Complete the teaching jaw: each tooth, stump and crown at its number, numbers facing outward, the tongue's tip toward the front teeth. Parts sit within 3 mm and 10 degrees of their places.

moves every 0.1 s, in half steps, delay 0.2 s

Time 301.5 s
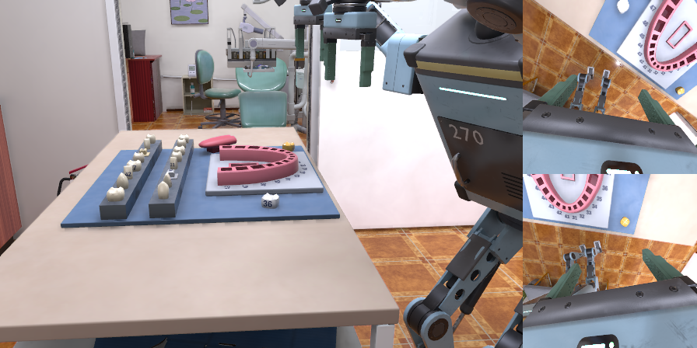C517 R531522569501600499456501590110e568486633 L543527495500600500456500590110e590487435

hold
B502498506
B506492520
B512486538
B517481552
B520478558
B519479554
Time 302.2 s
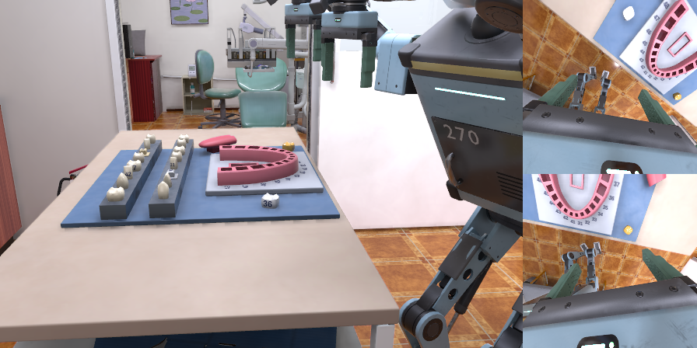C517 R523522562500600499449501586110e558486630 L541526489500600500449500586110e591487434

B515484543
B508490527
hold
hold
hold
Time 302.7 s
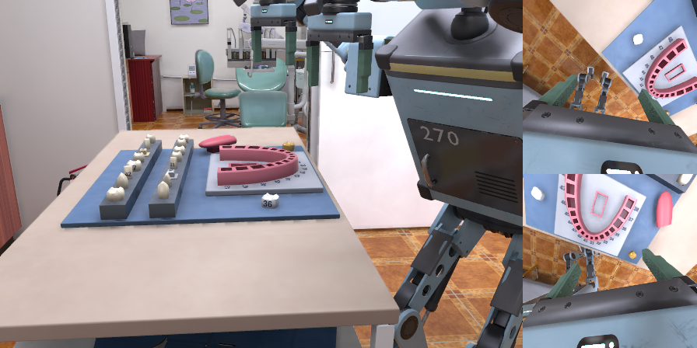C517 R506523545501600500436501577110e529486617 L535527476500600500436500577110e596487430

hold
hold
hold
hold
R488500500500510500460 L510500490
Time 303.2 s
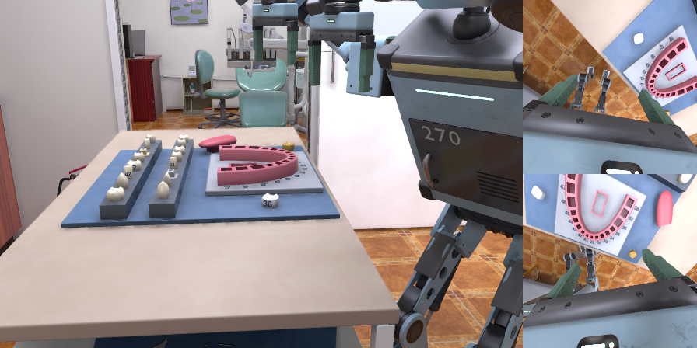C517 R507522546501600500437501577110e529486617 L536527477500600500437500577110e596487430

R470506499500522502460 L522500476
R444520499502542502460 L541500457
R420536500502560500460 L559500437
R396554498500578500460 L576500419e572502421
R378568498498592502468 L586500412e588502420
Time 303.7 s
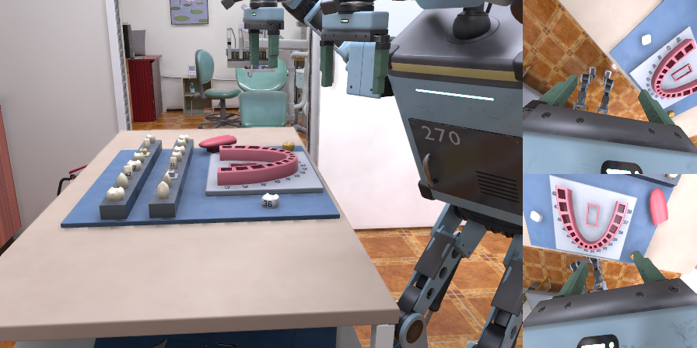C517 R498525546500600500456500590073e528485616 L543526470500600500437500577110e600487424

R372578499498598502500 L582500418
R370586499500598502500 L569500429
R370586497500596502500 L547500451
R368584497500598502500 L529500469
R372578497498596504500 L512500486
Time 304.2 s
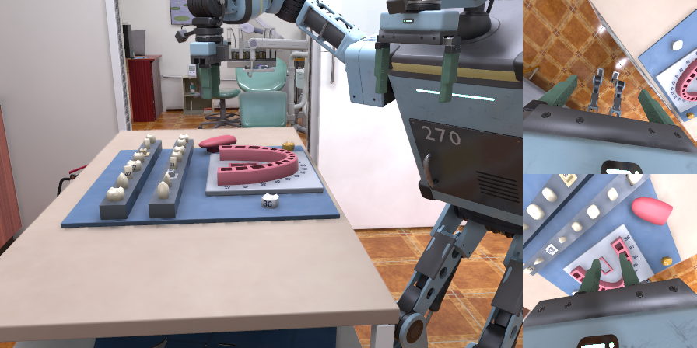C517 R466546546501600500540499591034e519484604 L563527449499600500436499577110e621489404

R378572496498592504500
R388564494498584502500
R402556494498572502500
R430544495498552502500
R456536495500534502500
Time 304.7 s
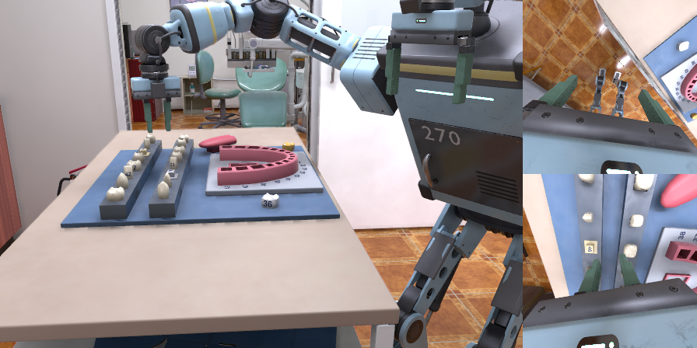C517 R433565546501600500596499529034e503493580 L566527446500600500437500577110e626491401

R478524496500518502500
R494516498
R498510500
hold
L500500500
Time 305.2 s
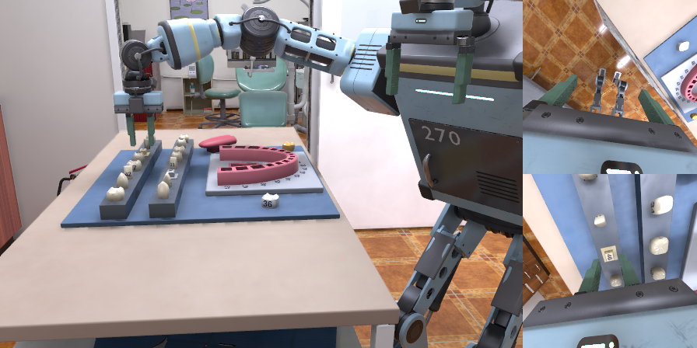C517 R425573546500600500600500507034e497504569 L566527446500600500437500577110e625491401

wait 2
R500506502
R500512502
R500516502
R500516500
R500512500
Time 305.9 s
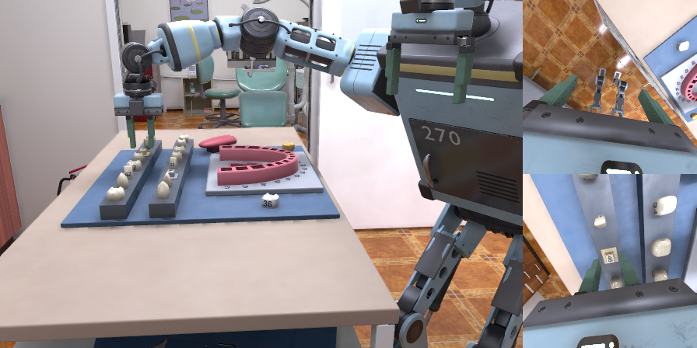C517 R425574546500600500600500507034e497505569 L566527446500600500437500577110e625491401

R500508500500502500477
hold
R500502500
hold
hold
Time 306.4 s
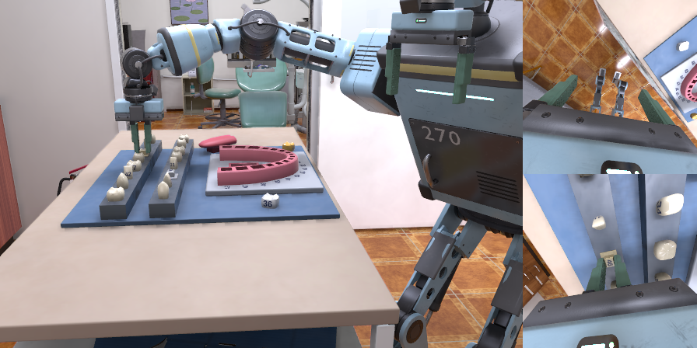C517 R425577546500600500600500507015e497506569 L566527446500600500437500577110e625491401

R500500500500498500495
hold
hold
R500492500498502500500
R500482500
R502464500500500500500
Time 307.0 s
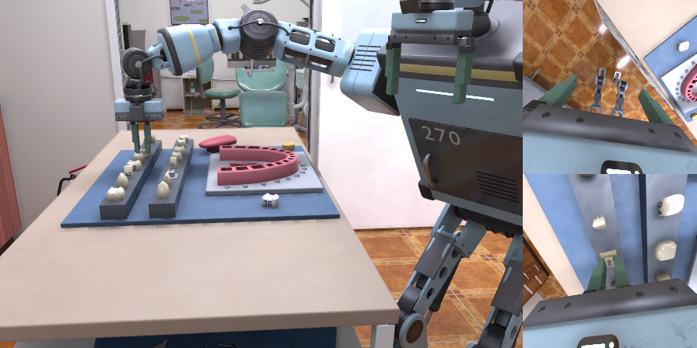C517 R425577546500600500600500507015e497506569 L566527446500600500437500577110e625491401

R504448498500496500500
R516444492500488500500
R530452485502480500509
R548466477502466500500
R565482467500452500500
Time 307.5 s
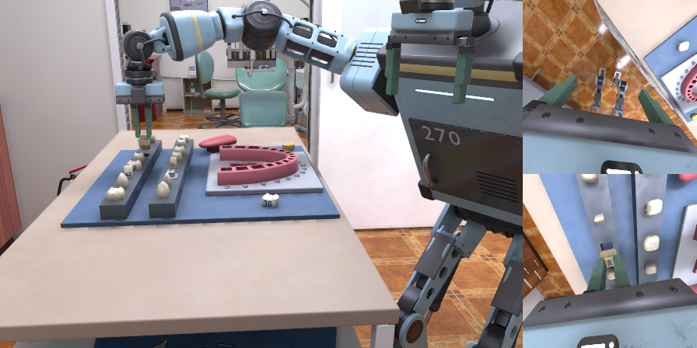C517 R427566545500600500599500513015e499501570 L566527446500600500437500577110e625491401

R579492460500442498500
R585498456500436498500
R587500456500436498500
R589502454502436498500
R587500454502436500500
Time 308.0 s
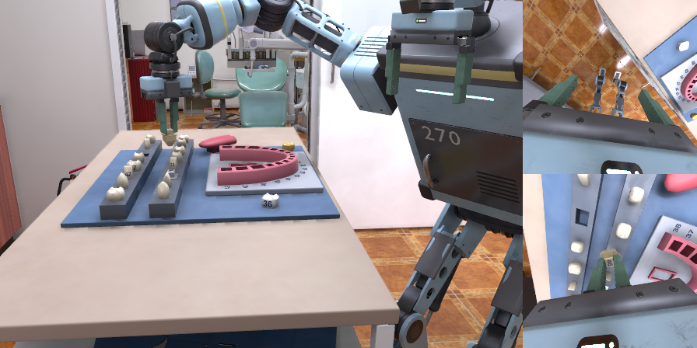C517 R447562534500600500580500560015e505489579 L566527446500600500437500577110e625491401

R587500454500436498500
R589500454500436498500
R587502456500436498500
R589502454500434498500e500500500
R587502454500436498500e494508498
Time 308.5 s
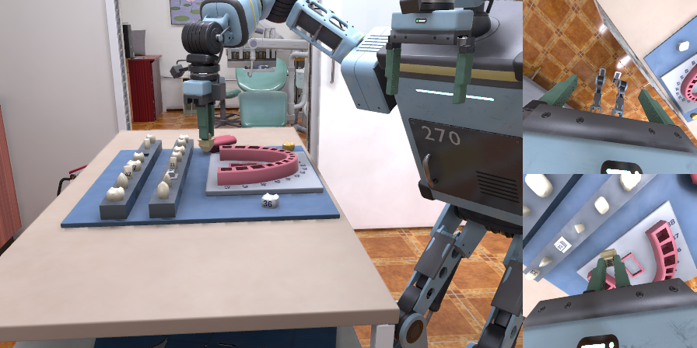C517 R471562521500600500531500595015e510484583 L566527446500600500437500577110e625491401

R583502456500440498500e494504490
R575500459500446498500
R559500467500456500500
R540504479500470500500e494506488
R522512488500484498500e488516496
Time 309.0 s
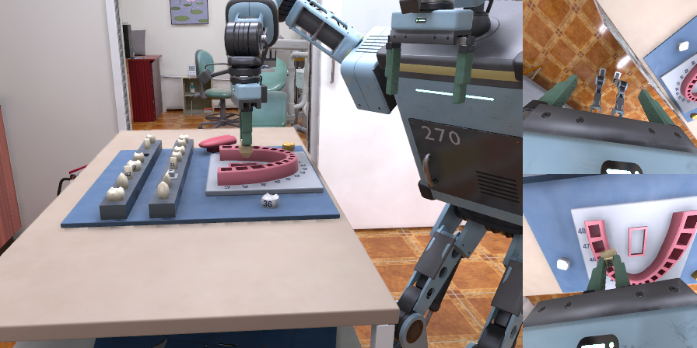C517 R493562509500600500475500597015e509483581 L566527446500600500437500577110e625490401

R508516496500494498500e486520500
R502512498500498500500
R500508500
hold
hold
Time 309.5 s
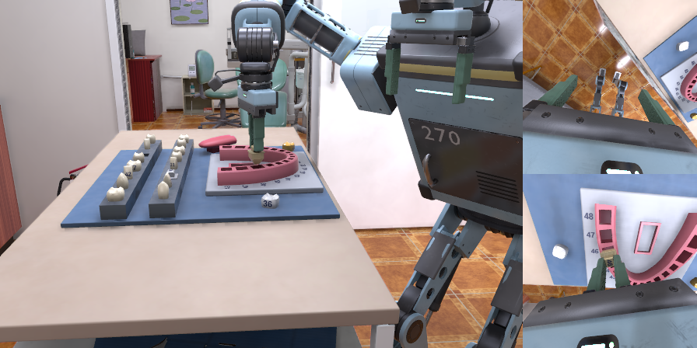C517 R497565507501600500464500593015e507486579 L566527446500600500437500577110e625491401

R500500500
hold
R500500500500500500490
R502504498
R502510498
R502518500498500502500
R502524500
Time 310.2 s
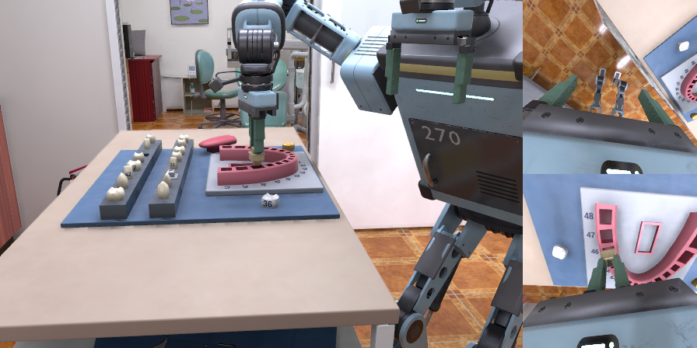C517 R498565507501600500464500593015e507486579 L566527446500600500437500577110e625491401

R500526500500500500500
R500526500
R498524500
R498522500
R498516500
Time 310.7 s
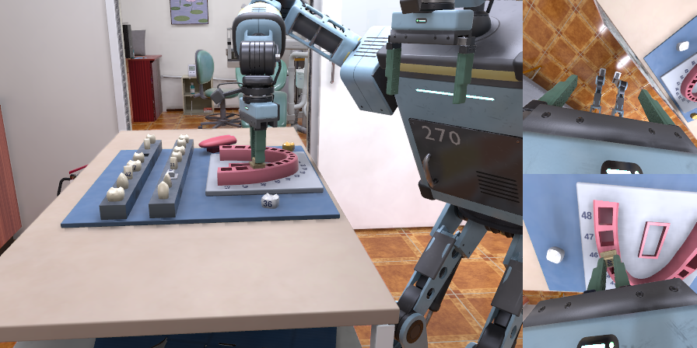C517 R498572507500600500464500593015e506488578 L566527446500600500437500577110e625491401

R498516500
hold
hold
R498520500
R498522500
R498524500
R498526500
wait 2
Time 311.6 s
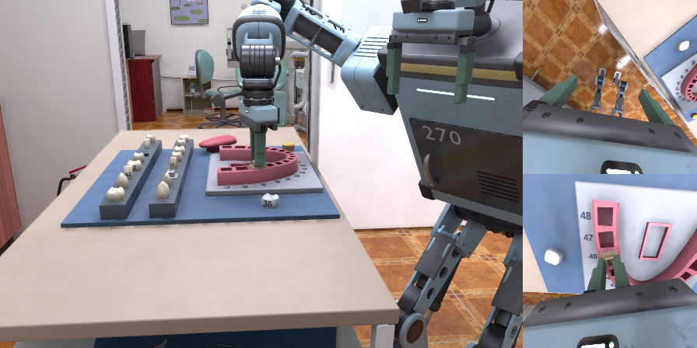C517 R498573507500600499464500593015e505488577 L566526447500600500437500577110e625491401

R500514500
R500504500502500498510
R500502500
hold
hold
R500496500
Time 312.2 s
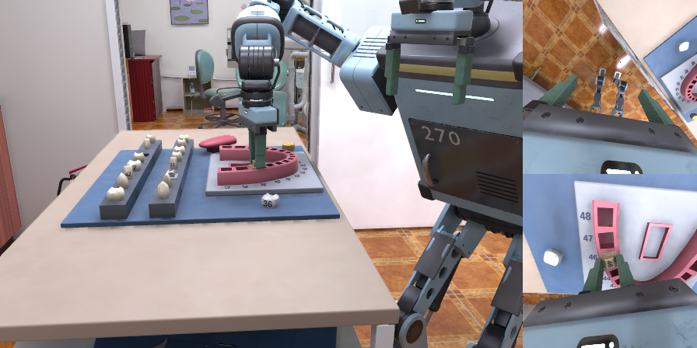C517 R498573507501600500464500593025e505488577 L566527446500600500437500577110e625491401

R500488500
R498480500500502500508
R490480498500512500500
R478486498500526500500
R456494495500550500500e496506494
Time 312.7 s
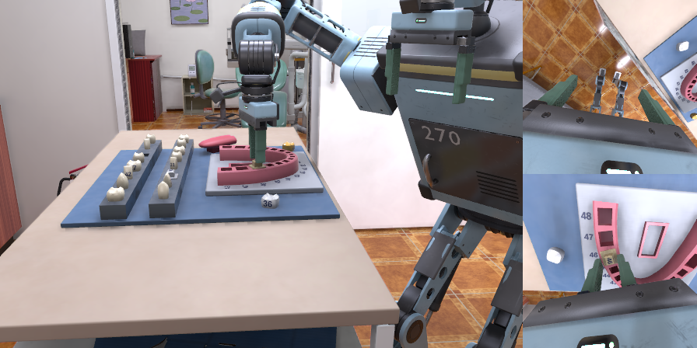C517 R498570507500600500466500594032e506487578 L566526446500600500437500577110e625491401

R436498491500572500500e486520490
R420500488498592500500e484520482
R410500488498604502500e484522476
R408502488500606502500e481530472
R406502486500608500500e483530466
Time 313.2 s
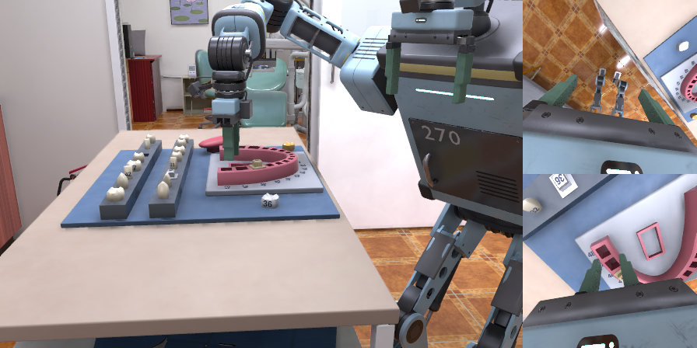C517 R481569505501600500529500596033e504490575 L566526446500600500437500577110e625490401

R408500486498606500500e483532462
R414502488498598502500e485532462
R428504491500582502500e487532464
R448508491500560502500e489530470
R470516495500536502500e494518482
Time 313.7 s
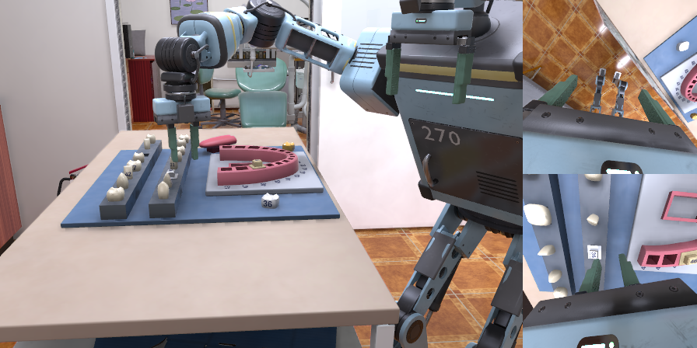C517 R457569502501600500595499530033e499498565 L566526446500600500437500577110e625491401

R486520498500516502500
R496516500
R500508500
R500504500
hold
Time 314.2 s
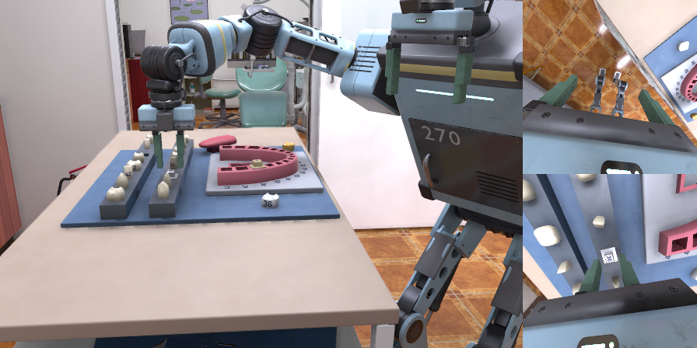C517 R451573501500600500600500506033e498503560 L566527446500600500437500577110e625491401

hold
hold
R500506500
R498510500
R498514502500498498500
R498514500
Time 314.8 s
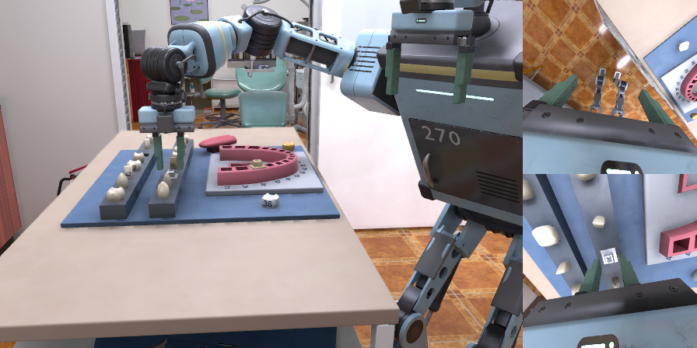C517 R451574501500600500600500507033e497503560 L566527446500600500437500577110e625491401

R500512500
R500508500500500502478
hold
R500502500500500500500
R500500500
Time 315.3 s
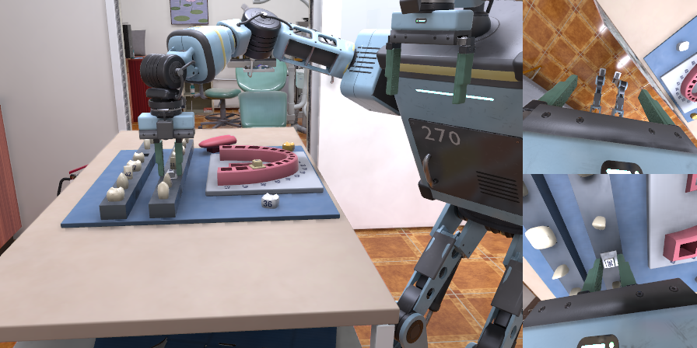C517 R451577501500600500600500508020e497505560 L566527446500600500437500577110e625491401

hold
R500500500500500500495
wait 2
R500492500
R502480502500502500500
R502458502
R504444506500506500500
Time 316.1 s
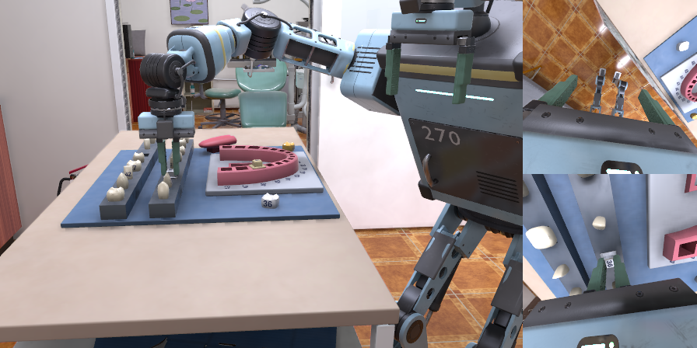C517 R451576501500600500600500507015e497505560 L566527446500600500437500577110e625491401

R514444514500518500500
R525454529500532500509
R541468547500550500500
R555484561500566500500e516476582
R563494571500578500500
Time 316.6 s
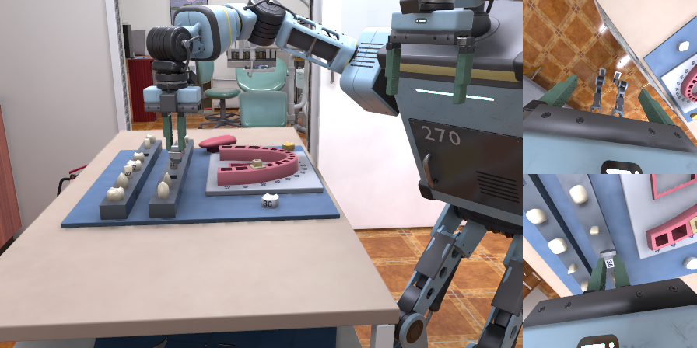C517 R455563506500600500599500489015e500497565 L566527446500600500437500577110e625491401

R567500575500584498500
R569500575500586498500
R568500577500586500500
R568500579500588500500e536512595
R568500577500586500500e536526593
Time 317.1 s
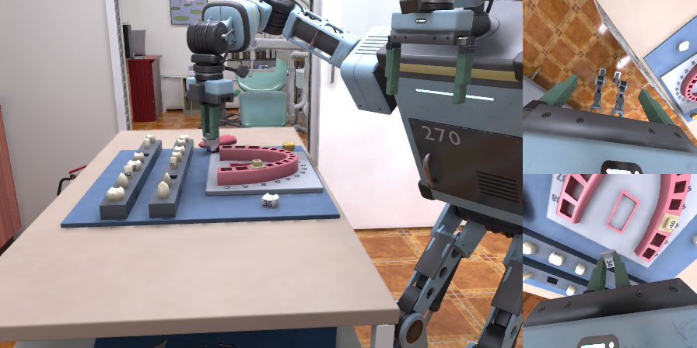C517 R473562525500600499565500424015e507492590 L566527446500600500437500577110e625491401

R565500575502584498500e536536587
R561500569502578498500e532550579
R549502555502562498500e527552567
R533502541500544500500
R518508524502526500500
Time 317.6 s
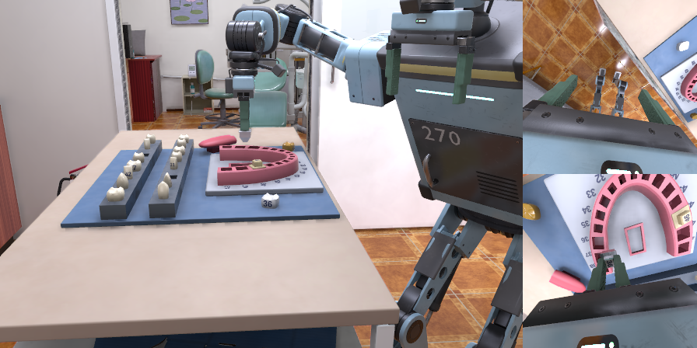C517 R491562544500600499495499400015e517501615 L566527446500600500437500577110e625491401

R508516510502512500500
R502514504
R500508502
hold
hold
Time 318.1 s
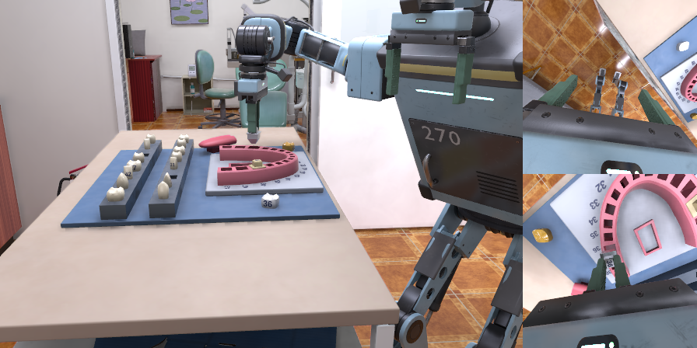C517 R495564548499600500478500403015e519509622 L566527446500600500437500577110e625491401

hold
R498506498500500498490
R498512496
R500518496500498500500
R500524498
R500526500
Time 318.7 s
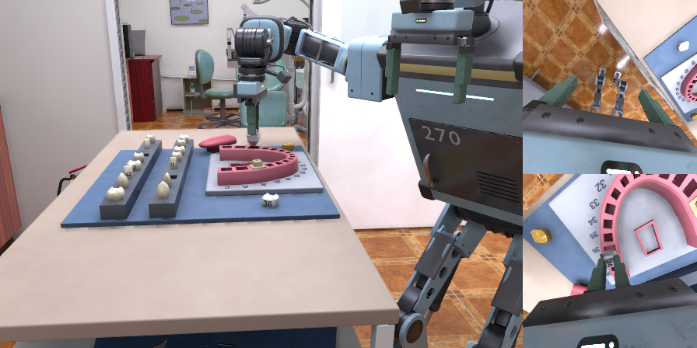C517 R494566548500600500478500402015e519509621 L566527446500600500437500577110e625491401

R500526500
R500524500
R498522500
R498520500
R498516500
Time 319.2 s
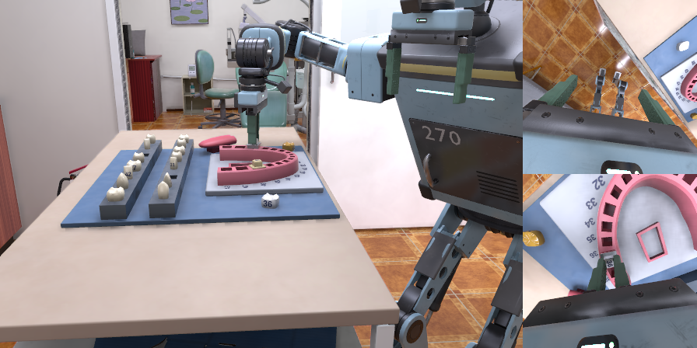C517 R495572548500600500479500402015e518511621 L566526446500600500437500577110e625491401

hold
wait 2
R498508500
R498504500500500500510
R498502500
hold
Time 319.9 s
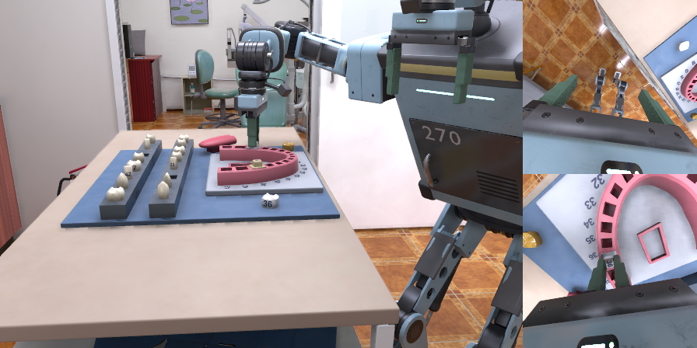C517 R495573548500600500479500402015e518512621 L566527446500600500437500577110e625491401

hold
R502498500
R500490500
R500482500
R498478500
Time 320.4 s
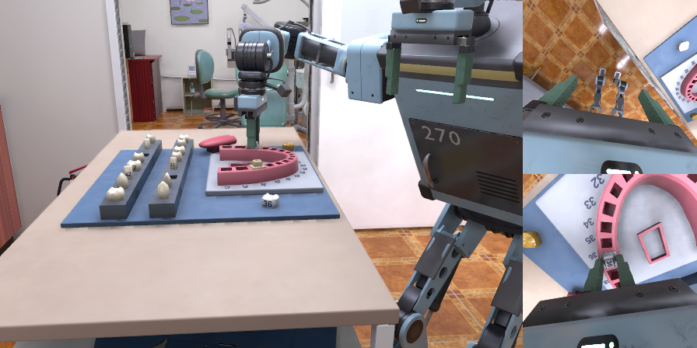C517 R495573548500600500479500402025e518512621 L566527446500600500437500577110e625491401

R496480500500504500519
R480488500500516500500
R460496499500532500500
R434500497500552500500
R410500496500570500500
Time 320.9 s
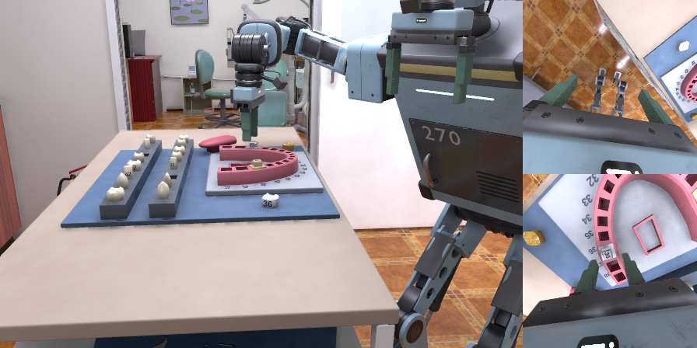C517 R491569548500600500470500405044e518509620 L566527446500600500437500577110e625491401

R392500498500584500500
R382498498500592502500
R384498496498590502500
R396500496498580502500
R418506496500564502500
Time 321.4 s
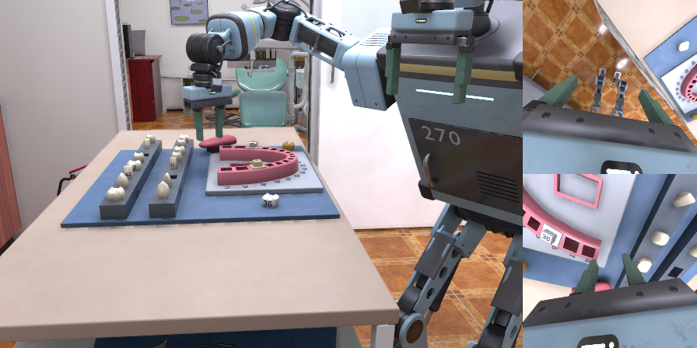C517 R464569547501600501414501450044e512497607 L566527446500600500437500577110e625491401

R442512497500544502500
R468516499498526502500
R488518502
R498514502500502500500e496510502
R500508500e498508502
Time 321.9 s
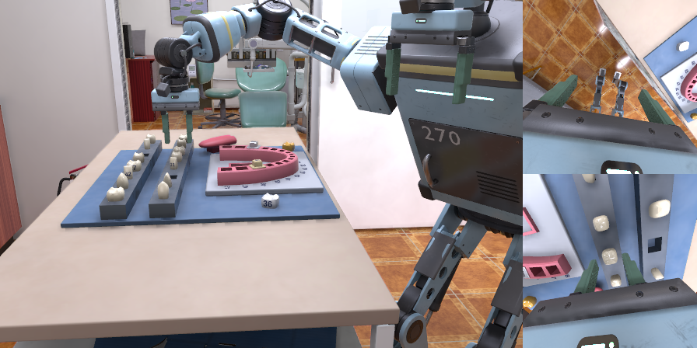C517 R447572547500600500400500493044e506495592 L566527446500600500437500577110e625491401

hold
hold
hold
R500506502
R502512502500498502500
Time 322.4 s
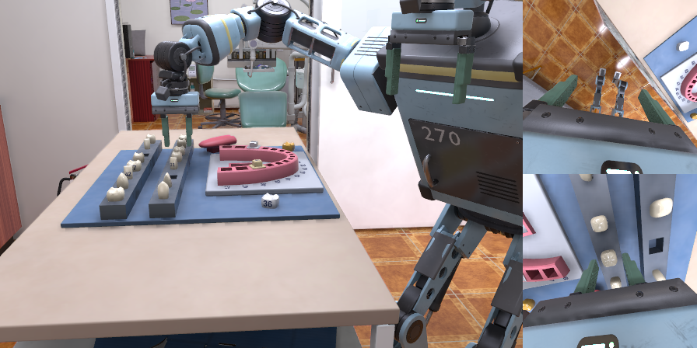C517 R447573547500600500400500493044e505497593 L566527446500600500437500577110e625491401

R502516502
R500516502
R500514500
R500510500500500500479
hold
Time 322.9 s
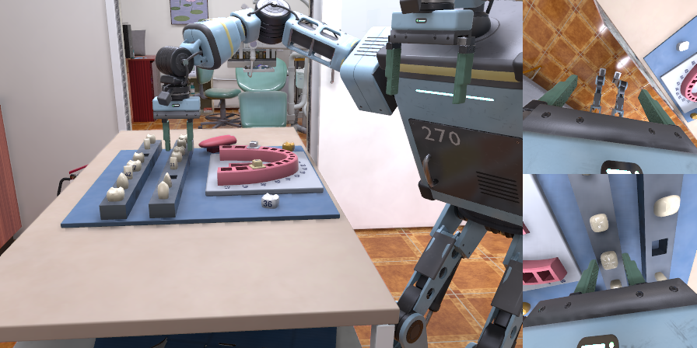C517 R447577548500600500400500492044e505498593 L566527446500600500437500577110e625491401

hold
R500500500
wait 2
R500492498
R500480498
R502460498500496498500
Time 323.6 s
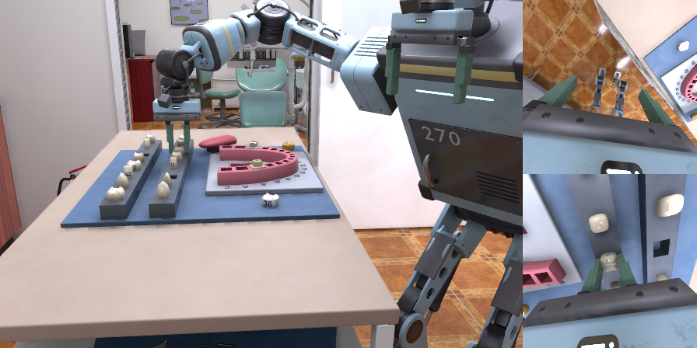C517 R448578548500600500400500492027e505498593 L566527446500600500437500577110e625491401

R508446500502490498500
R518444502502474500500
R532452505500454500509
R548470507500432500500e519504546
R560486507502414498500e519516552
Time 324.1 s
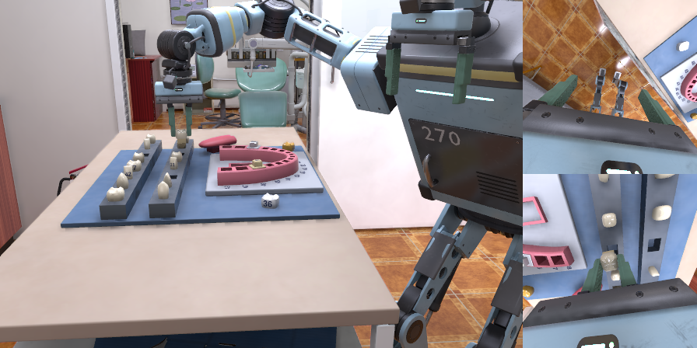C517 R450566547500600500403500477027e507494595 L566527446500600500437500577110e625491401

R566496507502402498500e517524552
R566498505502400498500e517528550
R566500505500402498500
R562502505500410498500
R550502505500428500500
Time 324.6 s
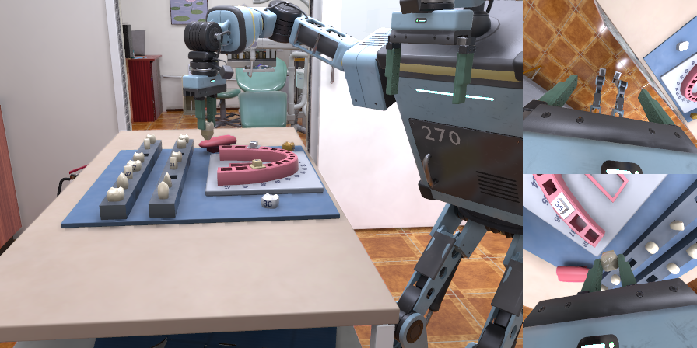C517 R467562549500600500454500411028e513498608 L566527446500600500437500577110e625491401

R534504505502448500500
R518510502502470498500
R508514500500488498500
R502514500
R500510500
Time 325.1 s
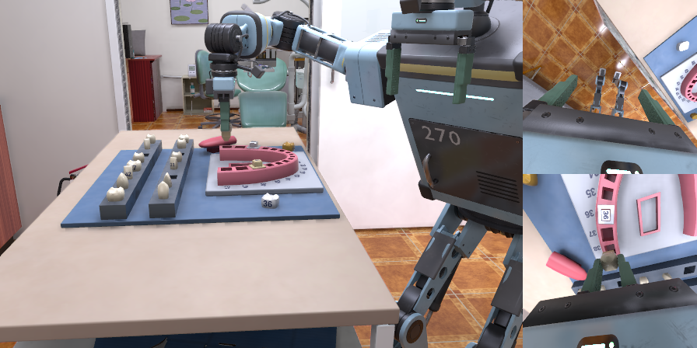C517 R477564550500600500504500400028e515505616 L566527446500600500437500577110e625491401

R500504500500500500500
hold
hold
R500506498500500500492
R498512498500498500500
R498518498
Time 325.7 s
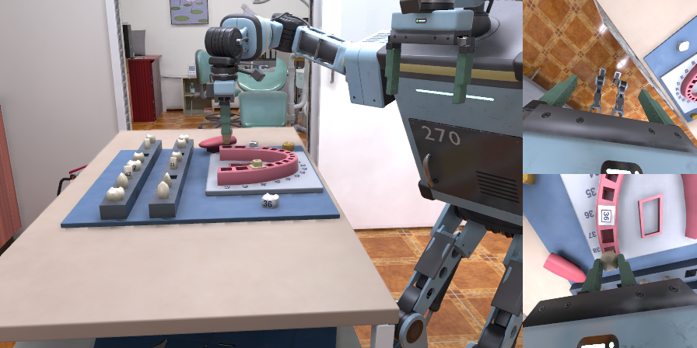C517 R477565550500600500504500400028e515506616 L566527446500600500437500577110e625491401

R498522498
R500526500
R500526502
R500522500
R500530500
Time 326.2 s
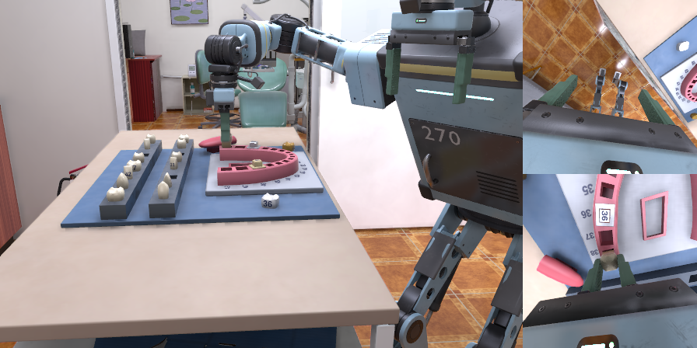C517 R477571549500600500505500400027e514507616 L566527446500600500437500577110e625491401

R498534500
R498532502
R498528500
hold
R498526500
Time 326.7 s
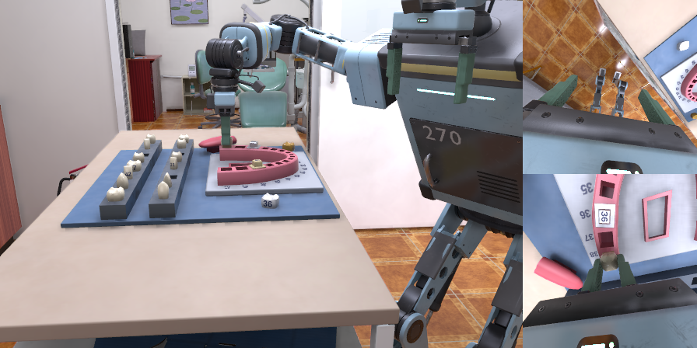C517 R477572549499600500505500400027e514507616 L566527446500600500437500577110e625491401

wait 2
R498528500
R498530500500498500504
R498532500
R498534500498500498500
hold
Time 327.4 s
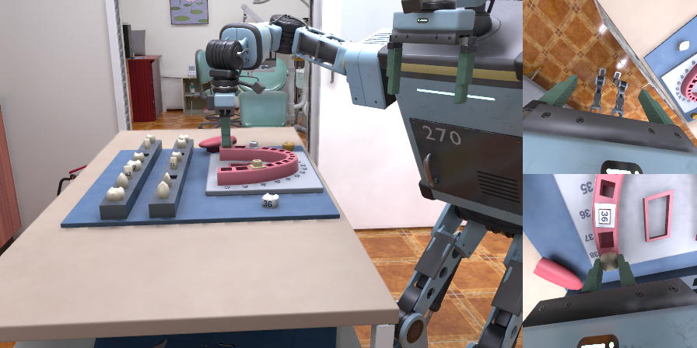C517 R477573549499600501506501400027e514507615 L566526446500600500437500577110e625491401

R498530500
hold
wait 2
R500516500
R500504500498500496510
R502502498
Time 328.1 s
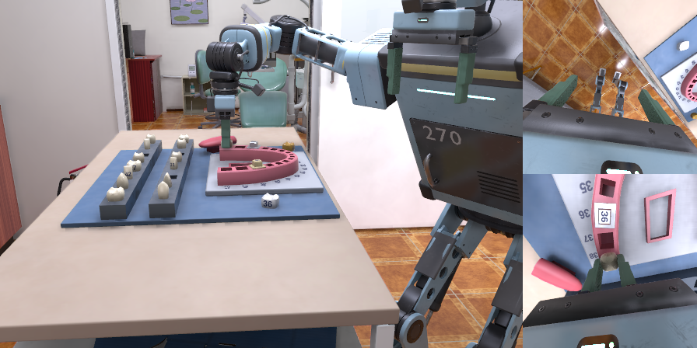C517 R477574549499600501506501400027e514508615 L566526446500600500437500577110e625491401

hold
hold
R500498500
R498490500
R498482500
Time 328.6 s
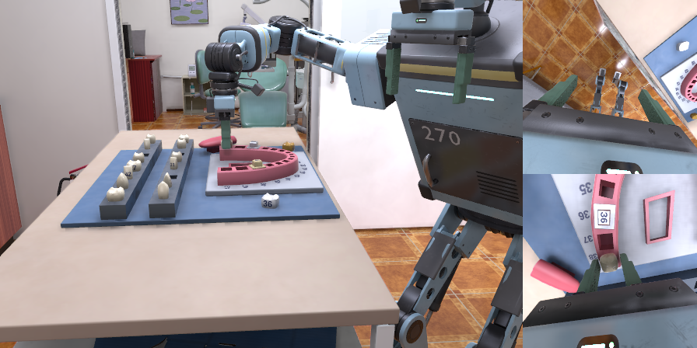C517 R478574549501600500506500400037e514508616 L566526446500600500437500577110e625491401

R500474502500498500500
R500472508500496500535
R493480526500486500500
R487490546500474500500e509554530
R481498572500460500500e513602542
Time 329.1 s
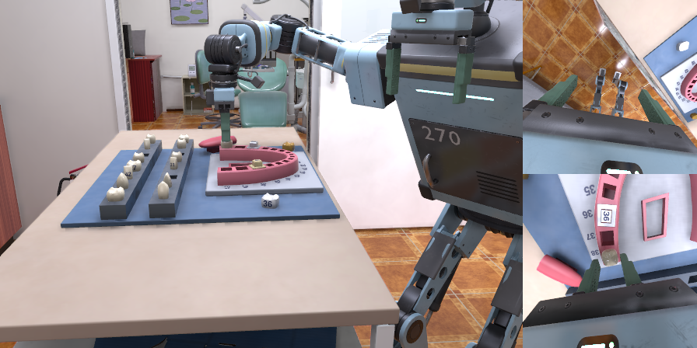C517 R477569550501600500507500400037e515507616 L566526446500600500437500577110e625491401

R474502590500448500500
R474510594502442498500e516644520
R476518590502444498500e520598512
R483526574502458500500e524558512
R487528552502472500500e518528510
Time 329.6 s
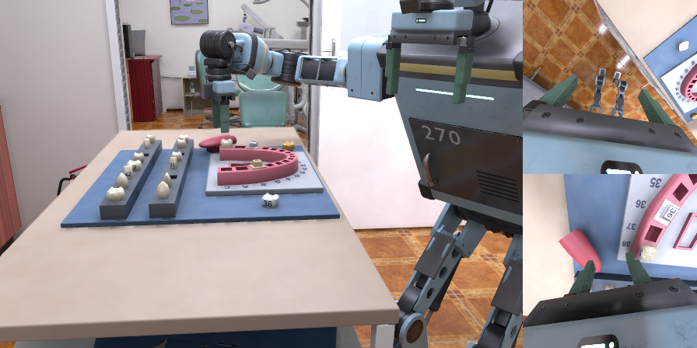C517 R471568569501600499546499411063e519536625 L566527447500600500437500577110e625491401

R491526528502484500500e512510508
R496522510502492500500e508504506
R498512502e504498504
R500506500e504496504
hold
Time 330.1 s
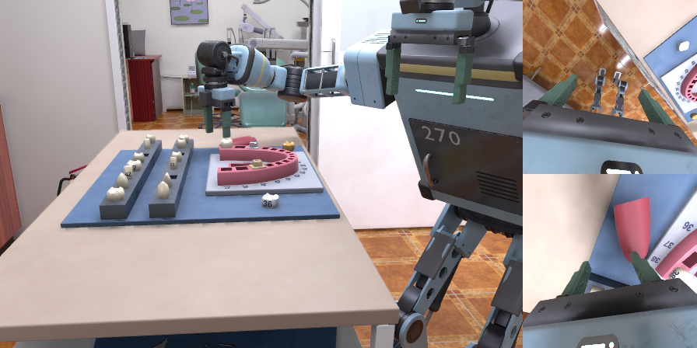C517 R468575581501600500566499425072e523545628 L566527446500600500437500577110e625491401

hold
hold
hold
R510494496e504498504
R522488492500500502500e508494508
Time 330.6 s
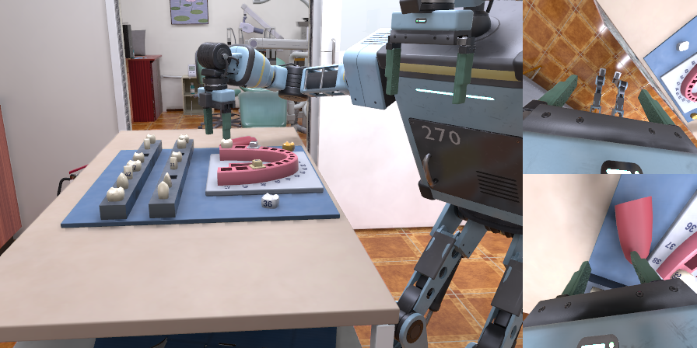C517 R468576581501600500566499425072e523545628 L566527446500600500437500577110e625490401

R542486487e514504510
R556488483e518508512
R556496485e520502514
R544504489e516504510
R524512492500502498500e510502506
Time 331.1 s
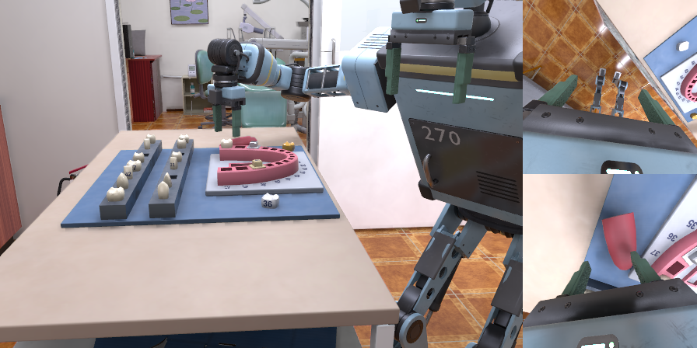C517 R477573579500600500566500425072e526545630 L566526446500600500437500577110e625491401

R508514498e508500506
R502512500e504496504
R500508500
hold
hold
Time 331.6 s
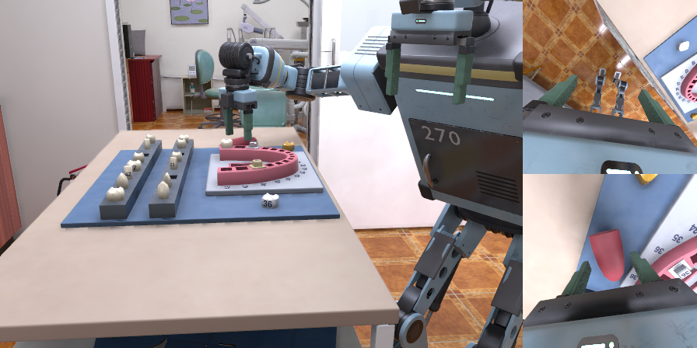C517 R483575577500600500565500424072e529545632 L566527446500600500437500577110e625491401

hold
R498508500
R498518502500500502500
R500522502
R500522500
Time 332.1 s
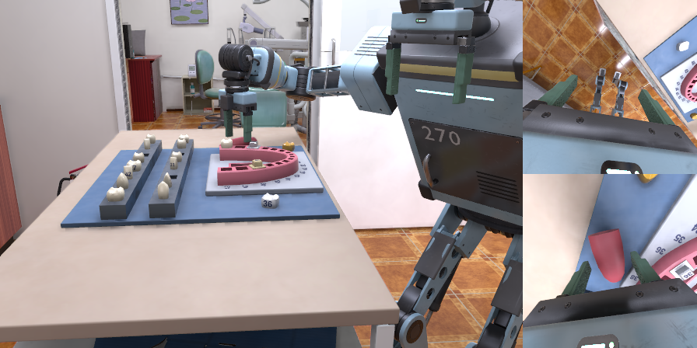C517 R483577577500600500565500424072e529545632 L566527446500600500437500577110e625491401

R500518500
R500514500500500500477
hold
R500502500
hold
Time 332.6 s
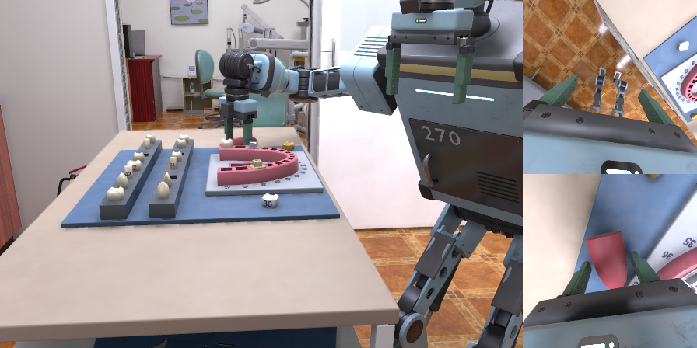C517 R483582577499600500565501424063e531547633 L566527446500600500437500577110e625491401

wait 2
R500492500500502498494
R502480500
R502460496500496500500
R502444490500486500500
R502438478500468500500
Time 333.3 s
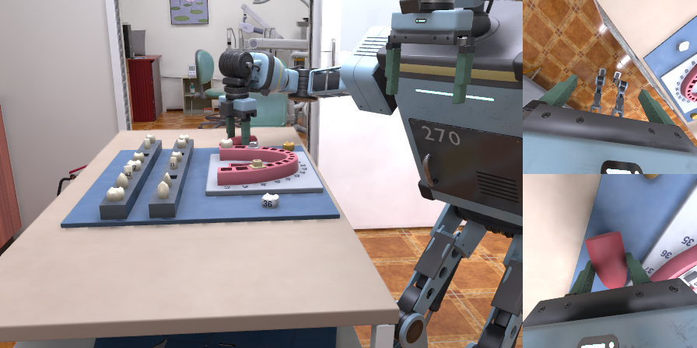C517 R483580577500600500565500424054e530546633 L566527446500600500437500577110e625491401

R505440464500450500500
R507454450500428498500
R507472438500412498500
R507488432500404500500
R509496430500400500500
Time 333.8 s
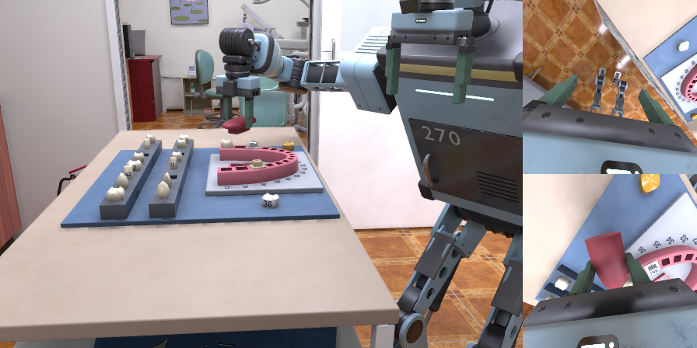C517 R484565570500600500589500454054e523537629 L566527446500600500437500577110e625491401

R509498430500400500500
R509500430500400498500
R509500430500400498500
R507500430498398500500e471454453
R507500430498400500500e471462449
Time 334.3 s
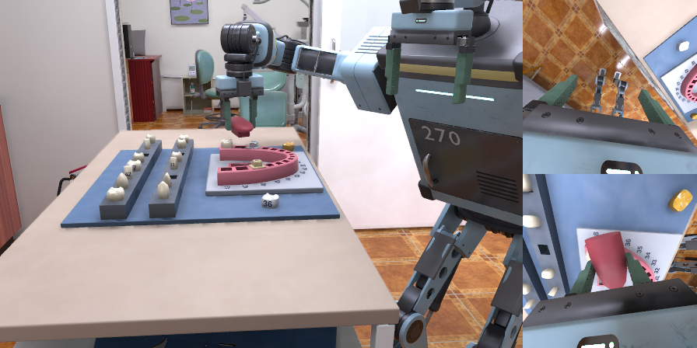C517 R486564551500600501590499544054e514522620 L566527446500600500437500577110e625491401

R509504432500402498500
R507514440500414500500
R505524450498428500500
R505532466500450500500
R502534480500470500500
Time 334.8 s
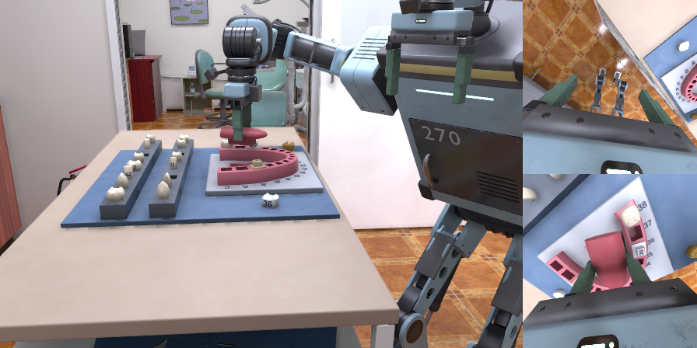C517 R488565533500600501520499598054e507510606 L566527446500600500437500577110e625491401

R500528490500486500500
R500520498
R500512500
R500506500
R500502500
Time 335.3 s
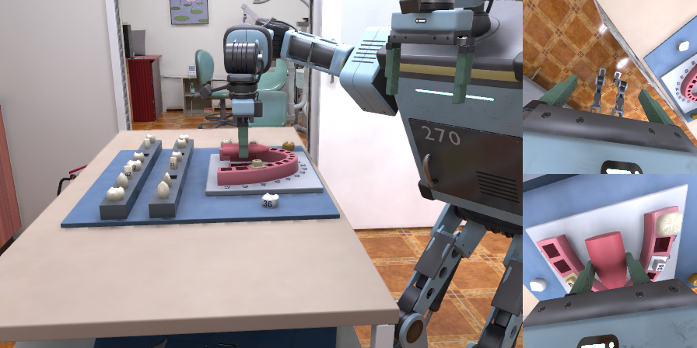C517 R489573527500600501493499600054e504510601 L566527446500600500437500577110e625491401

hold
hold
R502502502498498500500
R504506502
R502512500
R502518500
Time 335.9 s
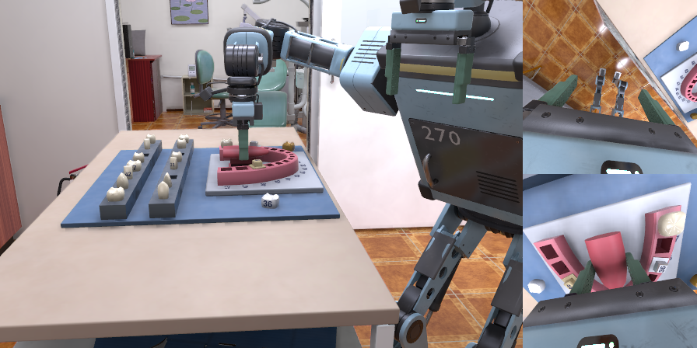C517 R489574527500600500493500600054e504510602 L566527446500600500437500577110e625491401

R500518500
R500518500
R500514500
R500512500
hold
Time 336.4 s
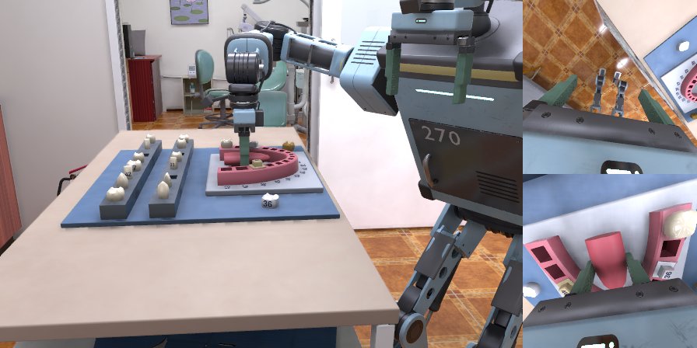C517 R490578527500600500492500600054e504511602 L566527446500600500437500577110e625491401

hold
R502506502502500498500
R502504502502500498510
R502502502
R500502502502500498500
hold
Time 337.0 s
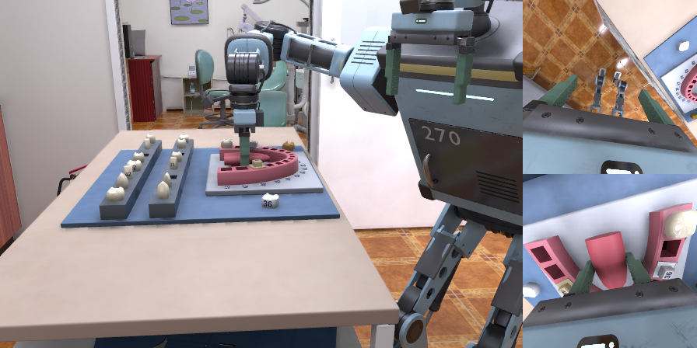C517 R490578527500600500492500600063e504511602 L566527446500600500437500577110e625491401

R500498500
R500490500
R500480500e502502506
R500466500
R498458502500500500468
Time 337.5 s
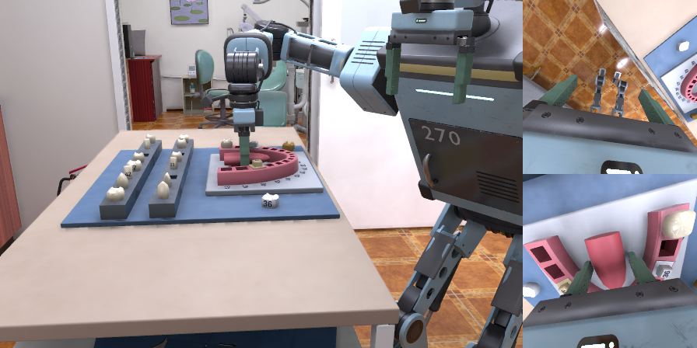C517 R490577528500600501492499600064e504511601 L566527446500600500437500577110e625491401

R484458508
R466470519
R439484531
R419496540
R403500550
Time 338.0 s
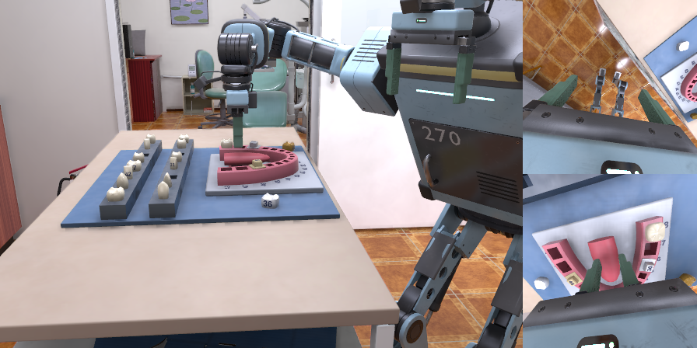C517 R484567531500600500492500600032e505510603 L566527446500600500437500577110e625491401

R393500554500500500500
R391502556e490508488
R389502556e486508480
R389500556
R391500552
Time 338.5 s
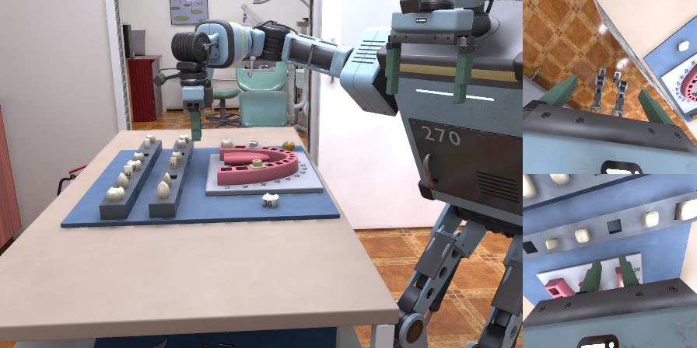C517 R456568545501600500493500600032e505512604 L566526446500600500437500577110e625491401

R399500548
R409500542
R427504535500500502500
R448508523
R470514511
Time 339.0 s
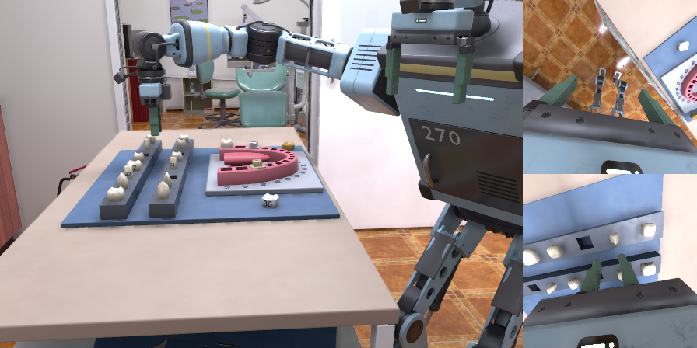C517 R429568559501600500493500600032e499512591 L566527446500600500437500577110e625491401

R486518504
R496514502
R500508500
hold
R500502500
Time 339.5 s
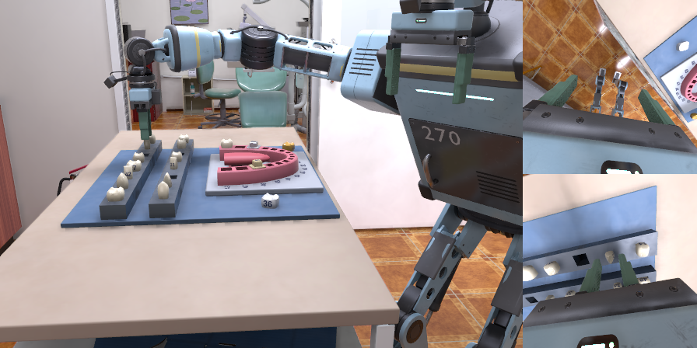C517 R424571562501600501493500600032e497514584 L566527446500600500437500577110e625491401

hold
hold
R500508500498496500500
R500516498498494500500
R500522498500496500500
R500522500500496500500
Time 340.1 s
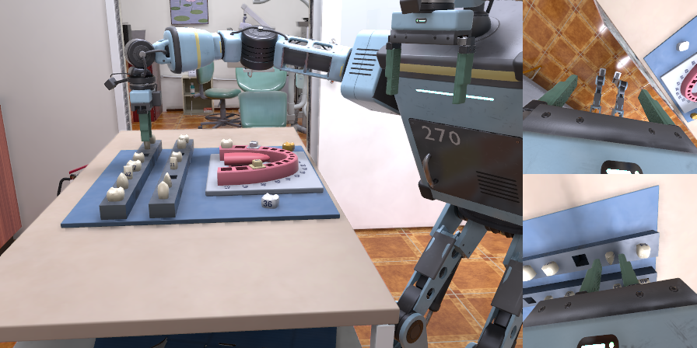C517 R424573562501600500491500600032e497515584 L566527446500600500437500577110e625491401

R500518500
R500514500500500500480
hold
hold
hold
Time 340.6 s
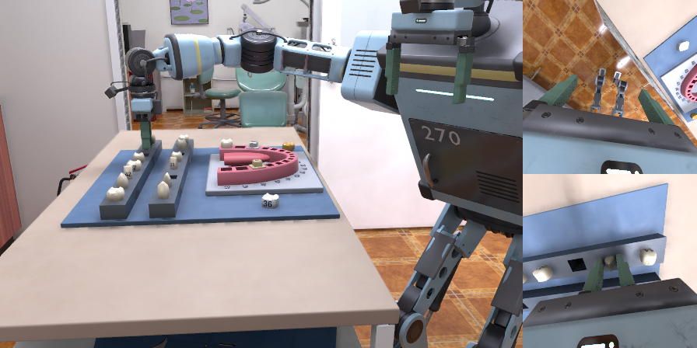C517 R424578562501600500489500599018e496517585 L566527446500600500437500577110e625491401

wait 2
R500490500
R500478500500500502500
R500460500
R506446500500502500500
R520444494500510500500
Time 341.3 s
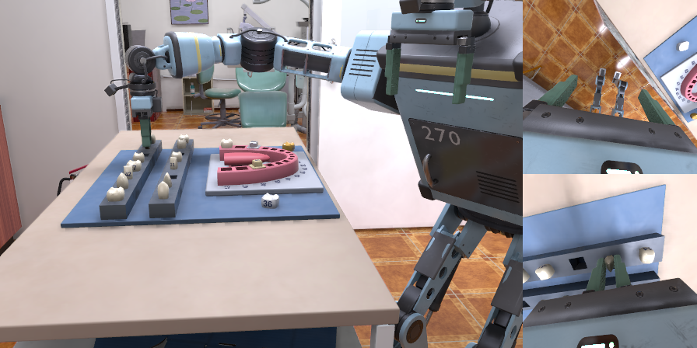C517 R424575562500600500489500599016e497516585 L566527446500600500437500577110e625491401

R536452487500520500509e517480538
R558468481500532500500e521488556
R578486476500542498500e527492565
R591496470500550498500e527502563
R597500466500554498500
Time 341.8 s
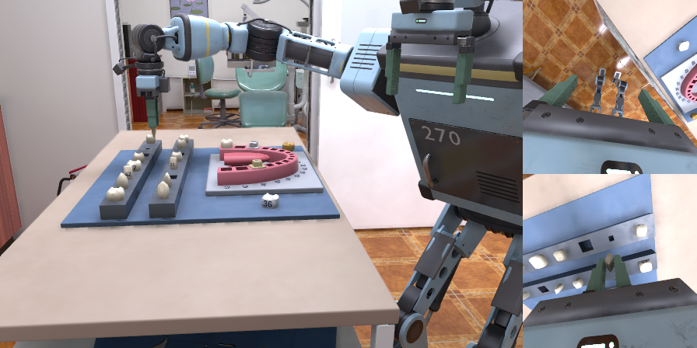C517 R431563559499600500504500600017e500510593 L566527446500600500437500577110e625491401

R599500464500554498500
R599500464500554500500
R599502466498554500500
R599502466498554498500
R599502464500554498500
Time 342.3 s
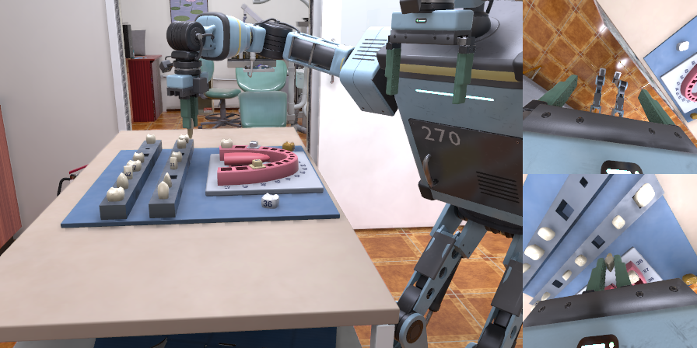C517 R457562549499600501550500587017e507511607 L566527446500600500437500577110e625491401

R599502464500554498500e504504508
R597502464498552498500e502502504
R597502466498552498500e500494496
R599500464500554498500
R597500464500554498500
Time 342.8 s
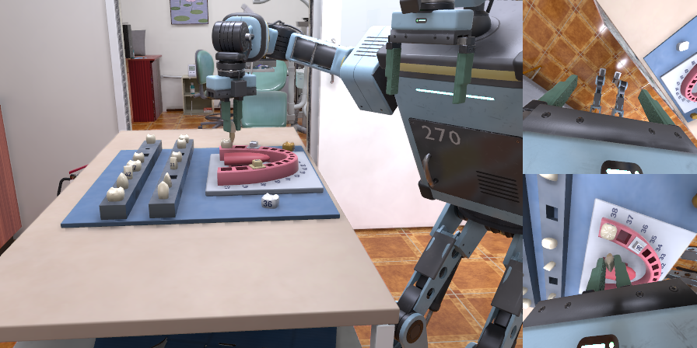C517 R484562539499600500586501551017e509512611 L566526446500600500437500577110e625490401

R595500464500552498500
R589502468498548500500
R571502473498540500500
R552502481500530498500
R528508489500516498500
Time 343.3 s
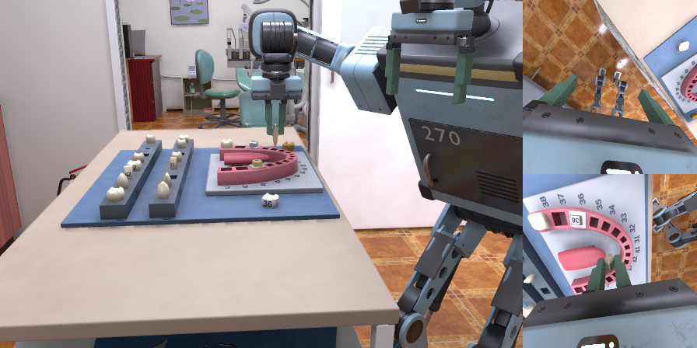C517 R510562530499600500600501506017e509505606 L566527446500600500437500577110e625491401

R512516494500506498500e494502492
R504516498e494508498
R500508498e496506500
hold
hold
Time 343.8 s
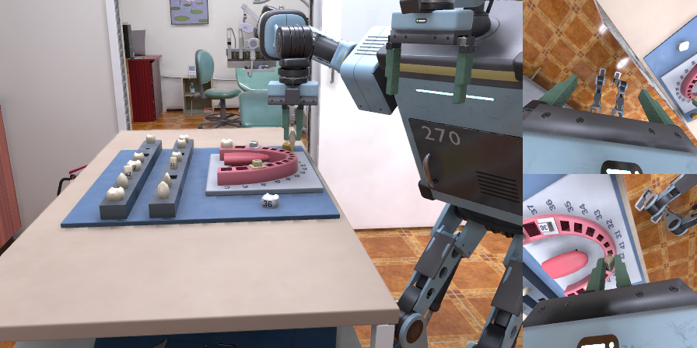C517 R518564527500600501600500491017e507502602 L566527446500600500437500577110e625491401

R498506500498502502492
R498512498498504502500
R500520498
R500524498500502500500
R500526500
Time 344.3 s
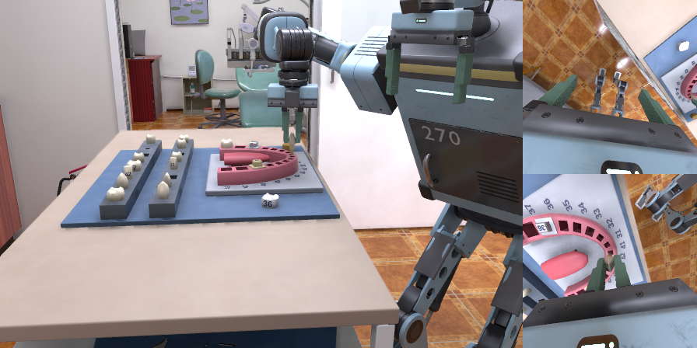C517 R517566527500600500599500490016e507503602 L566527446500600500437500577110e625491401

R500528500
R498530500
R498528498
R498522498
R498516498
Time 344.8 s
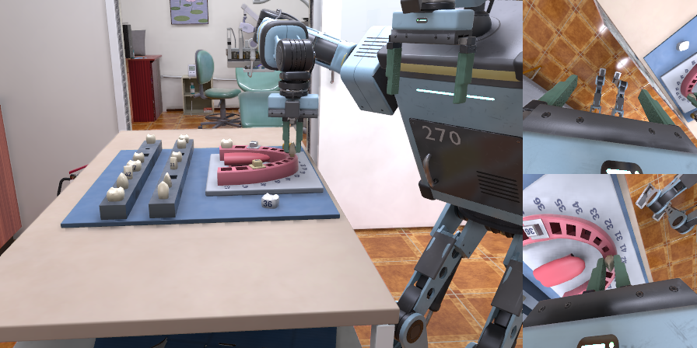C517 R518572527500600500599500489016e506504601 L566526446500600500437500577110e625491401

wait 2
R498508500
R500504500500500500510
hold
R500502500
hold
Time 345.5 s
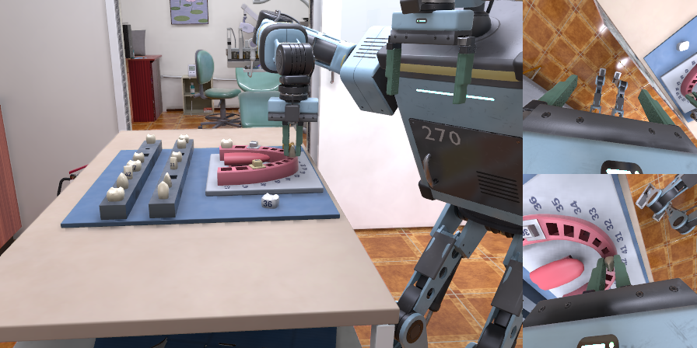C517 R518573527500600500599500489020e506504601 L566527446500600500437500577110e625491401

R500496500
R500490500
R500478500
R500466500
R496462500500500500513
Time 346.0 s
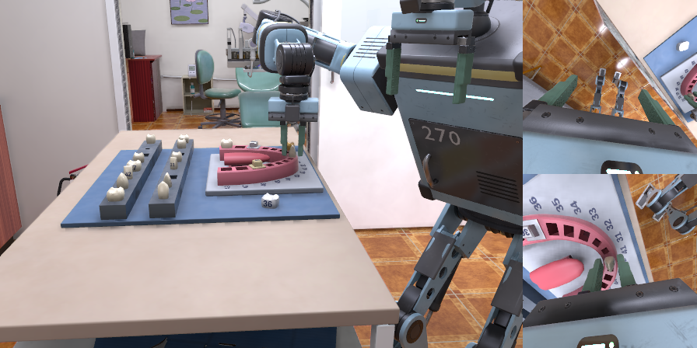C517 R518573527500600500599500489026e506504601 L566527446500600500437500577110e625491401

R478474504500498500500
R456488503500496500500
R424498505500494500500
R398500506500492500500e496522506
R382500510500492500500e494518500
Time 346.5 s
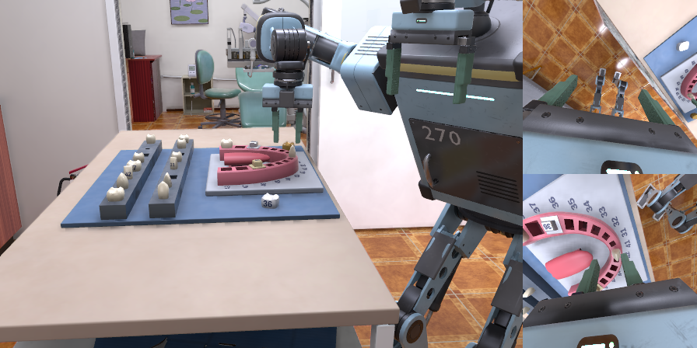C517 R513565527500600500600500490039e508503603 L566527446500600500437500577110e625491401

R370500509500490500500e490510490
R364502509500490502500
R366502509500490502500
R370500509500490502500
R378502506500490502500
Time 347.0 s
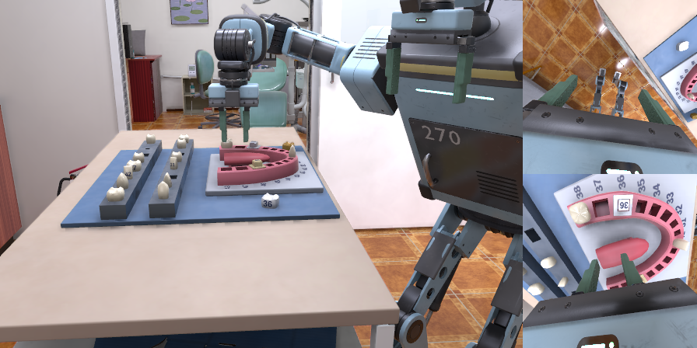C517 R480566530500600499600500498039e505507602 L566526446500600500437500577110e625490401

R400512504500492502500
R426522503500494502500
R456526501500496502500
R480524500
R494516500
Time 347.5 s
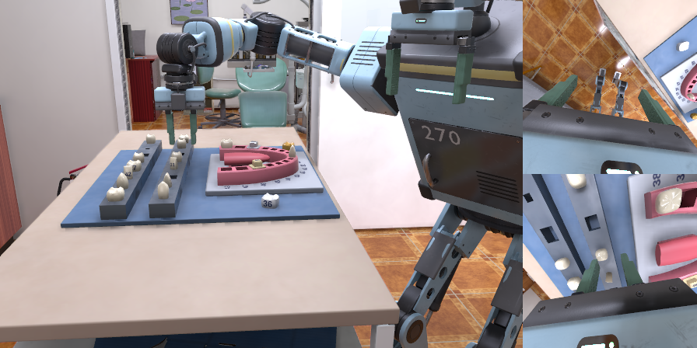C517 R451569532500600500600500506039e501506590 L566527446500600500437500577110e625490401

R498508500
hold
hold
R500508498
R500516498502498498500
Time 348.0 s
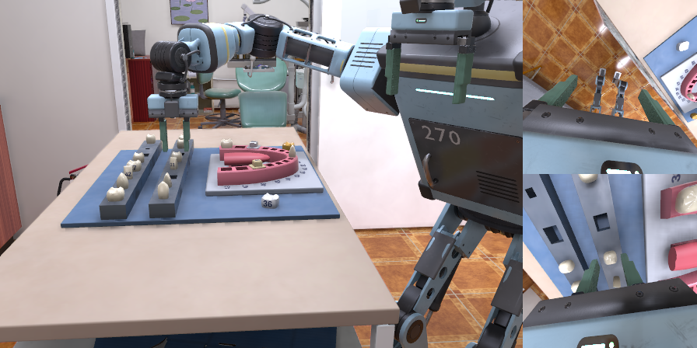C517 R448572532500600500600500507039e500507589 L566527446500600500437500577110e625490401

R500520498
R500520498e496516500
R500516500e498514504
R500512502498500500480e500506504
R500506500
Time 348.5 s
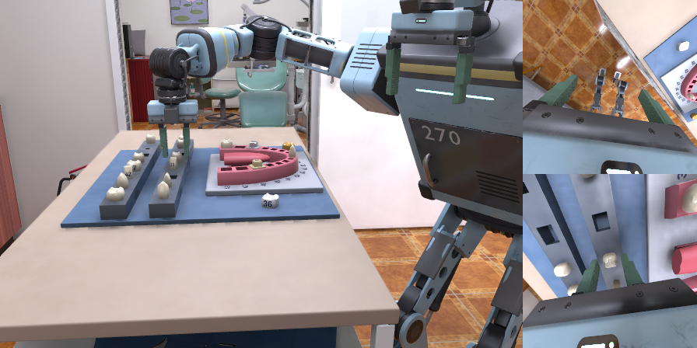C517 R448576532500600501600500508039e499509588 L566527446500600500437500577110e625491401

hold
hold
hold
hold
R500490500502500502495
R500476502
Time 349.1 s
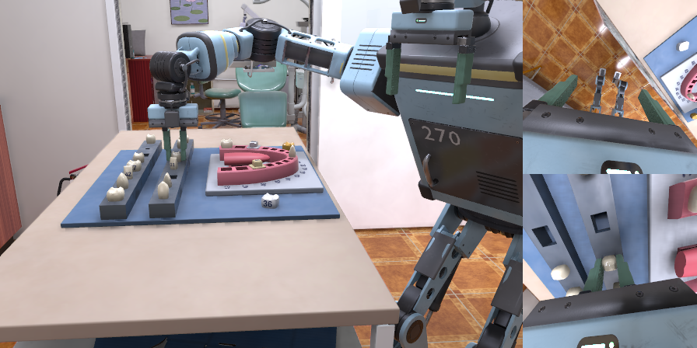C517 R448578532500600500600500508023e499510588 L566527446500600500437500577110e625491401

R502456502500502500500
R508442502500508500500
R524440506500524500500
R540450511500544500509
R560468517500566500500e527470543
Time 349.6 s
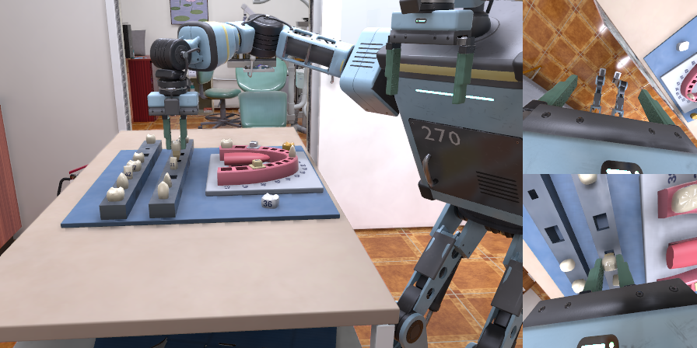C517 R449569532500600500600500505023e500506589 L566527446500600500437500577110e625491401

R578484524500584500500e539450545
R584494526500592500500e547440541
R582498526500592500500e543456541
R582500524500592500500e537480545
R582502524498594498500
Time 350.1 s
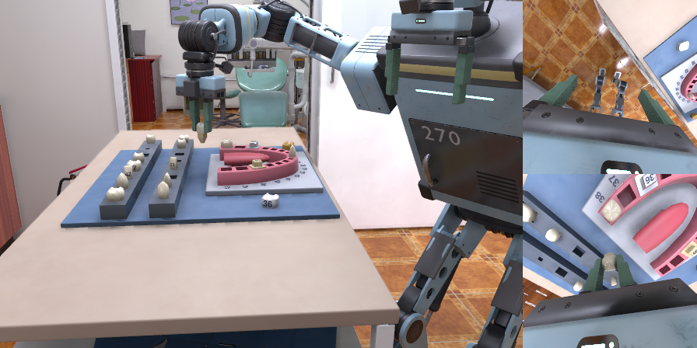C517 R466561537499600500583501444024e509496600 L566527446500600500437500577110e625491401

R584500526498594498500
R586498524500594500500
R582500522502592500500
R568502519500578498500
R552504515500558498500
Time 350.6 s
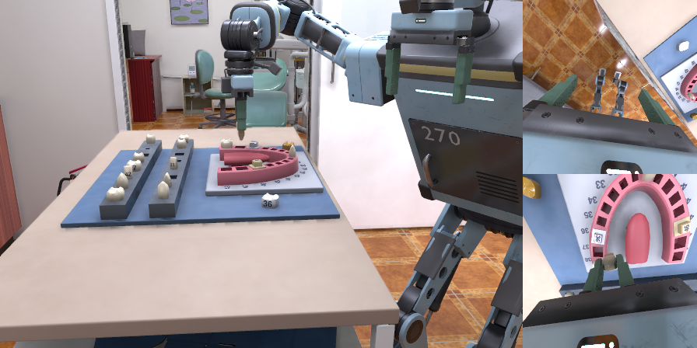C517 R490561543500600500510500401024e519493613 L566527446500600500437500577110e625491401

R532512509500536500500
R514518504500516500500
R504516500500506500500
R500510500
R498504500
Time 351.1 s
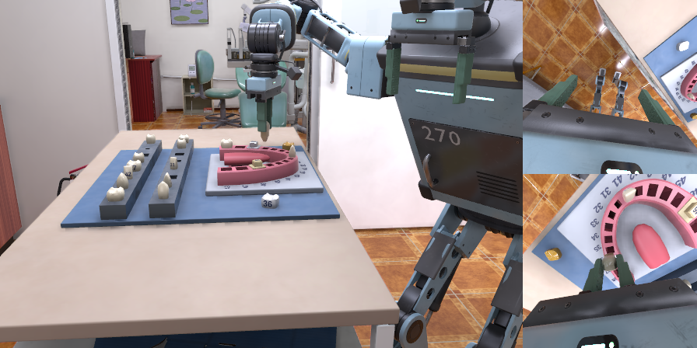C517 R502564546500600500464500407024e524493618 L566527446500600500437500577110e625491401

hold
hold
R498504498500498500492
R498510498
R500518498
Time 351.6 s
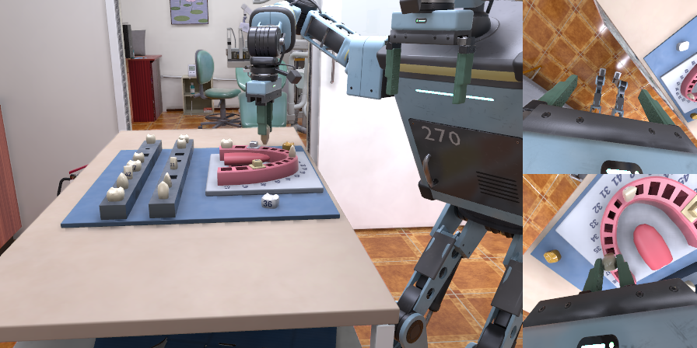C517 R502565546500600500463500407024e524493618 L566527446500600500437500577110e625491401

R500524498500500502500
R500528500
R500526500
R500524500
R498524500
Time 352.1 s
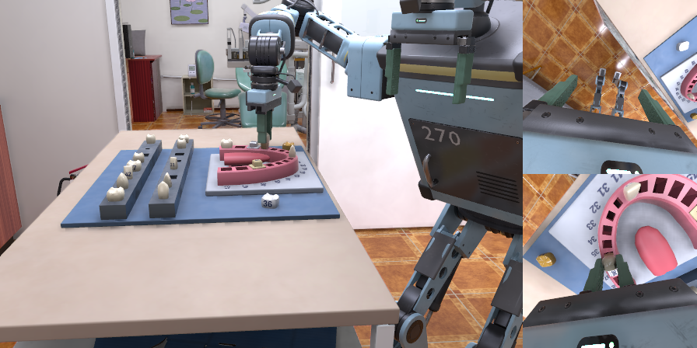C517 R502571545500600500464500407023e522494617 L566527446500600500437500577110e625491401

R496520500
R498514500
R498510500
hold
hold
R498506500
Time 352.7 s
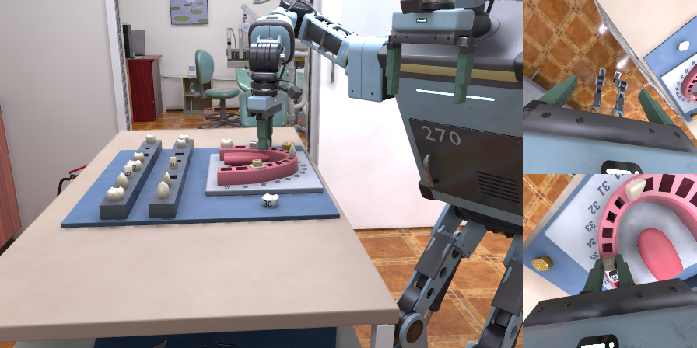C517 R502574545500600500464500407023e521496617 L566527446500600500437500577110e625491401

R498502500500500500510
hold
R500500500
hold
hold
R500490500
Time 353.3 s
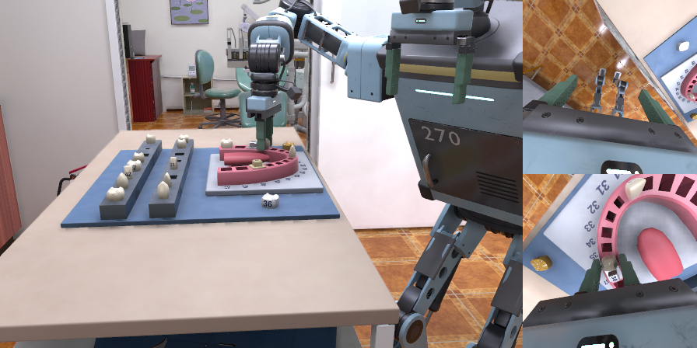C517 R502574545500600500464500407033e521496617 L566527446500600500437500577110e625491401

R500480500
R500470500
R498466498
R486474492500498500500
R472486483
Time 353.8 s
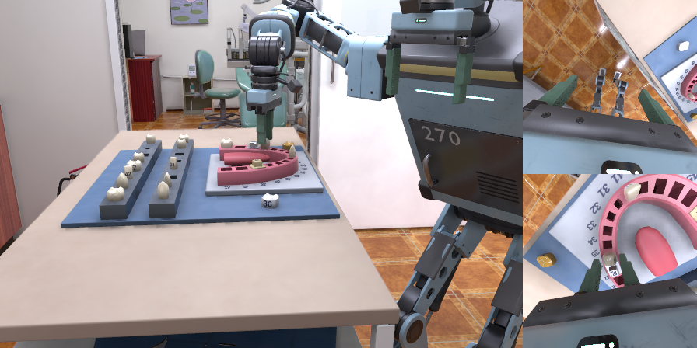C517 R502569545500600500464500407033e522494617 L566527446500600500437500577110e625491401

R449496471500496500500
R427500459500494500500
R409500446500492500500
R397500438500492500500
R391500436500492500500
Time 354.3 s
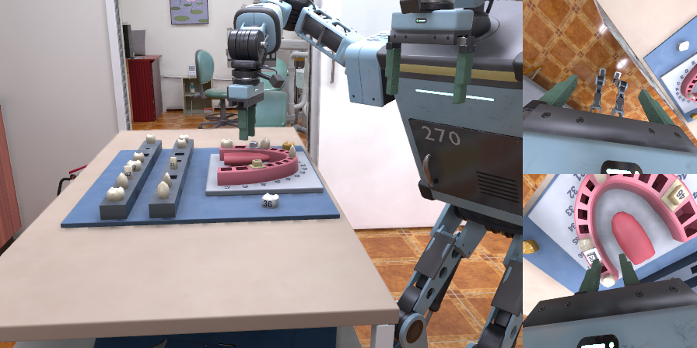C517 R489566538500600500467500405033e518490608 L566527446500600500437500577110e625491401

R391500438498492500500
R395500440498492502500
R405502446498494502500
R427506459498494502500
R449514471
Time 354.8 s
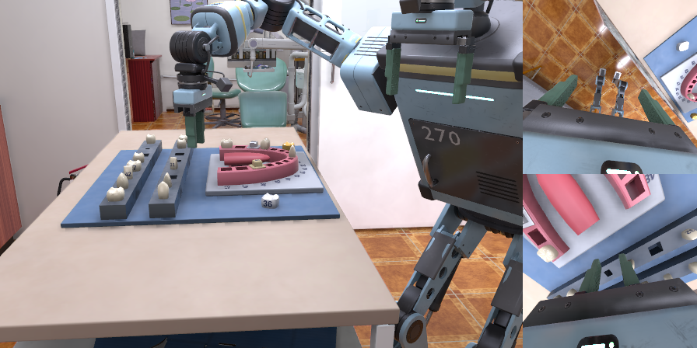C517 R460567522501600501474501403033e506489582 L566527446500600500437500577110e625491401

R470518483500498502500e485524474
R486518494e488522494
R494514500e492518506
R500508502e496512510
hold
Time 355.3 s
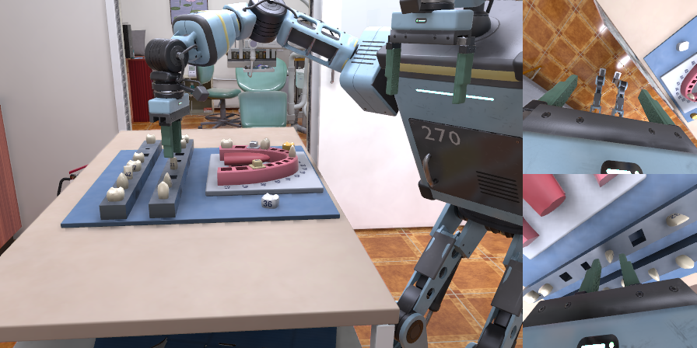C517 R449571517500600500476500403033e501496570 L566527446500600500437500577110e625491401

hold
hold
hold
R500510500
R500518500500502498500
R500524500
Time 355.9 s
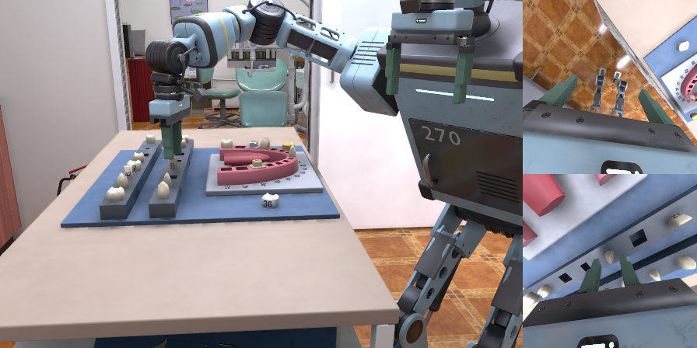C517 R450571517500600500476500403033e500497571 L566527446500600500437500577110e625491401

R498524498
R500520500
R500512500500500500479
R500506500
hold
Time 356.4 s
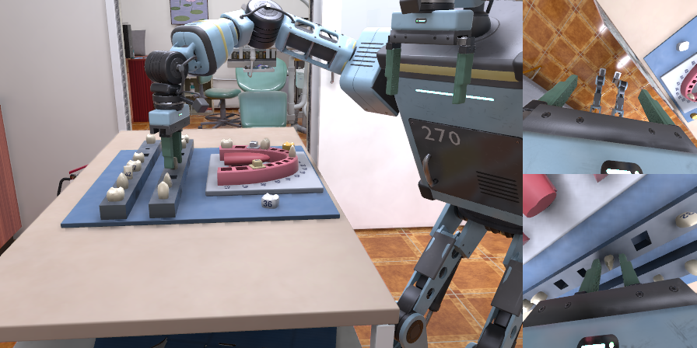C517 R449577517501600500475500403033e499499570 L566527446500600500437500577110e625491401

hold
hold
R500500500500500500495
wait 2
R500490500
R502478500498500502500
R504458500
R508442502500494500500
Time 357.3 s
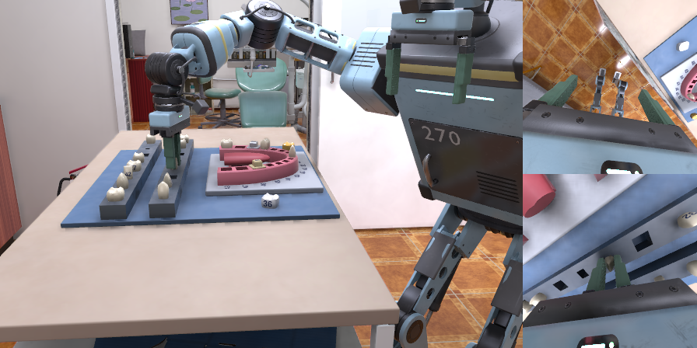C517 R449577517501600500475500403016e499499570 L566527446500600500437500577110e625491401

R524440504502480500500
R542452509500464500509
R566470517500442500500e515488558
R586486522502424498500e517496568
R598496524502416498500e517504570
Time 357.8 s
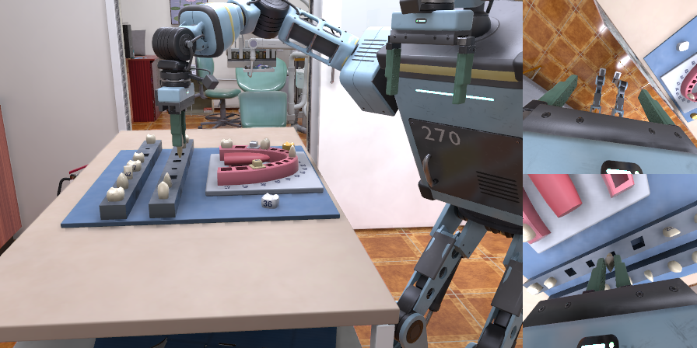C517 R455564518499600499490499400017e503493576 L566527446500600500437500577110e625491401

R602500524502412498500
R604500524500408498500
R604500524500408498500
R604502524502408498500
R606502524502408498500
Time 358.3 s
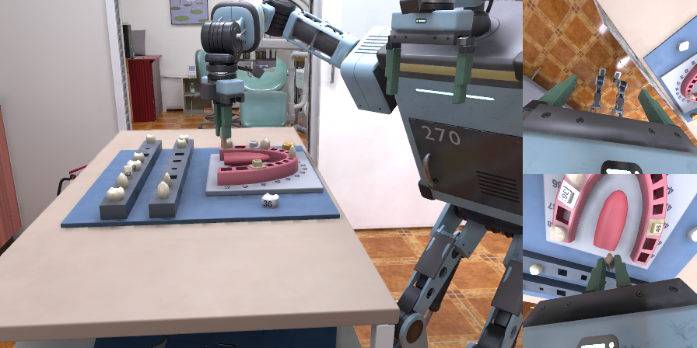C517 R481561523500600499565500424017e508494595 L566527446500600500437500577110e625491401

R604500522502412498500e509524536
R596500522502418498500
R578502518502432498500
R558504513500448498500
R534512507500470498500
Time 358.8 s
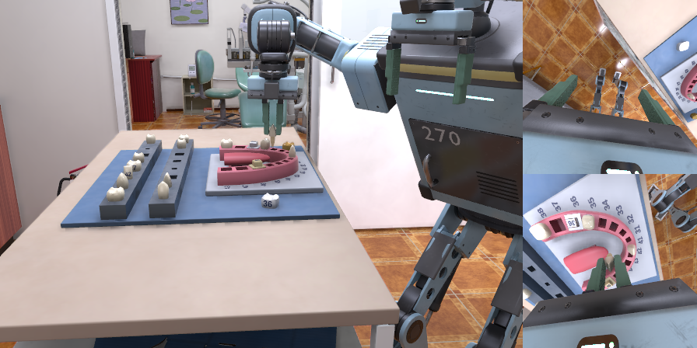C517 R509561530500600500600500497017e511499606 L566527446500600500437500577110e625491401

R516518502500486498500
R504516500
R500510500
hold
hold
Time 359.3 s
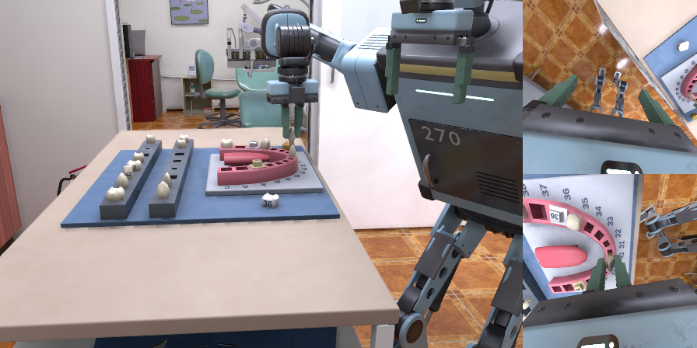C517 R517564531500600500597500524017e511501608 L566527446500600500437500577110e625491401

R500500500
hold
R500500500500500500492
R500504500502502502500
R500510500502504502500
R500518500
R500524500500502500500
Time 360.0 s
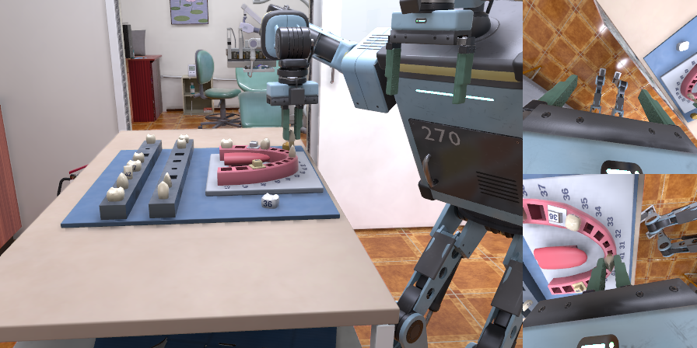C517 R518565531500600500597500524016e511501607 L566527446500600500437500577110e625491401

R500528500
R500528500
R498530502
R498528502
R498522500
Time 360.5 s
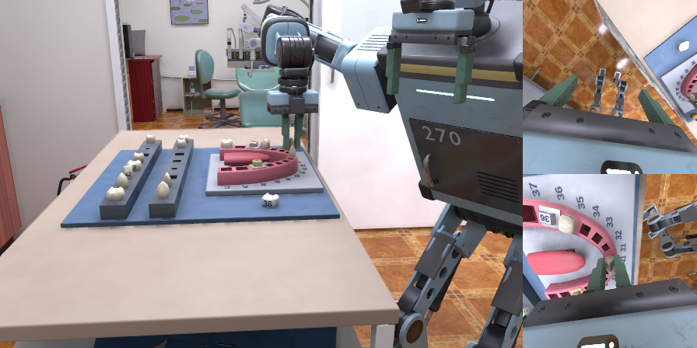C517 R518570531499600500598500522016e510502606 L566526446500600500437500577110e625491401

R498516500
R498512502
hold
hold
R498508500500500500500
R500504500500500500510
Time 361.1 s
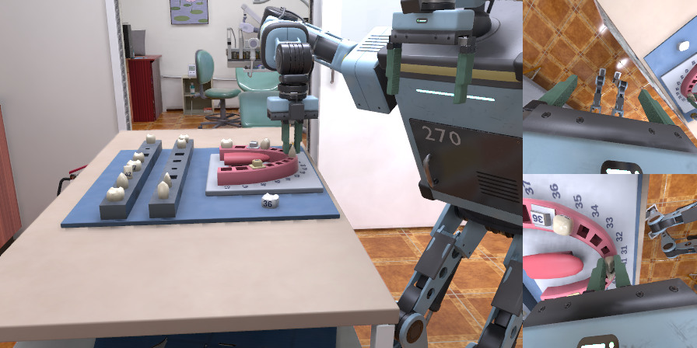C517 R518573531500600500598500522016e509502606 L566527446500600500437500577110e625491401

R500502500
hold
hold
R500498500
R500490500
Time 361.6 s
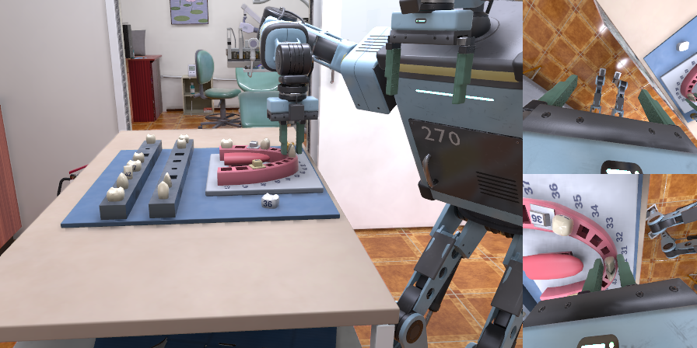C517 R518574531500600500598500522026e509502606 L566527446500600500437500577110e625491401

R500480500
R500468500
R498462500500500500513
R482472500
R464486499500502498500
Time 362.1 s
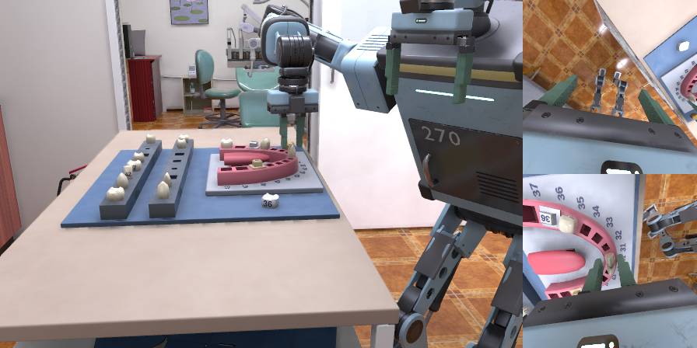C517 R518568531500600500598500522027e510501606 L566527446500600500437500577110e625491401

R436496501500504498500
R410500500500504500500e492516500
R390500500500506500500e488514492
R376500498500506502500
R370500497500506502500
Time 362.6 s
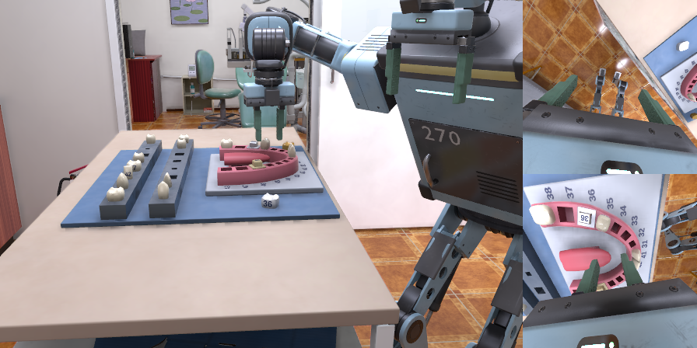C517 R501565531501600500598499519039e510502607 L566526446500600500437500577110e625491401

R370500497500506502500
R370500497500506502500
R370500497500504502500
R374500496498504502500
R378500494498506502500
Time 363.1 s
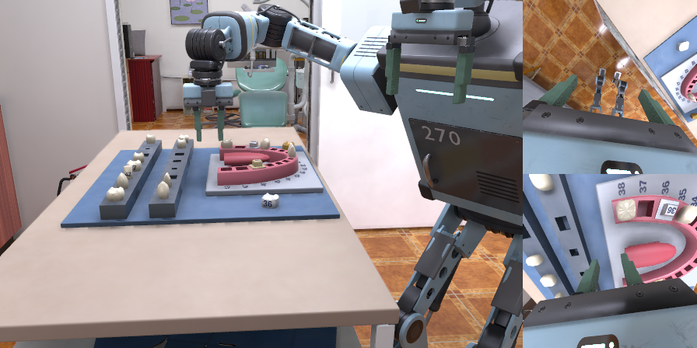C517 R466566531501600500599499513039e505501598 L566527446500600500437500577110e625491401

R388500496500506502500
R400502496500504502500
R412508494
R428518495500502502500
R448524495
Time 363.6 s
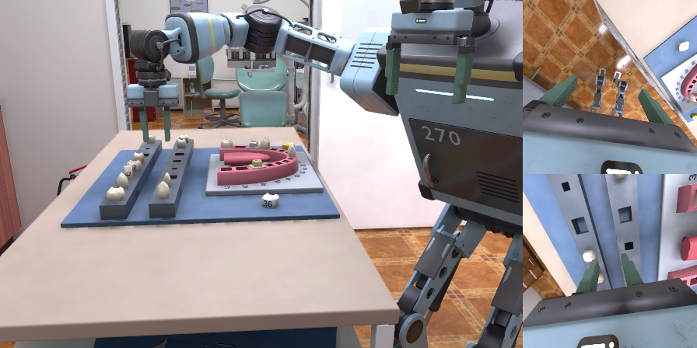C517 R435566531501600500600499508039e498503577 L566527446500600500437500577110e625491401

R472526495500502502500
R490520498
R498512500
R500506500500500500500
hold
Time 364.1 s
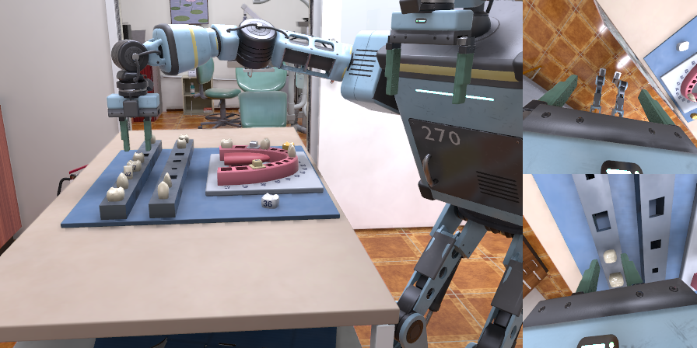C517 R426572531500600500600500507039e495511563 L566527446500600500437500577110e625491401

hold
hold
R500508500
R500516500500498500500
R500520500
R500520500
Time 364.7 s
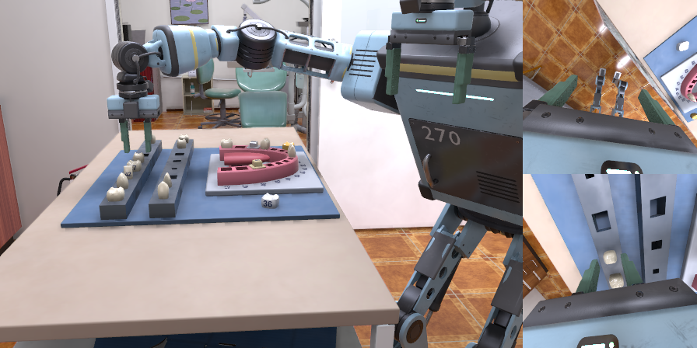C517 R426573531500600500600500507039e495512563 L566527446500600500437500577110e625491401

R500516500
R500512500500498500480
hold
hold
hold
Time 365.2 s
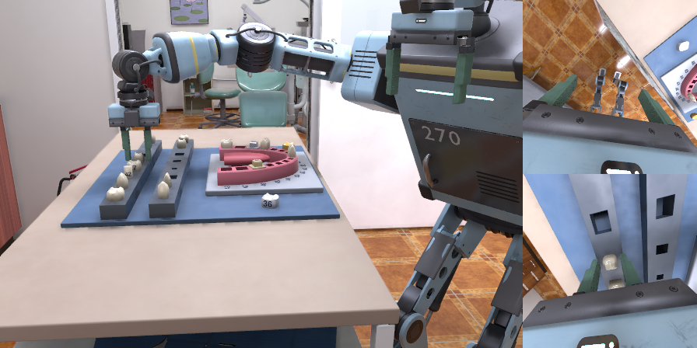C517 R426577531500600500600500508029e495513564 L566527446500600500437500577110e625491401

hold
R500500500500500500495
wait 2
R500490500498502500500
R502478500
R504458500500498500500
R506442500500494500500
R522440494500484500500e512468524
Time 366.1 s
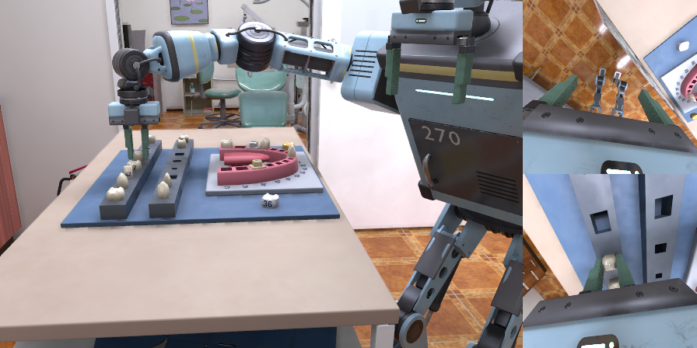C517 R426575531500600499600500508023e495512564 L566527446500600500437500577110e625491401

R542448491500470500509e511466544
R564466485502454500500
R580486482502440500500
R594496476500430500500
R600500476500428498500
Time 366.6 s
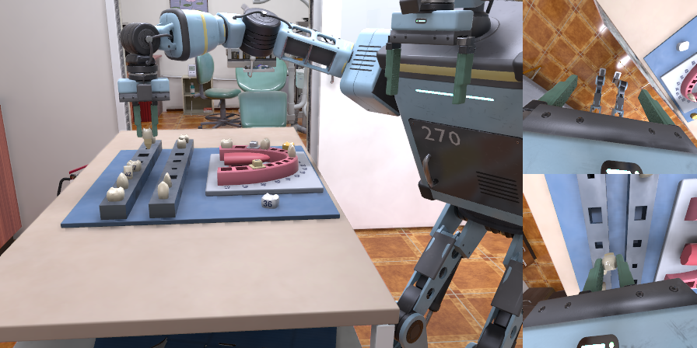C517 R435562529500600500595500530024e498504573 L566527446500600500437500577110e625491401

R603500474502426498500
R603500474502424498500
R605500474500422498500e507502530
R605502472500422498500e506504524
R603502474500424498500e504500510 L500500500
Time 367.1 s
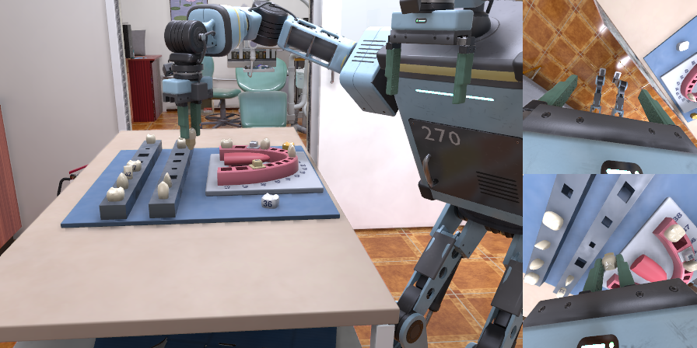C517 R462561521499600500554500584024e502499586 L566527446500600500437500577110e625491401

R603500472502424498500e502496502
R603500472502426498500
R596502476502430498500
R578504480500442498500
R560504483500456498500
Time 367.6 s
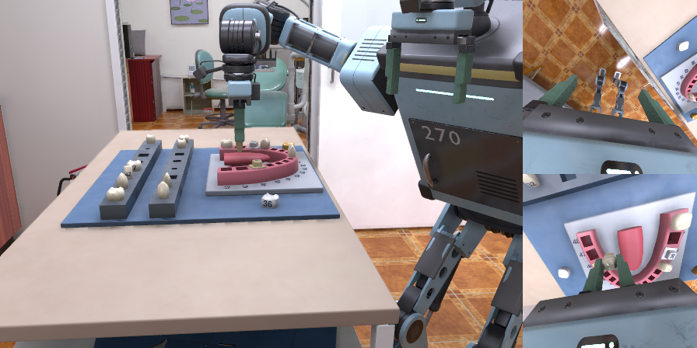C517 R490561514499600500484500599024e503498589 L566526446500600500437500577110e625490401

R536512491500474498500
R516520496500488498500
R504518498
R500510498
hold
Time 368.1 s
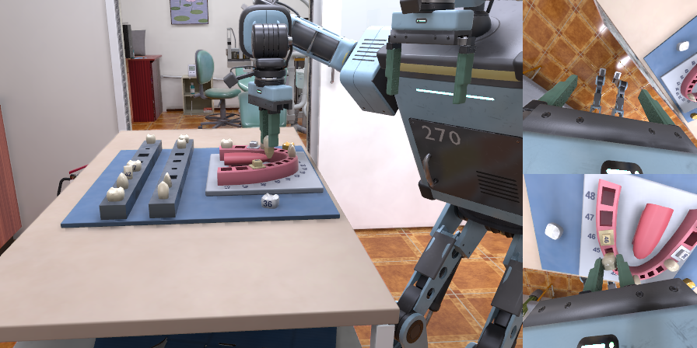C517 R504563510500600500450500587024e503497586 L566527446500600500437500577110e625491401

hold
R500506500500498500492
R500512500500496502500
R500518500
R500524500
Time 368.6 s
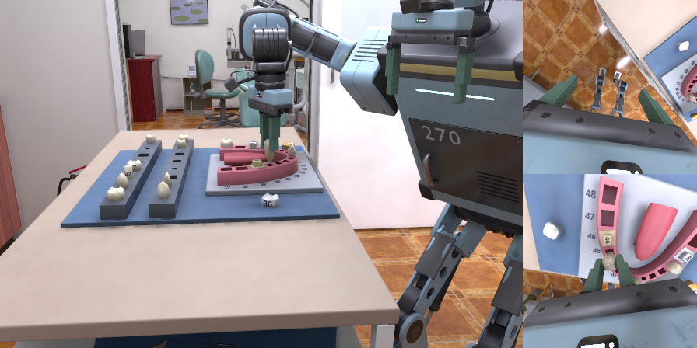C517 R504565510501600500450500586023e502498586 L566526446500600500437500577110e625490401

R500528500
R500526500
R498526500
R498528500
R498524500
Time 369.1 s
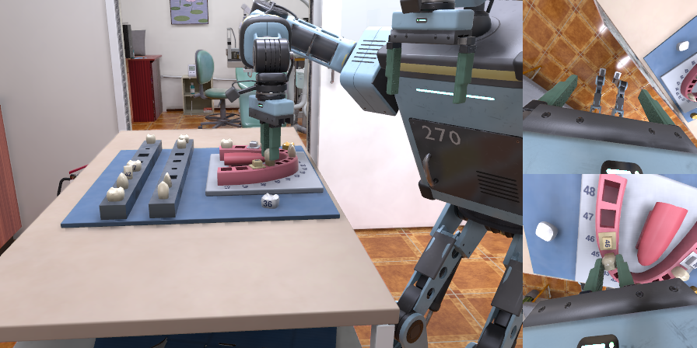C517 R505570510500600500449500586023e502499585 L566526446500600500437500577110e625490401

R498518500
hold
hold
hold
R500508500
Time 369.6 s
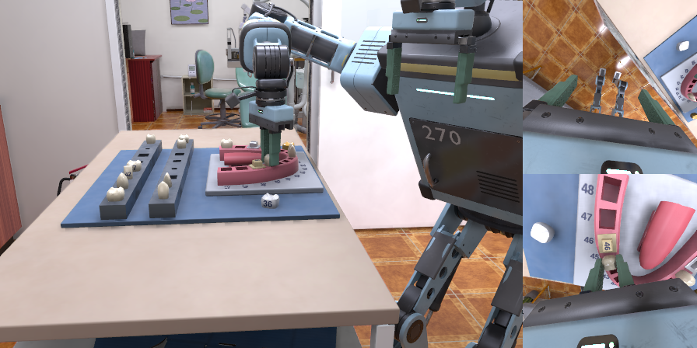C517 R505573510500600500449500586023e501500584 L566526446500600500437500577110e625491401

R500504502500498498510
R500502502
R500502500500500500500
hold
R500498500
R500490500
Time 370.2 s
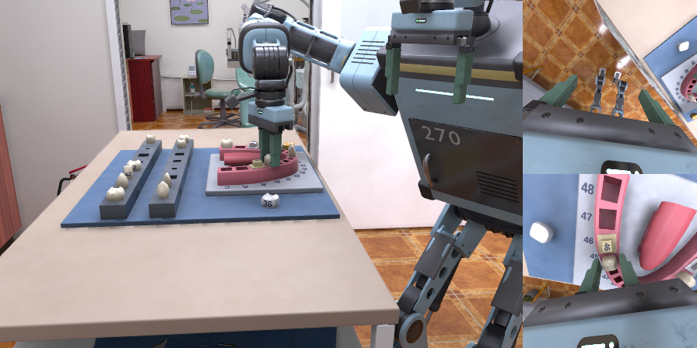C517 R505574510500600500448500586033e501500585 L566526446500600500437500577110e625491401

R500480500
R500470502500502500500e504496506
R496466504500504500505e504498510
R484476516500516500500
R465490529500534500500
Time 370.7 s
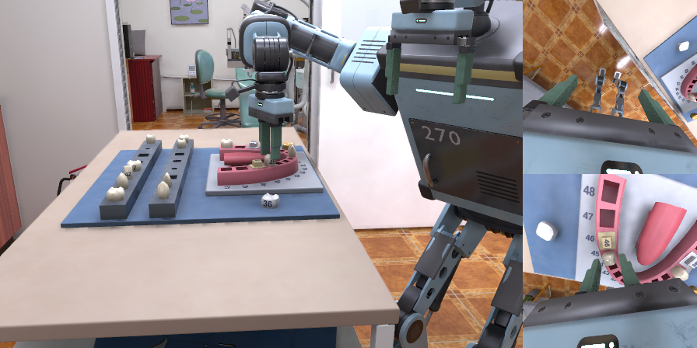C517 R504569511500600500449500586033e502499585 L566527446500600500437500577110e625491401

R443498549500556500500
R425500567500572500500
R414500578500584500500
R408500582500592500500e515538558
R404500584500596502500
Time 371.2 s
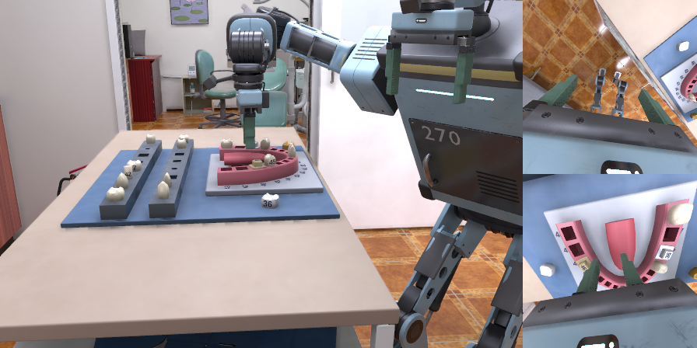C517 R490566523501600500494500600038e504502596 L566526446500600500437500577110e625491401

R404502586500596502500
R404500584500594502500
R406500582500592500500
R410500580502590500500
R417502574502582502500
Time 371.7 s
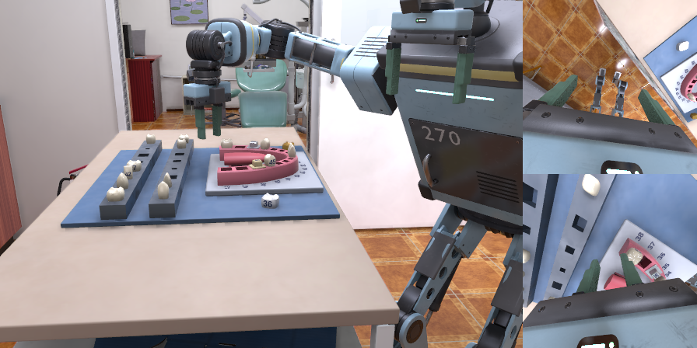C517 R465567546500600499575500566038e508511609 L566526446500600500437500577110e626491401

R433508557500566502500
R453516541500546502500e494510496
R474520521502526502500
R488522508
R496514500500502502500
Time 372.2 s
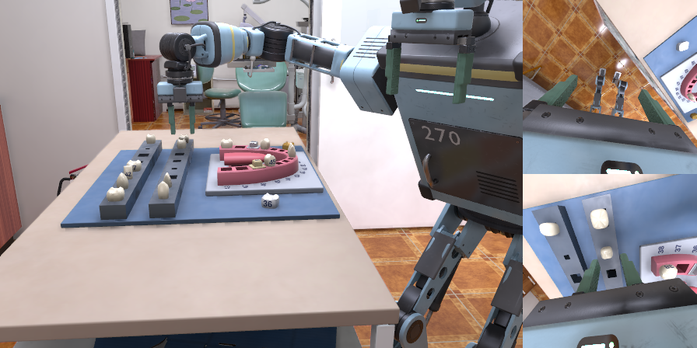C517 R447569562500600500599500510038e508512609 L566526446500600500437500577110e626491401

R500508500
R500504500500500500500
hold
hold
hold
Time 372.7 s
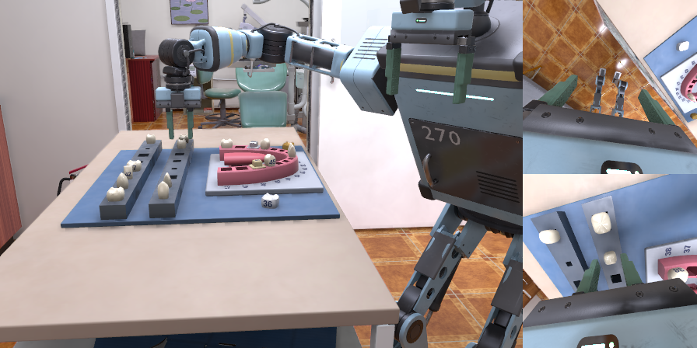C517 R446572563500600500600500507038e507513609 L566526446500600500437500577110e625491401

R500506500
R500514498500498500500
R502520498
R502520500
R500516500
R498512500500500500480
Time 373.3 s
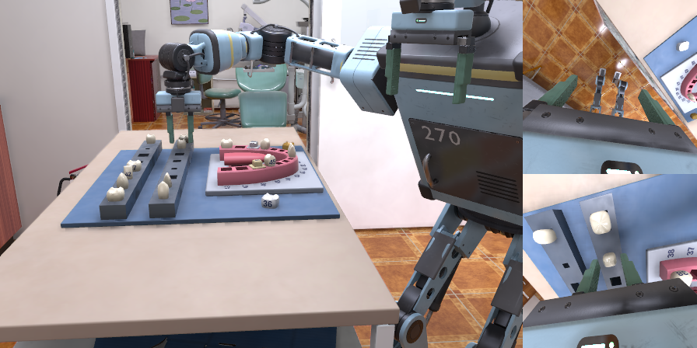C517 R446576563500600500600500508038e507514609 L566527446500600500437500577110e625491401

hold
hold
hold
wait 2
R500492500
R502480500
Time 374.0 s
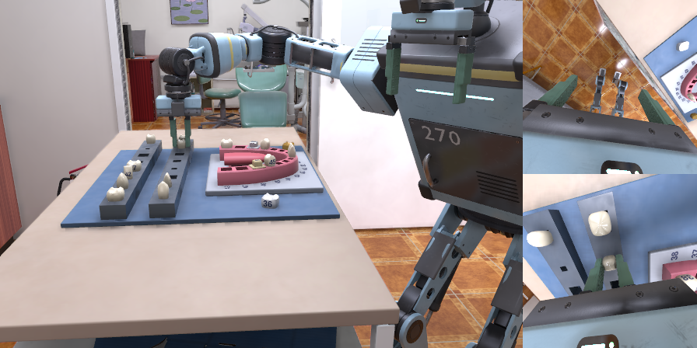C517 R446578563500600500600500508022e507514609 L566527446500600500437500577110e625491401

R504462500500502500500
R508448498500508500500
R522440492500522500500
R538440489500540500509
R558454483500560498500
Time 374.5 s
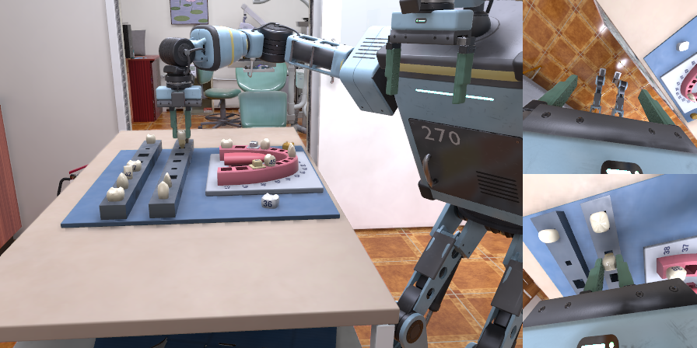C517 R447570562500600500600500506022e508513609 L566527446500600500437500577110e625491401

R574470477500574498500e517514528
R580486478500580500500e515522528
R578496478500584500500e513526526
R578500476498584500500e512520520
R580502476500584498500e510516516
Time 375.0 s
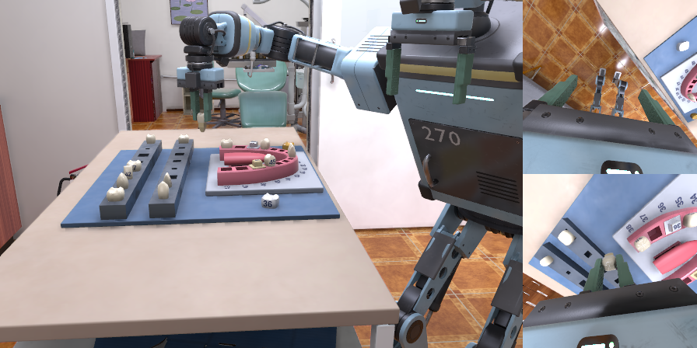C517 R463559557499600500587500451023e512514616 L566527446500600500437500577110e625491401

R578500476500582498500e508510512
R578500476500582500500
R578500476498582500500
R580500476498584500500
R579500474500584498500
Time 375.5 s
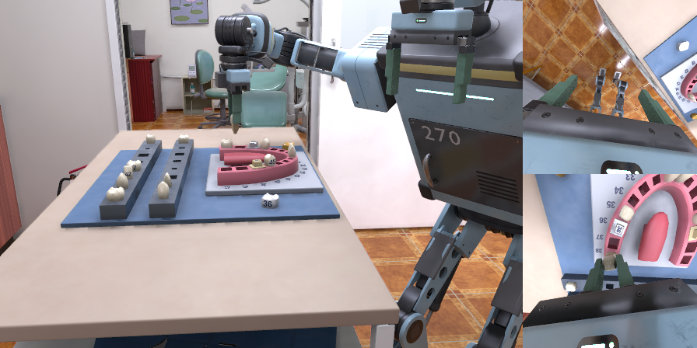C517 R485559550499600500527500404023e515518620 L566527446500600500437500577110e625491401

R570502475500576498500
R556502481500560500500
R538508489498540500500
R520518494498522498500
R506524498500510498500
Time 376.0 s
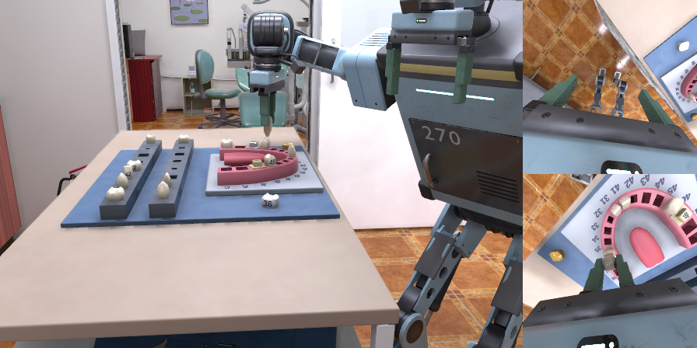C517 R505559544499600501459500409023e515515619 L566527446500600500437500577110e625491401

R500524500
R498518500
R500510500
R500504500
hold
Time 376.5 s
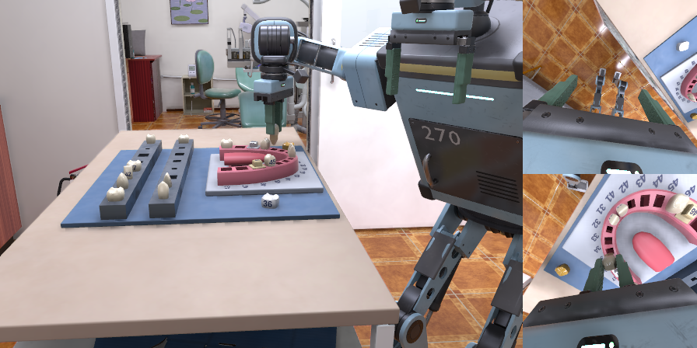C517 R507564543500600500449500414023e515516619 L566527446500600500437500577110e625491401

hold
R500500500500500500492
R500504500
R500512498500502500500
R500520498
R500524500
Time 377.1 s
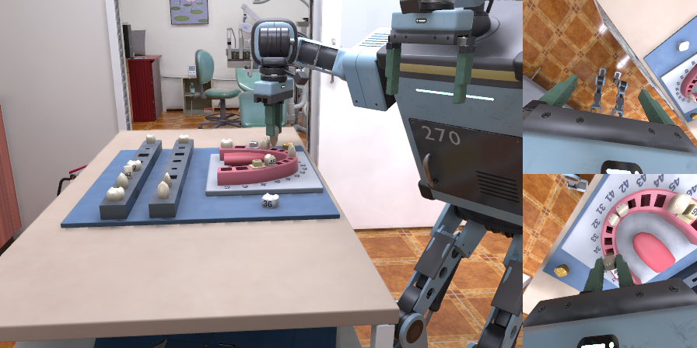C517 R507565543500600500449500414022e515516619 L566527446500600500437500577110e625491401

R500526500
R500526500
R500528500
R498530500
R498524500
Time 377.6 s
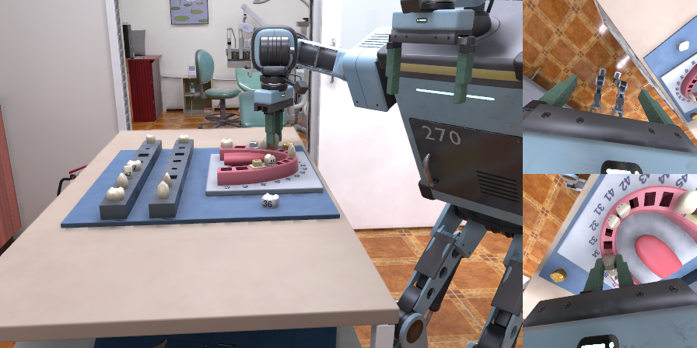C517 R507570543500600500448500414022e514518619 L566526446500600500437500577110e625490401

R498518500
R498514500
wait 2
R498508500
R500502500498502500510
hold
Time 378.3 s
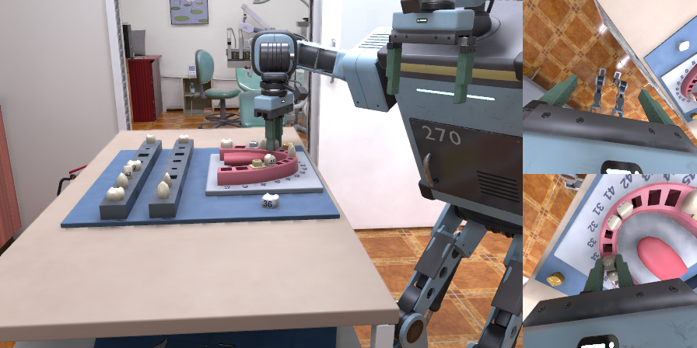C517 R507573543500600500449500414022e514519619 L566526446500600500437500577110e625491401

hold
hold
R500498500
R498490500
R500480500
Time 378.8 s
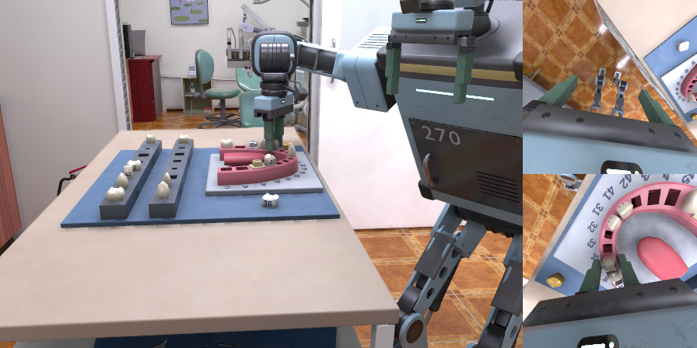C517 R507574543500600499448499415032e515520620 L566526446500600500437500577110e625491401

R500470500
R498466500502500500511
R488474506502504500500
R476486516500512500500
R451496527498522500500
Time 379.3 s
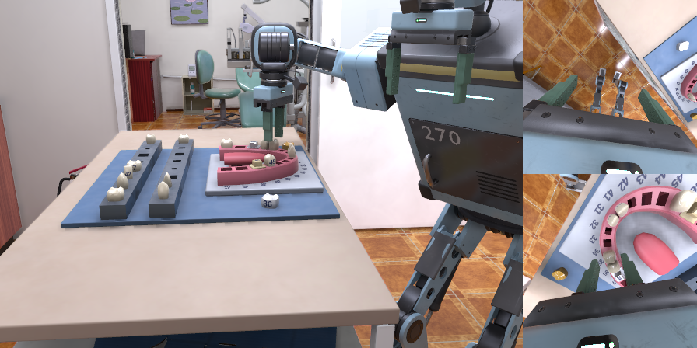C517 R507567543500600500448500415043e515517620 L566526446500600500437500577110e625491401

R429500539500530500500
R411502550500538500500
R399502556500544502500
R393500560500548502500
R391500562500548500500
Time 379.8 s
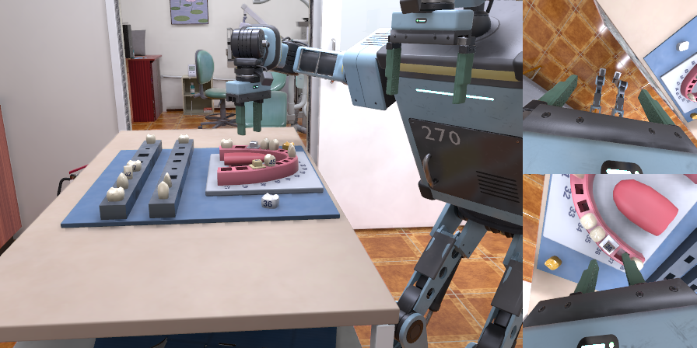C517 R489566553500600499427500432043e517525623 L566527446500600500437500577110e625491401

R391502562500548500500
R393502558502548502500e484476484
R399502554502546502500e484466478
R407508548500540502500e483462474
R425514539500532504500e481472474
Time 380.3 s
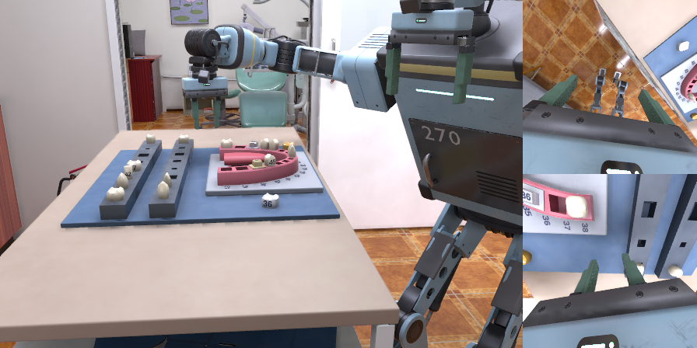C517 R460567570501600500404501471043e516524622 L566527446500600500437500577110e625491401

R447524527502522502500e486486480
R470524513502512502500
R488522504
R496514500
R498506500
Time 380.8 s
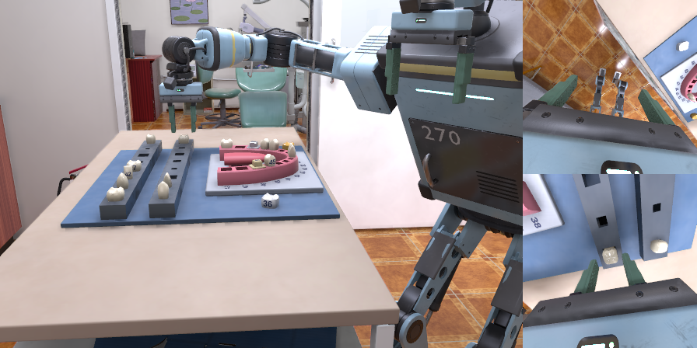C517 R445572578500600500400500493043e512517616 L566527446500600500437500577110e625490401

R500502500
hold
hold
R500506500
R502512500
R502516500
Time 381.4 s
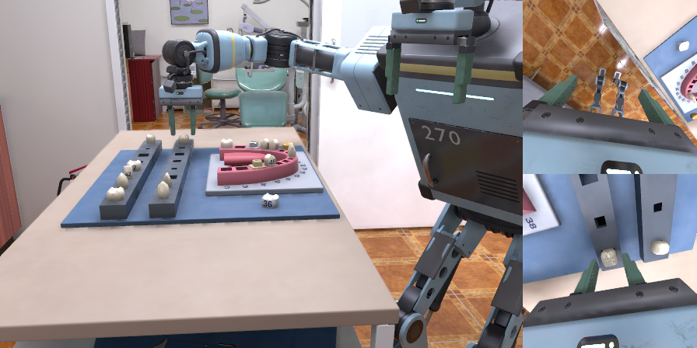C517 R445574578500600500400500493043e512518616 L566527446500600500437500577110e625491401

R500516500
R500514500
R500510500498500500480
hold
hold
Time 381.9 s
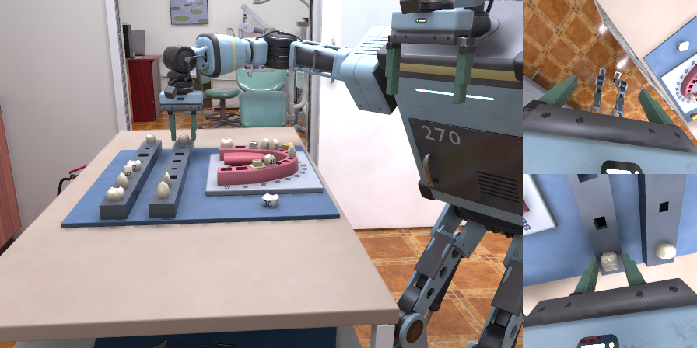C517 R445578578500600500400500493042e512519616 L566527446500600500437500577110e625491401

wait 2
R500500498500500500495
hold
R500500500
hold
R500498500
R500490502
R500480502502498500500
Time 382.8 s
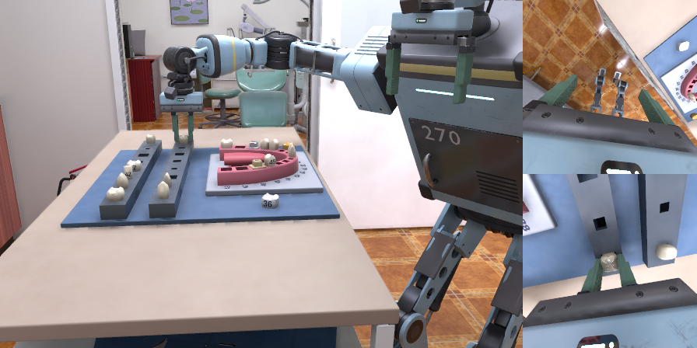C517 R445578578500600500400500493027e512519616 L566527446500600500437500577110e625490401

R502464498
R504450492500496498500
R510446480500486498500
R519450464500478500509
R527466443500466500500
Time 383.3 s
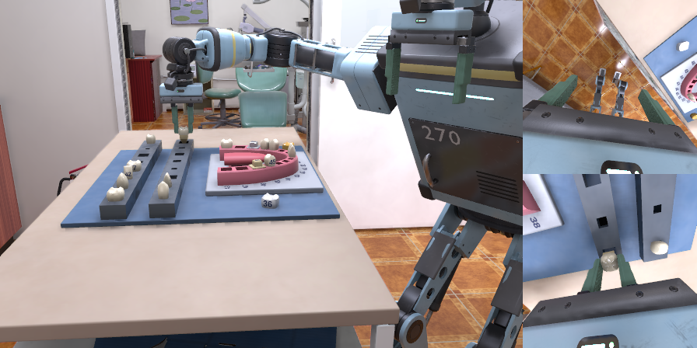C517 R445571577500600500400500491027e512517616 L566527446500600500437500577110e625491401

R535482427500456500500
R540494417500450500500
R540498415500448500500
R542500411500446498500e487476468
R542500411500446498500e483480462
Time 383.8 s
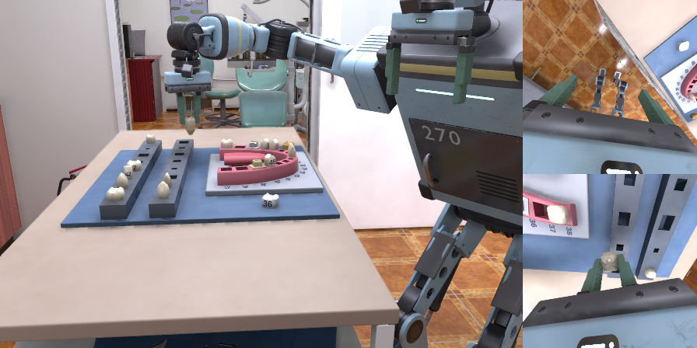C517 R453562561500600500409500458028e510511612 L566527446500600500437500577110e625490401

R542500411500446500500
R542500411500446500500
R542500413498446500500
R544500411498446498500
R542500411500446500500
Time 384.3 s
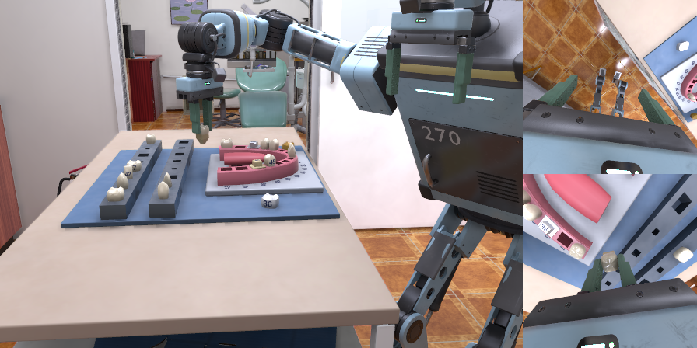C517 R465562537500600501442501418028e506503601 L566526446500600500437500577110e625491401

R542500411500446500500e485482436
R540498417500450500500e487488440
R535500427500456500500
R527500443498464500500
R519504458498474498500
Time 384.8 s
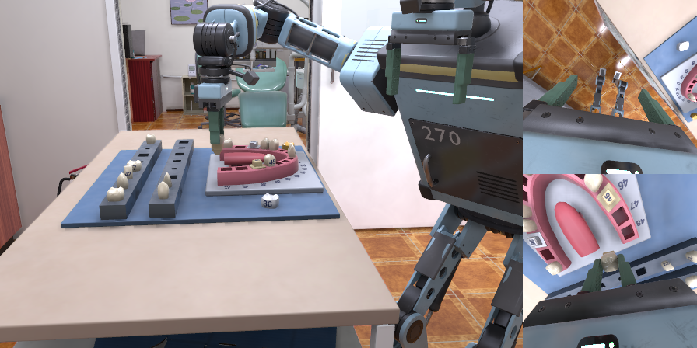C517 R476562513500600501490501401028e502497584 L566527446500600500437500577110e625491401

R510510478500486498500
R504514492500496500500
R500512498
R500508500
R500504502500500500500
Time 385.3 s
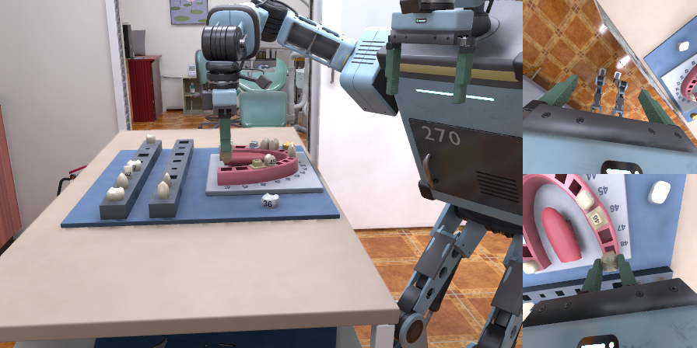C517 R481564503500600500511500401028e501496575 L566527446500600500437500577110e625491401

hold
R500500500
hold
R500500500500500500492
R500504500
R498510500
R498518498
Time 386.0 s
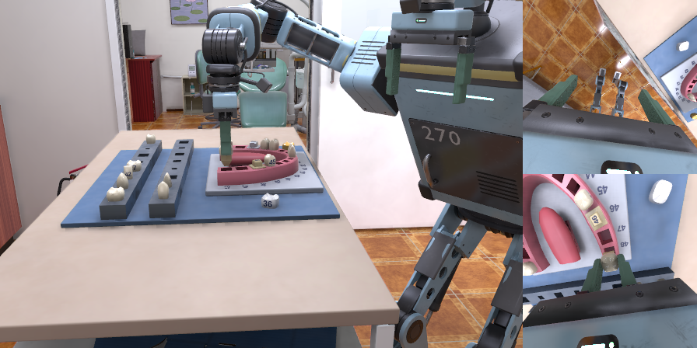C517 R481565503500600500511500401028e501496576 L566527446500600500437500577110e625491401

R500524498
R500526500
R500526500
R500524500
R498526500
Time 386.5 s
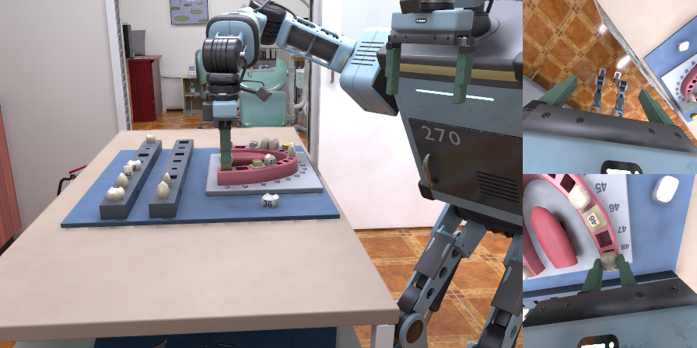C517 R481570503500600500511500401027e500498575 L566527446500600500437500577110e625491401

R498530500
R498532502
R498530500
R498528500
hold
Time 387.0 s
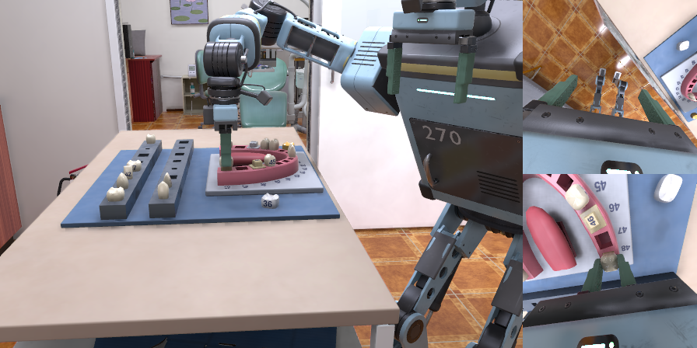C517 R481571503499600500511500401027e500498574 L566526446500600500437500577110e625491401

hold
R498528500
R498530500
R498532500e492520500
R498534500e492520500
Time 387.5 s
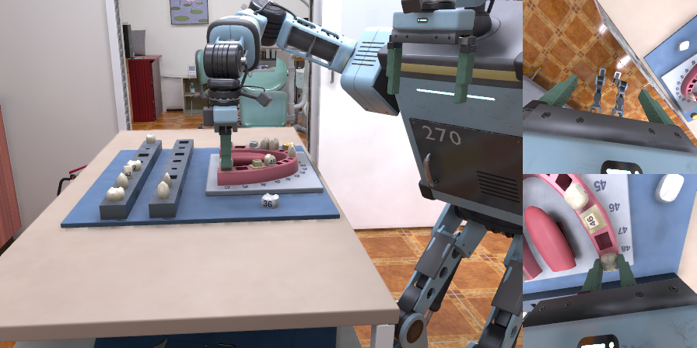C517 R481572503499600500511500401027e500499574 L566526446500600500437500577110e625491401

R498534500e496510500
R498532500e496510498
hold
hold
hold
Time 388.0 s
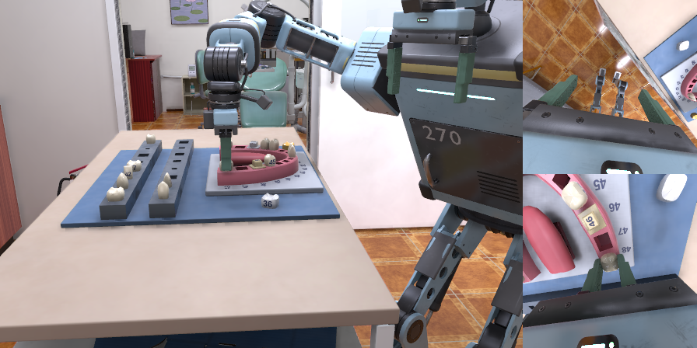C517 R481574503499600500511500401027e499500574 L566526447500600500437500577110e625491401

R500516500
R500504500500498498510
R502502500
R502500500500500498500
hold
R500498500
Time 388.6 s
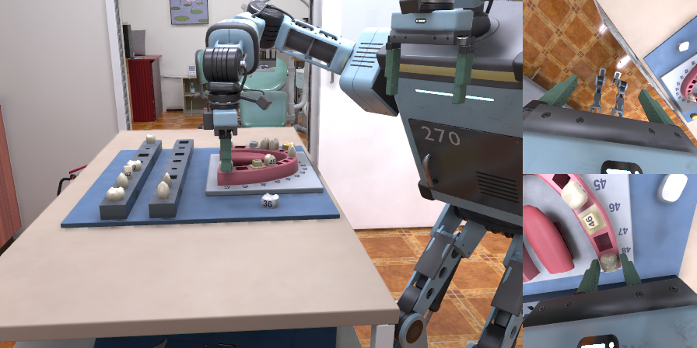C517 R481574503500600500511500401037e499500575 L566527446500600500437500577110e625491401

R500490500
R500480500
R498472500
R496472504500498500500
R486482520500490500500
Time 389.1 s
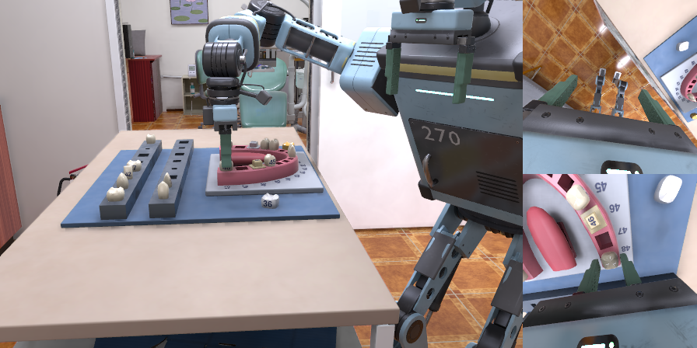C517 R481571503501600500511500401037e500499575 L566526446500600500437500577110e625491401

R471492537500482500500
R451498559500470500500
R436500579502460500500e501530556
R428502593502454500500
R422502600500450500500
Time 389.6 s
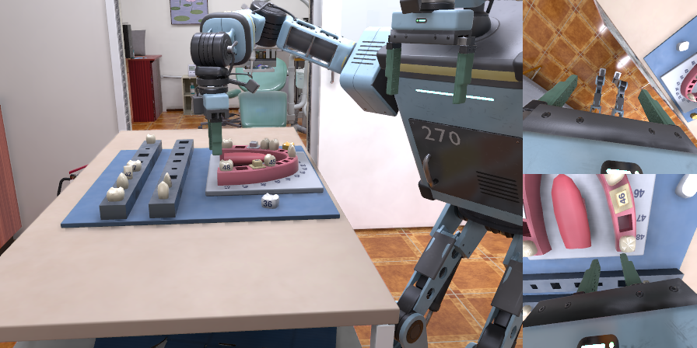C517 R473567513500600500529500404037e501500582 L566526446500600500437500577110e625491401

R420500600500448500500
R420500600502448500500
R420500600502448500500e503526528
R418500600500448500500
R420502600500448500500
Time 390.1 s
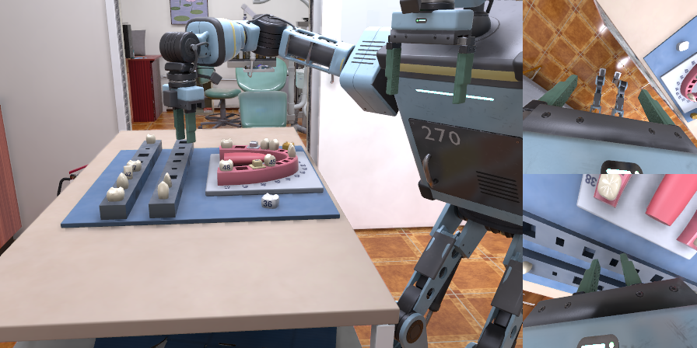C517 R451567540501600500569500428037e502507596 L566526446500600500437500577110e626491401

R422500598500448502500
R424500595500450502500
R428500585502454502500
R443506567502462502500
R459510545500472502500
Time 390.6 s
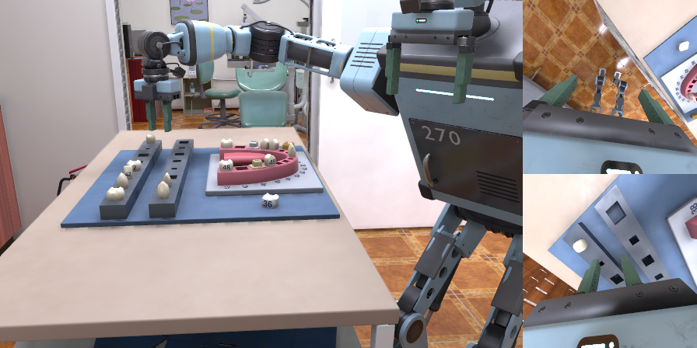C517 R430568568501600500594499467037e502512597 L566526446500600500437500577110e626491401

R475516526500484502500
R488518510
R496514502502498500500
R500508500
hold
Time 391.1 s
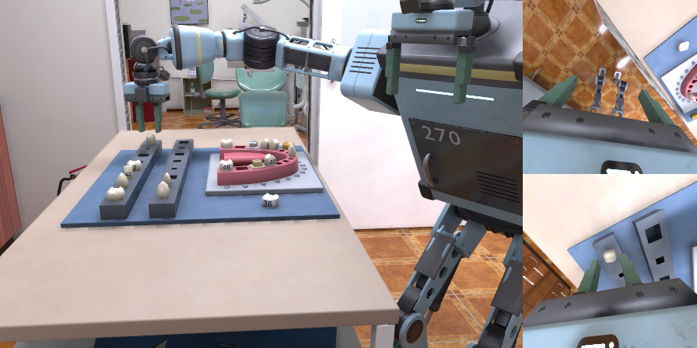C517 R422571577500600500599500484037e498515590 L566526446500600500437500577110e625491401

R500502500
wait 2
R500508498498498500500
R500516498
R500520500498498500500
R500522500
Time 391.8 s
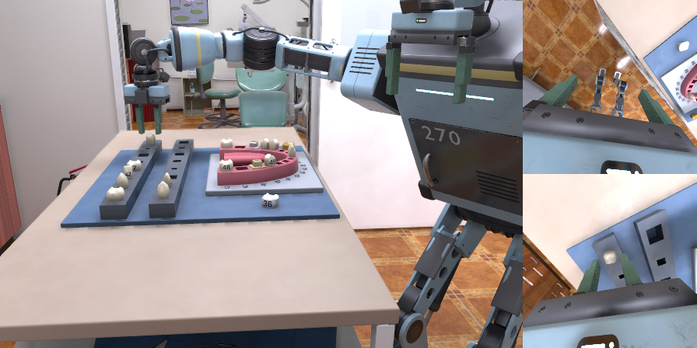C517 R422573577500600500599500485037e498515590 L566526446500600500437500577110e625491401

R500518500
R500512500500500500481
R500506498
hold
hold
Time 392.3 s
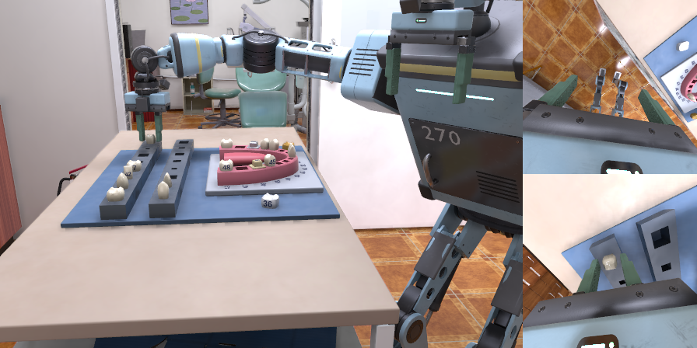C517 R422577577500600499599500486031e498517590 L566527446500600500437500577110e625491401

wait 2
R500492500502498500500
R500480500
R500462500e504492500
R504448498500496500500
R516444492500488500500
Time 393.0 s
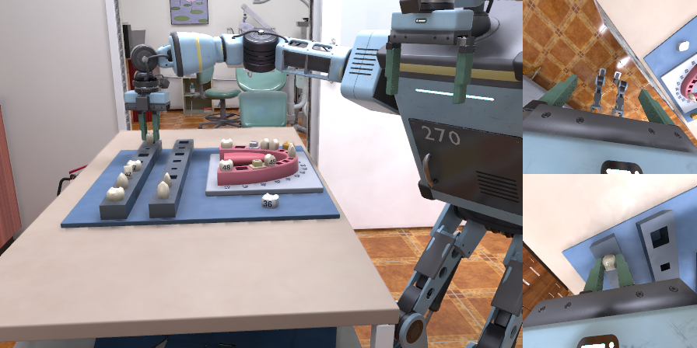C517 R422576577500600500599500487022e498516590 L566527446500600500437500577110e625491401

R530450481500478500509
R549468469500464500500
R563484455500450500500
R573494447500442498500
R579498444500438498500e519510542
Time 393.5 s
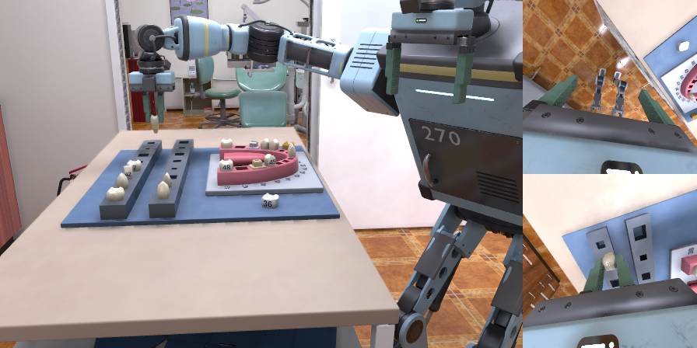C517 R429563572499600500600501504023e502511597 L566526446500600500437500577110e625491401

R583502442500436498500e517514536
R583502442500434498500e513510526
R583500442500434498500e508508516
R583500440500434498500
R583502440500434498500
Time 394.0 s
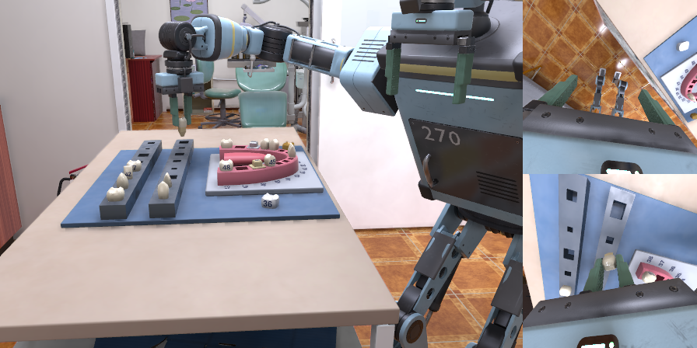C517 R450562557499600500581501559023e507513608 L566527446500600500437500577110e625491401

R581502440500436498500
R581500438500436498500
R583500438500434498500
R583500440500434498500
R581500440500436500500e489486474
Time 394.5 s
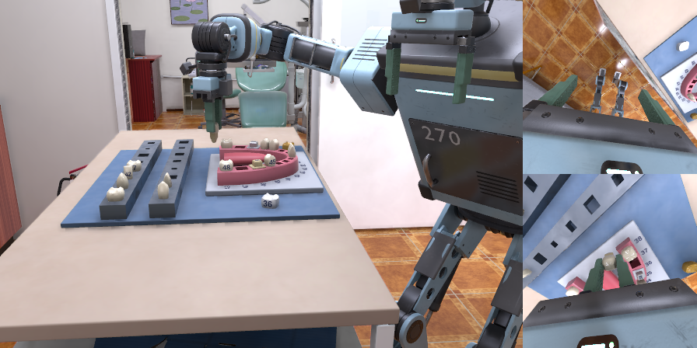C517 R473562540499600500531500595023e507512608 L566527446500600500437500577110e625491401

R581500442500436498500
R581502442500436498500
R579500442500438498500
R571502447500444498500
R557502459500456498500
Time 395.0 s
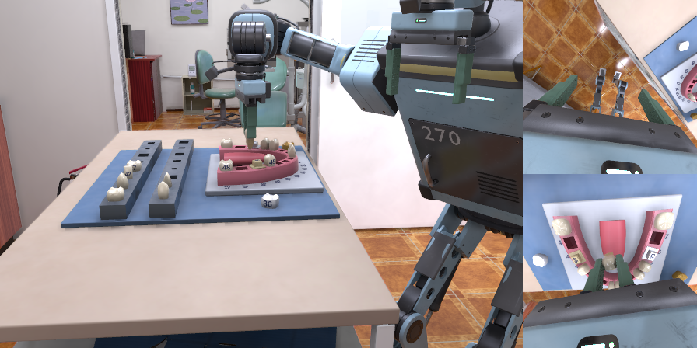C517 R495562524499600500470500595023e504506600 L566527446500600500437500577110e625491401

R541502471500470500500
R522508482498482500500e492504482
R508514494e494512494
R502514500500498498500
R500510500
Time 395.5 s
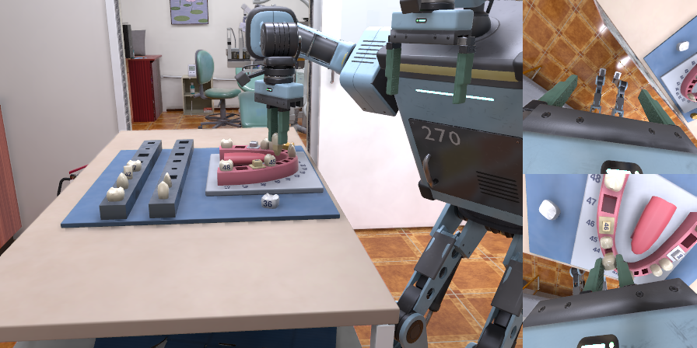C517 R509562514499600500437500578023e502502590 L566526446500600500437500577110e625491401

hold
hold
hold
R500504502500502502492
R500510502500504502500
R500518500500504500500
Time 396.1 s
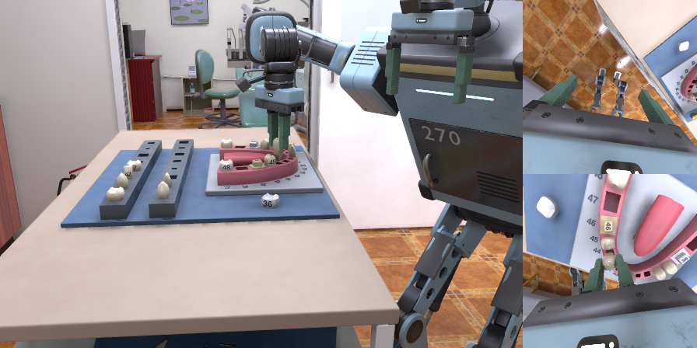C517 R509565514500600500436500577023e502503589 L566527446500600500437500577110e625491401

R500524500
R500526500500502500500
R500526500
R498528500
R498530500
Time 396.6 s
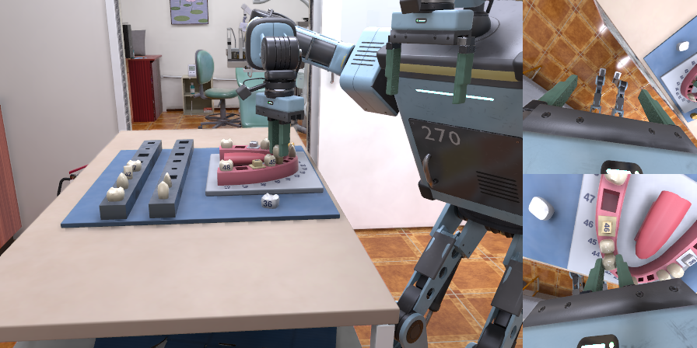C517 R509569514500600500439500579022e501504589 L566526446500600500437500577110e625491401

R498526500
R498518500
R498514500
hold
hold
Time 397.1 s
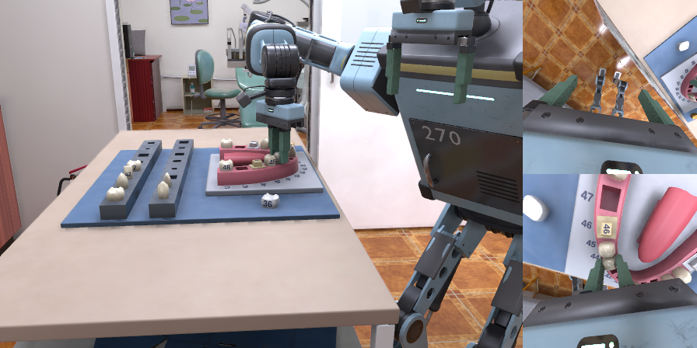C517 R510573514500600500439500579022e500505589 L566526446500600500437500577110e625491401

R498508500
R500502500500500500510
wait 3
R500498500
R498490502
R498478502
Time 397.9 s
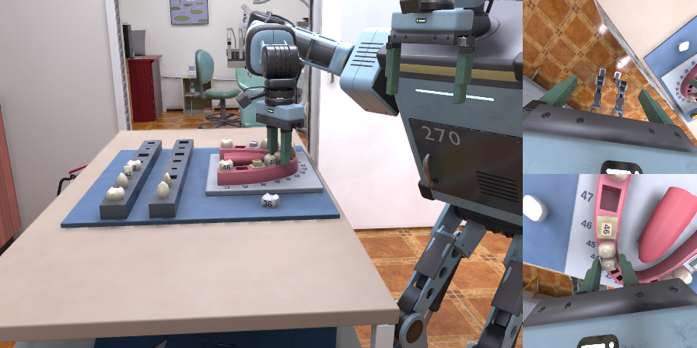C517 R510573514500600500439500579032e500505589 L566526446500600500437500577110e625491401

R500460502
R498444504500500500540
R498426506500500500540e510484510
R498416506500500500540
R498422506500500498540
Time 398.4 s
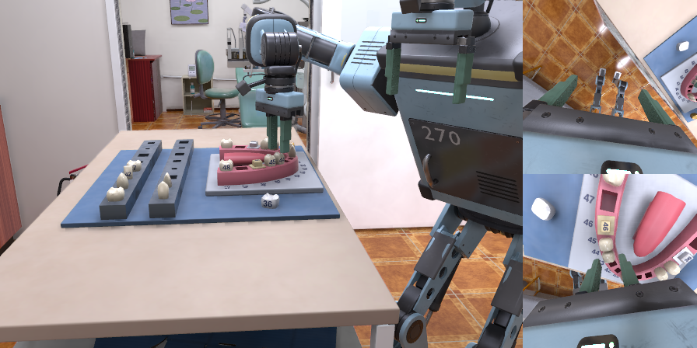C517 R509565514500600499439500579038e502502590 L566526446500600500437500577110e625491401

R496436506502500498540
R498458504502500500529
R500476502
R500488500
hold
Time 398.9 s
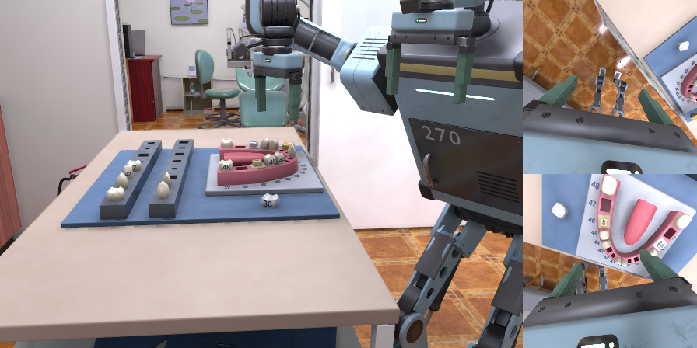C517 R508547516500600500439500579110e505497592 L566527446500600500437500577110e625491401

hold
hold
B500500498
B500501493
B500502485
B501502477
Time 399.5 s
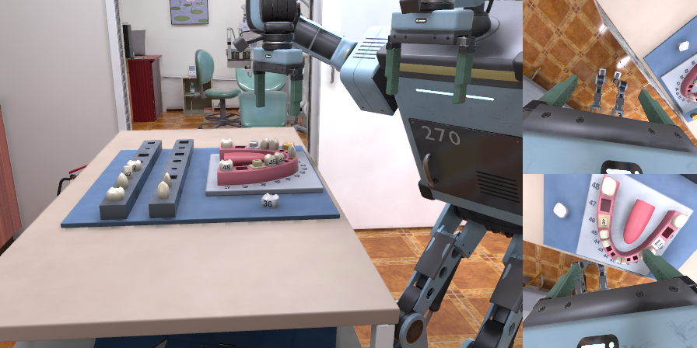C517 R508545516500600500439500579110e505496592 L566527446500600500437500577110e625491401

B501503470
B501504463
B501504455
B501505449
B502505443
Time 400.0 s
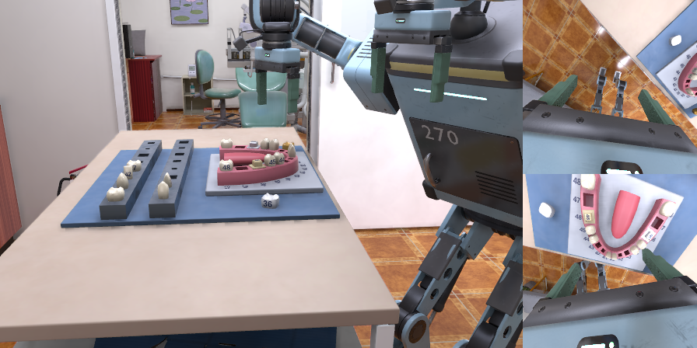C517 R508545526500600500447500585110e513496602 L559527452500600500444500583110e614491401

B502506438
B502506432
B502507428
B502507425
B502507422
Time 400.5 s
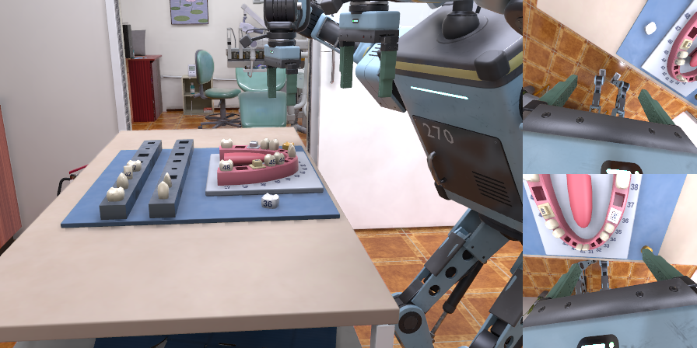C517 R512545551500600500467500594110e533496624 L544527467500600500464500593110e587491405

B503508420
B503508418
B502508418
B502508417
B503508418
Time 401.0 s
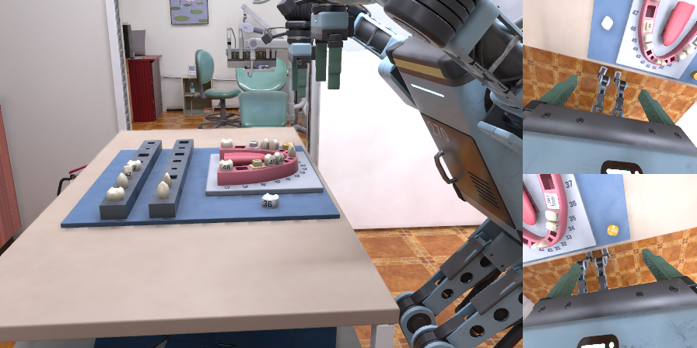C517 R525545581500600500497500600110e567496644 L532527491500600500494500600110e554491419

B503507420
B502507423
R500500502 B502507426
B502507430
B502506435
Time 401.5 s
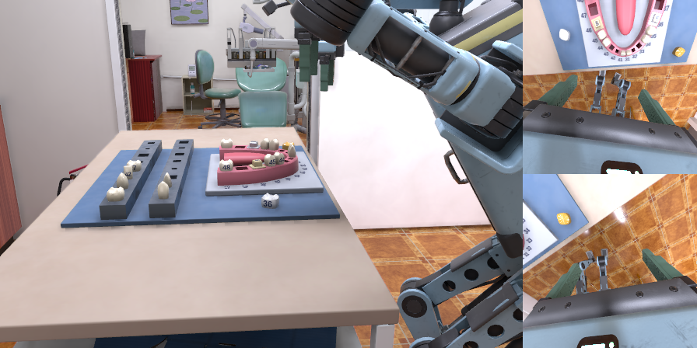C517 R548545606500600500527500596110e608496654 L526527519500600500525500597110e525491444

B502506439
B502505445
B501504451
B501504457
B501504464
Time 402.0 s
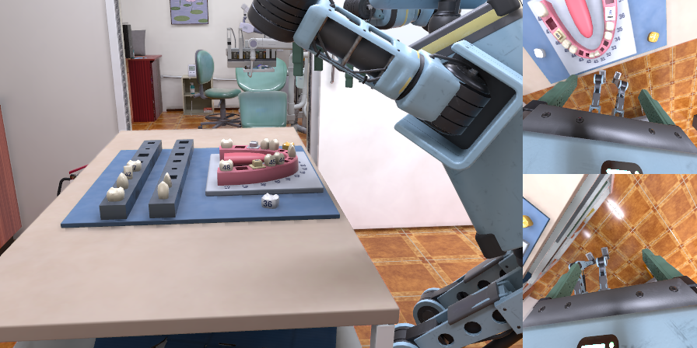C517 R571545621500600500550500587110e640496652 L528527541500600500548500588110e509491469

B501503472
B501502479
B500501487
B500500494
hold
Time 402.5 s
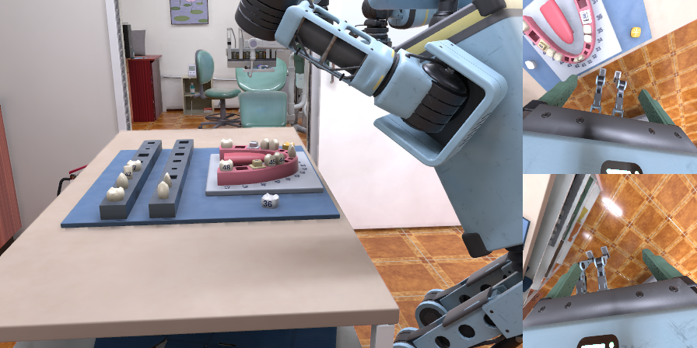C517 R584545626500600500561500579110e657496648 L531527552500600500558500581110e503491483

hold
hold
hold
hold
L488500494500498500460
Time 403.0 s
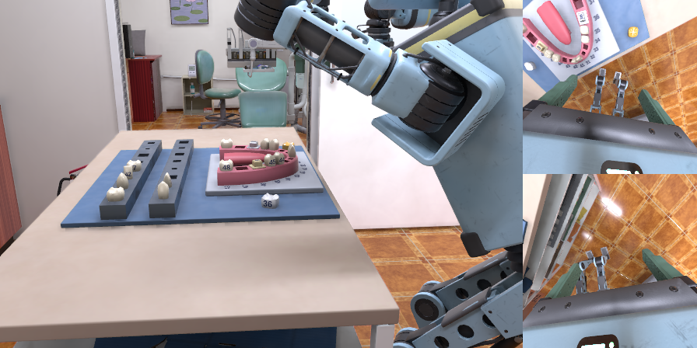C517 R585545626500600500561500579110e658496648 L532527553500600500559500581110e503491484

L474500485500494500460
L451500473500490500460
L429500461500486500460
L407500450500482500460e487518438
L393502442498480500463e489520432
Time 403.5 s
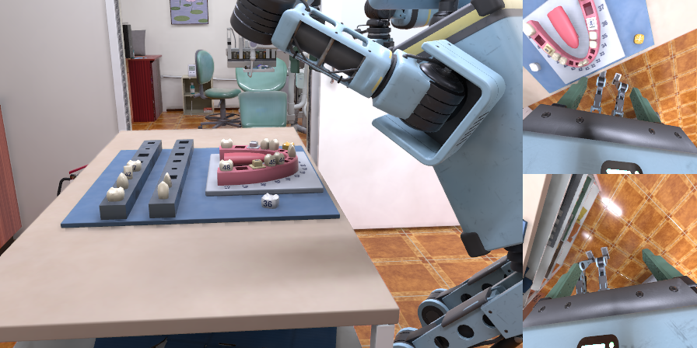C517 R585545627500600500562500579110e658496648 L524526549500600500555500584071e501492480

L389506438498478500500e491522434
L387512438500476502500
L387530438500478502500
L387548440500478500500
L387564440498478500500
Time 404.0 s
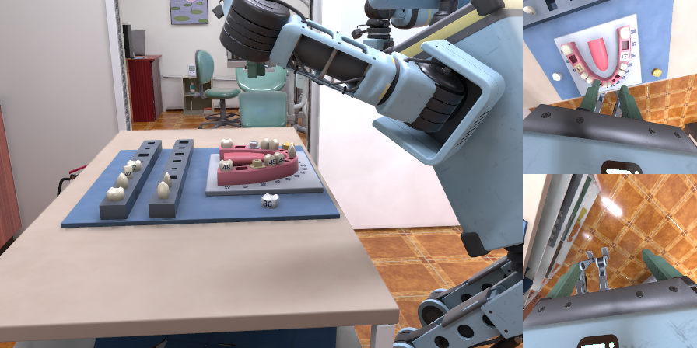C517 R585545626500600500562500579110e658496648 L495528533500600501536499593033e498499462

L387572440498478502500e497538460
L387578438500476502500e499536464
L389578438500478502500e496538476
L389578440500478502500e494534490
L389572442500478502500
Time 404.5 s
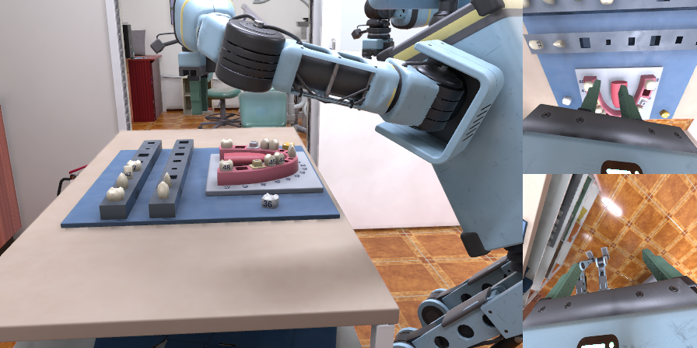C517 R585545626500600500562500579110e658496648 L463547517501600500516500599033e496510451

L393564444500478502500
L401556448500480502500
L421544460500484502500
L445534473500490502500
L468524487500494502500
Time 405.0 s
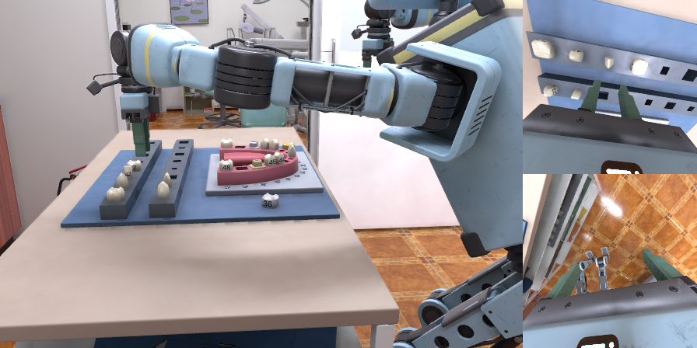C517 R585545626500600500562500579110e658496648 L435565501501600500496500600033e494518452

L488514498
L496508500
hold
L500500502
hold
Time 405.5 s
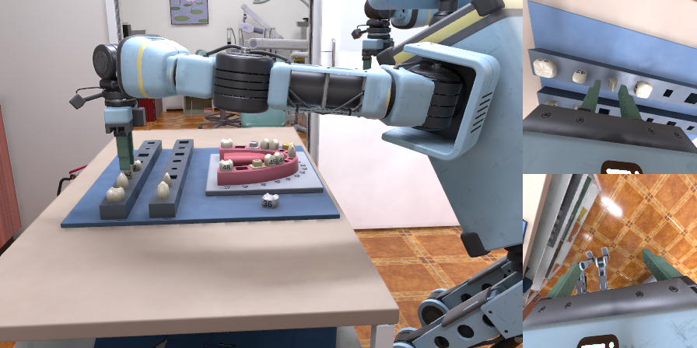C517 R585545626500600500562500579110e658496648 L429570498500600500492500600033e493521457

L500500502
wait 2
L500508504500496500500
L502516508500492500500
L502522506500492500500
L500522504500494500500
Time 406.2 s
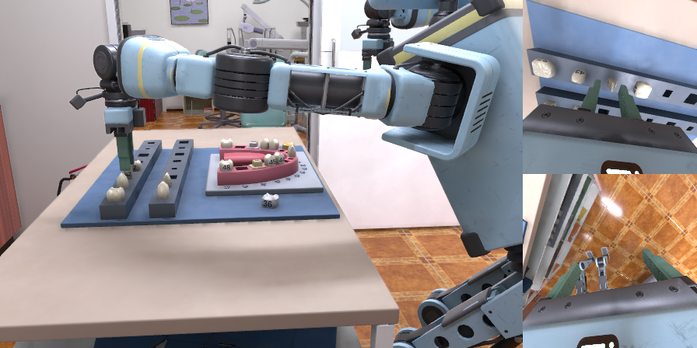C517 R585545626500600500562500579110e658496648 L429570499500600500491500600033e493521457

L500518500
L500512500500500500480
L500506500
hold
hold
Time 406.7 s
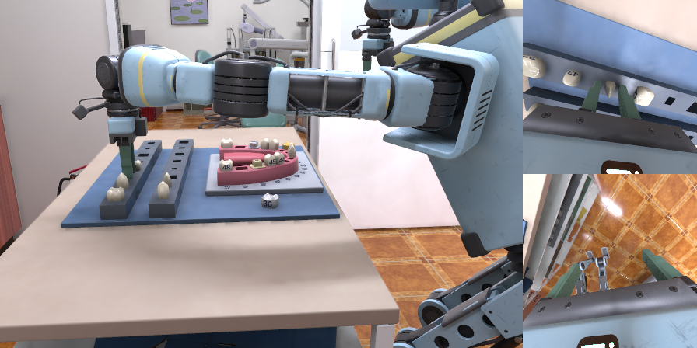C517 R585545626500600500562500579110e658496648 L429575500500600500486500599024e493524457

hold
L500502500500500500495
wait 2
L500492500
L500480500500498498500
L502460500
L506444502500498500500
L522442506498494500500
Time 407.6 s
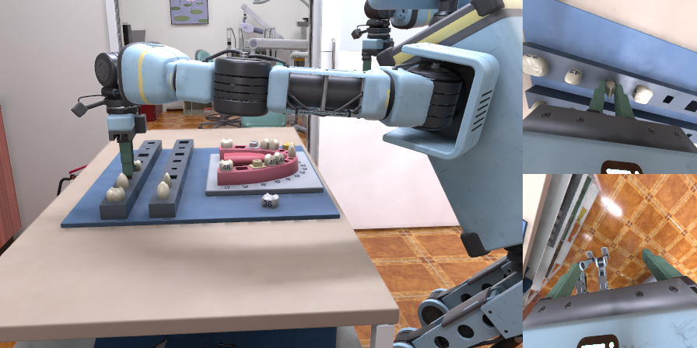C517 R585545626500600500562500579110e658496648 L429573500501600500486500599017e493523457

L540450511498486500509e508470476
L562468517500478500500
L582484522502472500500
L594496526500468500500
L599500528500466500500
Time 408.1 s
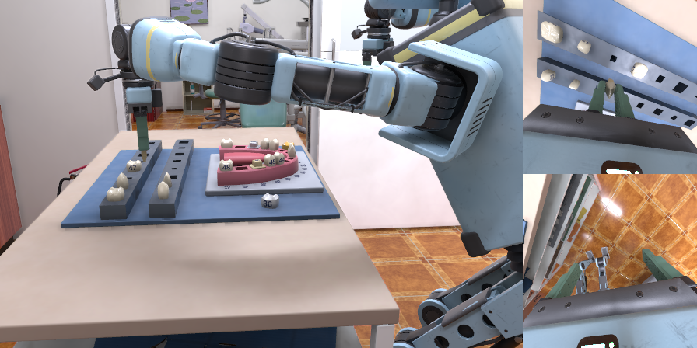C517 R585545627500600500562500579110e658496648 L440560503500600500473500596018e495516452

L603500528500466498500
L603500528502466498500
L603500528502466500500
L601500528502466500500e506490490
L601500530500464498500
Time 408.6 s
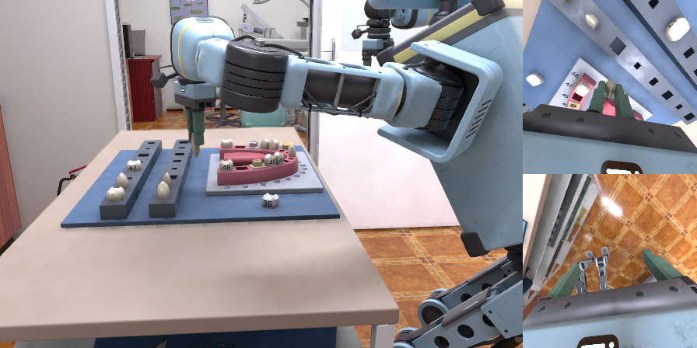C517 R585545626500600500562500579110e658496648 L468560510500600500444500583018e498517441

L601500530500466498500
L601500530502466500500
L601498528502466500500
L599498528500466498500
L593500528500468498500e493478530
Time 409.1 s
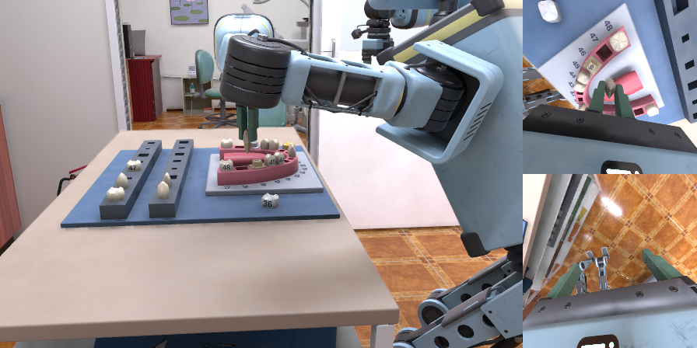C517 R585545626500600500562500579110e658496648 L496560517500600500421500561018e499515440

L576502523502474500500e495480530
L556504515502482498500e498486524
L532512509500490498500
L514518502500494500500
L504516502
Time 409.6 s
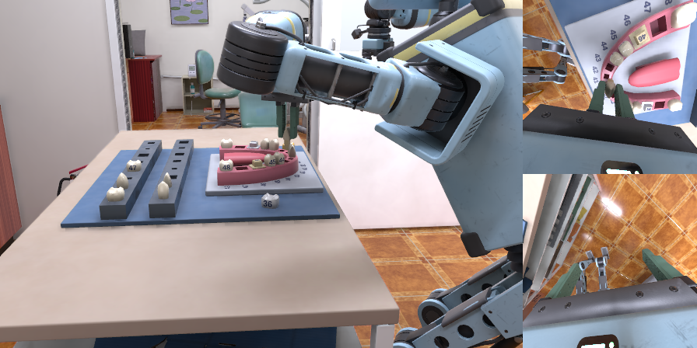C517 R585545627500600500562500579110e658496648 L516561522500600500409500541018e497510447

L500508502
L498504500
hold
hold
hold
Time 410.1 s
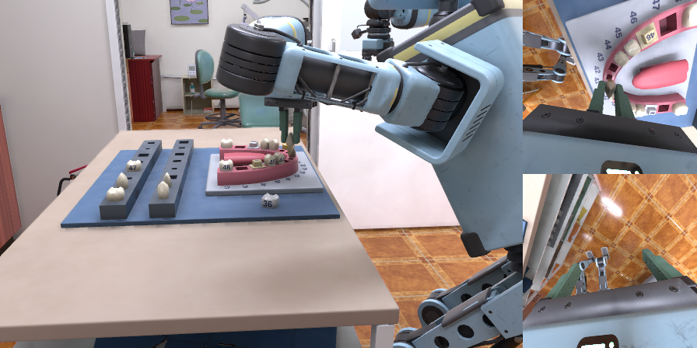C517 R585545626500600500562500579110e658496648 L517564523500600500408500539018e497511448

L502504498500502500492
L502510496498504500500
L500518496498504500500
L500524498500504500500
L500526500
L500526500
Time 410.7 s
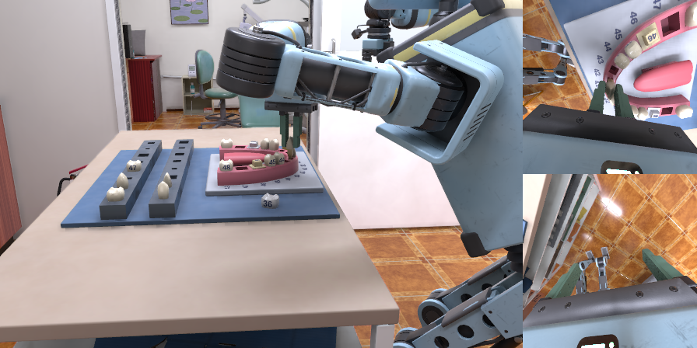C517 R585545626500600500562500579110e658496648 L517567522500600499409500541017e497512448

L498528498
L498526498
L500520498
L500514498
hold
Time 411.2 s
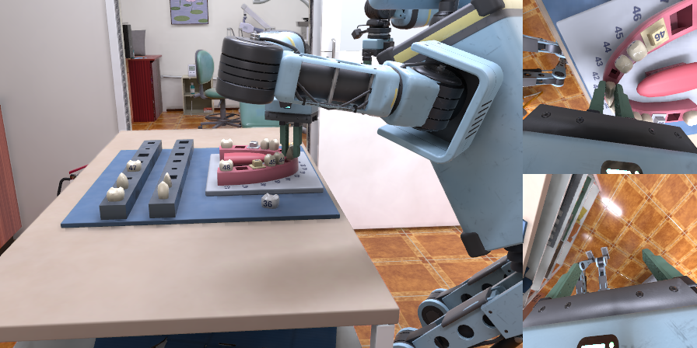C517 R585545627500600500562500579110e658496648 L517572522500600500409500542017e496515448

hold
L500506500
L500502500498500500510
hold
L502500500
hold
L500496500
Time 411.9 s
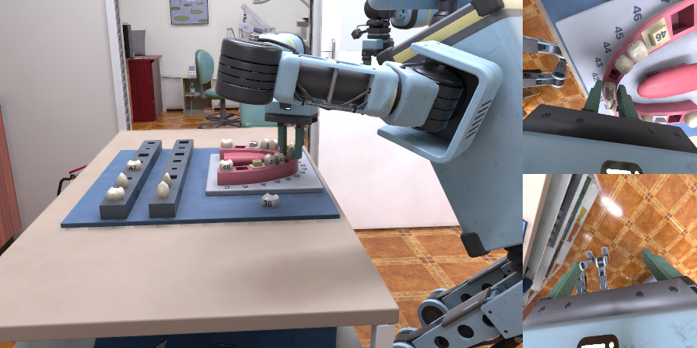C517 R585545626500600500562500579110e658496648 L517573522500600499409500542027e496516448

L500490500
L500480500
L500470500
L496462500500498500506e506476496
L486470494500496500500e506486488
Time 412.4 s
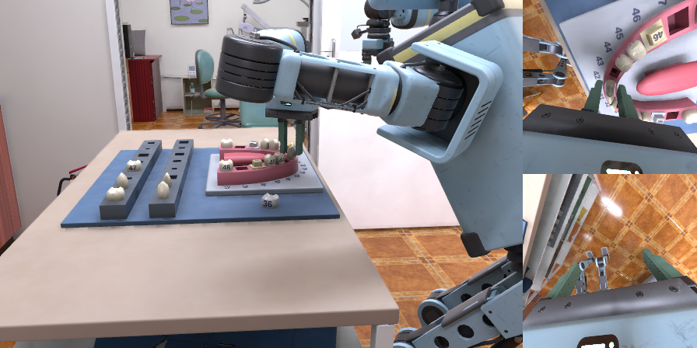C517 R585545626500600500562500579110e658496648 L517569522500600499409500542027e496515448

L472484483500494500500e508498476
L449496469500488500500
L425498457500482500500
L405500444500480500500
L395500438498476500500
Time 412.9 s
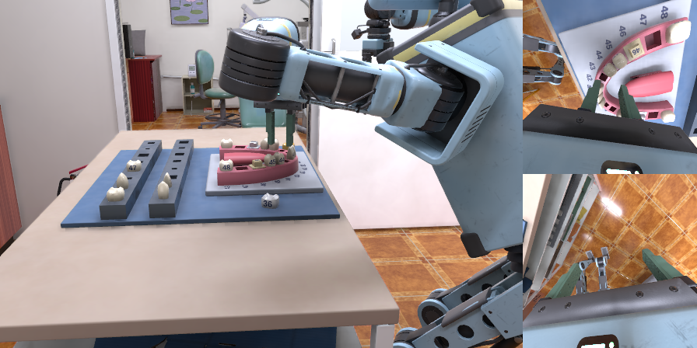C517 R585545627500600500562500579110e658497648 L509564517500600500406500535033e498513443

L393500436498474500500
L391502438500476500500e517510466
L391502438500476502500
L391500438498476502500
L397502440498476502500
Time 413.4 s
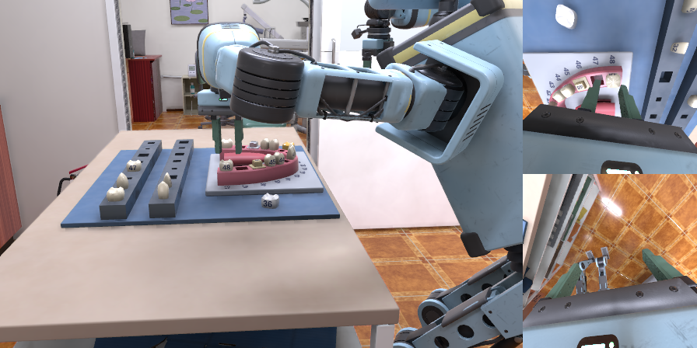C517 R585545626500600500561500579110e658496648 L480564501501600500401501514033e503519429

L405502446500478502500
L425510457500482502500
L447518471498488502500
L468520485498494502500
L488520496
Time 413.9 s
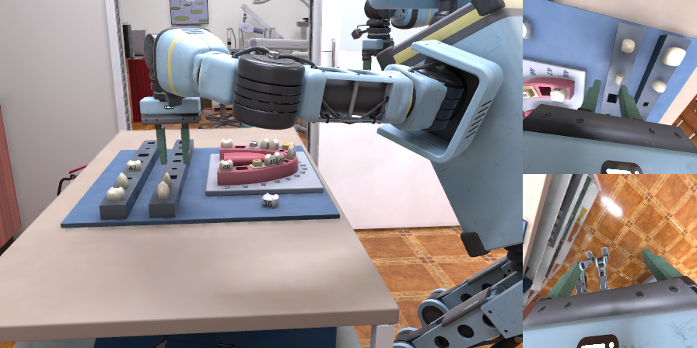C517 R585545626500600500562500579110e658496648 L455565487501600500400501494033e504521428

L498514500
L500508500
L500504500
hold
hold
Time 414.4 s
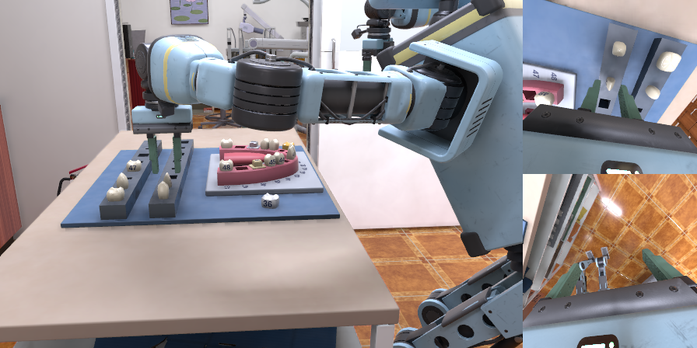C517 R585545626500600500562500579110e658496648 L453569486500600499400500492033e503522429

L498510502502500500500
L498518502
L500524500
L500524500500502500500e502498500
L500520500
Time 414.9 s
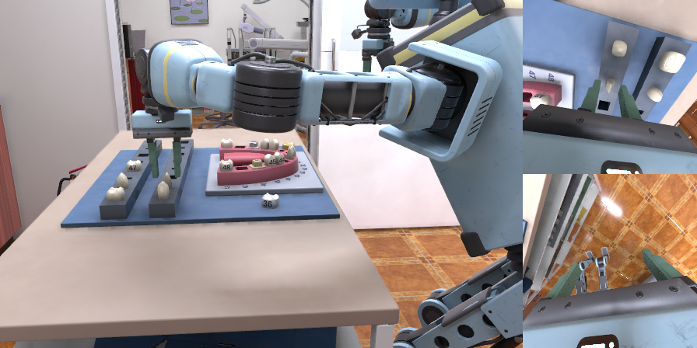C517 R585545626500600500562500579110e658496648 L452572486500600500400500492033e503523429

L498510502502500500480
L500506500
L500502500500500500500
hold
hold
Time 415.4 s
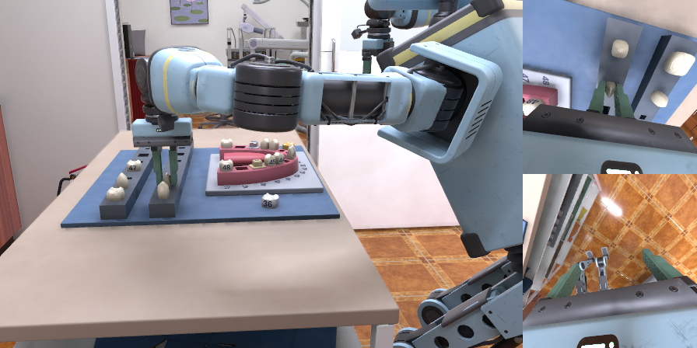C517 R585545627500600500562500579110e658497648 L452575486500600501400500493017e503523428

L500502500500500500495
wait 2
L502492498
L502480498498500500500
L502456500
L506436504
L520426514500496502500
L535442527500492500509
L551464543500488500500
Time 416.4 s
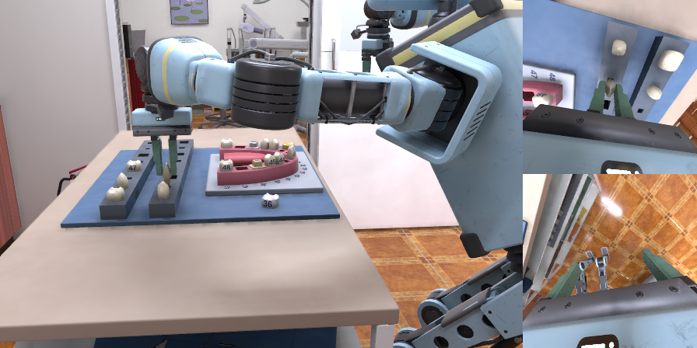C517 R585545626500600500562500579110e658497648 L453568486500600500400500493017e503521429

L567482557500484500500
L577492564500482500500e496484512
L581498566500482498500
L583500568502482498500
L583502568502482500500
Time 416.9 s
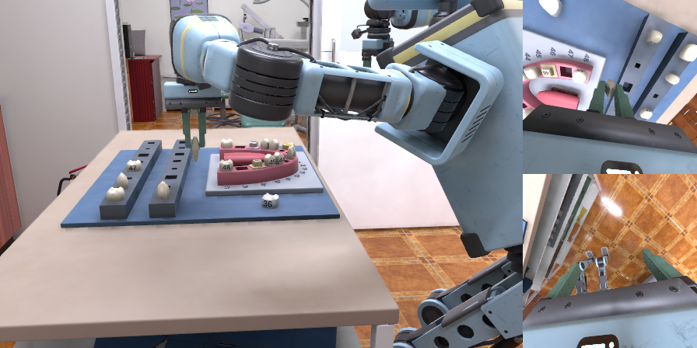C517 R585545626500600500562500579110e658496648 L468559498499600499402499481018e503517431

L583500566500482500500
L585500568500480500500e485478544
L583500568502480500500e487472550
L583500568502482500500
L581500566500482498500
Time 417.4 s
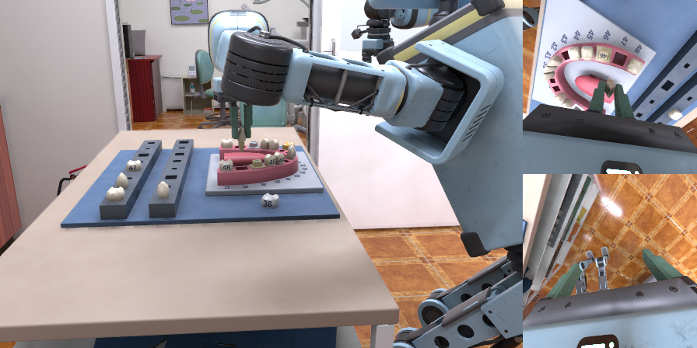C517 R585545626500600500562500579110e658496648 L492559517500600499407499464018e499513441

L577500562500482498500
L561506549502486500500
L545514535502490500500e497486542
L528520521
L512522510500498500500
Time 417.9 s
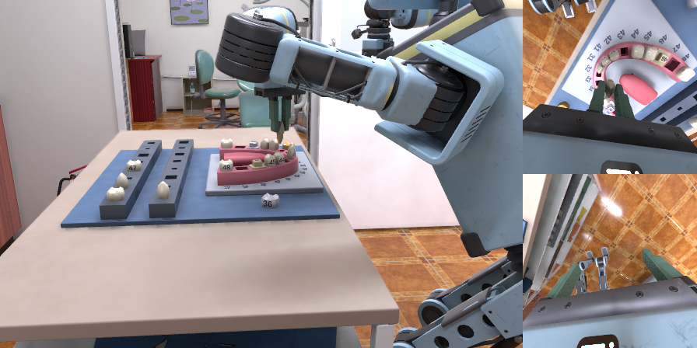C517 R585545627500600500562500579110e658496648 L512559533500600499414499449018e496507458

L502516502500498500500
L500508500
hold
hold
L498500500
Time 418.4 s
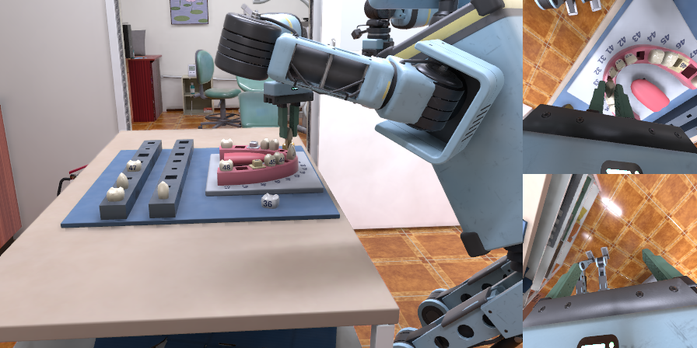C517 R585545626500600500561500579110e658496648 L516564536500600500415500447018e495507462

hold
hold
hold
L500504500500500500492
L500510500500502500500
L500518500
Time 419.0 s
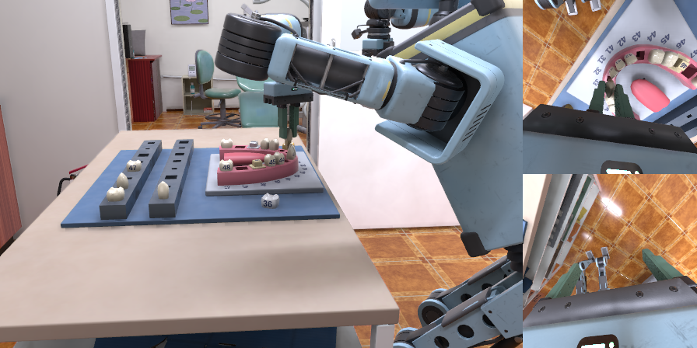C517 R585545626500600500562500579110e658496648 L516564536500600500415500447018e495507461

L500524500500502500504
L500528500
L500528500
L500528500
L500524500
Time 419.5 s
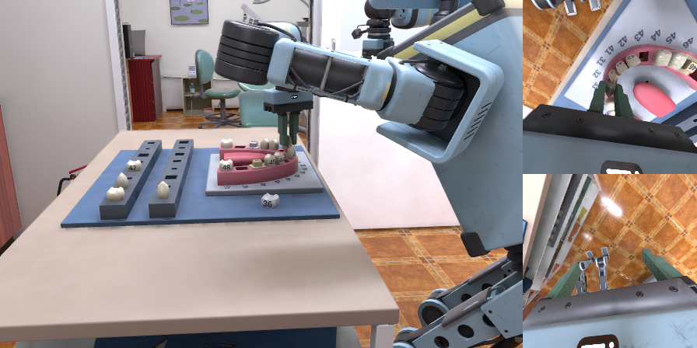C517 R585545626500600500562500579110e658496648 L516569536500600500415500448017e495509462

L500518500
L500514500
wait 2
L500516498
L500520498
hold
L500522498
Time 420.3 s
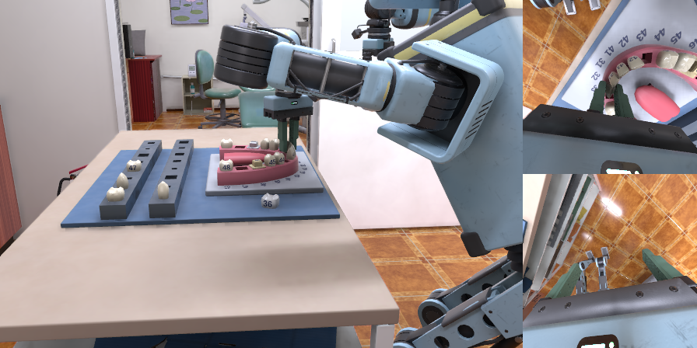C517 R585545626500600500562500579110e658496648 L516572536500600500415500448017e494511462

hold
hold
L500512500498500498500
L500504500498500498510
L500502500
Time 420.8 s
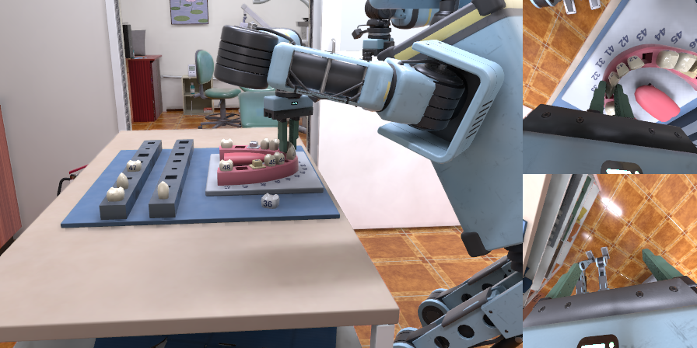C517 R585545626500600500562500579110e658496648 L516572536500600501415500448017e494512462

hold
hold
L502496500
L500490500
L500480500
L500470500e506480500
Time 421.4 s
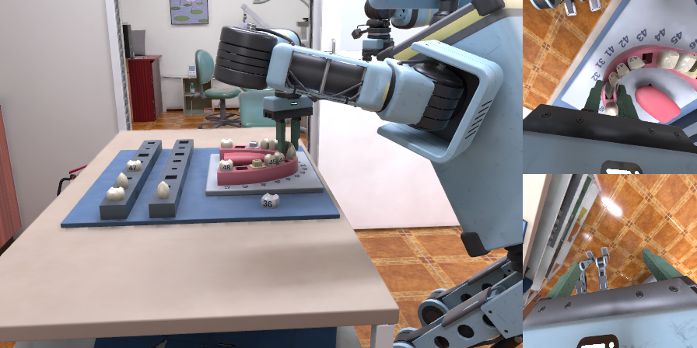C517 R585545626500600500562500579110e658496648 L516572536501600500415500448027e494512462

L500464502500500500524
L500472514500508500500
L501486532500518500500
L503496558498534500500
L504500584498550500500
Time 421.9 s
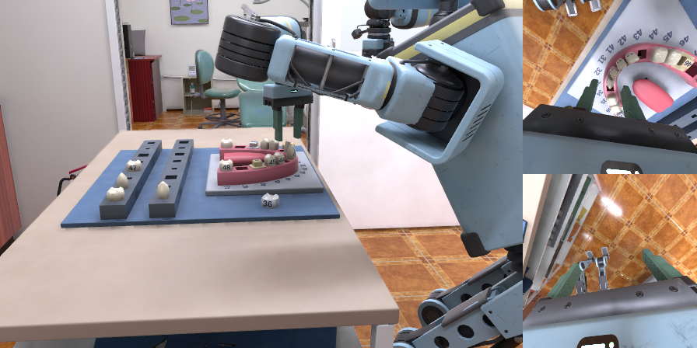C517 R585545626500600500562500579110e658496648 L516565537500600500413500450050e495508463

L506504606500562498500
L506510616500570498500e514508614
L506522616500570500500
L506534608502564502500
L504540584502550500500
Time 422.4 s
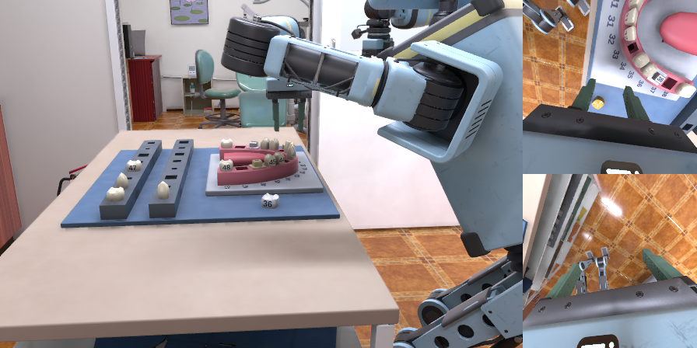C517 R585545626500600500562500579110e658496648 L517565561501600498400501497051e496509487

L501538558502536500500
L499530532502520500500
L500522512
L500514502500502502500
L500508500
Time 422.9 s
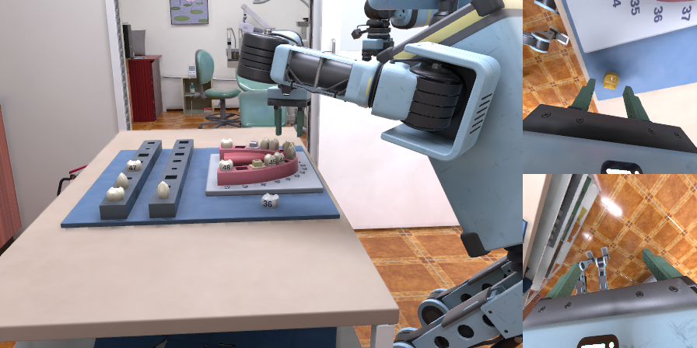C517 R585545627500600500562500579110e658496648 L518574581501600499407501538051e501516506

hold
hold
hold
L498508500502500500500
L498518498
L498526498502502498500
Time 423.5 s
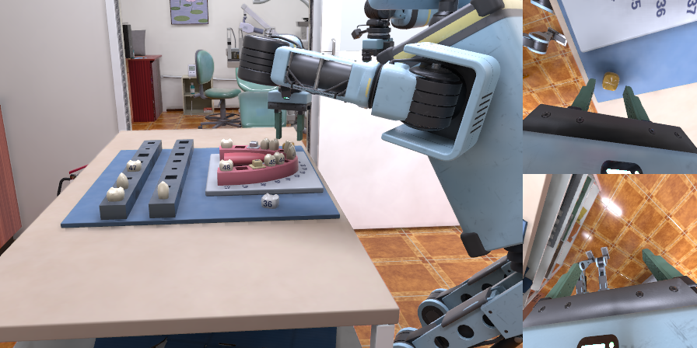C517 R585545626500600500562500579110e658496648 L518576581500600499408500539051e501516507

L498526500
L500522500500500500500
L500514500500500500480
hold
hold
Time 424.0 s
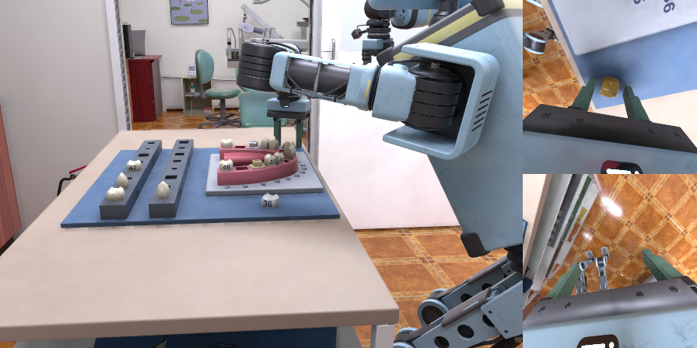C517 R585545626500600500562500579110e658496648 L518582581500600500408500539051e500520506

L500500500
hold
hold
L500492496500502502500
L498482490
L494462476500508502500
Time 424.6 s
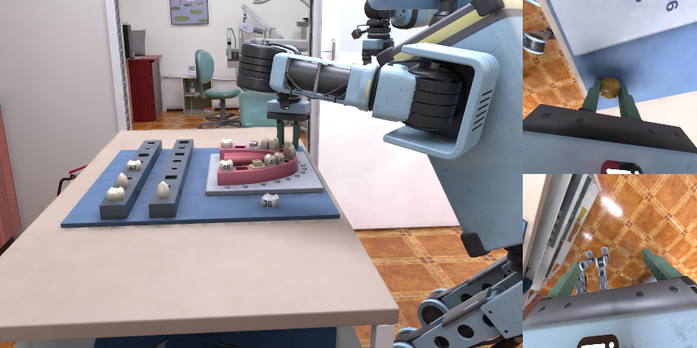C517 R585545626500600500562500579110e658496648 L518582581500600500408500540032e500520506

L489446458500514500500
L481434434500520500500
L478434416498524498500e480464412
L474448405498528498500
L474466401498530500500
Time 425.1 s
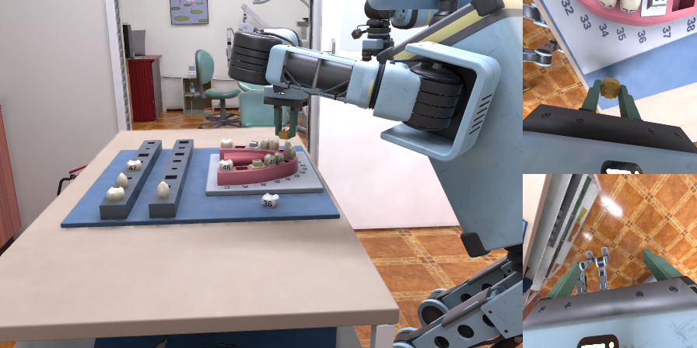C517 R585545627500600500562500579110e658496648 L515570569499600501414499551032e497515497

L474484401500530500500
L474494401500530500500
L474500399498530500500
L474500401498530500500e508510400
L474500401498530498500e514514398
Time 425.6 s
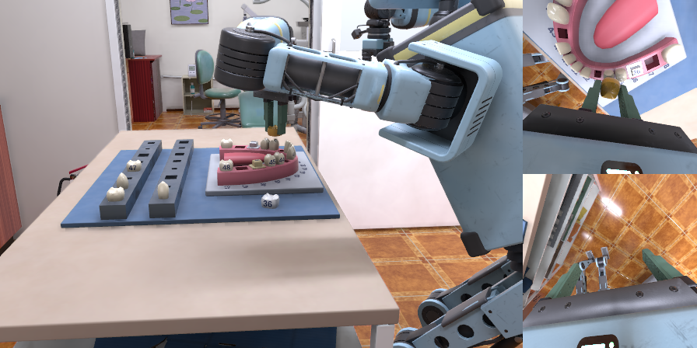C517 R585545626500600500561500579110e658496648 L508563543499600501432499573032e493513469

L474500401498528498500e520520404
L476500406498526500500e526518406
L478500414500526500500e530520415
L481500432498522500500e525516436
L487504450498516500500e521510454
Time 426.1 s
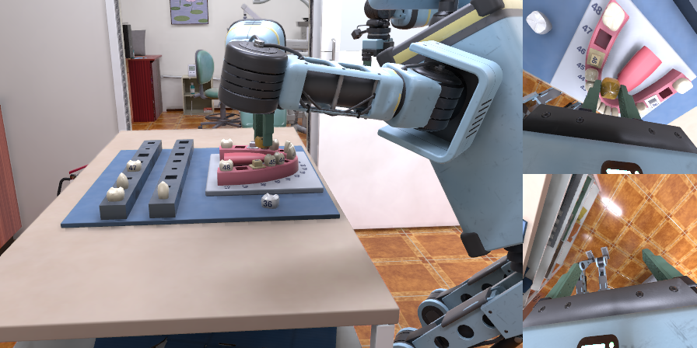C517 R585545626500600500562500579110e658496648 L501563516499600501454499589032e498517442

L493510474
L496514488500502500500
L498512498
L500508500
hold
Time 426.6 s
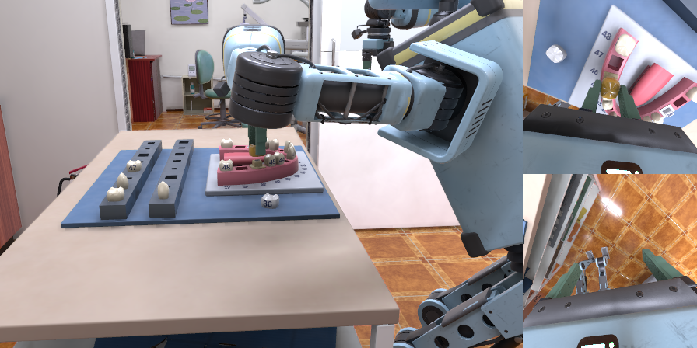C517 R585545627500600500562500579110e658496648 L498565507500600501463499593032e503521430

L500502500
hold
hold
L500504500498502500493
L500508502
L500514502
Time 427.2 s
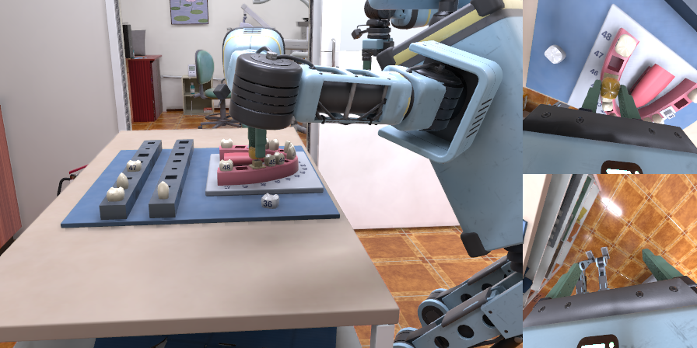C517 R585545626500600500562500579110e658496648 L498566507500600501463499593032e503521430

L500518500500500498500
L500520498
L500520500
L500518500
L500514500
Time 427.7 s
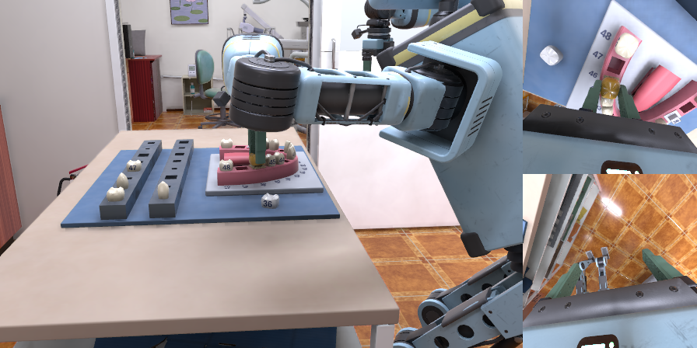C517 R585545626500600500562500579110e658496648 L498570507500600500464500593031e502522430

L500512500
hold
hold
L500508500
L500502500498500500510
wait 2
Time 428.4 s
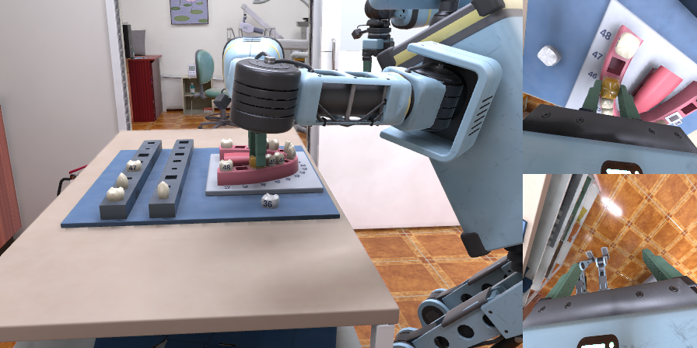C517 R585545626500600500562500579110e658496648 L498571507500600500464500593031e502523430

hold
L500498500
L500490500
L500480500
L500470500
L500468500
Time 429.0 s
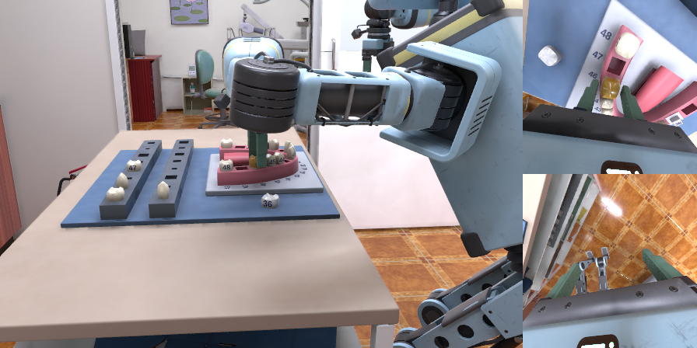C517 R585545626500600500562500579110e658496648 L498571507500600499464501593041e502522430

L500478500
L500490500
hold
hold
hold
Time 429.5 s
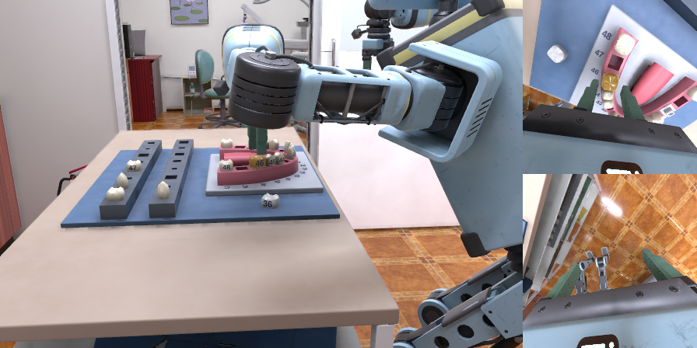C517 R585545626500600500562500579110e658496648 L498564507500600499464501593041e502521431

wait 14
L500500498500502500510
L502500490500508500500
L504500478500516500500
L511502454500532500500
L517506428500548500500
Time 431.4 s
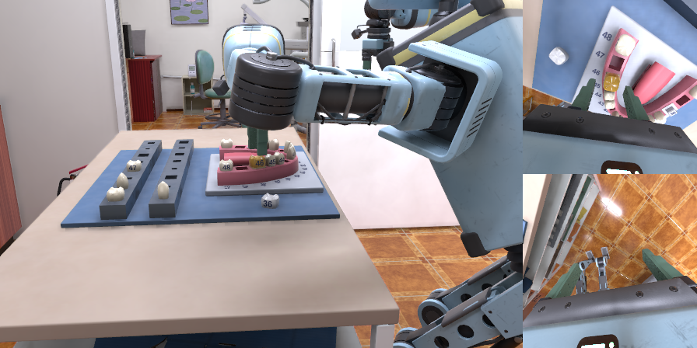C517 R585545627500600500562500579110e658496648 L498564505500600499468501595051e503521430

L522518406500564500500
L522530400500570500500
L520538414498560498500
L515538438498544498500
L509532464498526500500
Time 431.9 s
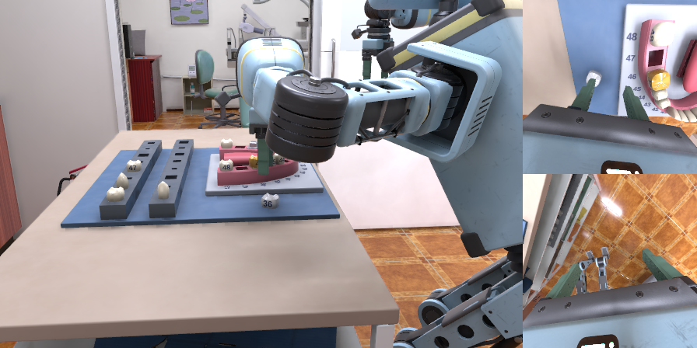C517 R585545626500600500561500579110e658496648 L503569484499600500519500598051e516528411

L502522486498512500500
L500514496
hold
L500502500
hold
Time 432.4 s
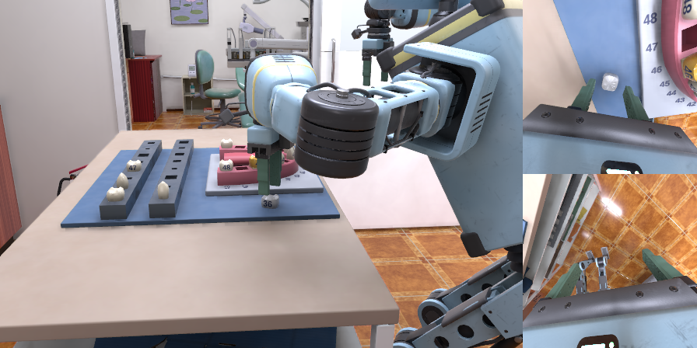C517 R585545627500600500562500579110e658496648 L505576477500600499536501593051e525531404

hold
L502510500502498500500
L502520498
L502524498
L502524500
L502522500
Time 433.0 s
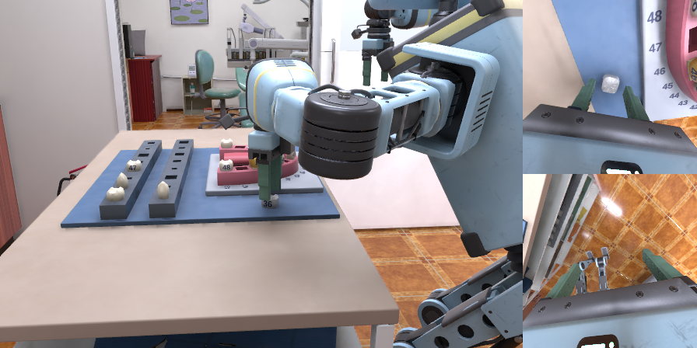C517 R585545626500600500562500579110e658496648 L505579477500600500535500594051e526531403

L500516500500500500480
hold
hold
hold
L500500500
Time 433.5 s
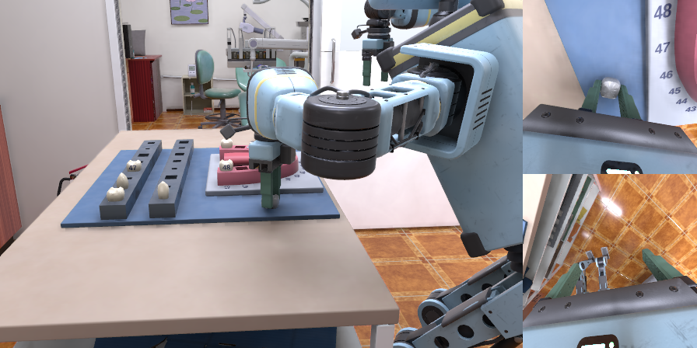C517 R585545626500600500562500579110e658496648 L505583477500600500535500594032e527531403

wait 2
L500490506500492498500
L498478514500482498500
L493458530500464500500
L491442544500442500500
L491438558500424500500
Re498500500 L491438568500412502500e441468561
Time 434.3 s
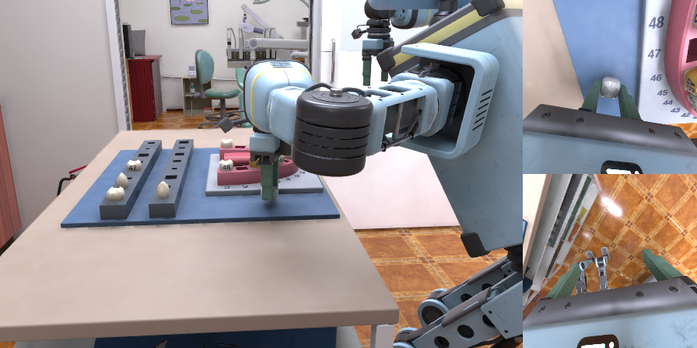C517 R585545626500600500562500579110e658496648 L505578480500600500520500598032e523530405

L491450574500406502500e443462565
L489466576500402502500e447468569
L489484576502398500500e455472569
L489494576502398500500e461474569
L488498578502398502500e465474571
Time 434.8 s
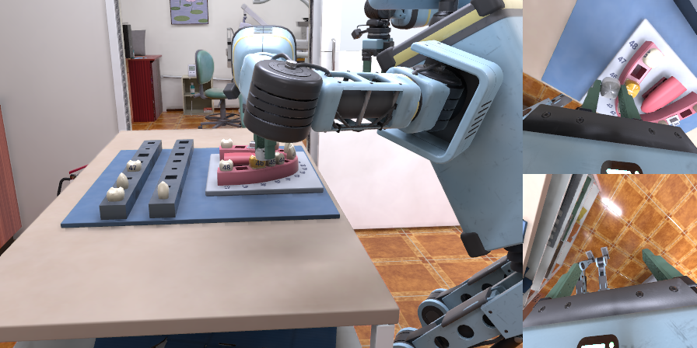C517 R585545626500600500562500579110e658496648 L502564498500600500442500582032e507522423

L488502578500398502500
L488500580502394502500
L488500580502394500500
L488500578502396500500e483478576
L488502578500394502500e486476578
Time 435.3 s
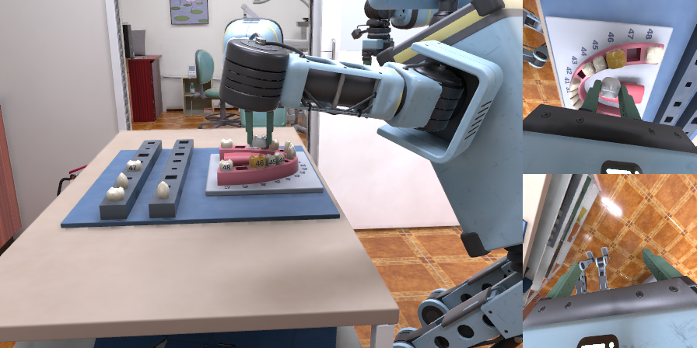C517 R585545626500600500562500579110e658496648 L499563520499600500400499498032e497516443

L489500576500396502500e491480576
L489500574502402502500e495482572
L491500564502414502500
L493500548500434500500
L495506530500458500500
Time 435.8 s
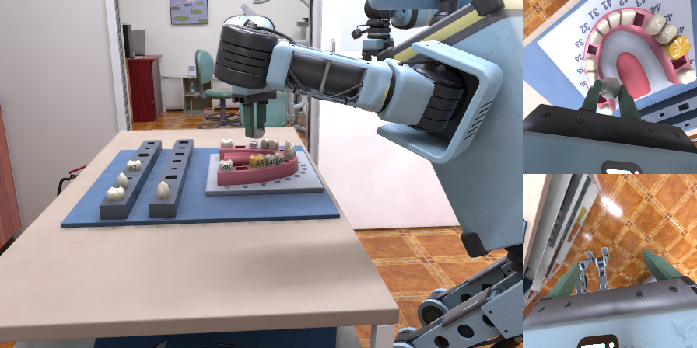C517 R585545627500600500562500579110e658496648 L496563541500600500446499416032e494511464

L498514514500480502500
L500516504
L500510500
L500504500502500500500
L500502500
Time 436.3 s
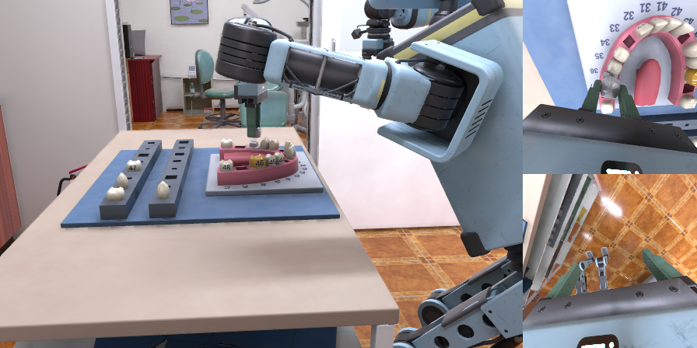C517 R585545626500600500561500579110e658496648 L495565548499600499478499402032e494510472

hold
hold
L500500500500500500493
L500504500500500498500
L500508500
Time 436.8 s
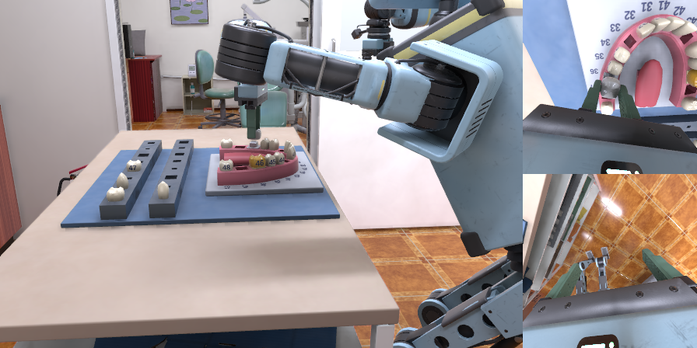C517 R585545626500600500562500579110e658496648 L495566548499600500478500402032e494511471

L500514500
L500518500
L500522500
L500522500
L500518500
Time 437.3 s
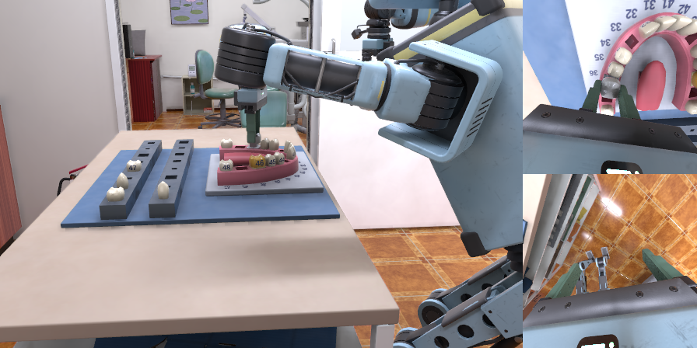C517 R585545626500600500562500579110e658496648 L495569548500600500478500402031e493512471

L500514500
hold
hold
L502506500
L500502498496500500510
L500500498
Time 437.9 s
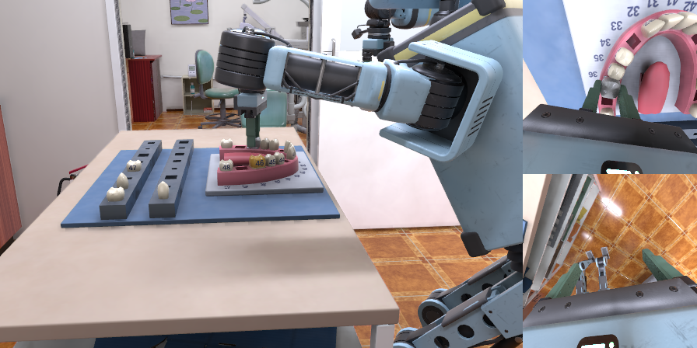C517 R585545626500600500562500579110e658496648 L495571548500600501478501402031e493514471

hold
hold
hold
L500490502
L500480502
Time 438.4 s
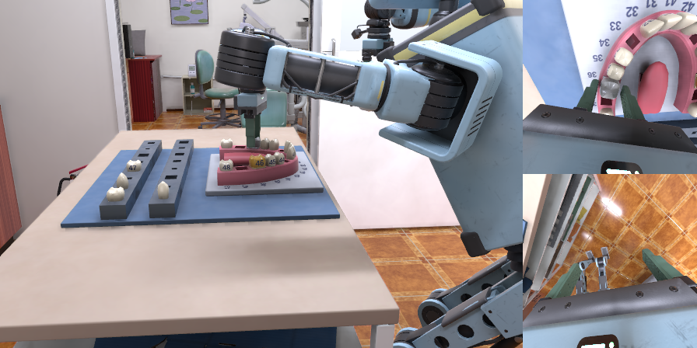C517 R585545626500600500562500579110e658496648 L495571548500600499478499402041e493513472

L500472500
L496470496500500500504
L482478490500498500500
L462488481500494500500e502492482
L439496469500492500500
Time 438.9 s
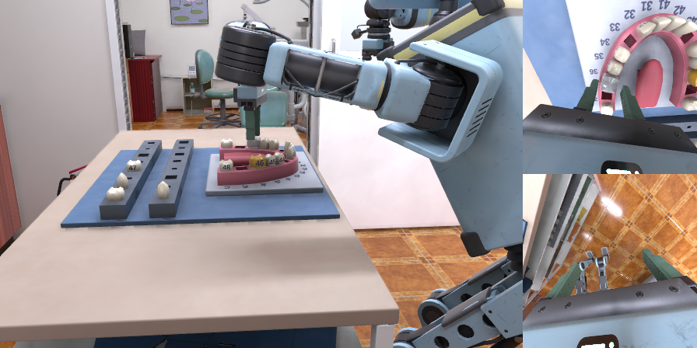C517 R585545626500600500562500579110e658496648 L494566548500600499478499402042e494511472

L417500458500490500500
L403502450500488500500
L393502444500486500500
L391500444500486500500
L391500444500486500500
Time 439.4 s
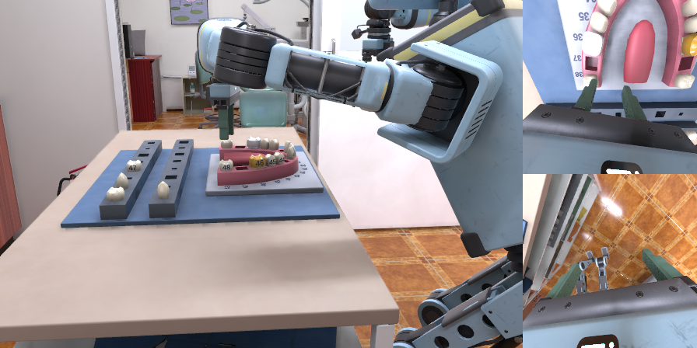C517 R585545626500600500562500579110e658497648 L476564539500600499486499401045e494512465

L389500444500486500500e498502508
L391502444498486502500
L399502448498488502500
L409508454500488502500
L429516465500490502500
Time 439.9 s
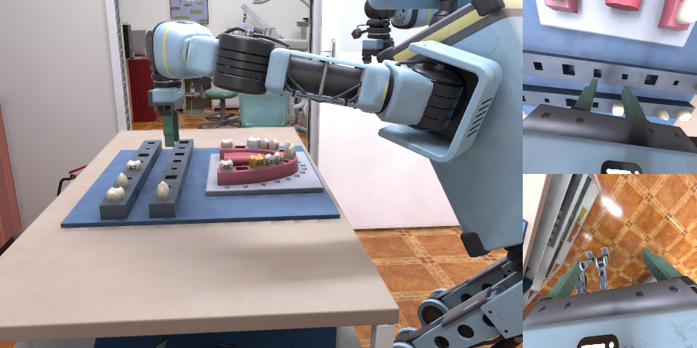C517 R585545626500600500562500579110e658496648 L445564524501600499500499400045e493515464

L448524477500494502500
L470526489
L488522496
L498514498
L500506500
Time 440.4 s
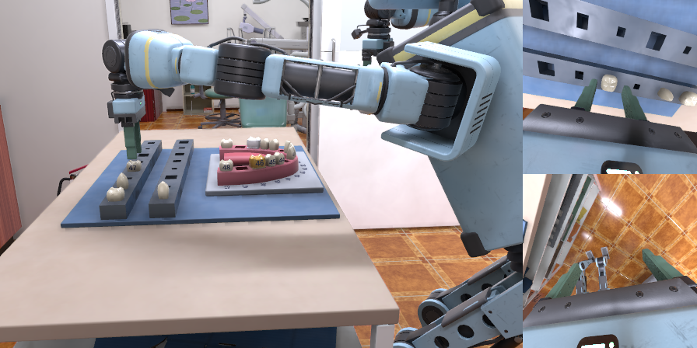C517 R585545626500600500562500579110e658496648 L428569515501600500507500400045e492519474

L500502502
hold
hold
L500500500
hold
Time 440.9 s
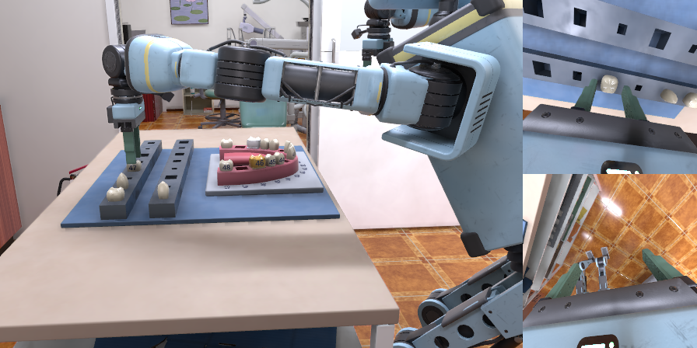C517 R585545626500600500562500579110e658496648 L428571515500600500507500400045e492520473

L500506500
L498512500
L498516500
L500518500
L500516500
L500510500500500500480
hold
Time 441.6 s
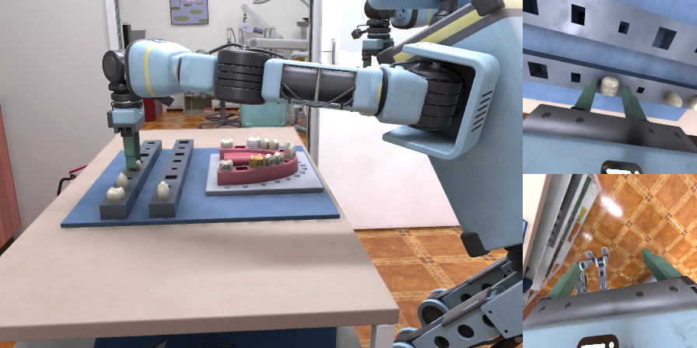C517 R585545626500600500562500579110e658496648 L427574515500600500507500400045e492521473

hold
hold
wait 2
L500490500502498500500
L498478502
L500456502
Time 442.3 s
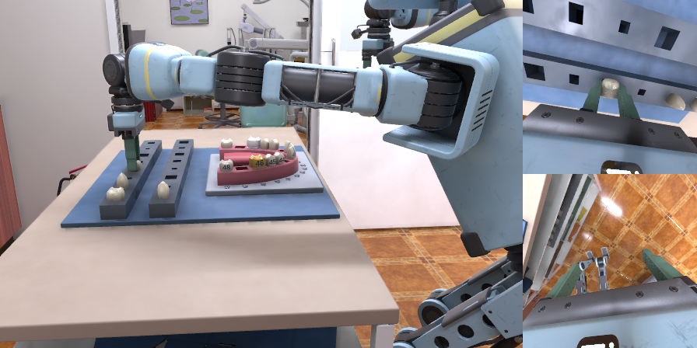C517 R585545626500600500562500579110e658496648 L427575515500600500507500400029e492522473

L504440500
L520436496
L536446493500498500509
L556462489500496500500
L574478487500494498500
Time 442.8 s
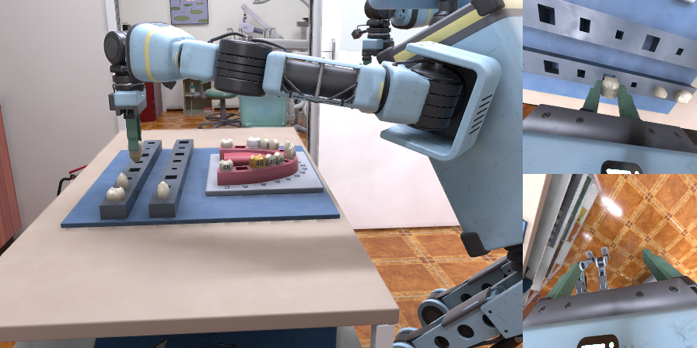C517 R585545627500600500562500579110e658496648 L430562515500600500508500400029e493517471

L588490486500492498500e516488416
L598496484500492500500
L602500482500492500500
L604500482500492498500
L602502484500492496500
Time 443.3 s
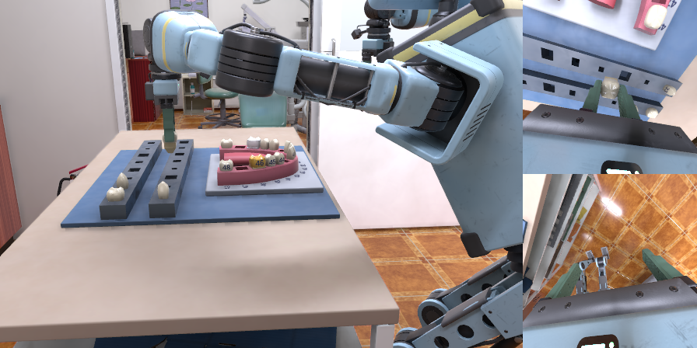C517 R585545627500600500562500579110e658497648 L453558511499600500514500401030e496513450

L602500484500492498500
L598500484500494498500
L590502486500494498500e519504460
L568506489500494498500e515500472
L548512493500496498500
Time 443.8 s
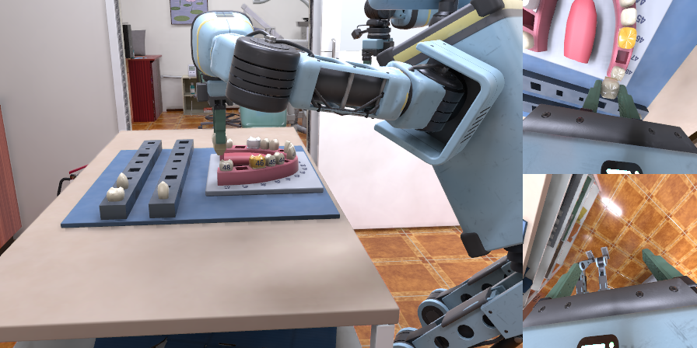C517 R585545626500600500562500579110e658497648 L480558506499600500521500402030e502515434

L526520497
L510522498
L502518500
L500510500
L500504500
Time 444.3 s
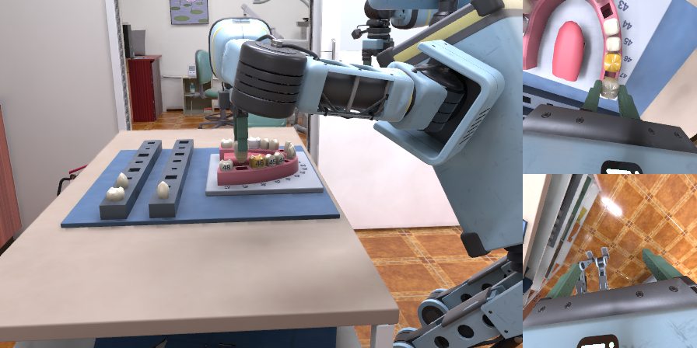C517 R585545626500600500562500579110e658497648 L490563504500600500523500403030e504517429

hold
hold
L500506500500500500492
L500512500
L500518500
L500522500
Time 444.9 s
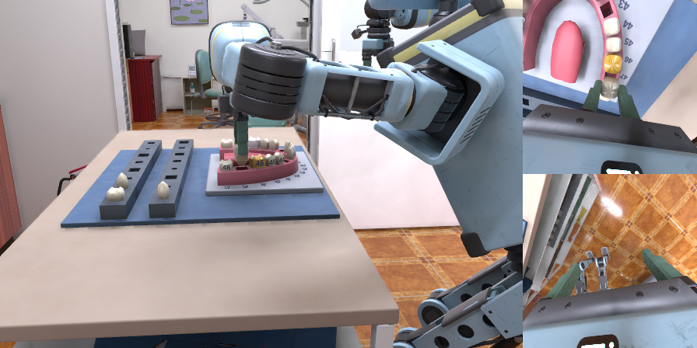C517 R585545626500600500562500579110e658496648 L490564504500600500523500403030e504517429

L502526500
L502528500
L500524500500500502500
L498526500
L498530500
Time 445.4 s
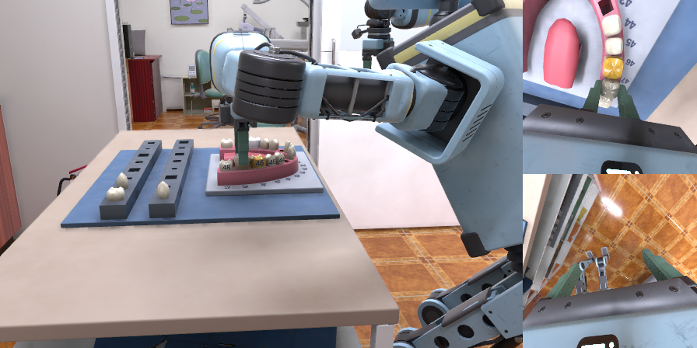C517 R585545626500600500561500579110e658496648 L490569504500600500523500403029e504519428

L498532500
hold
hold
L498526498
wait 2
L498528498
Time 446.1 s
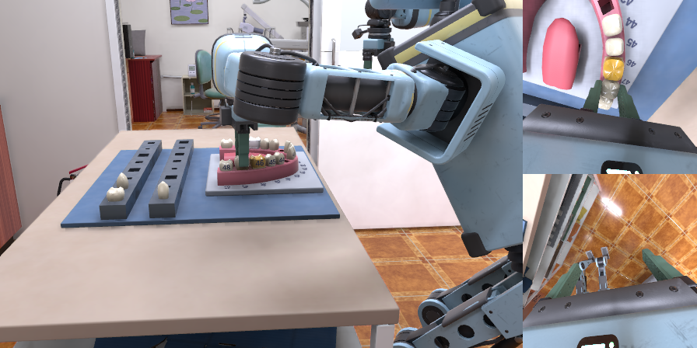C517 R586545626500600500562500579110e658497648 L490570504499600501523501403029e504520428

L498532498
L498534498
L498532498
hold
hold
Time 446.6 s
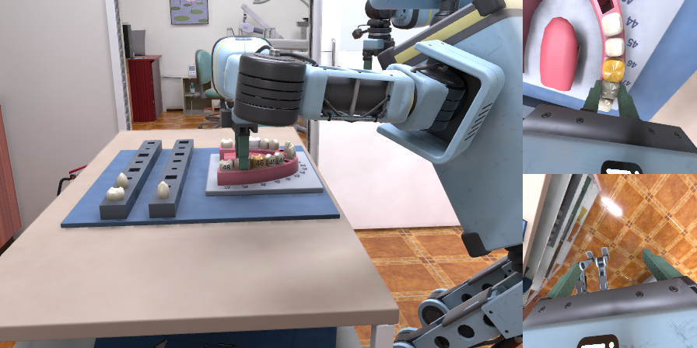C517 R586545626500600500562500579110e658497648 L490572504499600501523501403029e504520428

L500514500498500496500
L502504500498500494510
L502502500498500496500
hold
hold
L500498500
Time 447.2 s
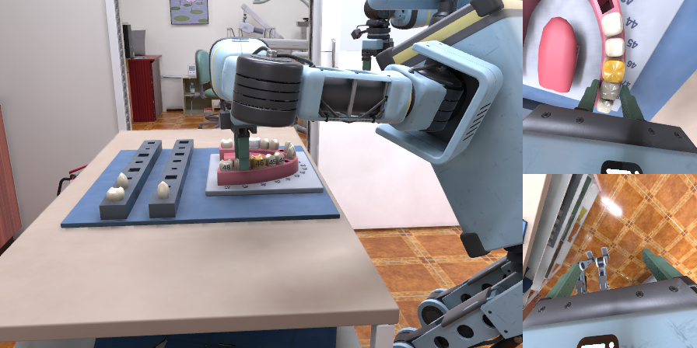C517 R585545627500600500562500579110e658497648 L490572504501600500523499403039e503520429

L500490500
L500480500
L500468500
L498464500500498500497e502482502
L484474496500490500500
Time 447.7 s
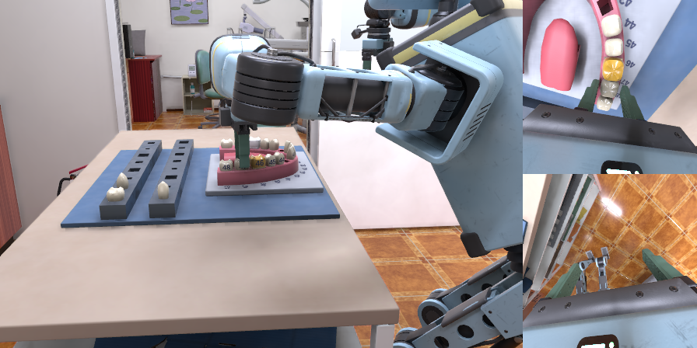C517 R585545626500600500562500579110e658496648 L490570504501600499523499403039e503520429

L466488489500478500500
L438496477500458500500
L415500468500442500500
L395502464500430500500
L383502460500420500500
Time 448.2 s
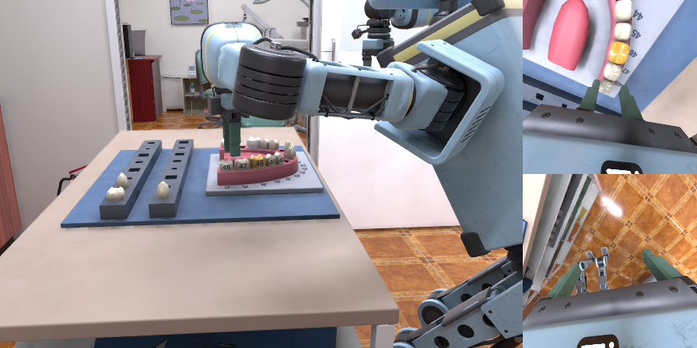C517 R585545627500600500562500579110e658496648 L482564502501600500540499408036e504518429

L379500458498418502500e487490526
L379500458498418502500
L383500462500420502500
L393502464500426502500
L415504470498442502500
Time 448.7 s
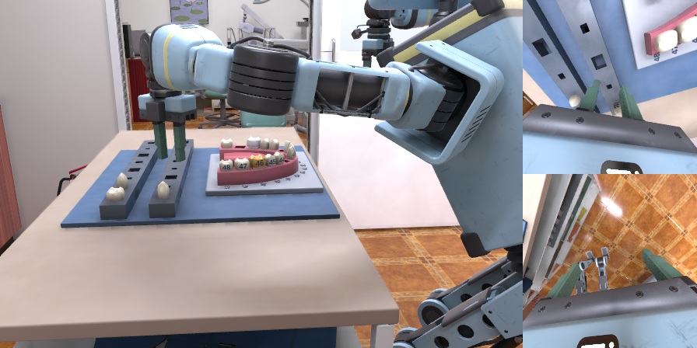C517 R585545626500600500562500579110e658497648 L451564491502600501591499459036e501517434

L438508481498458502500
L464514489500476502500
L484518496500490502500
L496516500
L500508502
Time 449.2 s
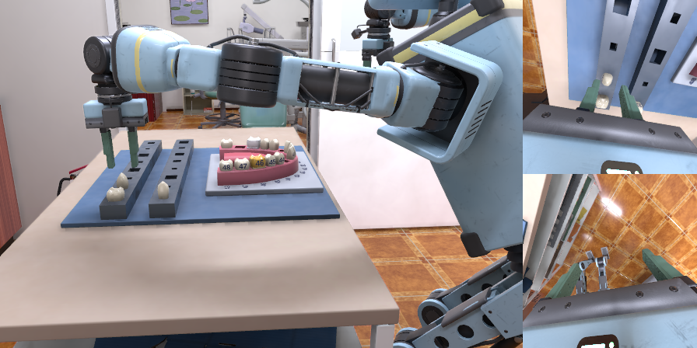C517 R585545627500600500562500579110e658496648 L430566484502600501600498507036e496517446

hold
hold
L500510498498504502500
L500522498498506504500
L500528500498504502500
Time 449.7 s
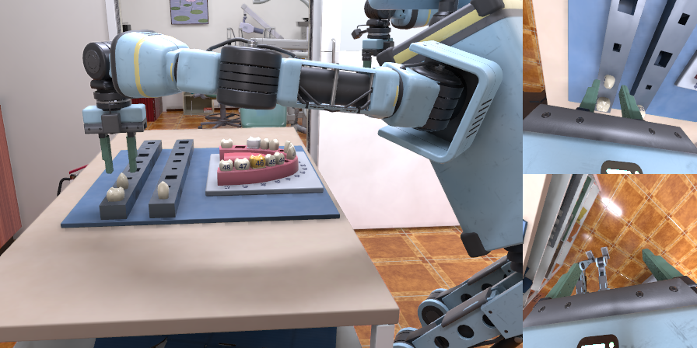C517 R585545626500600500562500579110e658496648 L430568484501600501600499508036e496518446

L500528498500502500500
L498522500500502500500
L500516500500502500481
hold
L500502500
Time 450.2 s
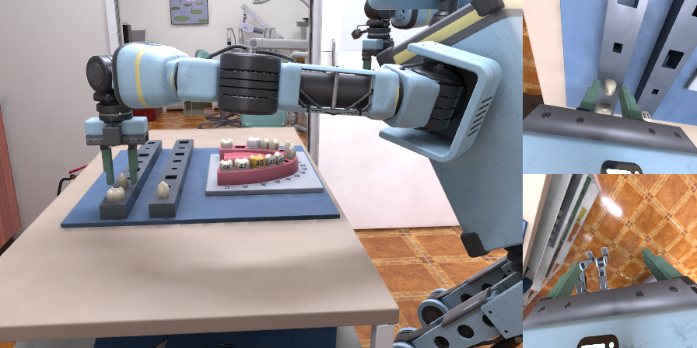C517 R585545626500600500562500579110e658496648 L430574484500600500600500504036e496520445

hold
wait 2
L500492500
L500482500500498500500
L502462500500500500500
L504446502500504498500
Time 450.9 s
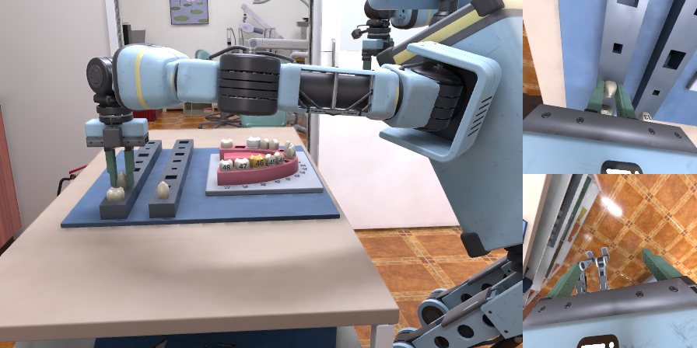C517 R585545626500600500562500579110e658496648 L430574484500600500600500504021e496521445

L514436506500518498500e506468500
L526440511500534500509
L544452519500556500500
L558470523500578498500
L567486527500592498500
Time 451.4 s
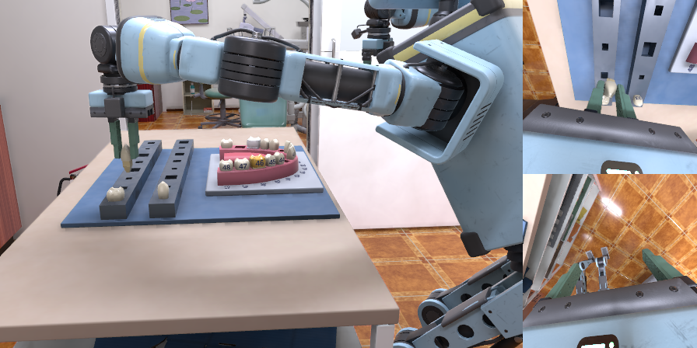C517 R585545627500600500562500579110e658496648 L434560486499600500599501485022e497515444

L573496529500598498500
L575500531500600498500
L577500532500602498500e513502474
L575500529500600498500e510500480
L575500531502600496500e508502484
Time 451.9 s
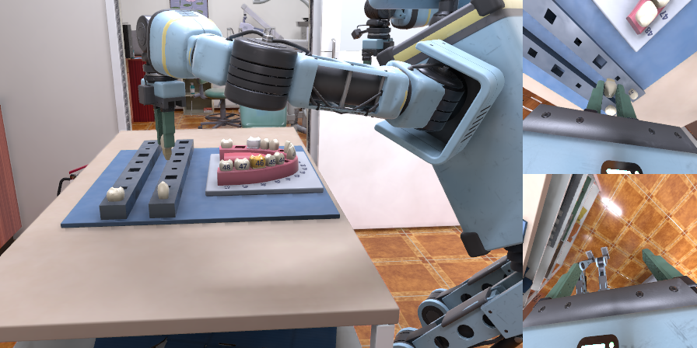C517 R585545626500600500562500579110e658496648 L454557494499600499550500413022e501515435

L575500531500600496500e504500492
L575500531500602498500
L575500531500602498500
L575500531500602498500
L577500532500602498500
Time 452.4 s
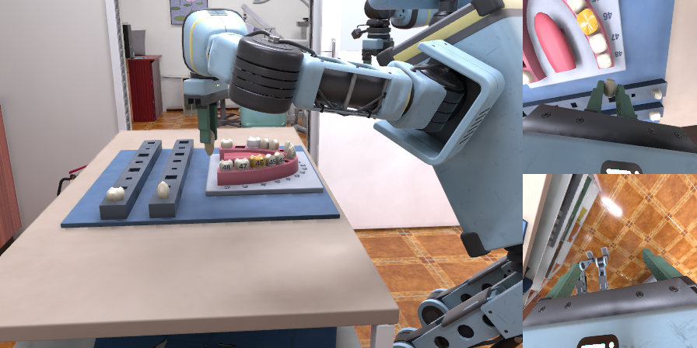C517 R585545627500600500562500579110e658496648 L475557502499600500457500410022e503515431

L577500532502600498500e498490508
L575500531502600498500
L575500531500602498500
L575502531500600498500
L571500529500596498500e489490528
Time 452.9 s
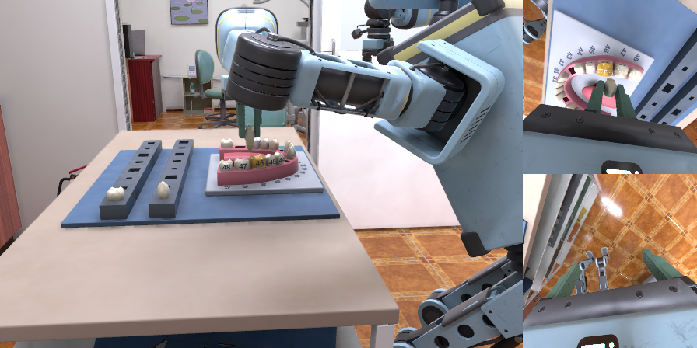C517 R585545626500600500561500579110e658496648 L496557510500600500401500484022e502514433

L562500525500582498500e491486528
L550504521500566500500
L532514513500544500500
L518524506500524498500
L506526502
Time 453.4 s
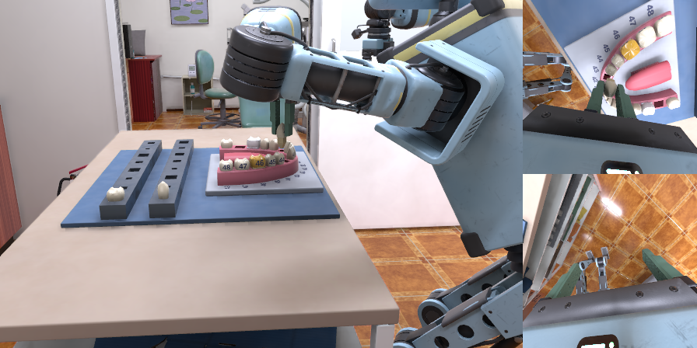C517 R585545626500600500562500579110e658496648 L513558517500600500418500557022e499512441

L502522502
L500514500
L500508500
hold
hold
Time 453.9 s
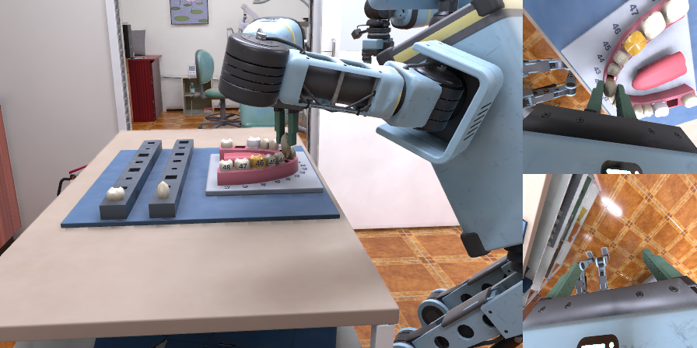C517 R585545626500600500562500579110e658496648 L514563517501600500422500562022e498515442

hold
L498504500500498502492
L498510500500494502500
L500518500500494502500
L500524500500496500500
L500526500500498500500
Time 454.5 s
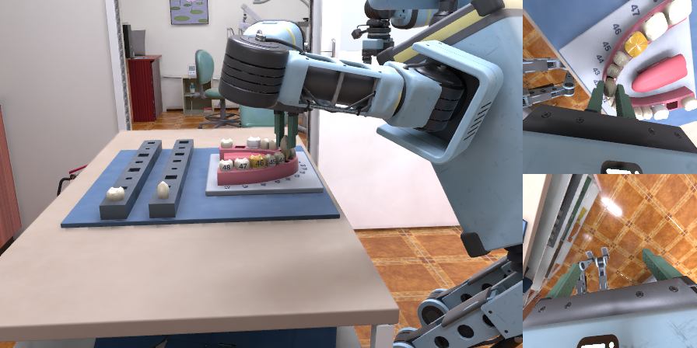C517 R585545626500600500562500579110e658496648 L514565517500600500420500560021e498515442

L500526500
L500526500
L498522500
L498516500
L498512500
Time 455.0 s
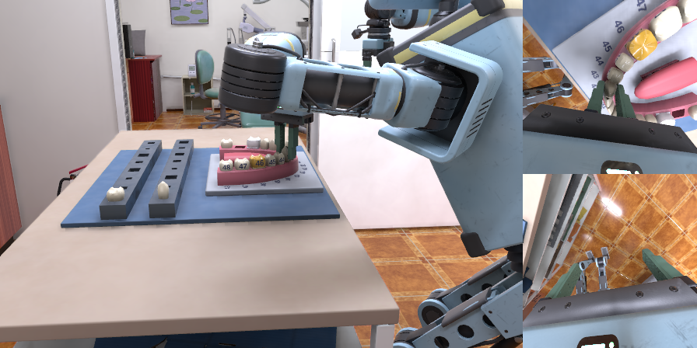C517 R585545627500600500562500579110e658496648 L514572518500600500419500559021e497518442

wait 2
L498508500
L498502500500500500510
hold
L500500500
hold
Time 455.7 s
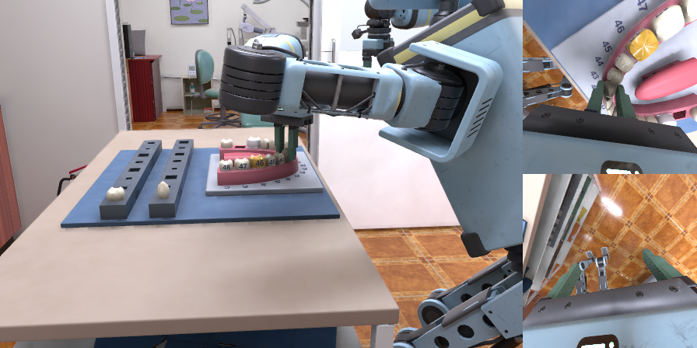C517 R585545626500600500562500579110e658497648 L514572518500600500419500559028e497518442

hold
L500490500e502488498
L500478500
L500466500
L498460498500500500506
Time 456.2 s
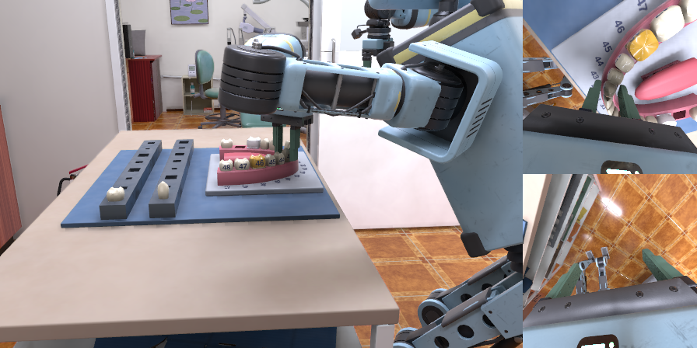C517 R585545626500600500562500579110e658496648 L514571518500600500419500559031e497517442

L490468492500504500500
L476480482500508500500
L457492465498516498500
L435500449498526498500
L415502432500536500500
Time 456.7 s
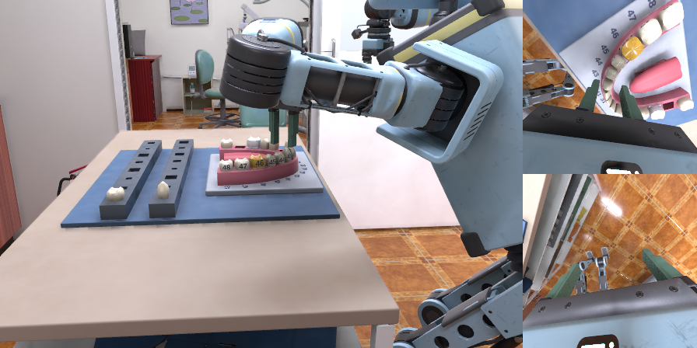C517 R585545627500600500562500579110e658496648 L512563516500600500421499562037e499515440

L404500422500540500500e533522437
L398500418500542500500e533516445
L398500420500542500500
L400500418498542500500
L398500418498542502500
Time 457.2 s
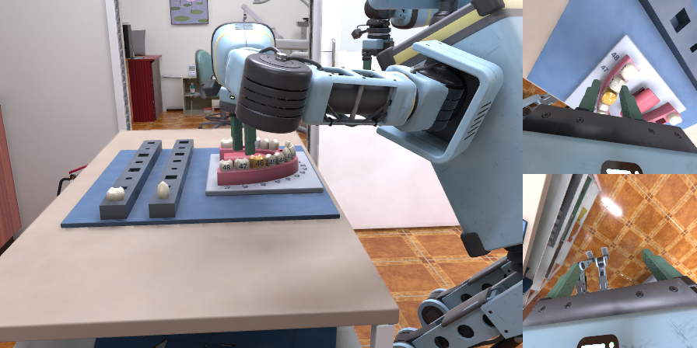C517 R585545626500600500562500579110e658496648 L488563498500600501445500584037e507521424

L402500422498542502500
L409502428500538500500
L427508443500530500500
L445518459498524502500
L468522479498514502500
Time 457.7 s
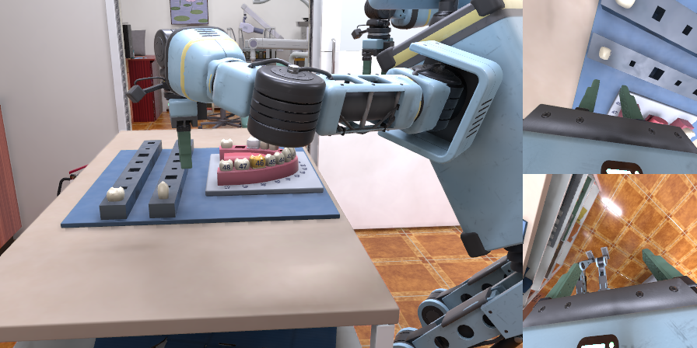C517 R585545626500600500562500579110e658496648 L461563476501600501480500598037e510525419

L486522494500506502500
L496516498
L498508500
hold
hold
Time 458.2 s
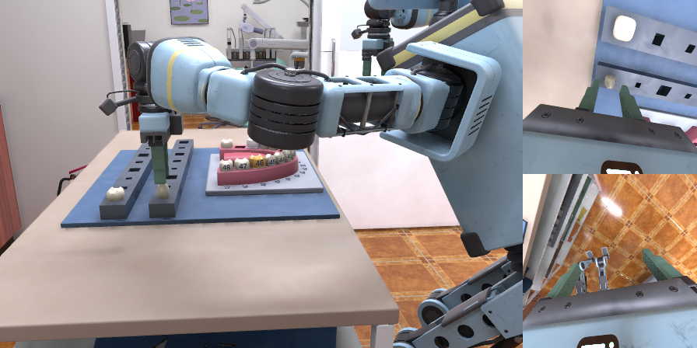C517 R585545627500600500562500579110e658496648 L453568470500600500492500600037e510526419

hold
L502510500500498500500
L504520500498494498500
L502528500
L500528500500498500500
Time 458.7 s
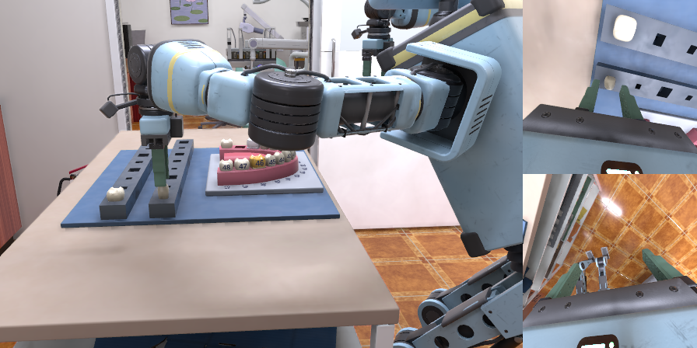C517 R585545626500600500562500579110e658496648 L454570470500600500491500600037e510526419

L500524500
L502516500500498500480
L500508500
hold
hold
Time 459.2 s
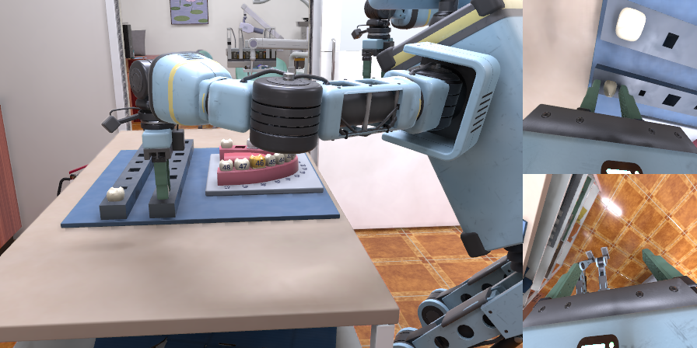C517 R585545626500600500562500579110e658496648 L454576471500600500488501599027e510527419

hold
L500500500500500500495
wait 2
L500490500
L500478500502502502500
Re500500500 L500458500e502484500
L504442504500502500500
L516436518500506500500
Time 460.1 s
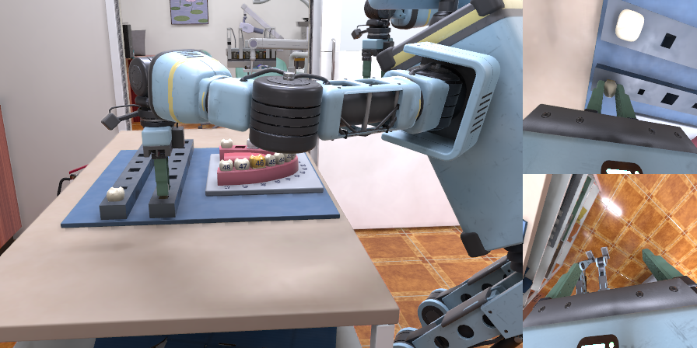C517 R585545627500600500562500579110e658496648 L454573471500600500489500599021e510527418

L527444535500512500509
L541462553500518498500
L555480567500522498500
L563492575500526500500
L564498579500528500500
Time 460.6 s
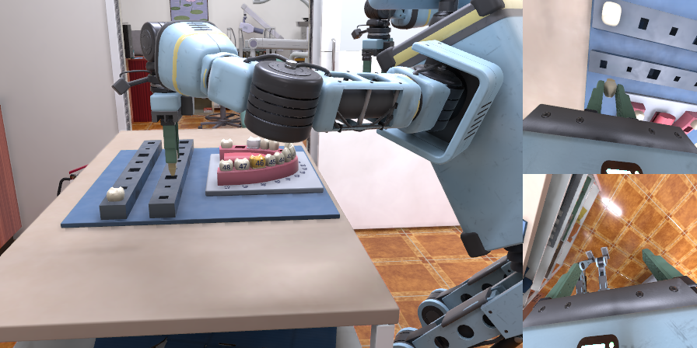C517 R585545626500600500562500579110e658496648 L460559477500600500498500600022e509523421

L566500581500528498500e481484532
L566500581502528498500
L568498581502528500500
L568500583500528500500
L568502583500530498500
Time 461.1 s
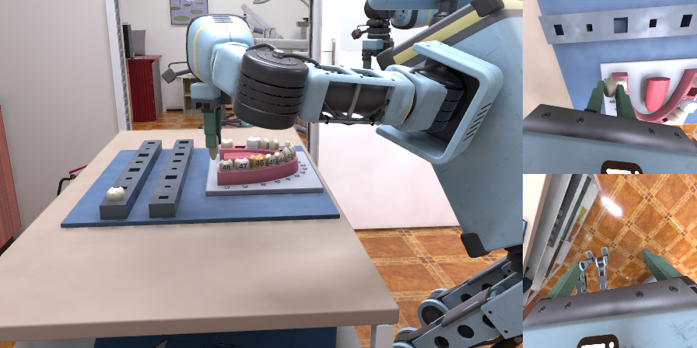C517 R585545627500600500562500579110e658497648 L478558499500600500523500597022e504520428

L566500581502528498500e477478562
L566500581502528500500e479476566
L566500579500528500500e479482574
L565502577500528500500e482484578
L561500575502526500500e487486576
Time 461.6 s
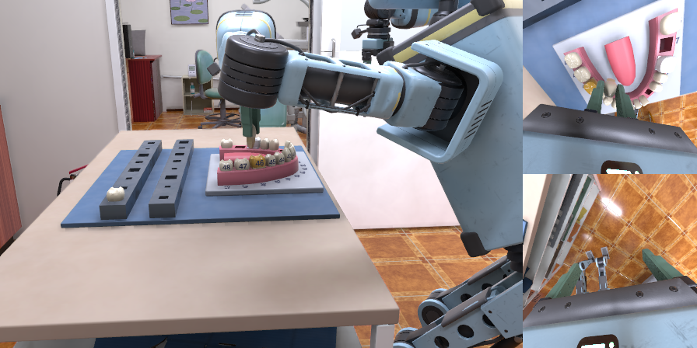C517 R585545626500600500562500579110e658496648 L496558521500600500549500587022e497515445

L551506561502520498500e491492562
L537514543500514498500e495496550
L520522524500508500500
L506522510
L502516502500502500500
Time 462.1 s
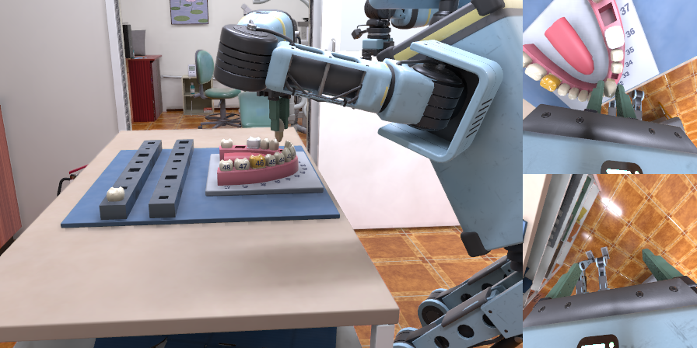C517 R585545627500600500562500579110e658496648 L512560538500600500566500575022e494512464

L500508500
hold
hold
L500500500
hold
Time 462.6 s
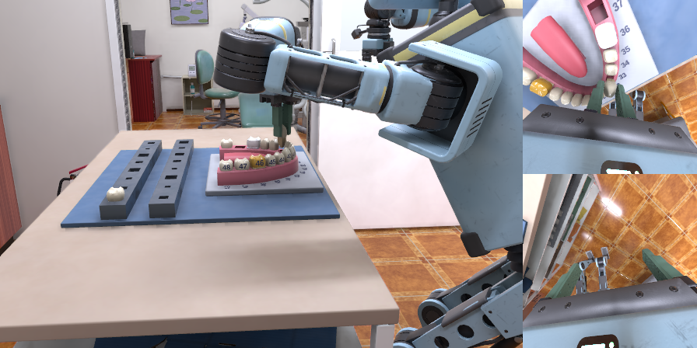C517 R585545626500600500562500579110e658496648 L513563540500600500568500574022e493513465

L500502500502500500492
L500506500
L500510498500498500500
L500518498
L500524500500498500504
L500526500
L500526500
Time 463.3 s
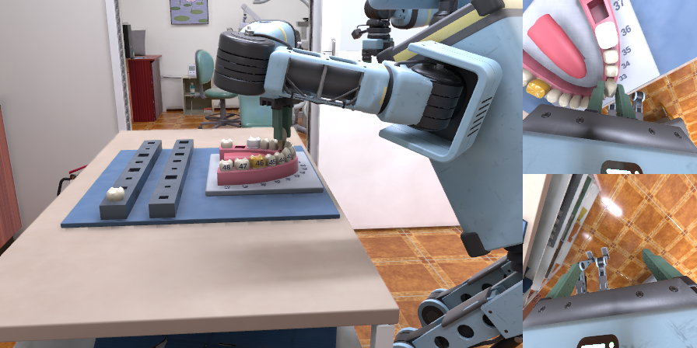C517 R585545626500600500562500579110e658496648 L513566540500600500567500574021e493514465

L500526500
L500522500
L500516500
L500512500
hold
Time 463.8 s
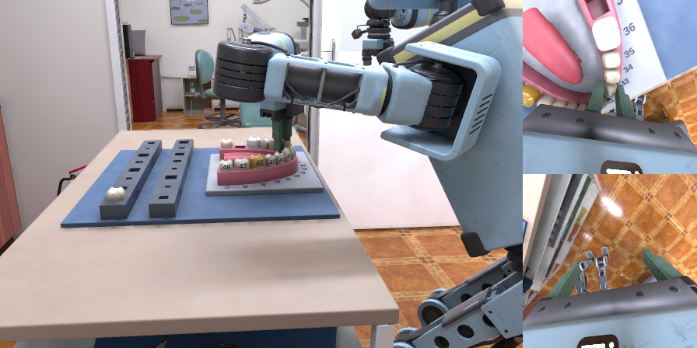C517 R585545626500600500562500579110e658496648 L513572540500600501567500575021e493518465

hold
L500508498498500498500
L500504498498500498510
L500502498
hold
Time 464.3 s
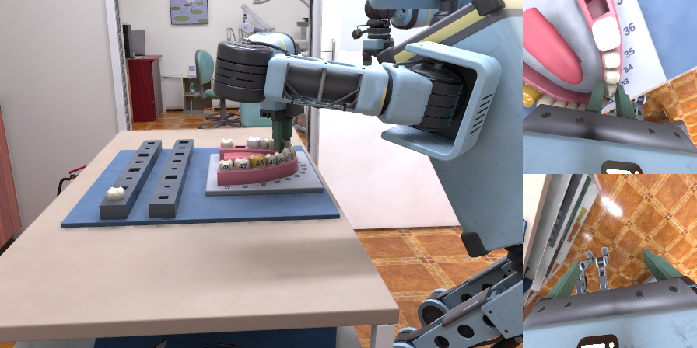C517 R585545626500600500562500579110e658496648 L513572540500600500567500575021e493518465

hold
L502498500
L500490500
L500480500
L500466500e504478500
L500458500e504476498
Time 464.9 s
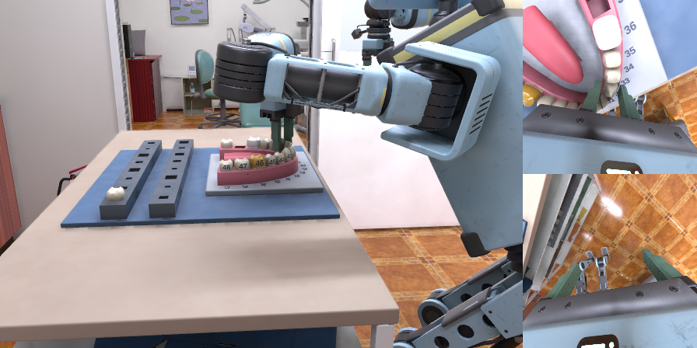C517 R585545626500600500562500579110e658496648 L513572539500600500567500575031e493518465

L498466498e504482498
L492482494500494498514
L476492482500482500500
L461496465500466500500
L439500445500448500500
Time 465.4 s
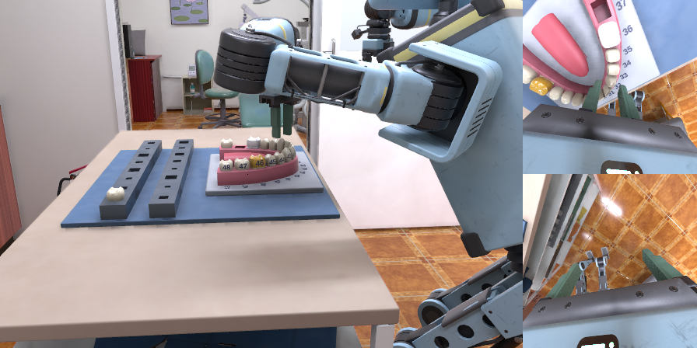C517 R585545627500600500562500579110e658497648 L512563539501600500565500576034e493513464

L421502430500434500500
L412502420500426500500e520508420
L408500416498422500500
L406498416498420500500
L404500416500420502500
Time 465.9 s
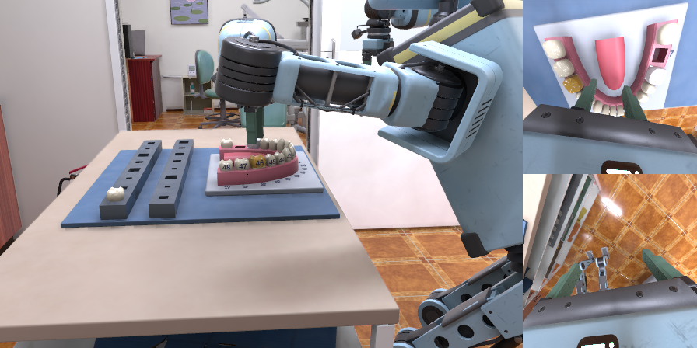C517 R585545626500600500562500579110e658497648 L494563523501600501519499598045e496516446

L404502416500422502500
L406500416498422502500e517506464
L406500416498420502500e515500472
L408500418500420502500
L406500416500420502500
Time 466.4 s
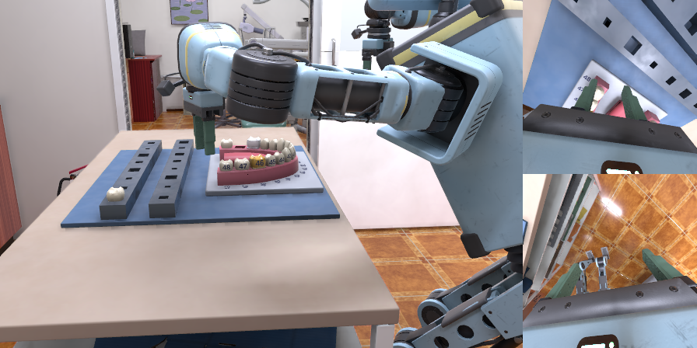C517 R585545626500600500562500579110e658497648 L468563501501600501446500584045e502520432

L406500418498422502500
L412506422498426502500
L417514430500432502500
L435522445500446502500
L455528463498462502500
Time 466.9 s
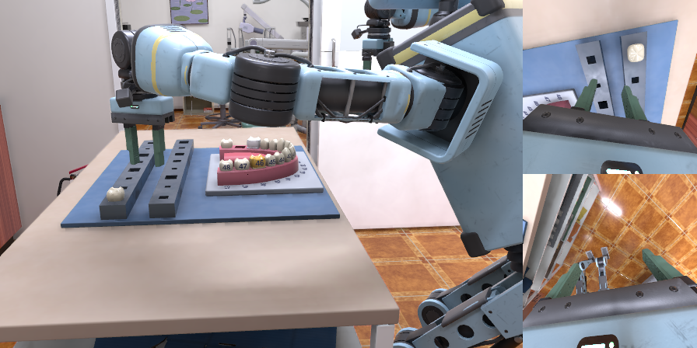C517 R585545626500600500562500579110e658496648 L442563478500600501403500525045e502521431

L472528479498478502500
L488524494
L496514500
L500506500500500500500
hold
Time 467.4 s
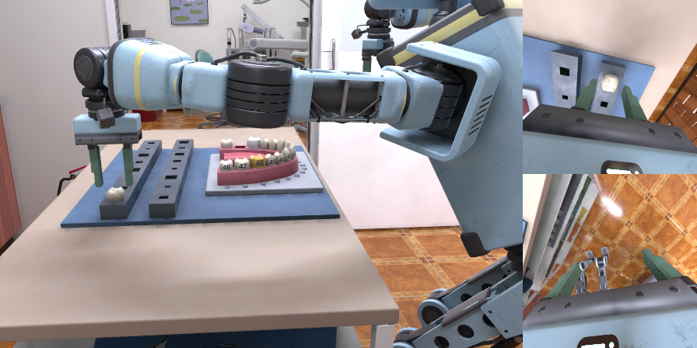C517 R585545627500600500562500579110e658496648 L431570469500600501400500492045e500523435

hold
hold
L500508502e500496502
L500514502498500500500e500496502
L502516502
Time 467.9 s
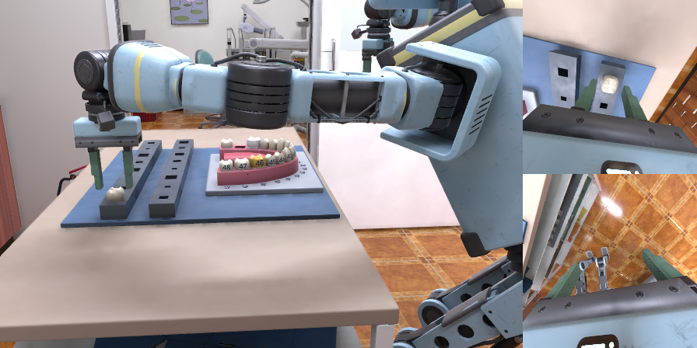C517 R585545626500600500562500579110e658496648 L431571469500600501400500492045e500523435

L502516502
L500514500
L498510500500500500480
hold
hold
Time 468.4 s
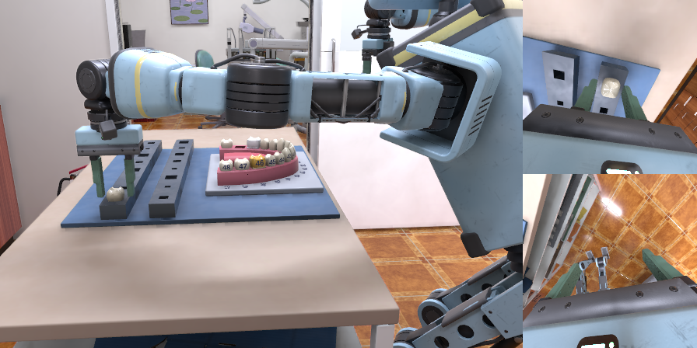C517 R585545626500600500562500579110e658497648 L431575469500600500400500492045e500523435

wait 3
L502490500500502500495
L502478498
L504456500
L506440504502504500500
L512440516502510500500
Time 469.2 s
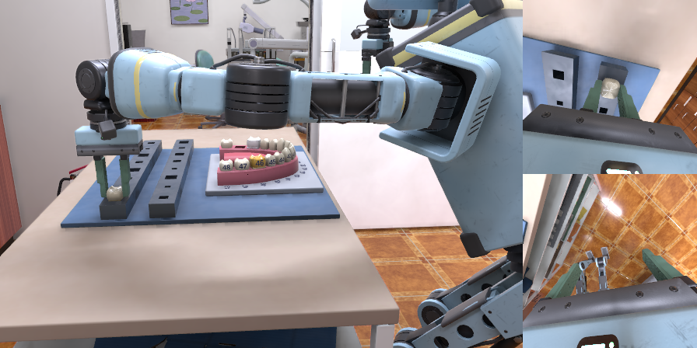C517 R585545626500600500562500579110e658497648 L431574469500600500400500492029e500523435

L519450530500518498509
L533468553498532498500
L545484569500542500500
L553494577500548500500
L554498583500550498500e498494510
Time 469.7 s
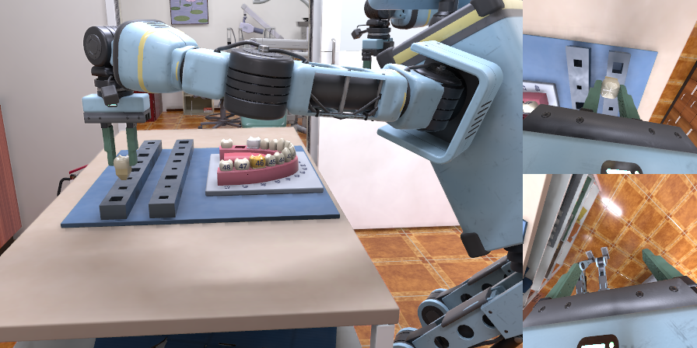C517 R585545626500600500562500579110e658496648 L436561476500600500400500507030e500519435

L556502585500550498500e494490518
L556502587502552498500e492494522
L556500585502552498500e489494528
L556498585502552500500e487488536
L556500585500550500500
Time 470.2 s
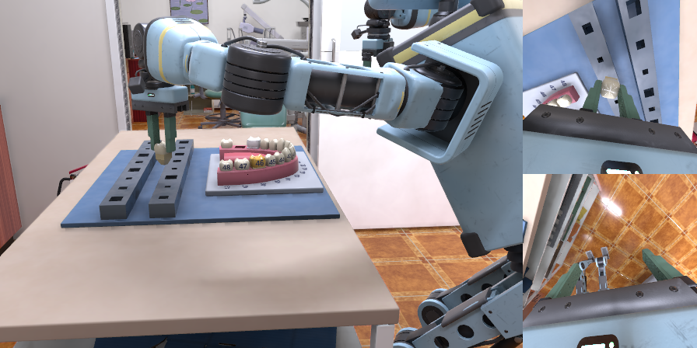C517 R585545627500600500562500579110e658496648 L451560498500600500415500552030e499518439

L556500585500552498500
L556500585500552498500
L558500585500552500500
L558500587502552500500
L556500585502550498500e491490566
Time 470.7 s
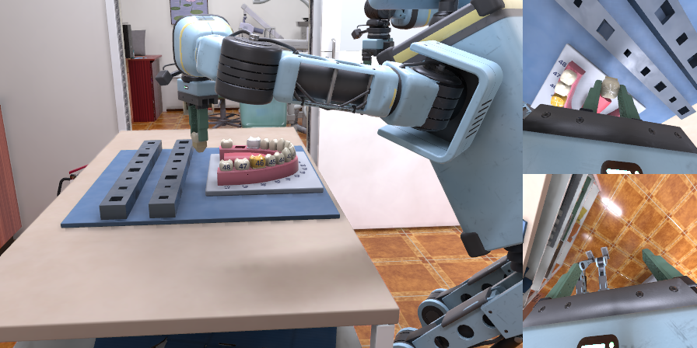C517 R585545626500600500562500579110e658496648 L467560521500600500450501587030e495515450

L552500581500548498500e495488564
L551500575500546500500e497490566
L541502561500536500500
L529502543502526500500
L516510524502516500500
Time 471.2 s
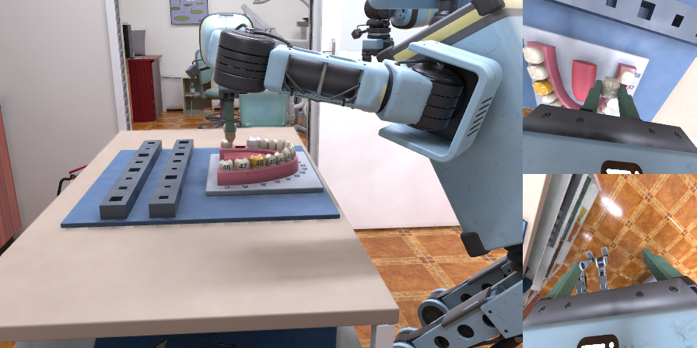C517 R585545627500600500562500579110e658496648 L482560543500600499495501600030e493513468

L506516510
L502514502
L500508500
L500504500
hold
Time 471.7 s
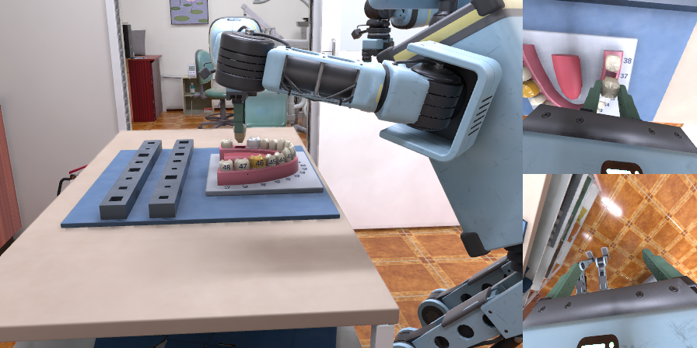C517 R585545626500600500561500579110e658496648 L486563550500600500508500600030e493514473

hold
L500504498500500500492
L498510498
L498518500
L500524500
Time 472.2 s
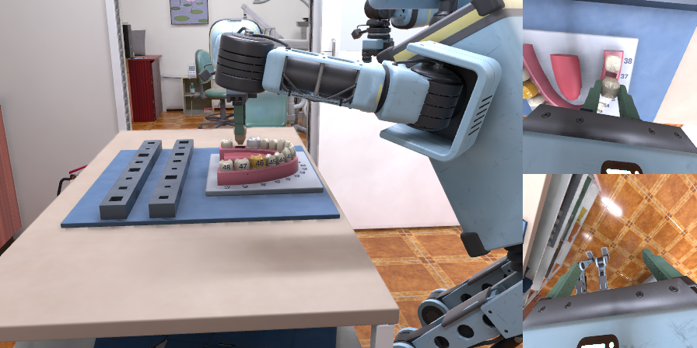C517 R585545626500600500562500579110e658496648 L486564550500600500508500600029e493515473

L500528500
L500528500
L500522500
L500526500
L500530500
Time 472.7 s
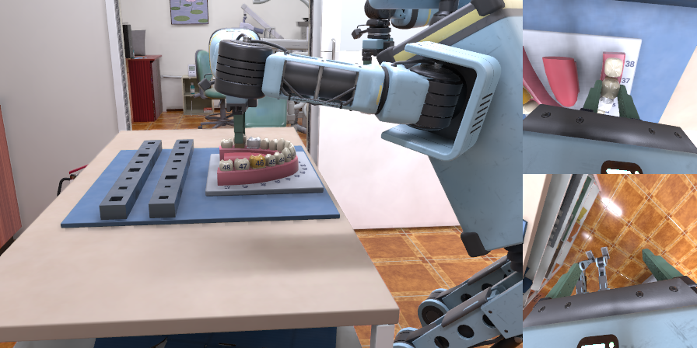C517 R585545626500600500562500579110e658496648 L486569550500600500508500600029e492517473

L500532500
L500532498498500498500
hold
hold
L500532498
L500534498
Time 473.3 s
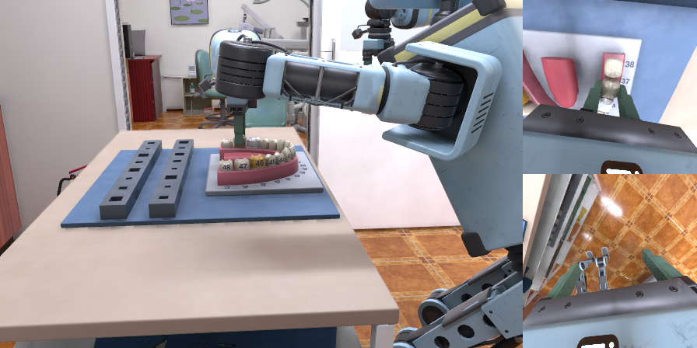C517 R586545626500600500562500579110e658496648 L486570550499600501508499600029e492518473

L500536498
L500538498
L500538498
L500536498
hold
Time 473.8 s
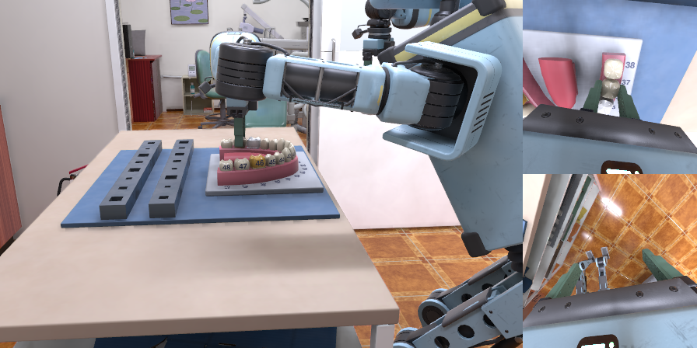C517 R586545626500600500562500579110e658496648 L486571550499600501508499600029e492519473

hold
L500516498496500498500
L500504498496500496510
L500502498
hold
hold
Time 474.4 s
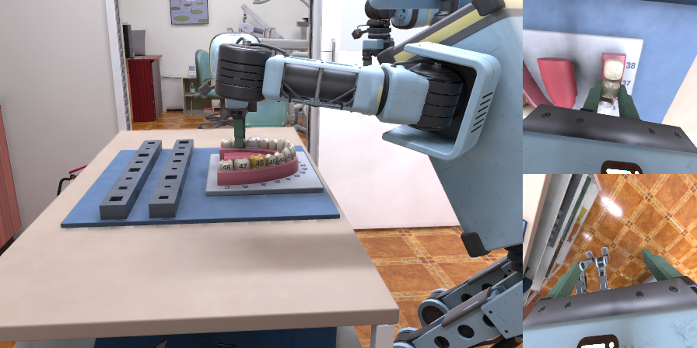C517 R585545627500600500562500579110e658496648 L486572550500600500508500600032e492519473

L500496500
L500490500
Re502500500 L500478500e502482502
L502460500
L508440498500500500540
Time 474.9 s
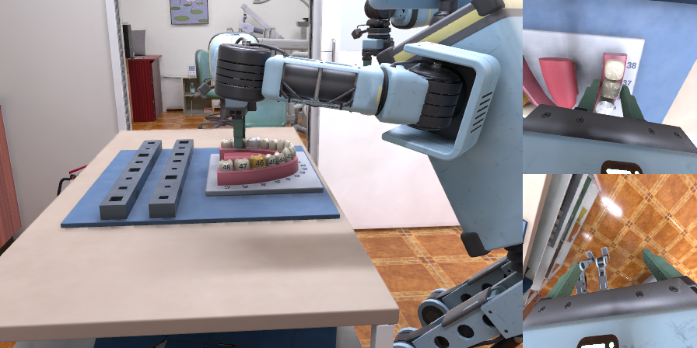C517 R585545626500600500562500579110e658496648 L486571550501600499508501600039e492519473

L524422492500498500540
L546410485500496500540
L574416475500494500540
L599428470500492500540e512458476
L615450464498492498500e512462480
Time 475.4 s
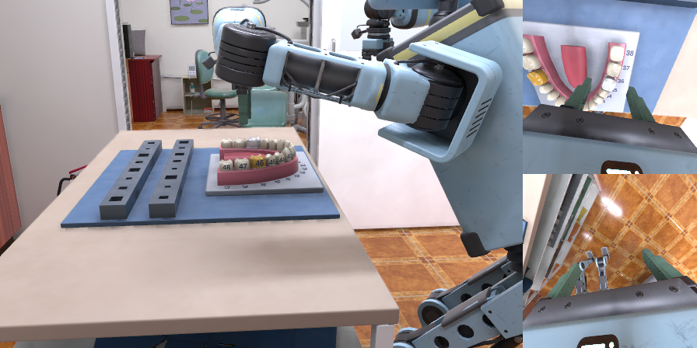C517 R585545627500600500562500579110e658496648 L492554548501600499507500600070e494510472

L623468462500490498500e512466480
L625486460500490498500e512470486
L623496460500490498500e512472494
L611500466500492498500e510474502
L593502472500494498500e510476508
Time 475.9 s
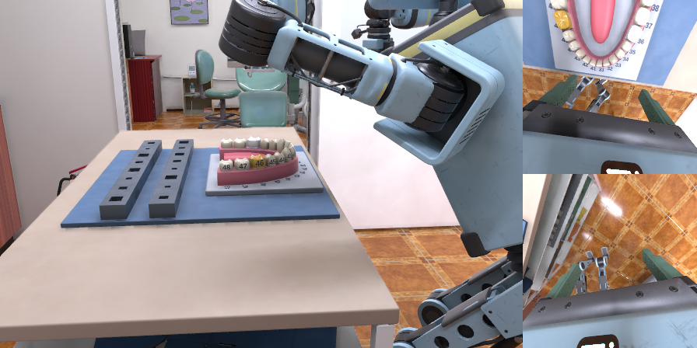C517 R585545626500600500562500579110e658496648 L522541538501600499498501600110e497500466

L564502481500496498500e508482510
L540502489e506488508
L520502494500498498500
hold
hold
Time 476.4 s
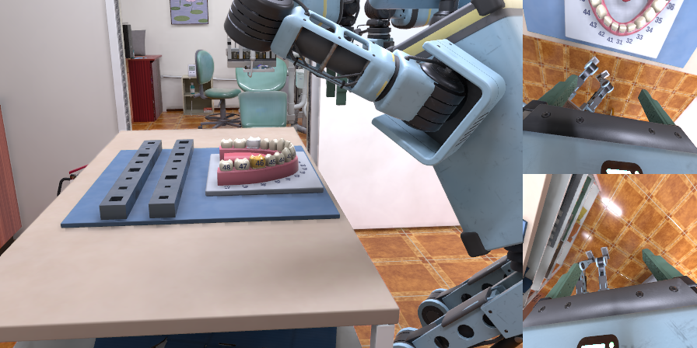C517 R585545626500600500562500579110e658496648 L543542531500600499493501600110e500494468

hold
hold
hold
hold
hold
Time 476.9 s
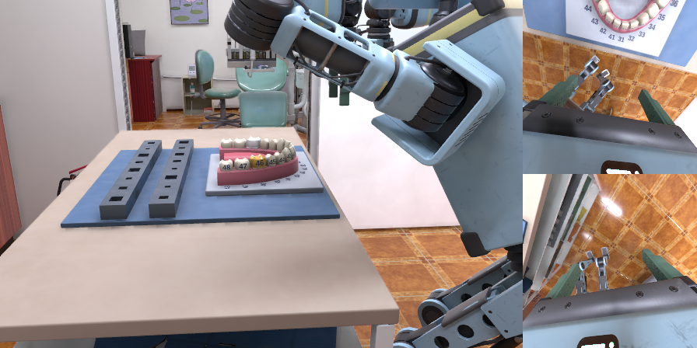C517 R585545626500600500562500579110e658496648 L544542530501600499492501600110e500494468

hold
hold
hold
hold
hold
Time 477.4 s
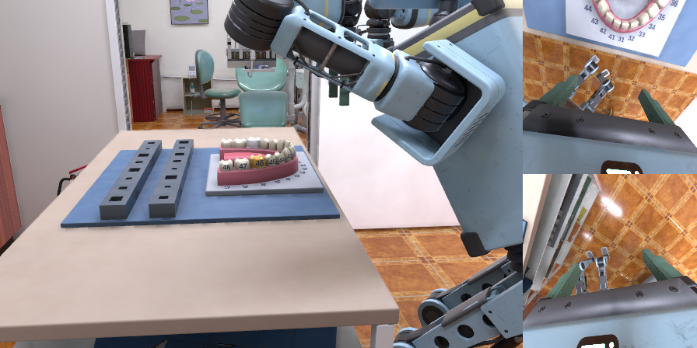C517 R585545626500600500562500579110e658496648 L544542530501600499492501600110e500494468

done
